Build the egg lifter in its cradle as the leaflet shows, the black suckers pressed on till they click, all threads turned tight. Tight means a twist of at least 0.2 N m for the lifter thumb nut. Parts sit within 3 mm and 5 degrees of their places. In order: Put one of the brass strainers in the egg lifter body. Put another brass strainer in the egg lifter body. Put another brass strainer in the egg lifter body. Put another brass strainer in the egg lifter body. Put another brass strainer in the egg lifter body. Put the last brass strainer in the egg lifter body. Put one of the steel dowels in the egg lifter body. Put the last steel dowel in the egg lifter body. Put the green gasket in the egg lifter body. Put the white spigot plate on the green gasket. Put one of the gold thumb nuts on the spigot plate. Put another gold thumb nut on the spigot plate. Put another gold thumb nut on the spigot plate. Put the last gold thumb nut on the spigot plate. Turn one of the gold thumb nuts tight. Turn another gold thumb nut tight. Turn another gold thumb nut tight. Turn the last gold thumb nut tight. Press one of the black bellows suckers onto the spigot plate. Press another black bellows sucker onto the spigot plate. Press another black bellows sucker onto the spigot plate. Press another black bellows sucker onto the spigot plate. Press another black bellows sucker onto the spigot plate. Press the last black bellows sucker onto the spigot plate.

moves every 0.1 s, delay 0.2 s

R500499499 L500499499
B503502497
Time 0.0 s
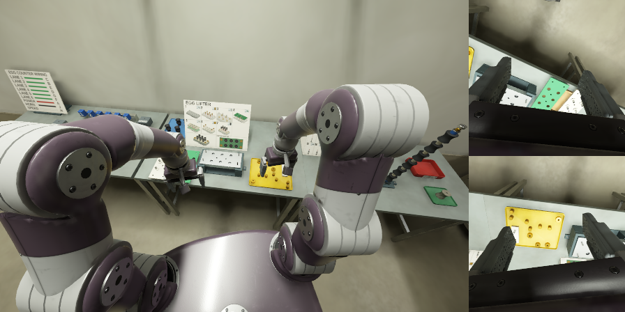C552 R540643342500600500402500482094e541537292 L458643324500600499402500482094e452537275

B511508490
B521516481
B532524472
B541530464
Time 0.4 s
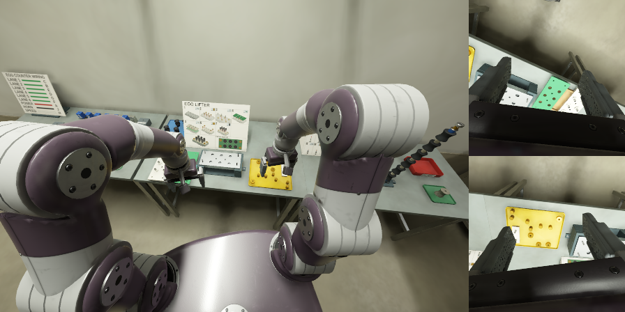C552 R539643342499600501402499482094e540537293 L458643325499600500402499482094e451537275

B548535458
B552537455
B553538453
B552537454
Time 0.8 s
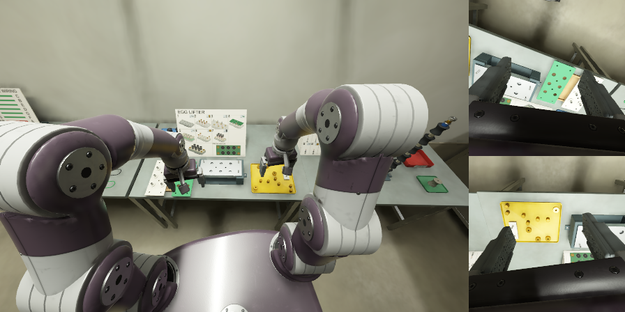C552 R540643342500600500402500482094e541537293 L458643324500600499402500482094e452537275

B548535458
B541530463
B533524470
B523517479
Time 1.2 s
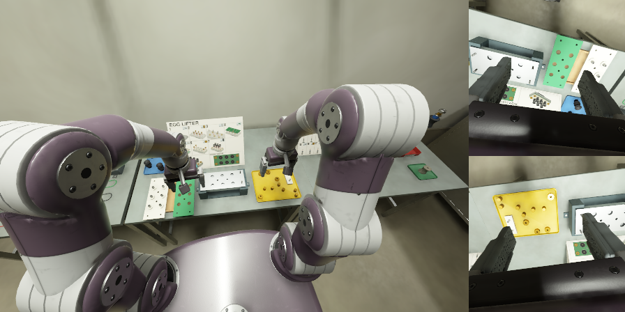C552 R540643342500600500402500482094e542537291 L459643324500600499402500482094e452537274

B512509489
hold
hold
hold
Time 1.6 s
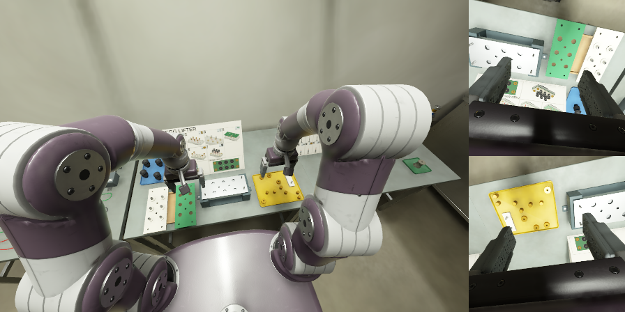C552 R541643341500600500402500482094e543537290 L459643323500600499402500482094e453537273

hold
hold
hold
hold
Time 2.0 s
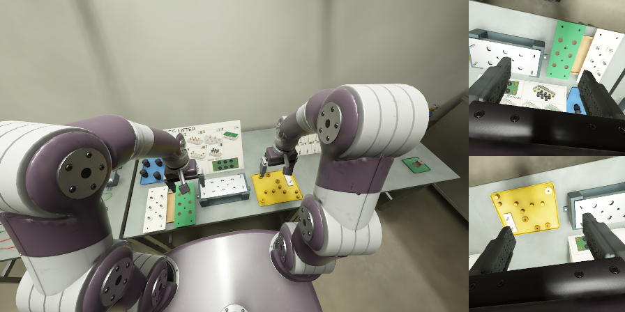C552 R540643342500600500402500482094e541537292 L458643324500600499402500482094e451537275

hold
R501501499500500500460 L499500498
R503509507500500500460 L489506497500498500500
R504520516500500500460 L476512495500495500500
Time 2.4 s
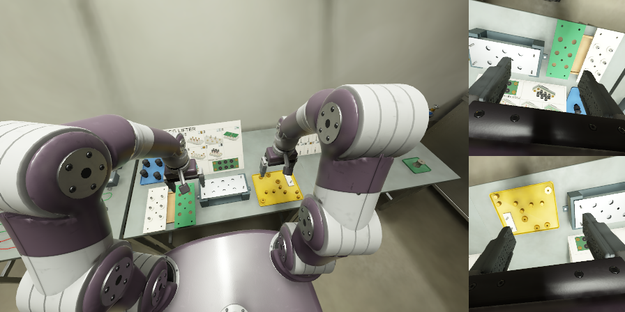C552 R540643342500600500402500482094e541537292 L458643324500600499402500482094e452537275

R505534521500500500474 L464519494500492500500
R505545520 L457524493500491500500
R504551516 L454529491500490501500
R503553511 L454531491500490501500
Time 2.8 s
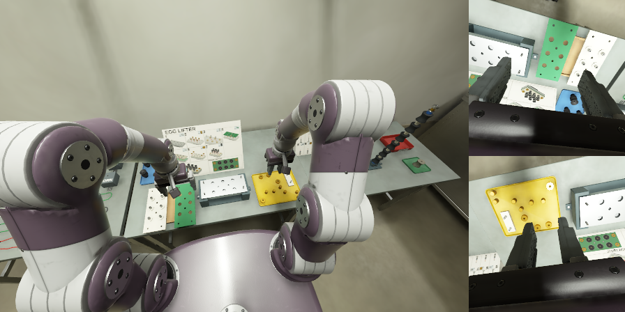C552 R542654349500600499402499482032e541541302 L448649322501600499403500474094e449538277

R503554507 L456532491500491501500
R502554506 L458533491501492501500
R502555506 L459535491501492502500
R502555506 L461535491500492502500
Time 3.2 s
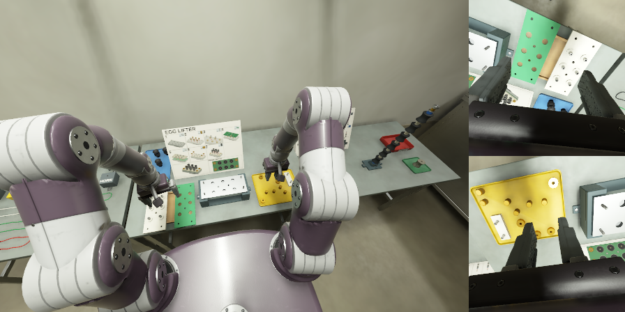C552 R543674353500600499402499482032e542554320 L432661319501600499407501463094e440543285

R503554506 L468529493500493501500
R502551506 L476521495500495501500
R502543505 L487511496
R502532503
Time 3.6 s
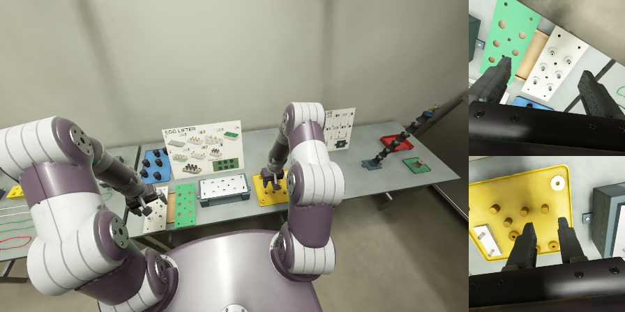C552 R544700356500600499402500482032e544573334 L416676315501600499412501452094e428552293

R502517501
L500499499
hold
hold
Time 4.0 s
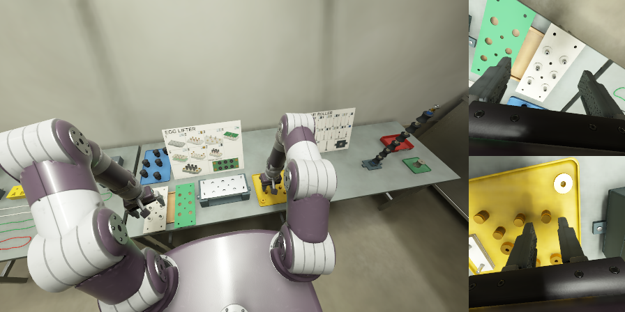C552 R545711357500600500402500482032e544585340 L413678315500600499413500451094e425555294

hold
hold
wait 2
R501508498
R501517497
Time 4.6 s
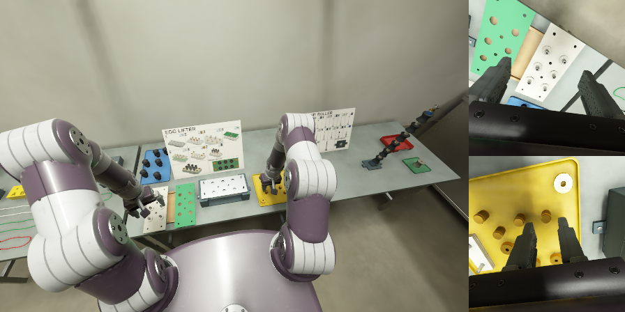C552 R545711357500600500402500482032e544586340 L413678315500600499413500451094e425555294

R501521497
R501518499
R500510499
hold
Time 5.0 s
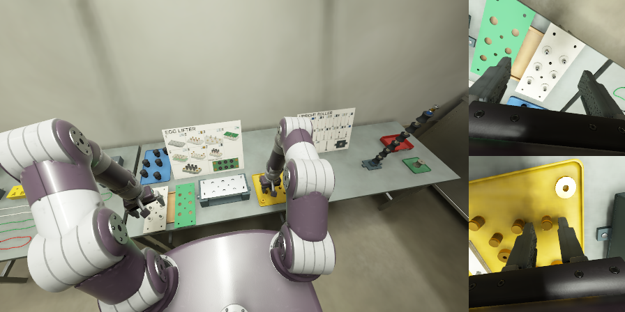C552 R545717357500600500402500482032e544591342 L413678315500600499413500451094e425555294

R500499499
R500499499500500500468
hold
hold
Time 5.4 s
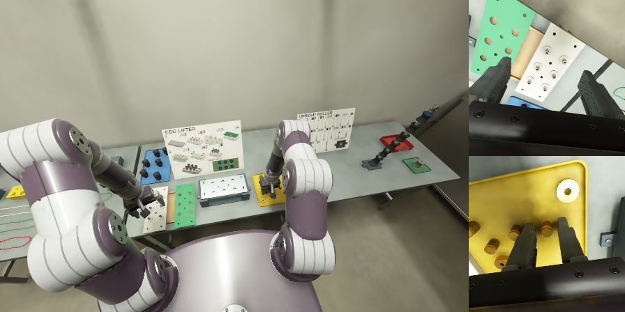C552 R545720356500600500402500482032e544593342 L413678315500600499413500451094e425555294

hold
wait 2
R498487500
R493475500
R483465500 L500498499
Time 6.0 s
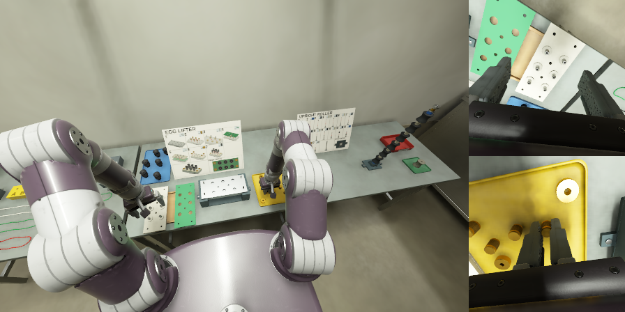C552 R545720356500600500402500482015e544593342 L413678315500600499413500451094e425555294

R473461499
R465460500 L500499499
R462463500
R460465501
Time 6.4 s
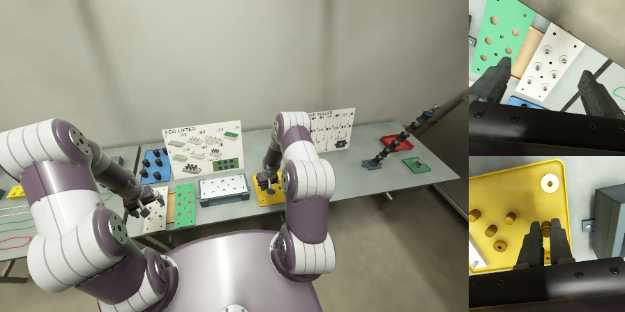C552 R538707357500600500402500482015e539582338 L413677315500600499413500451094e425555294

R459468501500500501500
R455478501
R451489502
R448499502
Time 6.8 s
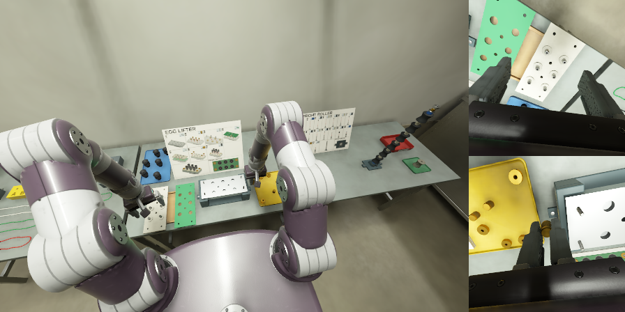C552 R522693357500600500402500482015e528570331 L413677315500600499413500451094e425555294

R447505502
R447508502
R447509502
R448510502
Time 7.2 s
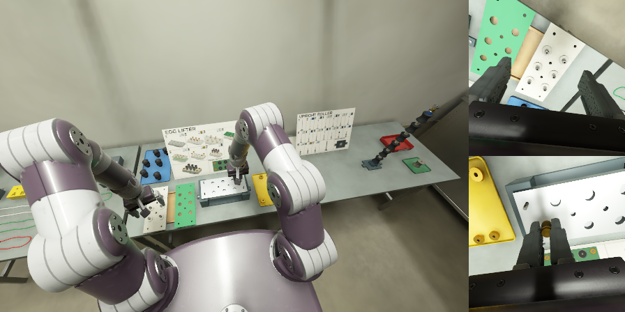C552 R501691358500600500402500482015e515571328 L413677315500600499413500451094e425555294

R451510502
R460508501
R470506500
R484503500
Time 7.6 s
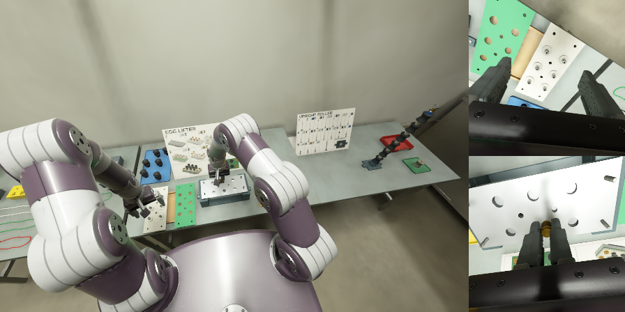C552 R480695359500600500402500482015e502579327 L413677315500600499413500451094e426555294

hold
hold
hold
hold
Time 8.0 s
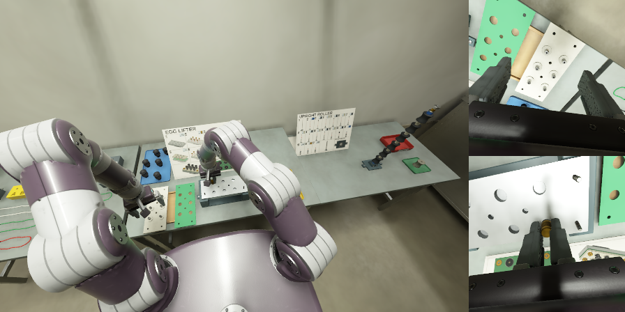C552 R472697360500600500402500482015e498583326 L413678315500600499413500451094e426555294

hold
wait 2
R501501500
R501503501
R501504502
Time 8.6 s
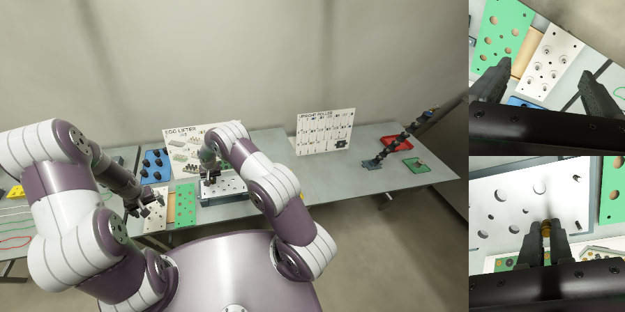C552 R472697360499600500402499482015e498583326 L413677315500600499413500451094e426555294

R501503503
R501504502
R501505500
R501505499
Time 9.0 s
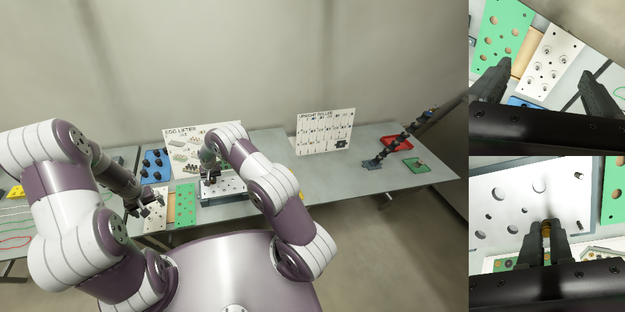C552 R472699361499600500402499482015e498585327 L413677315500600499413500451094e426555294

R501504499
R501504499
R501505499
R501504499
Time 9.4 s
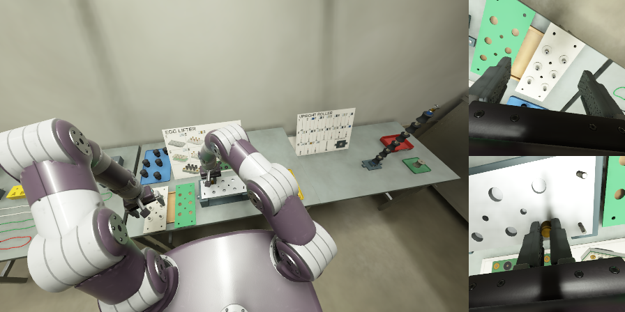C552 R472701361500600500402499482015e497587328 L413677315500600499413500451094e426555294

hold
hold
R501500499500500500512
R501499499
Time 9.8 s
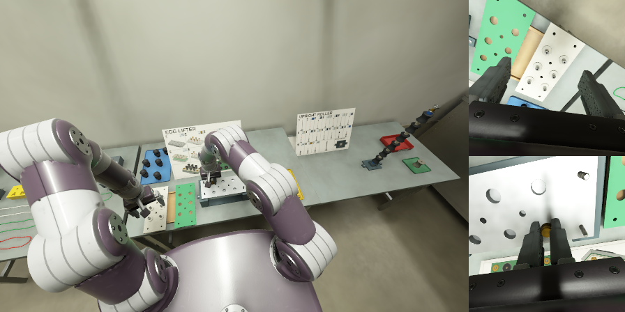C552 R472702361499600500402499482015e497588328 L413677315500600499413500451094e426555294

hold
R502496499
R508488499
R517480499
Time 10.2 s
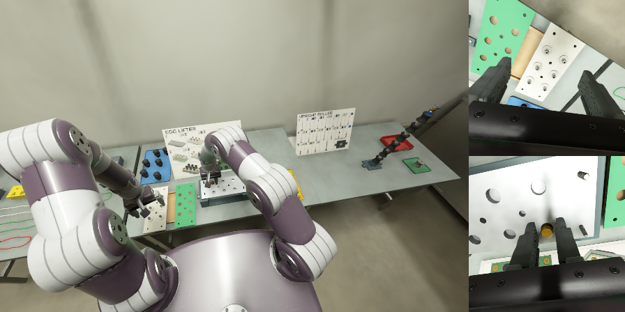C552 R472702361500600500402500482027e497588328 L413678315500600499413500451094e426555294

R533479498
R547484497500500500505
R554489497
R556493497
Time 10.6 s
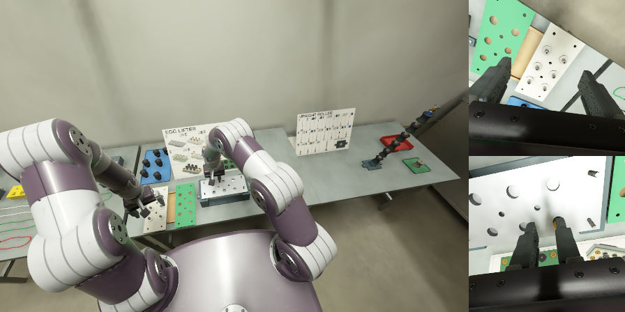C552 R479696361499600500402499482027e502581328 L413678315500600499413500451094e426555294

R556495497
R556497497
R556501497
R555505497
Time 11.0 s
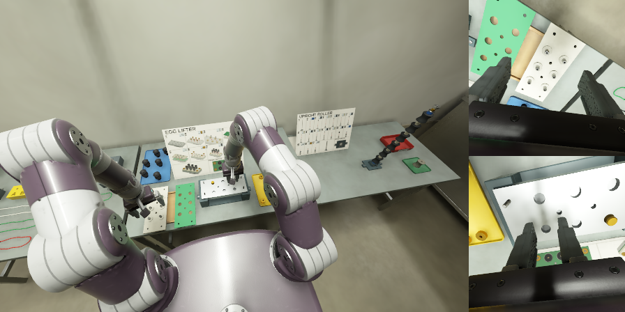C552 R501693360499600500402499482032e515573329 L413677315500600499413500451094e425555294

R554512497
R552519497
R550524497
R550525498
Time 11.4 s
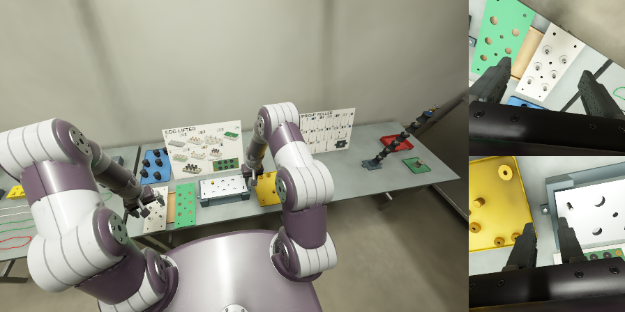C552 R523695359499600500402499482032e529572333 L413677315500600499413500451094e425555294

R550526498
R547526498
R539521497
R529515498
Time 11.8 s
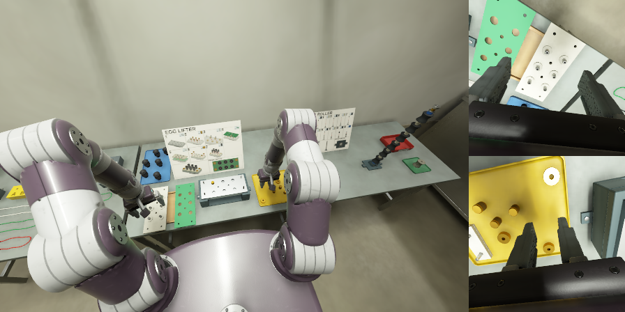C552 R544705359499600500402499482032e544581337 L413677315500600499413500451094e425555294

R516508499
R506503498
hold
hold
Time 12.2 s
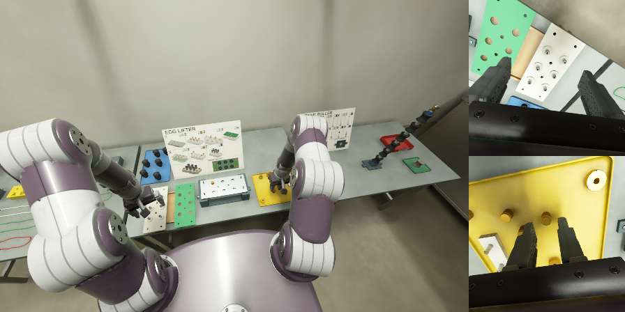C552 R556712358499600500402499482032e553587339 L413677315500600499413500451094e425555294

hold
hold
hold
R499499500
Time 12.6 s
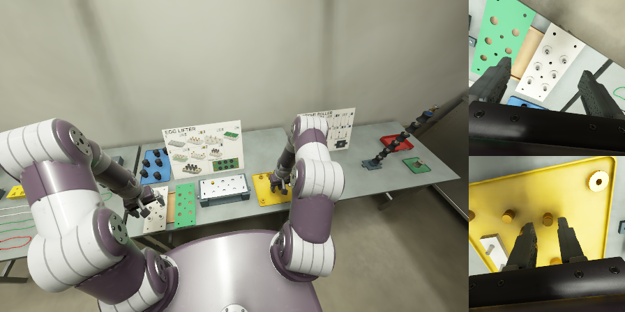C552 R556712358500600500402500482032e553587339 L413677315500600499413500451094e425555294

hold
hold
hold
R500508499e501507507 Le500500499
R500516499
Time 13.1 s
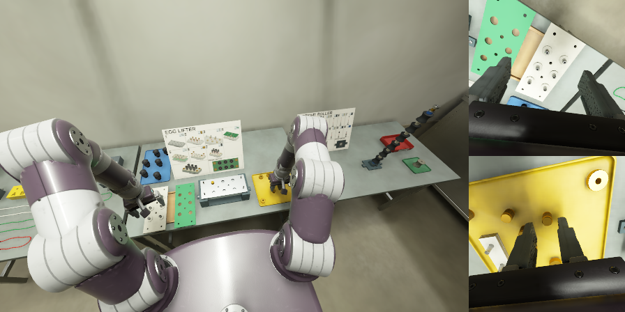C552 R556712358500600500402500482032e553587339 L413677315500600499413500451094e425555294

R500518499
R500515499
R500509499
hold
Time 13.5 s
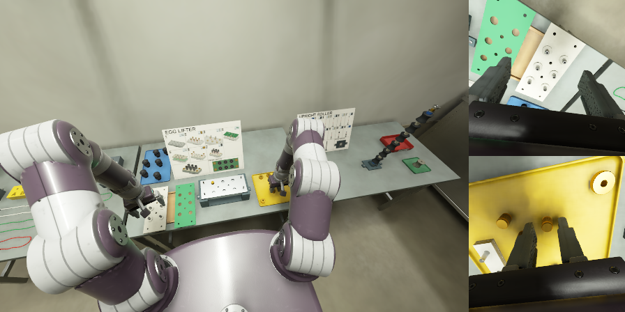C552 R556718358500600500402500482032e553592342 L413678315500600499413500451094e425555294

hold
R500499499500500500469
R500499499
hold
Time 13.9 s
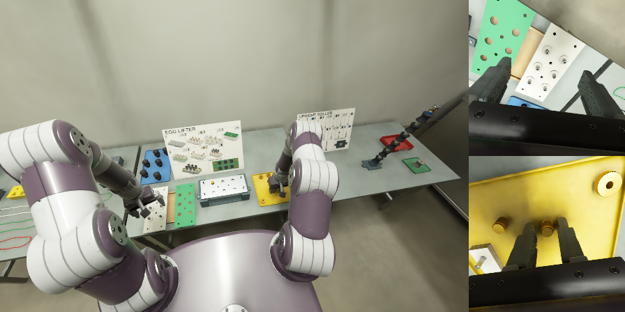C552 R556720358500600500402500482032e553594342 L413678315500600499413500451094e425555294

hold
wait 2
R495486499
R489473500
R476464501
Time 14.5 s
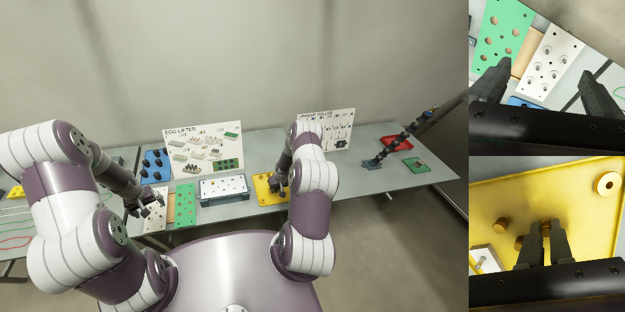C552 R556720358500600500402500482015e553594342 L413678315500600499413500451094e425555294

R464463501
R456465502
R452468503
R451470503
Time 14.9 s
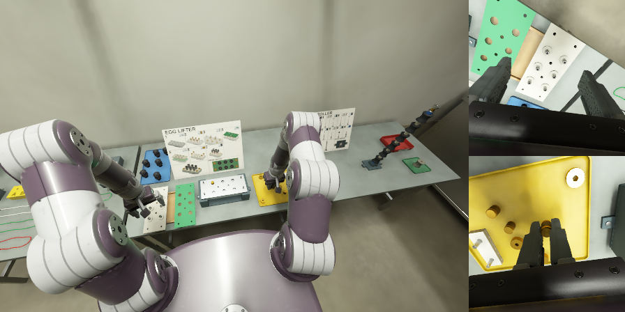C552 R549709359500600501402500482015e545582339 L413678315500600499413499451094e425555294

R450472503
R449474503
R447479504
R446490504
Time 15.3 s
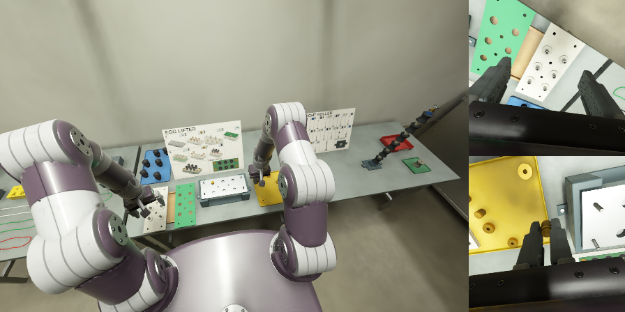C552 R527695360500600501402500482015e531572334 L413678315500600499413500451094e425555294

R444502504500500500500
R445512504
R448517504
R457516503
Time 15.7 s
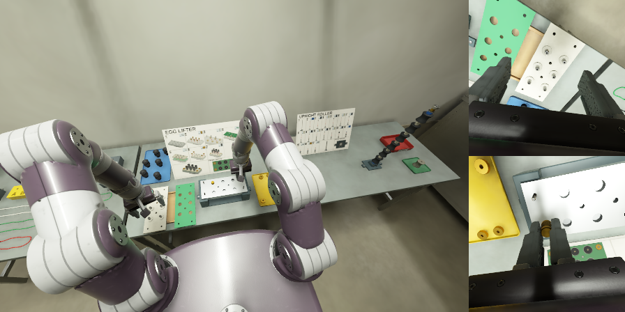C552 R504691362501600500402501482015e517572330 L413678315500600499413500451094e425555294

R469513502
R483507501
hold
hold
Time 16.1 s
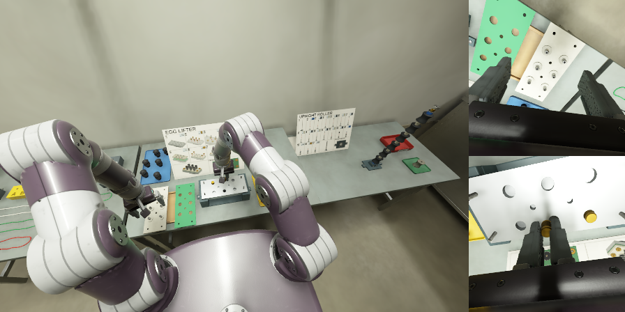C552 R487697363501600500402501482015e506580330 L413678315500600499413500451094e426555294

R501500499
hold
hold
R501500500
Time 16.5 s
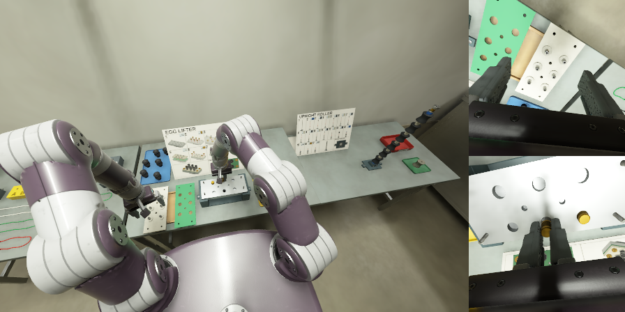C552 R485698363500600500402500482015e505581330 L413678315500600499413500451094e426555294

R501502500
R501504500
R501504500
R501504499
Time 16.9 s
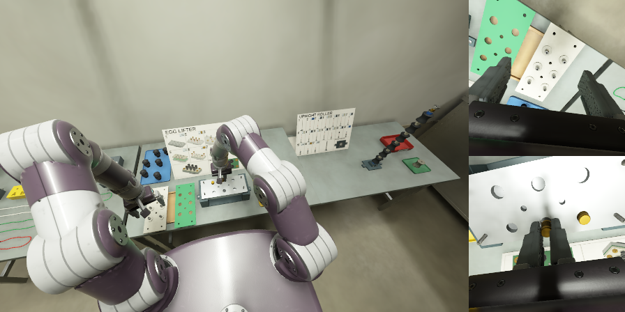C552 R485699364500600500402500482015e505582330 L413678315500600499413500451094e426555294

R501505499
R501505499
R501505499
R501506499
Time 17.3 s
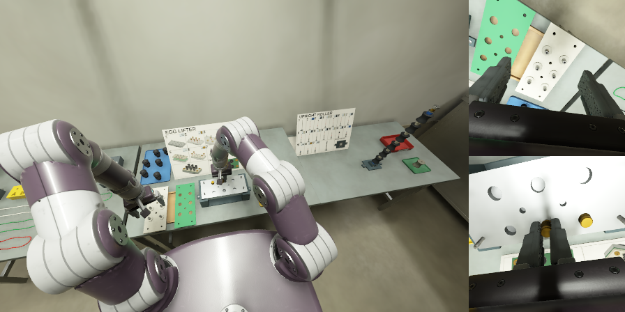C552 R485701364500600500402500482015e504584331 L413678315500600499413500451094e426555294

R501504500
R501503500
hold
hold
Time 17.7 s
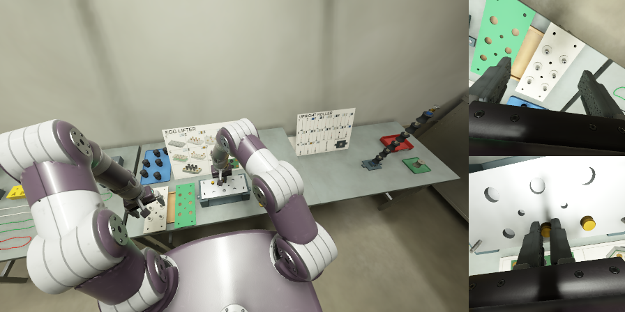C552 R485703364500600500402500482015e504586331 L413678315500600499413500451094e426555294

hold
R501500499500500500512
hold
R501499499
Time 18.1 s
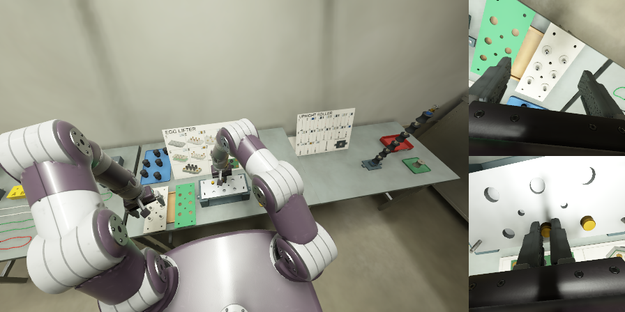C552 R485703364500600500402500482017e504586332 L413678315500600499413500451094e426555294

R502497499
R507489498
R515481499500500500506
R530480500
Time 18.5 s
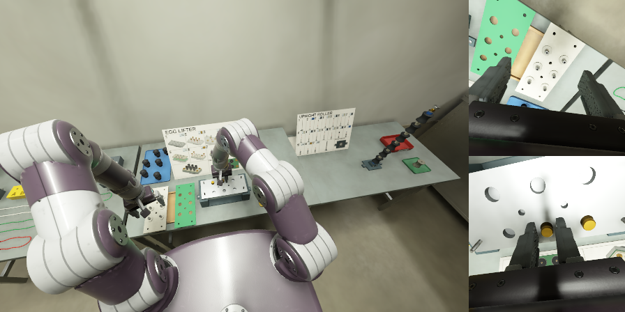C552 R485702364500600500402500482027e504586332 L413678315500600499413500451094e426555294

R544485499
R551491499
R553496499
R553501500
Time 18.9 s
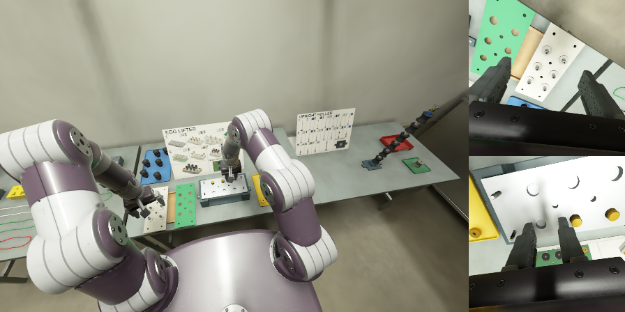C552 R499696364500600500402500482033e512578332 L413678315500600499413500451094e426555294

R552505500
R551510500
R550513500500500500500
R550516499
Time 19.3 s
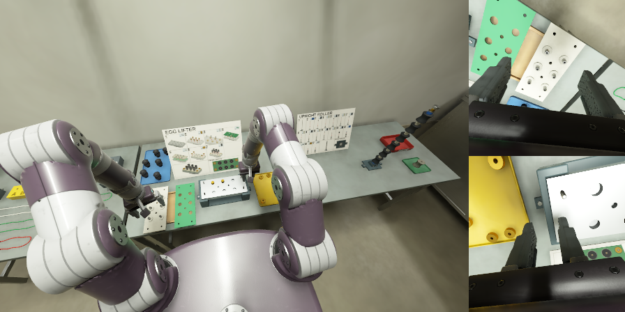C552 R517696364500600500402500482033e525575334 L413678315500600499413500451094e425555294

R551517500
R550518500
R550518500
R549517500
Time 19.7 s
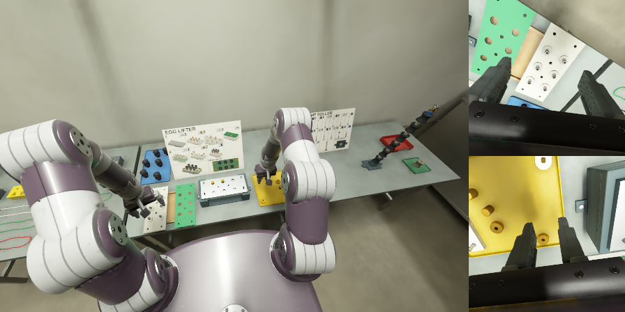C552 R541703364499600500402499482033e539580338 L413678315500600499413500451094e425555294

R548517499
R539514500
R529510500
R516505500
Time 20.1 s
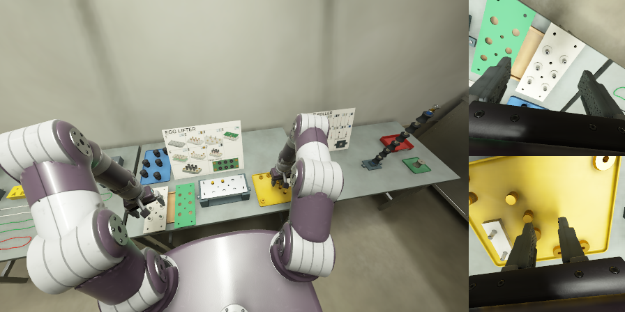C552 R560711364499600500402499482033e554586340 L413678315500600499413500451094e425555294

hold
R500499499
hold
hold
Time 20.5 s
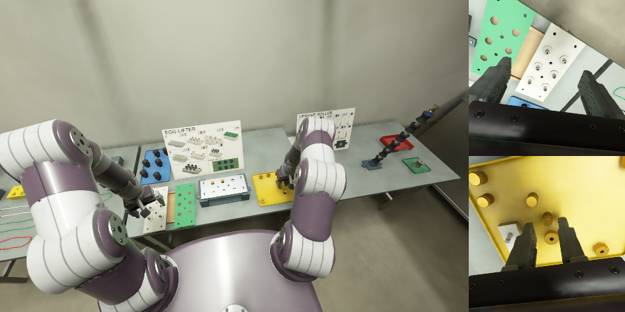C552 R566713364500600500402500482033e559590340 L413678315500600499413500451094e425555294

hold
R500507499
R500515499
R500518499
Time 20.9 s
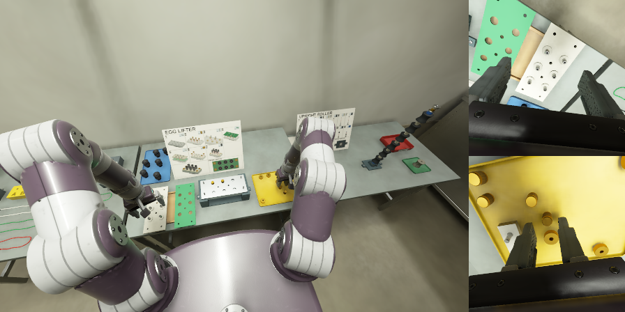C552 R566713364500600500402500482033e559590340 L413678315500600499413500451094e425555294

R500515499
R500509499
hold
hold
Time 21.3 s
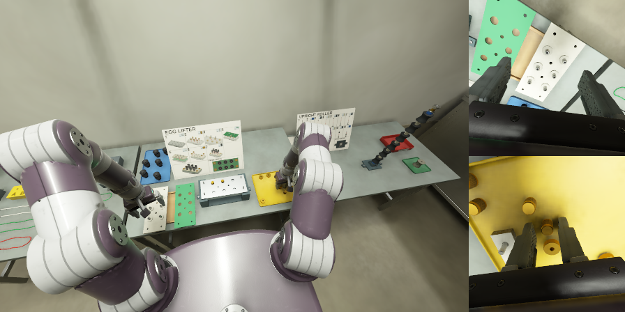C552 R566719364500600500402500482033e560596341 L413678315500600499413500451094e425555294

R499499499500500500468
hold
R500499499
hold
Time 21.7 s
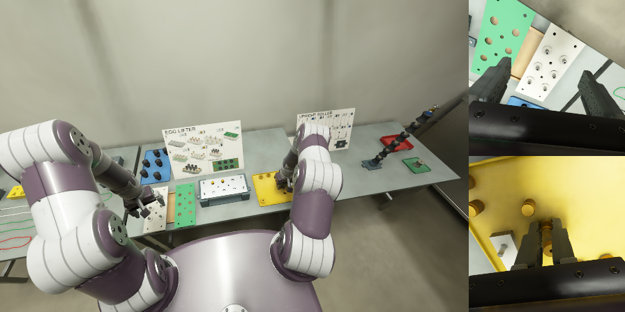C552 R565720364500600500402500482015e560597342 L413678315500600499413500451094e425555294

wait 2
R500485499
R499470499
R494457499
R486451499
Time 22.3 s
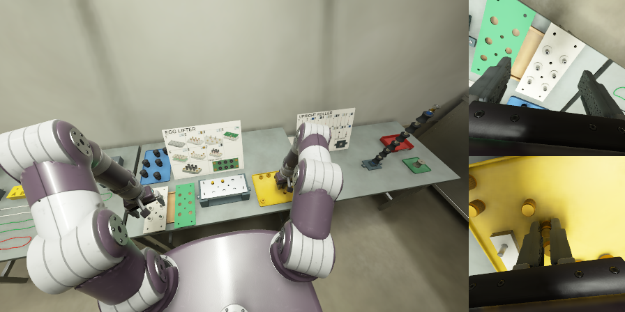C552 R566720364500600500402500482015e560595341 L413678315500600499413500451094e425555294

R475452499
R465457500
R456465500
R451472500
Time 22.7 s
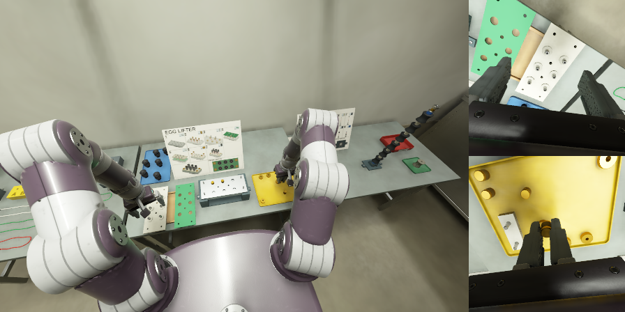C552 R560700364500600501402500482015e554578336 L413678315500600499413500451094e425555294

R449477501
R448478500
R447482501
R445487501
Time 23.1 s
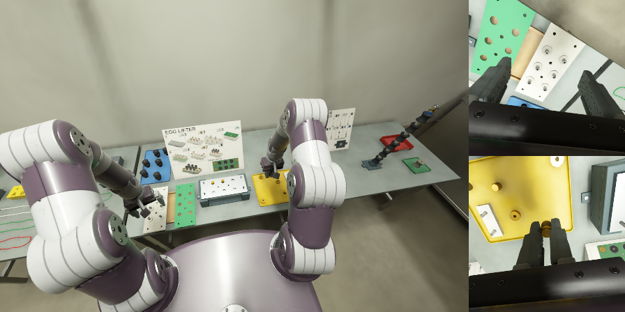C552 R541688365501600500402501482015e541568332 L413678315500600499413500451094e425555294

R445499501
R446511501
R451525501
R458532501
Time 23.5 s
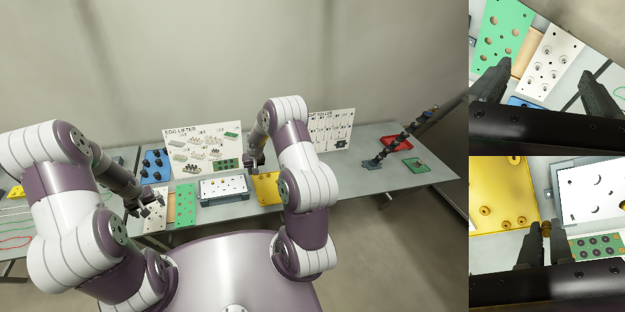C552 R519683366500600500402500482015e527566329 L413678315500600499413500451094e425555294

R467531500
R476524499
R488513499
R496504499501500500500
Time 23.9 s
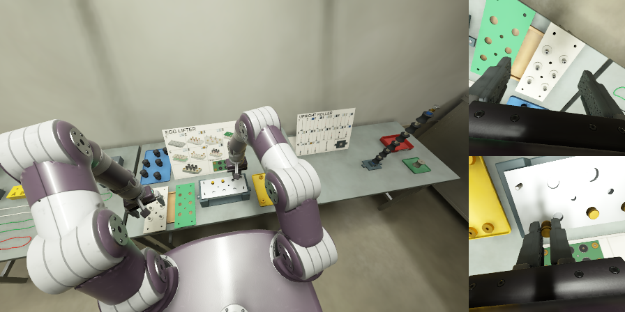C552 R502694366500600499402500482015e516577332 L413678315500600499413500451094e426555294

hold
hold
hold
R501502500
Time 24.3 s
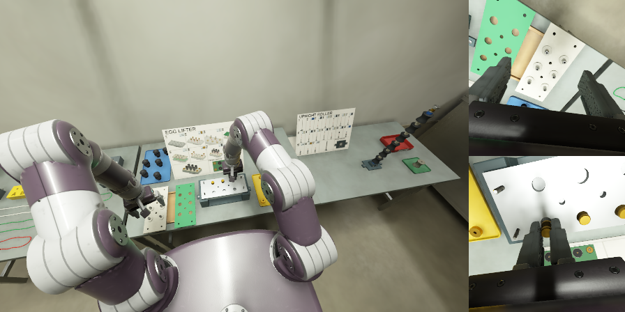C552 R498698366500600500402500482015e513580333 L413678315500600499413500451094e426555294

R501504500
R501504500
R501504500
R501504499
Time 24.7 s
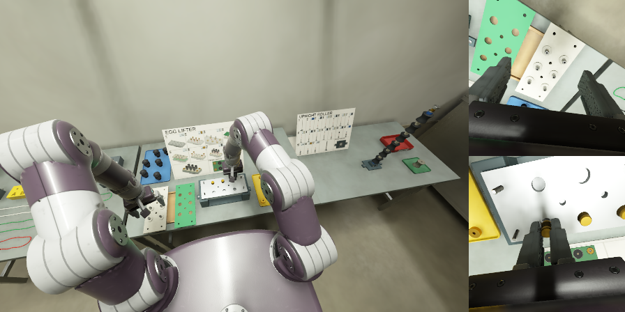C552 R498699366500600500402500482015e513581333 L413678315500600499413500451094e426555294

R501504499
R501504499
R501504499
R501504499
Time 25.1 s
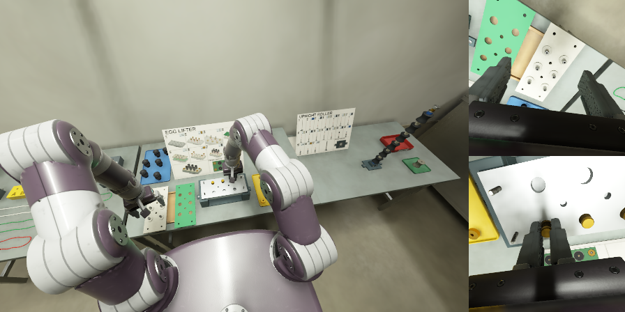C552 R498701366500600500402500482015e512582334 L413678315500600499413500451094e426555294

R500504499
hold
hold
hold
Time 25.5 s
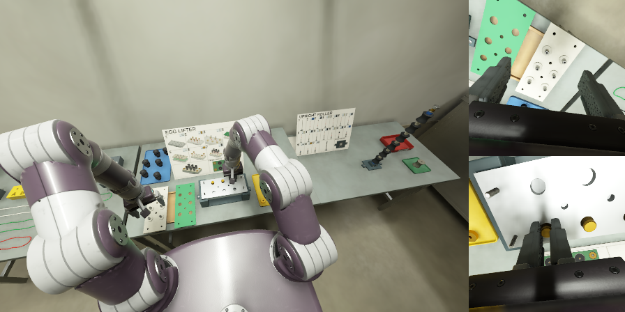C552 R498703366500600500402500482015e512584334 L413678315500600499413500451094e426555294

R501500499500500500512
R501499499
hold
R501496499
R504486499
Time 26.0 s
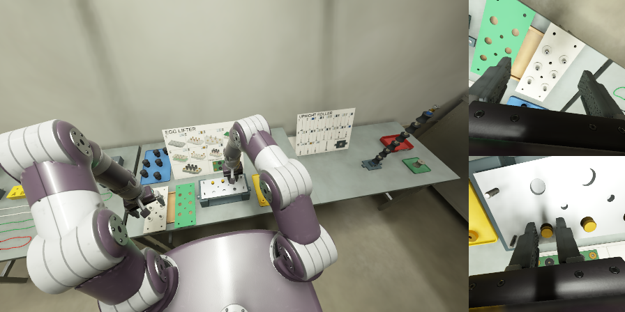C552 R498703366500600500402500482027e512584334 L413678315500600499413500451094e426555294

R510475498
R526472496
R543478493500500500505
R553491492
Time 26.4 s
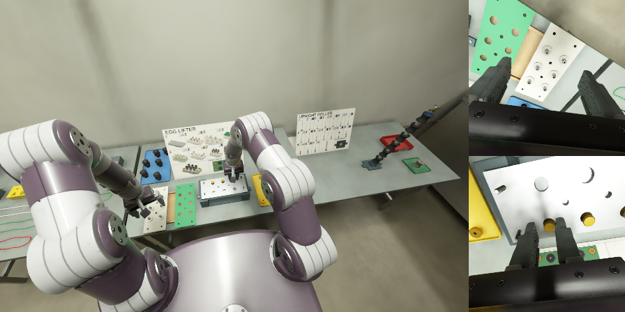C552 R500698366500600500402500482027e514579333 L413678315500600499413500451094e426555294

R555502492
R555511492499500500500
R554516492
R554519492
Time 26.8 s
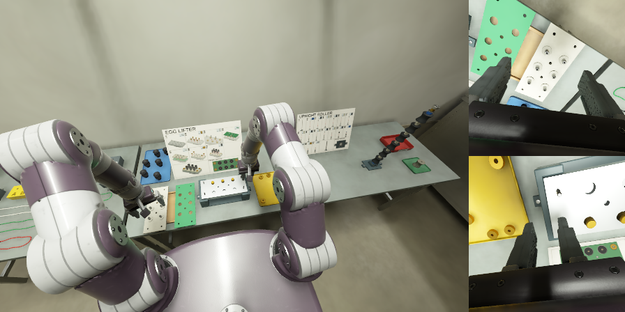C552 R519693364500600501402500482032e526573333 L413678315500600499413500451094e425555294

R554520492
R553521492
R553521492
R553521492
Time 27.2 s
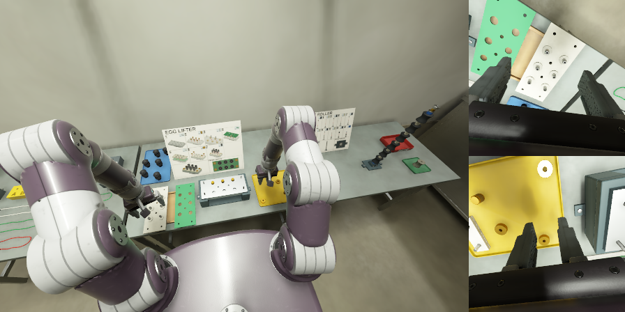C552 R541700361499600500402499481032e542577336 L413678315500600499413500451094e425555294

R551520493
R543517493
R532512494
R517506497
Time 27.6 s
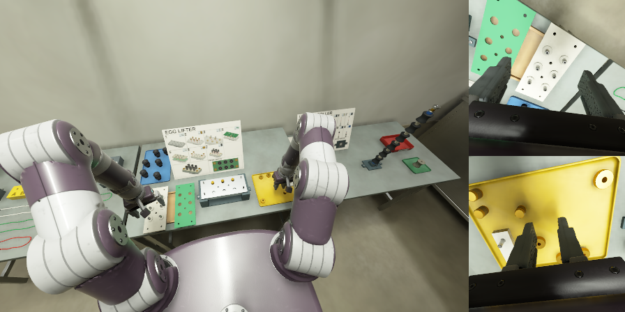C552 R562709358499600500402499481032e558585337 L413678315500600499413500451094e425555294

R506502498
hold
hold
R500507500
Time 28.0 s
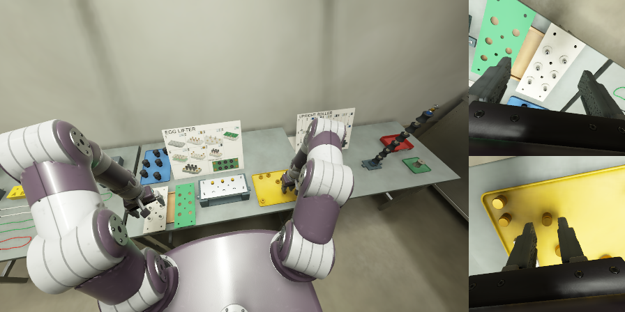C552 R571713357500600500402500482032e564588337 L413678315500600499413500451094e425555294

R500515500e502514508 Le500500499
R499518499
R499516499
R500509499
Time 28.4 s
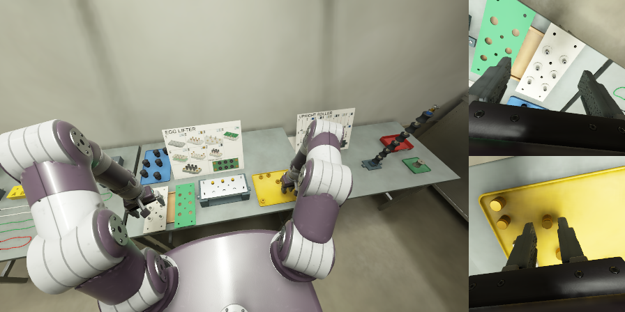C552 R571716357500600500402500482032e565591338 L413678315500600499413500451094e425555294

hold
R500499499
R500499499500500500469
hold
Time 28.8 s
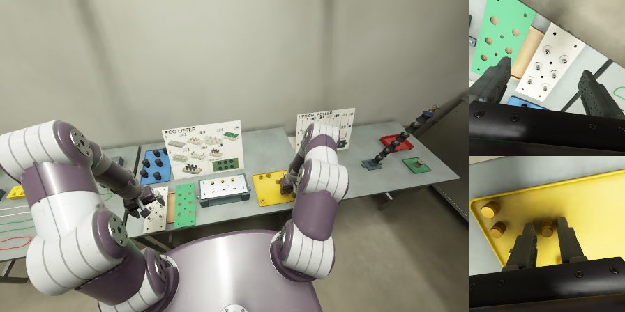C552 R571721356500600500402500482032e565595339 L413678315500600499413500451094e425555293

hold
hold
hold
hold
R494486499
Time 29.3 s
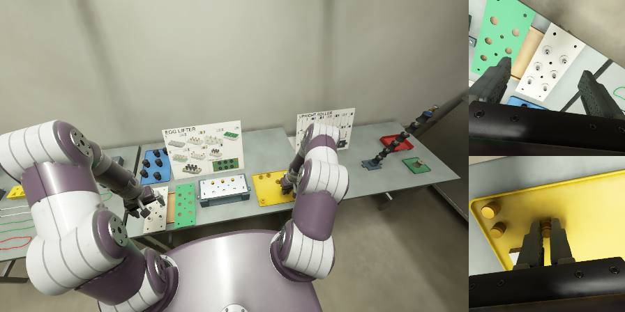C552 R571721356500600500402500482015e565595339 L413678315500600499413500451094e425555294

R487474498
R473467496
R460467495
R452470494
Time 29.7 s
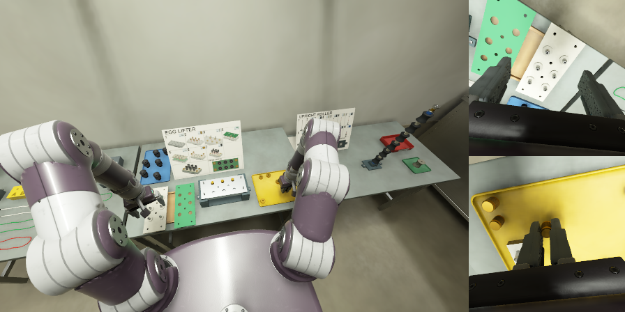C552 R568716356500600500402500482015e562590338 L413678315500600499413499451094e425555293

R448474494
R447476494
R448476494
R448477494
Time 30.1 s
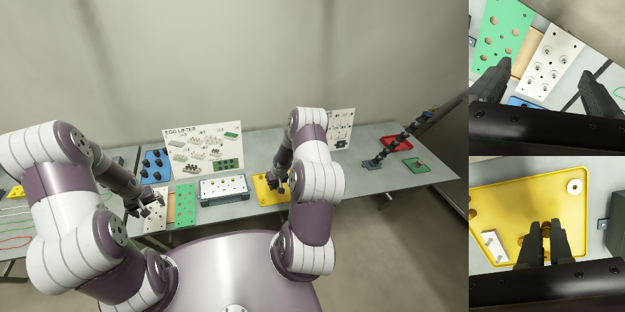C552 R548702355501600500402501482015e548578336 L413678315500600499413500451094e425555294

R447478494
R446481494500500501500
R445484494
R444492494
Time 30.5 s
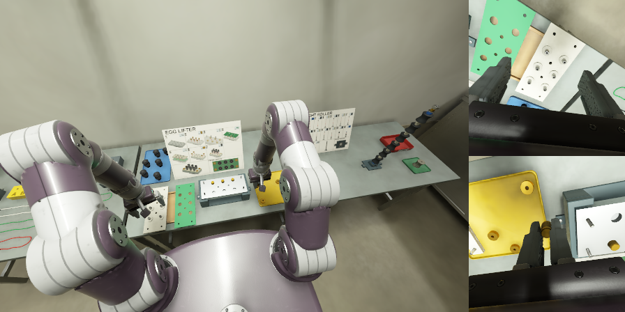C552 R526693353501600500402501482015e532570331 L413678315500600499413500451094e426555294

R443500495
R444507495
R444511495
R445513494
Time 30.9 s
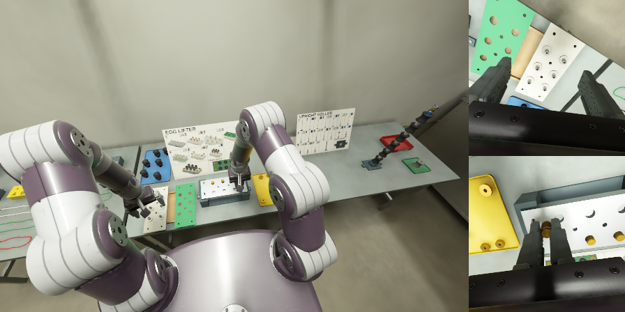C552 R503691351501600500402501482015e516568326 L413678315500600499413500451094e426555294

R446513494
R455511495
R467508496
R482504498
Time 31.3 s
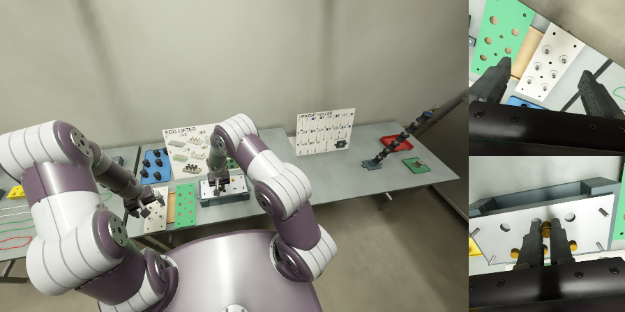C552 R481696348501600500402501482015e502575323 L413678315500600499413500451094e426555294

hold
R500500499
hold
hold
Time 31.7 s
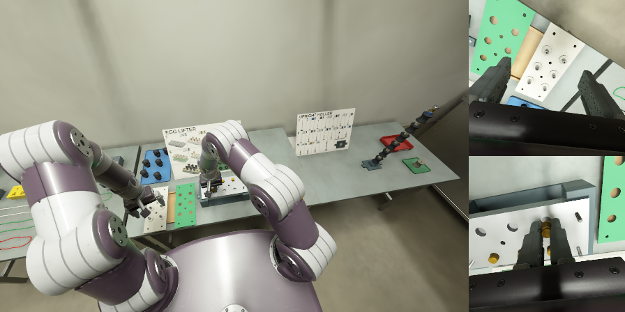C552 R474698348500600500402500482015e497579322 L413678315500600499413500451094e426555294

hold
R501500500
R502502500
R502504499
R501505499
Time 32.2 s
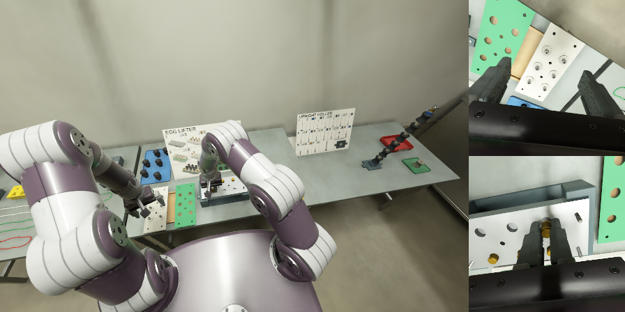C552 R474698348500600500402500482015e496579322 L413678315500600499413500451094e426555294

R501505499
R501504500
R501504500
R501504499
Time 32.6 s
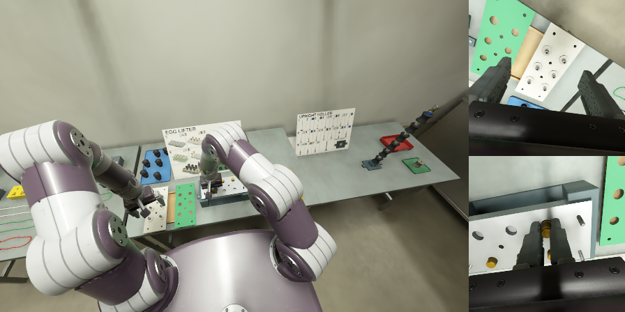C552 R474701348500600500402500482015e496581322 L413678315500600499413500451094e426555294

R501505499
R501505499
R501503499
hold
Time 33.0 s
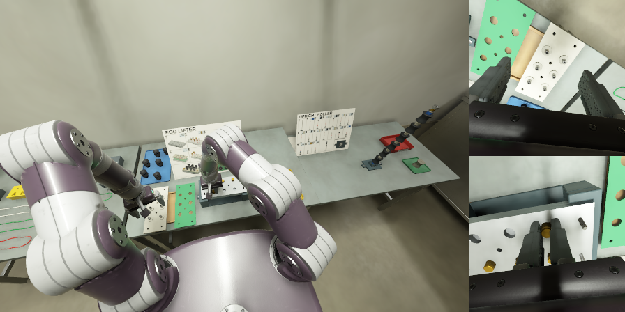C552 R474703348500600500402500482015e496583323 L413678315500600499413500451094e426555294

hold
R501500500500500500512
R501499500
hold
R502497499
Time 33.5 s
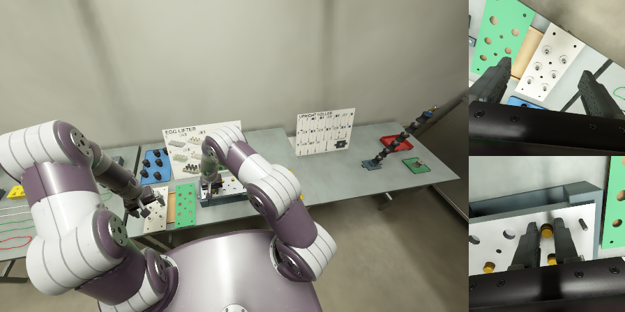C552 R474703348500600500402500482027e495583323 L413678315500600499413500451094e426555294

R510489499
R520481500500500500505
R535481502
R549486503
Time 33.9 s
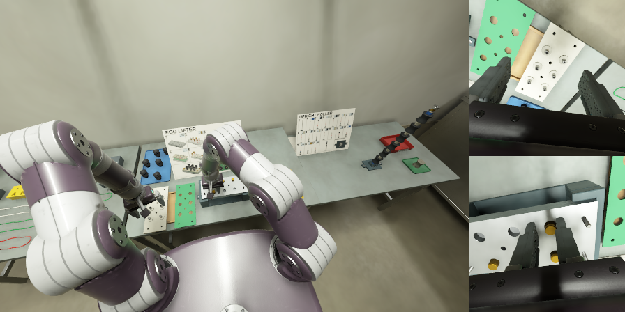C552 R477700348500600500402500482032e497581323 L413678315500600499413500451094e426555294

R557490503
R558493503
R557496503
R557499503
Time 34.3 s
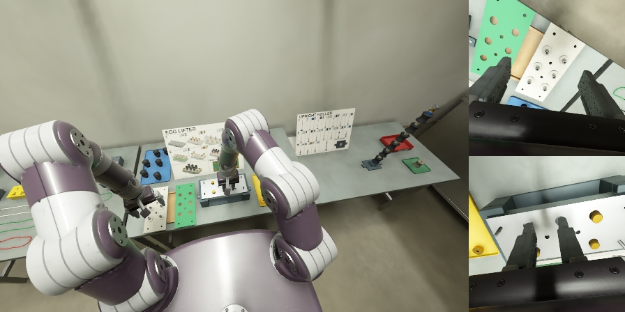C552 R493695349499600500402499482032e508573325 L413678315500600499413500451094e426555294

R558502503
R557506504
R557510504
R557513504
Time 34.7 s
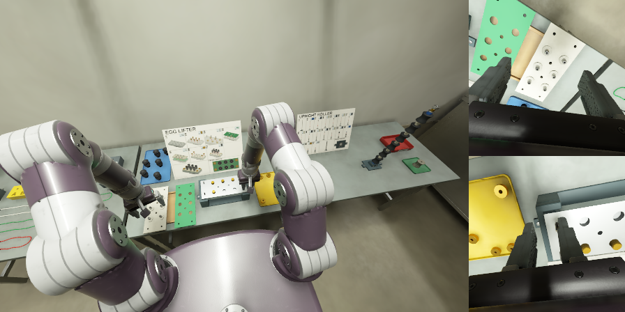C552 R519695351499600500402499482032e523571329 L413678315500600499413500451094e426555294

R556514504
R555514503
R556514503
R556514503
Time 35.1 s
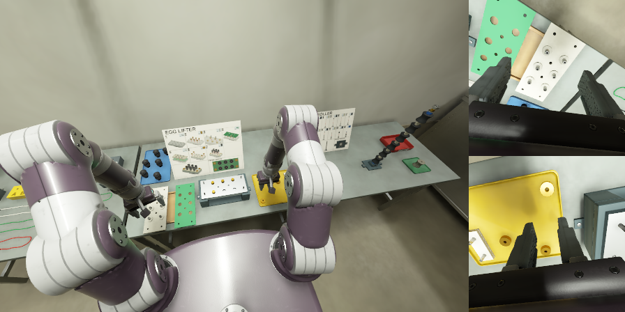C552 R542700353499600500402499482032e540574334 L413678315500600499413500451094e425555294

R556515503
R556515504
R556514504
R554513504
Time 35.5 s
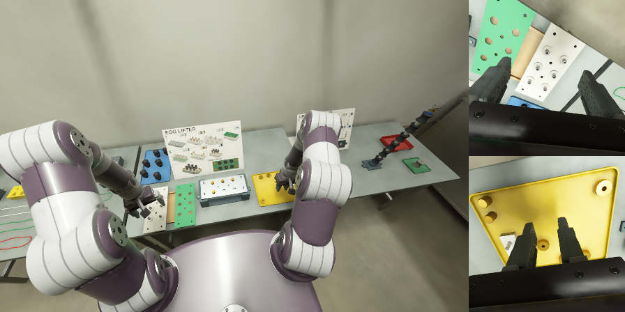C552 R565707355499600500402499482032e558581336 L413678315500600499413500451094e425555294

R545512503
R534509502
R518504500
R507501500
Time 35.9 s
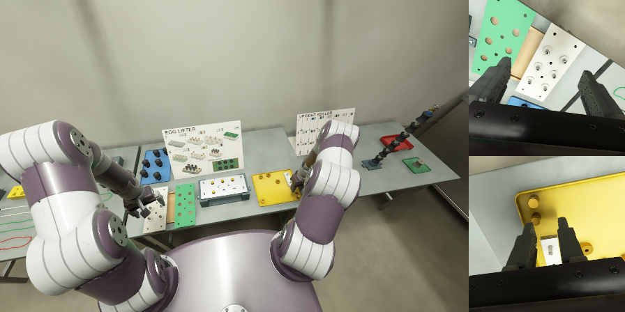C552 R585712357499600500402499482032e572588334 L413678315500600499413500451094e425555294

hold
hold
R499507499
R498515499
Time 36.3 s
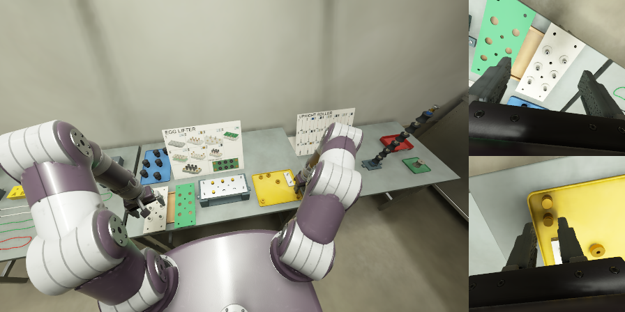C552 R588713357500600500402500482032e576590334 L413678315500600499413500451094e425555294

R499518499
R499515500
R500508499
R499502499
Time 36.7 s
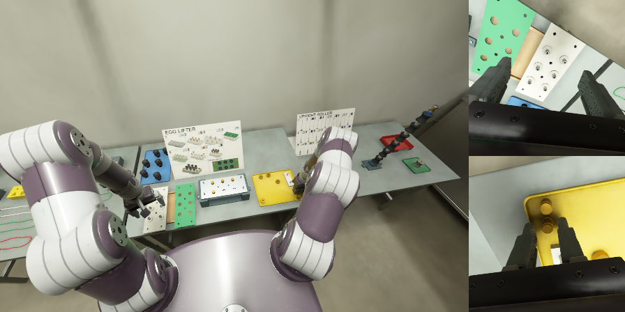C552 R588718357500600500402500482032e576595335 L413678315500600499413500451094e425555294

hold
R499499499500500500469
R500499499
hold
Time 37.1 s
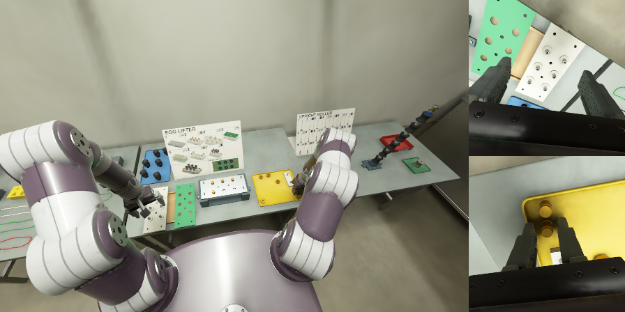C552 R587721357500600500402500482032e576597335 L413678315500600499413500451094e425555294

hold
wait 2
R498486499
R493472499
R481463498
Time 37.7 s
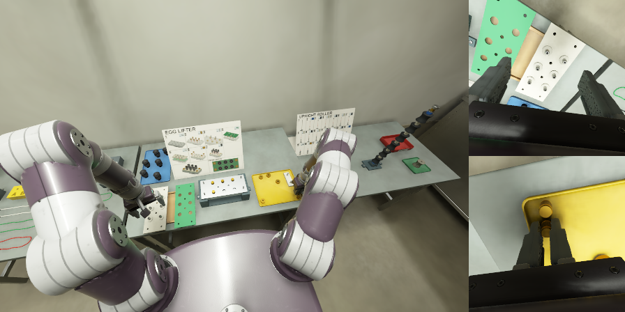C552 R588721357500600500402500482015e576597335 L413678315500600499413500451094e425555294

R469463496
R458468495
R451475496
R448480496
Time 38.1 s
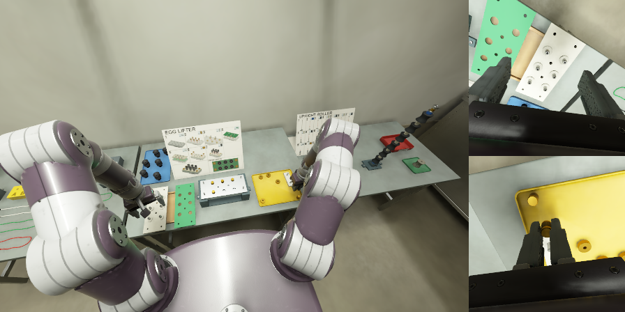C552 R580708356501600500402501482015e570584334 L413678315500600499413499451094e425555294

R447483495
R447484495
R446484495
R447484495
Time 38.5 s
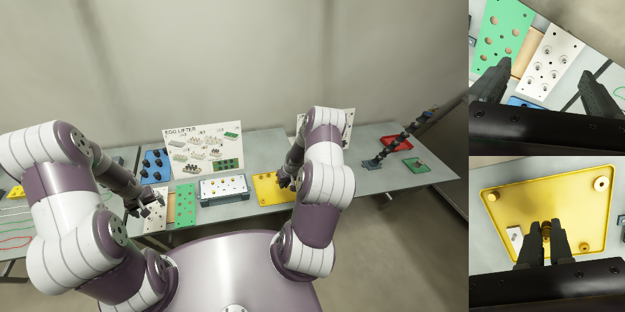C552 R563699355501600500402501482015e555574333 L413678315500600499413499451094e425555294

R447484495
R447484495
R446485496
R446488496
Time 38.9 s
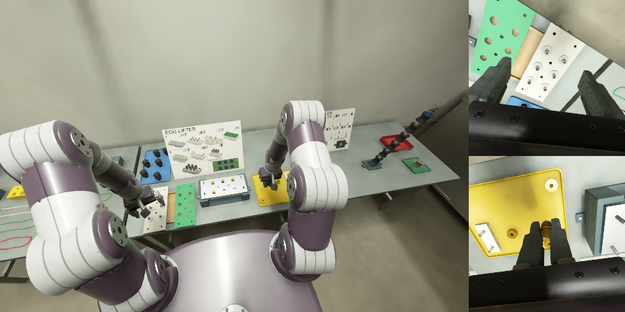C552 R538692354501600500402501482015e539568330 L413678315500600499413500451094e425555294

R446492496
R446500496
R447508496
R449517496
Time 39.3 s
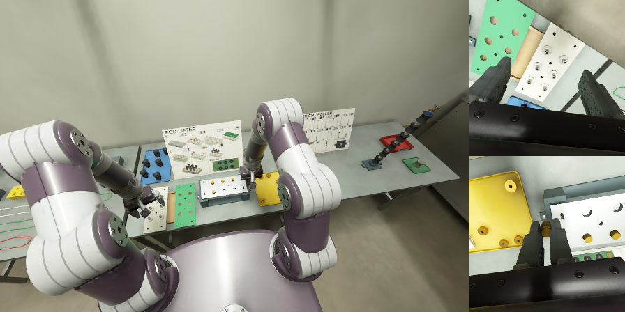C552 R516687352501600500402501482015e524565326 L413678315500600499413500451094e426555294

R452522496
R461521497501500501500
R471516497
R485509498
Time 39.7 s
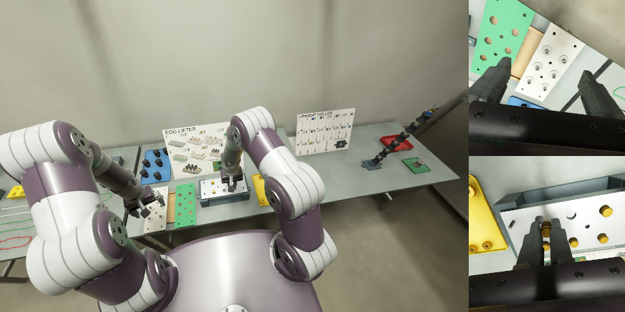C552 R495693351501600499402501482015e510572325 L413678315500600499413500451094e426555294

R495503499
hold
hold
hold
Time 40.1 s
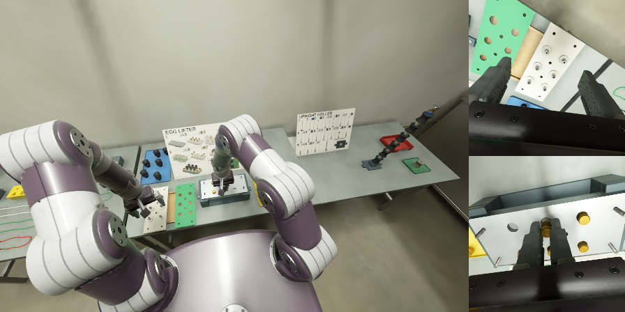C552 R487698350500600500402500482015e504577325 L413678315500600499413500451094e426555294

hold
hold
R502499499
hold
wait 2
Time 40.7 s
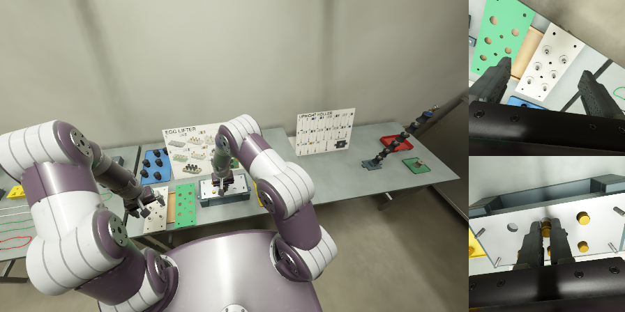C552 R487698350500600500402500482015e504577325 L413678315500600499413500451094e426555294

R501501500
R501503500
R501504500
R501504500
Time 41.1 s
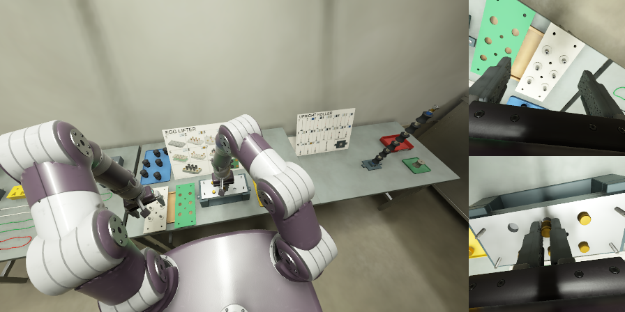C552 R488698350500600500402500482015e504577325 L413678315500600499413500451094e426555294

R501504500
R501504499
R501504499
R501505499
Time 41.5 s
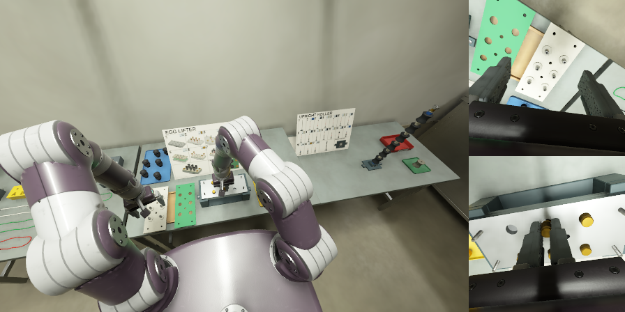C552 R488700350500600500402500482015e504579326 L413678315500600499413500451094e426555294

R501505499
R500504499
R500503500
hold
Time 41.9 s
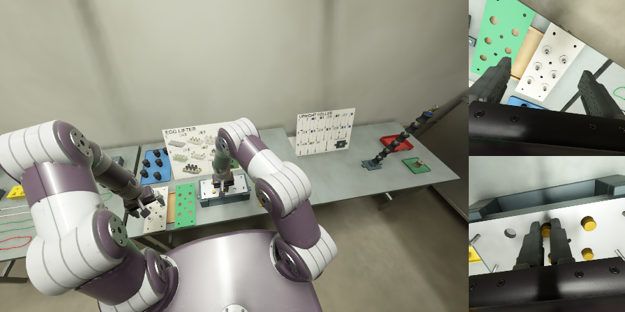C552 R488703350500600500402500482015e503581326 L413678315500600499413500451094e426555294

hold
hold
R501500499500500500512
R501499499
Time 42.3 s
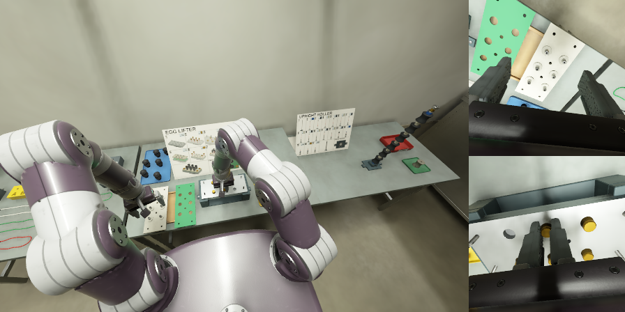C552 R487703351500600500402500482015e503581327 L413678315500600499413500451094e426555294

hold
R502496500
R508488499e505488501 Le500500499
R517479499500500500505
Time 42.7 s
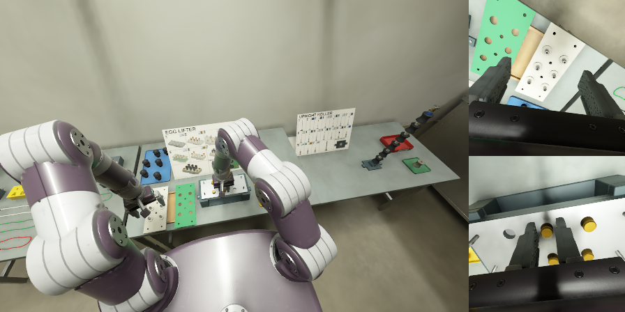C552 R487703350500600500402500482027e503581326 L413678315500600499413500451094e426555294

R533479499
R548485498
R556491498
R557496499
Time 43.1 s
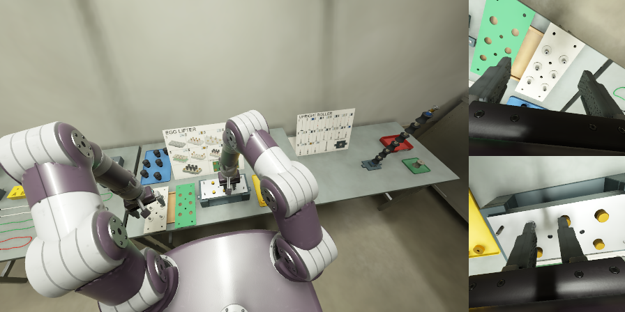C552 R495697351500600500402500481032e509575326 L413678315500600499413500451094e426556294

R557501498
R557506498
R557510498
R556512499
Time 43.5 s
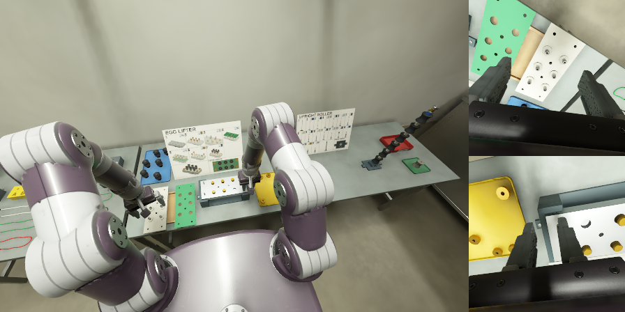C552 R520695350500600500402500481032e523571329 L413678315500600499413500451094e426556293

R556514499
R556515499
R555515499
R555514499
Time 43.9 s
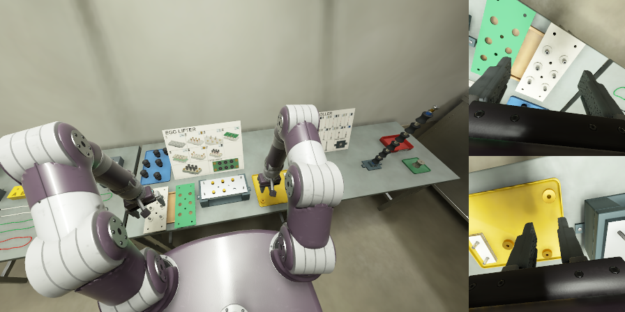C552 R543701350500600500402500482032e540574334 L413678315500600499413500451094e426556293

R555514499
R556514499
R556514500
R554514499500501500500
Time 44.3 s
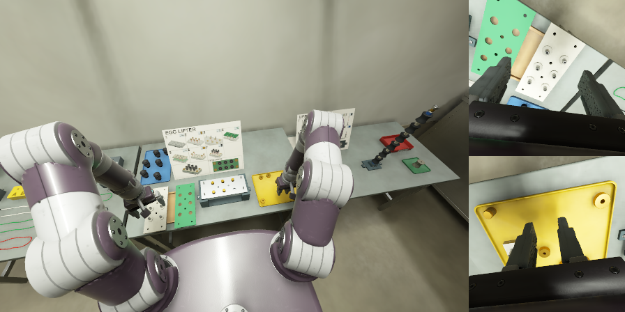C552 R563706350500600500402500481032e559580335 L413678315500600499413500451094e425556293

R545511499
R533508499
R518504499
hold
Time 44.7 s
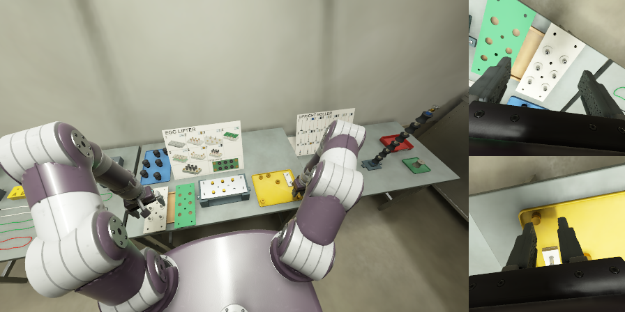C552 R585712350499600500402499482032e575587333 L413678315500600499413500451094e425556293

hold
hold
hold
hold
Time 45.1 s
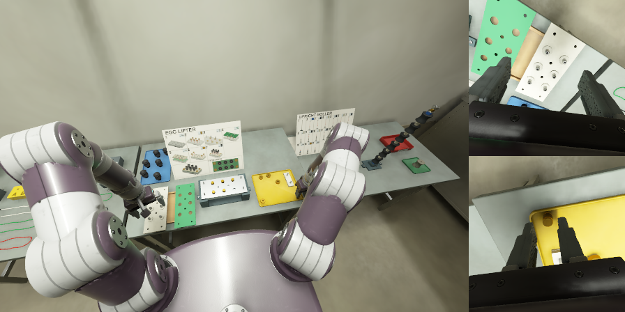C552 R588713350500600500402500482032e578589332 L413678315500600499413500451094e425556293

hold
R499499499
hold
hold
hold
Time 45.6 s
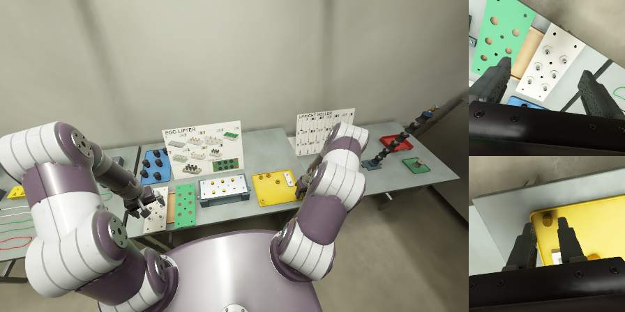C552 R588713350500600500402500482032e578589332 L413678315500600499413500451094e425556293

R500507500
R499515500
R499518499
R500515499
R500508499
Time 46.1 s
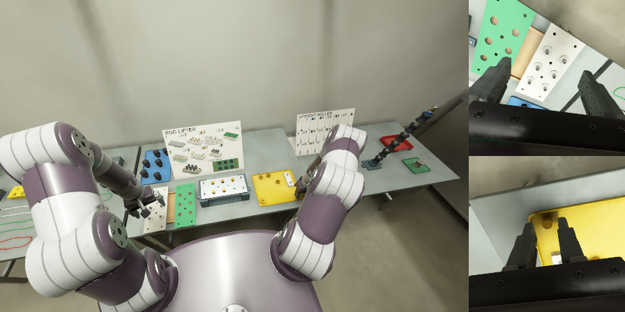C552 R588715350500600500402500482032e578592333 L413678315500600499413500451094e425556294

hold
hold
R499499499501500500469
hold
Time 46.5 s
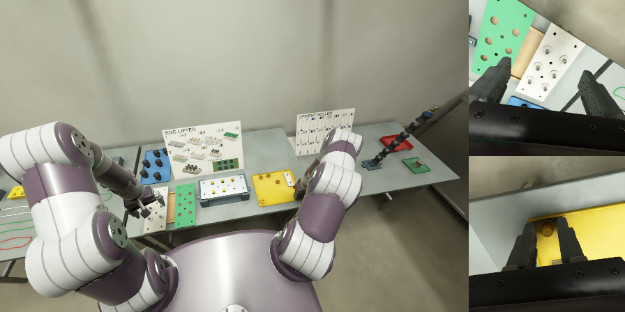C552 R588721350500600500402500482032e578596334 L413678315500600499413500451094e425556293

R500499499
hold
hold
hold
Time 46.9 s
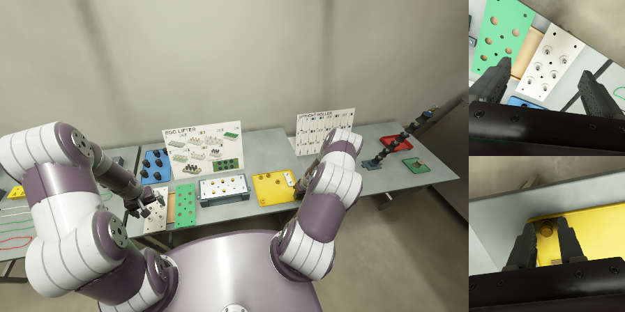C552 R588721350500600500402500482023e578595333 L413678315500600499413500451094e425556293

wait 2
R499486499
R498472499
R492460499
R483455499
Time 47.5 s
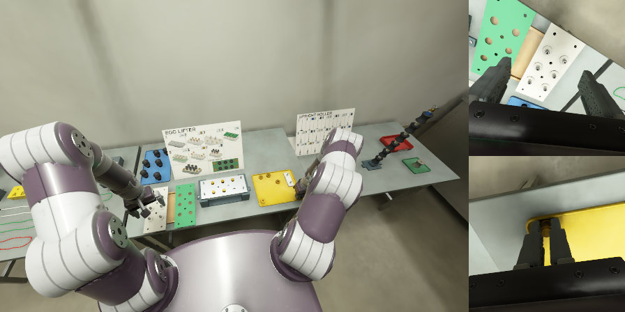C552 R588719350500600501402500482014e578594333 L413678315500600499413500451094e425556293

R472457499499499500500
R463463500
R455471500
R450478500
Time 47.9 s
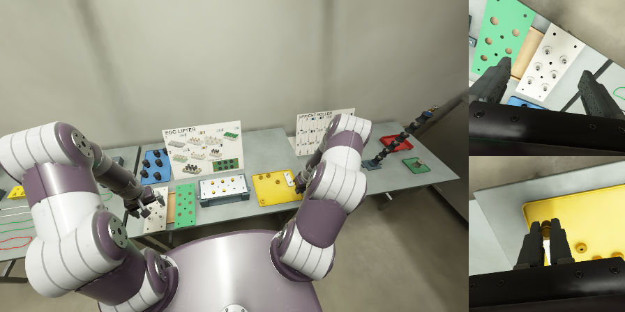C552 R582702350501600501402501482014e571578330 L413678315500600499413499451094e425556294

R449482500
R449482501
R448482501
R448482501
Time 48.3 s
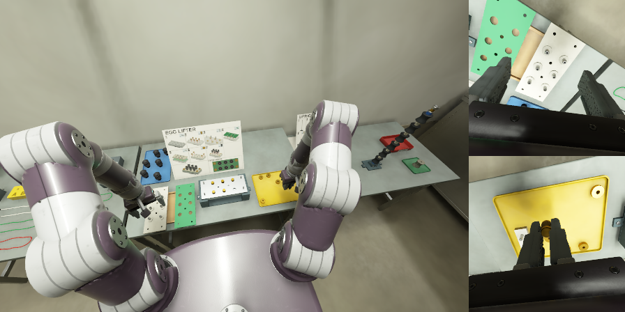C552 R563692351501600500402501482014e556568329 L413678315500600499413499451094e425556294

R448483501
R448484500
R447489500
R447496501
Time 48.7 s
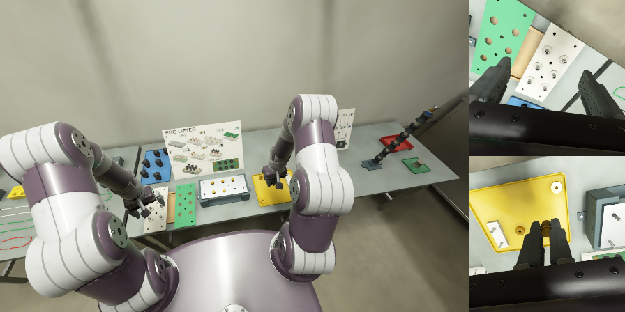C552 R541685351501600500402501482014e541562326 L413678315500600499413500451094e426556294

R448507502
R451518501
R455528501
R460532501
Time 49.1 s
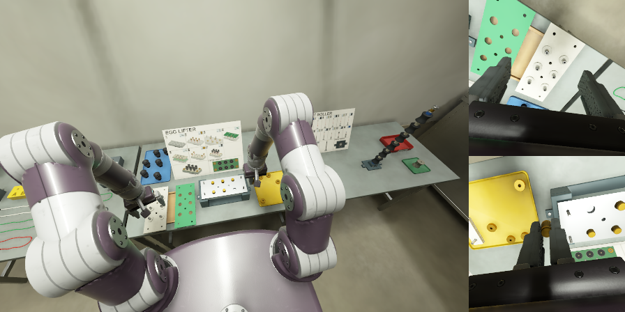C552 R520683352501600500402501482014e527561324 L413678315500600499413500451094e426556294

R469529500
R478522500
R488512499
R496504499
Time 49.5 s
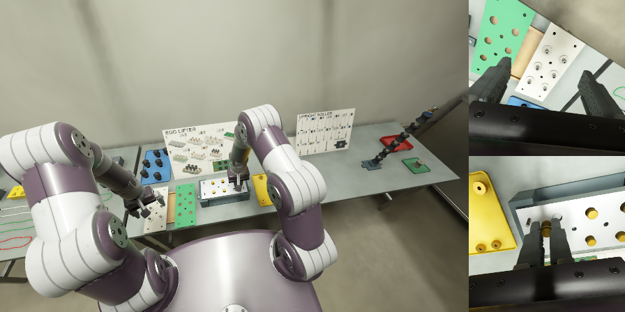C552 R505694352501600500402501482014e515572328 L413678315500600499413500451094e426556293

hold
hold
hold
hold
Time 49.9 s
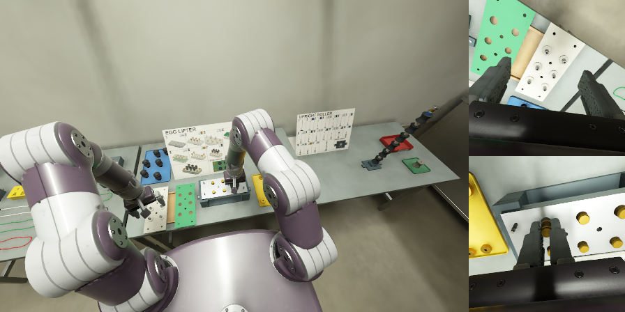C552 R500698352500600500402500482014e512575329 L413678315500600499413500451094e426556293

R501501500
R501503500
R501505500
R501505500
R501505500
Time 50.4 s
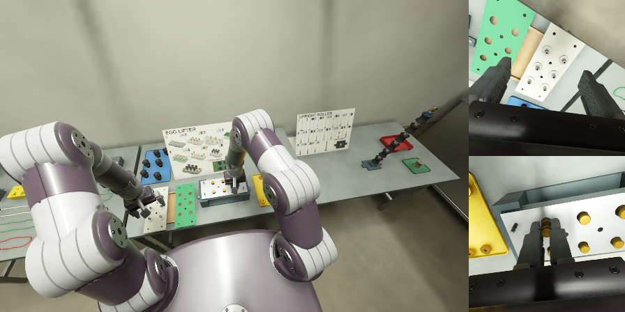C552 R501699353500600500402500482014e512576329 L413678315500600499413500451094e426556293

R501504499
R501504499
R501506499
R501505499
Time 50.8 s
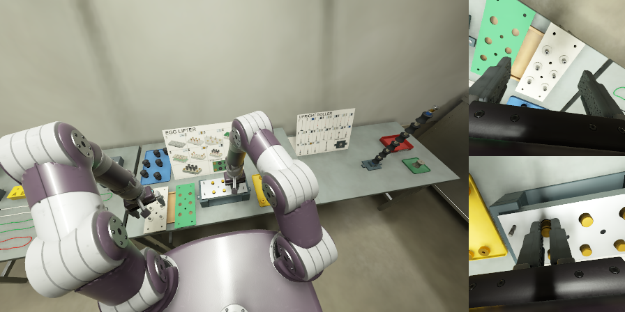C552 R501701353500600500402500482014e512578330 L413678315500600499413500451094e426556293

R501504499
hold
hold
hold
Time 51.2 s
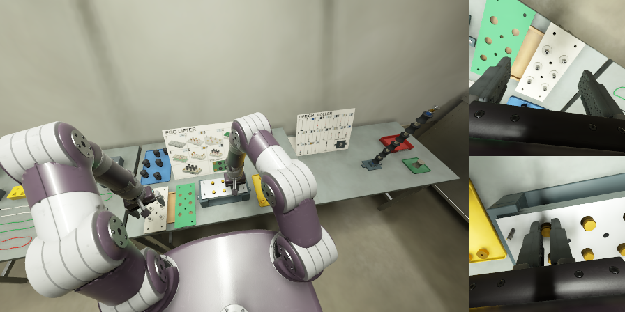C552 R501703353500600500402500482015e511580331 L413678315500600499413500451094e426556293

hold
R500500499500500500512 L501499499500499500460
R500499499 L501499499500499500460
L501499499500500500462
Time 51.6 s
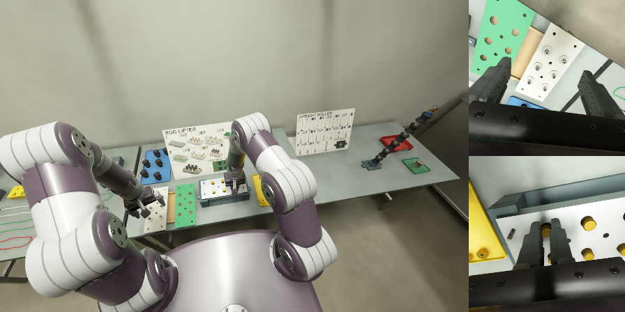C552 R501703353500600500402500482017e511580331 L413678315500600499413500451094e426556294

R502496500
R505487500
R511477501
R526475504
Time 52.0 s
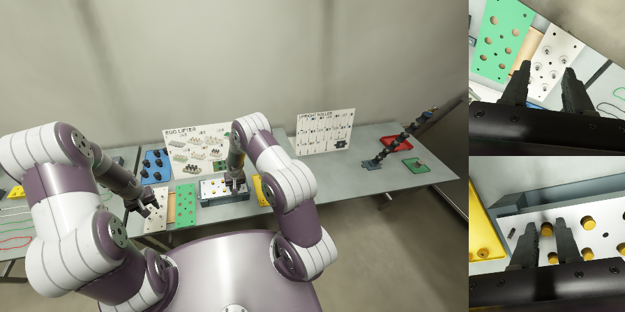C552 R501703353500600500402500482027e512580331 L413678315500600499413500450045e426556293

R540481508500500500497
R550491510
R553501511
R553508512
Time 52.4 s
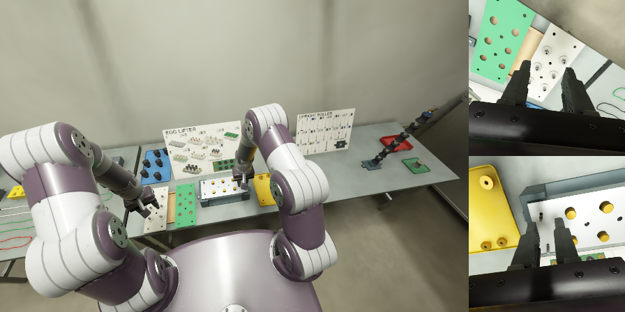C552 R510694355499600500402499482024e520572330 L413678315500600499413500450045e426556294

R552512511
R551515510
R551516510
R551517510
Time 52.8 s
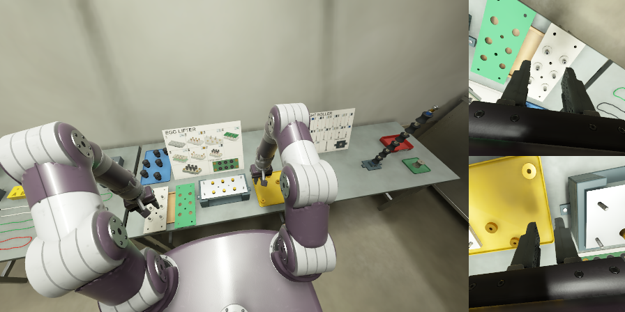C552 R534697360499600500402499482024e535574334 L413678315500600499413500450045e426556293

R551517511
R551517511
R551516511
R551516511
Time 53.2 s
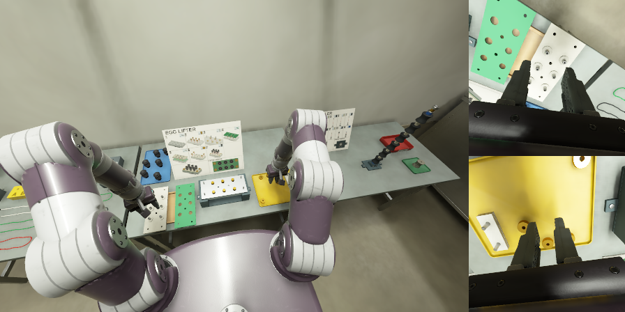C552 R555704365499600500402499482024e549581338 L413678315500600499413500450045e425556293

R549516510
R541513508
R530510505
R516505503
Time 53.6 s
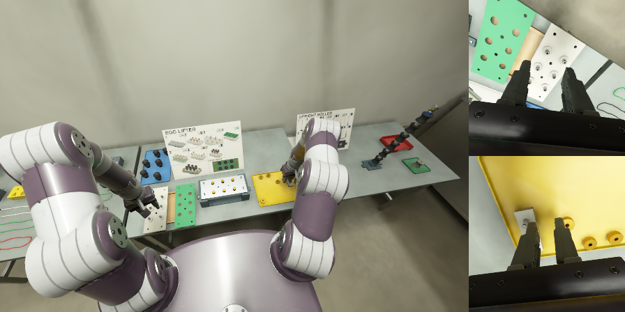C552 R575711370499600500402499482024e563590339 L413678315500600499413500450045e425556293

hold
hold
R500499499
hold
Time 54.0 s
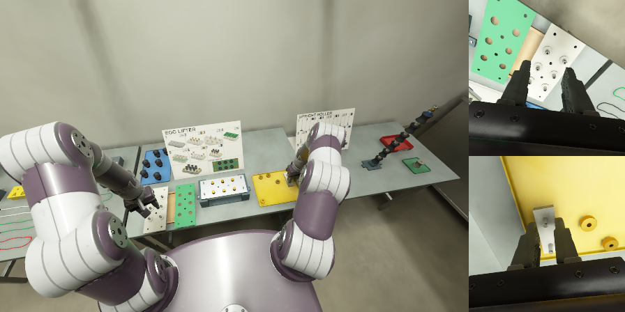C552 R581713371500600500402500482024e568594339 L413678315500600499413500450045e425556293

hold
R501505500
R501511500
R501513500
R501511500
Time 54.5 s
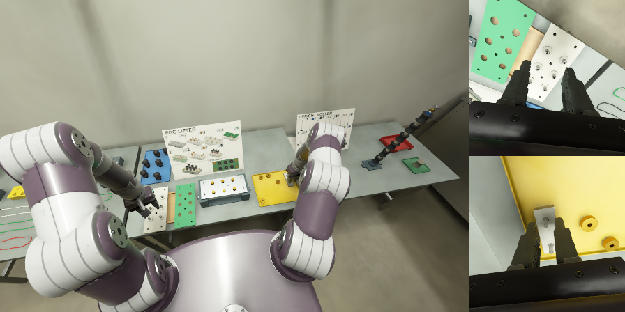C552 R581714371500600500402500482024e568595339 L413678315500600499413500450045e425556293

R500507499
hold
hold
R499499499500500500477
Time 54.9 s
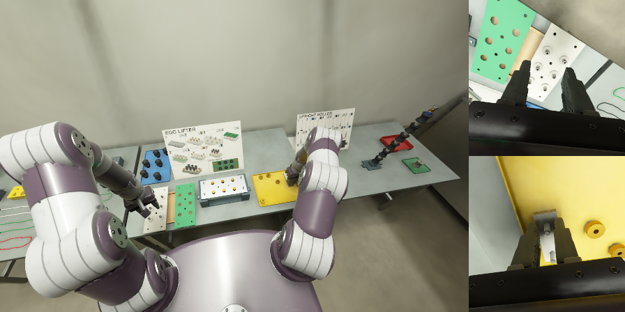C552 R581719371500600500402500482024e569600340 L413678315500600499413500450045e425556293

R500499499
R500499499
hold
hold
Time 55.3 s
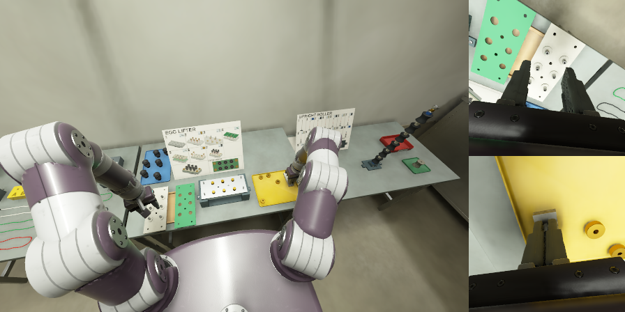C552 R581719372500600500402500482007e569600340 L413678315500600499413500450045e425556293

hold
R498486499
R493473498
R482464496
R470463494
R459467493
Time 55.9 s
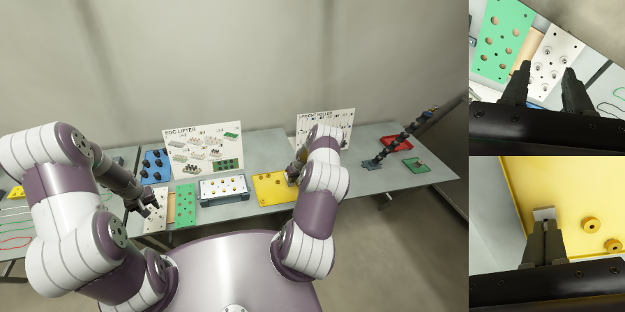C552 R581716371500600500402500482006e568595339 L413678315500600499413500450045e425556293

R452475491
R449480491
R449482491
R449484491
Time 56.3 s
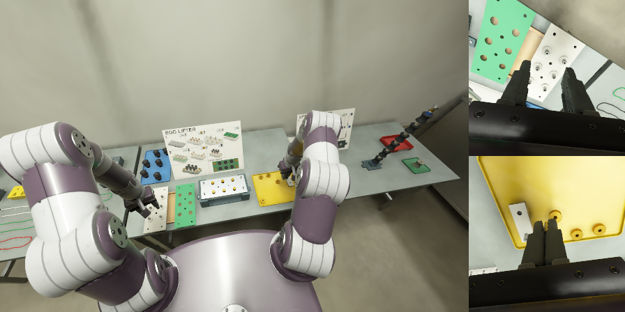C552 R565701369501600500402501482006e557581337 L413678315500600499413500450045e425556293

R448484491
R448484491
R448483491
R448484491
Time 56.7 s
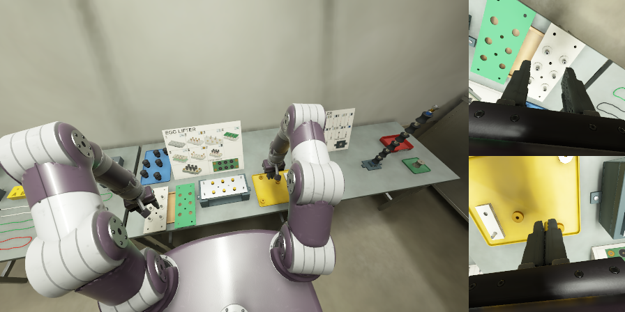C552 R544694366501600500402501482006e543573335 L413678315500600499413500450045e426556293

R448485491
R448487491
R447490491
R446495492
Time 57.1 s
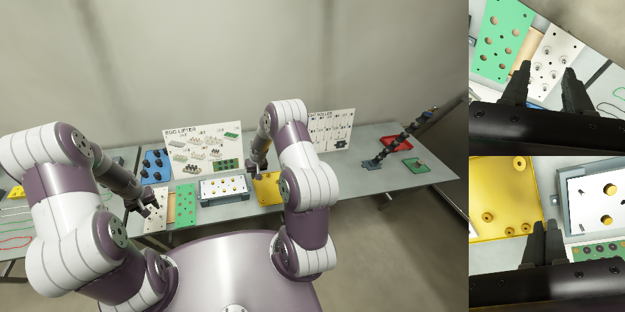C552 R523688362501600500402501482006e529568330 L413678315500600499413500450045e426556293

R447501492
R447505491
R448508492
R455513493
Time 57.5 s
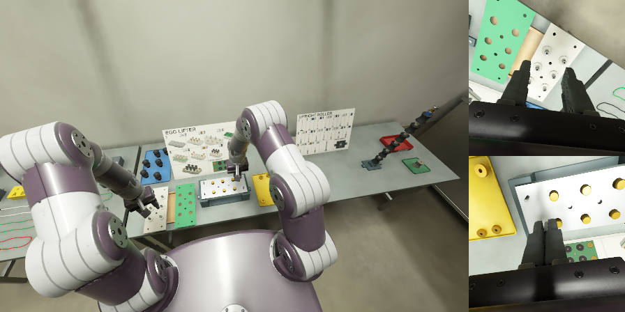C552 R501686359501600500402501482006e516568326 L413678315500600499413500450045e426556294

R466519494
R479522496
R490522498
R496514499
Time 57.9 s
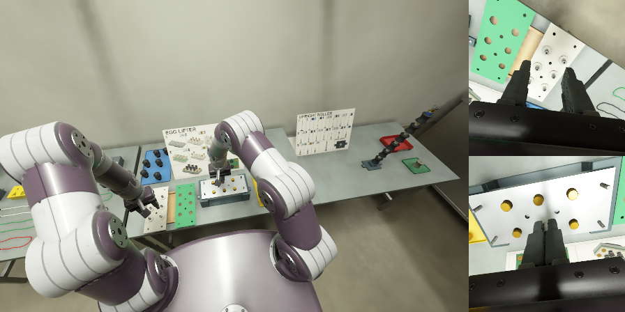C552 R483691356501600500402500482006e504575325 L413678315500600499413500450045e426556294

L501499499
hold
hold
hold
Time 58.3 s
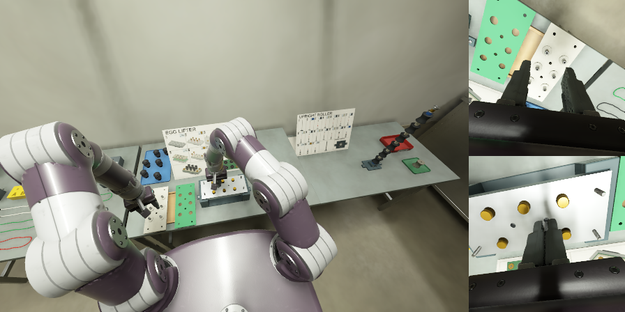C552 R479697356500600500402500482006e501580325 L413678315500600499413500450045e426556293

R501500499
R501501499
R501502499
R501504500
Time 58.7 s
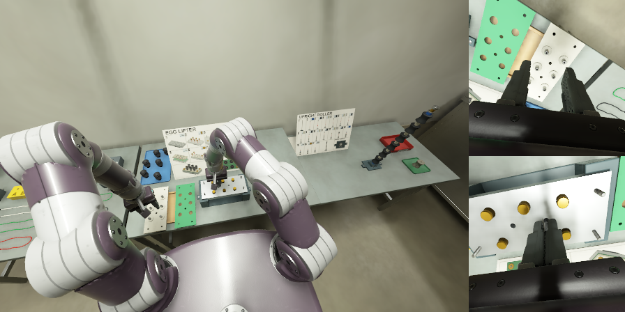C552 R479698356500600500402500482006e501580326 L413678315500600499413500450045e426556293

R501505500
R501505499
R501504499
R501504499
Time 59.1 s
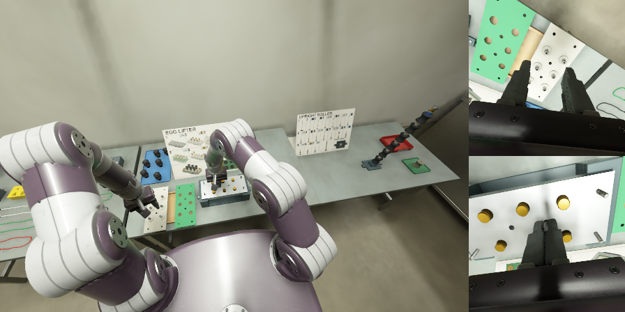C552 R479700356500600500402500482006e501582326 L413678315500600499413500450045e426556293

R501505499
R501507499
R501509499
R501510499
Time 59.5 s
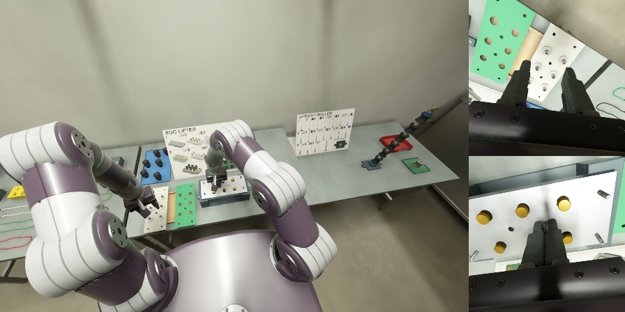C552 R479700357500600500402500482006e500583327 L413678315500600499413500450045e426556294

R501500500
hold
hold
hold
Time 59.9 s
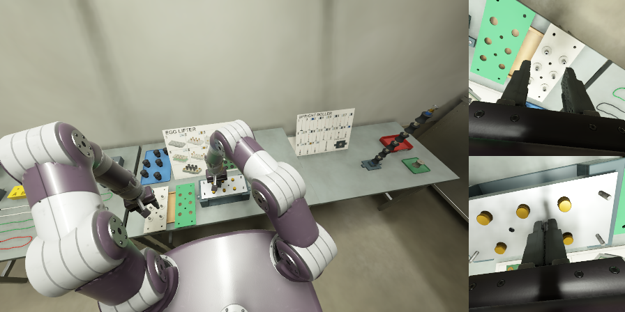C552 R479700356500600500402500481006e500583327 L413678315500600499413500450045e426556294

hold
hold
R501498499
R501497499
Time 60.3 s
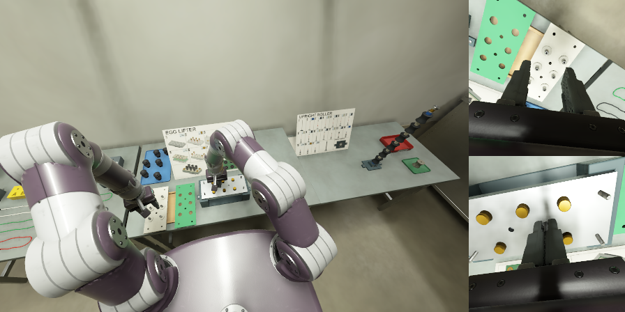C552 R479700356500600500402500482006e501583327 L413678315500600499413500450045e426556294

R501495499
R501495499
R501495499
R501495499
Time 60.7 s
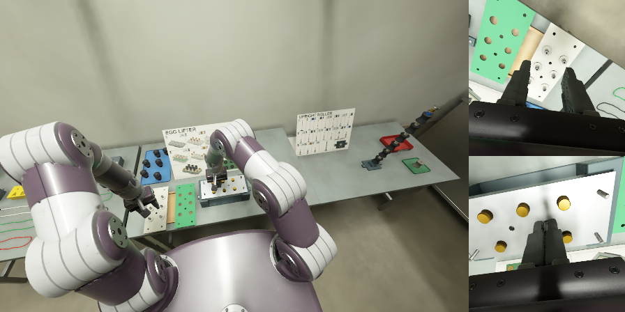C552 R480699356500600500402500482006e501582326 L413678315500600499413500450045e426556293

R501496499
R501497499
hold
hold
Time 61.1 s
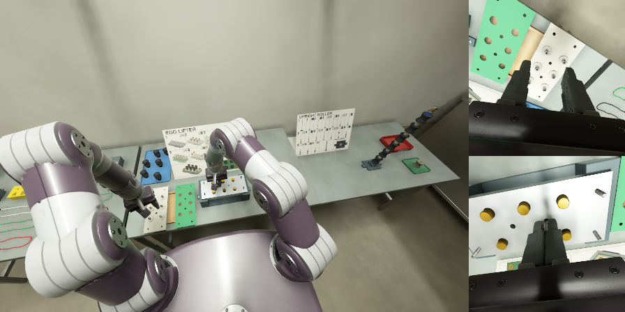C552 R479698356500600500402500482006e501581326 L413678315500600499413500450045e426556293

hold
hold
hold
R502500499
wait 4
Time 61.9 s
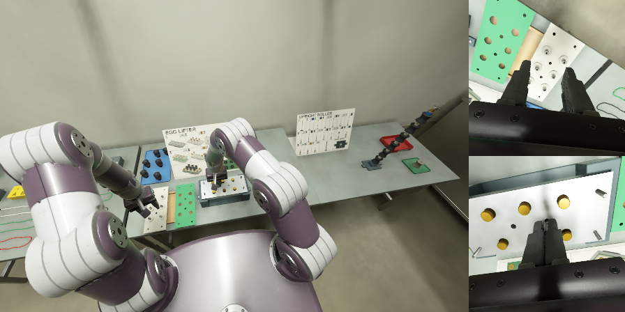C552 R480698356500600500402500482006e501580326 L413678315500600499413500450045e426556293

R501502500
R500504500
R500505499
R501505499
R501505499
R501505499
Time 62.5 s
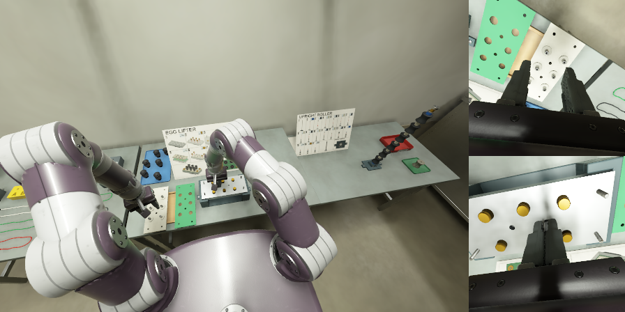C552 R479700356500600500402500482006e501582326 L413678315500600499413500450045e426556293

R501505499
R501504500
R501502500
hold
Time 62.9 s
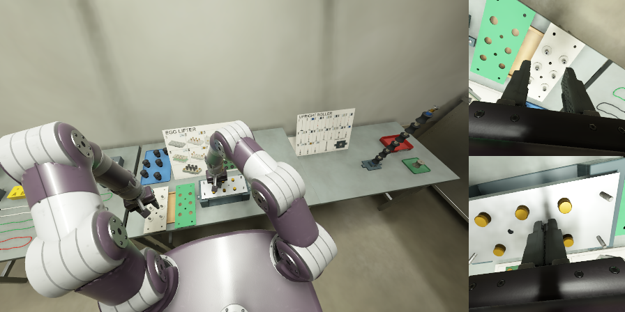C552 R480702356500600500402500482006e500584327 L413678315500600499413500450045e426556293

hold
R501499499500500500512
R501498499
hold
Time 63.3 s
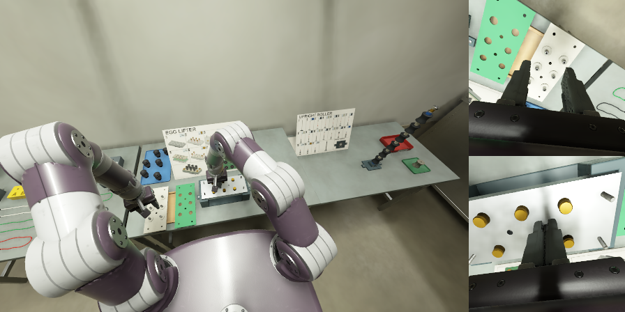C552 R480703356500600500402500482006e500584327 L413678315500600499413500450045e426556294

R502496500
R507486501
R515477503501500500506
R532477507
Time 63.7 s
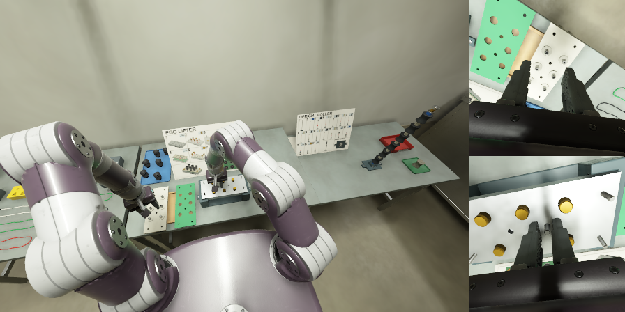C552 R480702356500600500402500481018e501584327 L413678315500600499413500450045e426556293

R547484512
R555491515
R557496515
R558499515
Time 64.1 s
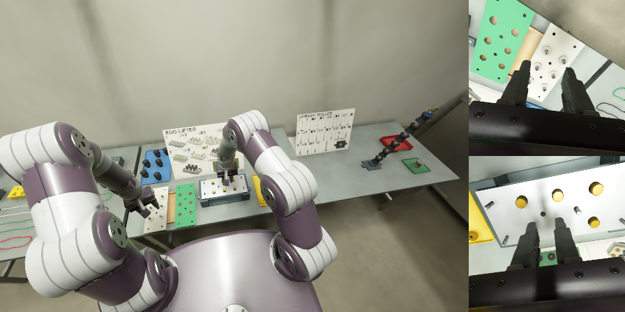C552 R494693360499600501402499481024e509576328 L413678315500600499413500450045e426556294

R557502514
R556507514
R556512514
R556516514
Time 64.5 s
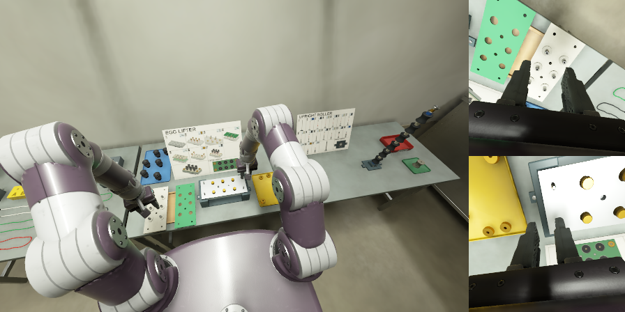C552 R517694367499600500402499482024e524574333 L413678315500600499413500450045e426556293

R555517515
R554517515500500499500
R555517515
R555517515
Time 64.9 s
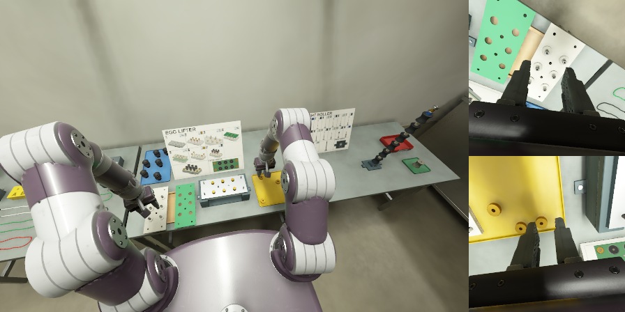C552 R540700373499600500402499482024e539580338 L413678315500600499413500450045e425556293

R555517514
R554517514
R553517514
R544514512
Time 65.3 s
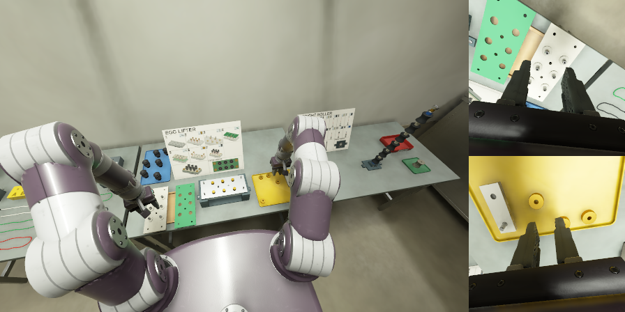C552 R562707379499600500402499482024e553589342 L413678315500600499413500450045e425556293

R533510508
R518505504
hold
hold
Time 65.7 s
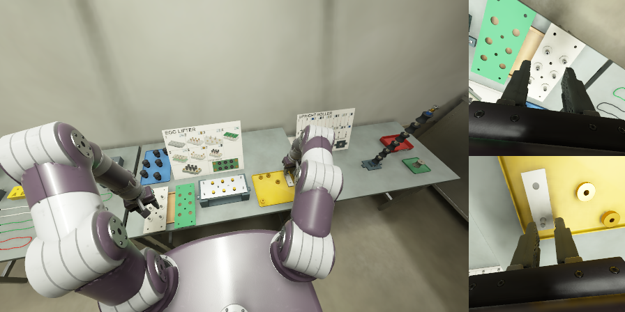C552 R578713384499600500402499482024e564599342 L413678315500600499413500450045e425556293

hold
R500499499
hold
R500503499
R500508499
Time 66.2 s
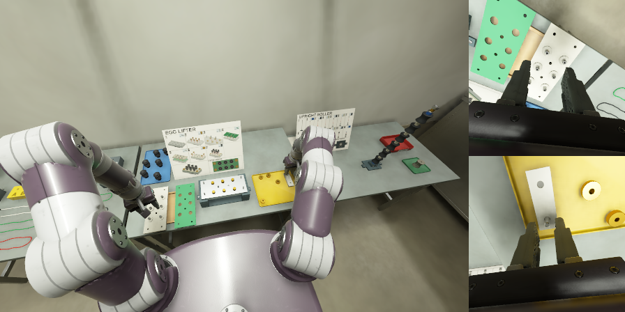C552 R579713384500600500402500481024e565600342 L413678315500600499413500450045e425556293

R500512499
R500512500
R500509499
R500504499
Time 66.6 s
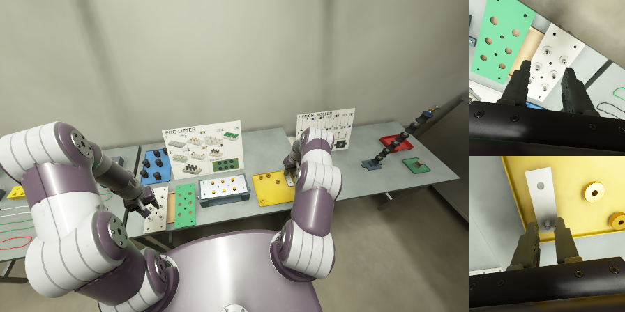C552 R579715384500600500402500481024e565603343 L413678315500600499413500450045e425556293

hold
hold
R499499499500500500476
hold
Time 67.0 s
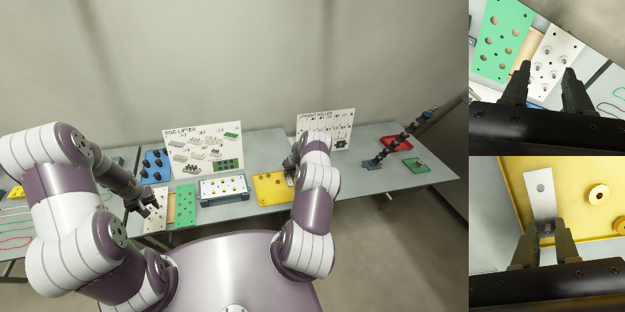C552 R579719384500600500402500481024e565606343 L413678315500600499413500450045e425556293

hold
hold
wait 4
R499498499
hold
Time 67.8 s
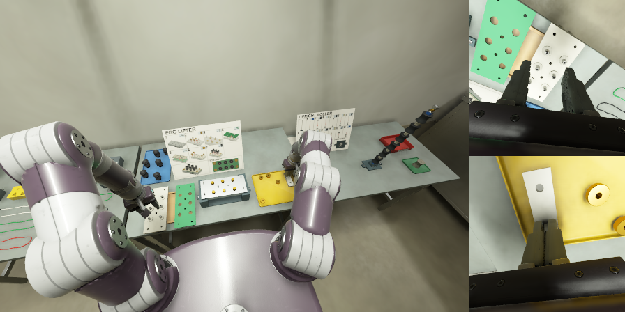C552 R579719384500600500402500481006e565606343 L413678315500600499413500450045e425556293

hold
hold
R498487499
R494474497
R482465494
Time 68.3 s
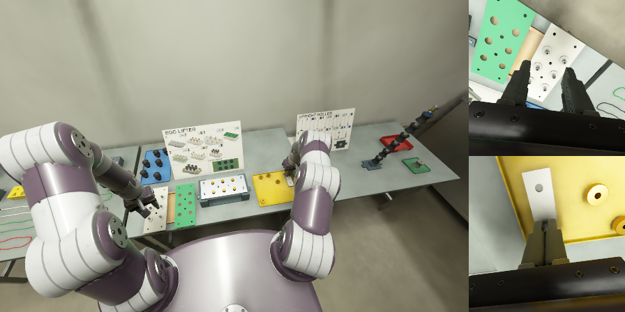C552 R579719384500600500402500481006e565606343 L413678315500600499413500450045e425556293

R470464489
R460468487
R455474485
R452480484
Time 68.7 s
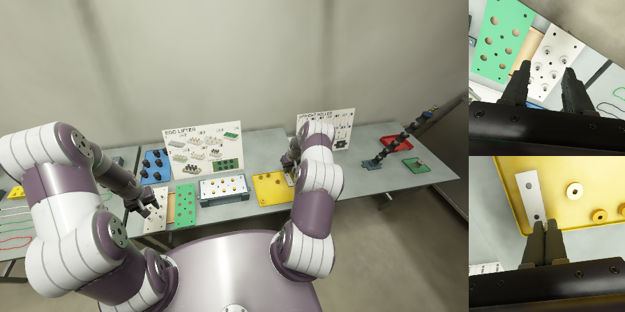C552 R572707382500600501402501482006e561592341 L413678315500600499413500450045e425556293

R451482484
R450483483
R451483484
R451483484
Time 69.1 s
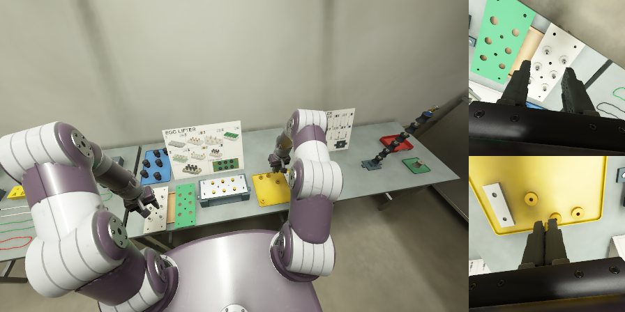C552 R556698377501600501402501482006e549581338 L413678315500600499413500450045e425556293

R451483484
R450484484
R450485484
R450487484
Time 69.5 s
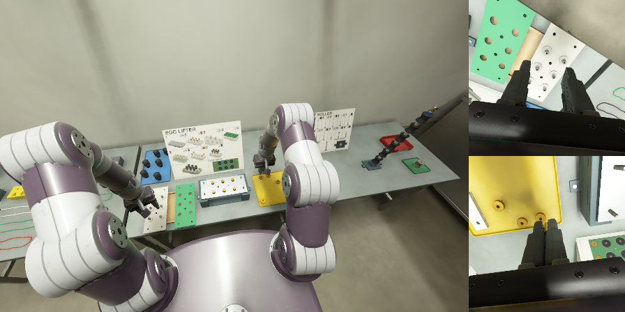C552 R536691371501600501402501482006e536573334 L413678315500600499413500450045e426556293

R450491484
R449497483
R450504484
R458513486
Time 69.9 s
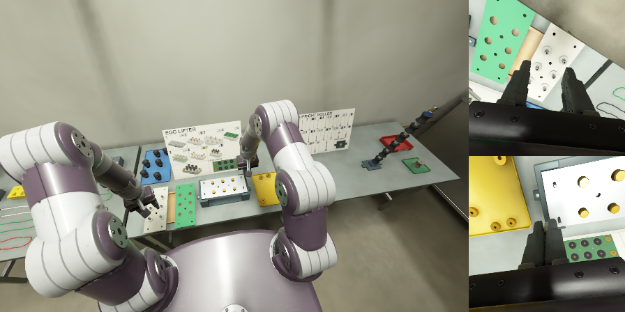C552 R513685364501600500402501482006e523568328 L413678315500600499413500450045e426556293

R467521489
R481524493
R491523496
R498514498
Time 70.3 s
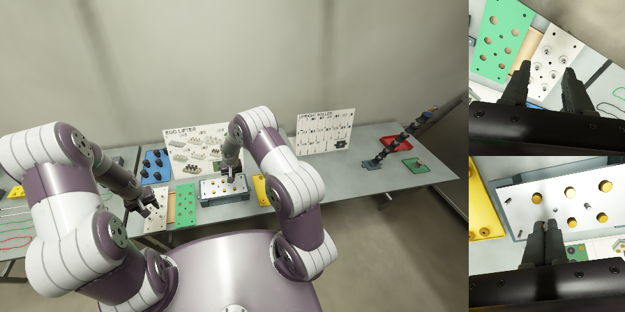C552 R495690359501600500402501482006e512573327 L413678315500600499413500450045e426556294

R500505499
hold
hold
hold
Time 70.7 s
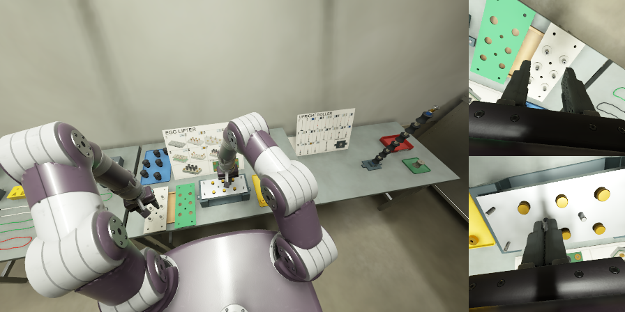C552 R493697358500600500402500482006e509578328 L413678315500600499413500450045e426556293

R501501499
R502503500
R502505499
R501505499
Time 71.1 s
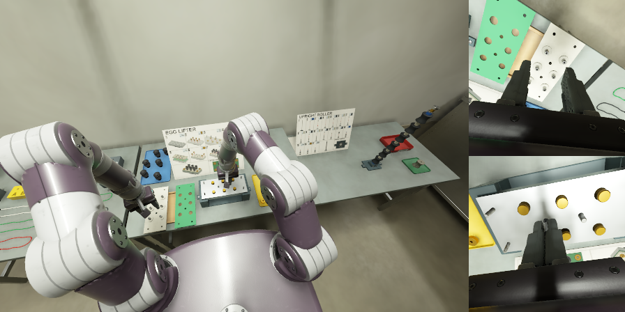C552 R493697358500600500402500482006e509578328 L413678315500600499413500450045e426556293

R501504499
R501504499
R501504499
R501505499
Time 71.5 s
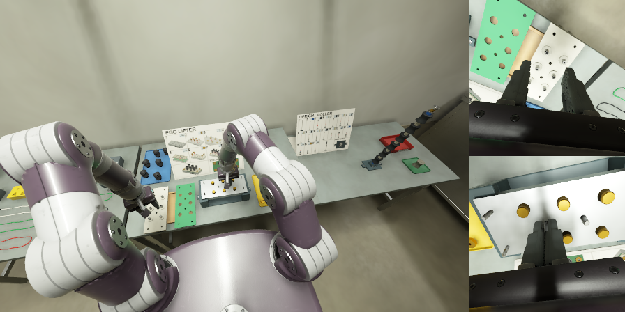C552 R493699358500600500402500482006e509580329 L413678315500600499413500450045e426556293

R500506499
R500504500
R500502500
R501500499
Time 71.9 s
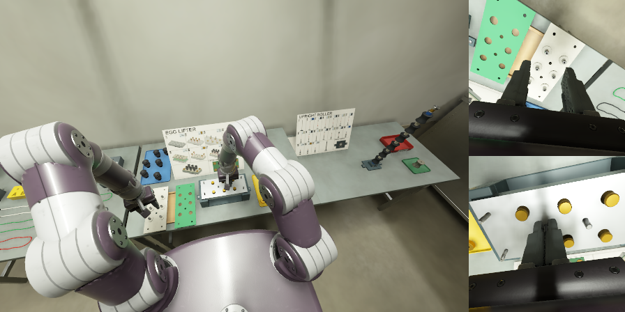C552 R493702358500600500402500482006e508582329 L413678315500600499413500450045e426556293

hold
hold
hold
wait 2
R502500499
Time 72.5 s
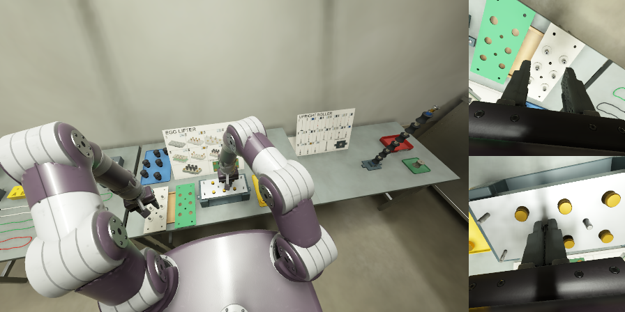C552 R493702358500600500402500482006e508582330 L413678315500600499413500450045e426556293

hold
hold
R501499499500500500512
R501498499
hold
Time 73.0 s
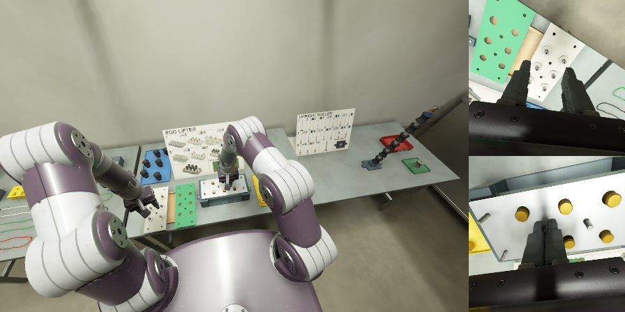C552 R493702358500600500402500482009e509582330 L413678315500600499413500450045e426556293

R502496499
R506488500
R514480502500500500524
R530482506500498500500
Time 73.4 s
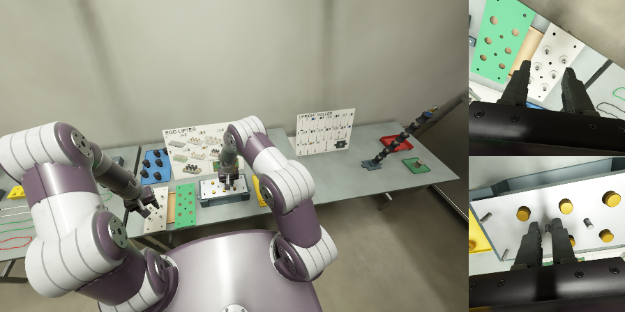C552 R494701358500600500402500482018e509582330 L413678315500600499413500450045e426556293

R545489509500497500500
R552497511500497500500
R553502511500497499500
R552508511500496499500
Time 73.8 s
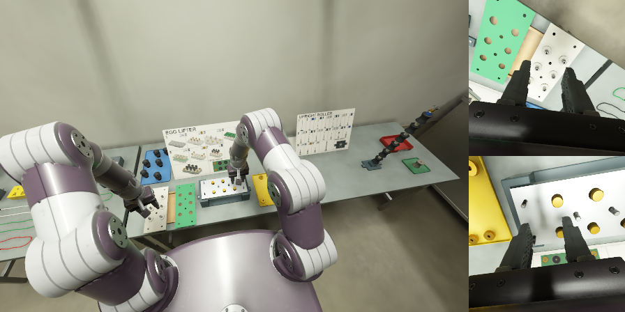C552 R507695361499600500402499479042e517576330 L413678315500600499413500450045e426556294

R552513511500496499500
R551516511500496499500
R551518510501496499500
R551519510501496500500
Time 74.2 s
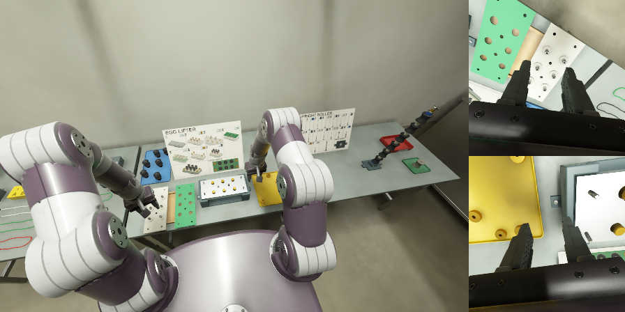C552 R526698365500600500403499474042e531578335 L413678315500600499413500450045e426556293

R551519511501497500500
R550518511500497499500
R548517511500497499500
R540515508501497499500
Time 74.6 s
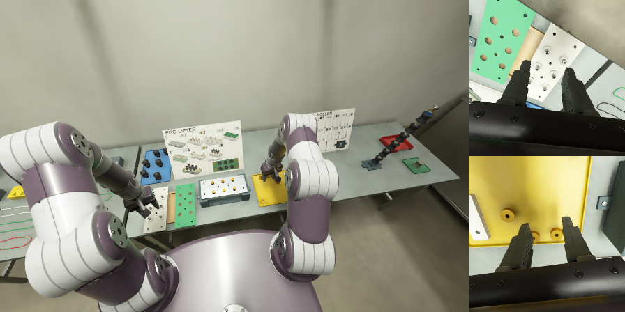C552 R549707370499600500405499469042e545585339 L413678315500600499413500450045e425556293

R529511506501498499500
R516505503
hold
hold
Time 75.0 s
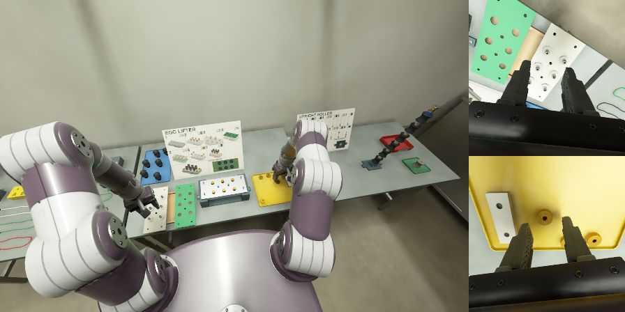C552 R564713374499600500406499466042e556593341 L413678315500600499413500450045e425556293

hold
hold
hold
R499500500
hold
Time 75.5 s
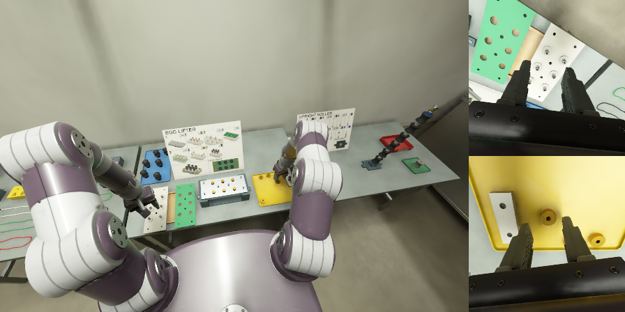C552 R564713374500600500406500466042e557594341 L413678315500600499413500450045e425556293

hold
hold
L500501500
L501506505503501501500
L502515515506503503500
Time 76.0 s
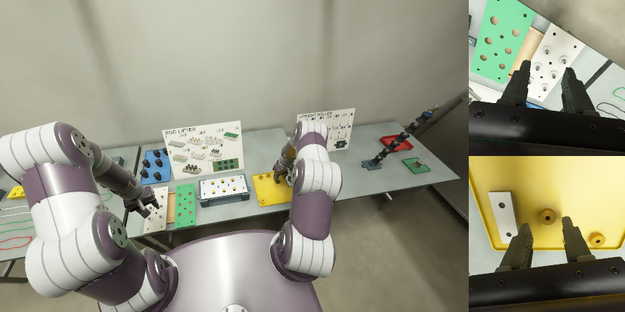C552 R564713374500600500406500466042e557594341 L413678315500600499413500450045e425556293

R500499499 L505526525510506505500
L509534533515508507500
R500499499 L514539537519509508500
L520540537521510508500
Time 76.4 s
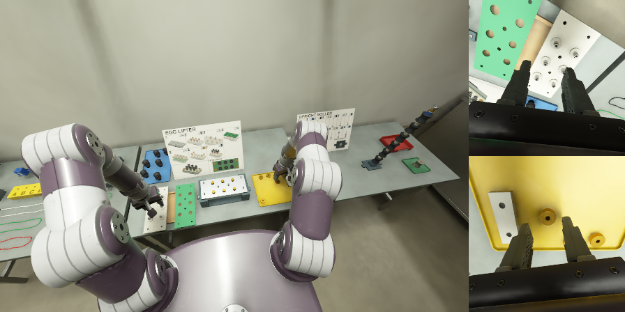C552 R564713374500600500406500466042e557594341 L414687323495600509410500456045e425561298

L526537533522510508500
L529532527523510507500
L529525519522510506500
L526518511519509505500
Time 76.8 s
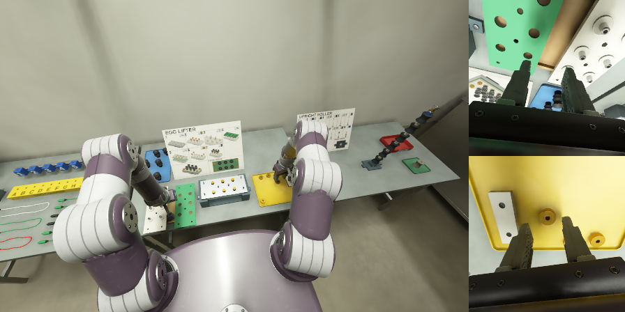C552 R564713374500600500406500466042e557594341 L423703337487592537405500468045e430578310

L522512505516508504500
L516507501512506502500
L509503499
hold
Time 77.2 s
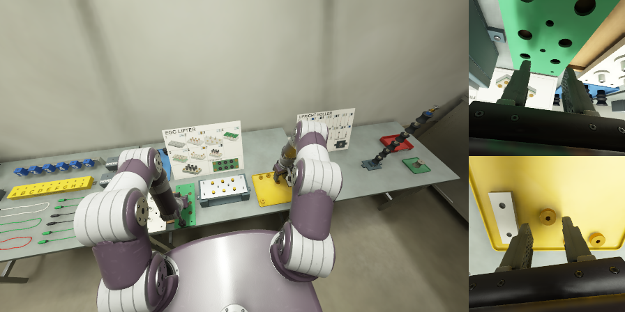C552 R564713374500600500406500466042e556594341 L433710342487579560402499480045e438594314

L500499499501500500500
hold
hold
L500509497
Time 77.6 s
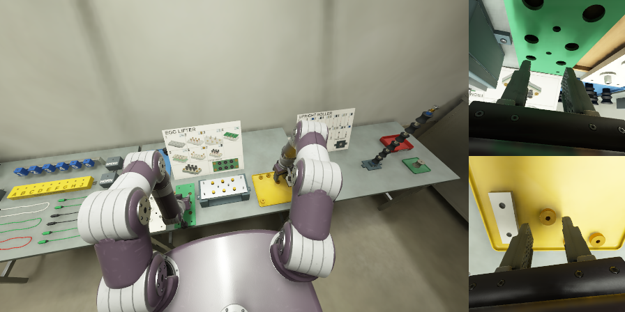C552 R564713374500600500406500466042e557594341 L434711342488577563402500481045e440598315

L500518495
L500519495500501500500
L500514497
L500507498
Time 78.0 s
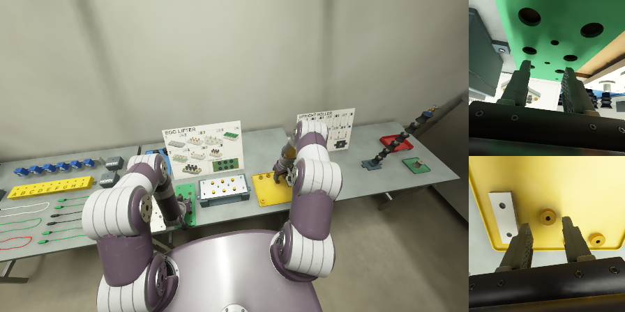C552 R564713374500600500406500466042e557594341 L434716341488577563402500481045e440602315

hold
hold
L500499499500500500460
L500499499500500500460
L500499499500500500460
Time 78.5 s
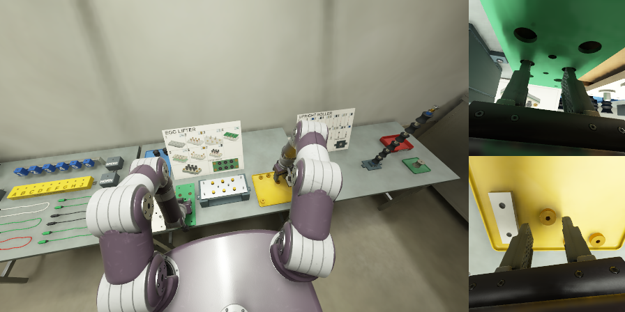C552 R564713374500600500406500466042e557594341 L434718341488577563402500482045e439606315

L499499499500500500490
L499499499500500500490
L500499499500500500490
hold
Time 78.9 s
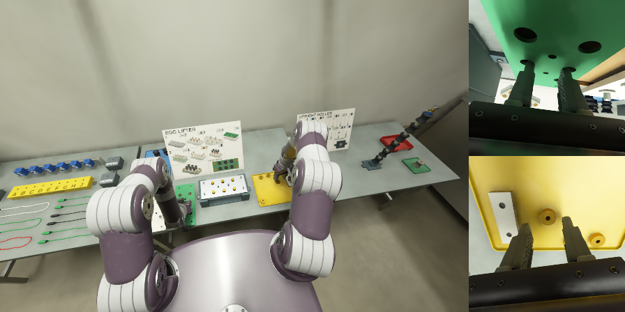C552 R564713374500600500406500466042e557594341 L434718341488577563402500482034e439606315

hold
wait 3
L499485499
L500469499
L502455501
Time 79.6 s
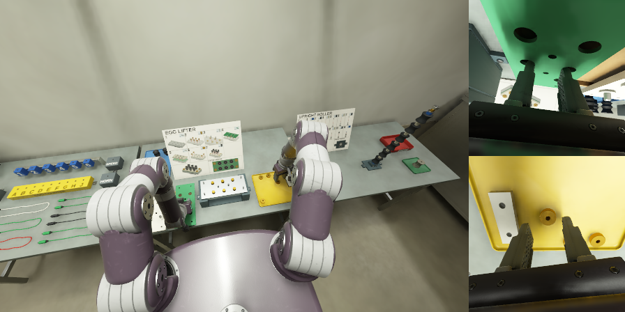C552 R564713374500600500406500466042e557594341 L434718341488577563402500482034e439606315

L506449502500501500500
L520454508500506500500
L535464514501512500500
L540479516501516500500
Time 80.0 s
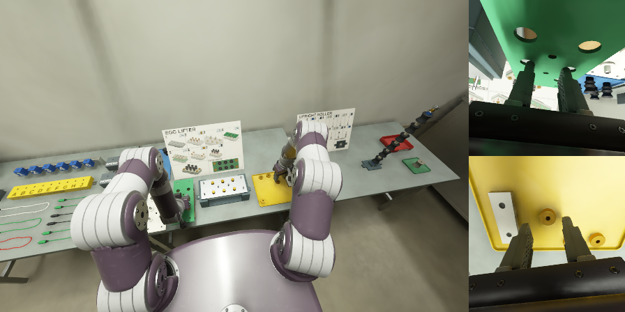C552 R564713374500600500406500466042e557594341 L435705341488577563402500482034e441589312

L537489514500517499500
L528496509500518499500
L521497506501519499500
L517498504501520500500
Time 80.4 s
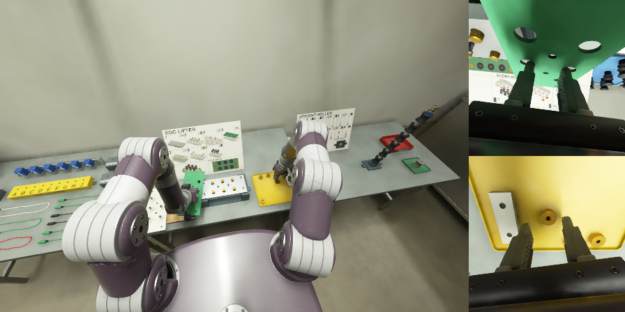C552 R564713374500600500406500466042e556594341 L448693346499577564400499499034e449579310

L517499504500521500500
L517499504500521500500
L518498505500520500500
L519498504500520500500
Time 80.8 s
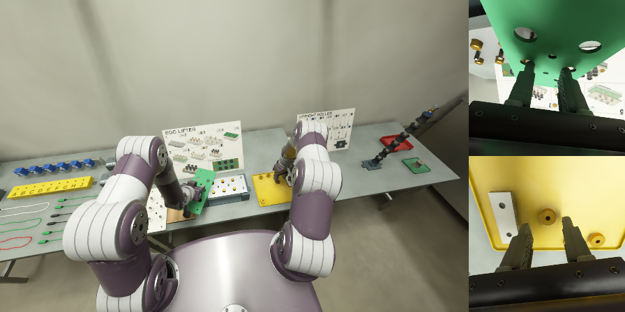C552 R564713374500600500406500466042e557594341 L458692349519577561404500529034e447579311

L519499504500520499500
L519499504500520499500
L519499504500520500500
L520498504501520500500
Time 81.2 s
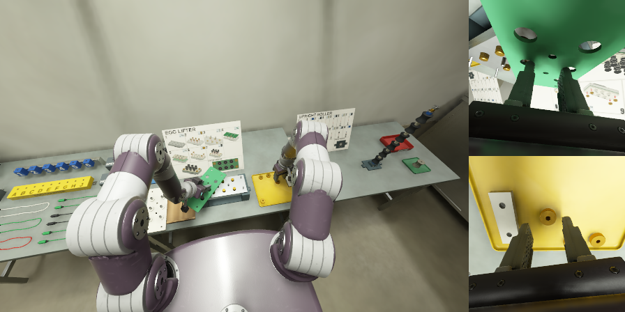C552 R564713374500600500406500466042e556594341 L466692352535577553417500555034e445579312

L520498504501520500500
L519499503500520500500
L519499503500520500500
L519499503500520499500
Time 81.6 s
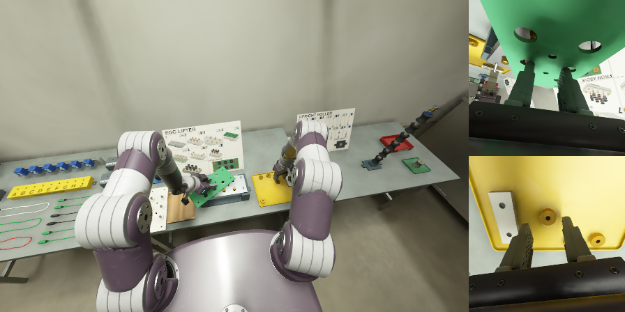C552 R564713374500600500406500466042e557594341 L474692354549577541436499577034e446580316

L518499503500520499500
L516499502500520500500
L514500501500519500500
L512502501501514500500
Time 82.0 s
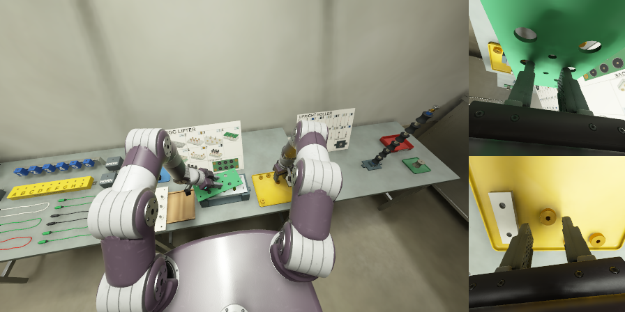C552 R564713374500600500406500466042e556594341 L482692356559577525461500592034e448582320

L510505501501508500500
L506503500500504500500
hold
L499499499
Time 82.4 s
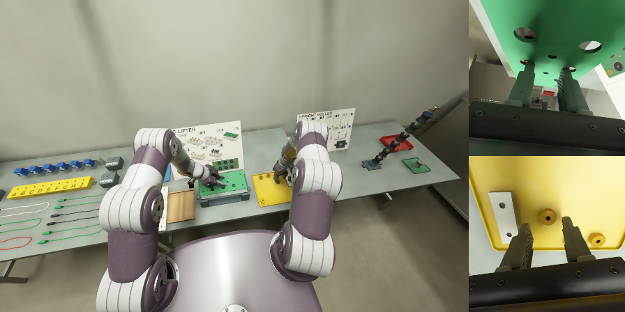C552 R564713374500600500406500466042e556594341 L488694357563577512481500598034e450585323

hold
hold
L499500498500500499500
L499502496
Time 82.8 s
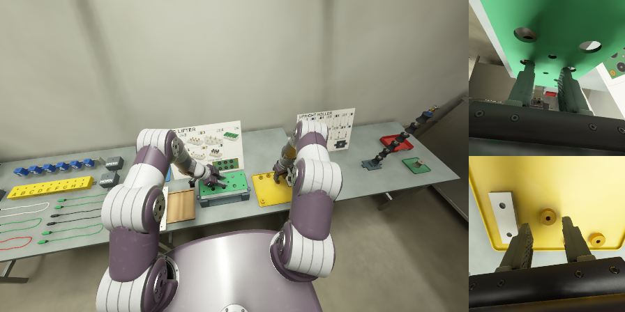C552 R564713374500600500406500466042e556594341 L488694357563577511482500598034e451586323

L499504496
L499504498
L499504499
L499504499
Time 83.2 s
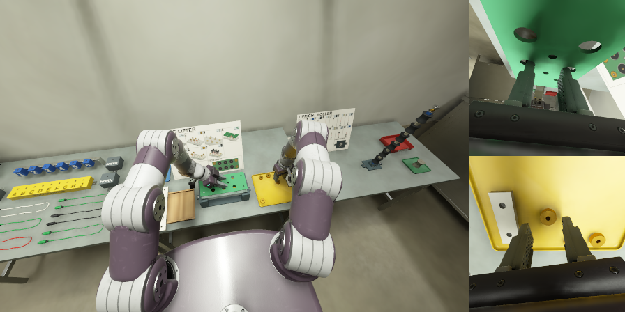C552 R564713374500600500406500466042e556594341 L488695356564576511482500598034e450587323

L499504499
L499504499
L499503499
hold
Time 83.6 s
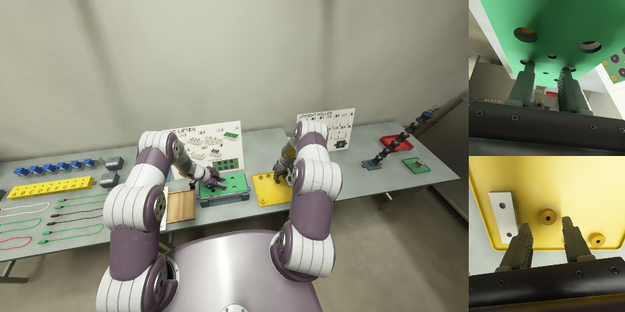C552 R564713374500600500406500466042e556594341 L488698356564576511482500598034e450589324

hold
L499499499
hold
hold
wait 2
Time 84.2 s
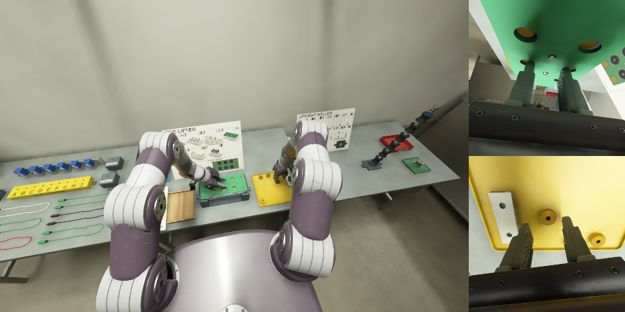C552 R564713374500600500406500466042e556594341 L488698356564576511482500598034e450589324

hold
hold
hold
L499499499500500500510
L500499499500500500509
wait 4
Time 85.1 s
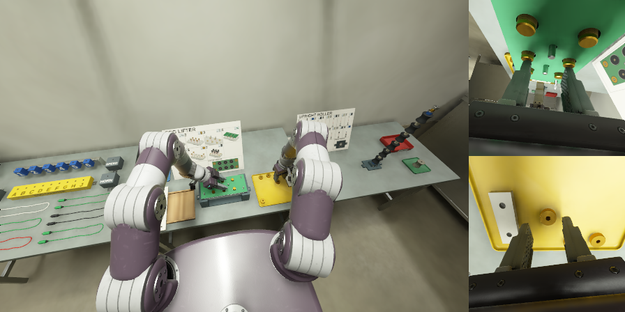C552 R564713374500600500406500466042e556594341 L488698356563576511483500598043e450589324

L498497498
L495488497501498500500
L490481497501495500537
L484484496500489500500
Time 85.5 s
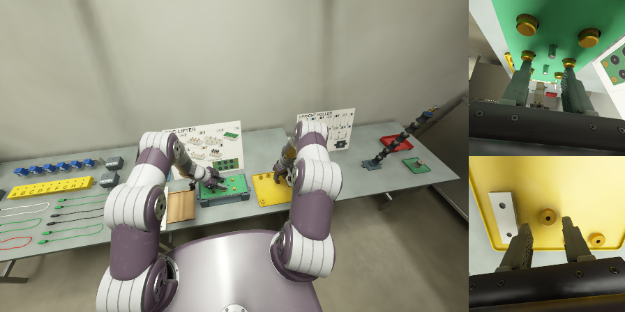C552 R564713374500600500406500466042e556594341 L488698356563577511482500598043e450589324

L479491496500484500500
L476497495500481499500
L473499495500480500500
L472500494500480500500
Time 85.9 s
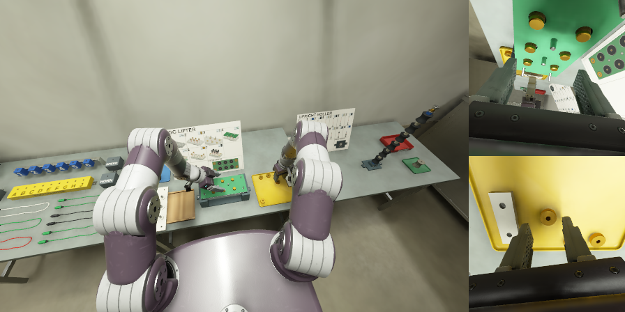C552 R564713374500600500406500466042e556594341 L482692355561577521468500595080e447582321

L471499493500480500500
L470500493500480500500
L468501492500480500500
L466502492500480500500
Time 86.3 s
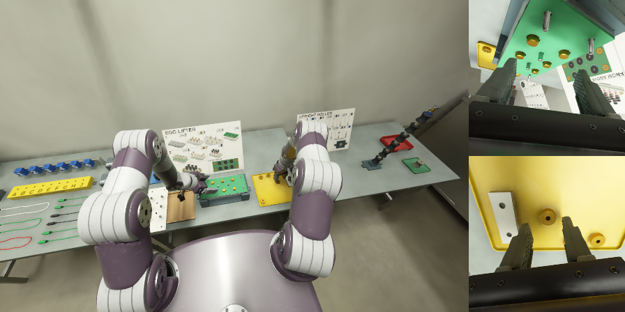C552 R564713374500600500406500466042e557594341 L471692353553576537443500582080e441580316

L464502491500480500500
L462502491500481500500
L459504490500480500500
L457504489500480500500
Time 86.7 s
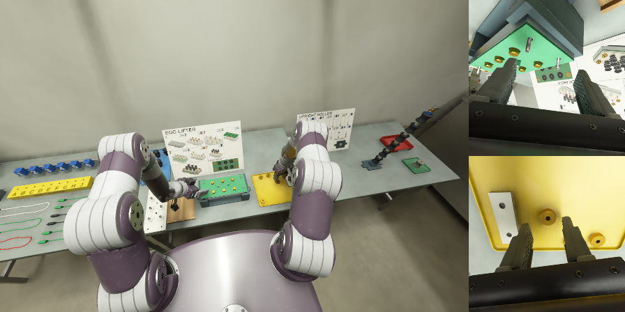C552 R564713374500600500406500466042e557594341 L457693350540576551421500562080e435580313

L455505488500480501500
L453505487500480501500
L451506486499480500500
L449506486500480500500
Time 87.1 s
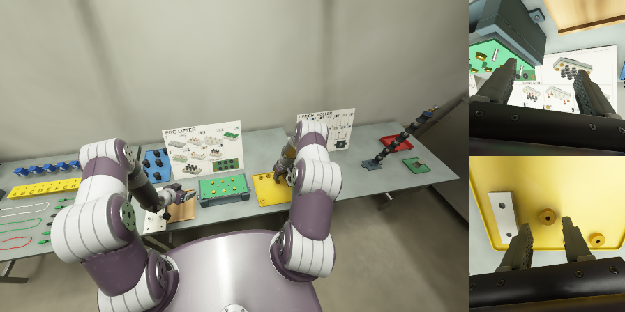C552 R564713374500600500406500466042e557594341 L442694346527576559409501541080e426581308

L449507486500480500500
L449508485500480501500
L451508486500480501500
L459509488500482501500
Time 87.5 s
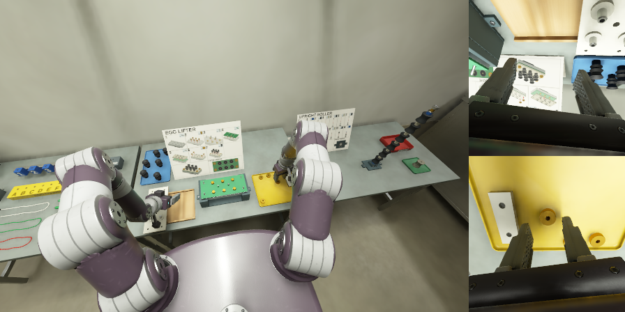C552 R564713374500600500406500466042e557594341 L419698340507576564400501510080e414584303

L468511491500485500500
L479516494
L487518496
L494512498
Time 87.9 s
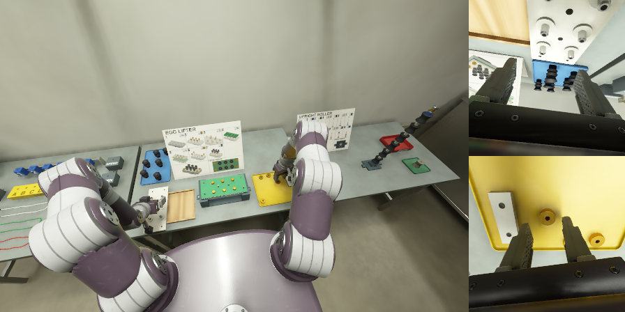C552 R564713374500600500406500466042e557594341 L402702335490576564401500484080e407588298

hold
hold
hold
hold
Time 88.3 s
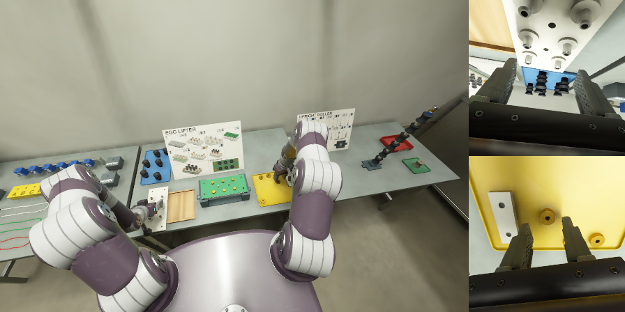C552 R564713374500600500406500466042e557594341 L399707334489576564402501482080e404594298

L502507500
L503515500499499500500
L503519500
L502516499500500500500
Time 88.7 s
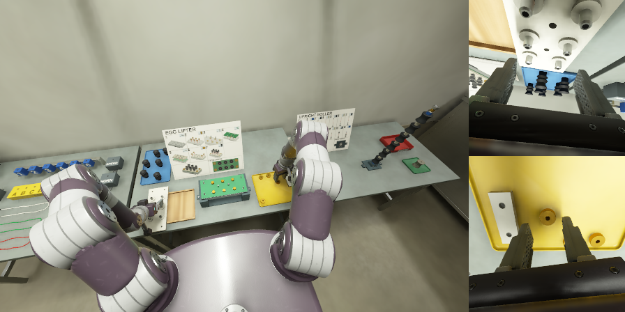C552 R564713374500600500406500466042e557594341 L399708334489576564402500482080e404595298

L501509499
hold
hold
L500499499500500500460
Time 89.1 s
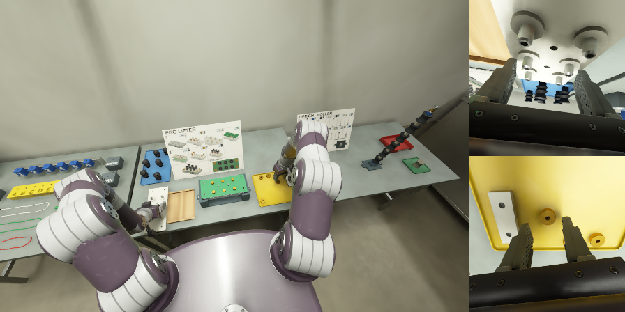C552 R564713374500600500406500466042e557594341 L400715334489577563402500482080e404601300

L500499499500500500460
L500499499500500500460
L500499499500500500490
L500499499500500500490
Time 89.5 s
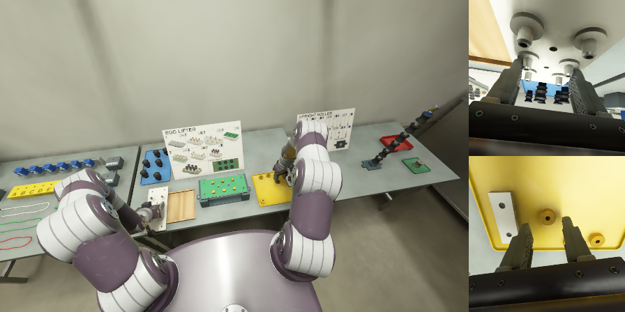C552 R564713374500600500406500466042e557594341 L400715334489577563402500482065e403601300

L500499499500500500490
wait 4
L504486500
L509474502500501500500
L516469505500508500500
L522469505501515500500
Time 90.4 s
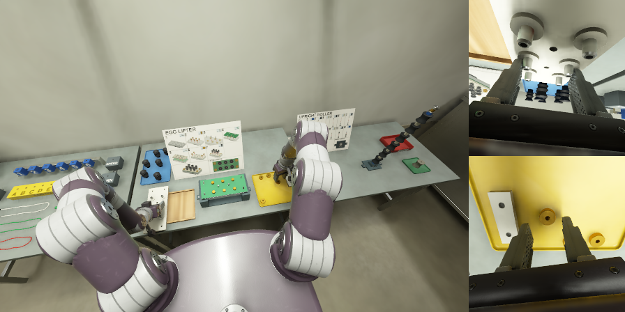C552 R564713374500600500406500466042e557594341 L401711334489577563402500482065e405599300

L527469507501519500500
L532471509501519500500
L538473511501519500500
L544476512501520500500
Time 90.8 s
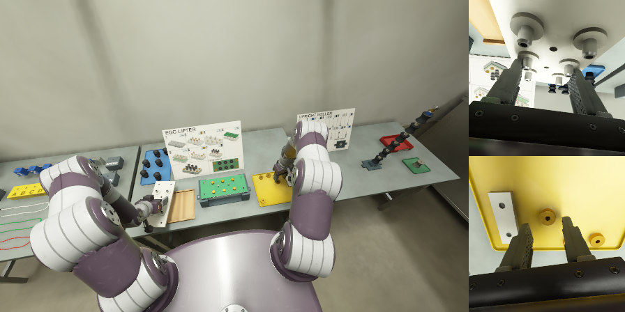C552 R564713374500600500406500466042e557594341 L410699337502577564400500502065e408587299

L545481512501520500500
L542487511500519500500
L537491509500519500500
L534493508501520500500
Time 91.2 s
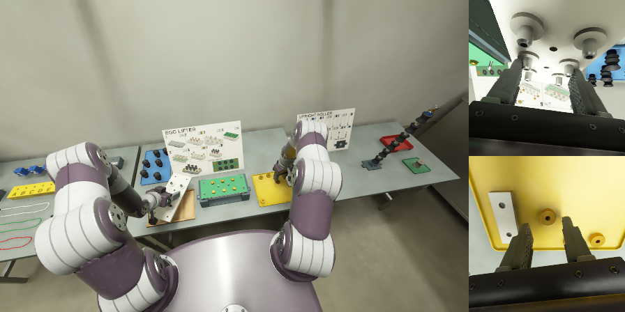C552 R564713374500600500406500466042e557594341 L425692342517577562403500526065e417578302

L533494507501520499500
L534495507501520499500
L536495508501520500500
L538497508501520500500
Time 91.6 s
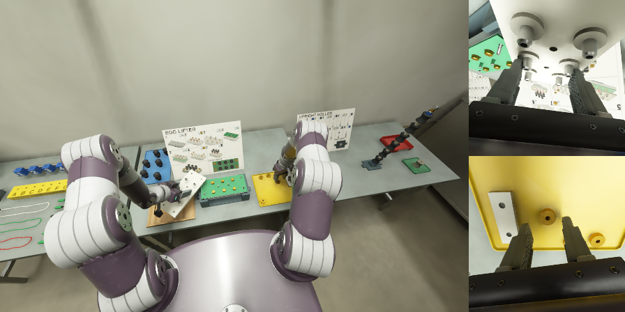C552 R564713374500600500406500466042e557594341 L440689345533577554414500552065e424576306

L540497509500519500500
L540498509500519500500
L540498509501519500500
L540498509501520499500
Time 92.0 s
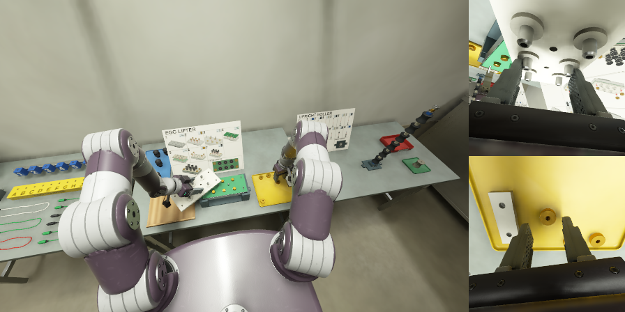C552 R564713374500600500406500466042e557594341 L457688350548577541434500576065e431576311

L540498508501520499500
L539498508501519500500
L538498508501519500500
L535499507500518500500
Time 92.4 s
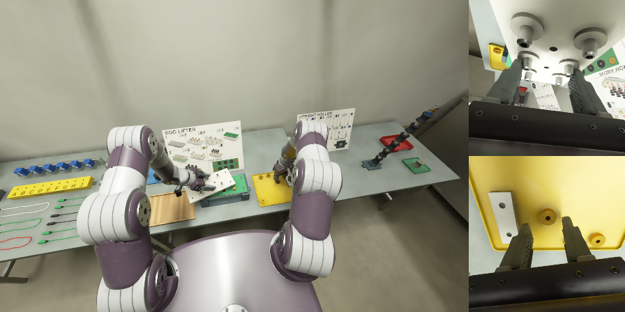C552 R564713374500600500406500466042e557594341 L474689353558577526458500591065e441577317

L527502505500514499500
L518504504501509499500
L508502502
L502500500
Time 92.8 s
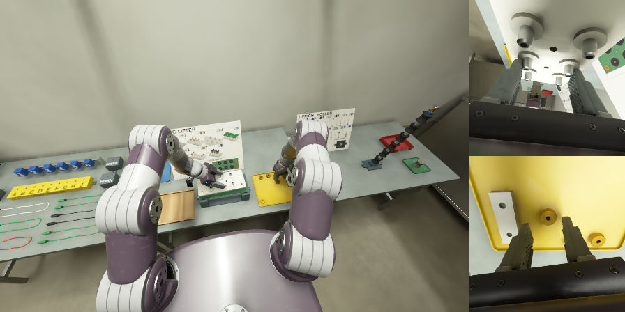C552 R564713374500600500406500466042e556594341 L487690357563577512480501598065e449581321

L499498498500500500500
L499498498
hold
hold
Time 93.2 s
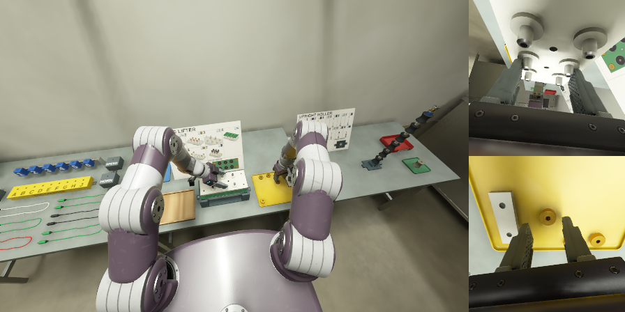C552 R564713374500600500406500466042e557594341 L488690357563577512482500598065e450582322

L499500497
L499502495
L499503495
L499503497500501500500
L499504498
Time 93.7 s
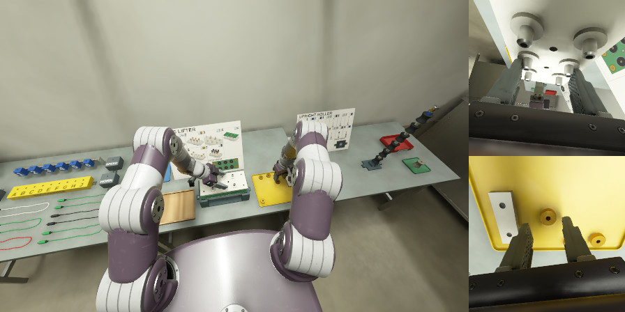C552 R564713374500600500406500466042e556594341 L488691356563577512482500598065e450583322

L499504499
L499504499
L499504499
L499504499
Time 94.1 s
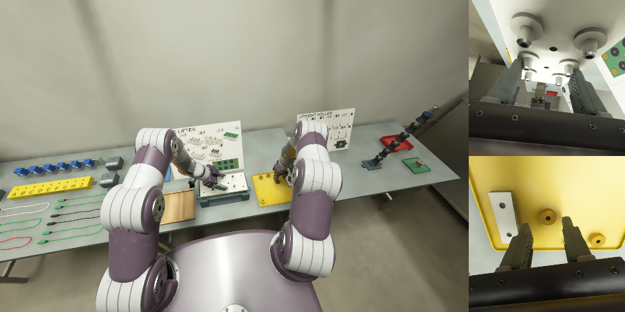C552 R564713374500600500406500466042e556594341 L488693356563577511483500599065e450585323

L499504498
L499504498
L499504499
L499502499
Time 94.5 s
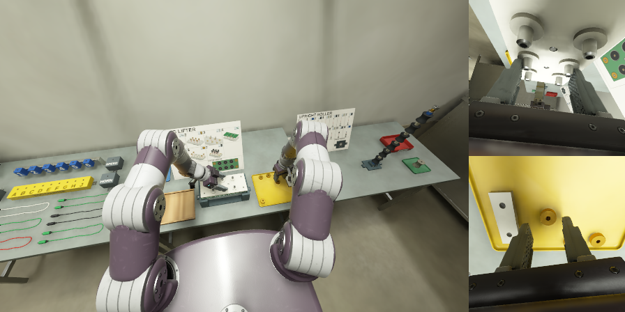C552 R564713374500600500406500466042e556594341 L488696356563577511483500598065e450587324

hold
hold
L499501499500500500511
L499499499
hold
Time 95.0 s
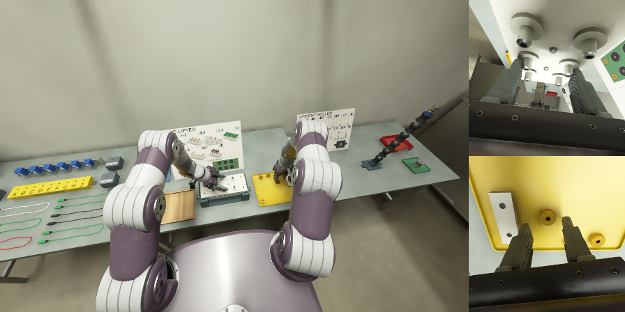C552 R564713374500600500406500466042e556594341 L488696356564576511483500598065e450588324

L500496499
L500486498
L499474498501500500460
L499470498500500500460
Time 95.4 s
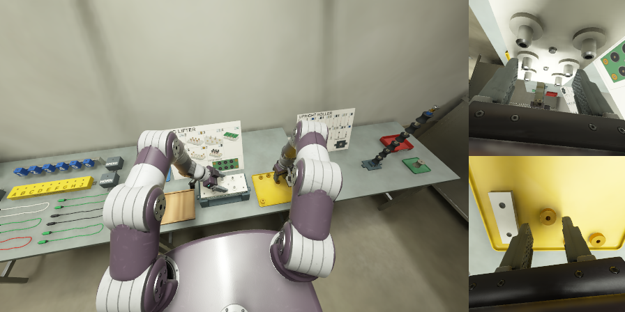C552 R564713374500600500406500466042e557594341 L488696356564576511483501598076e450587324

L500472498500500500460
L500483499
hold
L499499499500500500479
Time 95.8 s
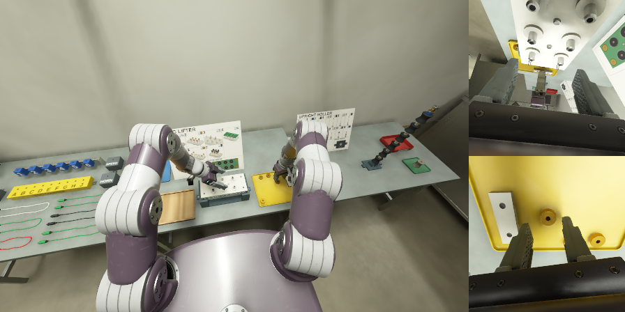C552 R564713374500600500406500466042e556594341 L488687356563577511482500598076e450578320

hold
hold
hold
hold
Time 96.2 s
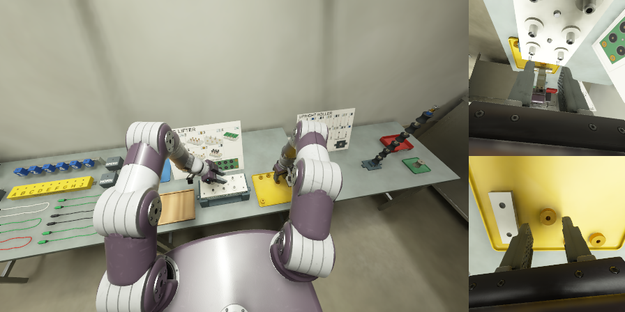C552 R564713374500600500406500466042e556594341 L488684356563577511482500598035e450577320

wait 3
L501499498
L510501494500502498500
L525505488501504496500
L532509487502503496500
L520508498504495499500
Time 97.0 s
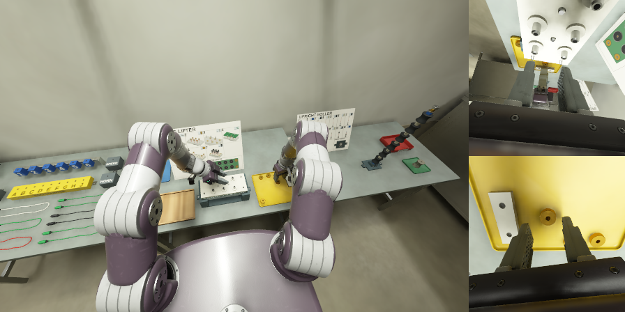C552 R564713374500600500406500466042e557594341 L491685355565576510484500599035e451577320

L489504517505482504500
L448500533504468510500
L409496535501456515500
L380493522496448518500
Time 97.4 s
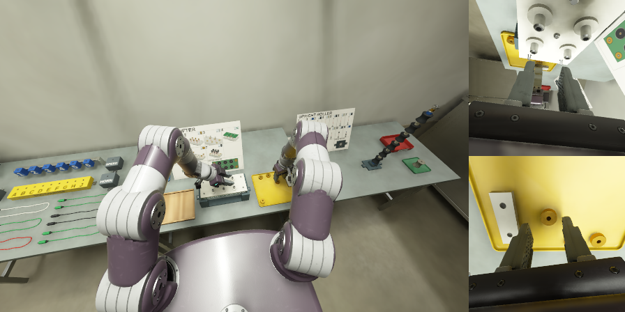C552 R564713374500600500406500466042e556594341 L496687356563575520475496597035e456579319

L367491496489443517500
L372491466484442514500
L389491441480443509500
L414491424478446503500
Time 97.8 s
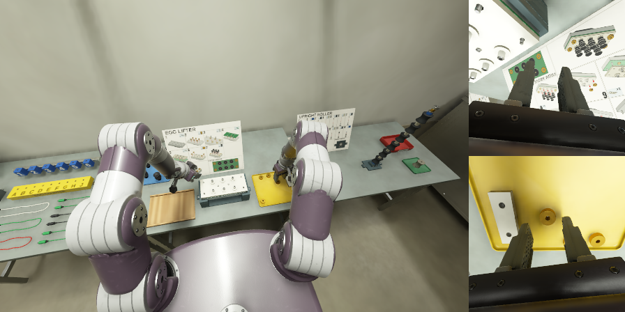C552 R564713374500600500406500466042e557594341 L446685362514589544415488552035e443571312

L440490420479450497500e479483468
L464490426481456493500
L484491438485464490500
L495492453489473491500
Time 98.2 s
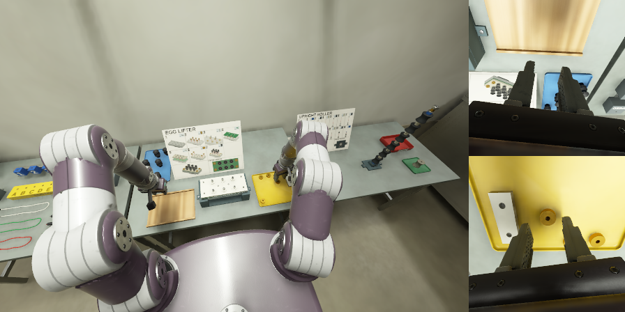C552 R564713374500600500406500466042e557593341 L414681333490598516402493484035e431561299

L500494469493481493500
L501496484496490496500
hold
hold
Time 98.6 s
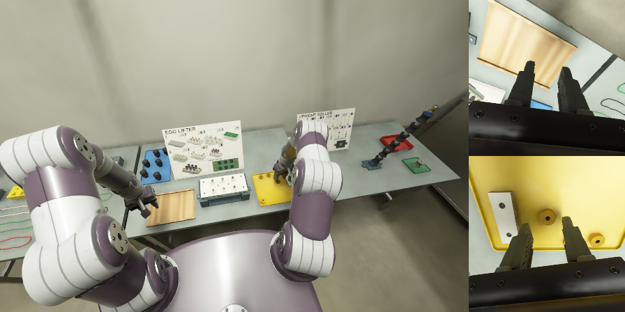C552 R564712374500600500406500466042e557593341 L413678316499600501413500451035e426557292

hold
R499509498
R499519497
R499523497
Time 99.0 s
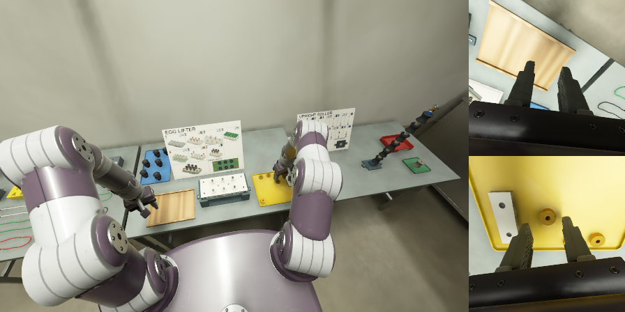C552 R564713374500600500406500466042e557593341 L413678316500600500413500451035e426556292

R500518498
R500510498
R500503499
hold
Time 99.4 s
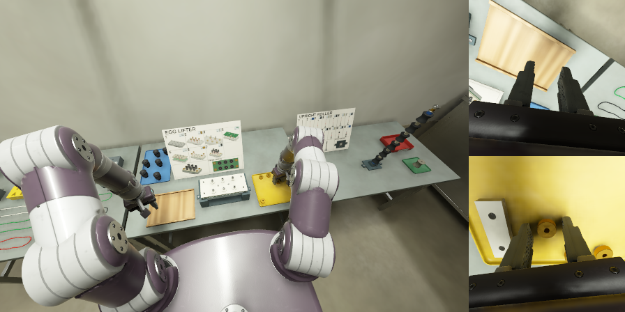C552 R564721373500600500406500466042e557600342 L413678315500600500413500451035e426556292

R500499499500500500460
R500499499500500500460
R500499499500500500460
hold
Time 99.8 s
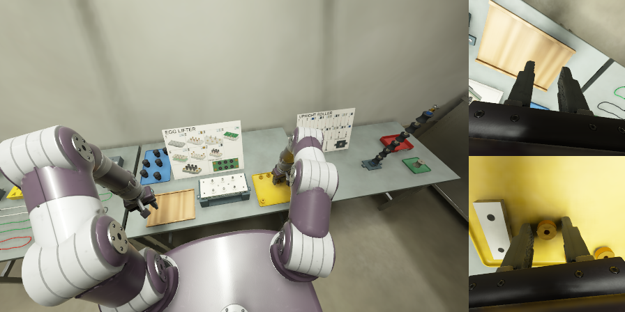C552 R564722373500600500406500466026e557601343 L413678316500600500413500451035e426556292

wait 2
R496486498
R489474498
R477465497
R464464495
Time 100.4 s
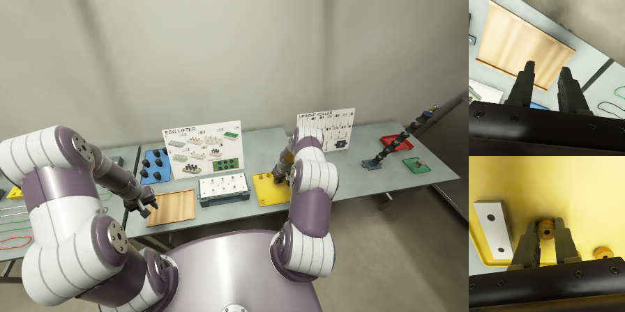C552 R563720373500600500406500466024e556600342 L413678315500600500413500451035e426556292

R456467494
R452471493
R451473494
R451473494
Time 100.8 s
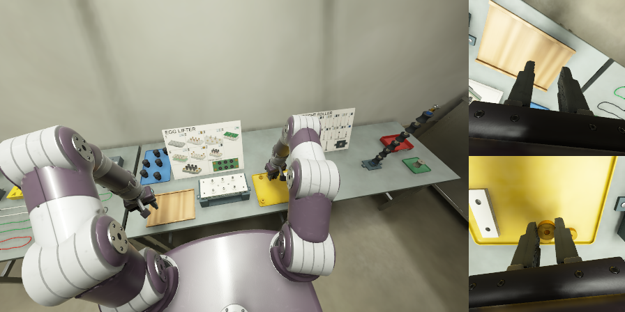C552 R550706372501600500406501466024e547586340 L413678316500600500413500451035e426556292

R450474494
R450476493
R448479494
R447484494
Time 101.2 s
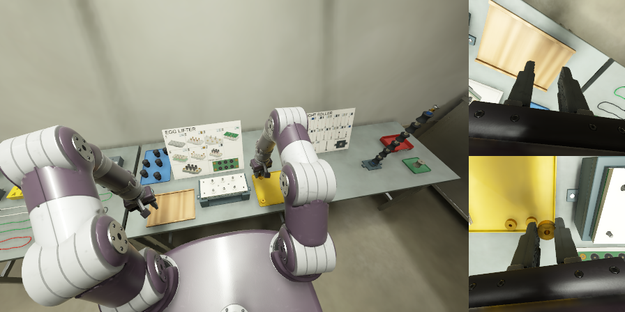C552 R530696369501600500406501466024e534577335 L413678316500600500413500451035e426556292

R446491493
R445495493
R445499493
R445502494
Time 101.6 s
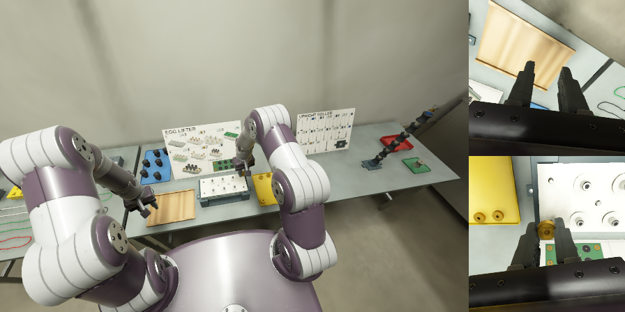C552 R508689367501600500406501466024e520573331 L413678316500600500413500451035e426556292

R444503494
R444503494
R445503494501499501500
R447503494
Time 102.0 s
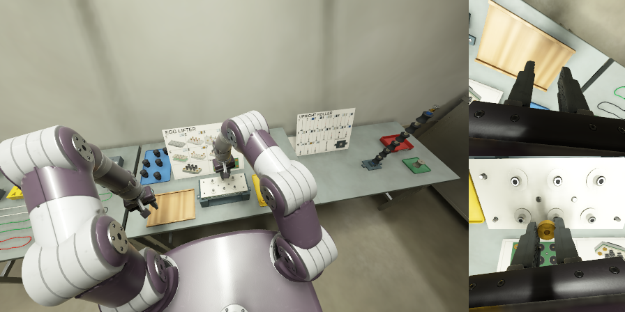C552 R486690364501600499406501466024e507577327 L413678316500600500413500451035e427556292

R456502494
R467502495
R482501498
hold
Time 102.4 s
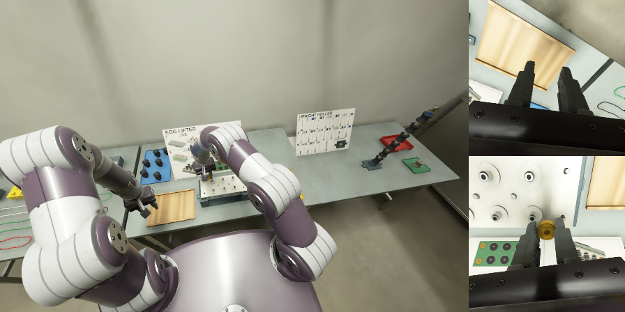C552 R466691362501600500406501465024e496584324 L413678316500600500413500451035e427556292

hold
R502499499
hold
R501501498
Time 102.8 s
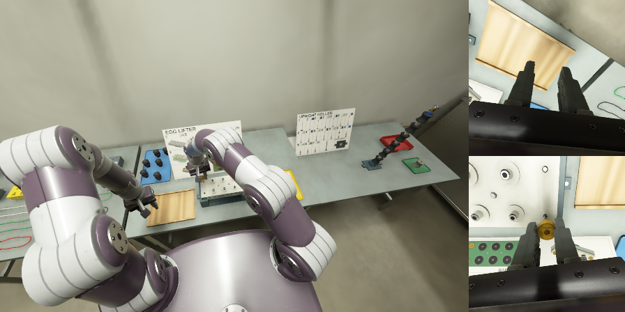C552 R460692362500600500406500465024e493586323 L413678316500600500413500451035e427556292

R502503497
R502504497
R502504497
R502504498
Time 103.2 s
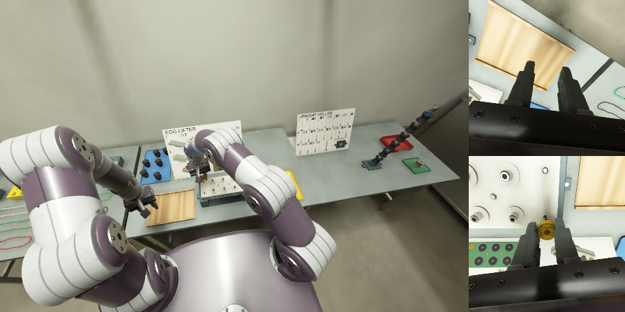C552 R460692361500600500406500465024e493586323 L413678316500600500413500451035e427556292

R502505498
R501505499
R501505499
R501504499
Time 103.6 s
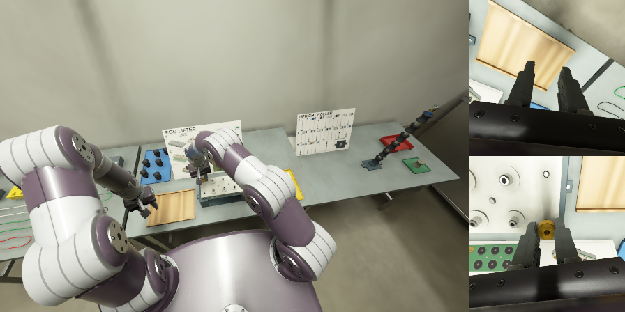C552 R460695361500600500406500465024e493587324 L413678316500600500413500451035e427556292

R501504499
R501503500
hold
hold
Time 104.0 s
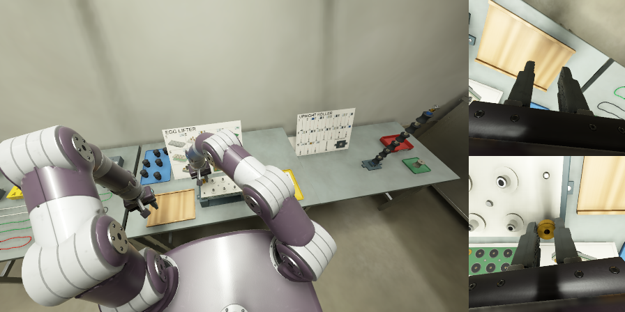C552 R460697360500600500406500465023e493589324 L413678316500600500413500451035e427556292

hold
R501500500500500500513
R501499500
R501498499
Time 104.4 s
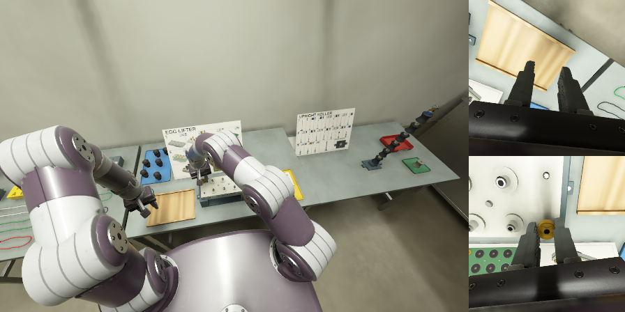C552 R460697361500600500406500465023e492589325 L413678316500600500413500451035e427556292

R503496499
R510489501
R519483504500501500500
R534484507500502500500
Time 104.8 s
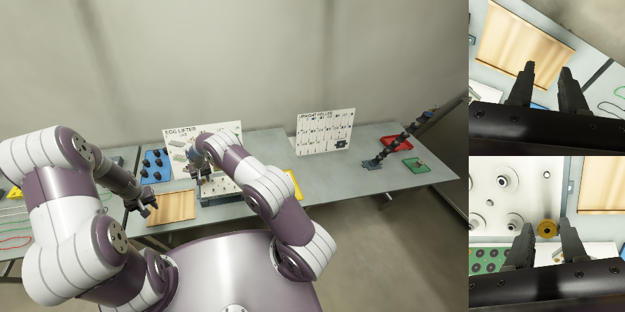C552 R461697361500600500406500465036e493589324 L413678316500600500413500451035e427556292

R547490510500504500503
R553495512500504500500
R554498513500504500500
R554499513500503499500
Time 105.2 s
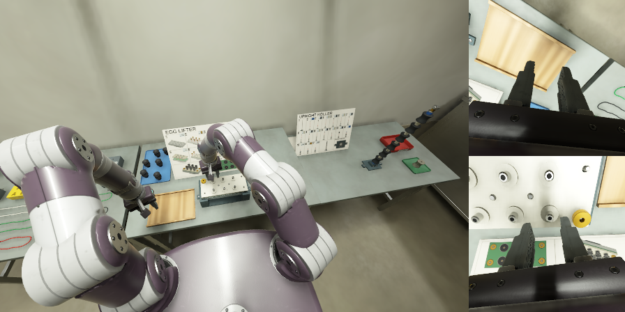C552 R476691365500600500405500468039e500581326 L413678316500600500413500451035e427556292

R554500513500503499500
R554500513500504499500
R554502512500504499500
R553505512500503500500
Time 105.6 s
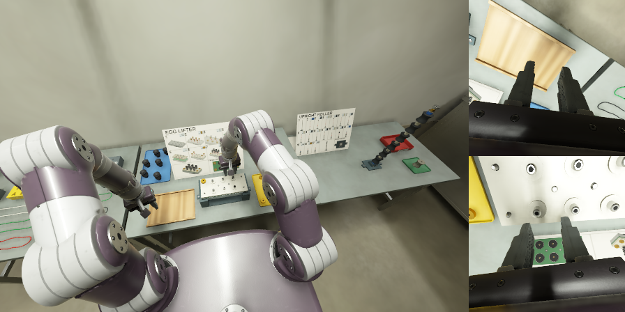C552 R497691370500600500404500473039e513578331 L413678316500600500413500451035e427556292

R552509513500503500500
R549518512500503499500
R545526511501503499500
R542533510
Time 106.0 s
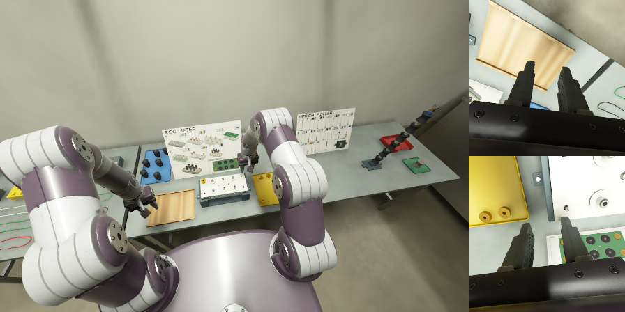C552 R519694376499600500403499478039e526579336 L413678316500600500413500451035e426556292

R538535510501502499500
R531530507500502499500
R522522505500502500500
R512512502
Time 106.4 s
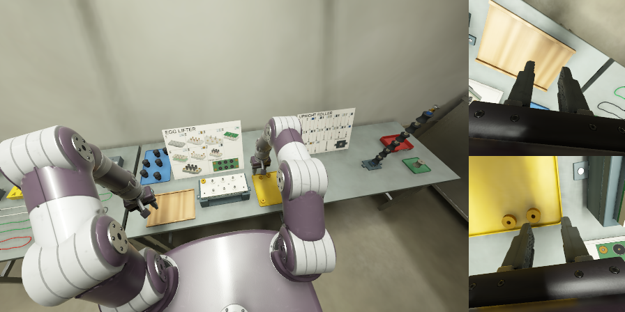C552 R534706379500600500402500480039e536590341 L413678316500600500413500451035e426556292

hold
R500499500501500499500
hold
hold
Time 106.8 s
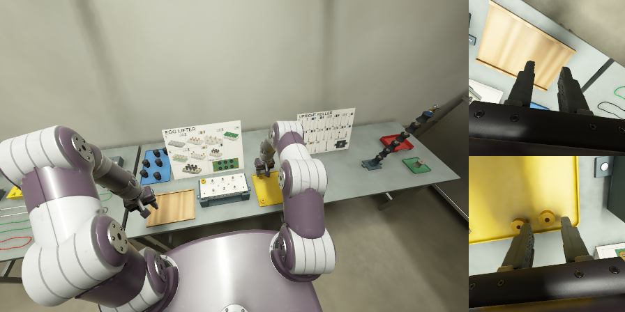C552 R540712381500600500402500482039e540596343 L413678315500600500413500451035e426556292

R500510499
R500520499
R501524499
R501519500
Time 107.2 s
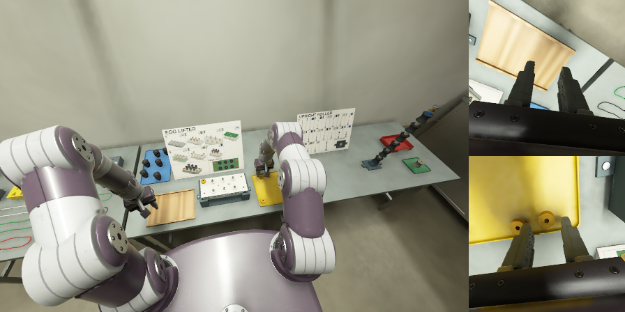C552 R540715381500600500402500482039e540597344 L413678316500600500413500451035e426556292

R500511499
hold
hold
R500498499500500500461
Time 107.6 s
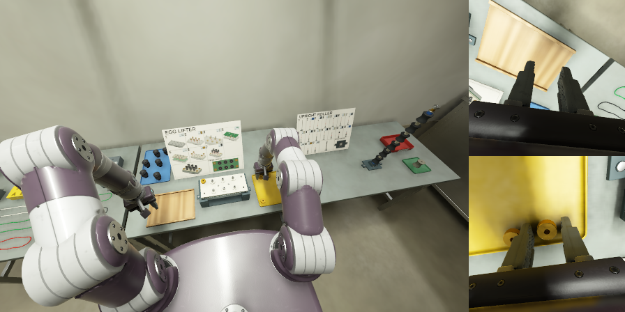C552 R540722381500600500402500482039e540604345 L413678315500600500413500451035e426556291

hold
hold
hold
hold
hold
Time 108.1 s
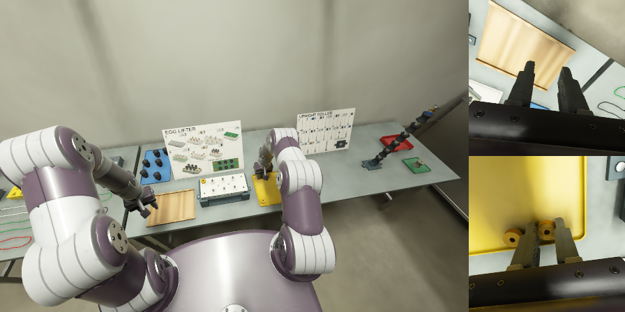C552 R540722381500600500402500482025e540604345 L413678315500600500413500451035e426556292

R498487497
R494474496
R485463492
R477459488
R472457486
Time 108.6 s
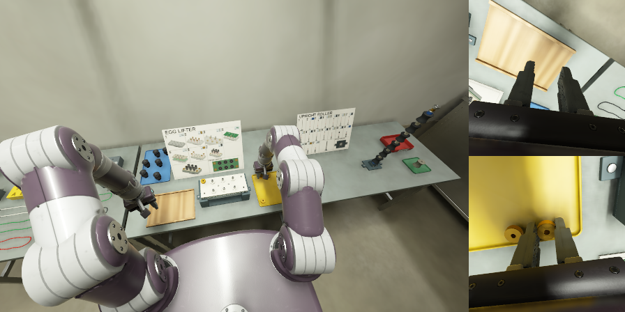C552 R538717380500600500402500482025e539599344 L413678315500600500413500451035e426556291

R469459485
R464465483
R460472481
R456481479
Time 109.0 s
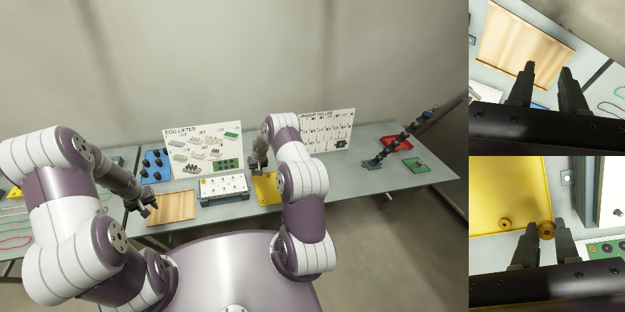C552 R528700376501600501402501482025e532583338 L413678316500600500413500451035e426556292

R454488478500500501500
R452494477
R452497477
R451499477
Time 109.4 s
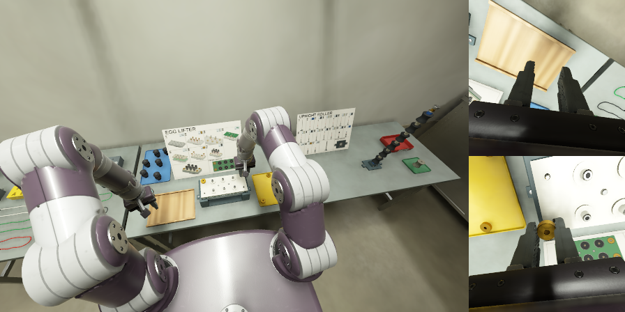C552 R510692368501600500402501482025e521575331 L413678316500600500413500451035e426556292

R451500477
R451500477
R452500477
R453501478
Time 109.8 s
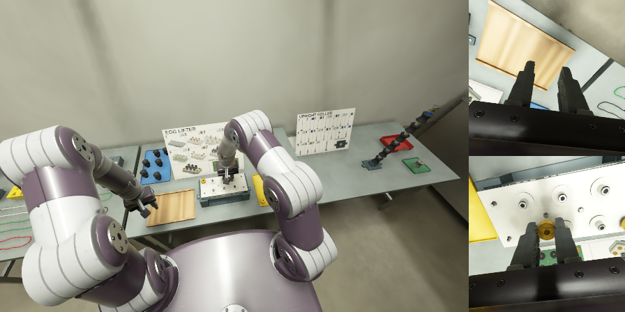C552 R490691358501600500402501482025e509575325 L413678316500600500413500451035e427556292

R454501479
R462501482
R472500486
R485500492
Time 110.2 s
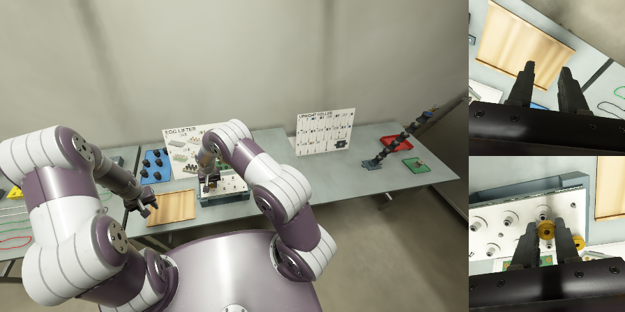C552 R470692350501600500402501482025e497577319 L413678316500600500413500451035e427556292

hold
hold
hold
hold
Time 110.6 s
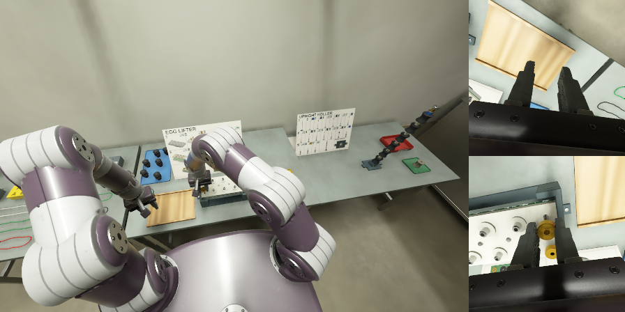C552 R463692346500600500402500482025e493578316 L413678316500600500413500451035e427556292

hold
R501500498
R501502497
R501503497
R502504497
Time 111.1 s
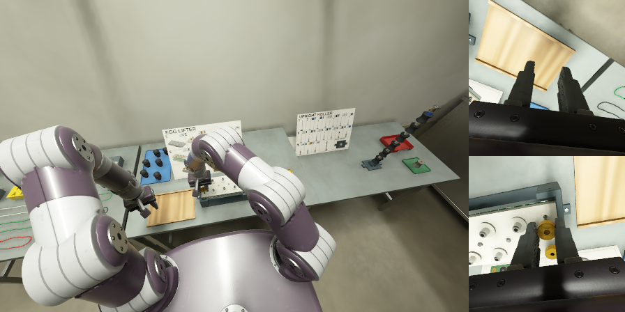C552 R463692346500600500402500482025e493578316 L413678316500600500413500451035e427556292

R502504497
R501504497
R501504498
R501505499
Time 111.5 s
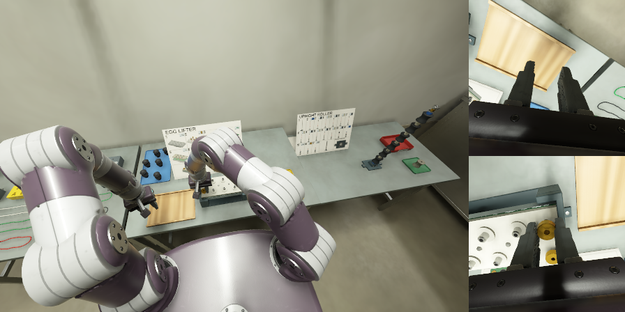C552 R463694345500600500402500482025e493580316 L413678316500600500413500451035e427556292

R501505500
R501504500
R501504499
hold
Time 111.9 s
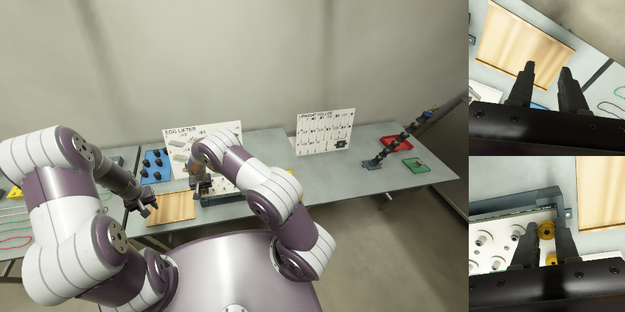C552 R463696345500600500402500482025e492581317 L413678316500600500413500451035e427556292

hold
hold
R500499500500500500512
hold
hold
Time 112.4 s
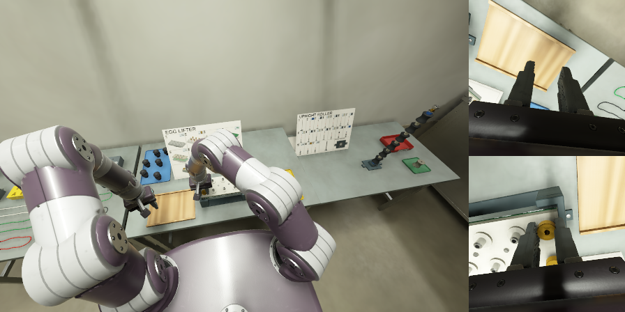C552 R463698345500600500402500482024e492582317 L413678316500600500413500451035e427556292

hold
R502498499
hold
R503497499
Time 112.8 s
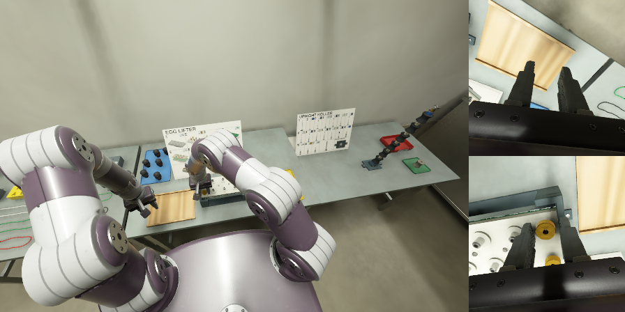C552 R463698345500600500402500482036e492582317 L413678316500600500413500451035e427556292

R509490502
R517483507500500500506
R531484513
R545489518
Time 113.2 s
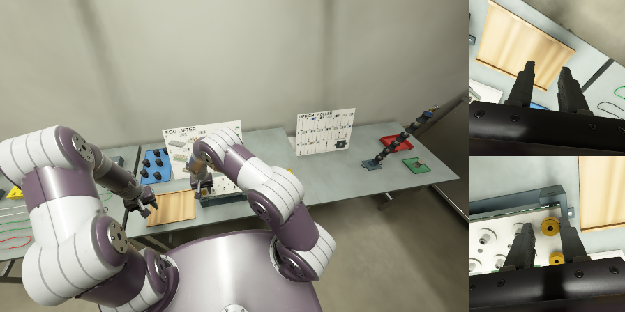C552 R465695346500600500402500482039e493581317 L413678316500600500413500451035e427556292

R551494521
R552498522
R552499522
R552500521
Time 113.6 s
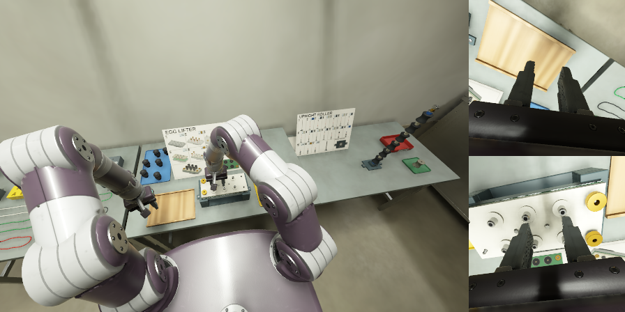C552 R482691354500600500402499482042e503575322 L413678316500600500413500451035e426556292

R551500521
R551502521
R551505522
R551508522
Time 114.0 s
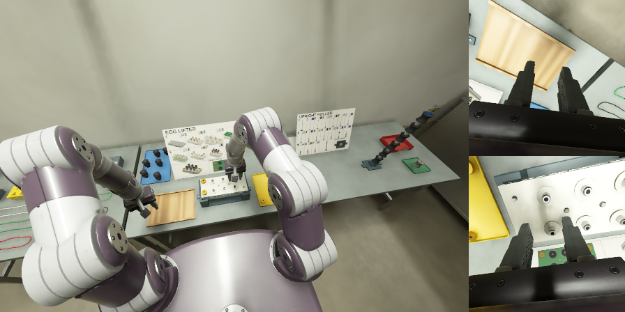C552 R503691363499600500402499482042e516574328 L413678316500600500413500451035e426556292

R550514521
R549520520
R546524520
R545525520
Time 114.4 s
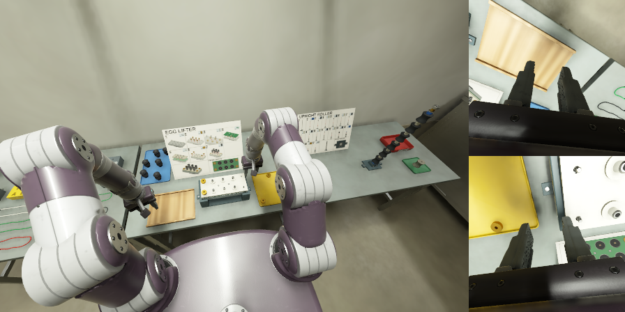C552 R524696372500600499402499482042e529577335 L413678316500600500413500451035e426556292

R544526520
R543526518
R536522515
R527517511
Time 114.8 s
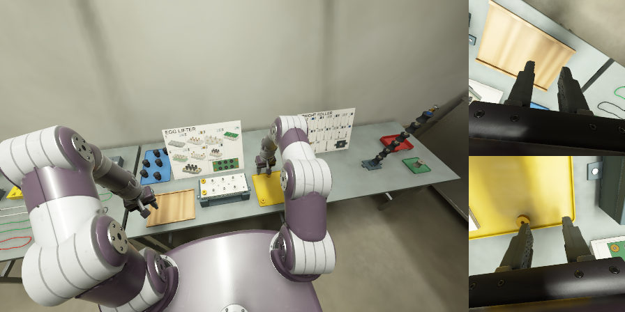C552 R542706380500600499402500482042e540589341 L413678315500600500413500451035e426556292

R514509506
hold
R500499500
R500499499
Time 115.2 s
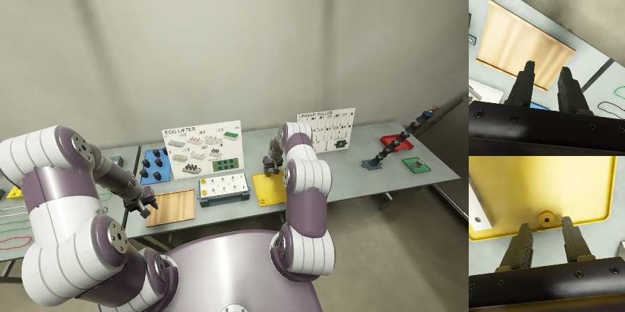C552 R551713384500600499402500482042e547598344 L413678315500600500413500451035e426556291

R500501499
R500510499
R500519499
R500522498
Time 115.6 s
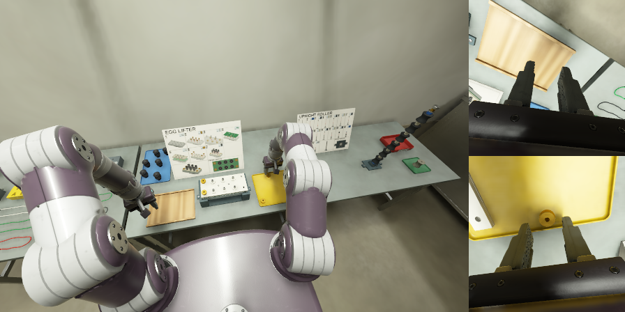C552 R551713384500600500402500482042e548598344 L413678315500600500413500451035e426556292

R500518499
R500510499
R500503499
hold
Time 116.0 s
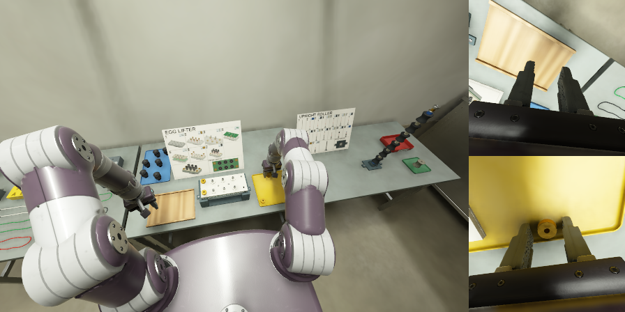C552 R551722384500600500402500482042e548605345 L413678315500600500413500451035e426556292

R500499499500500500460
R500499499500500500460
R500499500501500500466
hold
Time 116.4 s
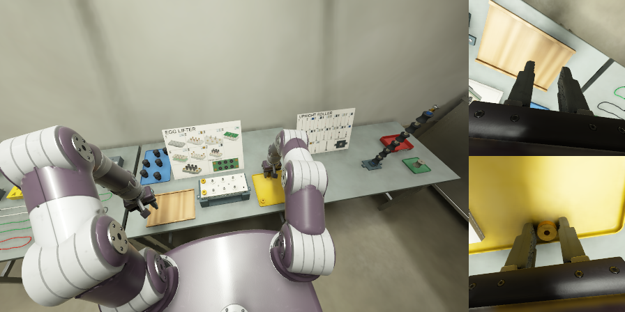C552 R551722384500600500402500482025e548606345 L413678315500600500413500451035e426556292

R500499499500500500500
hold
hold
R496487498
R491474496
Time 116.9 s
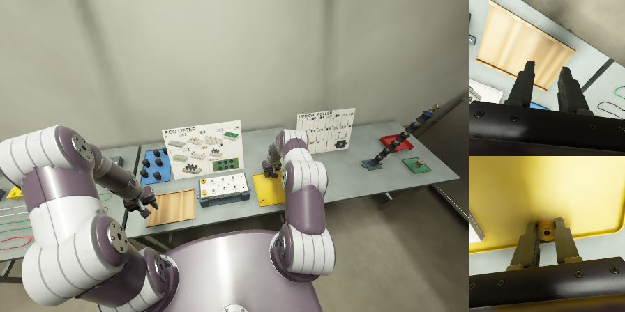C552 R551722384500600500402500482025e548606345 L413678315500600500413500451035e426556292

R480464492
R470462488
R463462486
R459465485
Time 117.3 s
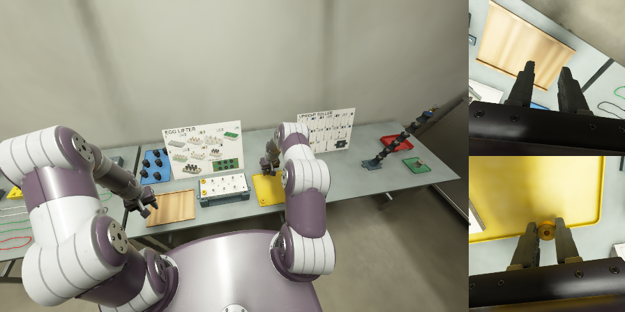C552 R547713383500600501402501482025e545597343 L413678315500600500413500451035e426556291

R457467485
R457470485
R455476484
R454483484
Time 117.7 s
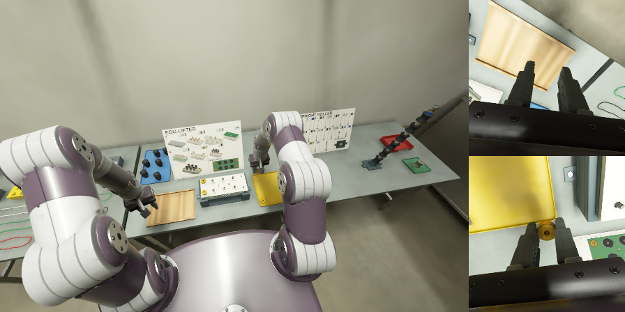C552 R529697377501600501402501482025e535583338 L413678316500600500413500451035e426556292

R460492486
R470498489
R484501494
R495500497
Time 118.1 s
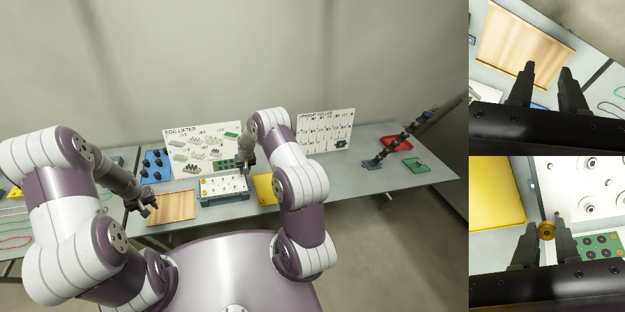C552 R512692371501600500402501482025e524576333 L413678316500600500413500451035e427556292

hold
R501499499
hold
hold
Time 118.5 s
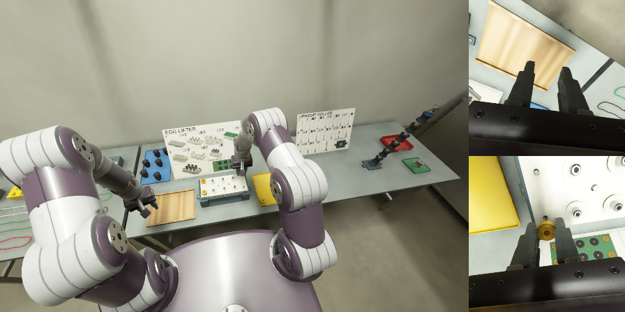C552 R509692370500600500402500482025e521576332 L413678316500600500413500451035e426556292

R501500499
R501502498
R501504498
R501505497
R501504498
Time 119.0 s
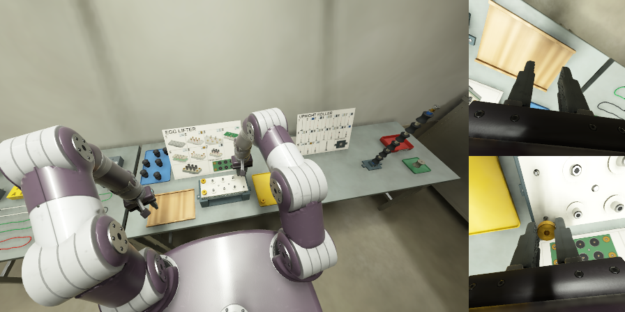C552 R509693370500600500402500482025e521577332 L413678316500600500413500451035e426556292

R501504498
R501504499
R501505499
R500505499
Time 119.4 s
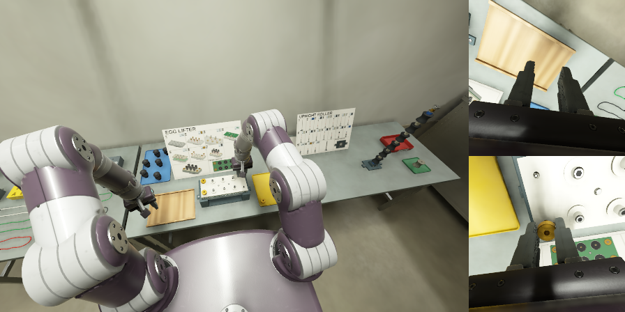C552 R509695369500600500402500482025e521578333 L413678316500600500413500451035e426556292

R500505499
R500505499
hold
hold
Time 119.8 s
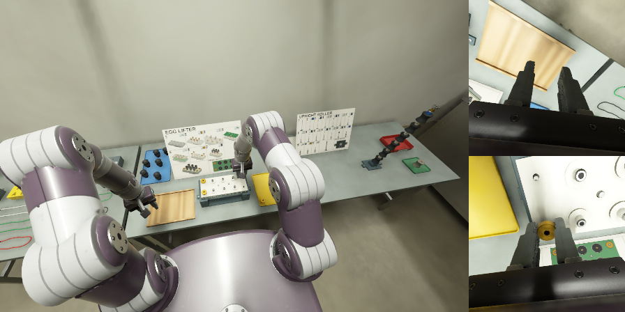C552 R509697369500600500402500482025e520580334 L413678316500600500413500451035e426556292

R500499500500500500511
hold
hold
R501496499
R504487496
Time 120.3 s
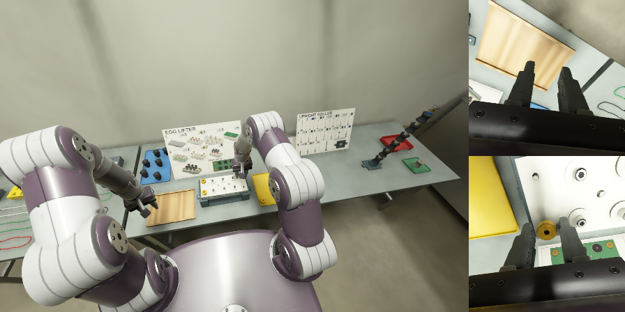C552 R509698369500600500402500482036e521580334 L413678316500600500413500451035e426556292

R508479492501500500506
R519482482
R530491473
R536501469
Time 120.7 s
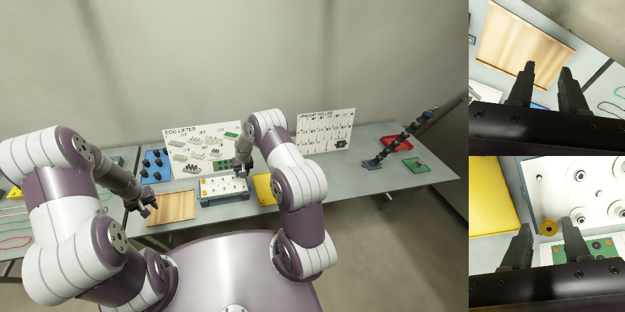C552 R511693368500600501402500482042e522576332 L413678315500600500413500451035e427556292

R537510468499500500500
R534520470
R530528473e517515511 Le500500499
R527534476
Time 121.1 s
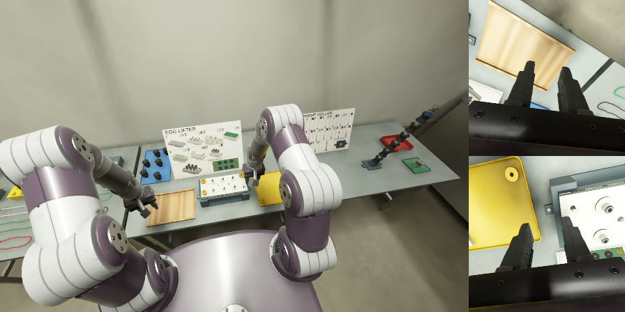C552 R524693357500600501402500482042e530571329 L413678316500600500413500451035e426556292

R523535479500500500500
R518530483e513527505 Le500500501
R512522489e510521500 Le500500502
R507512494
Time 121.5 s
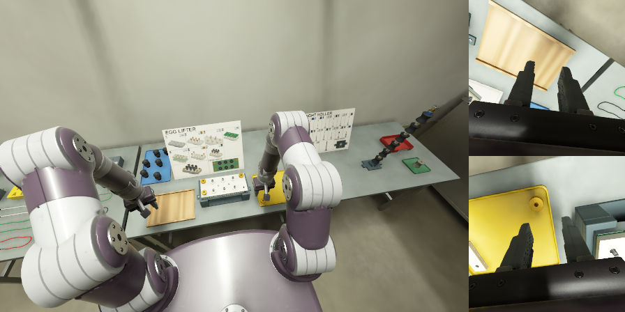C552 R536706347500600500402500482042e536580334 L413679316500600500413500451035e426557292

hold
hold
hold
R500509500
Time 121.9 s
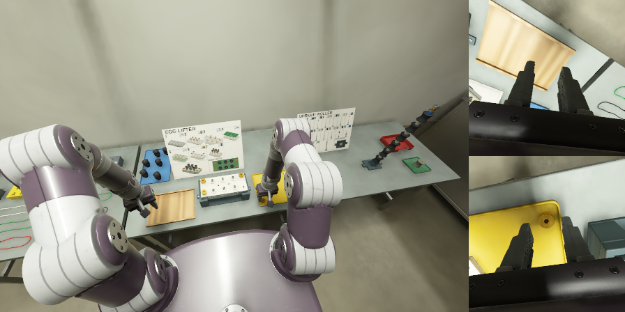C552 R539712344500600500402500482042e539585334 L413678316500600500413500451035e426556292

R501519501
R501523501e500523502 Le500500501
R501519501
R500510499
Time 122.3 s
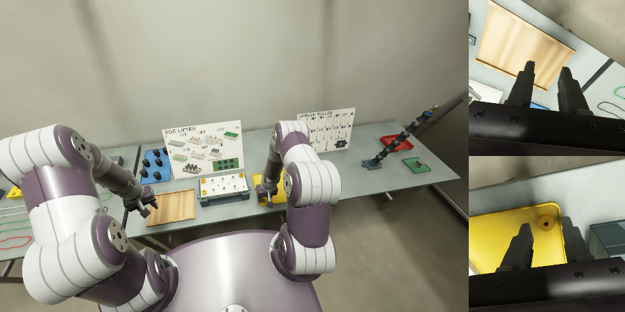C552 R539715344500600500402500482042e539589335 L413678316500600500413500451035e426556292

R500502499
R500502499500500500460
hold
hold
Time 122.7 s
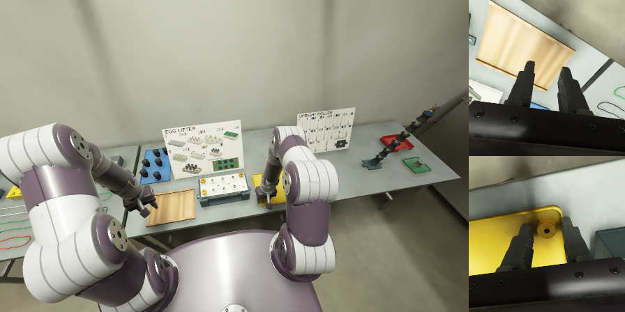C552 R539720345500600500402500482042e539593335 L413677316500600500413500451035e426555292

hold
hold
hold
R499488500
R496474501
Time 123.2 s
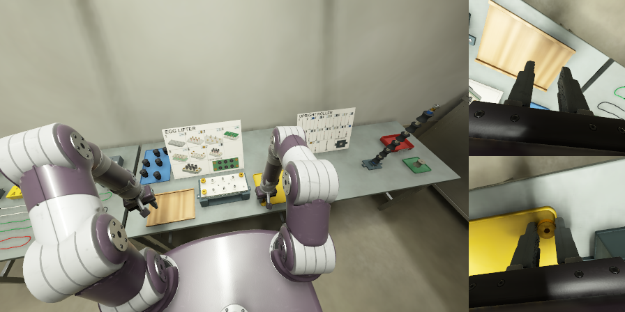C552 R539720345500600500402500482025e539593335 L413677316500600500413500451035e426555293

R490459504
R483451504
R476450507
R471454510
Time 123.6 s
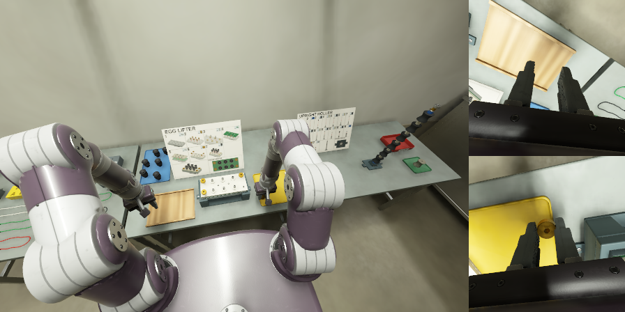C552 R537711345500600501402500482025e537584332 L413677315500600500413500451035e426555292

R463466514
R457478516
R460489515
R469495511
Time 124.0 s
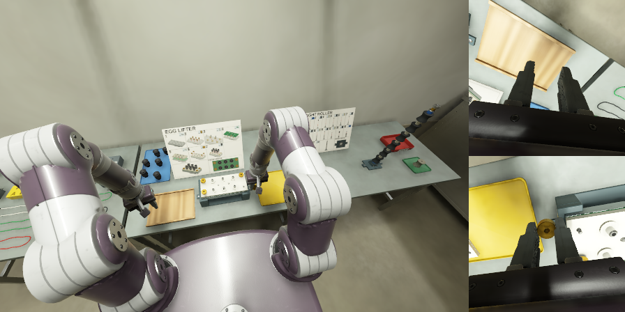C552 R523692351501600500402501482025e530570325 L413677316500600500413500451035e426555292

R483498505
R495499501
hold
hold
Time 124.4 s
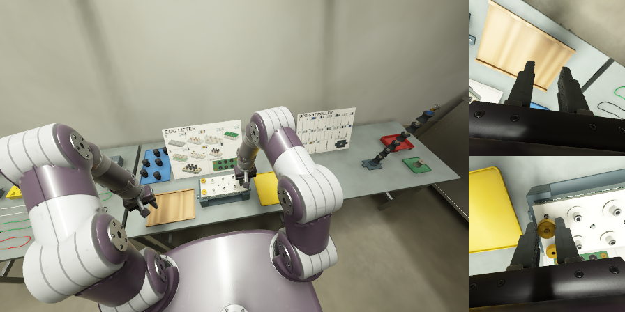C552 R512690355500600500402500482025e523570324 L413677316500600500413500451035e427555292

hold
hold
R500501499
R500503498
R501504498
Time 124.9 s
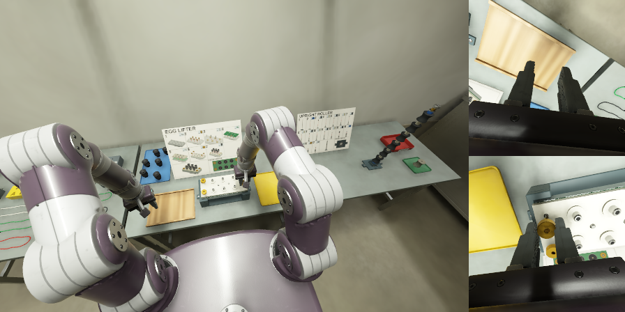C552 R512690355500600500402500482025e523570325 L413677316500600500413500451035e426555292

R501504498
R501504498
R500504498
R500505499
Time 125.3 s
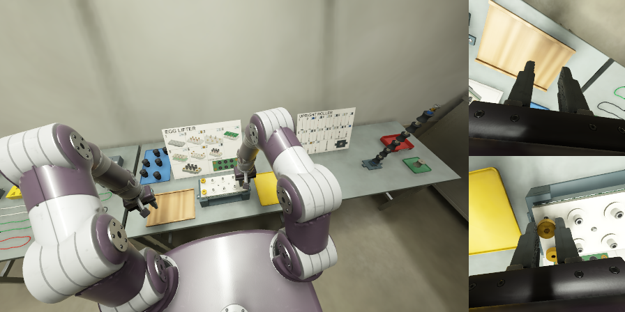C552 R512692354500600500402500482025e522571325 L413677316500600500413500451035e426555292

R500505499
R501505499
R501505498
R501506499
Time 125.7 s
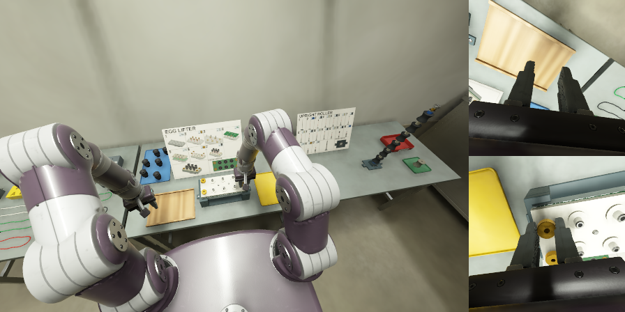C552 R512694354500600500402500482025e522573326 L413677316500600500413500451035e426555292

hold
R501500499
hold
hold
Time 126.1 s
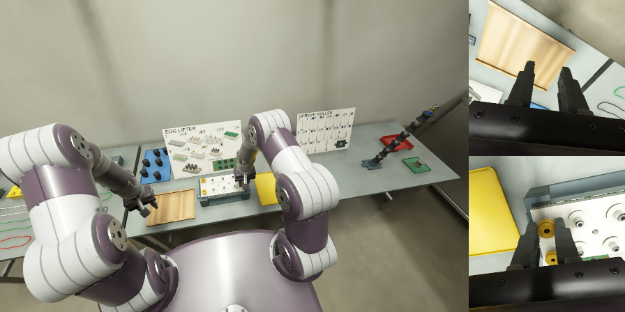C552 R512694355500600500402500482025e522573327 L413677316500600500413500451035e426555293

R501499498
hold
hold
R501498499
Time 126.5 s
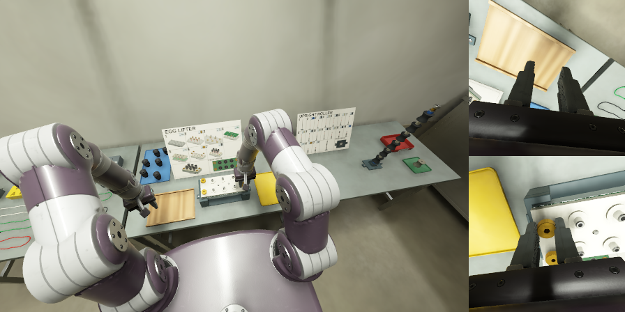C552 R512694354500600500402500482025e522573326 L413677316500600500413500451035e426555292

R501497499
R501495498
R500494499
R500495499
hold
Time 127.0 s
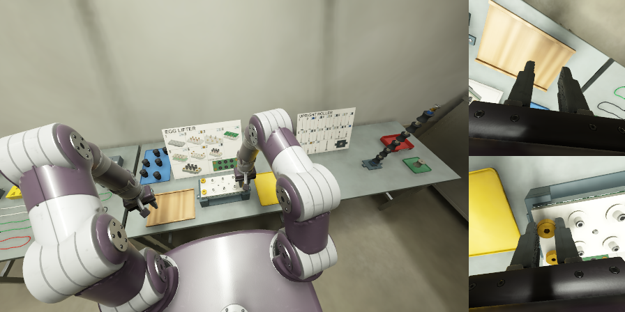C552 R512693354500600500402500482025e522572326 L413677316500600500413500451035e426555292

hold
hold
hold
R501502499
R501504499
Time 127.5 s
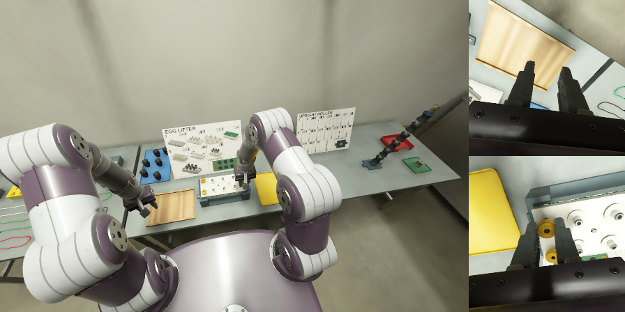C552 R512692354500600500402500482025e522571325 L413677316500600500413500451035e426555292

R501505499
R501505499
R501505499
R501504499
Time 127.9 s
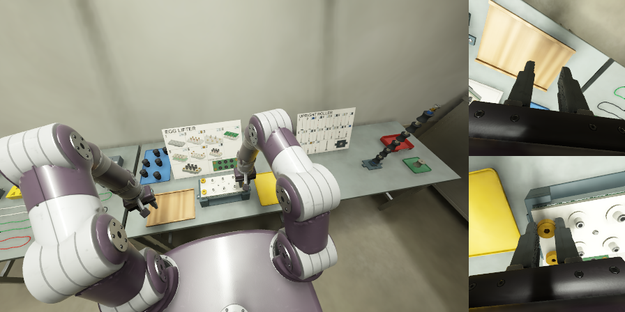C552 R512694354500600500402500482025e522573326 L413677316500600500413500451035e426555292

R501502499
hold
hold
R501500500500500500512 L510502508500482500500
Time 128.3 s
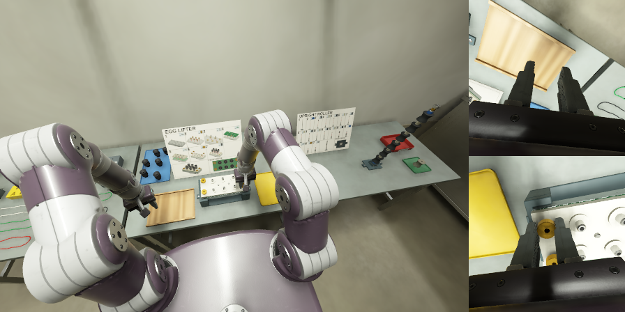C552 R512696354500600500402500482025e522574327 L413677316500600500413500451035e426555292

R500499500 L519505517500464500500
L529507526500456500500
R501498499500496500500 L535509531501455500500
R501499499500475500500 L539510533501455499500
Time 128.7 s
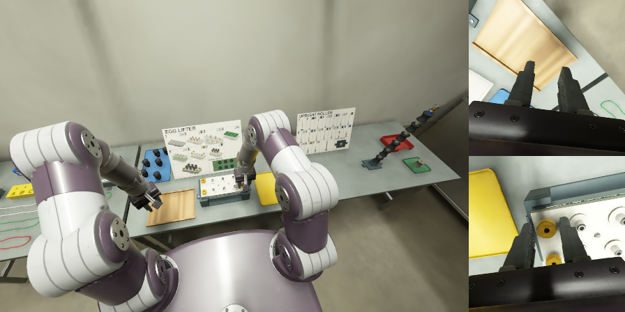C552 R512696354500600500402500482037e522574327 L418679320500600500433499425035e428557295

R501499499500453500500 L540510534501455499500
R500499499500441500500 L539510534501455499500
R500499499500439500500 L539511534501456499500
R500499499500438500500 L539511535501455499500
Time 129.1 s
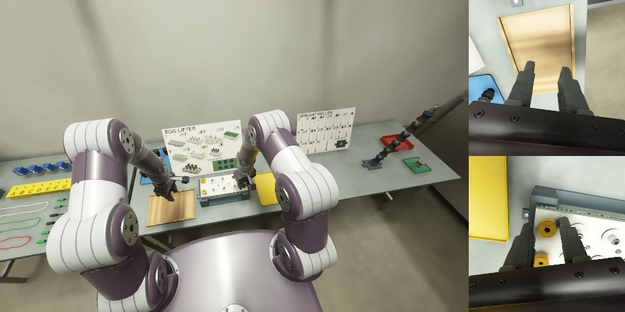C552 R512696354500600500419500441037e522574327 L433683335499600499492499400035e438562304

R501499499500438500500 L539510534501455499500
R501499499500438501500 L538510534501455499500
R500499499500438501500 L537510532501455499500
R500500499500438500500 L531508527501455499500
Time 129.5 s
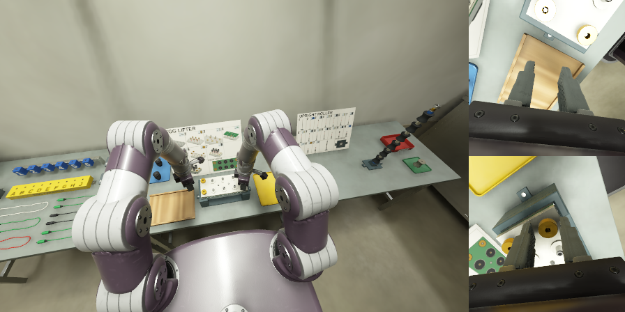C552 R512695354500600500495500400037e521574326 L448688349499600499553500415035e448569313

R500500499500442500500 L523505520501458499500
R500499498500463500500 L512502510501473499500
L504500503
R500499499500498500500
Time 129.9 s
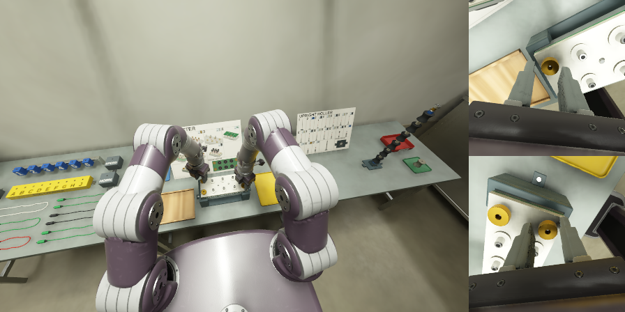C552 R512696354500600500571500429037e521574326 L459691359500600499592500461035e455577318

hold
hold
R500501499500485500497 L500502499
R499503498500470500500 L500505498
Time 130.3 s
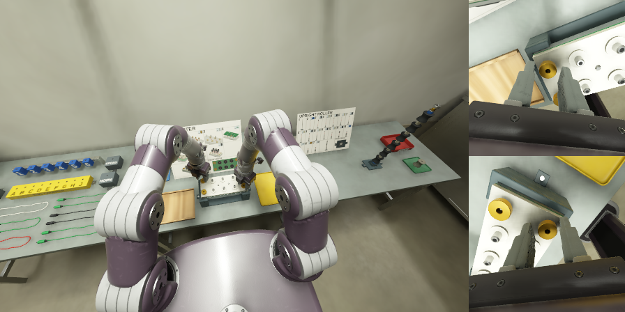C552 R512696354500600500574500433037e522574327 L460692360500600500593500464035e456578319

R499502498501463500500 L500507497
R500500498501463500500 L500507498
R500499499500463500500 L501506498
R500499499500465500500 L501506498
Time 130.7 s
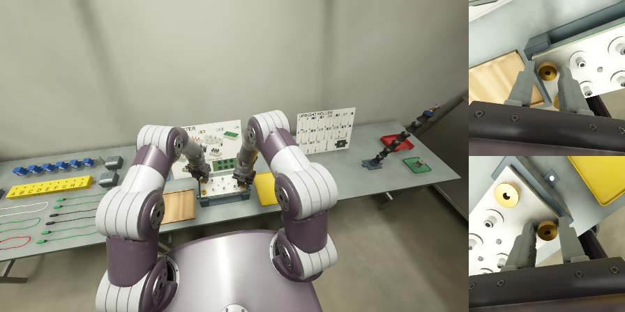C552 R512697354500600500595500468034e521575327 L460694359500600500593500464035e456579319

R500499499500478500500 L500504498
hold
R500499499500499500500
hold
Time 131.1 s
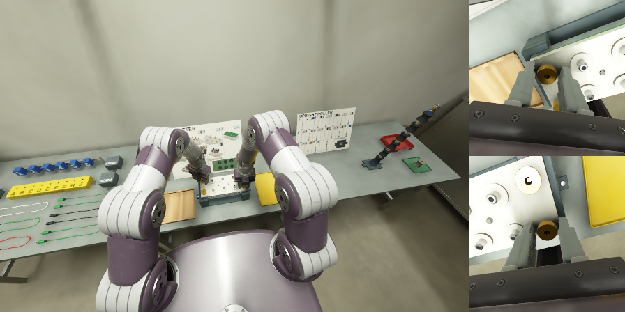C552 R512697353500600500600500507034e521575327 L460696359500600500593500464035e456581320

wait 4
L501499499
hold
hold
hold
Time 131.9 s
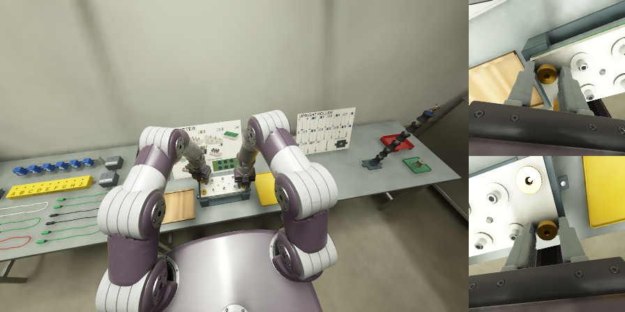C552 R512696354500600500600500507034e521575327 L460696359500600500593500464035e456581320

R500500499500524500487 L500499499500524501486
R500500499500549500500 L500499499500549501500
R500499499500561500500 L500499499500560500500
R500499499501561500500 L500499499500561500500
R500499500501561500500 L500499499501561500500
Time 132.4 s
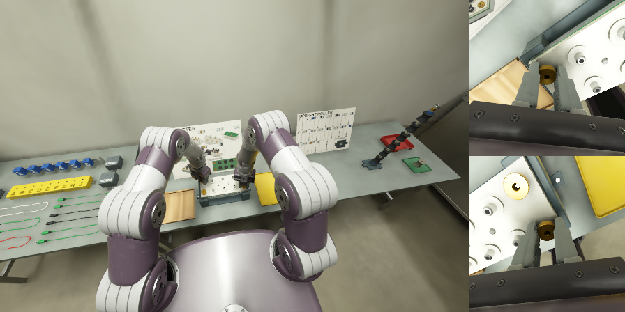C552 R512697353500600500597500474024e521575327 L460696359499600500576500435024e456581320

R500499500500562500496 L500499499501561500496
R500499500500562500500 L500499500500562500500
R500499500500562500500 L500499500500562501500
R499499500500561500500 L500499500500562501500
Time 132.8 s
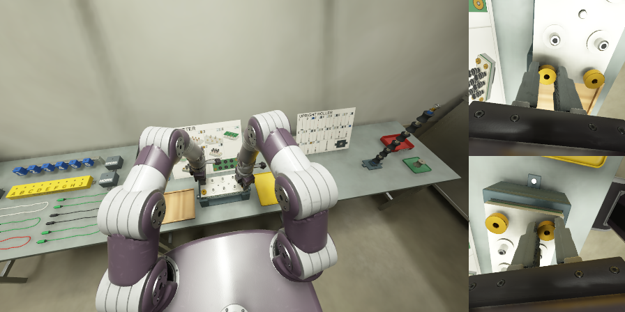C552 R512697354500600500541500409024e521575327 L460696359500600500499500400024e456581320

R500499500500561500500 L500499500500561500500
R500499500500562500500 L500499500500562500500
R500499500500562500500 L500499500501562501500
R500499500500561500500 L500499500501561501500
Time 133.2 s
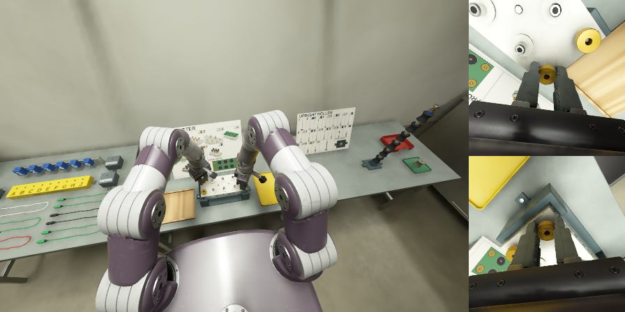C552 R512697354500600500456500410024e521575327 L460696359500600500422500438024e456581320

R500499500500561499500 L500499500500561501500
R500499500500561499500 L501499500500561501500
R500499500501562500500 L501499500500562501500
R500499500501562500500 L501499500501562500500
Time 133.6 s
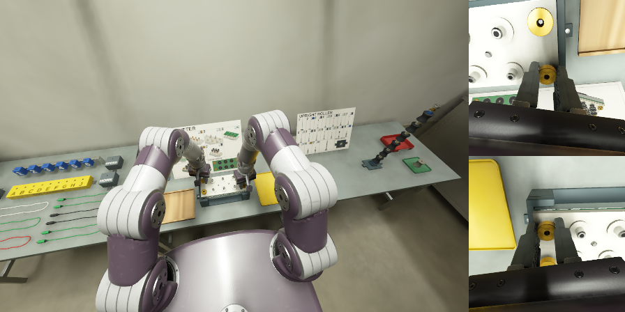C552 R512697354500600500403500478024e521575327 L460696359500600500402500521024e456581320

R500499500501561500500 L501499500501561500500
R500499500501561500500 L501499499501561500500
R500499500500561499500 L501500499501561500500
R500499500500562499500 L501500499501562501500
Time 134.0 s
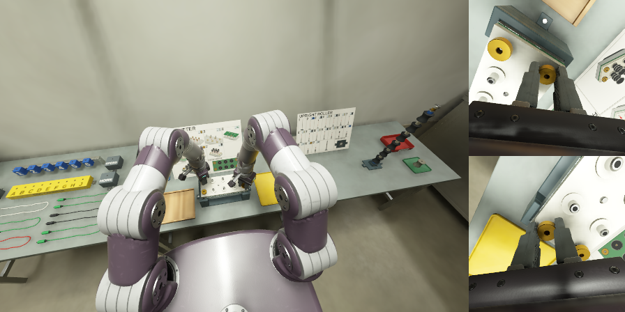C552 R512697354500600500421500562024e521575327 L460696359500600499455501589024e456581320

R500499500501562500500 L501500499501562501500
R500499500501561500500 L501500499500561500500
R500499500501562500500 L501500499500562500500
R500499500501561500500 L501500498500562500500
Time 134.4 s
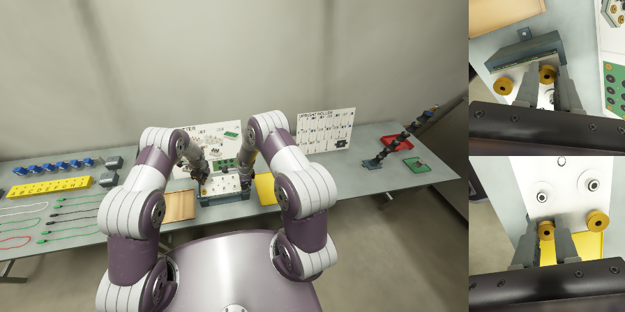C552 R512697354500600499498501600024e521575327 L460696359500600500540500592024e456581320

R500499500500557499500 L501500498500558500500
R500499499500537499500 L501500498500537500500
R500499499501515500500
L501499498500502500500
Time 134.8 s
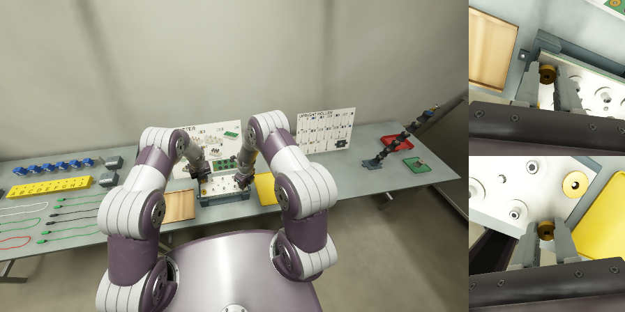C552 R512697354500600499574501567024e521575327 L460697359500600500596500528024e456581320

hold
R500499499500495500511 L501500498500496500511
R500499499500475500500 L500500498500475500500
R500500499500453500500 L500499498500453500500
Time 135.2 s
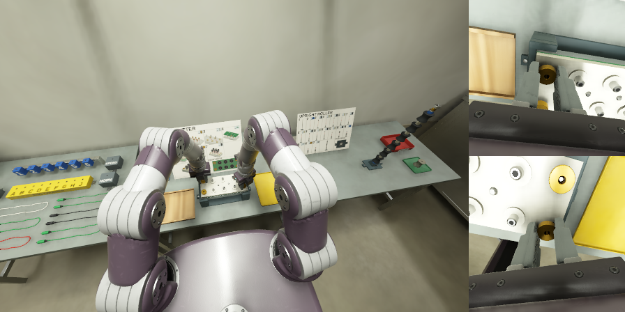C552 R512697353500600500583500556024e521575327 L460696359500600500599500516024e456581320

R500500499500441500500 L500499499500441500500
R500499499500439500500 L500499499500439500500
R500499499500439500500 L500499499500438500500
R500499499500439501500 L500499499500438499500
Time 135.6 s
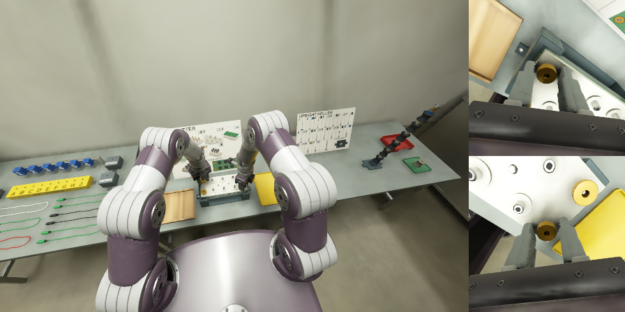C552 R512697354500600499550500587035e521575327 L460697359500600500582500557035e456581320

R501499499500438501500 L500499499500438499500
R501499499500438500500 L500499499500439500500
R500499499500439500500 L500499499500439500500
R500499499500439500500 L500499499500438500500
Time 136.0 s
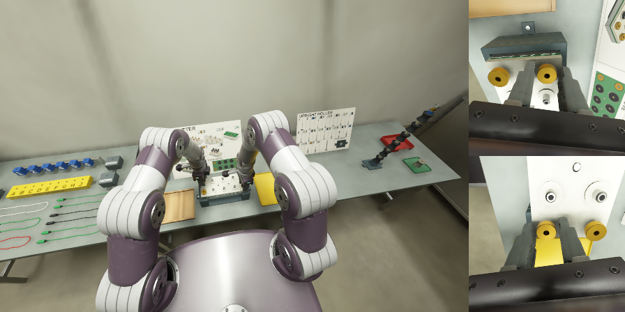C552 R512697354500600500454500589035e521575327 L460697359501600500496500600035e456581320

R500499499500438500500 L500499499500438499500
R500499499500438500500 L500499499500439499500
R500499499500438500500 L500500499500439499500
R500499499500439500500 L500500499500439500500
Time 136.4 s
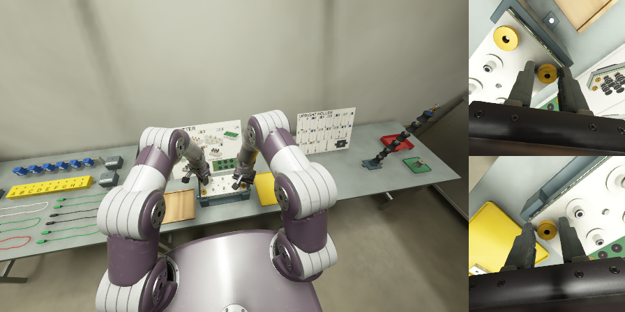C552 R512697354500600500402500521035e521575327 L460696359500600500421500561035e456581320

R500500499500439500500 L500499499500439500500
R500500499500439500500 L500499499500438499500
R500499499500439500500 L500499499500438499500
R500498499500439500500 L500499499500439499500
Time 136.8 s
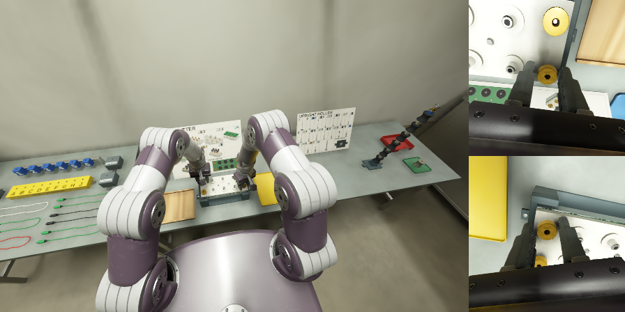C552 R512697354500600500422500438035e521575327 L460697359500600500403500477035e456581320

R500499499500438500500 L500499499500439500500
R500499499500438500500 L500499499500439500500
R500499499500439500500 L500499499500439500500
R500499499500439500500 L500499499500438499500
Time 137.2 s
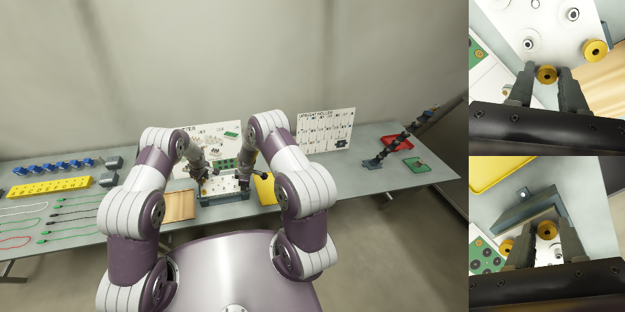C552 R512697354500600500499500400035e521575327 L460697359500600500456500410035e456581320

R500499499500439500500 L500499499500438499500
R499499499500438500500 L499499499500438500500
R499499499500438500500 L500499499500439500500
R500500499500443500500 L500499499501443500500
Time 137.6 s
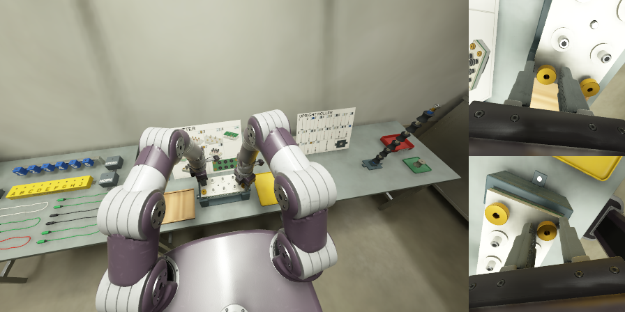C552 R512697354500600500576500436035e521575327 L460697359500600500542500409035e456581320

R501500499500463501500 L500499499501463500500
L500499499500486500500
R500499499500498500500
L500499499500500500500
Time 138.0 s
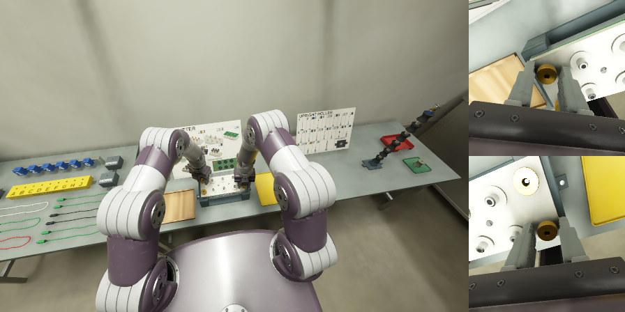C552 R512697354500600500600500506035e521575327 L460697359500600500593500462035e456581320

hold
R500499499500504500486 L500499499500504500486
R500499499501525500500 L500499499500525500500
R500499499501547500500 L500500499500547500500
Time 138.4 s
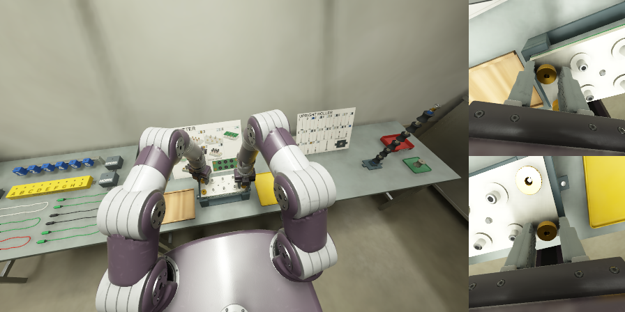C552 R512697354500600499600500508035e521575327 L460697359500600500594500465035e456581320

R500499499500559500500 L500500499501559500500
R500499499500562500495 L500500499501562500495
R500499499500562500500 L500500499500562501500
R499499500500561500500 L500500499500561501500
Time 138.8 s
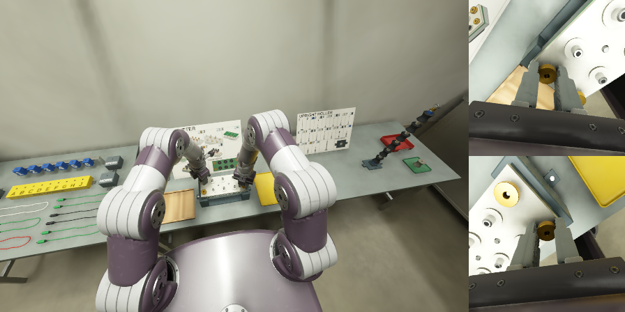C552 R512697354500600500589500454025e521575327 L460697359500600500561500421025e456581320

R499499500500562500500 L501500499500562501500
R499499500500561500500 L501500499500562500500
R499499500500561500500 L500500499500562500500
R499499500500562500500 L500500499500561500500
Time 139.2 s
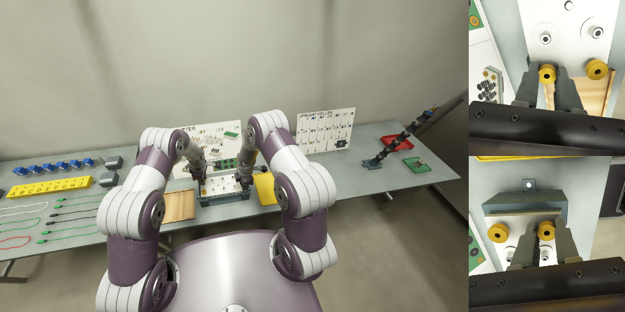C552 R512697354500600500520500402025e521575328 L460697359500600500477500403025e456581320

R499499500500562500500 L500500499500561500500
R499499500500562500500 L500500499500562500500
R500499500500562500500 L500500500500562500500
R500499500500561500500 L500500500500562500500
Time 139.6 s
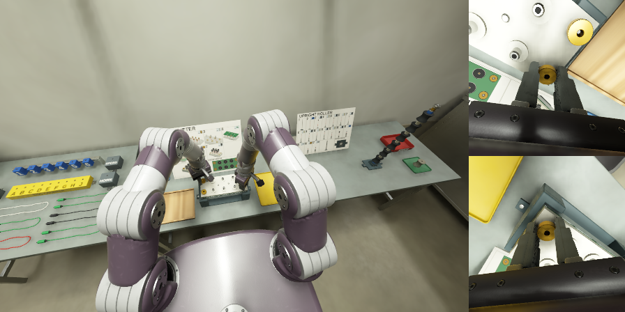C552 R512697354500600500437500422025e521575328 L460697359500600500410500456024e456581320

R500499500500561500500 L500500500501562500500
R500499500501562500500 L501500500501561501500
R500499500501562499500 L501500500501561501500
R500499500500561499500 L501500500500561500500
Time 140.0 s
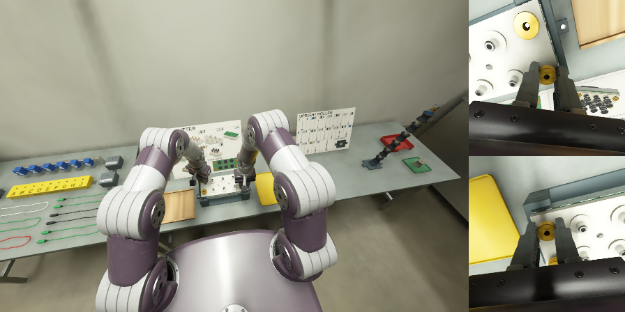C552 R512697354500600500400500499025e521575328 L460697359501600500410501543024e456582320

R500499500500561500500 L501500499500561500500
R500499500501562500500 L501500499501562500500
R500499500501562500500 L501500499501562500500
R500499500501561500500 L501500499501562501500
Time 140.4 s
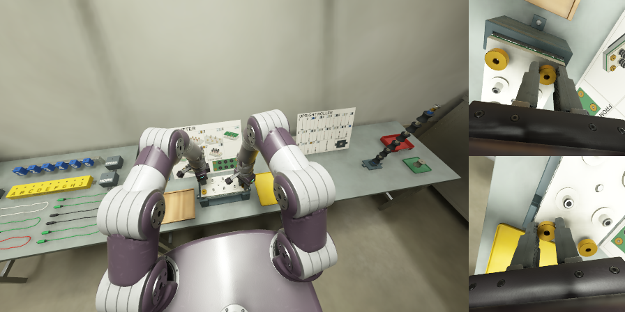C552 R512697354500600499436501577025e521575328 L460697359500600499475501597024e456582320

R500499500501561500500 L501500499501562501500
R500499500501562500500 L501500498500561500500
R500499500501562500500 L501500498500561500500
R500499500500558500500 L501500498500558500500
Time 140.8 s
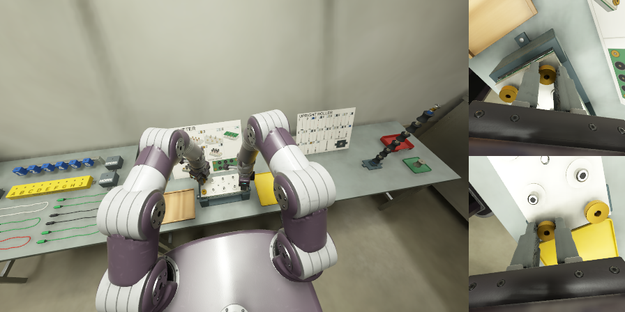C552 R512697354500600500519500598025e521575328 L460697359500600500560500580024e456582320

R500499500500537500500 L501500498500537500500
L501500498500515500500
R500499499501502500500
hold
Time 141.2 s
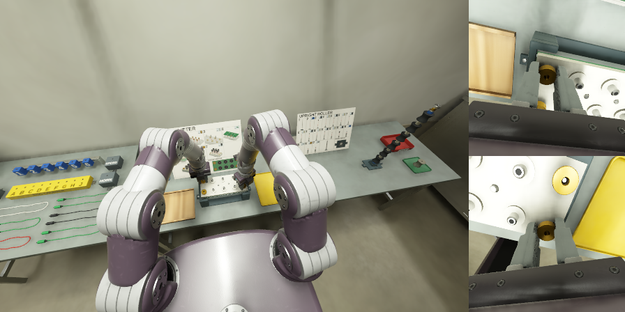C552 R512697354500600499582501558025e521575328 L460697359500600500598500518024e456582320

hold
L500499499500500500500
hold
hold
hold
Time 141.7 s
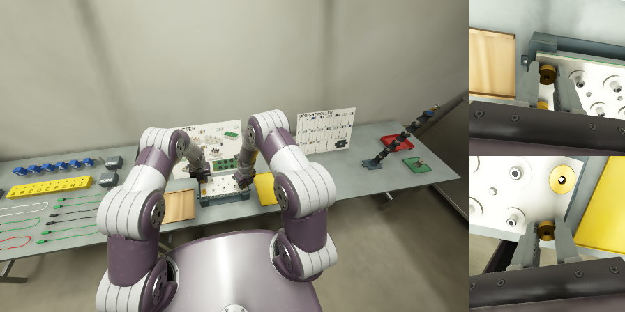C552 R512697354500600500583500556024e521575328 L460697359500600500599500515024e456582320

R500499499500475500510 L500499498500474500511
R500499499500451500500 L500500498500450500500
R500499499500439500500 L501500498500439500500
R500499499500439500500 L501499499500439499500
R500499499500439500500 L500499499500438499500
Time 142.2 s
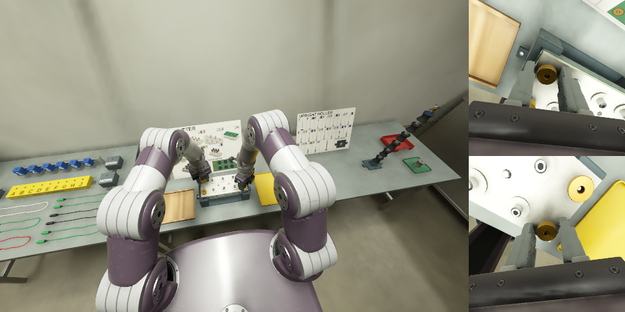C552 R512697354500600500550500586034e521575328 L460697359500600500582500557035e456582320

R500500499500438500500 L499499499500438500500
R500500499500438500500 L500499499500438500500
R500499499500439500500 L500499499500439499500
R500499499500439500500 L500499499500439499500
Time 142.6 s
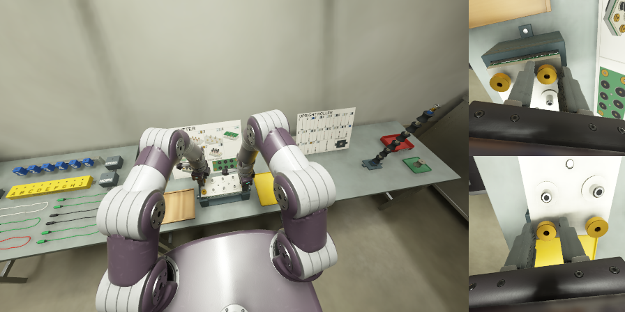C552 R512697354500600500464500593034e521575328 L460697359500600500508500600035e456582320

R500499499500439500500 L500499499500439500500
R500499499499438500500 L500499499500438500500
R501499499499438500500 L500499499500438499500
R501499499500439500500 L500499499500438499500
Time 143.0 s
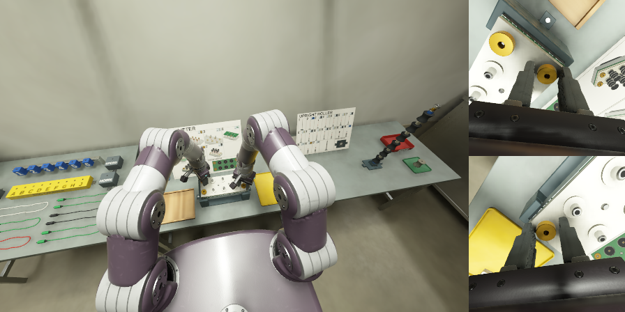C552 R512697354500600500405500532034e521575328 L460697359500600500428500569035e456582320

R500499499500439501500 L500499499500438499500
R500499499500438500500 L500499499500439499500
R500500499500438500500 L500499499500439499500
R500500499500439500500 L500499499500439500500
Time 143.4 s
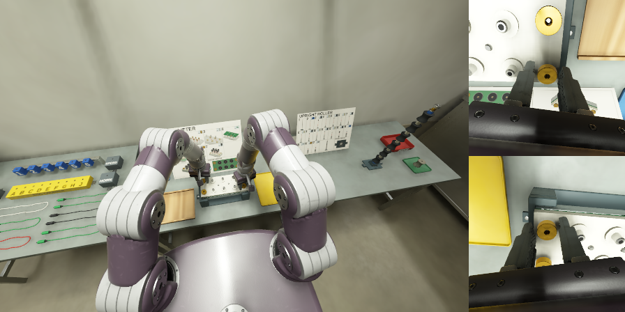C552 R512697354500600500415500447034e521575328 L460697359500600500401500487035e456582320

R500499499500438500500 L500500499500438500500
R500499499500438500500 L500500499500439499500
R500499499500438500500 L500499499500438499500
R500499499500439500500 L500499499500438500500
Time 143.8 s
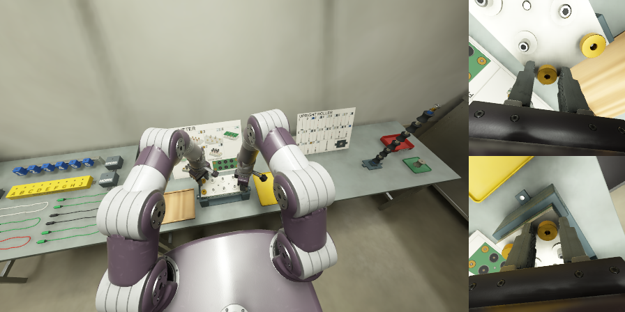C552 R512697354500600500488500401034e521575328 L460697359500600500447500415035e456582320

R500499499500439500500 L500499499500439500500
R500499499500439500500 L500499499500439499500
R500499499500439500500 L500499499500439499500
R500499499500438500500 L500499499500438500500
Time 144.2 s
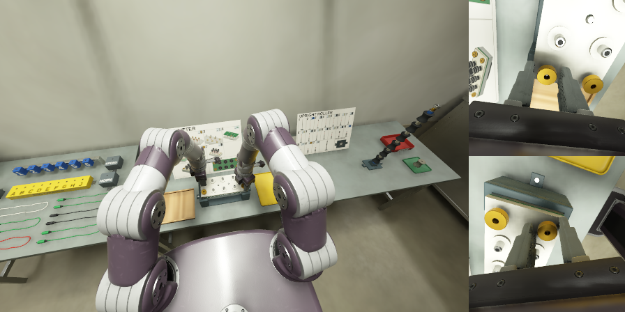C552 R512697354500600500569500428034e521575328 L460697359500600500532500405035e456582320

R500499499500442500500 L500499499500443500500
R500499499500464501500 L500499499500464500500
R500499499500486501500 L500499498500486500500
R500499499500498500500
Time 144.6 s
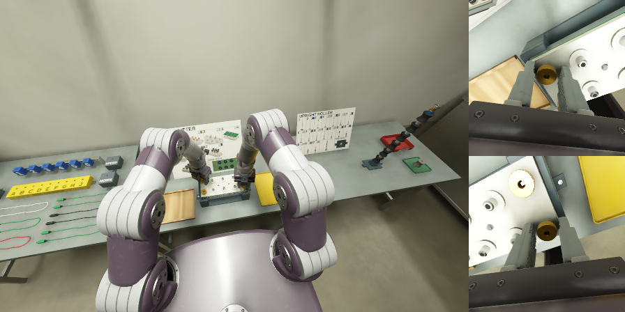C552 R512697354500600500600500495034e521575328 L460697359500600500588500453035e456582320

L500499499
hold
R500500499500504500486 L500500499501504500486
R500500499500525500500 L500500499501524500500
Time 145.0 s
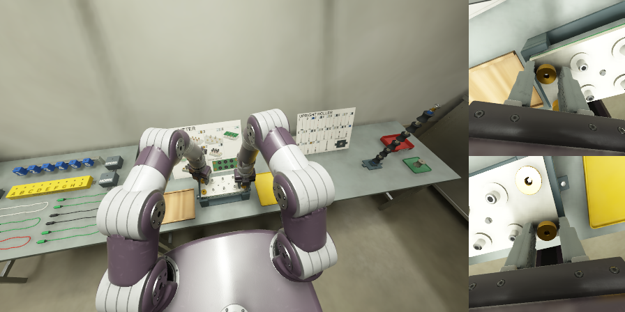C552 R512697354500600500600500508034e521575328 L460697359500600500593500464035e456582320

R500499499500547500500 L500499499500547501500
R500499499500559500500 L500499499500559501500
R500499499501561500495 L500499499500561500500
R499499499501561499500 L500499499500561500496
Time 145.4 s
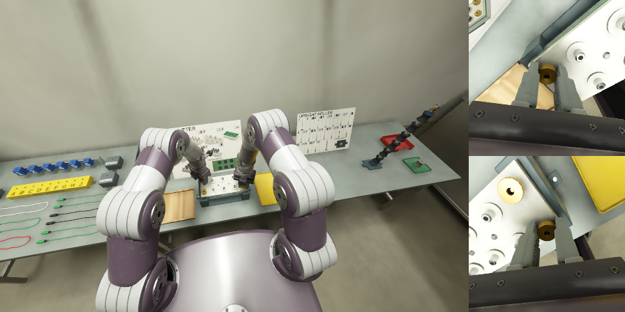C552 R512697354500600500593500464025e521575328 L460697359499600500569500427024e456582320

R499499499500562500500 L500499499500562500500
R499499499500562500500 L500499499500562501500
R499499500500561500500 L500499499500562501500
R499500500500561500500 L500499499500562500500
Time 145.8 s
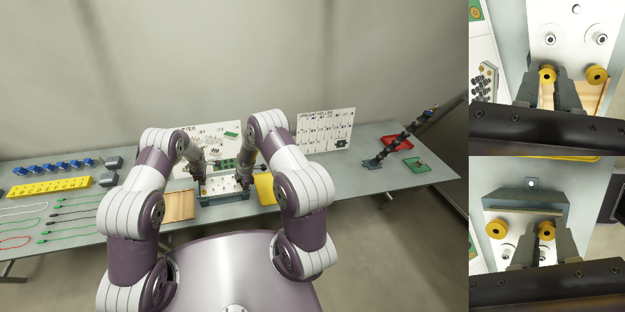C552 R512697353500600500531500405025e521575328 L460697359500600500488500401024e456582320

R499500500500562500500 L500499499500561500500
R499500500500562500500 L500499499500561500500
R499500500501561500500 L500499499500561500500
R499500500501561500500 L500499499500562500500
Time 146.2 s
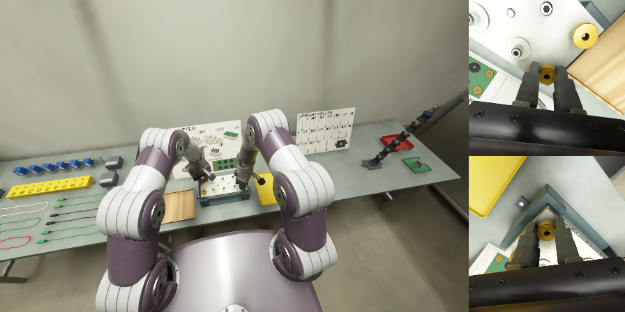C552 R512697354500600500446500416025e521575328 L460697359500600500415500447024e456582320

R499500500501561500500 L500499499500561501500
R500500500501561500500 L500499499501561501500
R500500500501562500500 L500499499501562500500
R500500500501562500500 L500499499500562501500
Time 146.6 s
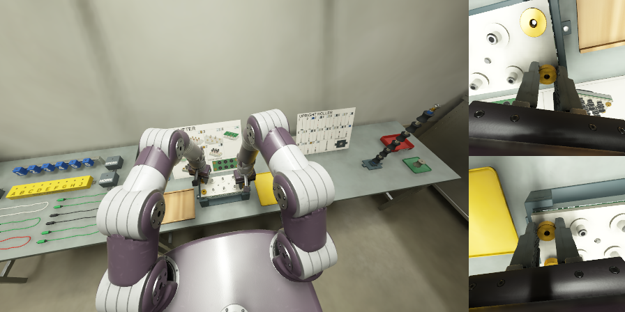C552 R512697353500600500401500488025e521575328 L460697359500600500405500532024e456582320

R500500500500561500500 L500499499500561501500
R500500500500561500500 L500499499500561501500
R500500500501562500500 L500499499500562500500
R500500500501562499500 L500499499500562500500
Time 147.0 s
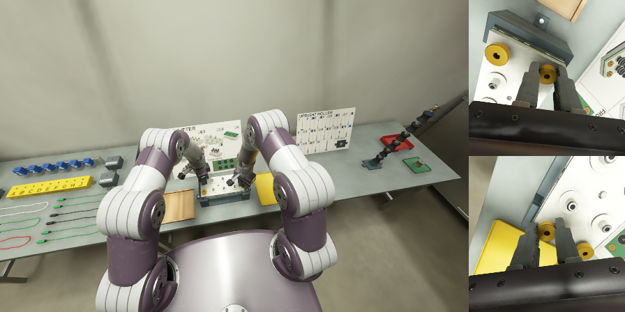C552 R512697353500600499428500570025e521575328 L460697359500600500465500594024e456582320

R500500500500561499500 L500499499501561501500
R500500500500561500500 L500499499501561501500
R500500500501561500500 L500499499500561500500
R500500500501562500500 L500500499500562500500
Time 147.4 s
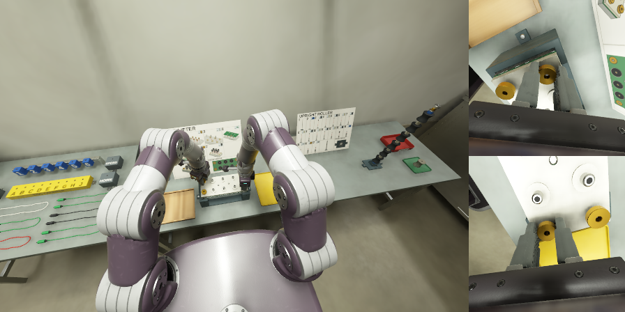C552 R512697354500600500508500600025e521575328 L460697359500600500550500587024e456582320

R500500500501558500500 L500500499500558500500
R500500499500537500500 L500499499500537500500
R500500499500515500500
L500499499500502500500
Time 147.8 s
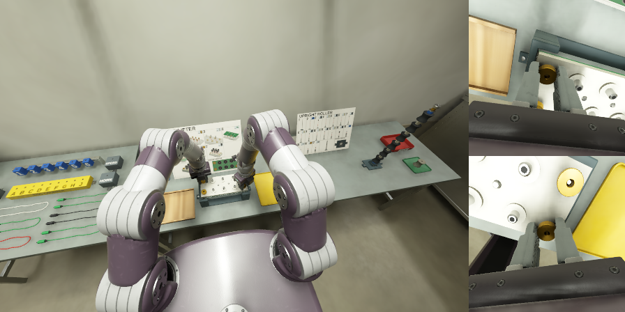C552 R512697354500600500579500561025e521575328 L460697359500600500598500521024e456582320

hold
R500500499500495500510 L500499499500496500511
R500500499500475500509 L500499499500476500500
R500500499500452500500 L500499499500453500500
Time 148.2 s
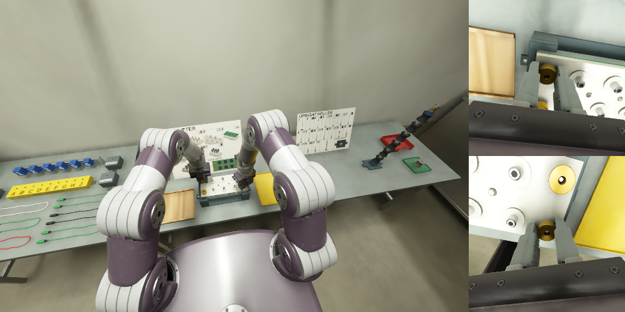C552 R512697354500600500583500556025e521575328 L460697359500600500599500516024e456582320

R500499499500440500500 L500499499500441500500
R500498499500439500500 L500499499500438500500
R500499499500439500500 L500499499500438500500
R500499499500438500500 L500500499500438500500
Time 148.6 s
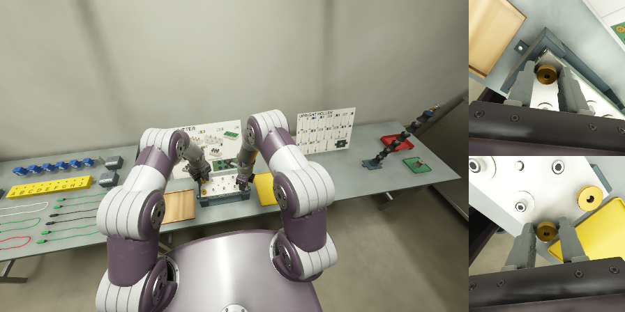C552 R512698354500600500530500595034e521575328 L460697359500600500568500573035e456582320

R500499499500438501500 L500500499500439500500
R500499499500439501500 L500499499500439500500
R501499499500439500500 L500499499500439500500
R500499499500439500500 L500499499500439499500
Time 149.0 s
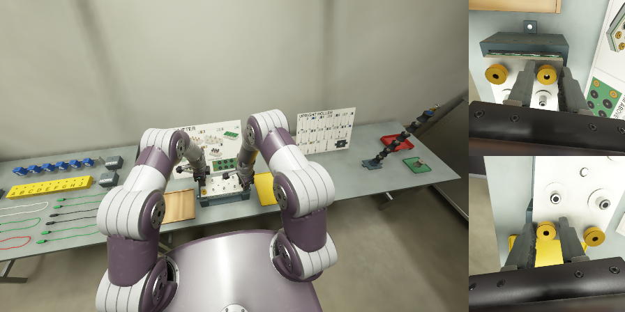C552 R512697354500600500445500583034e521575328 L460697359500600500486500599035e456582320

R500499499500439500500 L500499499500439499500
R500500499500438500500 L500499499500438500500
R500500499500438500500 L500499499500438500500
R500499499500439500500 L501499499500439499500
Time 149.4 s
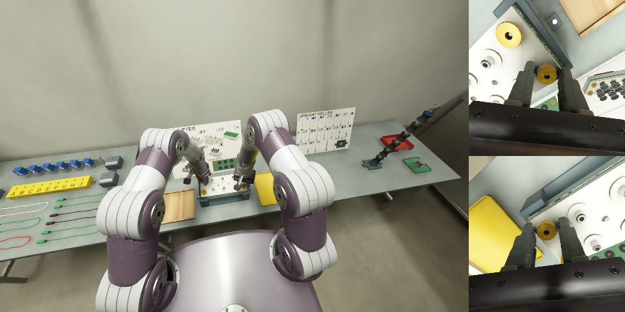C552 R512697354500600500401500510034e521575328 L460697359500600500414500552035e456582320

R500499499500439500500 L500499499500439499500
R500499499500439500500 L500499499500439500500
R500499499500438500500 L500499499500438500500
R500499499500438500500 L500499499500438499500
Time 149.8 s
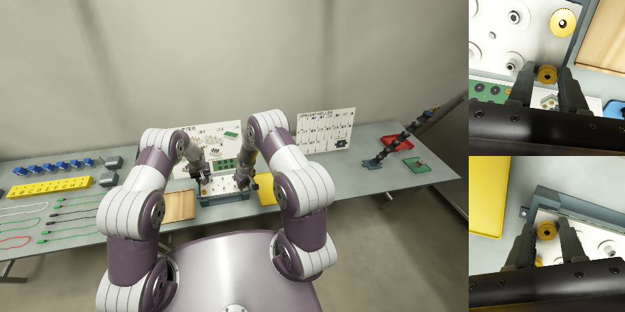C552 R512698354500600500429500430034e521575328 L460697359500600500406500467035e456582320

R500499499500438500500 L500499499500438499500
R500499499500439500500 L500499499500439500500
R500499499500439500500 L500500499500439500500
R500500499500439500500 L500500499500439500500
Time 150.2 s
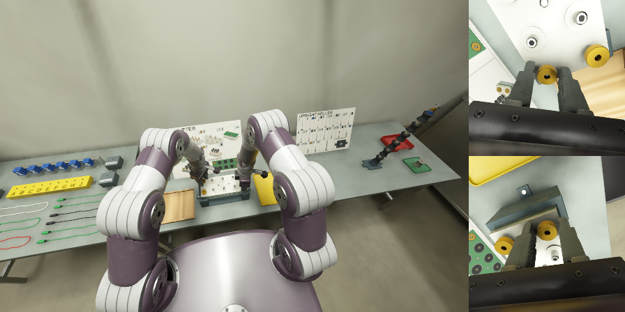C552 R512698354500600500510500401034e521575328 L460697359500600500467500406035e456582320

R500500499500439500500 L500499499500439500500
R500499499500438500500 L500499499500438500500
R500499499500438500500 L500499499501438500500
R500499499500443501500 L500499498501443500500
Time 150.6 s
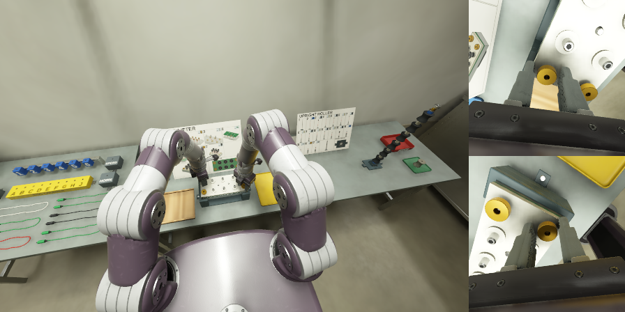C552 R512698354500600500583500445034e521575328 L460697359500600500552500414035e456582320

R500499499500463501500 L500499499500463500500
hold
L500499499500498500500
R500499499500500500500
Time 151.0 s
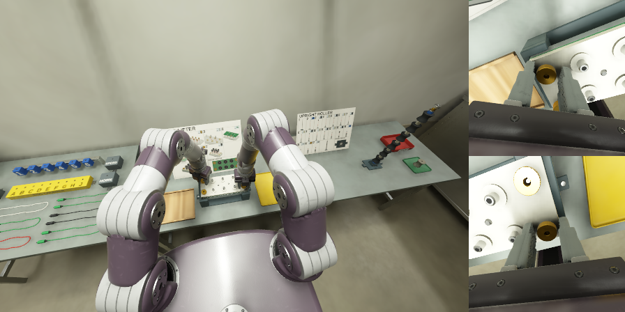C552 R512698354500600500600500507034e521575328 L460697359500600500593500464035e456582320

hold
hold
R500499499500525500486 L500499499501525500486
R500499499500549499500 L500499499500549500500
R500499499500561499500 L500499499500561500500
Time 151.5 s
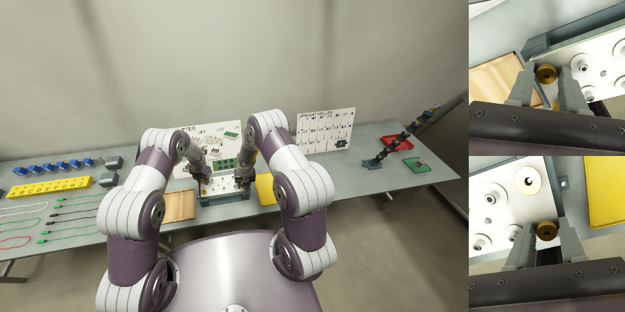C552 R512698354500600500600500508034e521575328 L460697359500600500593500464035e456582320

R500500499501562500500 L500499499500561500500
R499500499501562500500 L501499499500561500500
R499500499500562500500 L501499499500562500496
R499500499500561500500 L501499499500562500500
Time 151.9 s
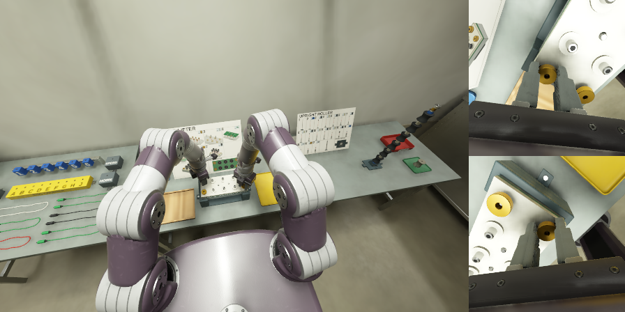C552 R512698353500600500576500436025e521575328 L460697359500600500542500409024e456582320

R499500500500562500500 L501499499500562500500
R499500500500562500500 L501499499500561500500
R499500500500562500500 L501499499500561500500
R499500500500561500500 L501499499500561500500
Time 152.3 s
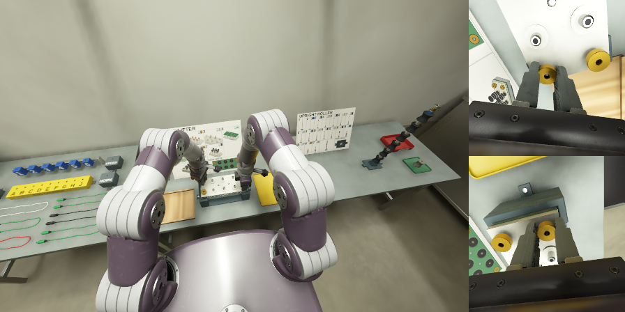C552 R512698353500600500498500400025e521575328 L460697359500600500456500410024e456582320

R499500500500561500500 L501499499501562500500
R499500500501562500500 L501499499501562501500
R499500500501561500500 L500499498500561501500
R500500500501561500500 L500499498500562500500
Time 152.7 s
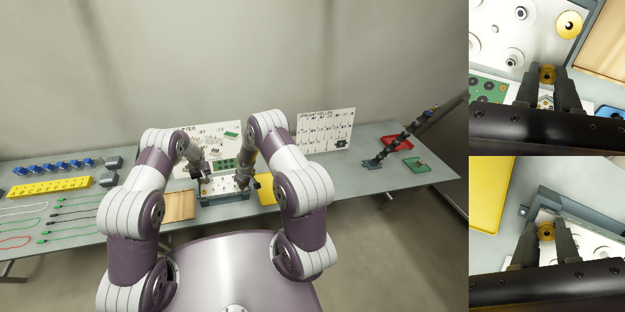C552 R512698353500600499421500438025e521575328 L460697359500600500403500478024e456582320

R500500500500561500500 L500499498500561501500
R500500500500562500500 L500499498500562501500
R500500500501562500500 L500499499500562501500
R500500500501562499500 L500499499500561501500
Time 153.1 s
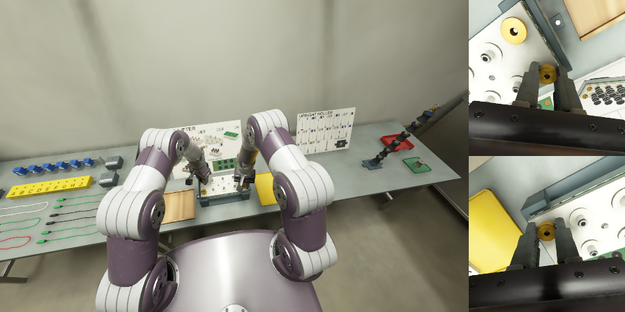C552 R512698353500600500402500521025e521575328 L460697359500600500421500561024e456582320

R500500500500562499500 L500500499500561501500
R500500500500561500500 L500500499500561501500
R500500500501561500500 L500500499501562501500
R500500500501562500500 L500500499501562500500
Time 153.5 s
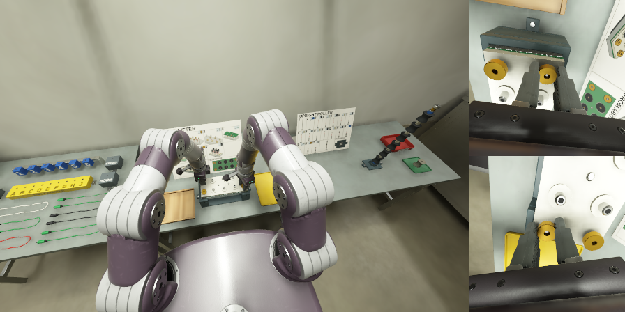C552 R512698354500600500455500589025e521575328 L460697359500600499497501600024e456582320

R500500500500562500500 L500500499500561500500
R500500500500561500500 L500500499500561500500
R500500500500557499500 L500500499501557500500
R500500499500537499500 L500500499501537500500
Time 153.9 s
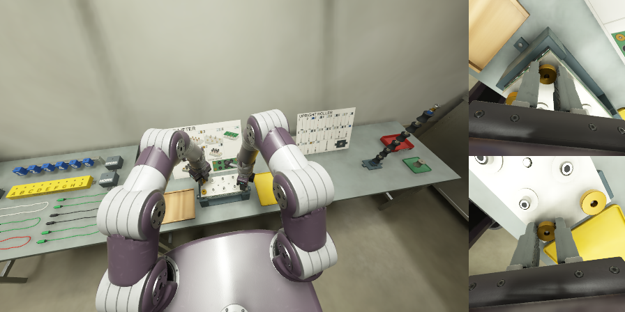C552 R512698354500600500541500591025e521575329 L460697359500600500576500565024e456582320

R500500499501515500500 L500500499500515500500
hold
hold
R500500499500475500510 L500499499500475500511
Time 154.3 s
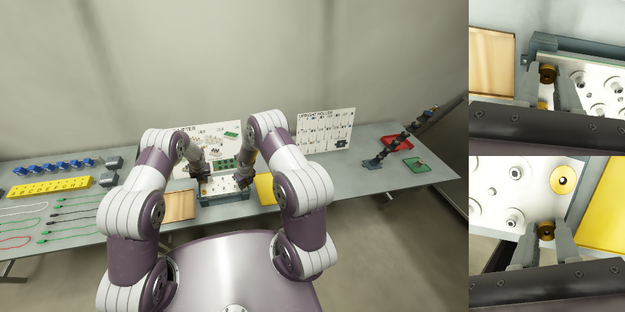C552 R512698354500600500583500556025e521575329 L460697359500600500599500516024e456582320

R500500499500450500509 L500499499500450500500
R500500499500439500500 L500499499500439500500
R500499499500438500500 L500499499500438500500
R500498499500438500500 L500499499500438500500
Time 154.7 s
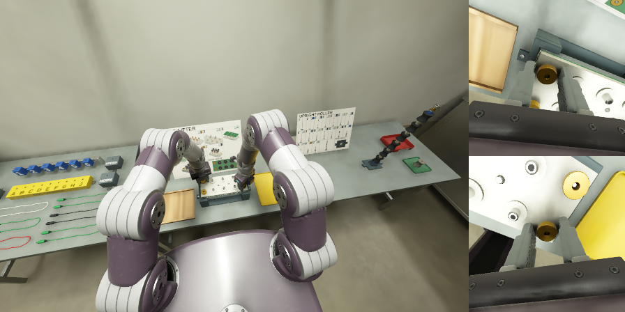C552 R512698354500600500559500581034e521575328 L460698359500600500588500547035e456582320

R500499499500438500500 L500499499500438499500
R500499499500438500500 L500499499500438499500
R500499499500439500500 L500499499500438500500
R500499499500439500500 L500499499500439500500
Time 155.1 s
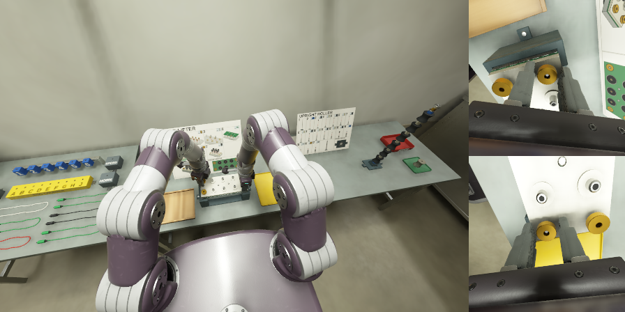C552 R512698354500600500475500597034e520575328 L460698359500600500519500598035e456582320

R500499499500438500500 L500499499500439500500
R500499499499438500500 L500499499500438499500
R500499499499439500500 L500500499500438499500
R500500500500438500500 L500500499500438499500
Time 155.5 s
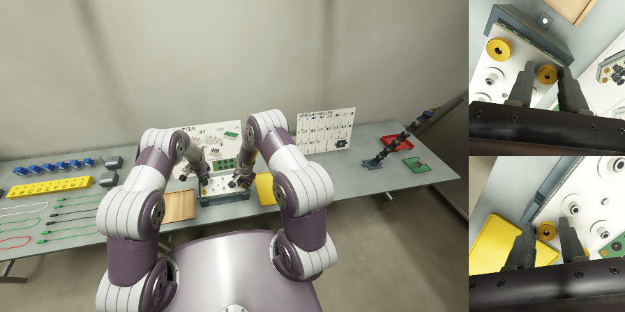C552 R512698353500600500409500541034e520575328 L460697359500600500435500576035e456582320

R500500500500438500500 L500499499500439500500
R500499499500439500500 L500499499500439500500
R500499499500438500500 L500499499500438499500
R500499499500439500500 L500499499500438499500
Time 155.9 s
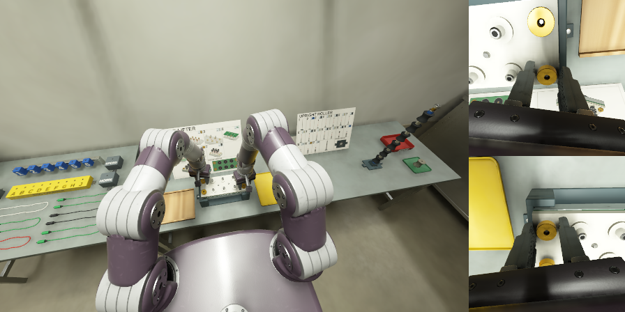C552 R512698354500600500410500456034e520575329 L460698359500600500400500498035e456582320

R500499499500439500500 L500499499500439499500
R500499499500438500500 L500499499500439500500
R500499499500438500500 L500499499500438500500
R500499499500438500500 L500499499500438500500
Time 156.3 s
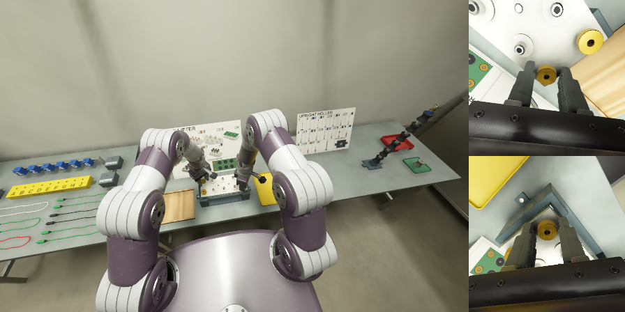C552 R512698354500600500477500403034e520575329 L460698359500600500438500421035e456582320

R501500498500443500500 L500499499500442499500
R501500498500463500500 L500499499500463499500
R500499499500485500500 L500499499501486500500
hold
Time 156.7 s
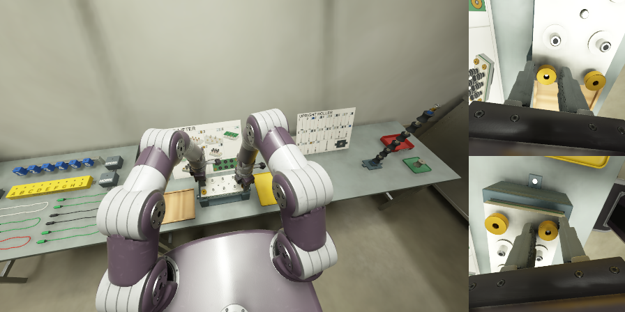C552 R512698354500600500560500420034e520575329 L460697359500600500521500402035e456582320

R500499499 L500499499500500500500
hold
hold
R500499499500525500485 L500500499500524500485
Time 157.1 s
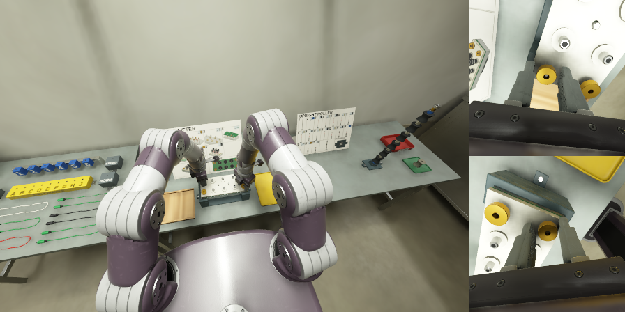C552 R512698354500600500570500429034e520575329 L460697359500600500533500406035e456582320

R500499499500549500500 L500500499500549501500
R500499499500559500500 L500499499500560501500
R499499500500560500500 L500499499500560500500
R499499500500561500500 L500499499500560500500
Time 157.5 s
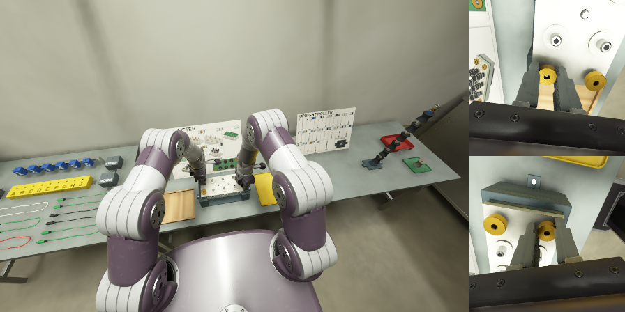C552 R512698353500600500552500415025e521575329 L460698359500600500511500401023e456582320

R499499500500561500500 L500499499500561500495
R499499500500560500500 L500499499500561500500
R500499500500560500500 L500499499500560500500
R500500500500561500500 L500499499501560500500
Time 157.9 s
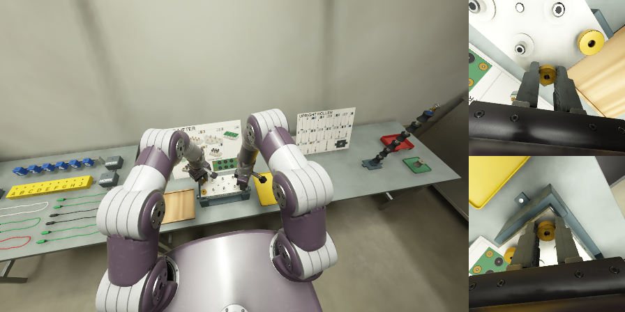C552 R512698354500600500458500409025e520575329 L460698359500600500424500436024e456582320

R500500500500559499500e500503497 L500499499501559501500e500500501
R500499500500546499500 L500499499500547501500
R500499500501532500500 L500499499500533501500
R500499500501526500500 L500499499500526501500
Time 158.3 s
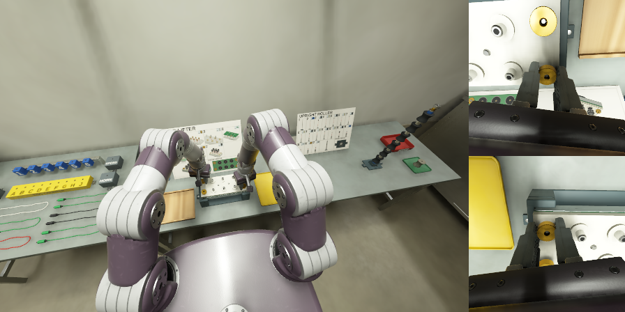C552 R512698353500600499404500473025e521575329 L460697359501600500401501516024e456582320

R500499500501524500500 L500499499500524500500
R500499500500524500500 L500499499500524500500
R500499500500524500500 L500499499500524501500
R500499500501524500500 L500499499501524501500
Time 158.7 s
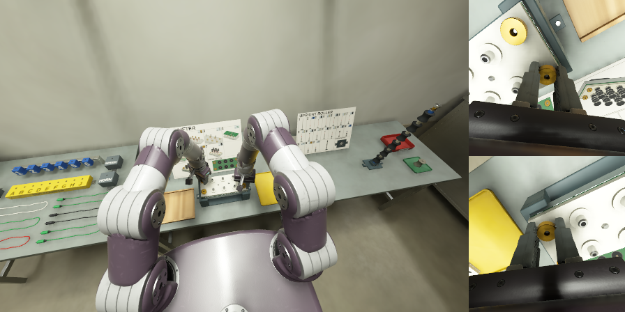C552 R512697353500600500401500514025e521575328 L460697359500600499417501555023e456582320

R500499500501523499500 L500499499501523500500
R500499500500518500500 L500499499500517500500
R500499499500494501500 L500499499500494500500
hold
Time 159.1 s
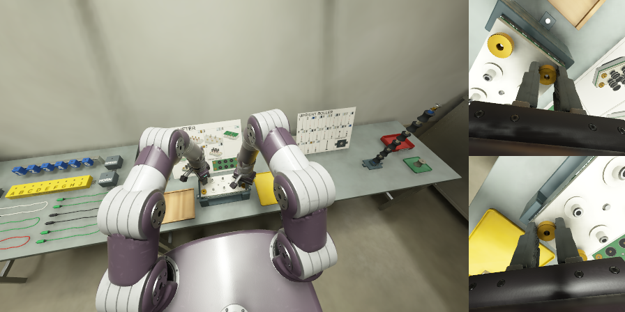C552 R512697354500600500411500546025e521575328 L460697359500600500440500580023e456581320

hold
R500499498500499500500
hold
R500499498500502500490 L500499499500502500490
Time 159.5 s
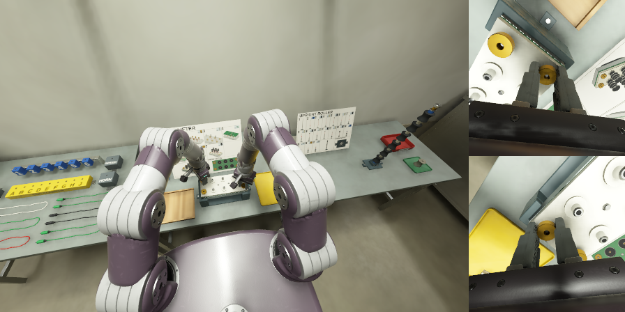C552 R512697354500600500409500542025e521575328 L460697359500600500436500577023e456581320

R500499498500507500500 L500499499501507500500
R500499499500512499500 L500499499501512500500
R500499499500515499500 L500499499501514500500
R500499499501513500500 L500499499501513500500
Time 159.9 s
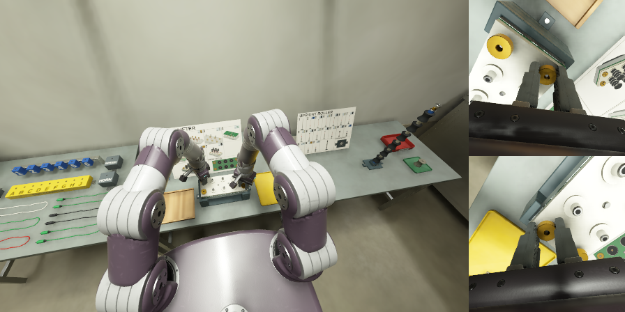C552 R512697353500600500411500545025e521575328 L460697359500600500439500580023e456581320

R500499499501507500500
R500499499500502500500
hold
hold
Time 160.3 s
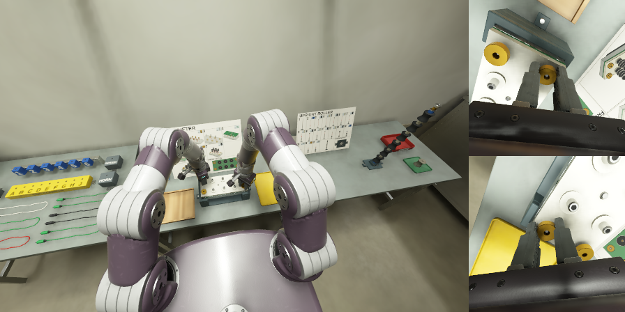C552 R512697353500600501420500559024e521574327 L460697359500600500453500588023e456581320

R500499499500509500505
R500499499500519500500
R500499499500524500500
R500499499500523500500
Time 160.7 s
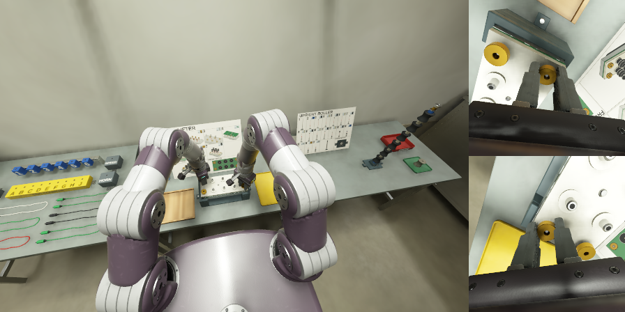C552 R512697353500600500425500566024e521575328 L460697359500600500453500588023e456581320

R500499499500491500500 L500499499500500500500
hold
hold
hold
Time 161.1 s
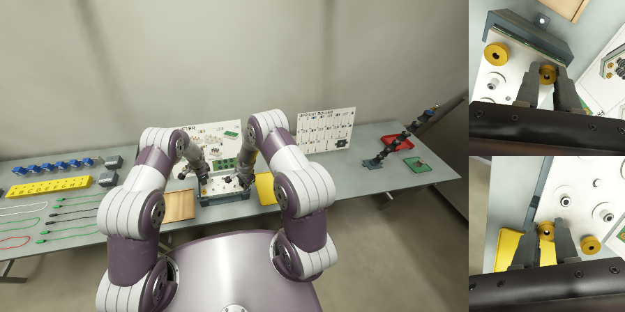C552 R512697353500600500435500576024e521575328 L460697359500600500453500588023e456581320

hold
R500499499500506500490 L500499499500505500500
R500499499500511500500 L500499499500511500500
R500499499501515500500 L500499499500514500500
R500499499501514500500 L500499499500513500500
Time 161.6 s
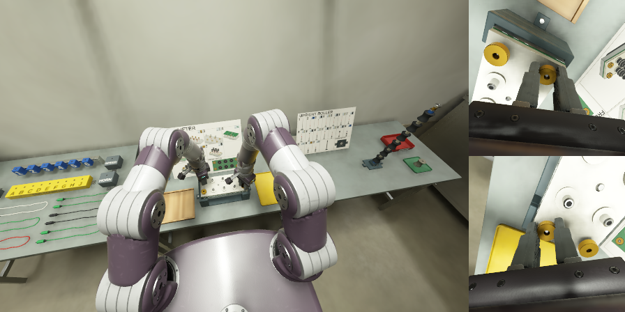C552 R512697353500600500430500572023e521575328 L460697359500600500455500589023e456581320

R500499499500510500500 L500499499500508500500
hold
hold
R500499499500501500511 L500499499500501500511
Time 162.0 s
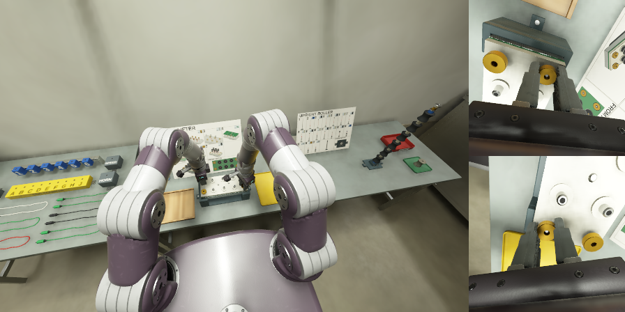C552 R512697353500600500443500582023e521575328 L460697359501600500469500595023e456581320

hold
hold
hold
hold
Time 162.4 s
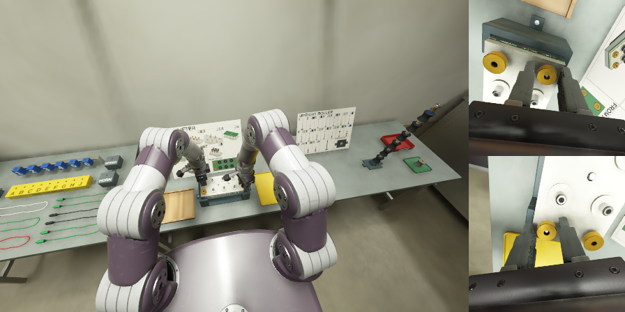C552 R512697353500600500444500583034e521575328 L460697359501600500470501595034e456581320

hold
R500497500500496500500 L500497498501496500500
R499489503500475500500 L501489495500476500500
R498482509500453500500 L502482489500453500500
R496483522500441500500 L504483476500441500500
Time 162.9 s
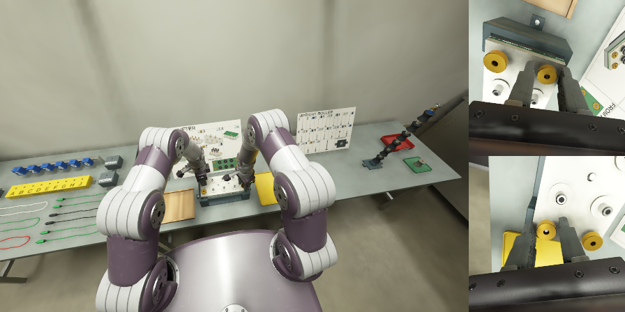C552 R512696354500600500440500580034e521574327 L460696359500600500465500594034e456581320

R494490533500439500500 L506490464500439500500
R494497533500438500500 L506497465499438499500
R495501525500442500500 L505501473499442499500
R498501514500463500500 L502502485499463500500
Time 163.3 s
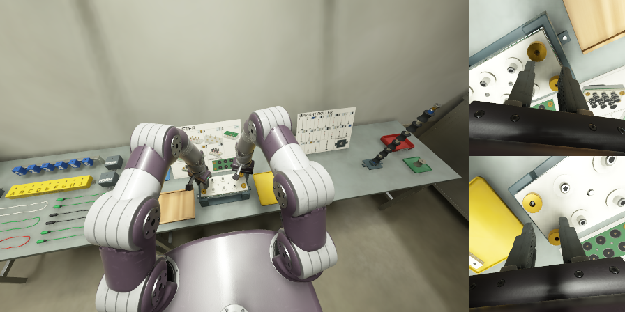C552 R510691364500600500400500509034e521573329 L462691348500600501407499537034e457573315

R499500504501486500500 L501500494500486500500
R500499499501497500500
hold
hold
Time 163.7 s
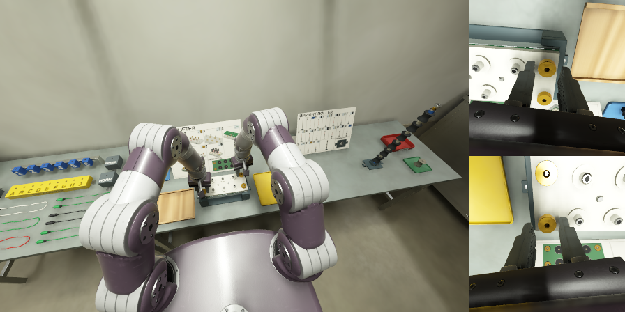C552 R509692369500600500406500465034e521576331 L463691343500600500400500493034e458571312

R500502499500478500500 L500502500500479500500
R500505499500456500500 L500505500500458500500
R500506499500445500500 L500506499500448499500
R500505499500444500500 L500506499500447499500
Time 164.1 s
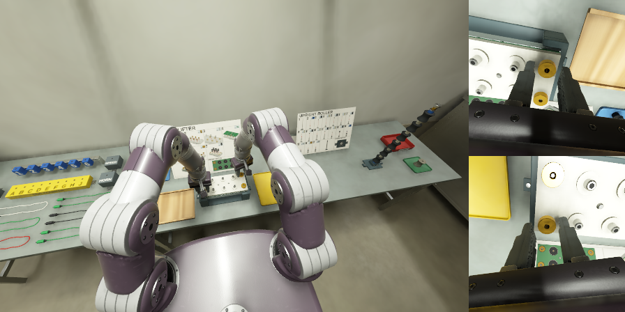C552 R509692369500600500416500446034e521576331 L463692343500600500403500474034e458571312

R500505499500444500500 L500506499500447499500
R500505498500444500500 L500505499500448500500
R500503499500444500500 L499503499500448500500
R500501499500443500500 L500501499500447500500
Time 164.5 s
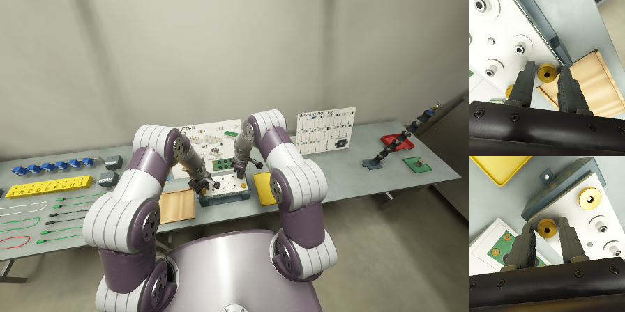C552 R509695369500600500480500402034e521578332 L463695343500600500448500415034e458574313

R500499499500443500500 L500499499500447499500
R500499499500444500500 L500499499500448499500
R500499499500444500500 L500499499500447500500
R500499499500444500500 L500499499500447500500
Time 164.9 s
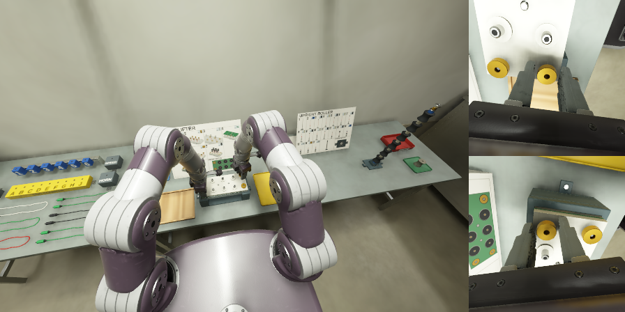C552 R509696369500600500558500418034e521579333 L463695343500600500521500402034e458575314

R500499499500444500500 L500499499500447500500
R500499500500448500500 L500499499500451500500
R500499499500466500500 L500499499500469500500
R500499499 L500499499500488500500
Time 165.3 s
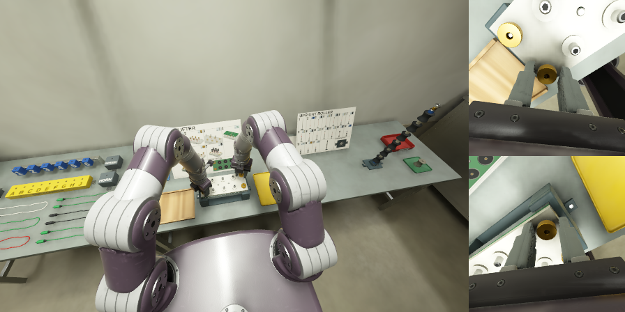C552 R509696369500600500599500485034e521579333 L463695343500600500582500443034e458575314

hold
hold
R500499499500525500486 L500499499501525500486
R500499499500549500500 L500499499501549500500
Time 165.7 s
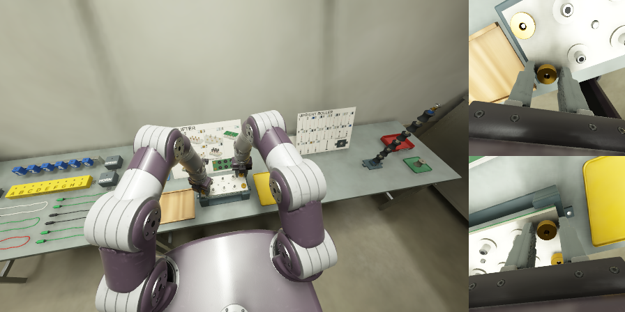C552 R509696369501600500600499505034e521579333 L463695343500600499592500460034e458575314

R500499499500560500500 L500500499500560501500
R500499499500562500500 L500500499500562501500
R500499499501562500500 L500500499500562500500
R500499499501561500500 L500500499500561500500
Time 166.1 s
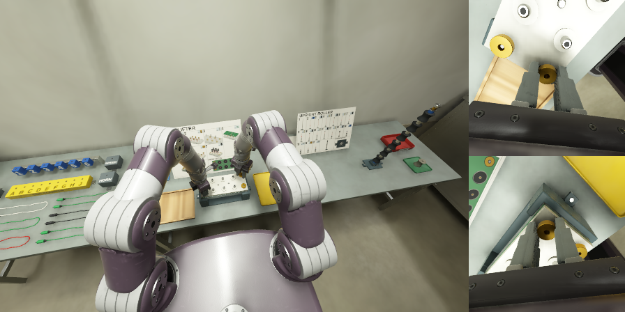C552 R509696369500600500587500452025e521579333 L463695343500600500557500418024e458575314

R500499499500561500500 L500500499500562500500
R500499499500561500500 L500500499500562500500
R500499499500562500500 L500500499500562500500
R500499499500562500500 L500500499501561500500
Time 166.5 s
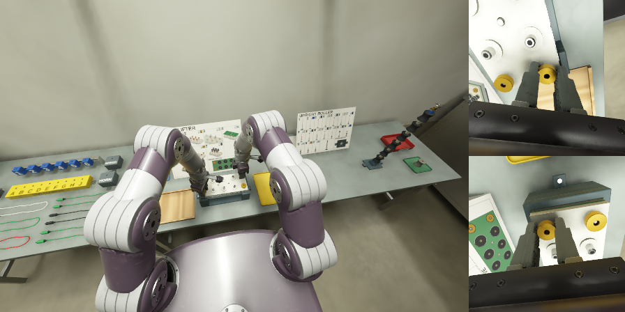C552 R509696369500600500507500400025e521579333 L463695343500600500461500408024e458575314

R500499499500562500500 L500500499501561500500
R500499499500562500500 L500500499500561501500
R500499499500561500500 L500500499500562501500
R500499499500561500500 L500500499500562501500
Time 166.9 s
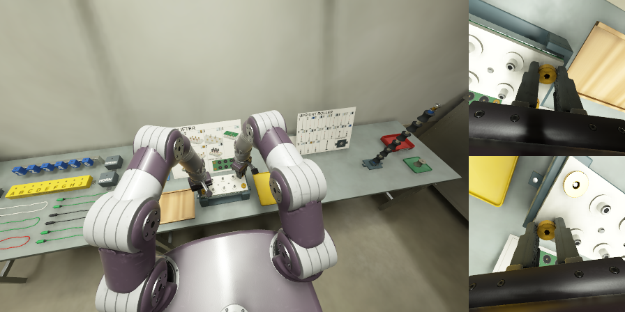C552 R509696369500600500427500432025e521579333 L463695343500600500404500472024e458575314

R500499499500562499500 L500500499500561500500
R500499499500562499500 L500500499500561500500
R500499499501561500500 L500500499501561501500
R500499499501561500500 L500500499501562501500
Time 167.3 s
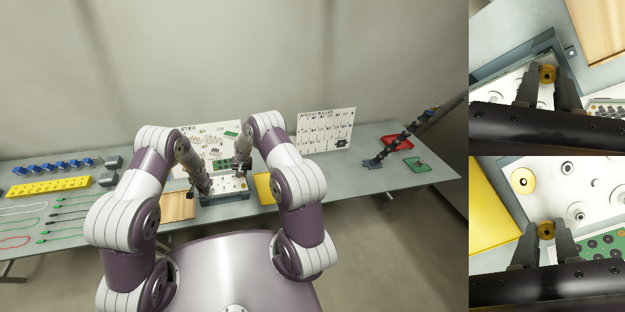C552 R509696369500600500401500514025e521579333 L463696343500600500417501556024e458575314

R500499499500561500500 L500500499500561500500
R500499499500562500500 L500500499500562500500
R500499499500562500500 L500500499500562501500
R500499499500561500500 L500500499501561501500
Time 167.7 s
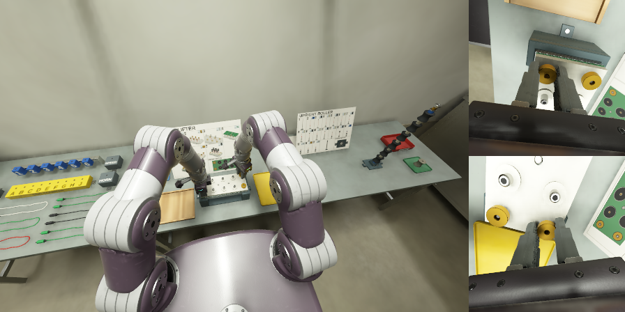C552 R509696369500600500438500579025e521579333 L463696343500600500480500598024e458575314

R500499499500562499500 L500500499501561500500
R500499499500561499500 L500500499500562500500
R500499499500561500500 L500500499500562500500
R500499499501557500500 L500500499500557500500
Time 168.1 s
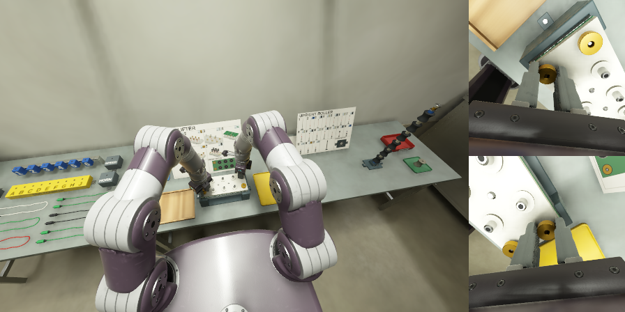C552 R509696369500600500533500594025e521579333 L463696343500600500572500570024e458575314

R500499499501537500500 L500500499500537500500
R500499499500515500500
hold
hold
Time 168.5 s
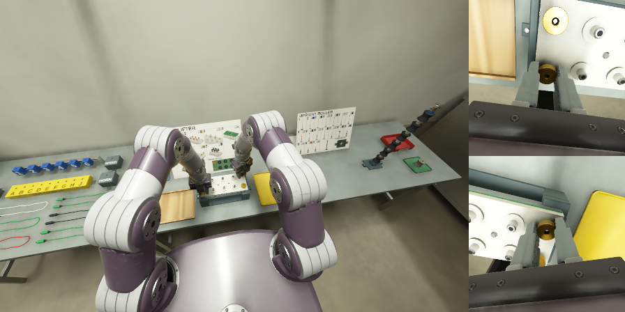C552 R509696369500600500584500555025e521579333 L463696343500600500599500511024e458575314

R500499499500475500510 L500500499500475500510
R500499499500451500509 L500500499500451500500
R500499499500439500500 L500499499500439500500
R500499499500438500500 L500499499500438500500
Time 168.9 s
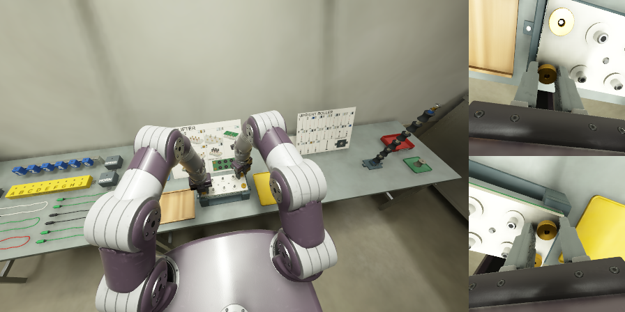C552 R509696369500600500577500564035e521579333 L463696343500600500597500522026e458575314

R500499499500439500500 L500499499500439500500
R500500499500439500500 L500499499500439500500
R500500499500438500500 L500499499500438500500
R500499499500438500500 L500499499500438500500
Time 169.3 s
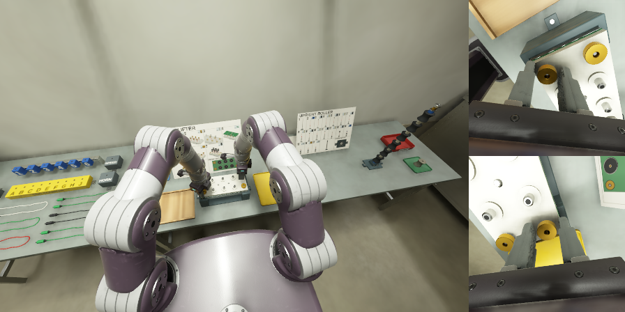C552 R509696369500600500500500600034e521579333 L463696343500600500545500589034e458575314

R500499499499439500500 L500499499500439500500
R500499499499439500500 L500499499500439500500
R500499499500439500500 L500499499500439499500
R500499499500438501500 L500499499500438499500
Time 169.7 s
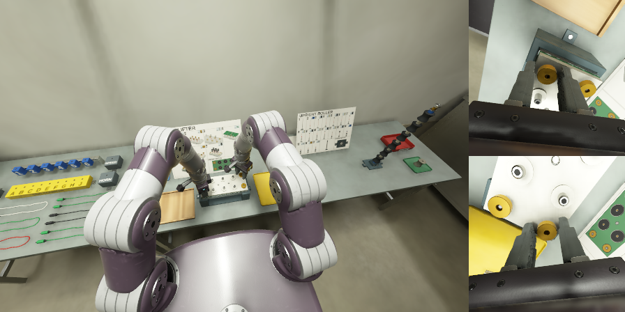C552 R509696369500600500416500554034e521579333 L463696343500600500449500586034e458575314

R500499499500438500500 L500499499500438500500
R500499499500438500500 L500500499500438500500
R500499499500439500500 L500500499500439500500
R500499499500439500500 L500499499500439499500
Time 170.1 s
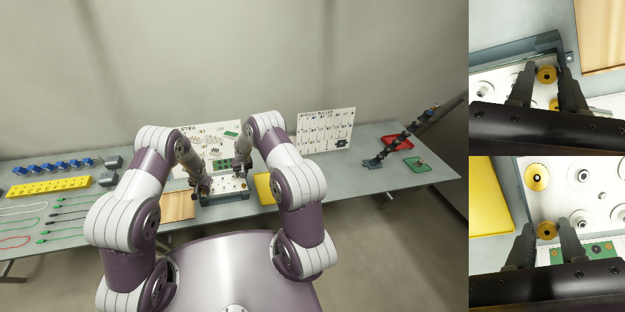C552 R509696369500600500405500469034e521579333 L463696343500600500401500515034e458575314

R500499499500438500500 L500499499500438499500
R500499499500438500500 L500499499500438500500
R500499499500439500500 L500499499500439500500
R500499499500439500500 L500499499500439500500
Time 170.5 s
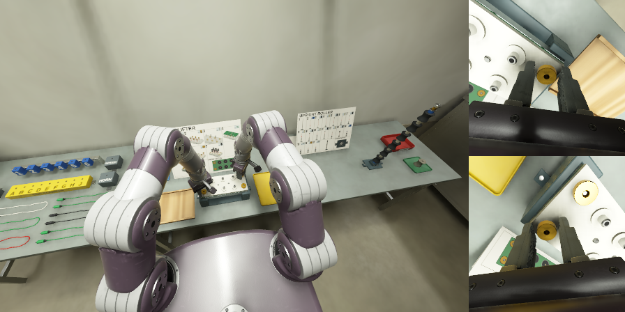C552 R509696369500600500464500407034e521579333 L463696343500600500426500433034e458575314

R500499499500439500500 L500499499500439499500
R500499499500438500500 L500499499501438500500
R500499499500438500500 L500499499500438500500
R500499499500439500500 L500500499500438500500
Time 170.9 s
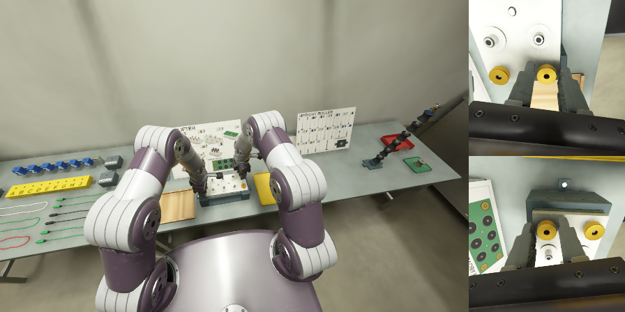C552 R509696369500600500549500413034e521579333 L463696343500600500505500400034e458575314

R500499499500439500500 L500500499500439499500
R500499499500443500500 L500499499501443500500
R500499499500463500500 L500499499500463500500
R500499499500485500500 L500499499500486500500
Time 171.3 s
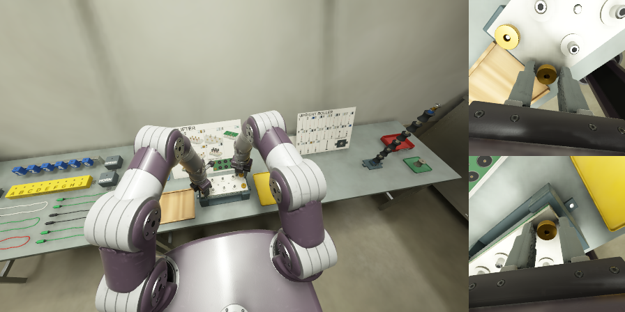C552 R509696369500600500598500483034e521579333 L463696343500600500580500441034e458575314

hold
hold
R500499499500526500486 L500499499500525500486
R500499499501550500500 L500499499500549500500
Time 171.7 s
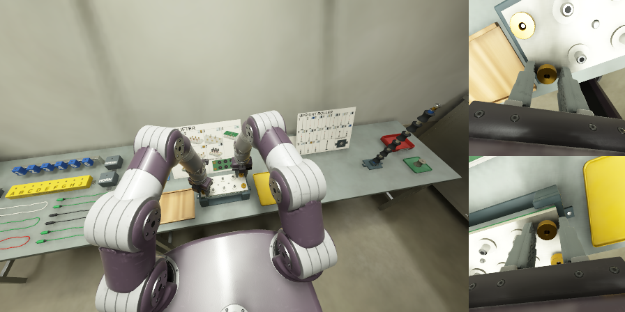C552 R509696369500600500600500506034e521579333 L463696343500600500592500460034e458575314

R500500499501561500500 L500499499500560500500
R500500499500561500500 L500499499501561500500
R500500499500561500500 L500499499501562500500
R500500499500562500500 L500499499500562501500
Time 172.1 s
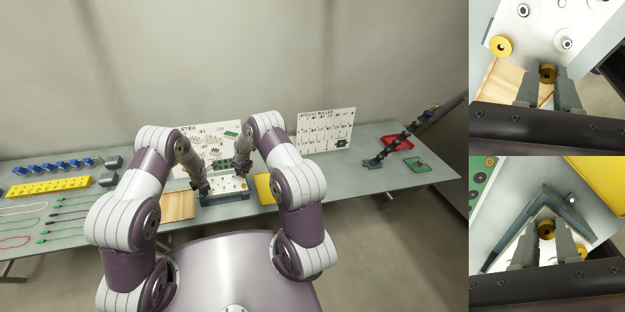C552 R509696369500600500587500451025e521579333 L463696343500600500557500418024e458575314

R500500499500562500500 L500499499500562501500
R500500499500561500500 L500499499500561501500
R500500499500561500500 L500499499500561500500
R500500499500562499500 L500500499500562500500
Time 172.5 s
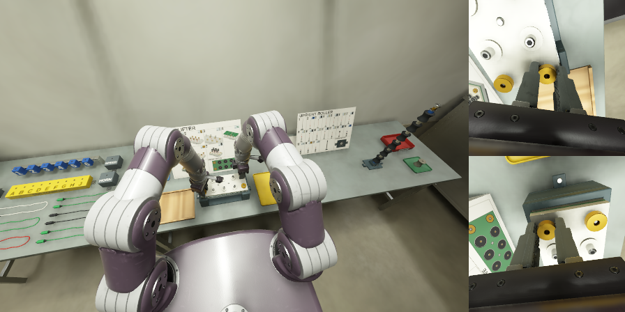C552 R509696369500600500507500400025e521579333 L463696343500600500461500408024e458575314

R500500499500562499500 L500500499500562500500
R500500499501562500500 L500500499501562500500
R500500499501561500500 L500500498501561501500
R500500499500561500500 L500500498500561501500
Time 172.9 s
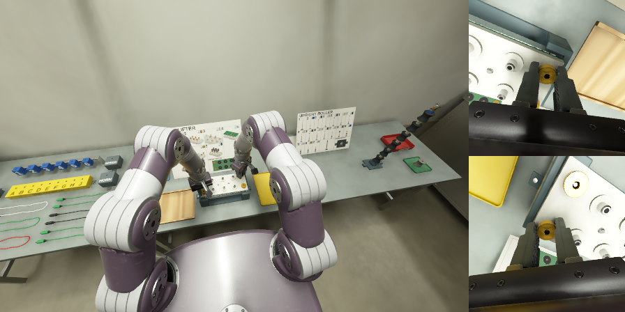C552 R509696369500600500435500424025e521580333 L463696343500600499408500461024e458575314

R500500499500561500500 L500500498500561501500
R500500499500562500500 L500500498500562501500
R500500499500562500500 L500500499500562501500
R500500499500562499500 L500500499500562501500
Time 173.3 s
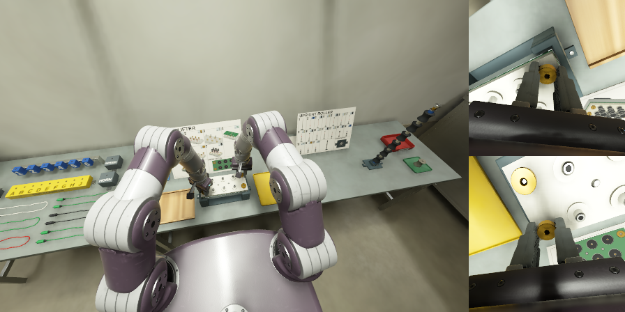C552 R509696369500600500401500513025e521579333 L463696343500600500417500556024e458575314

R500500499500561499500 L500500499500561501500
R500500499500561500500 L499500499500561501500
R500500499500562500500 L499500499500562501500
R500500499500562500500 L500500499501562500500
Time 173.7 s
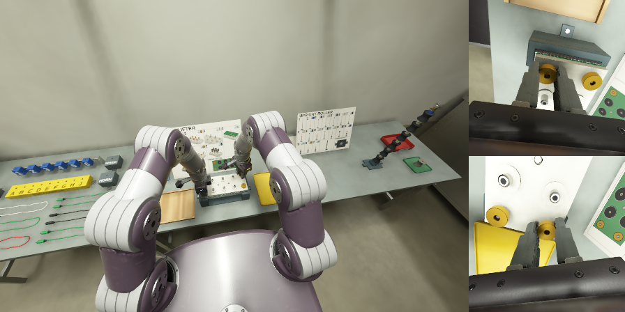C552 R509696369500600500447500585025e521580333 L463696343500600500491500600024e458575314

R500500499501561499500 L500500499501561500500
R500500499500562499500 L500500499501562501500
R500500499500562500500 L500500499501562501500
R500500499501558500500 L500500499500558500500
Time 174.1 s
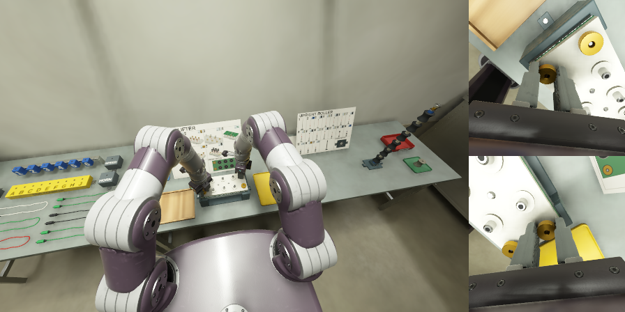C552 R509696369500600500532500595025e521580333 L463696343500600500571500570024e458575314

R500500499501537500500 L500500499500537500500
R500500499500514500500 L500500499500514500500
hold
R500500499500500500500
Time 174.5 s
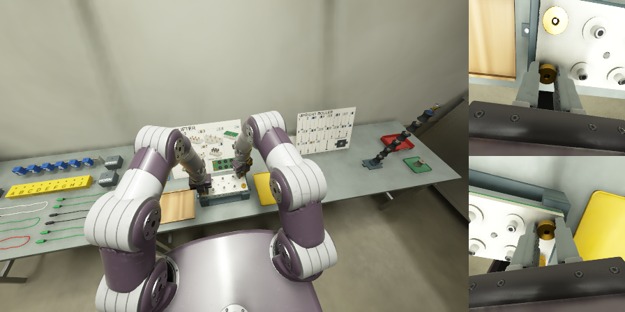C552 R509696369500600500583500556025e521580333 L463696343500600500599500513024e458575314

R500500499500496500510 L500500499500496500511
R500500499500475500509 L500500499500475500500
R500500499500453500500 L500500499500452500500
R500499499500441500500 L500499500500441500500
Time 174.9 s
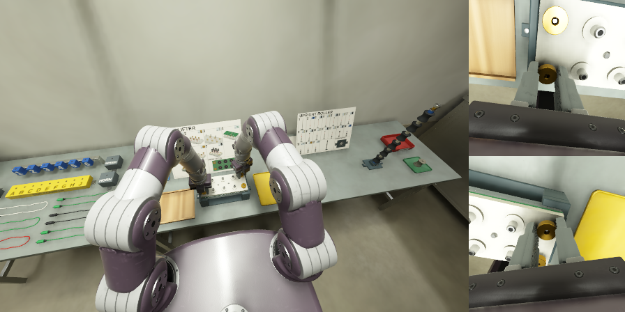C552 R509696369500600500581500558035e521580333 L463696343500600500599500516035e458575314

R500499499500438500500 L500498499500439500500
R500499499500438500500 L500499499500438500500
R500499499500439500500 L500499499500438500500
R500499499500439501500 L500499499500439500500
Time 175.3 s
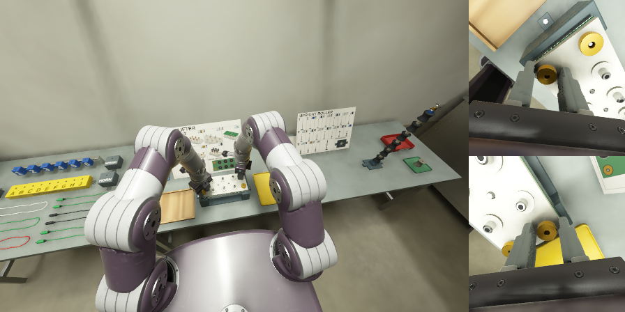C552 R509696369500600500510500599034e521580333 L463696343500600500554500584035e458575314

R500499499500438501500 L500499499500439500500
R500499499500438500500 L500499499500439499500
R500499499500438500500 L500499499500438499500
R500499499500439500500 L500499499500438500500
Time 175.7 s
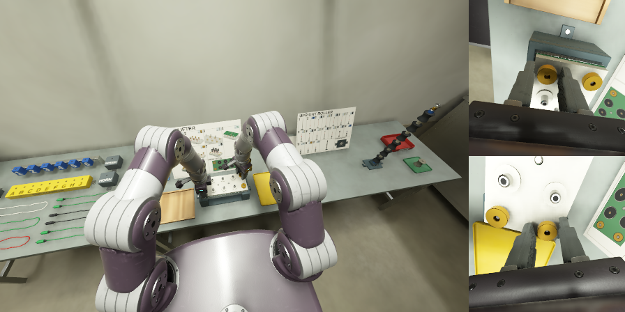C552 R509696369500600500430500571034e521580333 L463696343500600500470500595035e458575314

R500499500500439500500 L500500499500439500500
R500499499500439500500 L500500499500439500500
R500499499500438500500 L500499499500438500500
R500499499500438500500 L500499499500438499500
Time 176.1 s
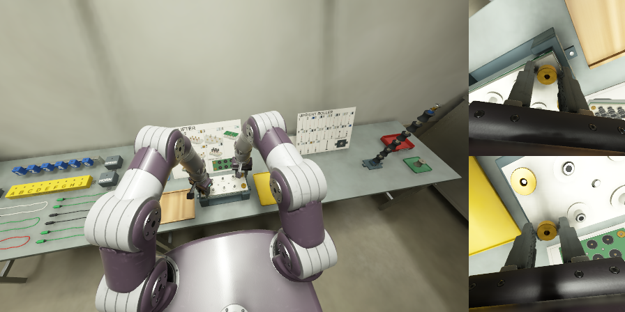C552 R509696369500600500400500491034e521580333 L463696343500600500407500537035e458575314

R500499499500439500500 L500499499500439499500
R500499499500439500500 L500499499500439500500
R500499499500439500500 L500499499500439500500
R500499499500439500500 L500499499500439500500
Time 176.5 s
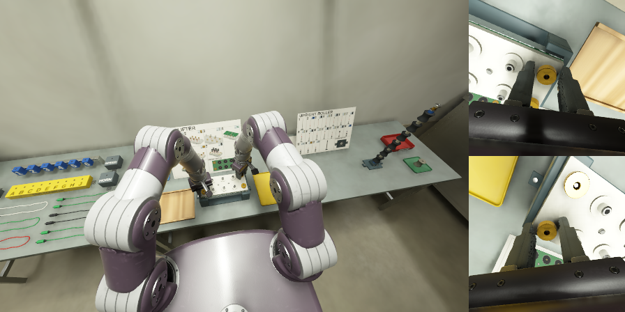C552 R509696369499600500444500417034e521580333 L463696343500600500413500451035e458575314

R500499499500438500500 L500499499500438499500
R500499499500438500500 L500500499501438499500
R500499499500439500500 L500500499500438500500
R500499499500439500500 L500499499500439500500
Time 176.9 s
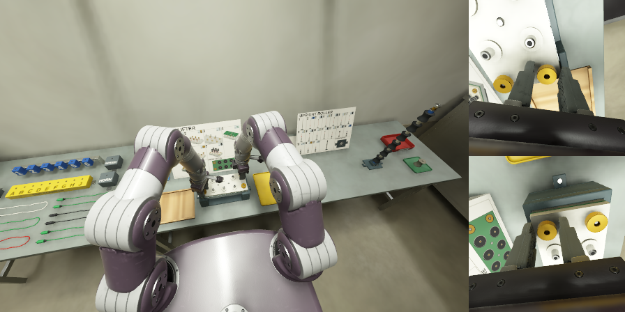C552 R509696369500600500518500402034e521580333 L463696343500600500472500404035e458575314

R500499499500439500500 L500499499500439500500
R500500499500438500500 L500499499500439500500
R500500499500442500500 L500499499500443500500
R500499499500463501500 L500499499500463500500
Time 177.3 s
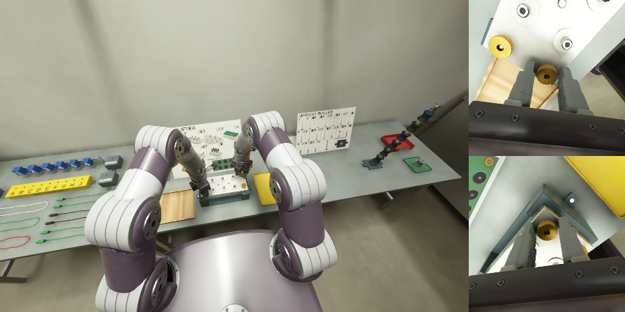C552 R509696369500600500592500462034e521580333 L463696343500600500565500424035e458575314

R500499499500486501500 L500499499501485500500
hold
hold
R500499499501525500486 L500500499500525500486
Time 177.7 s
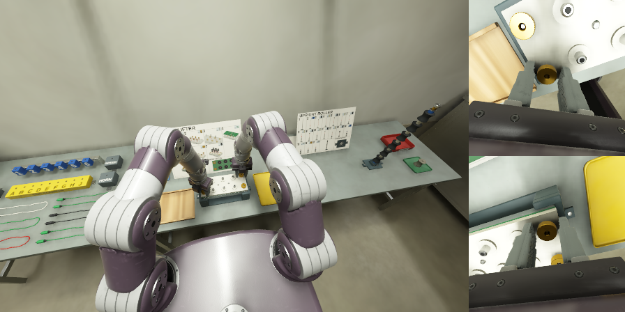C552 R509696369500600500600500505034e521580333 L463696343500600500592500460035e458575314

R500499499501549499500 L500500499500550500500
R500499499500561499500 L500500499500561500500
R500499499500562500500 L500500499500562501500
R500499499500562500500 L500500499500562501495
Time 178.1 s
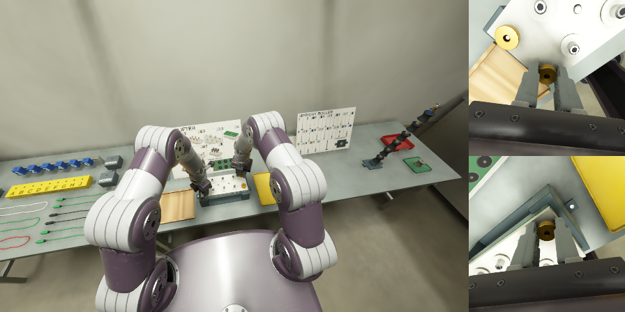C552 R509696369500600500592500462025e521580333 L463696343500600500565500424025e458575314

R500499499500562500500 L500500499500562500500
R500499499500561500500 L500500499500561500500
R500499499500561500500 L500500499500561500500
R500499499500561500500 L500500499500561501500
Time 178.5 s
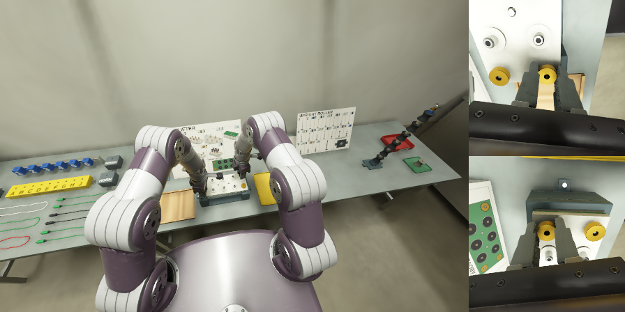C552 R509696369500600500528500404025e521580333 L463696343500600500482500402024e458575314

R500499499500562499500 L500500499500561501500
R500499499500562499500 L500499499500562500500
R499499499500561500500 L500499499500562500500
R500499499501561500500 L500500499500562500500
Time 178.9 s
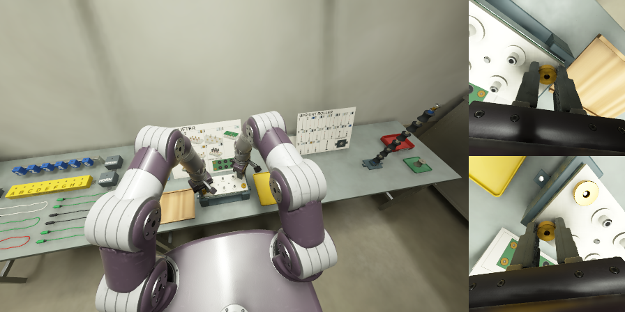C552 R509697369500600499444500417025e521580333 L463696343500600500413500451024e458575314

R500499499501562500500 L500500499500561501500
R500499499501562500500 L500500499501561501500
R500499499500561500500 L500500499501561501500
R500499499500561500500 L500500499500562501500
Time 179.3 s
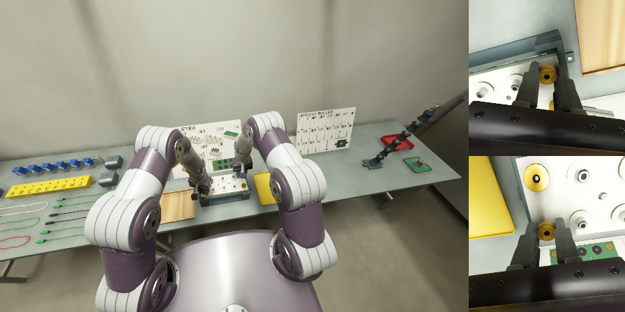C552 R509697369500600500400500492025e521580333 L463696343500600500407500537024e458575314

R500499499500562500500 L500500499500562501500
R500499499500562500500 L500500499500562501500
R500499499500561499500 L500500499500561501500
R500499499500561499500 L500500499501561500500
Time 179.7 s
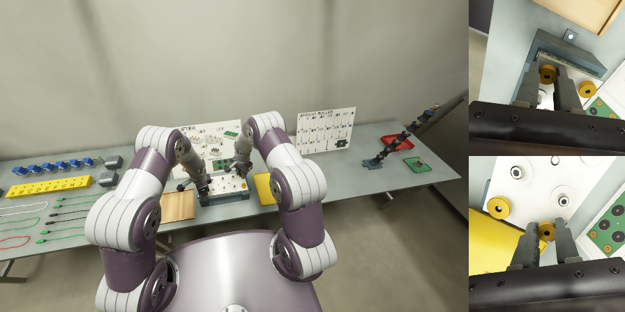C552 R509697369500600500430500572025e521580333 L463696343500600500470500595024e458575314

R500499499500561500500 L500500499501561500500
R500499499500561500500 L500500499501562500500
R500499499501562500500 L500500499501562501500
R500499499501562500500 L500500499501562501500
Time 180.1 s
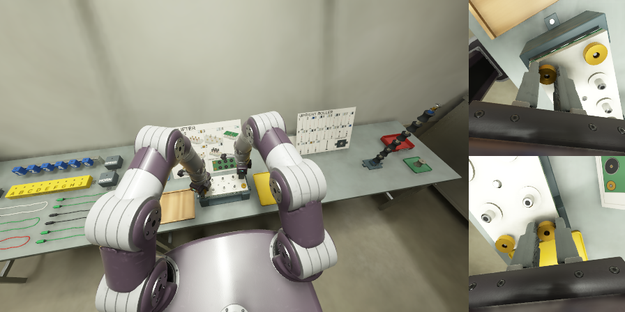C552 R509697369500600500511500599025e521580333 L463696343500600500554500584024e458575314

R500499499500557500500 L500500499501557500500
R500499499500537499500 L500500499500536500500
L500500499500514500500
hold
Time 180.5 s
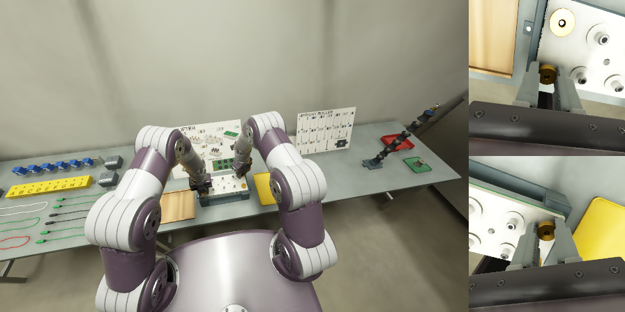C552 R509697369500600500581500559025e521580333 L463696343500600500599500516024e458575314

R500499499500500500500 L500500499500500500500
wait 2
R500499499500475500510 L500500499500475500511
R500499499500451500500 L500500499500451500500
R500499499500439500500 L500499499500439500500
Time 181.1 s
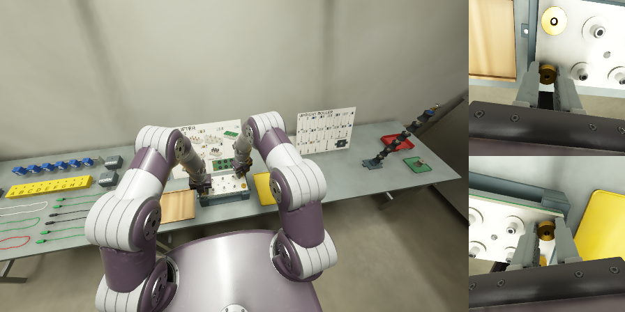C552 R509697369500600500584500554025e521580333 L463696343500600500599500511024e458575314

R500499499500439500500 L500499499500439500500
R500499499500438501500 L500499499500438499500
R500499499500439501500 L500499499500439499500
R500499499500439500500 L500499499500438500500
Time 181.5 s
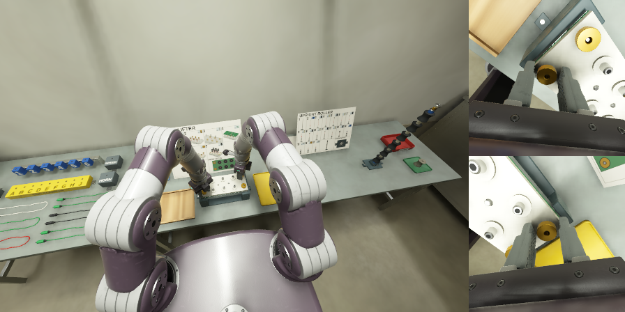C552 R509697369500600500522500598035e521580333 L463696343500600500563500577035e459575314

R500499499500439500500 L500499499500439500500
R500499499500439500500 L500499499500439500500
R500499499500438500500 L500499499500439500500
R500499499500438500500 L500499499500439500500
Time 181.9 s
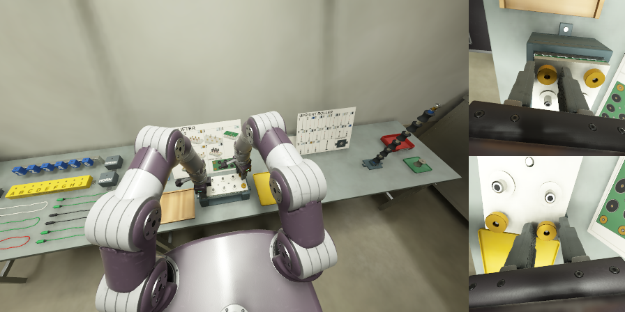C552 R509697369500600500438500579035e521580333 L463696343500600500480500598035e458575314

R500499499500439500500 L500499499500438499500
R500499499500439500500 L500499499500438499500
R500500499500439500500 L500500499500439499500
R500499499500438500500 L500500499500439500500
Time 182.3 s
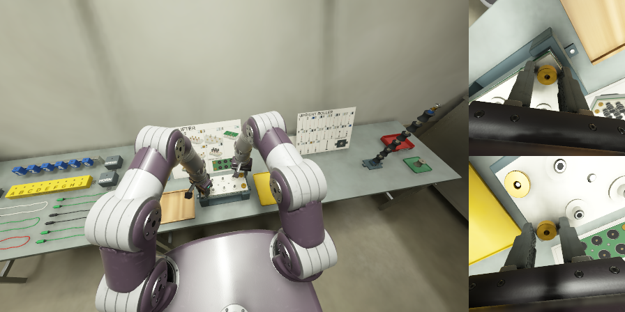C552 R509697369500600500401500512035e521580333 L463696343500600500417500556035e458575314

R500499499500438500500 L500499499500438500500
R500499499500439500500 L500499500500439500500
R500499499500439499500 L500499499500439499500
R500499499500439500500 L500499499500439499500
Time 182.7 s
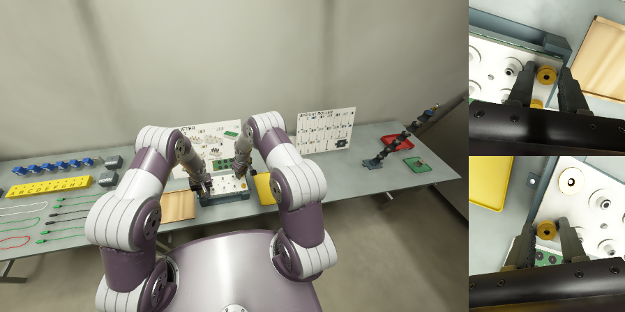C552 R509697369499600500436500424035e521580333 L463696343500600500408500461035e459575314

R500499499500439500500 L500499499500438500500
R500499499500439500500 L500499499500438500500
R500499499500438500500 L500499499500439500500
R500499499500438500500 L500500499500439499500
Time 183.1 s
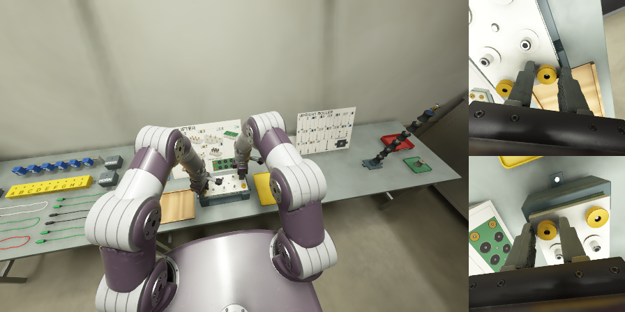C552 R509697369500600500518500402035e521580333 L463696343500600500472500404035e458575314

R500499499500438500500 L500500499501438500500
R500499499500439500500 L500499499500438500500
R500499499500443500500 L500499499500443500500
R500500499500463500500 L500499499500464500500
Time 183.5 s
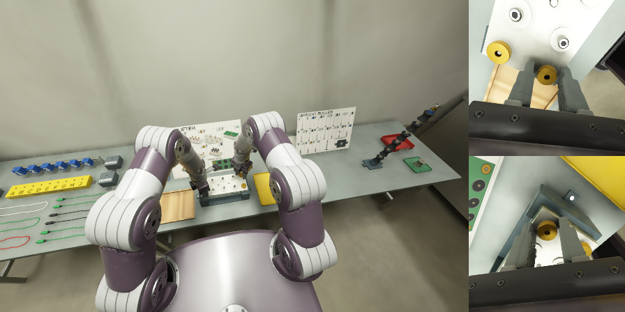C552 R509697369500600500588500452035e521580333 L463697343500600500557500418035e458575314

R500500499500485501500 L500499499500486500500
L500499499
L500499499501500500500
hold
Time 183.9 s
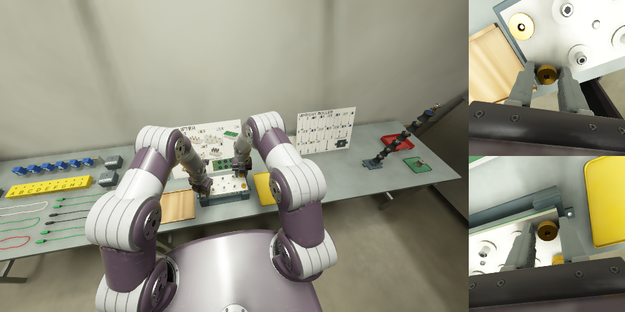C552 R509697369500600500600500505035e521580333 L463696343500600500591500459035e458575314

L500499499500500500500
hold
hold
R500499499500525499485 L500500499500525500486
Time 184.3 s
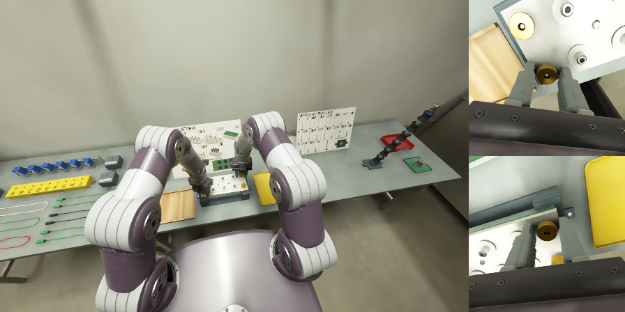C552 R509697369500600500600500505035e521580333 L463696343500600500591500460035e458575314

R500499499500549499500 L500500499500549500500
R500499499500560500500 L500499499500560500500
R500499499501562500500 L500499499500561500500
R500499499501562500500 L500499499501562500496
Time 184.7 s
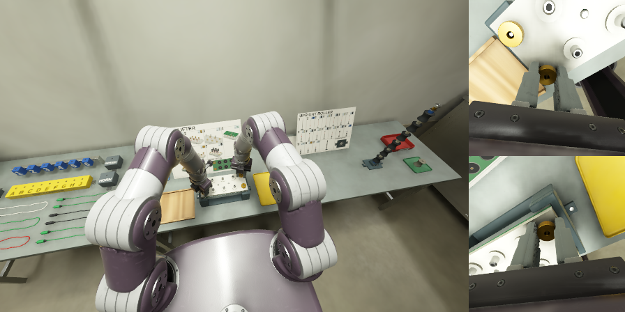C552 R509697369500600500596500472024e520580333 L463696343500600500573500432024e458575314

R500499499500562500500 L500499499501562500500
R500499499500561500500 L499499499501562501500
R500499499500561500500 L499499499501562501500
R500499499500562500500 L500499499500562501500
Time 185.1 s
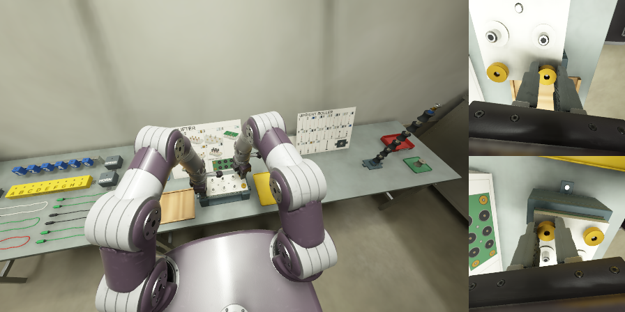C552 R509697369500600500539500408024e521580333 L463696343501600500494500400024e458575314

R500499499500562500500 L500500499500561501500
R500499499500561500500 L500500499500561501500
R500499499500561500500 L500500499500561500500
R500499499500561500500 L500500499500561500500
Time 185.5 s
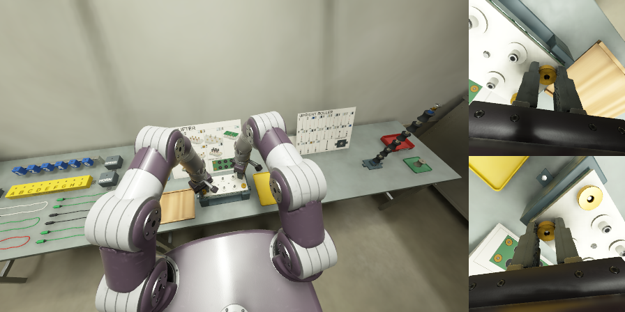C552 R509697369500600500453500412024e521580333 L463696343500600500418500442024e459575314

R500499499500562499500 L500500499500562501500
R500499499500561499500 L500500499500561501500
R500499499500562500500 L500500499500562501500
R500499499500562500500 L500500499501562500500
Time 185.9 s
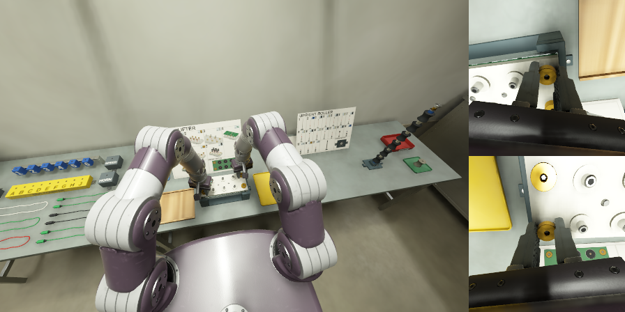C552 R509697369500600500402500480024e521580333 L463697343500600500404500526024e458575314

R500499499501561500500 L500500499501561500500
R500499499501561500500 L500500499501561501500
R500499499500561500500 L500500499501562501500
R500499499500562500500 L500500499500562501500
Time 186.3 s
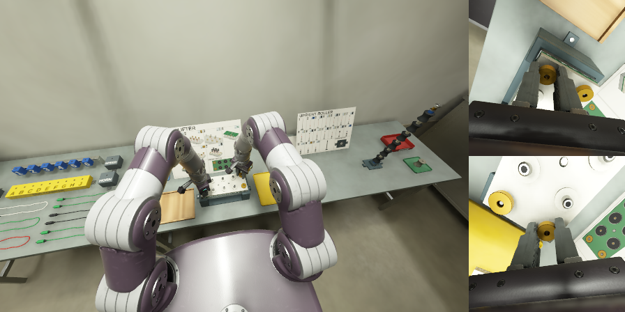C552 R509697369500600500423500563024e521580333 L463697343501600500459500591024e458575314

R500499499500562500500 L500500499500561501500
R500499499501562500500 L500500499501561501500
R500499499501562500500 L500500499501562500500
R500499499500561500500 L500500499500562500500
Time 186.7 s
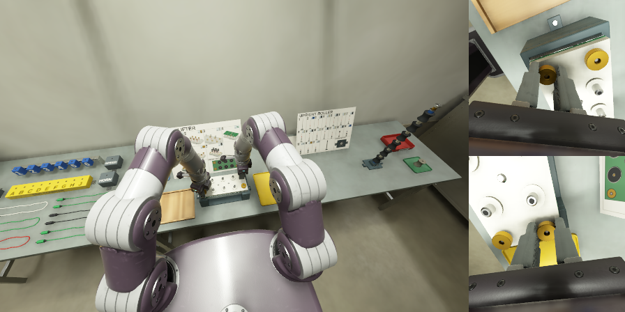C552 R509697369500600500500500600024e521580333 L463697343500600500545500589024e458576314

R500499499500557499500 L500500499500558500500
R500499499500537499500 L500500499500536500500
L500500499500514500500
hold
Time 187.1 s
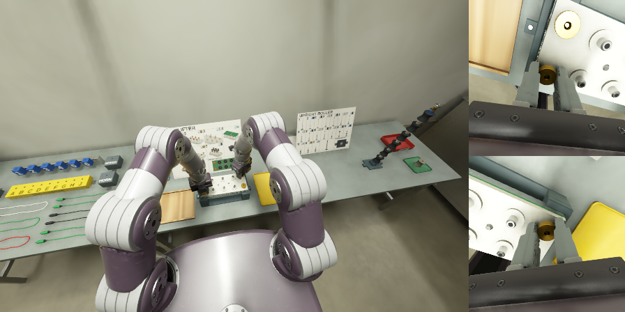C552 R509697369500600500576500565024e521580333 L463697343500600500597500523024e458575314

hold
R500499499500475500510 L500500499500475500511
R500499499500451500500 L500500499500450500500
R500499499500440500500 L500500499500439500500
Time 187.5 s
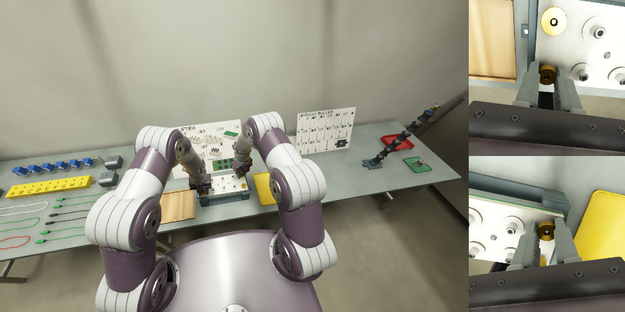C552 R509697369500600500584500554024e521580333 L463697343500600500599500510024e458576314

R500499499500439501500 L500499499500438500500
R500499499500438501500 L500499499500438500500
R500499499500438500500 L500499499500438500500
R500499499500439500500 L500499499500439500500
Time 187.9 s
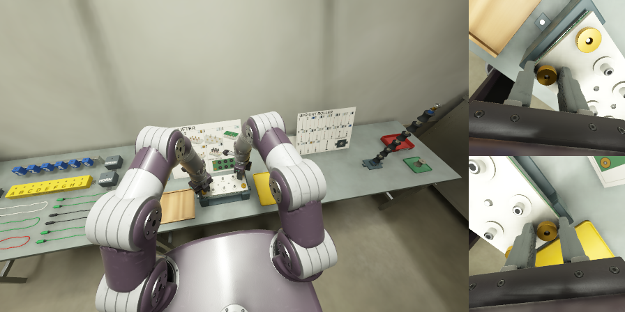C552 R509697369500600500522500598034e521580333 L463697343500600500563500578035e458576314

R500499499500438500500 L500499499500439499500
R500499499500438500500 L500499499500438499500
R500499499500438500500 L500499499500438500500
R500499499500439500500 L500499499500439500500
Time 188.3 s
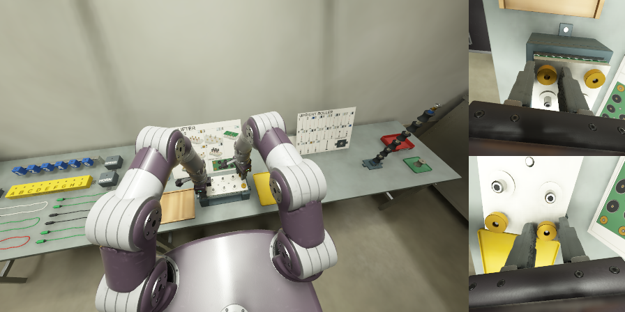C552 R509697369500600500438500578034e521580333 L463697343500600500480500598035e458576314

R500499499500439500500 L500499499500439500500
R500499499499438500500 L500499499500438500500
R500499499499438500500 L500499499500438499500
R500500499500438500500 L500499499500438499500
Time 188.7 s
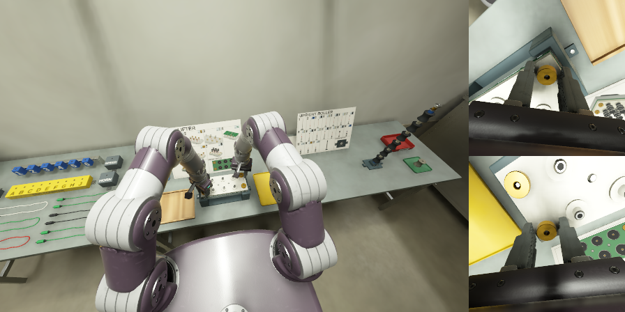C552 R509697369500600500400500501034e521580333 L463697343500600500411500546035e458576314

R500500499500439500500 L500499499500438500500
R500499499500439500500 L500499499500438500500
R500499499500439500500 L500500499500439499500
R500499499500438500500 L500500499500439499500
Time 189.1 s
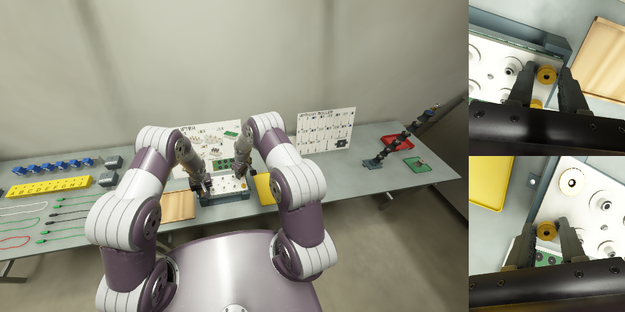C552 R509697369500600500436500423034e521580333 L463697343500600500409500460035e458576314

R500499499500438500500 L500499499500438500500
R500499499500438500500 L500499499500439500500
R501499499500442500500 L500499499500442500500
R500499499500463500500 L500499499500463500500
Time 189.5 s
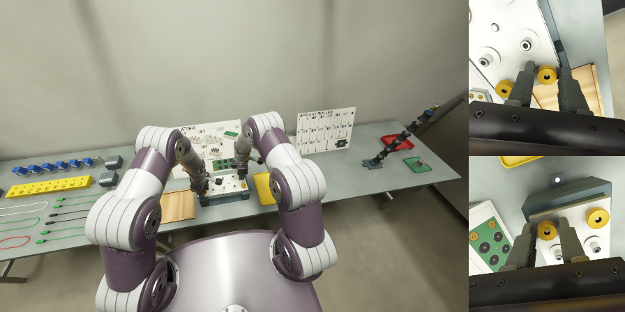C552 R509697369500600500508500400034e521580333 L463697343500600500463500407035e458576314

R500499499 L500499499501486500500
hold
L500499499500500500500
L500499499
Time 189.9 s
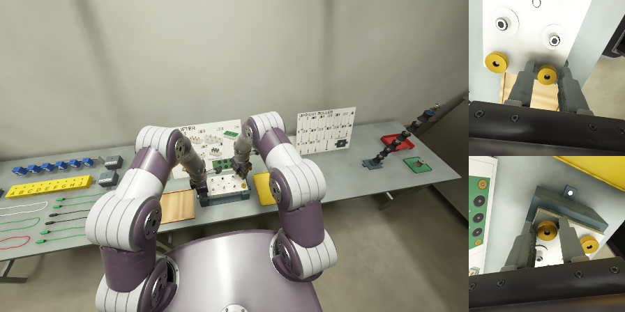C552 R509697369500600500568500427034e520580333 L463697343500600500528500404035e458575314

hold
R500499499500504500485 L500500499500504500485
R500499499500524500500 L500500499500524500500
R500499499500546500500 L500499499500547500500
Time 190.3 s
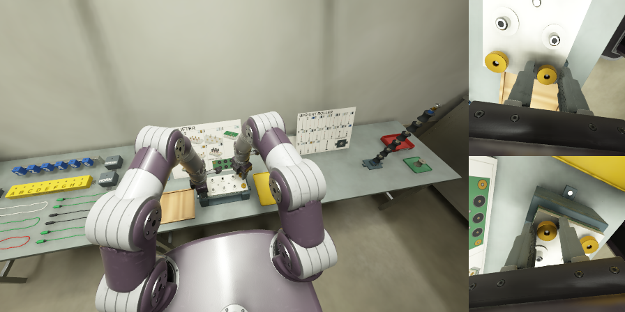C552 R509697369500600500568500426034e520580333 L463697343500600500528500404035e458575314

R500499499501558500500 L500499499500558500500
R500499499501560500500 L500499499501560500495
R500499499500561500500 L500499499501561500500
R500499499500561500500 L500499499500561501500
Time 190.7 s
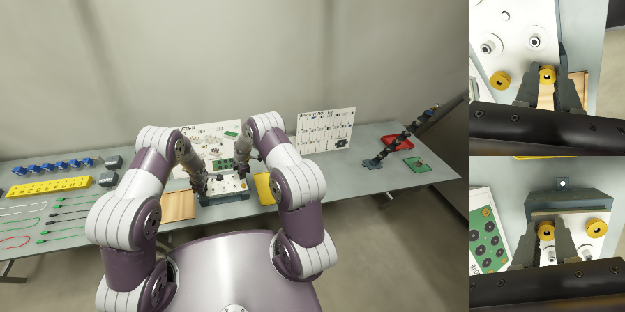C552 R509697369500600500520500402024e521580333 L463697343500600500474500403024e458576314

R500499499500561500500 L500500499501561501500
R500499499500560500500 L500500499500560500500
R500499499500560500500 L500500499500561500500
R500499499501558500500 L500500499500558500500
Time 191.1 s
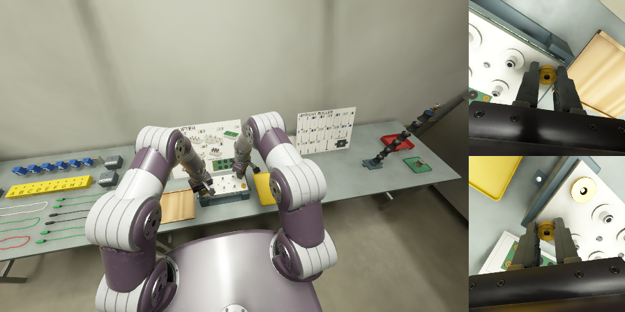C552 R509697369500600500437500422024e521580333 L463697343500600500409500458024e458576314

R500499499500546500500 L500500499500546501500
R500499499500533500500 L500499499501533501500
R500499499500526499500 L500499499501526500500
R500499499500524499500 L500499499500524500500
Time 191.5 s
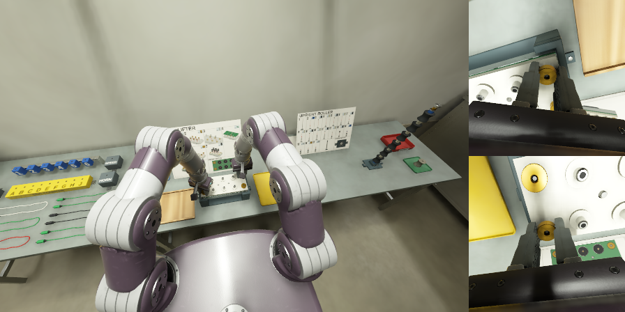C552 R509697369500600500401500489024e521580333 L463697343500600500406500535024e458576314

R500499499500524500500 L500499499500524500500
R500499499500523500500 L500499499500523500500
R500499499501518500500 L500499499500518500500
R500499499500498500500 L500499499500498500500
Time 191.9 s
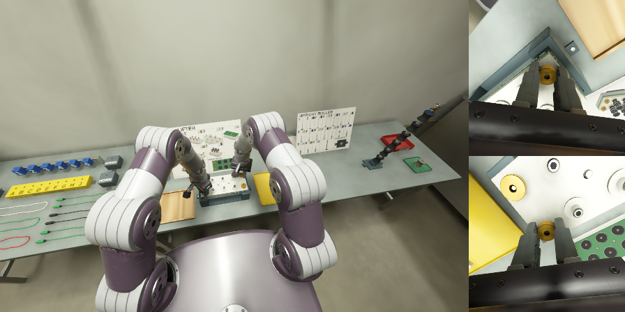C552 R509697369500600500402500521024e521580333 L463697343500600500422500563024e458576314

hold
hold
hold
hold
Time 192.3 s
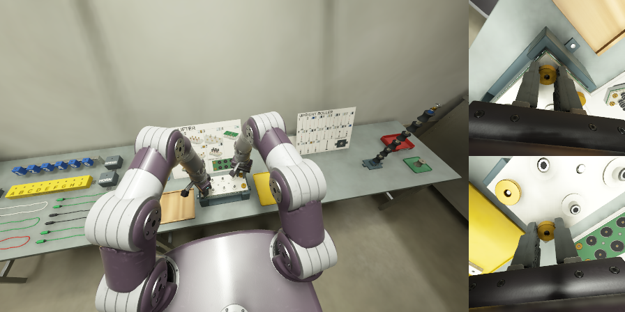C552 R509697369500600500405500532024e521580333 L463697343500600500430500571024e458576314

R500499499500506500490 L500499499500506500490
R500499499501511500500 L500499499500512500500
R500499499501515500500 L500499499501514500500
R500499499500514500500 L500499499501513500500
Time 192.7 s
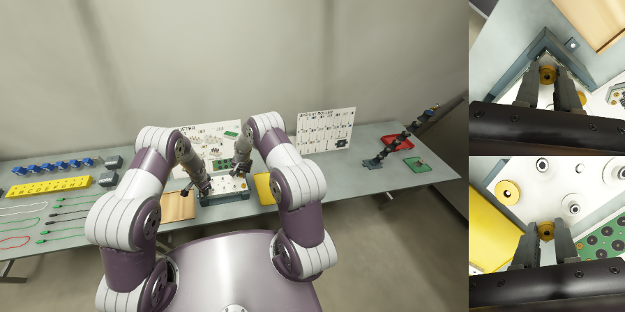C552 R509697369500600500407500536023e521580333 L463697343500600500434500575023e458576314

R500499499500510500500 L500499499500509500500
hold
hold
L500499499500510501505
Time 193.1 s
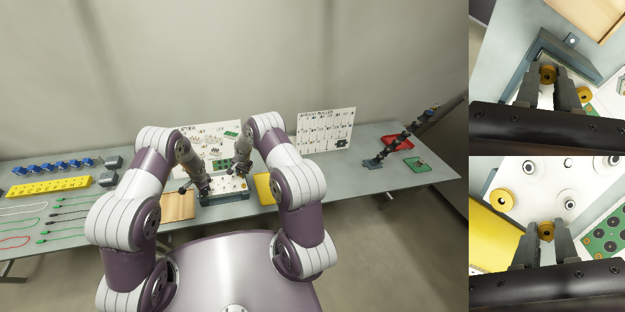C552 R509697369500600500413500550023e521580333 L463697343501600500446500584023e458576314

L500499499500519501500
L500499499501523501500
L500499499501522500500
L500499499500518500500
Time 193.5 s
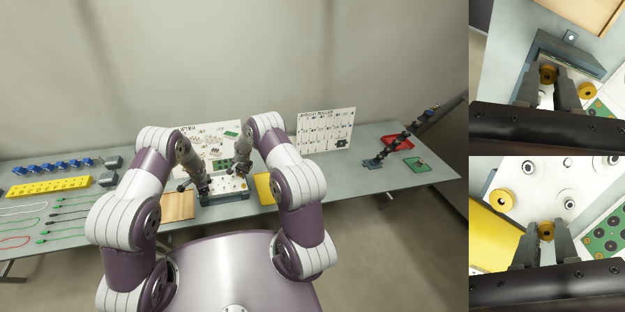C552 R509697369500600500413500550023e521580333 L463697343500600500458500591023e458576314

R500499499500500500500 L500499499500494500500
hold
hold
hold
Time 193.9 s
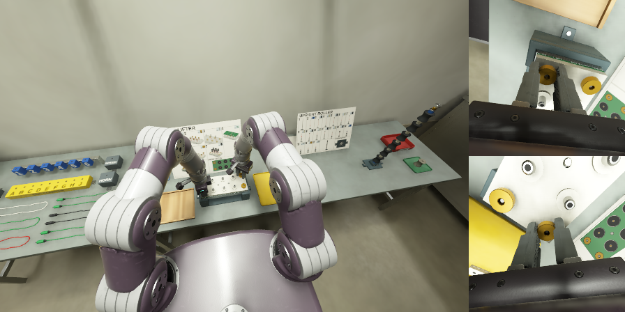C552 R509697369500600500414500550023e521580333 L463697343500600500469500595023e458576314

hold
L500499499500505500490
L500499499500511500500
L500499499500515500500
L500499499500515500500
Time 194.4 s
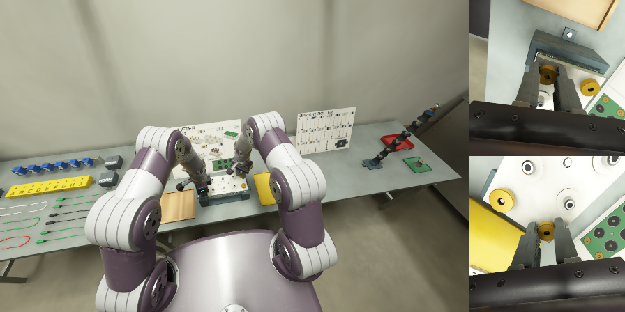C552 R509697369500600500414500550023e521580333 L463697343500600500470500595023e458576314

L500499499500510500500
hold
hold
R500499499500500500511 L500499499500501500511
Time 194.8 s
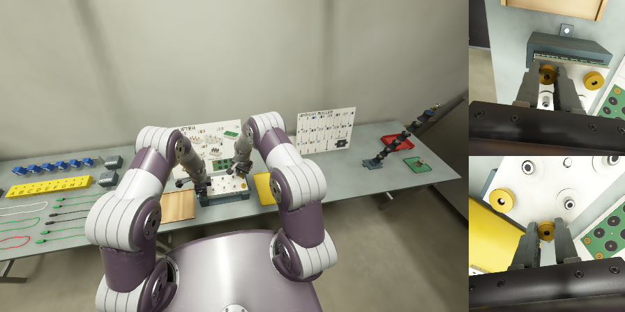C552 R509697369500600500414500550023e521580333 L463697343500600500486500599023e458576314

hold
hold
hold
hold
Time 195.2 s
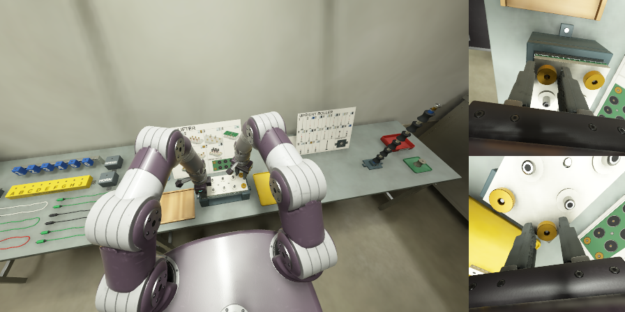C552 R509697369500600500414500550034e521580333 L463697343500600500487500599034e458576314

hold
R500497499 L500497499
R500487499 L500487499
R500476499 L500476499
R500472498 L500472498
R500475498 L500475498
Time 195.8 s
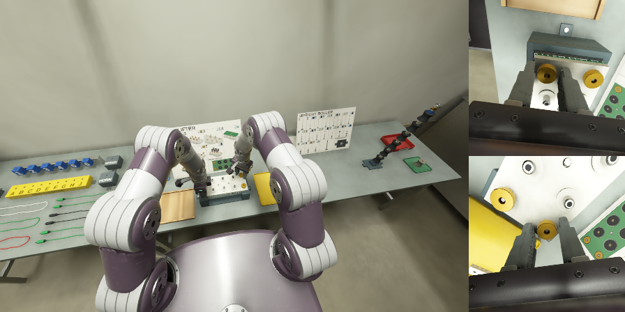C552 R509696369500600500414500550034e521579332 L463696343500600500487500599034e458574313

R500485499 L500485499
R500494500 L500494500
hold
hold
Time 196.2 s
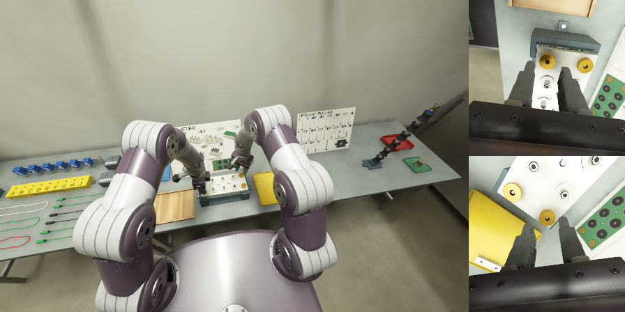C552 R509686369500600500414499550034e522572329 L463685343500600500487500599034e458567310

B500501499
B502505492
B506512479
B510521464
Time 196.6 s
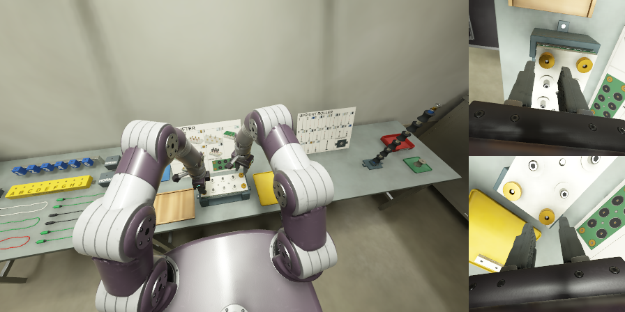C552 R509686369500600500414500550034e522572329 L463685343500600500487500599034e457567309

B514529451
B518536439
B521540430
B523543426
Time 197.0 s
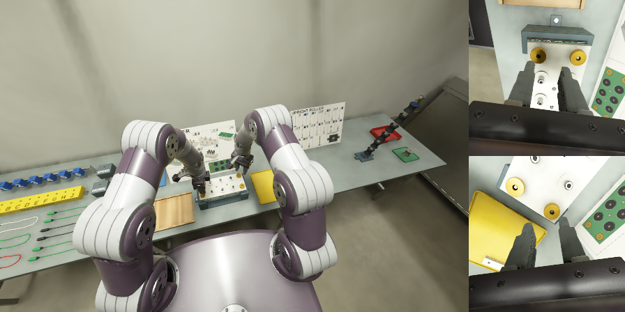C552 R508686369499600500414500550034e521572329 L462685343500600500487500599034e456567310

B523544424
B523542426
B521539431
B518535439
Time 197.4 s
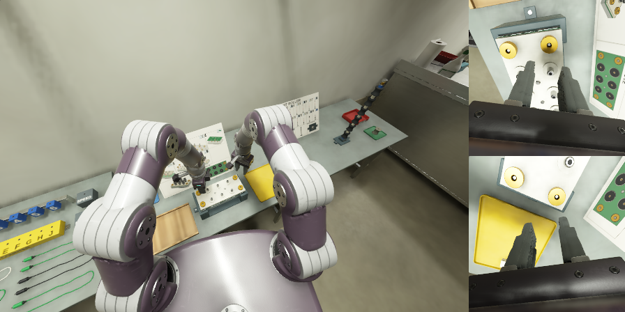C552 R509686369500600500414500550034e522572329 L463685343500600500487500599034e458567310

B514529451
B510521465
B506512480
hold
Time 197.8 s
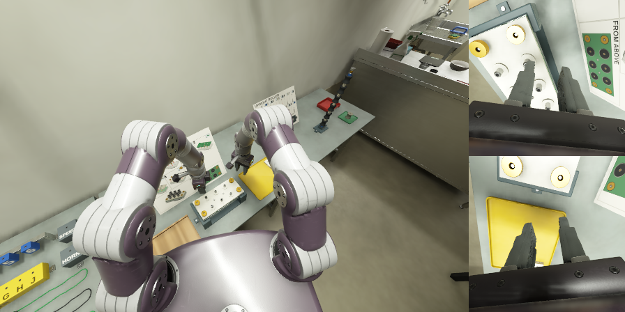C552 R510686369500600500414500550034e523572329 L463686343500600500487501599034e459567309

hold
hold
hold
hold
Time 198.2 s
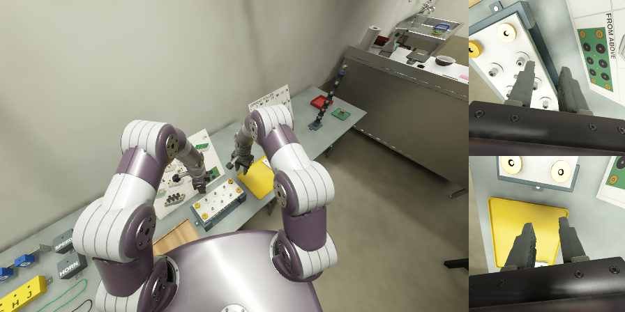C552 R510686369500600500414500550034e523572329 L463685343500600500488500599034e458567309

R508497493500498500540 L490502490500495500518
R520495486500495500540 L482505479500489500500
R531492478500492500540 L473507468500483500500
R538491474500491500520 L466509463500480500500
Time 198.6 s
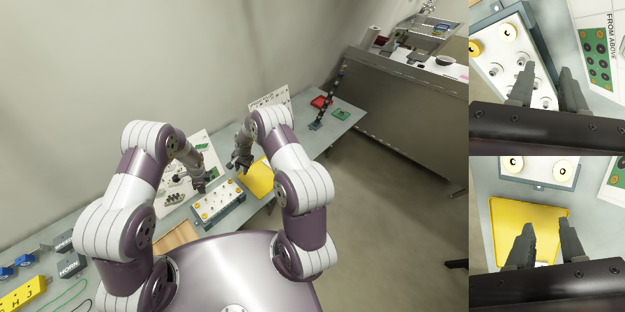C552 R511686368500600500413500549046e523571328 L462686342500600500485500599039e457567309

R541490472500490500500 L461510463500478500500
R541491473500490499500 L459511465500477500500
R541491473500489499500 L456512468500476501500
R541491472499489499500 L454512470500476501500
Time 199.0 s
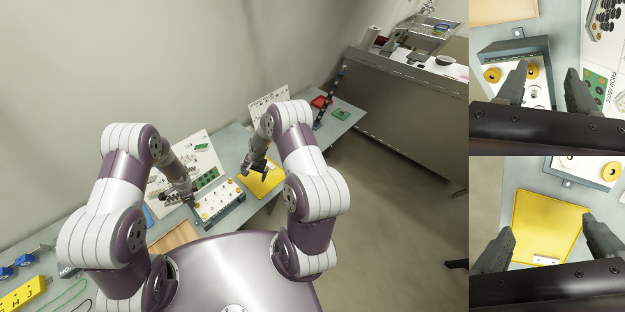C552 R523683360499600500408499540094e532564324 L450689330501600500463500593052e448566307

R541491472499490500500 L453511473499476500500
R540491473499491499500 L451511477500476500500
R532493478500492499500 L449511481500476501500
R523495484500494499500 L447512483500476501500
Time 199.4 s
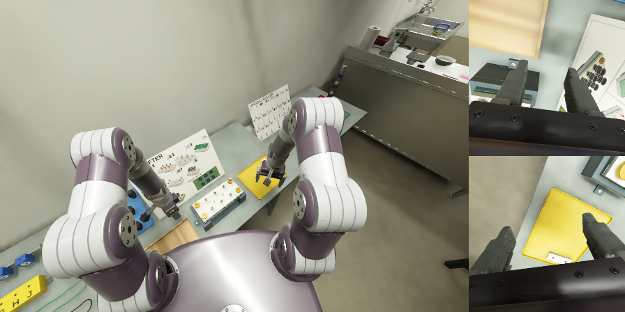C552 R540679349499600500403499525094e542558317 L433694317501600500434500575052e433568304

R513497491 L446512486500477500500
L446512491500477500500
L446511494500477501500
L448511496500478501500
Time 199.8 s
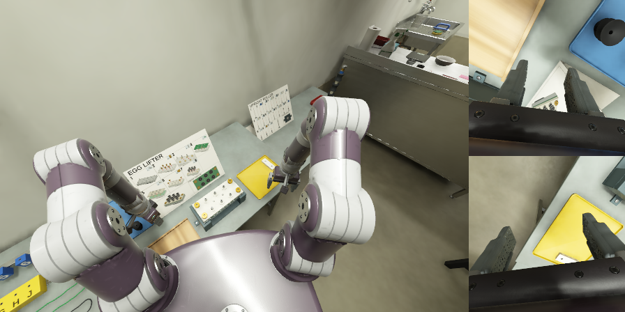C552 R552677342499600500401499516094e548555313 L412699311501600500412501548052e416573299

L456508498500482501500
L468505499500487501500
L482502500
L494500500500498501500
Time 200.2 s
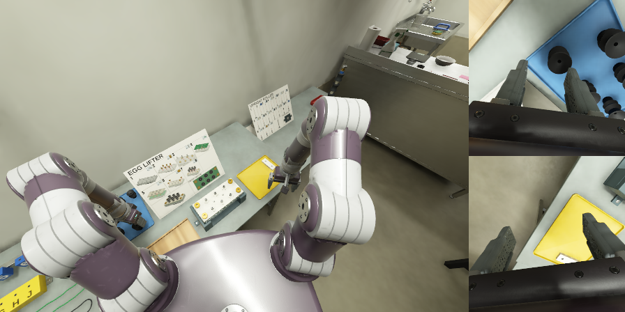C552 R553677341500600500401500515094e549555313 L389704308502600500401501515052e403579295

hold
hold
hold
hold
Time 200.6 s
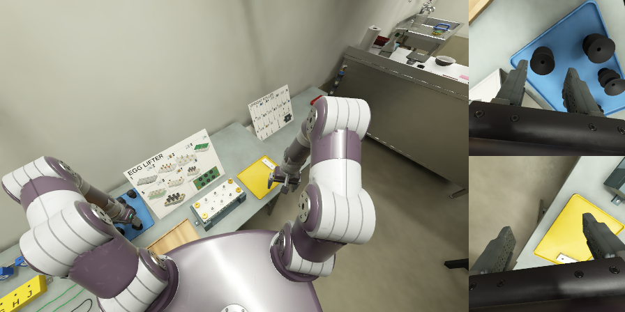C552 R553677341500600500401500516094e548555313 L384705309501600500400501509052e400581294

R501499499
L501499500
hold
hold
hold
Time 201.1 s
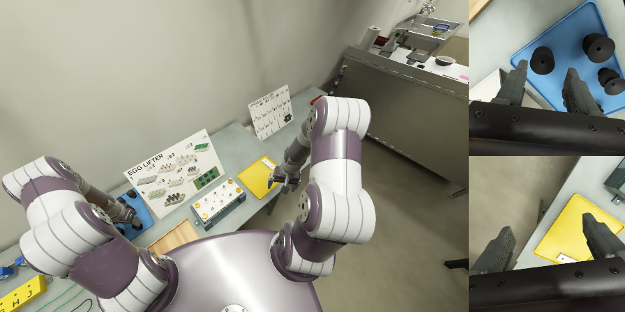C552 R553676341500600500401500516094e549555313 L384705309500600500400500509052e400581294

Re501498506 L504508497
L507516495
R501500500 L505520496499500501500
L502521498
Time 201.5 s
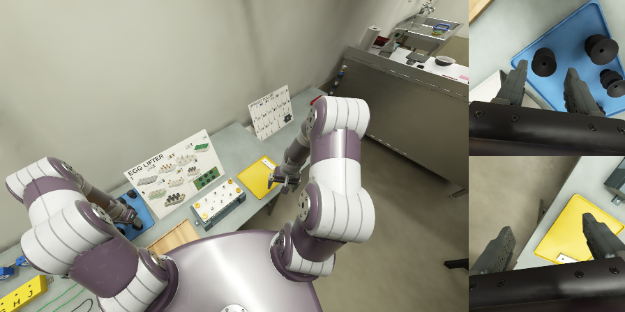C552 R553678342500600500401500516094e549556314 L385708308501600500400501509052e400583295

L500519499
L501517498
L501510499
hold
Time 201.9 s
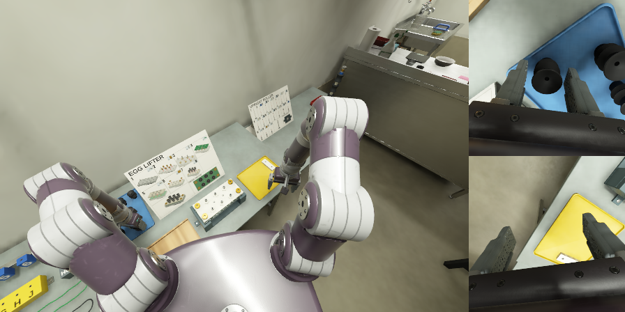C552 R553678341500600500401500516094e549556314 L386717308500600499400500509052e398591297

L500499500
L500499499501500500473
hold
hold
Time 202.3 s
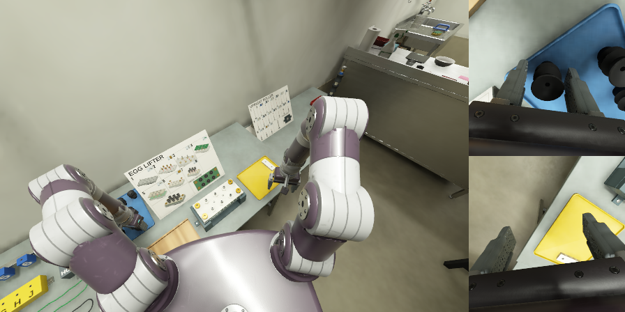C552 R553678341500600500401500516094e549556314 L386719308500600499400500509052e398593298

hold
hold
hold
L506487499
L514476498
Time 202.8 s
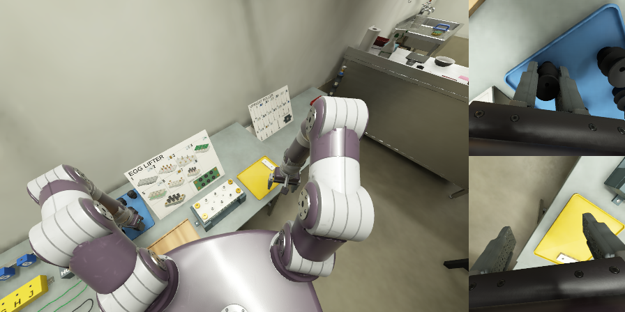C552 R553678342500600500401500516094e549556314 L386719308500600500400500509027e397593298

L528470497
L541471496
L549475495e534474504
Re500501500 L552479495e541479499
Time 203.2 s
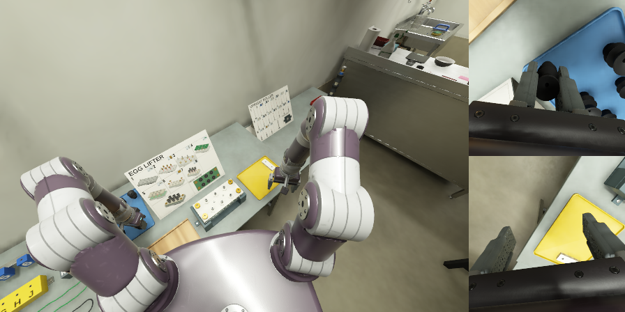C552 R553678341500600500401500516094e549556314 L394710307500600500400500509027e402585298

Re500500501 L553481496e546481496
Re500500502 L553481498e548482495
L552480503e547482496
Re500500503 L551480508e549484491
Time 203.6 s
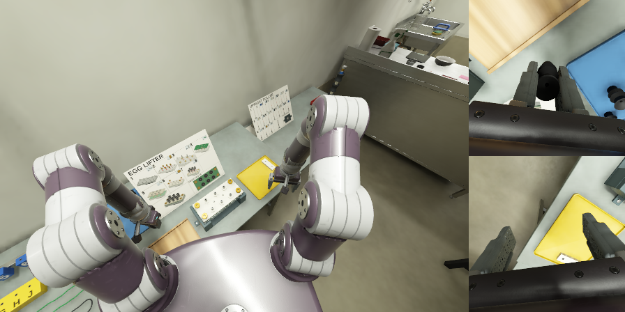C552 R553677342500600500401500516094e549555314 L415700306499600501400499509027e417575298

L550480515e548486488
L548480521e544486491
L547481526500500499500e536489500
L545483531e530491507
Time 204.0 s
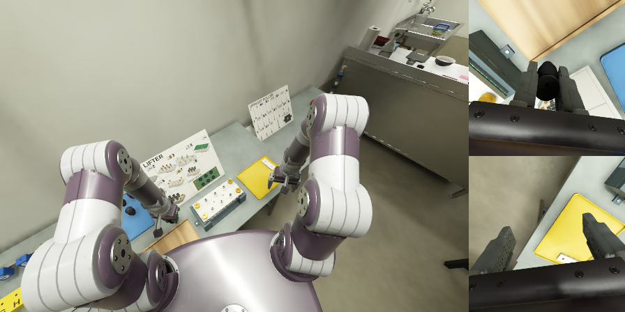C552 R553678342500600500401500516094e549555315 L433694309499600500400499509027e437568296

L544487532
L545490533
L546494533
L545497533
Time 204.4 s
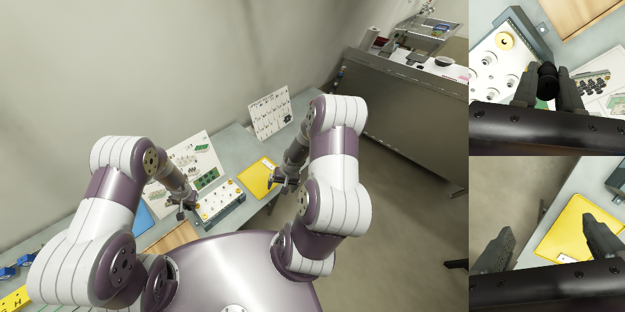C552 R553678342500600500401500516094e549556316 L453688323499600500400499509027e450565297

L545498533
L545499533
L543500532
L540502530
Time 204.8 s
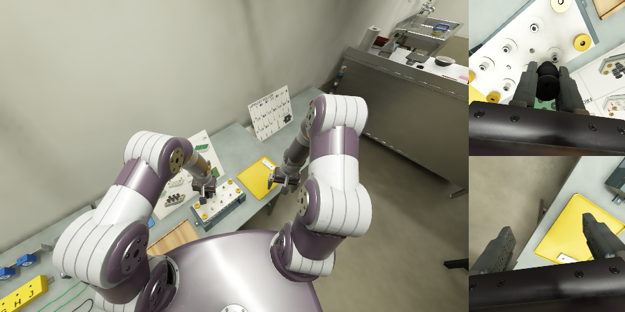C552 R553678342500600500401500516094e549556316 L471686337499600499400499509029e461568302

L531505523
L522507516
L511505508501500499493
hold
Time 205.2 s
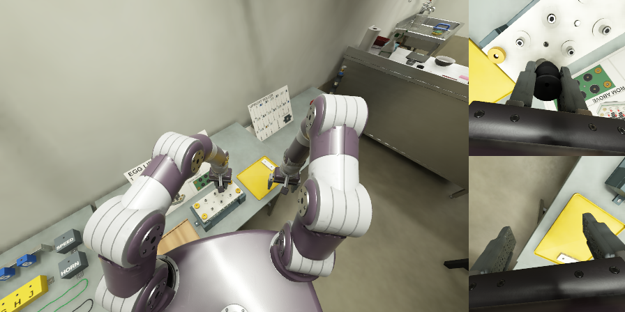C552 R553678341500600500401500516094e548556315 L485688348499600499400499509032e470575308

hold
hold
hold
hold
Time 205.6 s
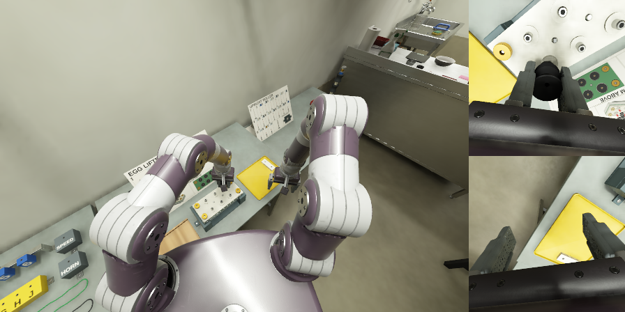C552 R553678341500600500401500516094e549556315 L487689349500600500400500509033e472577309

hold
hold
L498499499
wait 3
L499500499
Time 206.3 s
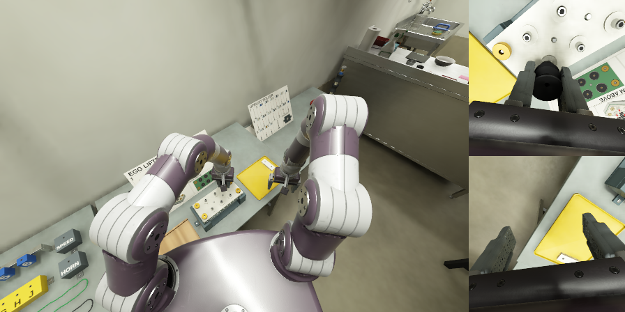C552 R553678341500600500401500516094e548556315 L487689350500600500400500509034e471577309

L498502500
L496503501
L496504502
L498504501
L499505499
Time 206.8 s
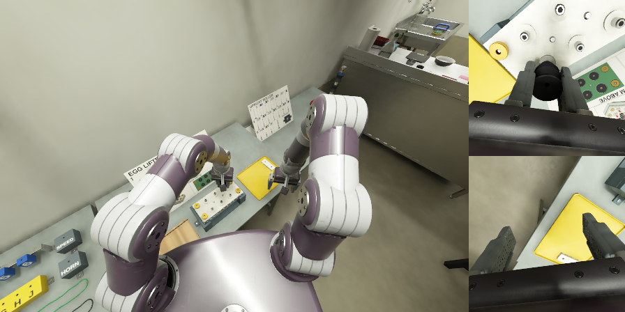C552 R553678341500600500401500516094e548556315 L486690350500600500400500509034e471578310

L500505498
L500505499
L499505499
L499505499
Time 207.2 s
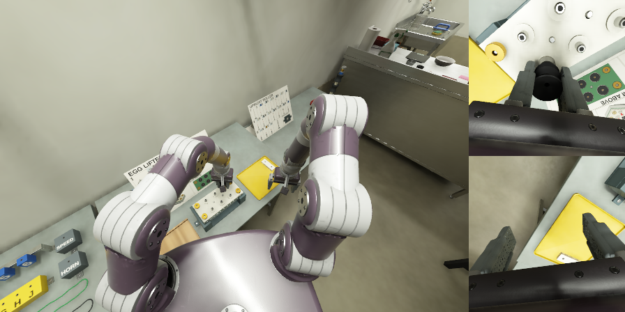C552 R553678341500600500401500516094e548556316 L486693350500600500400500509034e471580311

L499505499
L499505499
L499506499
L499508499
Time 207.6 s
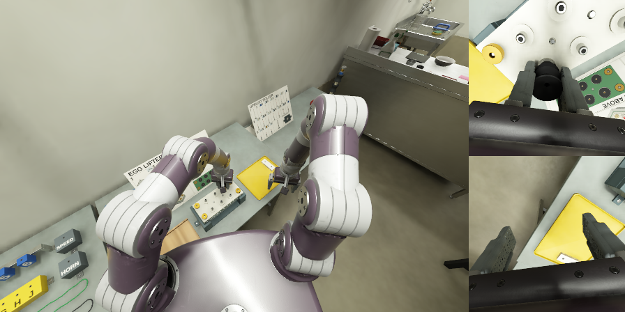C552 R553678341500600500401500516094e549556316 L486695351500600500400500509034e471581311

L499510499
L499511499
hold
hold
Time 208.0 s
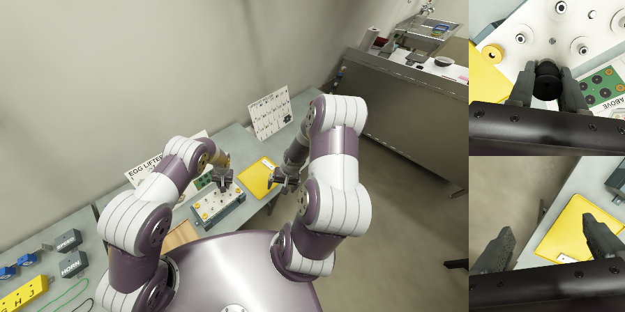C552 R553678342500600500401500516094e549556317 L486695352500600500400500509034e472582313

hold
L499508498
L499505498
L499501498
L499499498
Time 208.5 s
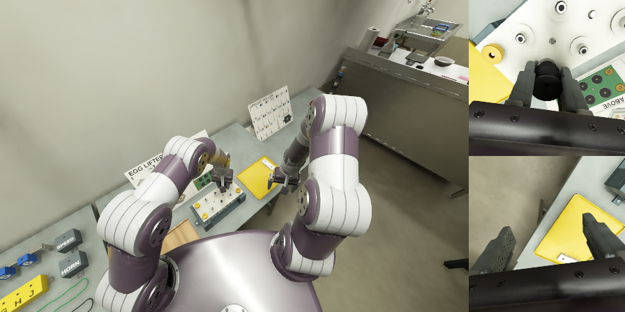C552 R553678342500600500401500516094e549556316 L486695351500600500400500509034e471582313

L499498498
hold
hold
L499498498499500500510
L499499499
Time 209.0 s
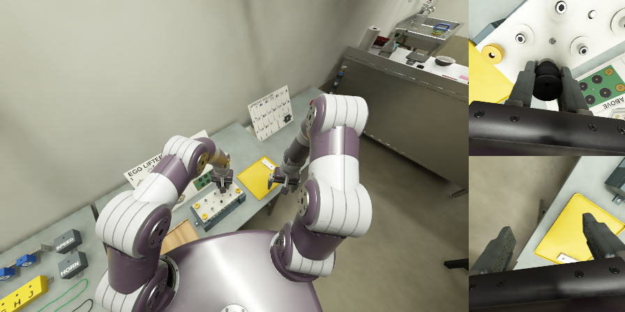C552 R553678341500600500401500516094e548556315 L486695350500600500400500509034e471581311

hold
L499497499
L499485498
L498471497
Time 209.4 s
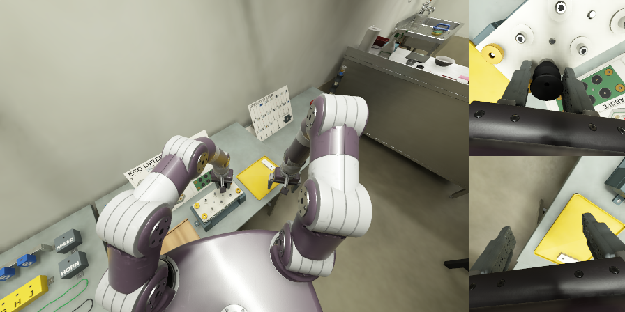C552 R553678341500600500401500516094e548556315 L486695351500600499400500509044e471581312

L493459493
L485455486500500500508
Re499503494 L473470476e491478488
L462488467
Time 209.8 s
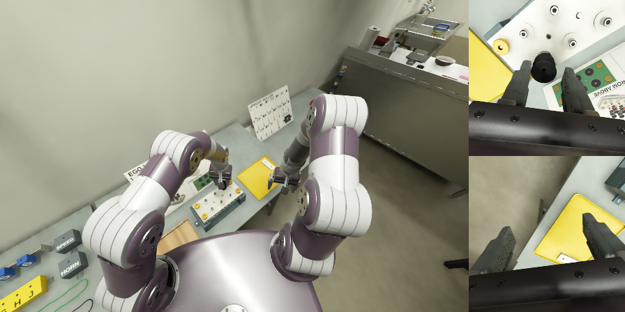C552 R553678341500600500401500516094e548556315 L484682349500600500400500509045e469573307

L457501461
L456505461
L456507460
L456507460
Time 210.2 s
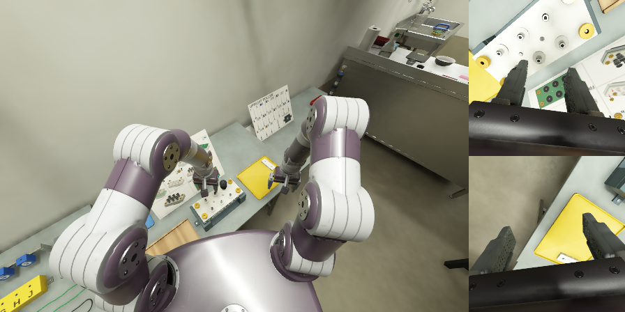C552 R553677342500600500401500516094e548555314 L472676338501600500400501509052e461561300

L456508460500500501500
L456508461
L457508461
L457508460
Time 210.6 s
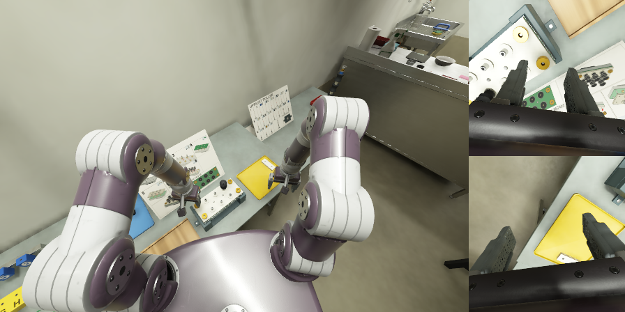C552 R553678342500600500401500516094e548556314 L452680320501600500400501509052e452558294

L456508460
L455508461
L453509465
Re500500501 L451510468e465509484
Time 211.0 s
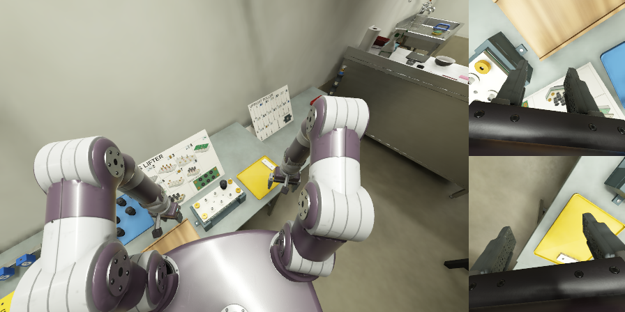C552 R553678342500600500401500516094e549556314 L435683305501600500400501509052e440558289

R500499499 L448512474499500502500
L445513482
L444514493
L444514505
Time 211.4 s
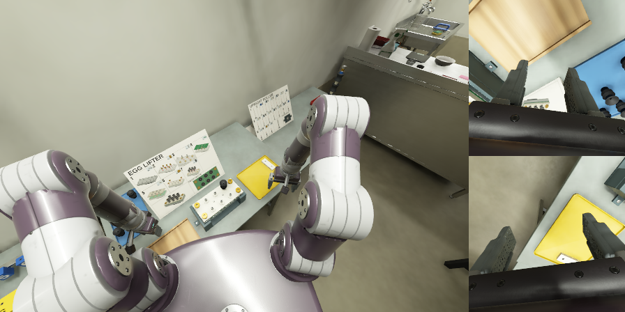C552 R553677342500600500401500516094e548555315 L415687294501600500400501509052e426561283

L447514515
L451513523
L454513531
L458513536
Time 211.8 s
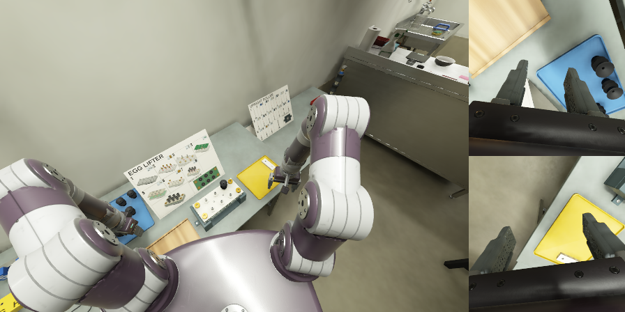C552 R553677342500600500401500516094e549555314 L394693297501600500400501509052e411568283

L461513539
L463512541
L464512542
L464512542
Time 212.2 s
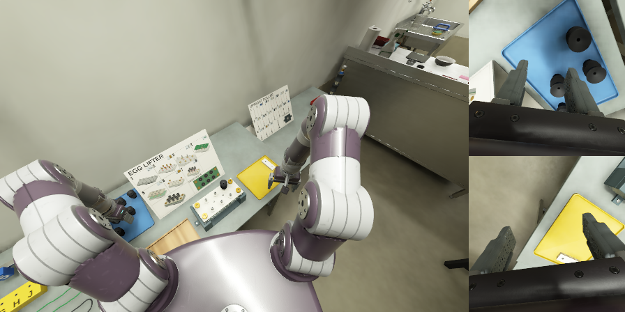C552 R553677342500600500401500516094e549555314 L376699312501600499400501509052e402578290

L464512542
L465511541
L471510534
L478507525
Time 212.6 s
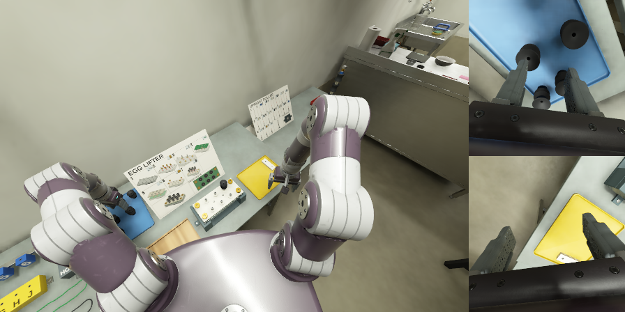C552 R553677341500600500401500516094e549555314 L361704329501600499400501509052e396592298

L488504513
hold
hold
hold
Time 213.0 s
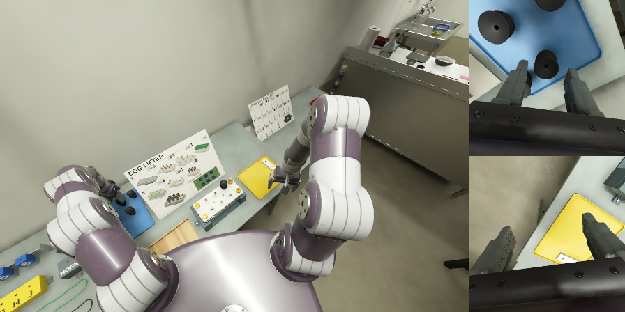C552 R553677341500600500401500516094e549555314 L354707338500600499400501509052e393604302

L501499500
hold
L501499500
L502499500
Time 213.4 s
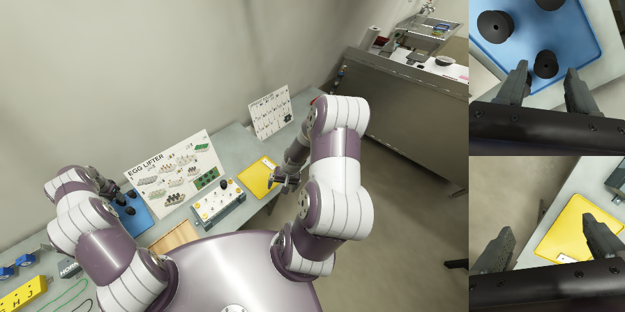C552 R553677341500600500401500516094e549555314 L354707338500600499400500509052e393605303

hold
hold
hold
L501506499
L501513498
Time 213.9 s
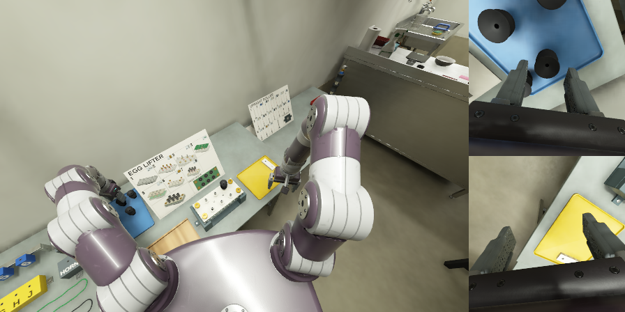C552 R553677341500600500401500516094e549555314 L354707338500600499400500509052e393605303

L501518498
L500518498
L500518499
L501515499
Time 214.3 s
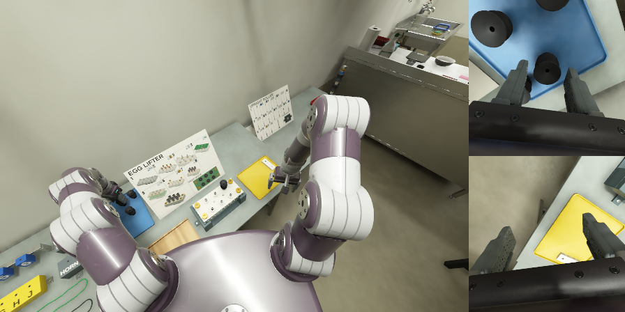C552 R553677341500600500401500516094e549555314 L354712338500600499400500509052e393609303

L501509499
hold
hold
L501498499501500500473
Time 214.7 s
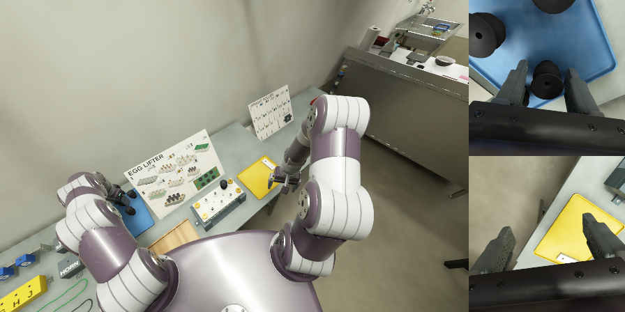C552 R553677341500600500401500516094e549555314 L354718338500600499400500509052e393615303

hold
hold
hold
hold
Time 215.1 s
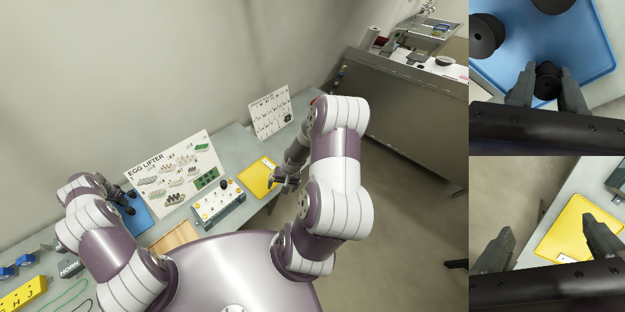C552 R553677341500600500401500516094e549555314 L354718338500600500400500509030e393614303

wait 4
L501498499
hold
hold
hold
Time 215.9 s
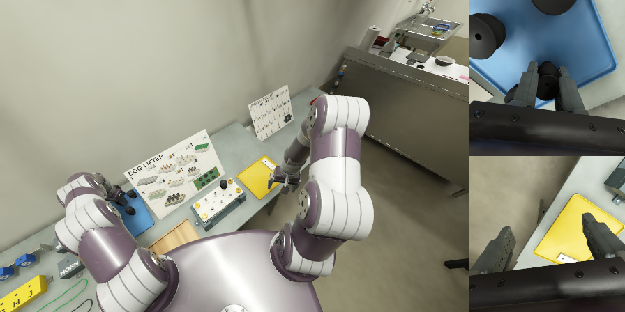C552 R553677341500600500401500516094e549555314 L354718338500600500400500509027e393614303

L502485497
L504471494
L511462484
L520463472
L527470462
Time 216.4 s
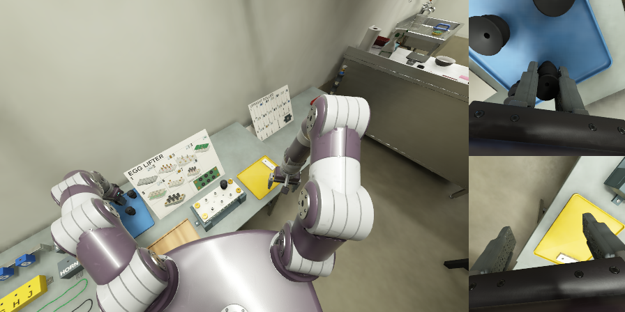C552 R553677341500600500401500516094e549555314 L355713337500600500400500509027e393608302

L531480457
L533487454
L533490453
L534492452
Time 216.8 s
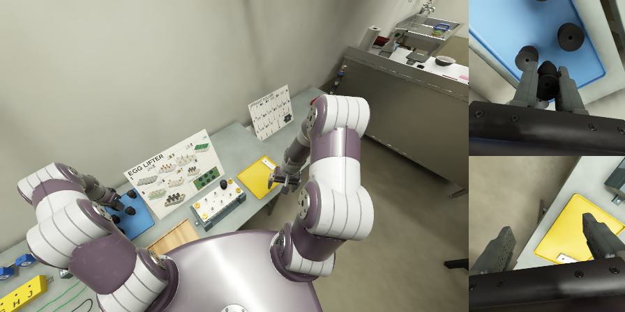C552 R553677341500600500401500516094e549555314 L364701323499600501400499509027e397588296

L534492452
L536492454
L538492456
L543492462
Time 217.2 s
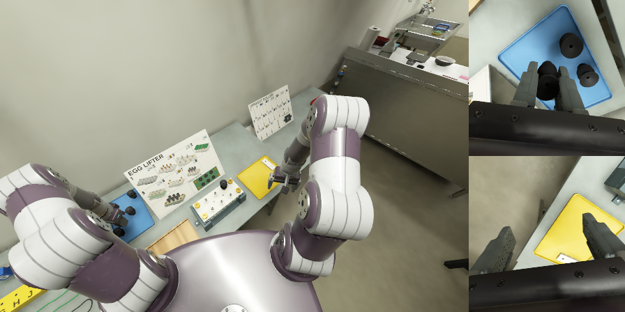C552 R553677342500600500401500516094e549555314 L378698304500600501400499509027e402577286

L548492470
L553491482
L555491495
L555491508499500499500
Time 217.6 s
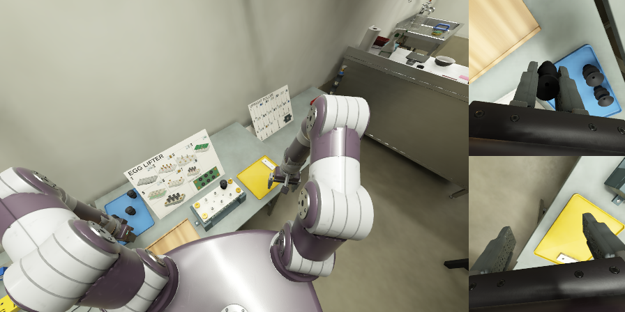C552 R553677342500600500401500516094e549555315 L395694289500600501400499509027e409569280

L553492519
L549492529
L546492534
L544491537
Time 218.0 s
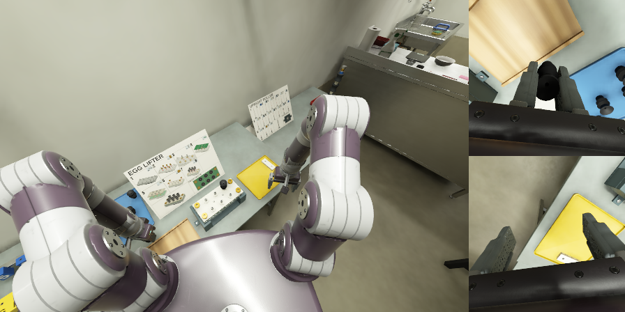C552 R553677342500600500401500516094e549555315 L417691291499600500400499509027e421564287

L544491539
L544492539
L544492539
L544492539501500498500
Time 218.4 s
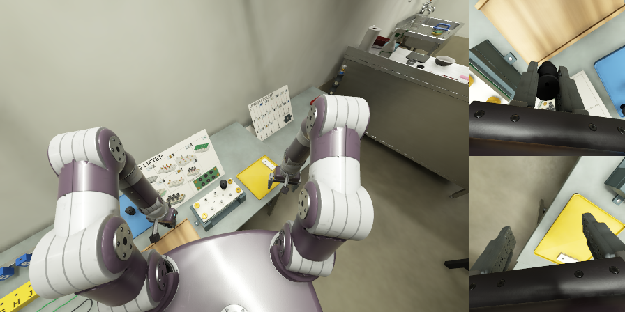C552 R553677342500600500401500516094e549555314 L435689306499600499400499509027e437562300

L545492539
L545493539
L544494539
L543495540
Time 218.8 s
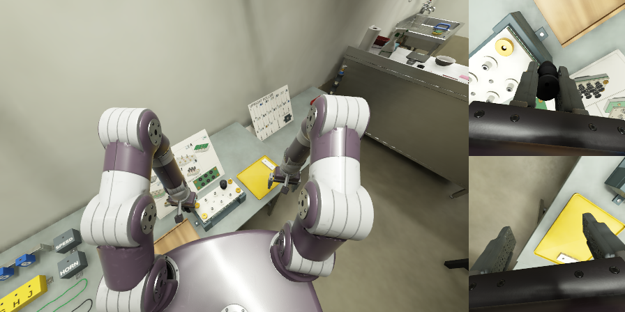C552 R553677341500600500401500516094e548555314 L452686321500600500400500509027e452560312

L542499536
L534504528
L524507519
L512505510
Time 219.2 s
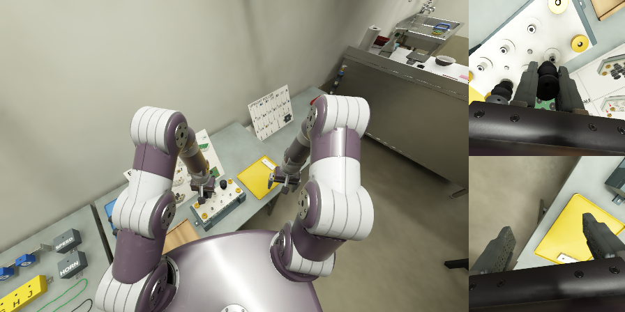C552 R553677341500600500401500516094e548555314 L470685336499600499400499509027e464562313

hold
L500499500
hold
hold
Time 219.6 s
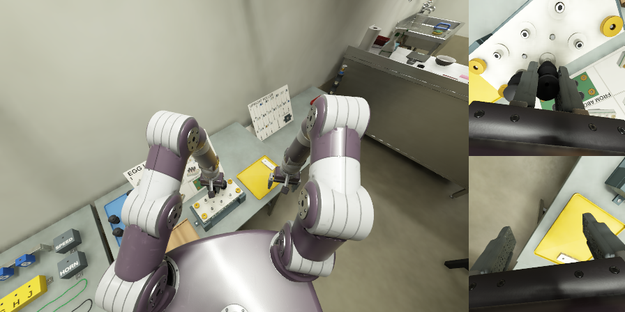C552 R553677341500600500401500516094e548555314 L476688342500600499400500509027e468566315

hold
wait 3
L498500498
hold
hold
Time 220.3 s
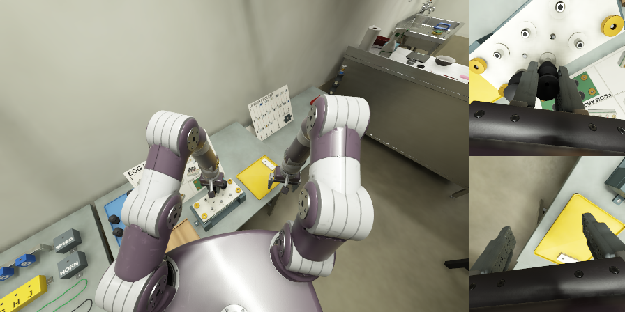C552 R553677341500600500401500516094e548555314 L476688342500600500400500509027e468566315

L499499499
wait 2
L499501499
L499503499
L499505499
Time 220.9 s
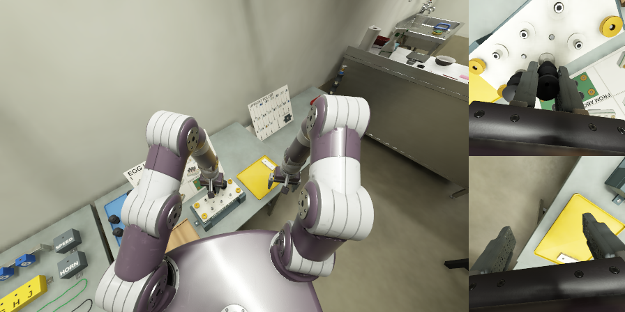C552 R553677341500600500401500516094e548555314 L476688342500600500400500509027e468566315

L499505499
L499505499
L499505499
L500505499500500500490
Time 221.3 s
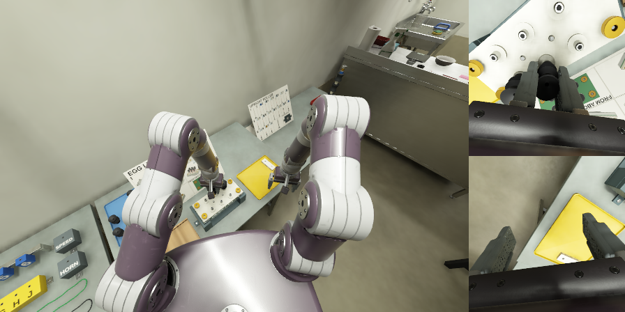C552 R553677341500600500401500516094e548555314 L476690342500600500400500509027e468568316

L499506499500500500490
L499508499500500500490
L499510499
L499512499500500500490
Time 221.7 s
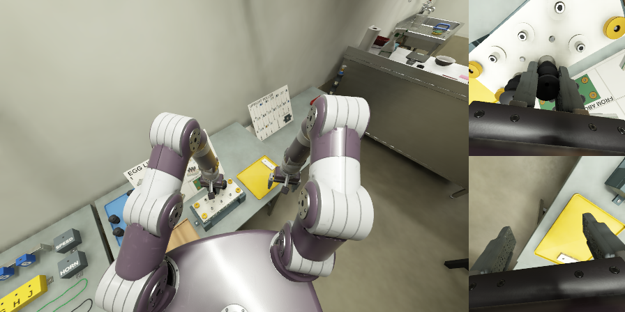C552 R553677342500600500401500516094e548555315 L476691342500600500400500509028e468569317

L499512499500500500490
L499506499500500500490
L499508498500500500490
L499510498
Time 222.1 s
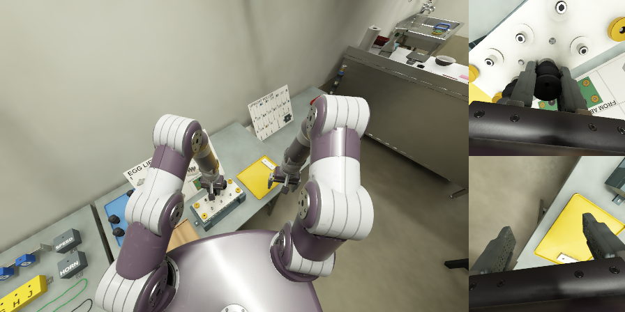C552 R553677341500600500401500516094e548555314 L476694342500600500400500509032e468571318

L499511498
hold
L499509498
L499507498
L499505498
L499503498
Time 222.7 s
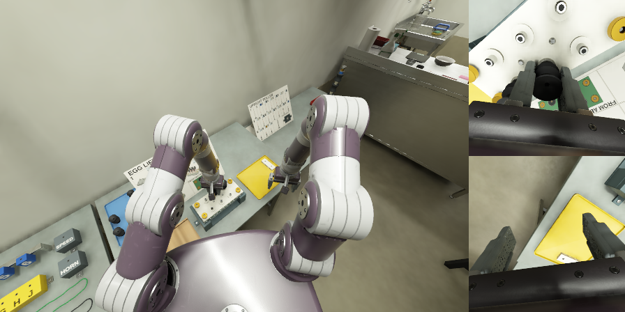C552 R553677342500600500401500516094e548555315 L476694343500600500400500509033e469571319

L499500498
L499498498
L499497498
hold
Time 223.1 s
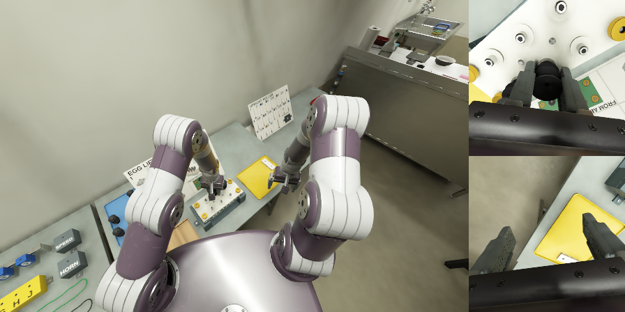C552 R553677342500600500401500516094e548555314 L476694342500600500400500509034e469571318

hold
L499498498500500500510
L499499498
hold
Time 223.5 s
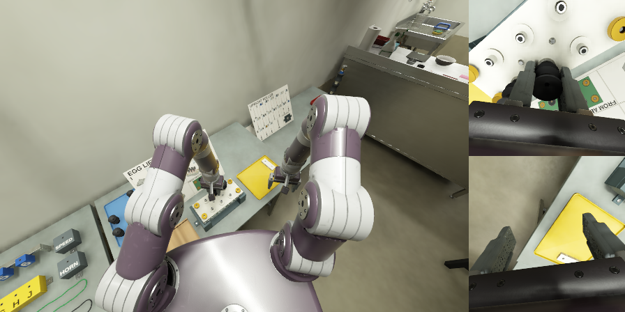C552 R553677341500600500401500516094e548555313 L476694342500600500400500509034e469571318

L499497500
L499486500
L498473499
L492461495
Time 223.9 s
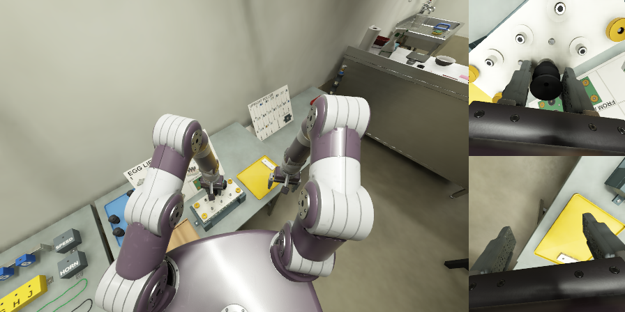C552 R553677341500600500401500516094e548555314 L476693342500600500400500509044e469570318

L483458490500499500508
L469471485
L458489480
L452502477499499500500
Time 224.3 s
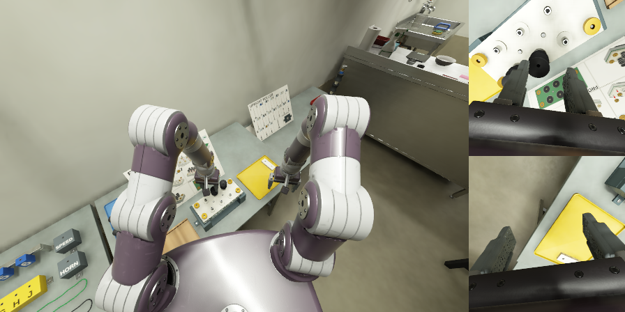C552 R553677341500600500401500516094e548555314 L471677340500600500400500508052e464559310

L450508476
L450511476500499501500
L450512476
L451512476500499501500
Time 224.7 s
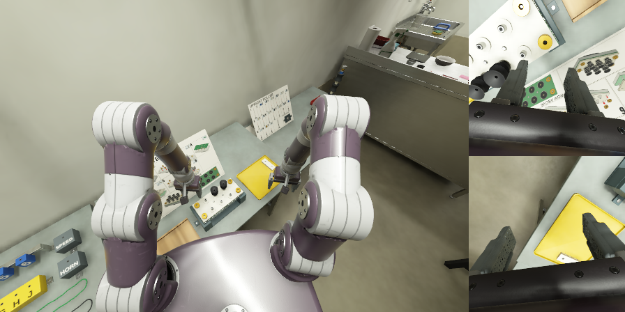C552 R553677341500600500401500516094e549555314 L452678331501600500400501507052e453555308

L451513477500498501500
L450514479
L449515480
L449515482500499500500
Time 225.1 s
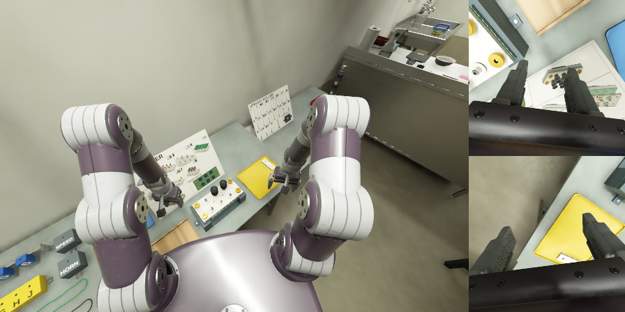C552 R553677341500600500401500516094e549555314 L432684321500600500400500505052e437557309

L449514484
L449513485500499500500
L448514485
L447514486500498501500
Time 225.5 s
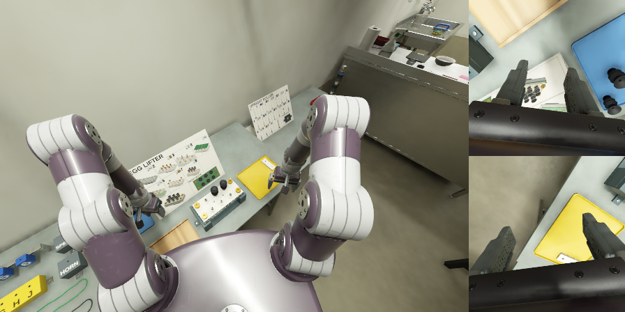C552 R553677341500600500401500516094e549555314 L412691313501600500400501504052e418563308

L447514488
L447514488
L447515488500499500500
L448515488
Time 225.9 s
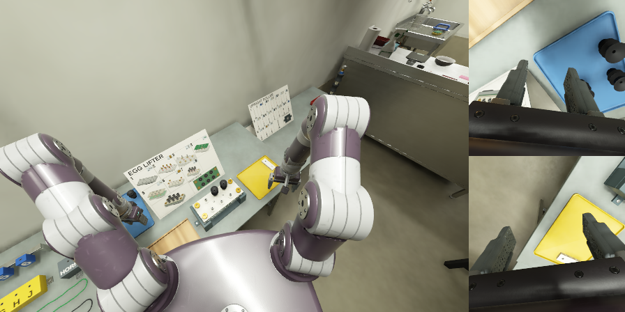C552 R553677341500600500401500516094e549555314 L392698307500600500400500502052e401570301

L450515488500499500500
L460514487
L471510490500499501500
L484505495
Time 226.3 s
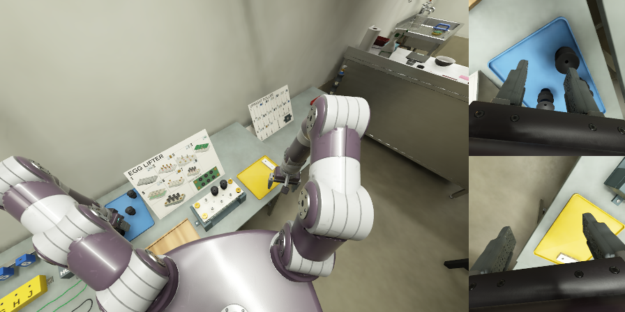C552 R553677341500600500401500516094e549555314 L374704303501600500400501501052e388579293

hold
L500499499
hold
hold
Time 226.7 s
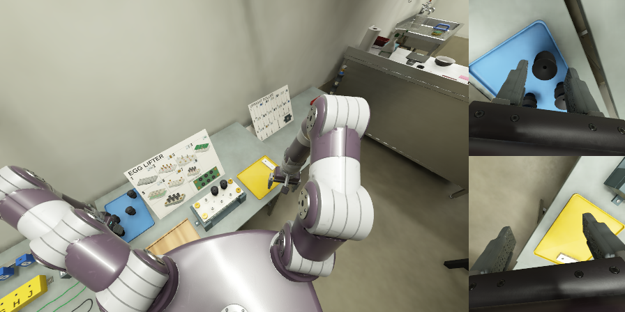C552 R553677342500600500401500516094e549555314 L366707301501600500400501500052e384583290

hold
L502499500
hold
L502499500
hold
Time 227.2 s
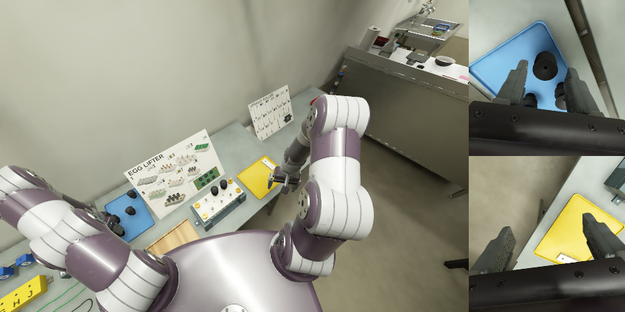C552 R553677342500600500401500516094e549555314 L366707301500600500400500500052e385583290

hold
hold
L501506500
L501514500
L502518500
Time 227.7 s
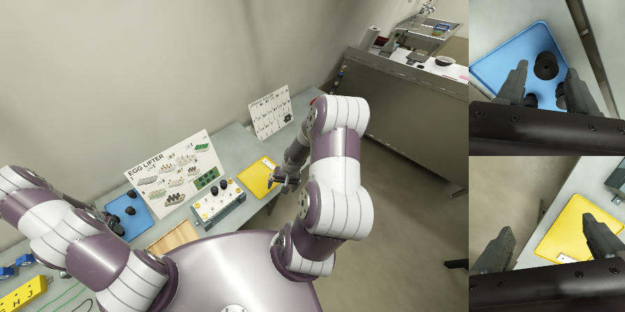C552 R553677342500600500401500516094e549555314 L366707301500600500400500500052e385583290

L501517500
L501517499
L501515499
L501508499
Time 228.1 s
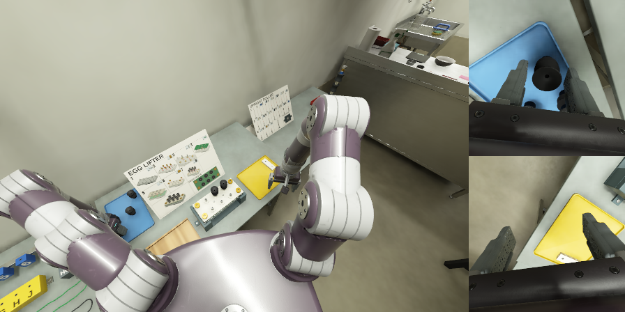C552 R553677342500600500401500516094e549555314 L367715301500600500400500500052e383589291

hold
L500499500
L501499500500500500474
hold
hold
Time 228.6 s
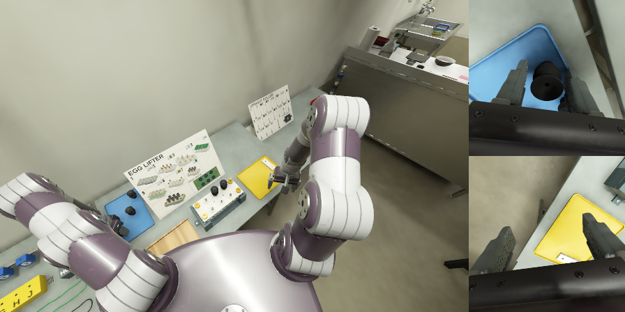C552 R553677342500600500401500516094e549555314 L367718301500600500400500500052e382593292

hold
hold
hold
hold
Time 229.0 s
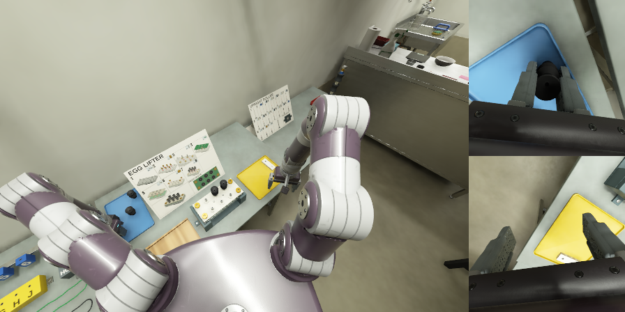C552 R553677342500600500401500516094e549555314 L367718301501600500400501500029e382593292

L505487500500500500497
L511475501
L525470505500501501500
L539471508
L549476510500501500500
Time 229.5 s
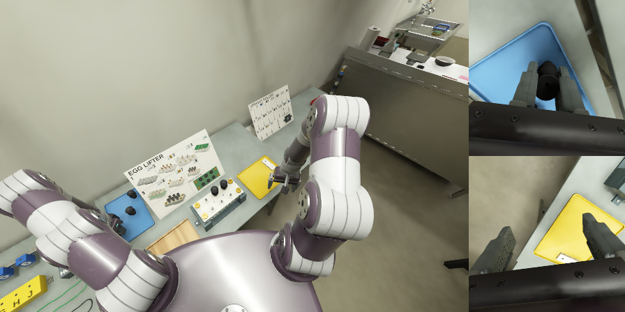C552 R553677341500600500401500516094e549555314 L368715301500600500400500500028e384588292

L552481510500501499500
L553484510500502499500
L553485510
L553485511
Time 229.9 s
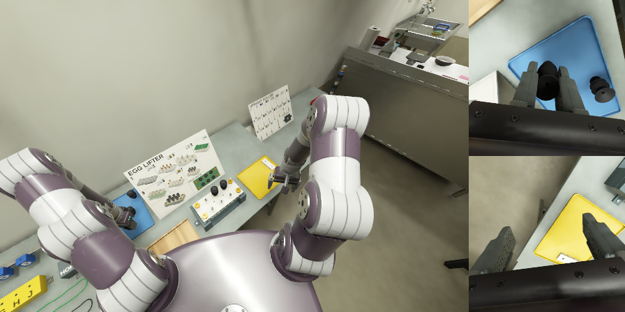C552 R553677342500600500401500516094e549555314 L386703306500600500400500502027e394577299

L553485512500501499500
L552485513500502499500
L552485514
L551485515500502499500
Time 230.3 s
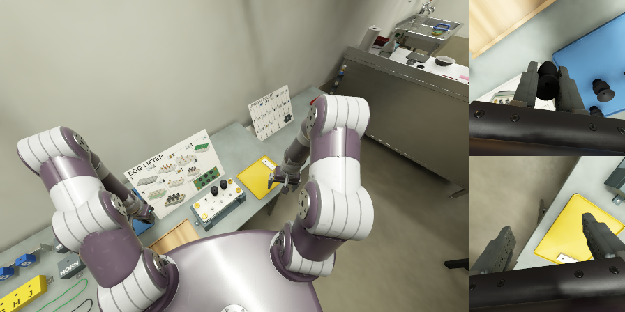C552 R553677341500600500401500516094e549555314 L407697311500600500400500503027e410570308

L550485516
L550485518
L550485519500501499500
L549486520500502499500
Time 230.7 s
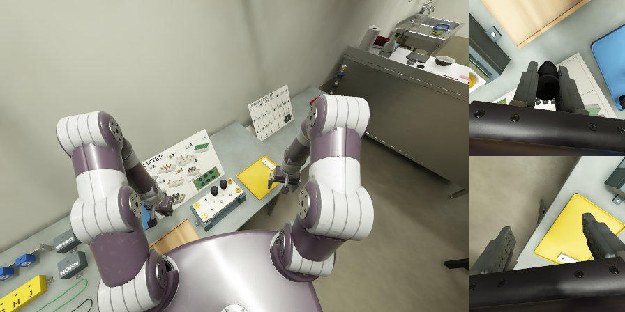C552 R553677341500600500401500516094e549555314 L428691317500600500400500506027e430564313

L550488521
L550493523500501500500
L548499522500501500500
L540505517
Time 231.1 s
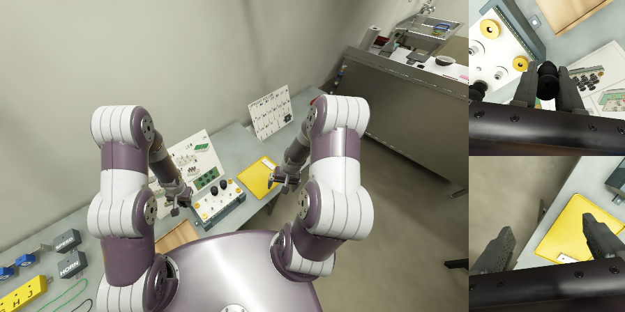C552 R553677341500600500401500516094e548555314 L448686325500600499400500507027e448560313

L529508511501501499500
L516506506
hold
hold
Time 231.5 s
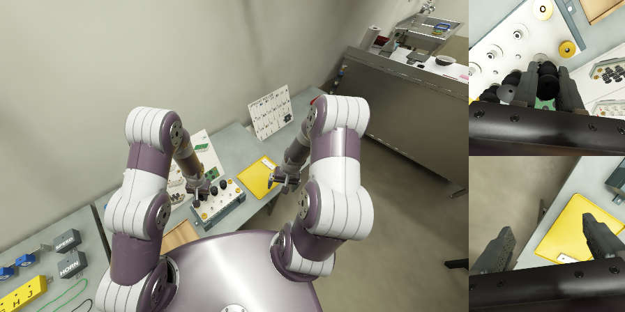C552 R553677341500600500401500516094e548555314 L464687333499600500400499508027e461562314

hold
L500499499500500499500
hold
L499501499
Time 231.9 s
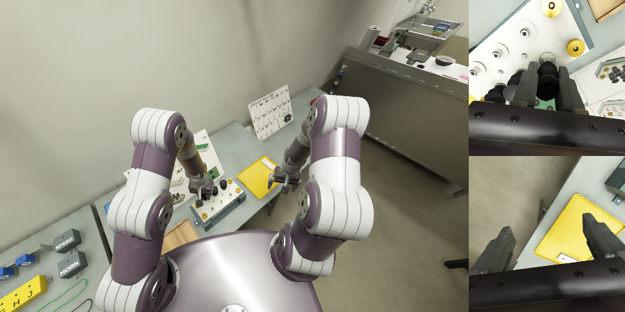C552 R553677341500600500401500516094e548555314 L466688333500600500400500509027e462563314

L499503499
L499505498
L499505498
L499505499
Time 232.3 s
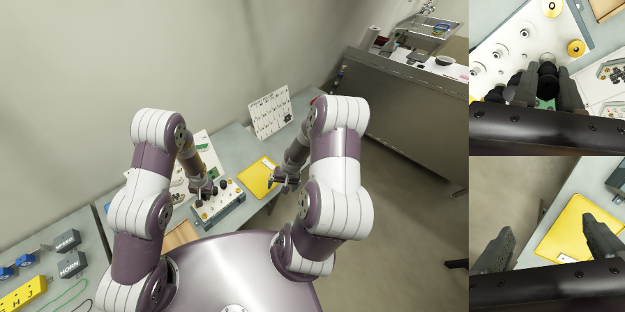C552 R553677341500600500401500516094e548555314 L466688333500600500400500509027e462564315

L500505499
L500505499500500500490
L499506499500500500490
L499508499500500500490
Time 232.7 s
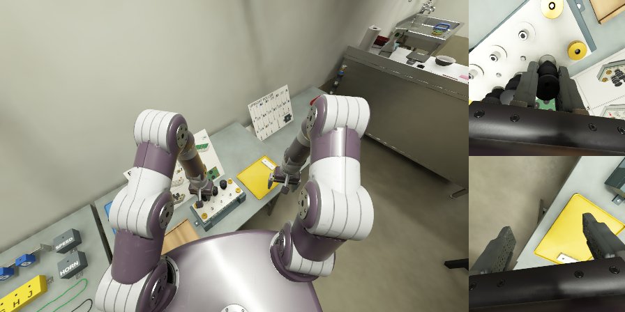C552 R553677341500600500401500516094e548555314 L466691333500600500400500509027e462565316

L499510499500500500490
L500509499500500500490
L500505499500500500490
L500507499500501500490
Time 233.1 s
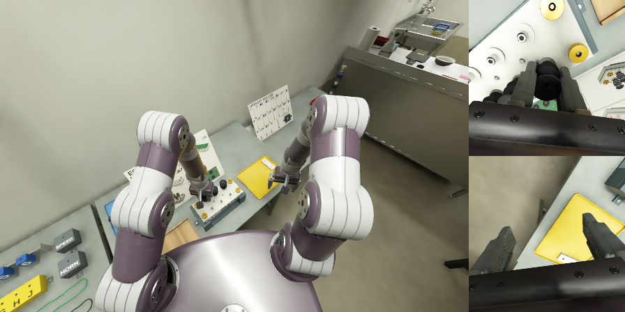C552 R553677342500600500401500516094e548555314 L466693333500600500400500509031e462568318

L499509499
L499511499500500500500
L499512499
hold
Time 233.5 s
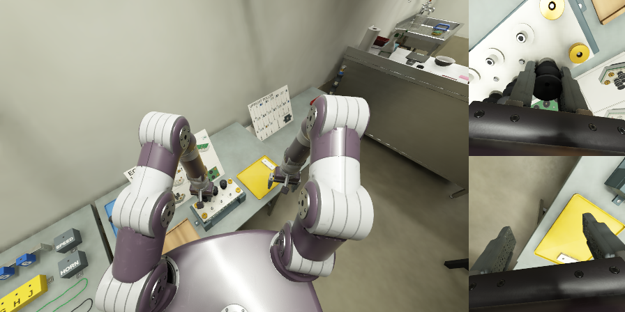C552 R553677342500600500401500516094e548555315 L466694334500600500400500509033e462568319

L500509499
L500507499
L500505499
L500502499
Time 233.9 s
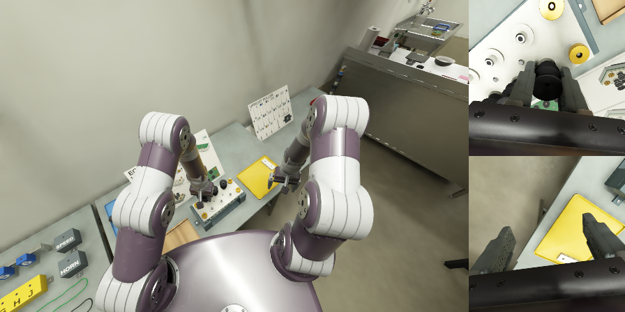C552 R553677342500600500401500516094e548555315 L466694334500600500400500509034e462569319

L500500499
L500498499
L500497499
hold
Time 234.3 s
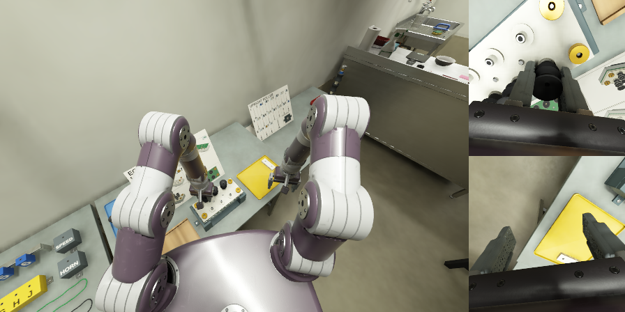C552 R553677342500600500401500516094e548555314 L466694333500600500400500509034e462568318

hold
L500498499500500500510
L500499499
hold
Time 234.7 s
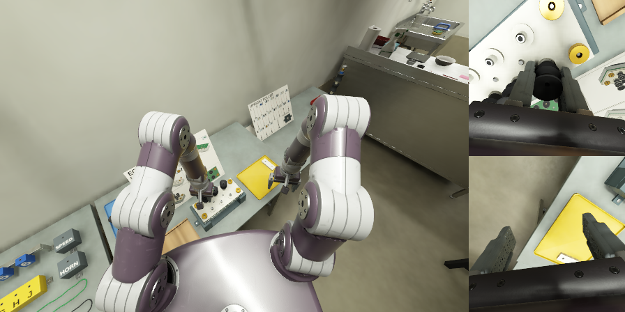C552 R553677341500600500401500516094e549555314 L466694333500600500400500509034e462568317

L499498499
L499487499
L497474498
L492461494
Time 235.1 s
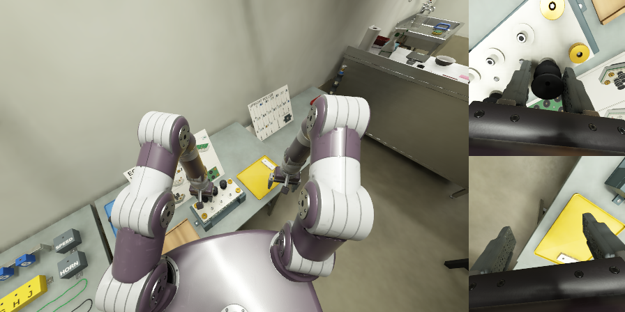C552 R553677341500600500401500516094e548555314 L466693333500600500400500509044e462568317

L484457490500499500508
L471470483500498500500
L459488478499497501500
L453502475499497501500
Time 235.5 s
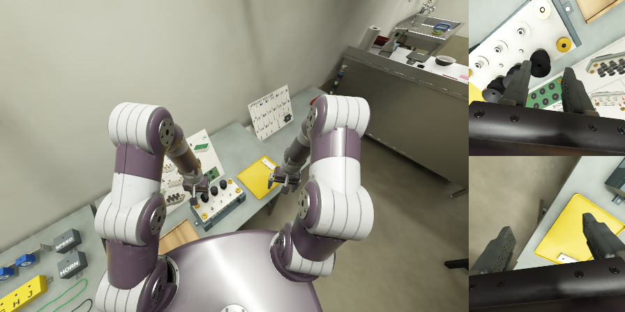C552 R553677341500600500401500516094e548555314 L461677331501600501400500508052e458556308

L452508474499497500500
L452511473500496500500
L451512473500496501500
L451513474500497501500
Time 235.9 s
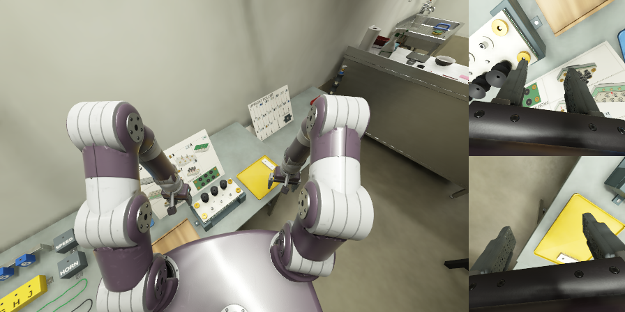C552 R553677342500600500401500516094e549555314 L445677323501600500400501504052e446552305

L450514477500497501500
L450515482500497500500
L448514488500497500500
L447514493500497500500
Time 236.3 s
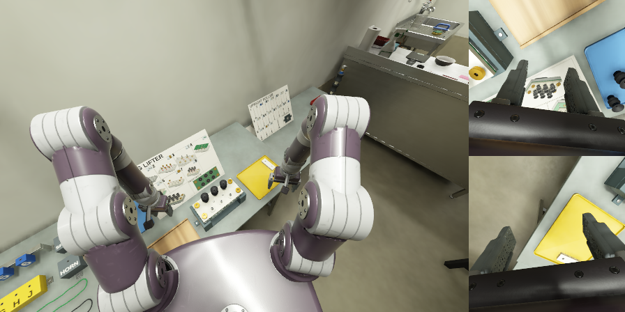C552 R553677341500600500401500516094e549555314 L423684312500600500400500499052e428556305

L447514497500496501500
L446514501500496500500
L446514504500496500500
L446515505500496500500
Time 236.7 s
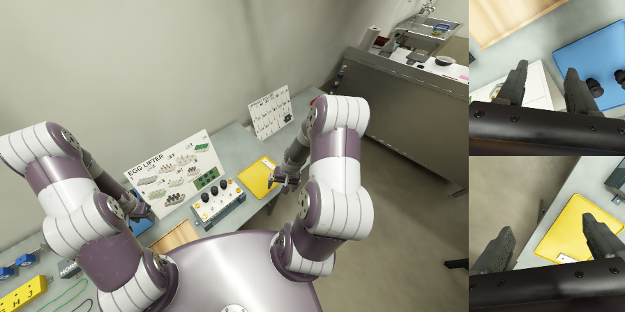C552 R553677341500600500401500516094e549555314 L403691308500600500400500494052e410563302

L447517505500496501500
L448518506500497501500
L449518508500497501500
L450517508500497501500
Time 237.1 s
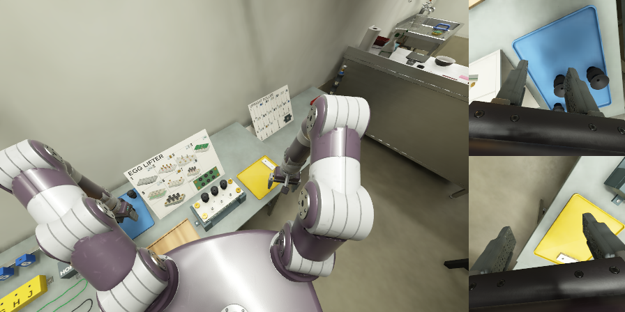C552 R553677341500600500401500516094e549555314 L381697311501600499401501489052e397572298

L452517508501497501500
L460514506501497501500
L470510505
L484505502500499502500
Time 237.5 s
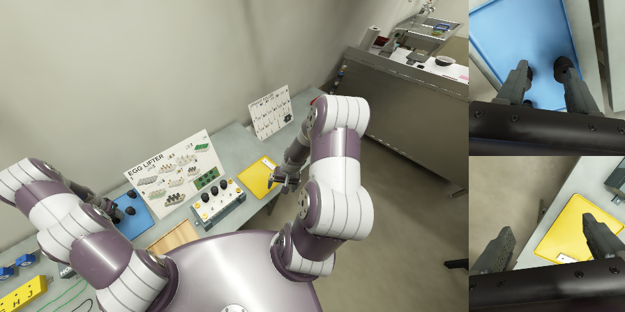C552 R553677341500600500401500516094e549555314 L361705315501600500401501485052e388584296

hold
hold
hold
L501507500
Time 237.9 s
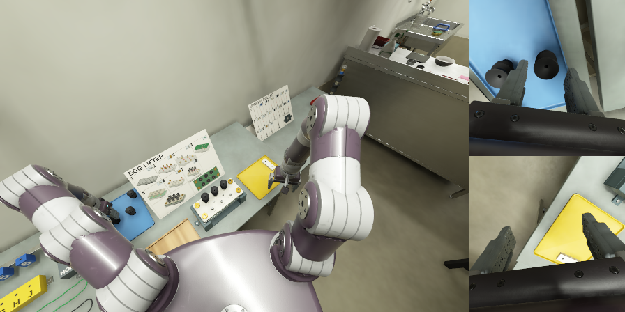C552 R553677341500600500401500516094e549555314 L355707315500600500401500483052e385590295

L501514499
L501518499
L501518499
L501517499
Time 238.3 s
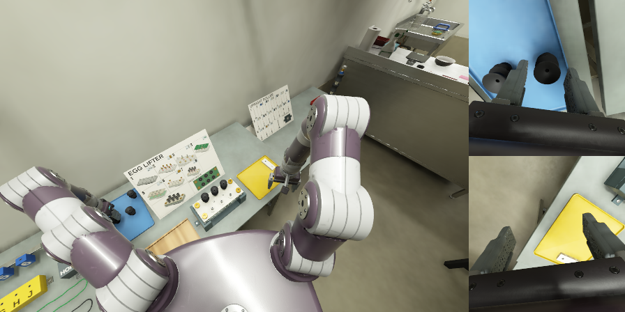C552 R553677341500600500401500516094e549555314 L355711315500600500401500483052e385592296

L501515499
L501509499
hold
hold
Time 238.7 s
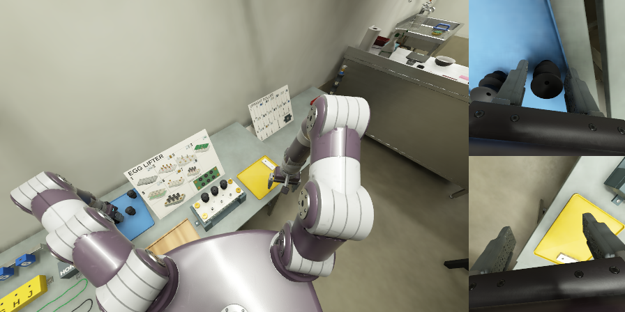C552 R553677341500600500401500516094e549555314 L355718315500600500401500483052e384599296

L501498500500500500473
hold
hold
hold
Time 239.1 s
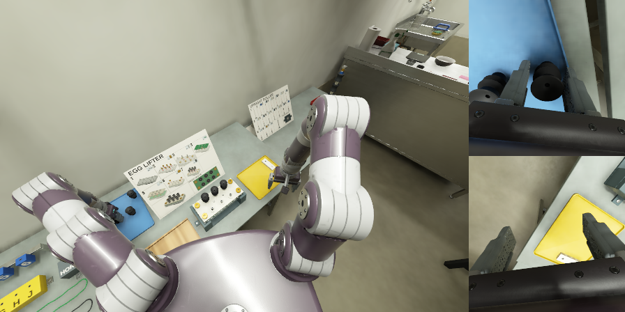C552 R553677341500600500401500516094e549555314 L355718316500600500401500483034e384600296

hold
hold
L506487497
L514475494
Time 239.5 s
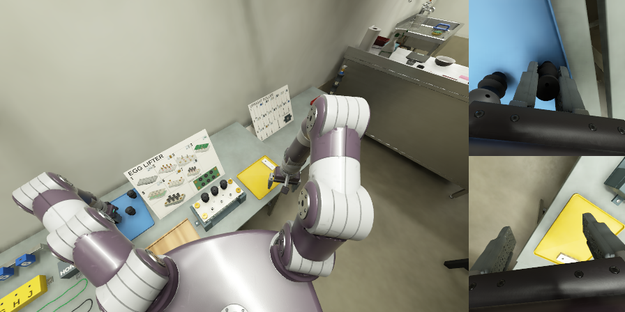C552 R553677341500600500401500516094e549555314 L355718316500600500401500483027e384600296

L528469489500501500500
L541472483500502500500
L548477480500503500500
L551481479500503499500
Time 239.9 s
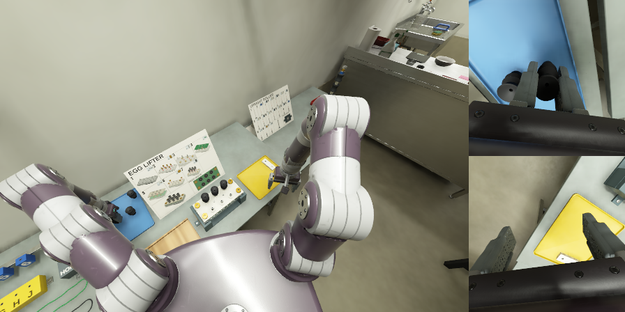C552 R553677341500600500401500516094e549555314 L361711313500600500401500484027e386590296

L553483480500503499500
L553483481500503499500
L553483484499502499500
L553483487499502499500
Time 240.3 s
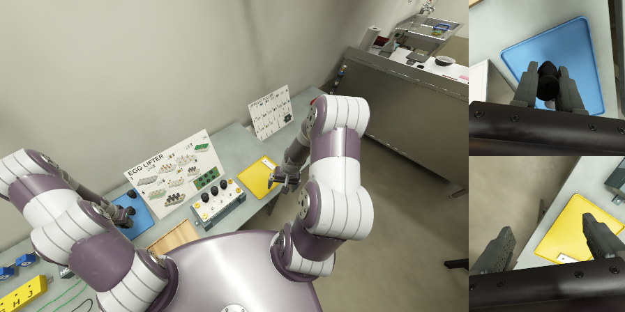C552 R553677342500600500401500516094e549555314 L383701305499600501401499488027e393576296

L554483492500503499500
L555483497500503499500
L556482503500503499500
L555482507500503499500
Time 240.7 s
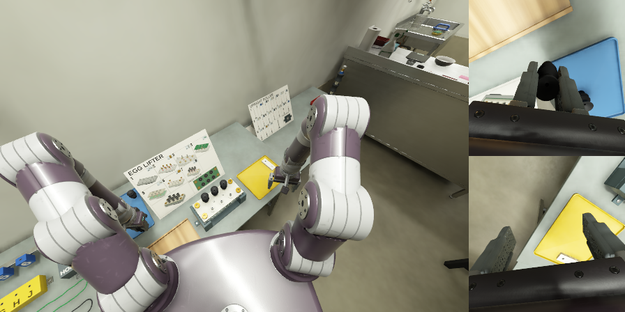C552 R553677342500600500401500516094e549555314 L405694301499600500400499492027e404568299

L554483512500503499500
L553483516500503499500
L552483521500503499500
L550484523500503499500
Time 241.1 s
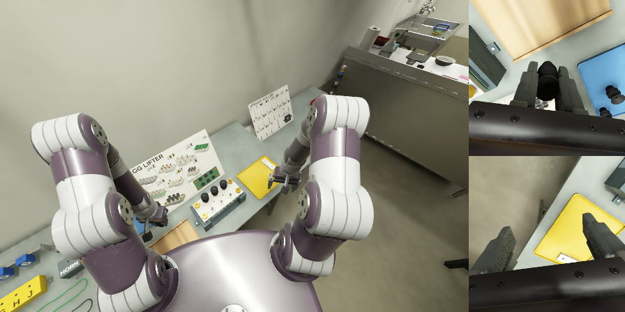C552 R553677341500600500401500516094e549555314 L427687305499600500400499496027e424561306

L550485525500503498500
L550485526500503498500
L550484527500503499500
L550485528501503500500
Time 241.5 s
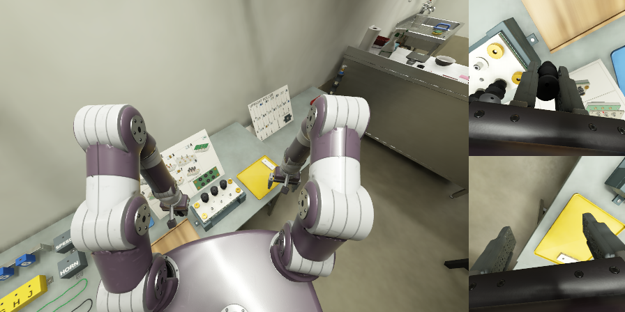C552 R553677341500600500401500516094e548555314 L447682314500600500400500500027e445555307

L551489527
L552493526500502499500
L552498526500503498500
L551504525500503498500
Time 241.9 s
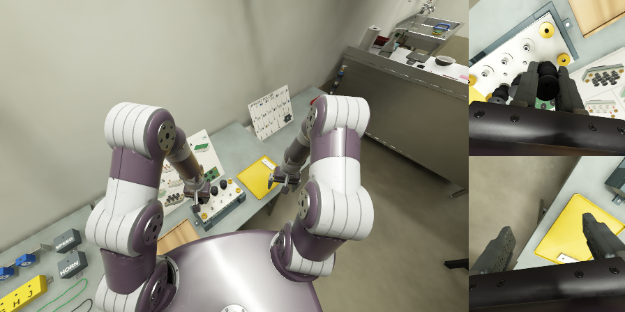C552 R553677342500600500401500516094e548555314 L467677326499600500400499504027e461553304

L549513524500503499500
L544521521
L533525516501502499500
L520523510
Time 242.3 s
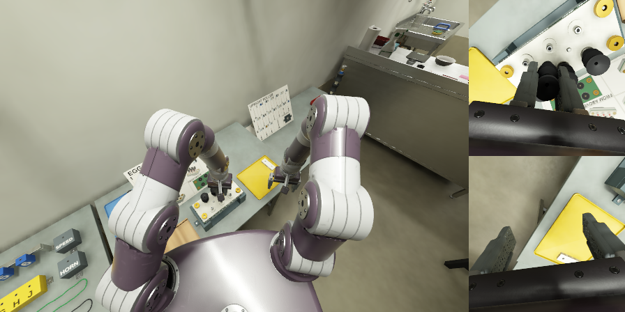C552 R553677341500600500401500516094e548555314 L488680336499600499400499508027e473559307

L509515504
hold
hold
hold
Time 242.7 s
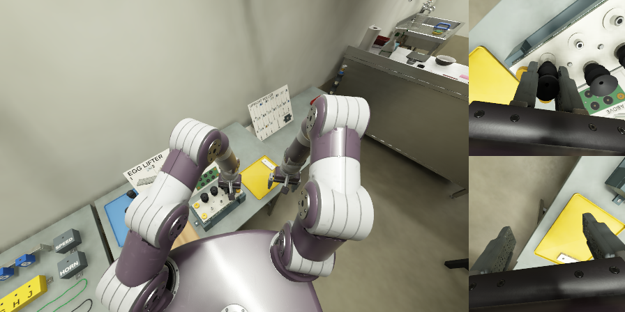C552 R553677341500600500401500516094e548555314 L495688340499600500400499509027e480569311

hold
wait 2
L498500499
hold
hold
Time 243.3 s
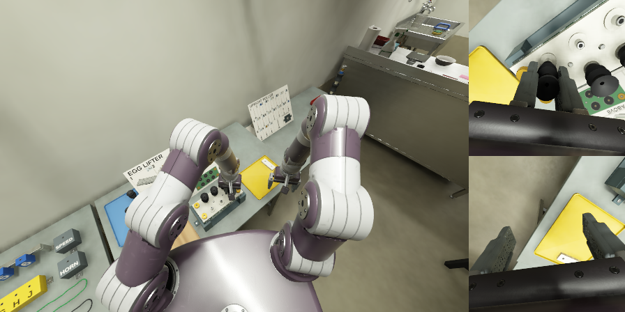C552 R553677341500600500401500516094e548555314 L495688340500600500400500509027e480569311

hold
L499500499
L499502499
L499504499
L499505499
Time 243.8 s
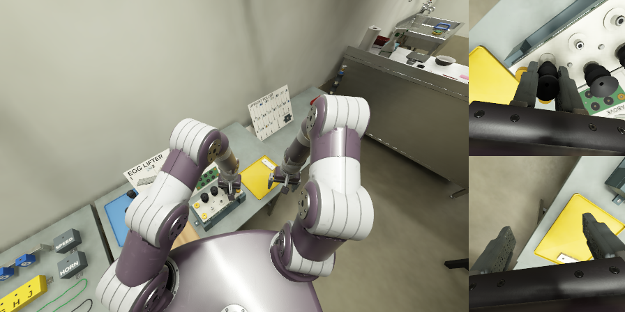C552 R553677341500600500401500516094e548555314 L495689340500600500400500509027e480569311

L499505499
L499505499
L499505499500500500490
L499507499500500500490
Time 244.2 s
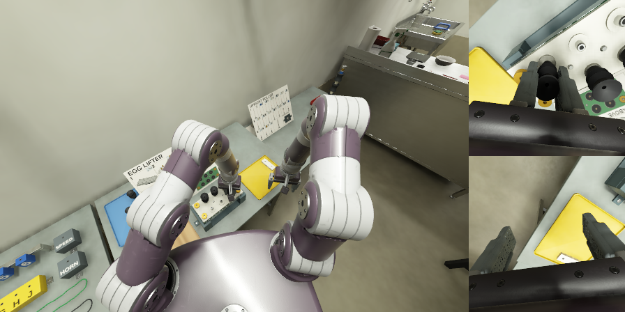C552 R553677341500600500401500516094e548555314 L495691340500600500400500509027e480571312

L499509499500500500490
L499511499500500500490
L499511499500500500490
L499506499500500500490
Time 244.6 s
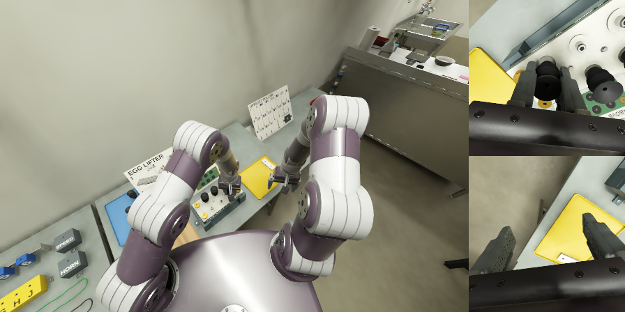C552 R553677342500600500401500516094e548555315 L495692341500600500400500509031e481571314

L499506499500500500490
L499508499
L499511499
hold
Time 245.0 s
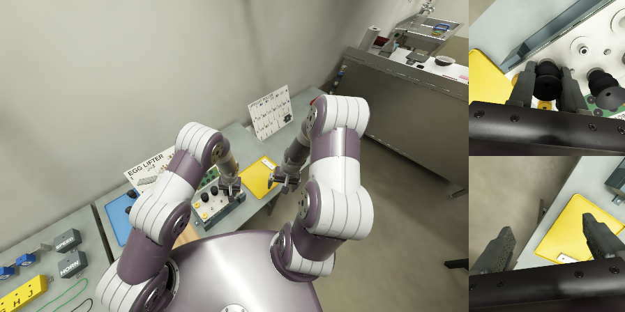C552 R553677342500600500401500516094e548555315 L495694341500600500400500509033e481573315

L499512499
L499510499
L499508499
L499506499
L499503499
L499501499
L499499499
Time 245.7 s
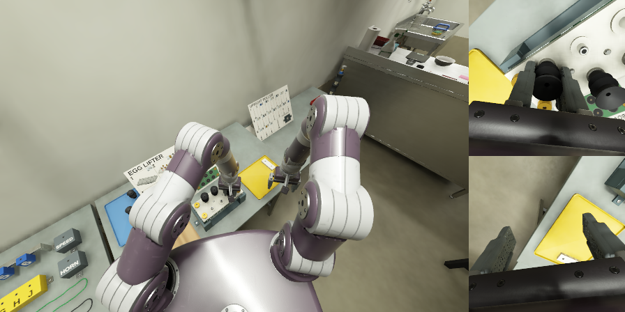C552 R553677342500600500401500516094e548555315 L495694341500600500400500509034e481573314

L499498499
hold
hold
L499499499500500500510
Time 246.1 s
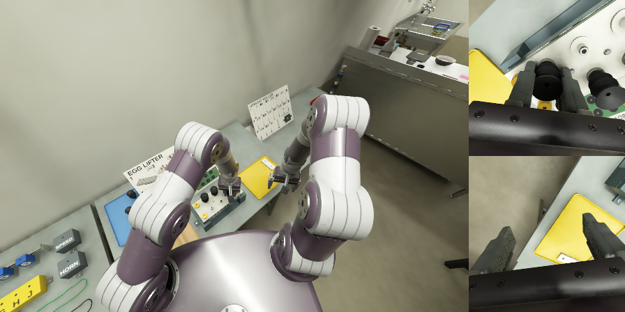C552 R553677341500600500401500516094e548555314 L495694340500600500400500509034e481573314

hold
hold
L499497499
L499485498
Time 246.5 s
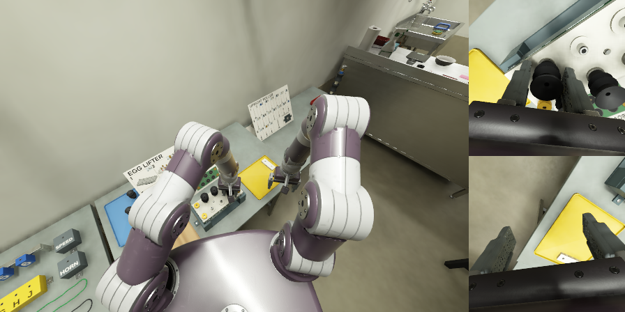C552 R553677341500600500401500516094e548555314 L495694340500600500400500509044e481573314

L498471497
L491459492500501500500
L481455485500501500508
L469463476500503500500
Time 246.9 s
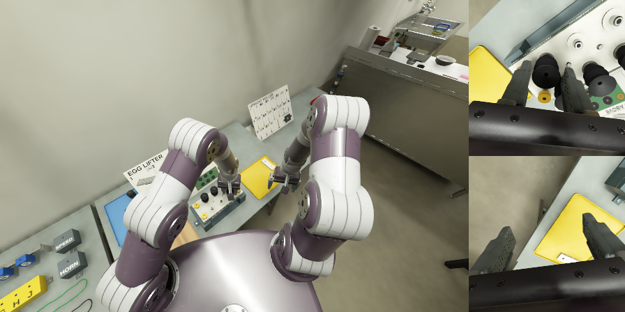C552 R553677341500600500401500516094e548555314 L494688340500600500400500509044e479568311

L460477468499505501500
L455491465499506501500
L453499464499506501500
L452504463500505501500
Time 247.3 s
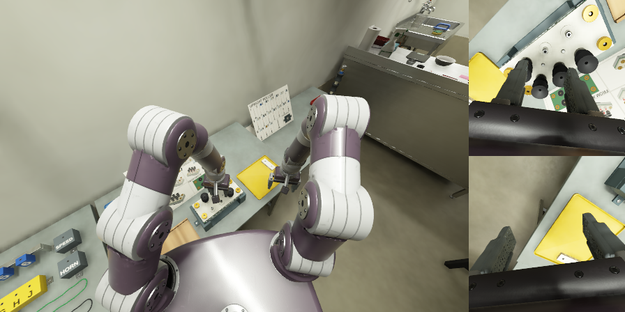C552 R553677341500600500401500516094e548555314 L481673330500600500401500514052e470554302

L452506462500505501500
Re500500501 L453507462499505500500e472499495
L453508463499506500500
L454509464500506501500
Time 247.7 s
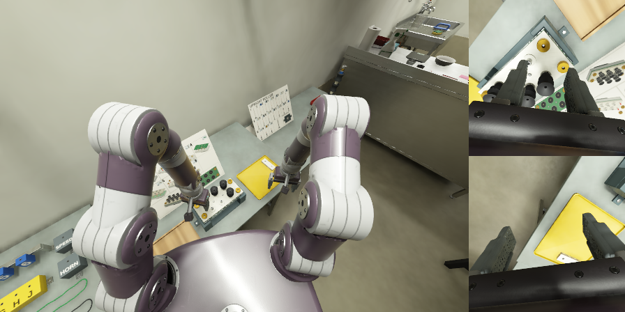C552 R553677342500600500401500516094e548555314 L462674315500600500402500522052e460549298

L468507474
L486505486
hold
hold
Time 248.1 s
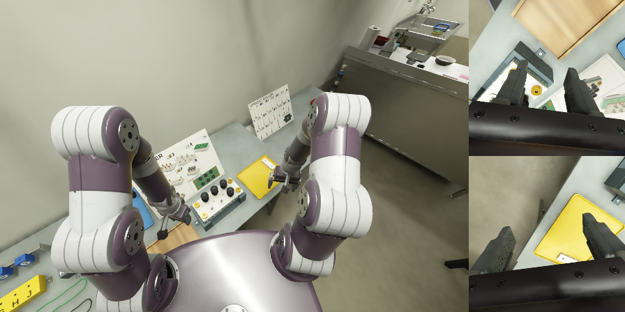C552 R553676342500600500401500516094e549554315 L448676304500600501404500528052e448549298

hold
hold
hold
hold
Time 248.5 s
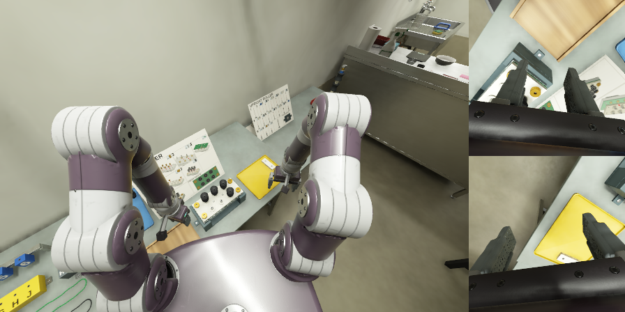C552 R553676342500600500401500516094e548554314 L447677303500600500404500528052e447549298

L500500498
hold
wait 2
Re501498507 L487504504500502500500e488505511
Re501497508 L473510509500504500500e475510513
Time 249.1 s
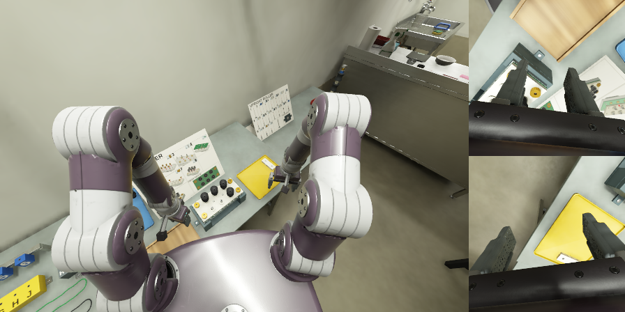C552 R553676342500600500401500516094e548554315 L447677303500600500404500528052e447550298

L460515514500505500500e463515515
L452518516500506500500
L448518516500506501500
L448519516500507501500
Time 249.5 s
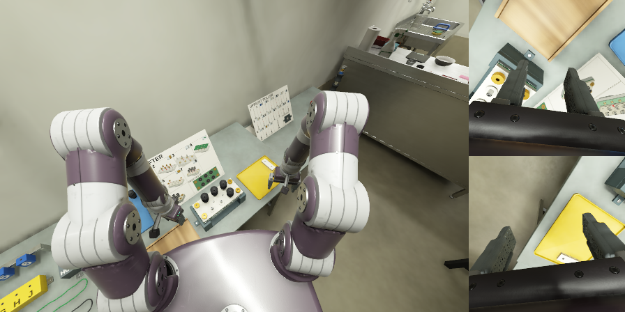C552 R553678342500600500401500516094e549555317 L438682306500600500405501532052e438555303

L448518517501507501500
Re499502497 L448518517501507501500
L446517517501507501500
L446516517501506500500
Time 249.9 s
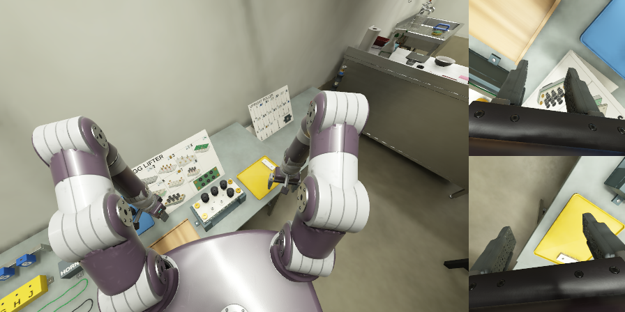C552 R553678341500600500401500516094e549555317 L417691313500600499409501541052e421564306

L446517515501506500500
L446518514500506501500
L446518513500506502500
L448517512500506502500
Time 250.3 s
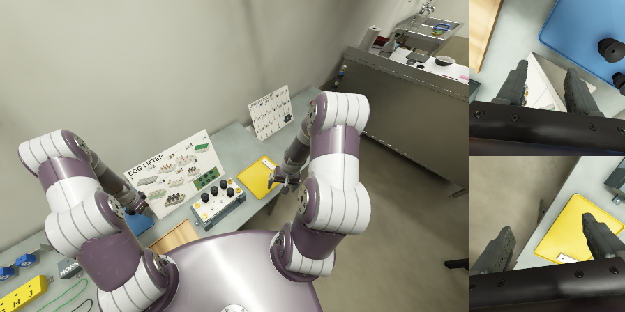C552 R553677341500600500401500516094e549554316 L398697319501600500412501548052e406573305

L457515510501505501500
L468511507501504501500
L482505503
hold
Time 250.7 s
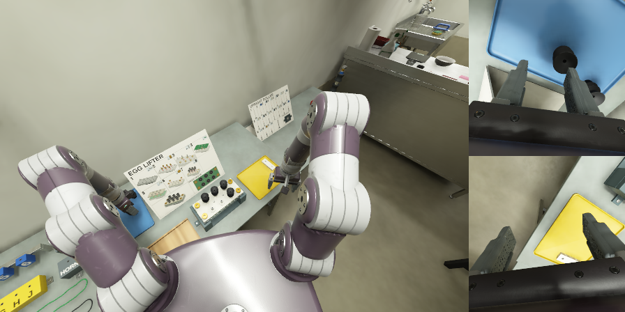C552 R553677341500600500401500516094e549554316 L375705325501600499417501556052e396585304

hold
L501498500
L500500500
L500506500
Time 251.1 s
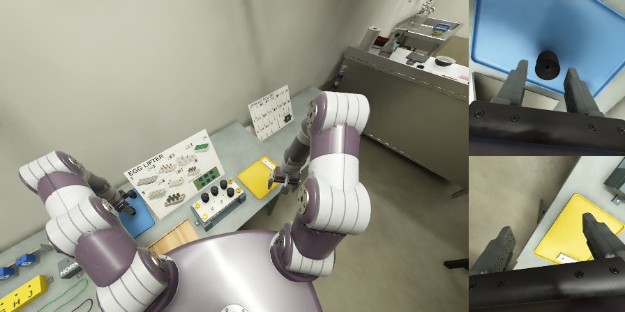C552 R553677341500600500401500516094e549554316 L371707326500600500418500558052e394588303

L500513500
L500517500
L500518499
L501517499
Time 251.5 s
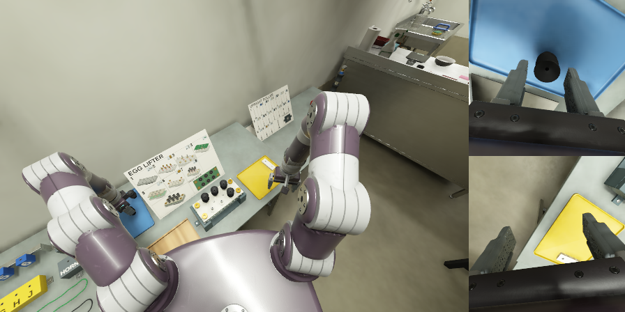C552 R553677341500600500401500516094e549554316 L371710326500600500418500558052e394590304

L501515499
L501509499
hold
hold
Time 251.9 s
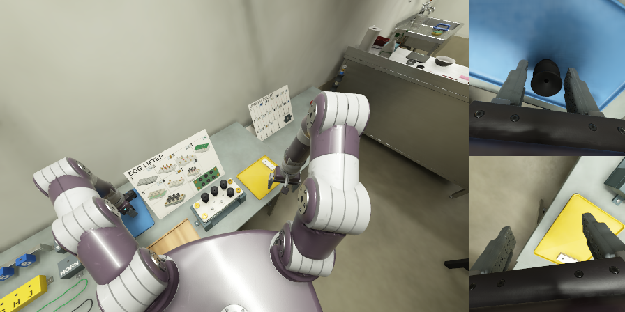C552 R553677341500600500401500516094e549554316 L371717326500600500418500558052e393597305

L501498499500500500473
hold
hold
hold
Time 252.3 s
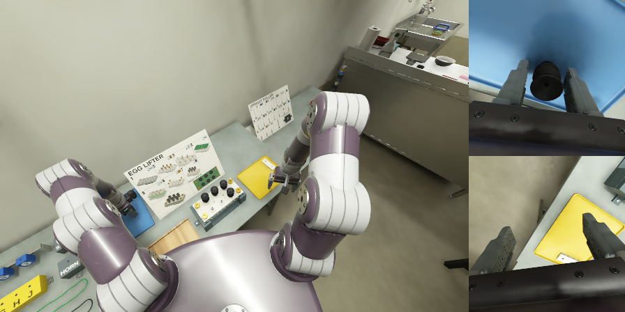C552 R553677341500600500401500516094e549554316 L370718326500600500418500558037e392598305

hold
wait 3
L502499500
L502498500
hold
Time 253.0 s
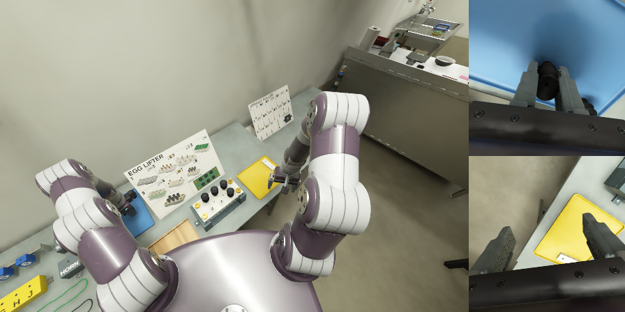C552 R553677341500600500401500516094e549554316 L370718326500600500418500558027e392598305

hold
hold
L503485498
L507471496
L517461491500498501500
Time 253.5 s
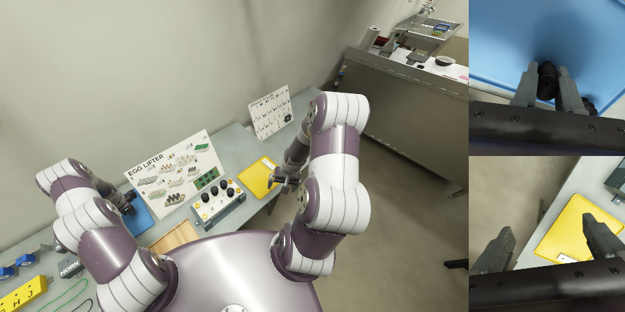C552 R553677341500600500401500516094e549554316 L371718326500600500418500558027e393597305

L529460484500496500500
L539465478500495500500
L545473475499494499500
L549478474499493499500
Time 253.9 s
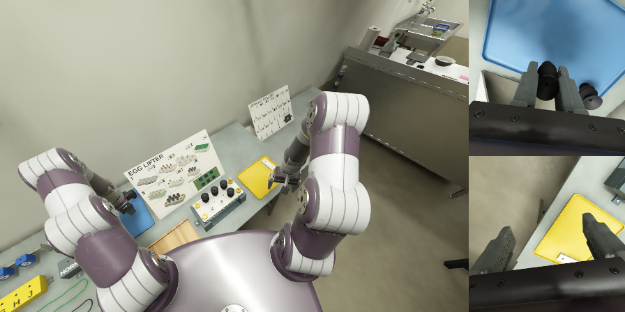C552 R553677341500600500401500516094e549554316 L377704323499600500417499556027e397582303

L550480475500493499500
L551481478500493499500
L552481481499493499500
L554480488499493499500
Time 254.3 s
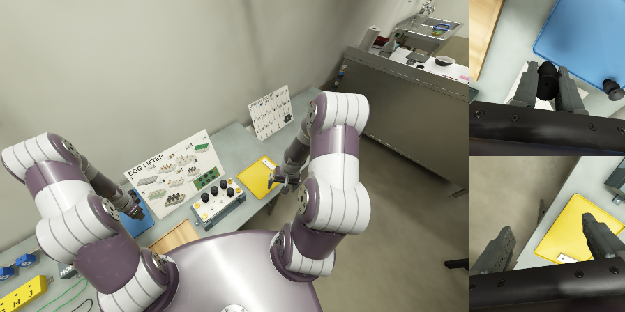C552 R553677341500600500401500516094e549555316 L396694313499600501412499548027e407569301

L555479494499493500500
L555479501500493500500
L554479507500493499500
L553478513500493498500
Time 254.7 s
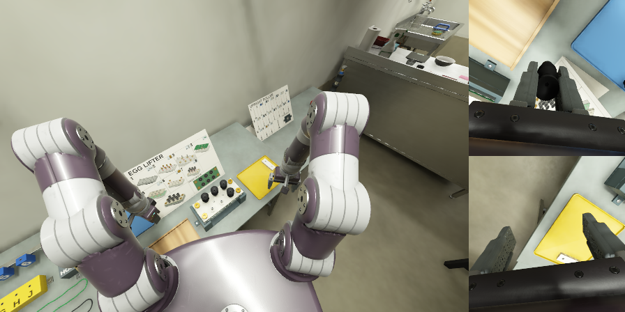C552 R553677342500600500401500516094e549555316 L418687308499600500408499539027e422559302

L552478518500493498500
L552479522499493499500
L552480524499493499500
L551481524500493500500
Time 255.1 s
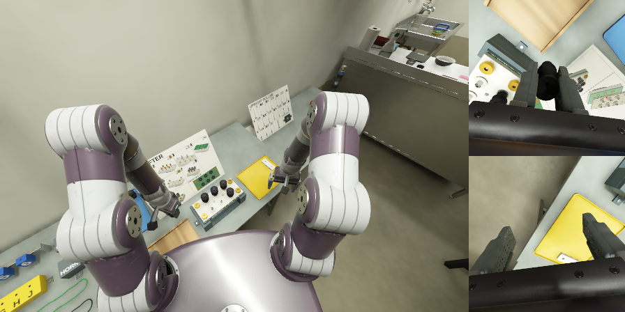C552 R553677342500600500401500516094e549554316 L439679312500600501404499529027e441552303

L554486520500493499500
L554489520500494499500
L553494521500494499500
L548505520500494498500
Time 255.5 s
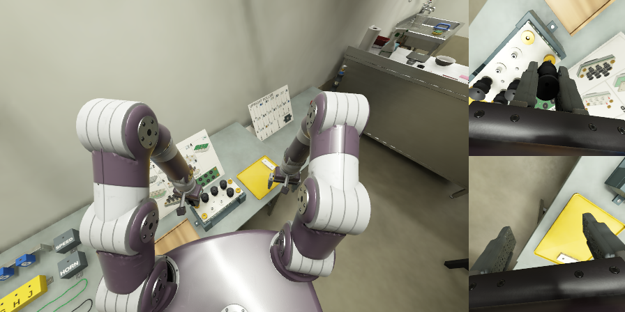C552 R553677341500600500401500516094e549554316 L460672322499600499402499519027e457548300

L541517517501494498500
L529526511501496499500
L518530506
L508530502
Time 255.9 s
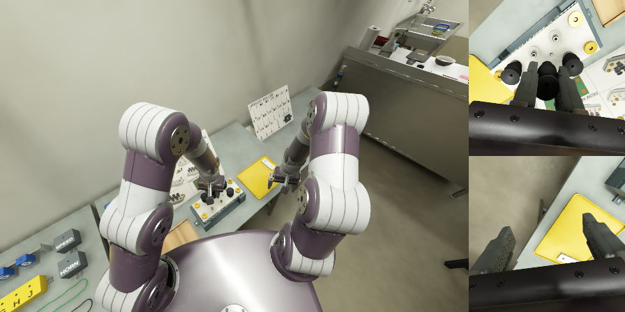C552 R553677342500600500401500516094e548555316 L480674330499600499401499511027e469553303

L503526501
L500516500
hold
hold
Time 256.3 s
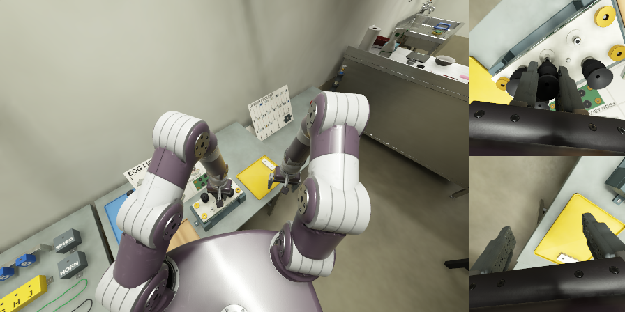C552 R553677341500600500401500516094e548554316 L485686332499600500400499510027e475563310

hold
hold
hold
L499500499
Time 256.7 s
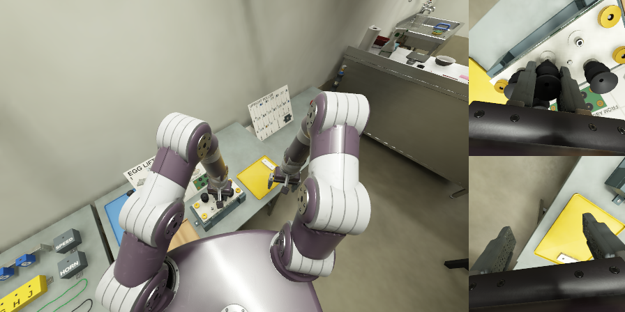C552 R553677341500600500401500516094e549554316 L485687332500600500400500510032e475564311

L498500499
hold
hold
hold
L499501498
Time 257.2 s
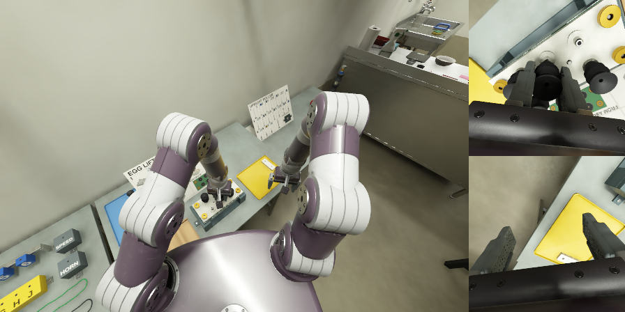C552 R553677341500600500401500516094e549554316 L484688332500600500400500510034e475564311

L499503498
L499504497
L500504497
L500505498
L500505499
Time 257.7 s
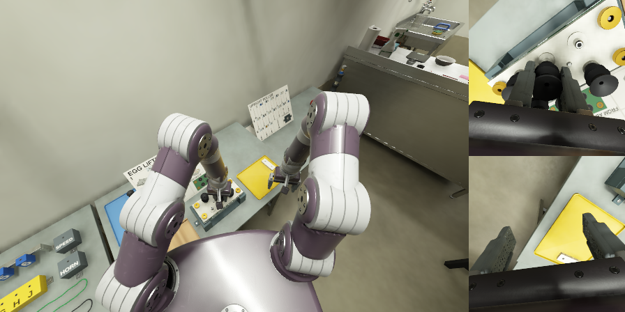C552 R553677341500600500401500516094e549554316 L484689332499600500400499510034e475565311

L499505499
L499505499
L499505499
L499505499
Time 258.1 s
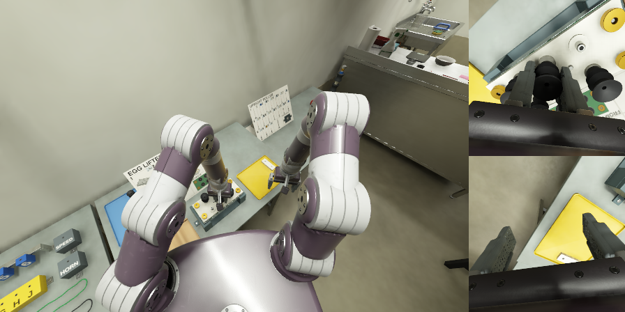C552 R553677341500600500401500516094e549554316 L484691331499600500400499510034e476567312

L499505499
L499505499
L499506499
L499508499
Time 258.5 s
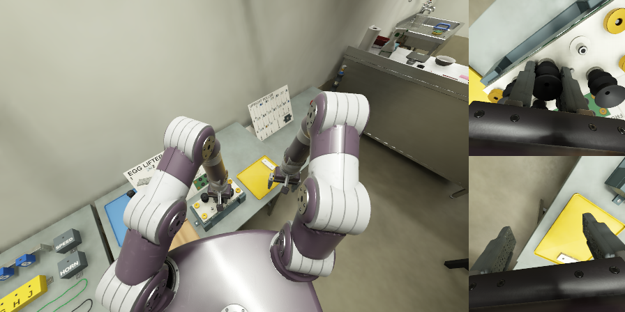C552 R553677341500600500401500516094e548554316 L484693331500600500400500510034e476569313

L499511499
hold
L499511499
L499509499
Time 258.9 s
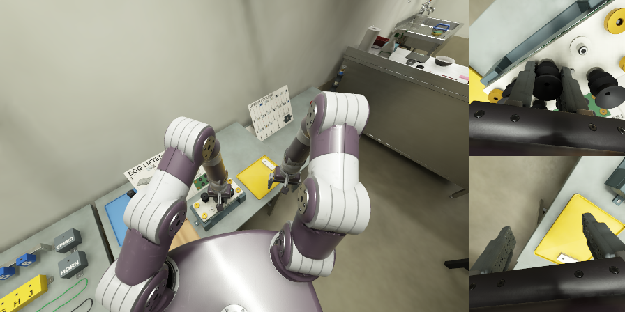C552 R553677342500600500401500516094e549555317 L484694332500600500400500510034e476569314

L499507499
L499505499
L499503499
L499500499
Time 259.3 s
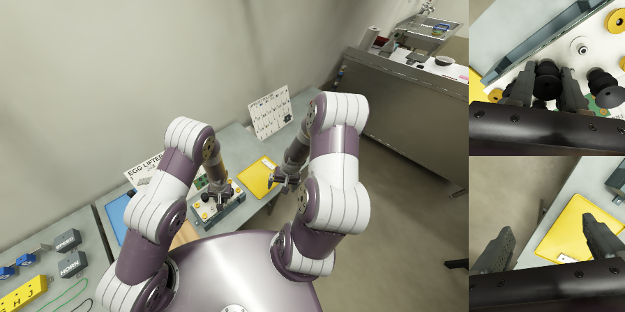C552 R553677342500600500401500516094e549555317 L484694332500600500400500510034e476569314

L499498499
L499497499
hold
hold
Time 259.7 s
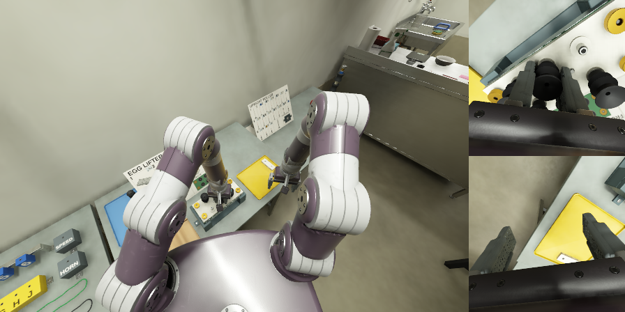C552 R553677341500600500401500516094e548554316 L484693331500600500400500510034e476569313

L499498499500500500510
hold
hold
L499497498
L500486499
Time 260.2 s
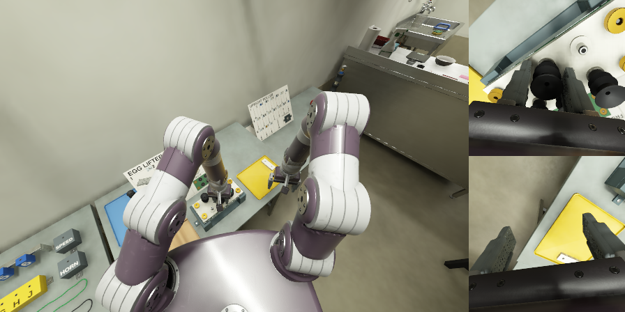C552 R553677341500600500401500516094e549554316 L484693332500600500400500510044e476569313

L499472498
L493461496500501500500
L484458493500502500508
L468473488500505500500
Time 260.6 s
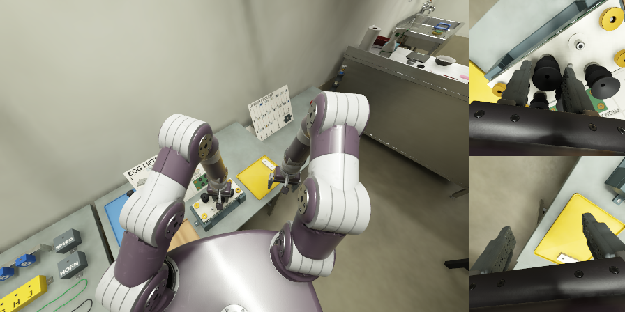C552 R553677341500600500401500516094e548554316 L484689331500600500400500510044e475564310

L454492482499508500500
L446503480499510501500
L445505480500510501500
L445505479500510501500
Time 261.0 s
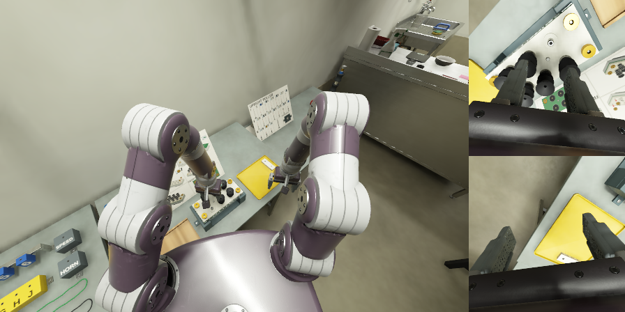C552 R553677342500600500401500516094e548554316 L473677327500600500401500516052e465554304

L446505478500510501500
L446505478500510501500
L445505479500510501500
L444505482499510500500
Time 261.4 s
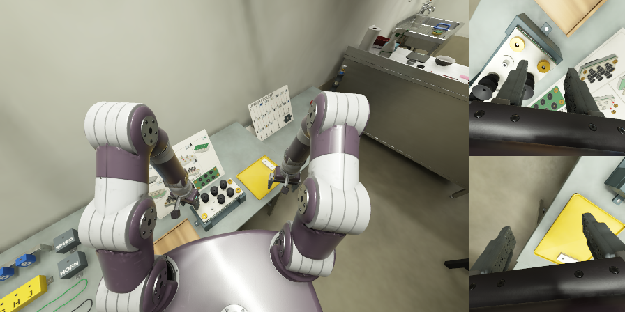C552 R553677341500600500401500516094e549554316 L451679319500600500405500530052e451553305

L444504486499510501500
L443505490500510501500
L443505493500510501500
L442507497500510502500
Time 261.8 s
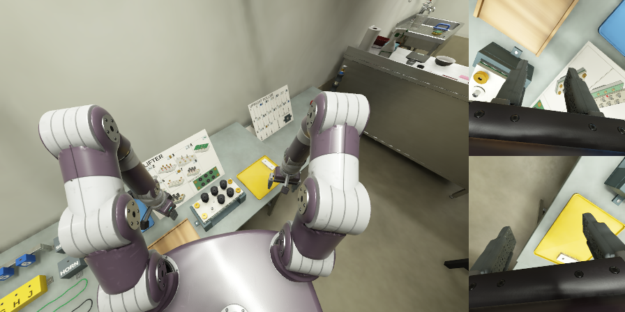C552 R553677341500600500401500516094e549555316 L429682311501600500410501544052e431555304

L442508502500509501500
Re500500500 L443509507500508501500e465515493
L442510513499507501500e471517491
L443511518500507500500e474523492
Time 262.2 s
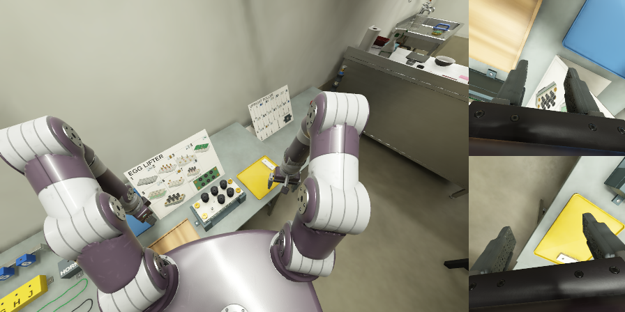C552 R553678342500600500401500516094e549555317 L407687309500600500417500556052e412561301

L445511519501507500500
L451516520500507501500
L454517525500508501500
L459518530500508501500
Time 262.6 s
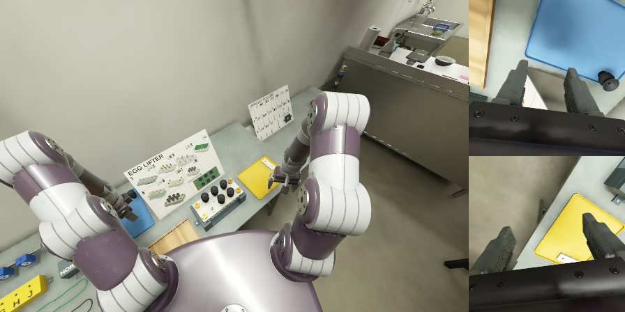C552 R553677342500600500401500516094e549554316 L384691315501600500423501564052e401568299

L467518532501507501500
L477516533501505502500
L486514533501504502500
L493513534500504501500
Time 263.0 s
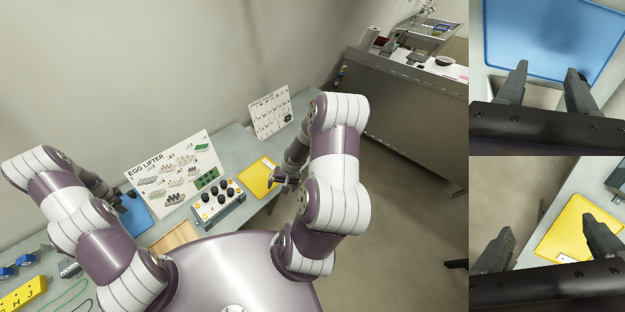C552 R553677341500600500401500516094e549554315 L367698327501600500430501572052e394582302

L497513534500503501500
L500511531501503501500
L502509526
L503505515
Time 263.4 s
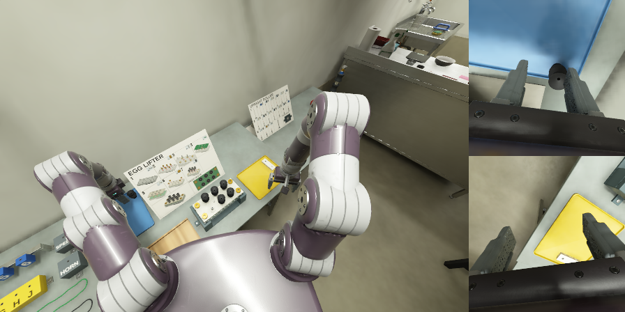C552 R553677341500600500401500516094e549554315 L363704341500600499434501575052e395594308

L502502505500501500500
hold
hold
hold
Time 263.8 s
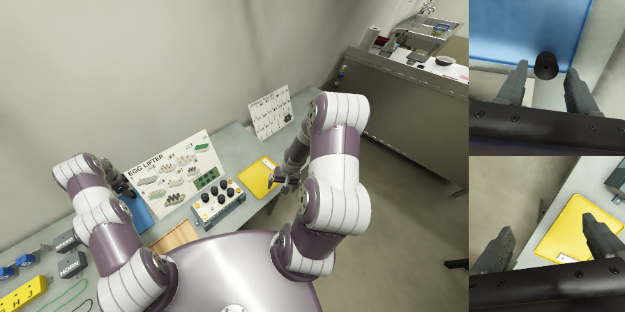C552 R553677341500600500401500516094e549554315 L363707348500600500436500577052e396600311

hold
hold
L502499499
hold
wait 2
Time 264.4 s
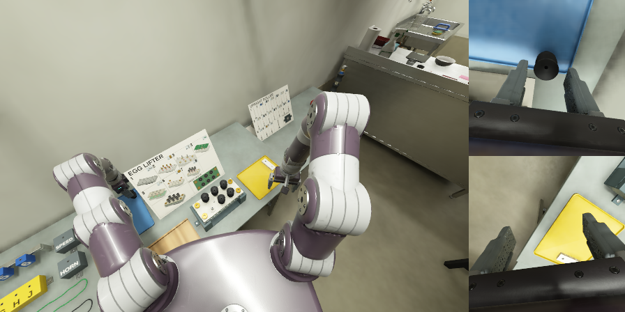C552 R553677341500600500401500516094e549554315 L363707348500600500436500577052e396600311

L501506500
L502514500
L502518500
L501518500
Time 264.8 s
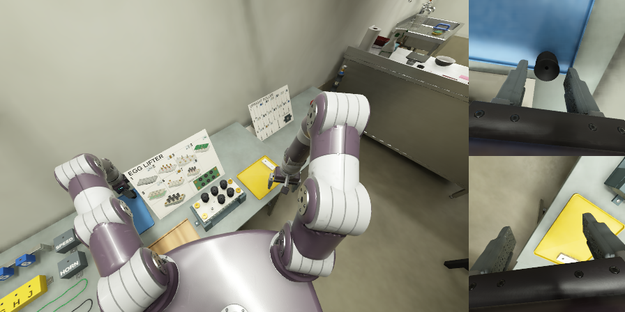C552 R553677341500600500401500516094e549554315 L364709348500600499436501577052e396601312

L500517500
L500515499
L500509499
L501502499
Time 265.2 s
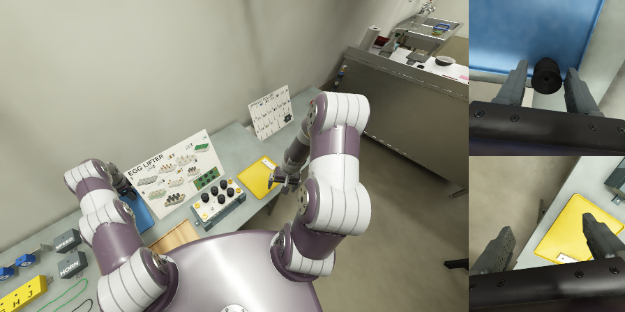C552 R553677341500600500401500516094e549554315 L364716349500600499436501577052e396609312

hold
L501498499501500500473
hold
hold
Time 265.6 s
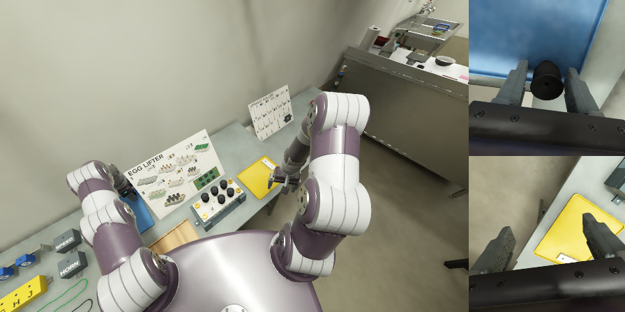C552 R553677341500600500401500516094e549554315 L364718349500600500436500577052e396611312

hold
hold
hold
L500485497
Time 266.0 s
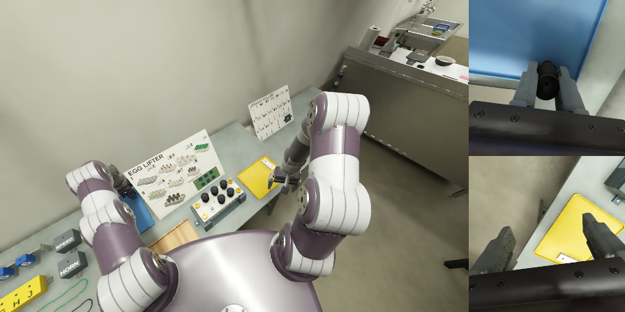C552 R553677341500600500401500516094e549554315 L364718348500600500436500577027e396611312

L499472493500499501500
L493466479500498501500
L491468463499498500500
L496469455500497499500
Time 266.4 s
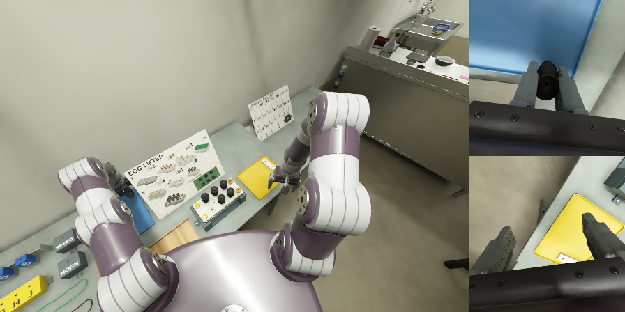C552 R553677341500600500401500516094e549554315 L363711347499600500436499577027e396605311

L506470454500496500500
L521473457499494500500
L534475463499492500500
L541477467499492499500
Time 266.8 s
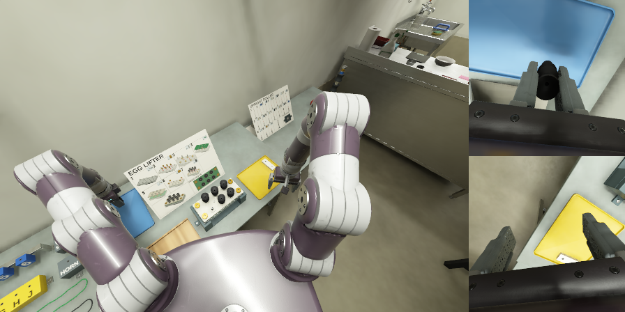C552 R553677341500600500401500516094e549554316 L363699329499600501432499573027e393586303

L544478469499492499500
L546479471499492499500
L547480473500492499500
L549481477500492499500
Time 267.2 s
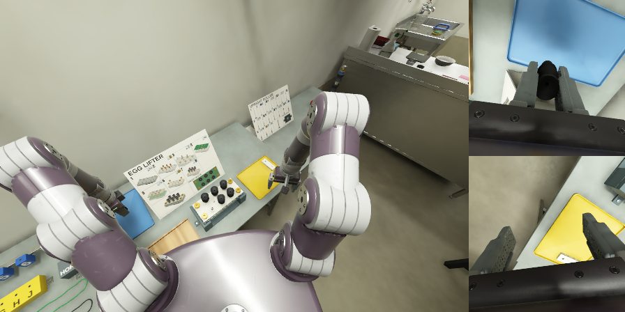C552 R553677341500600500401500516094e549555316 L377691318499600500425499566027e399570298

L551481481499492499500
L554482487499491499500
L555484492500491499500
L556486497500490499500
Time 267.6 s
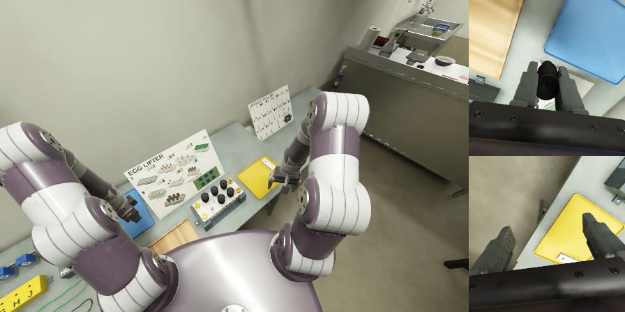C552 R553677342500600500401500516094e549555316 L400682308499600500417499556027e409558295

L556487501499489499500
L556488507499489499500
L554489512500489500500
L554489515500490500500
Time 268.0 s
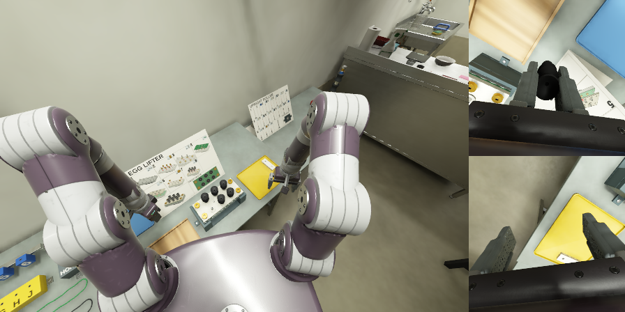C552 R553677342500600500401500516094e549555316 L423677307500600500410500543027e425551297

L554489517499490500500
L554489518499490500500
L555491517500490500500
L556493516501489499500
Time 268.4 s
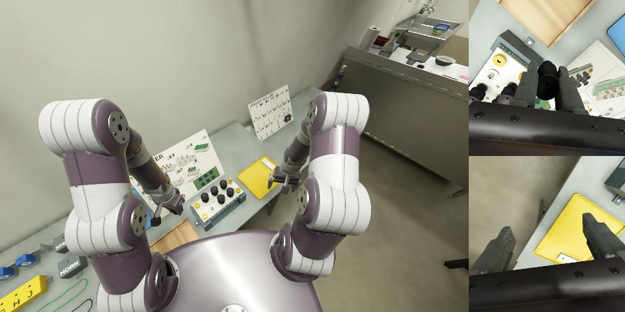C552 R553677341500600500401500516094e549554316 L444673313499600499404499529027e443548300

L554495516501489498500
L547504513500491498500
L537515510500493498500
L523525507
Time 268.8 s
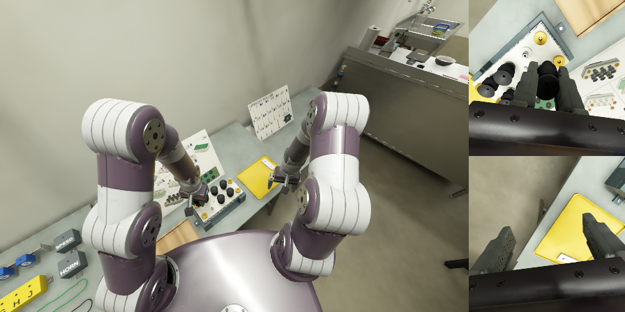C552 R553677342500600500401500516094e548554316 L466671321499600500401499514027e459547298

L512531503
L505531501
L501526499
L500515499
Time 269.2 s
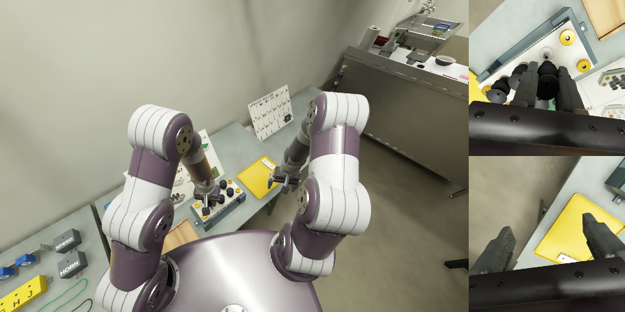C552 R553677342500600500401500516094e548555316 L474682323499600499400499510027e468556305

hold
L500500499
hold
hold
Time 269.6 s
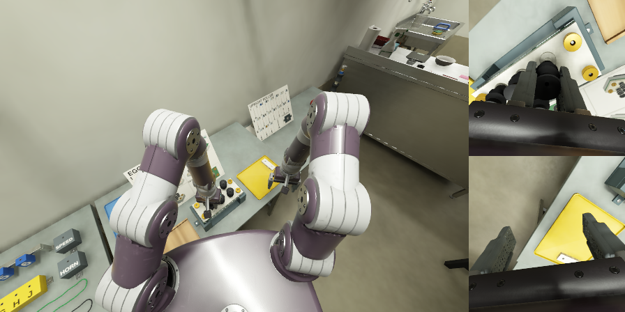C552 R553677341500600500401500516094e549554315 L474688323500600500400500510030e470562310

hold
L499499499
L498499499
hold
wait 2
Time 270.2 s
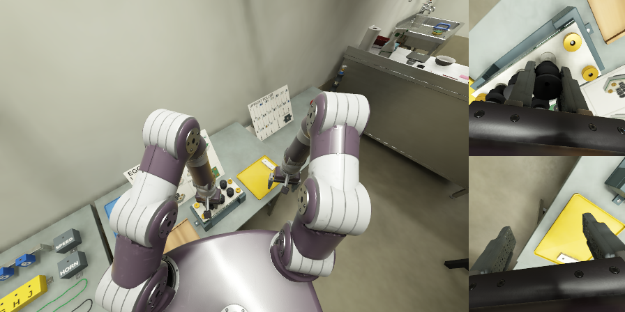C552 R553677341500600500401500516094e549554316 L474688323500600500400500510033e470562310

L499501499
L499503499
L499505499
L499505499
L499505499
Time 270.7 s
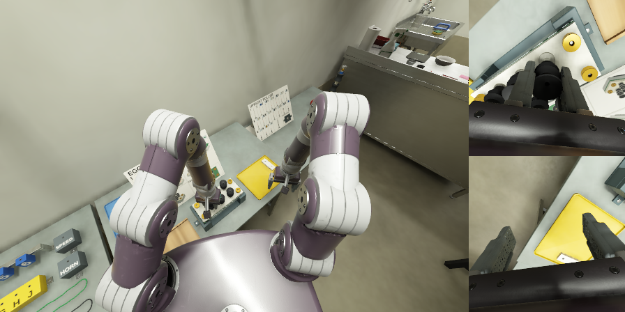C552 R553677341500600500401500516094e549554316 L474688323500600500400500510034e470562311

L499505499
L499506499
L499507499
L499509499
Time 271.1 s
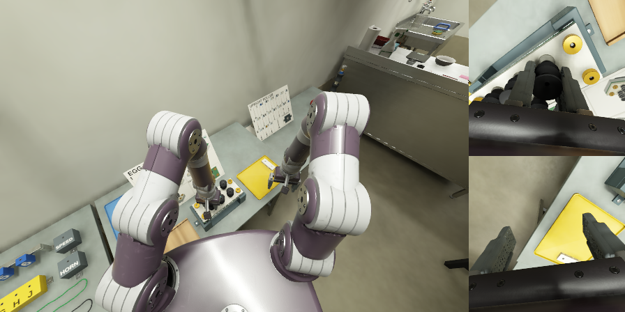C552 R553677341500600500401500516094e549554316 L474690323500600500400500510034e470564312

L499506499
L499505499
L499506499
L499508499
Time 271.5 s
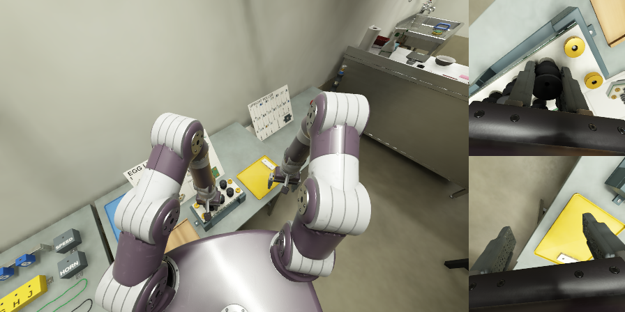C552 R553677342500600500401500516094e548555316 L474693323500600500400500510034e470566314

L499511499
L499513499
L499514499
L499500501
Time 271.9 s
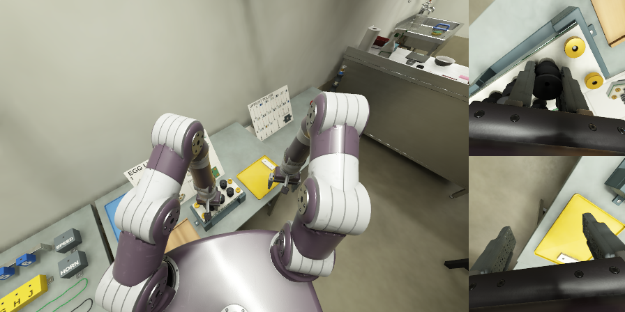C552 R553677342500600500401500516094e548555317 L474694324500600500400500510034e470567315

hold
hold
hold
hold
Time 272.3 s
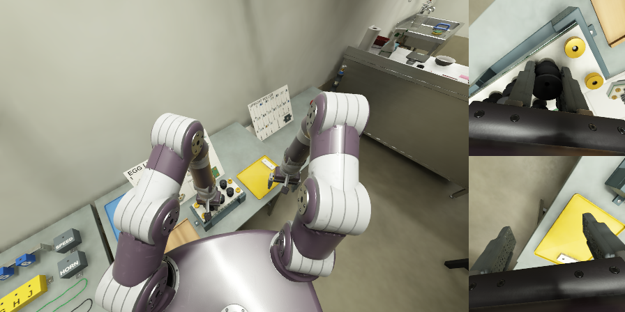C552 R553677342500600500401500516094e548554316 L474693323500600500400500510034e471567314

hold
hold
L499499500
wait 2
L499499500500500500510
L499500500500500500509
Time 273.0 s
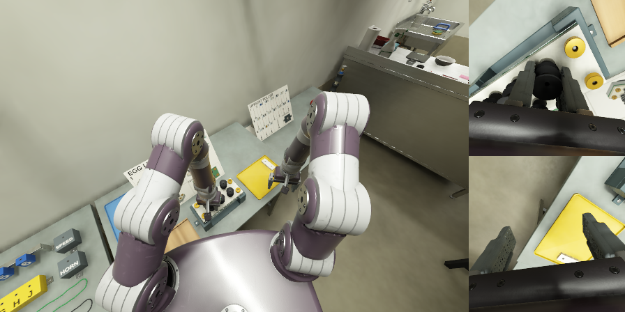C552 R553677342500600500401500516094e548554316 L474693323500600500400500510034e471567314

hold
L499497499
L499484499
L497471499
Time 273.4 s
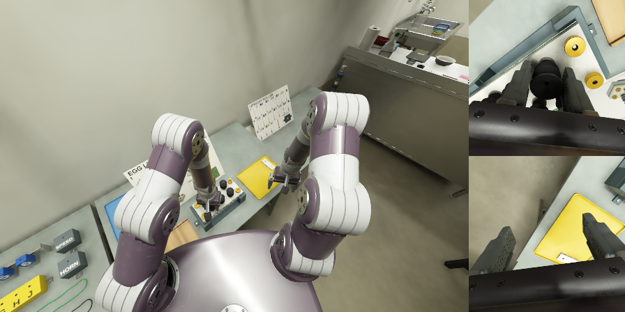C552 R553677341500600500401500516094e549554315 L474694323500600500400500510043e471567314

L489459497
L478455496500500500540
L463463495500500500540
L451476494500500500540
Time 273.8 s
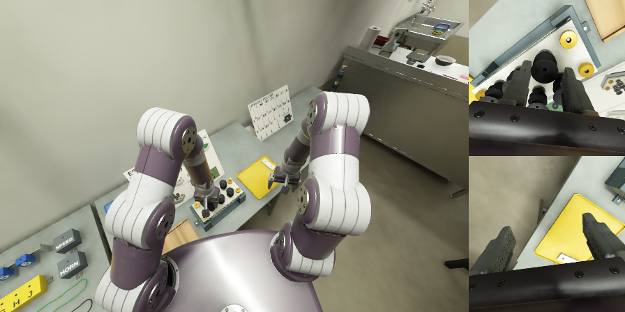C552 R553677341500600500401500516094e548554315 L472683323500600500400500510043e467558307

L444488494500500501521
L442496493
L442499493
L443500493
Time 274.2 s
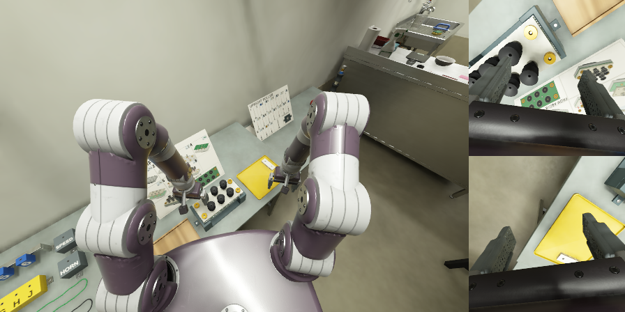C552 R553677342500600500401500516094e549555316 L455672322501600501400501510094e453548300

L452500493
L464500494
L480499497
L492499498
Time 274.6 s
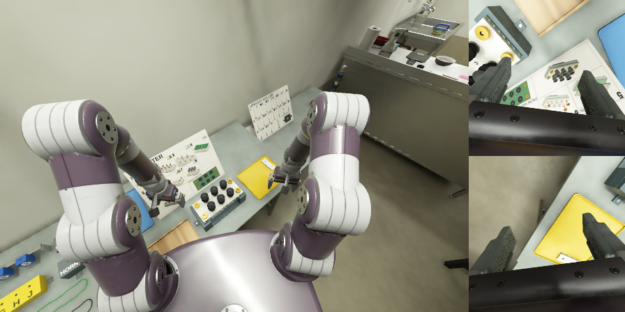C552 R553677341500600500401500516094e549554316 L435672319501600501400501510094e437548298

hold
L500500499
hold
hold
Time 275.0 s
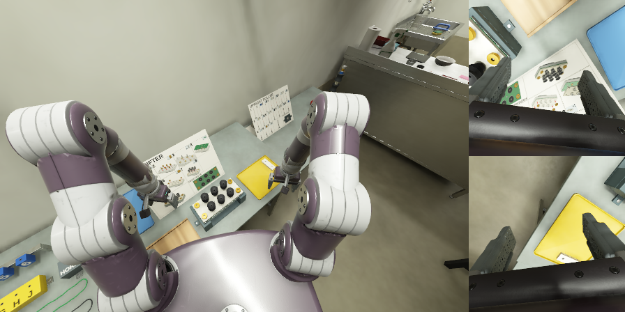C552 R553677341500600500401500516094e549554316 L428672318500600500400500510094e434548297

hold
hold
hold
hold
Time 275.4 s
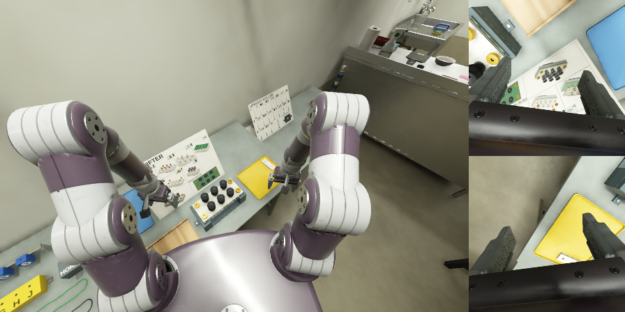C552 R553677341500600500401500516094e549554316 L428672318500600500400500510094e434548297

hold
hold
hold
hold
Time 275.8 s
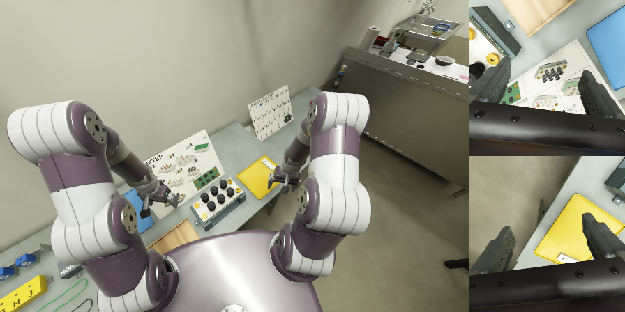C552 R553677341500600500401500516094e549554316 L428672318500600500400500510094e434548297

hold
hold
hold
hold
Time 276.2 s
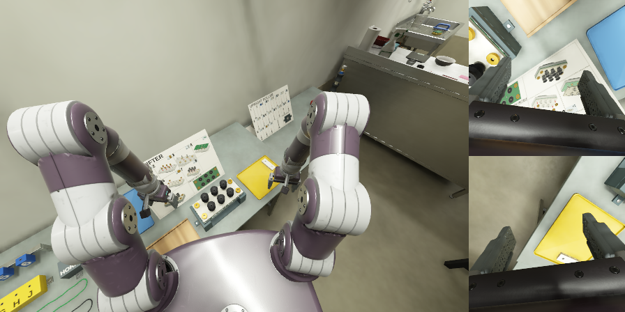C552 R553677341500600500401500516094e549554316 L428672318500600500400500510094e434548297

done
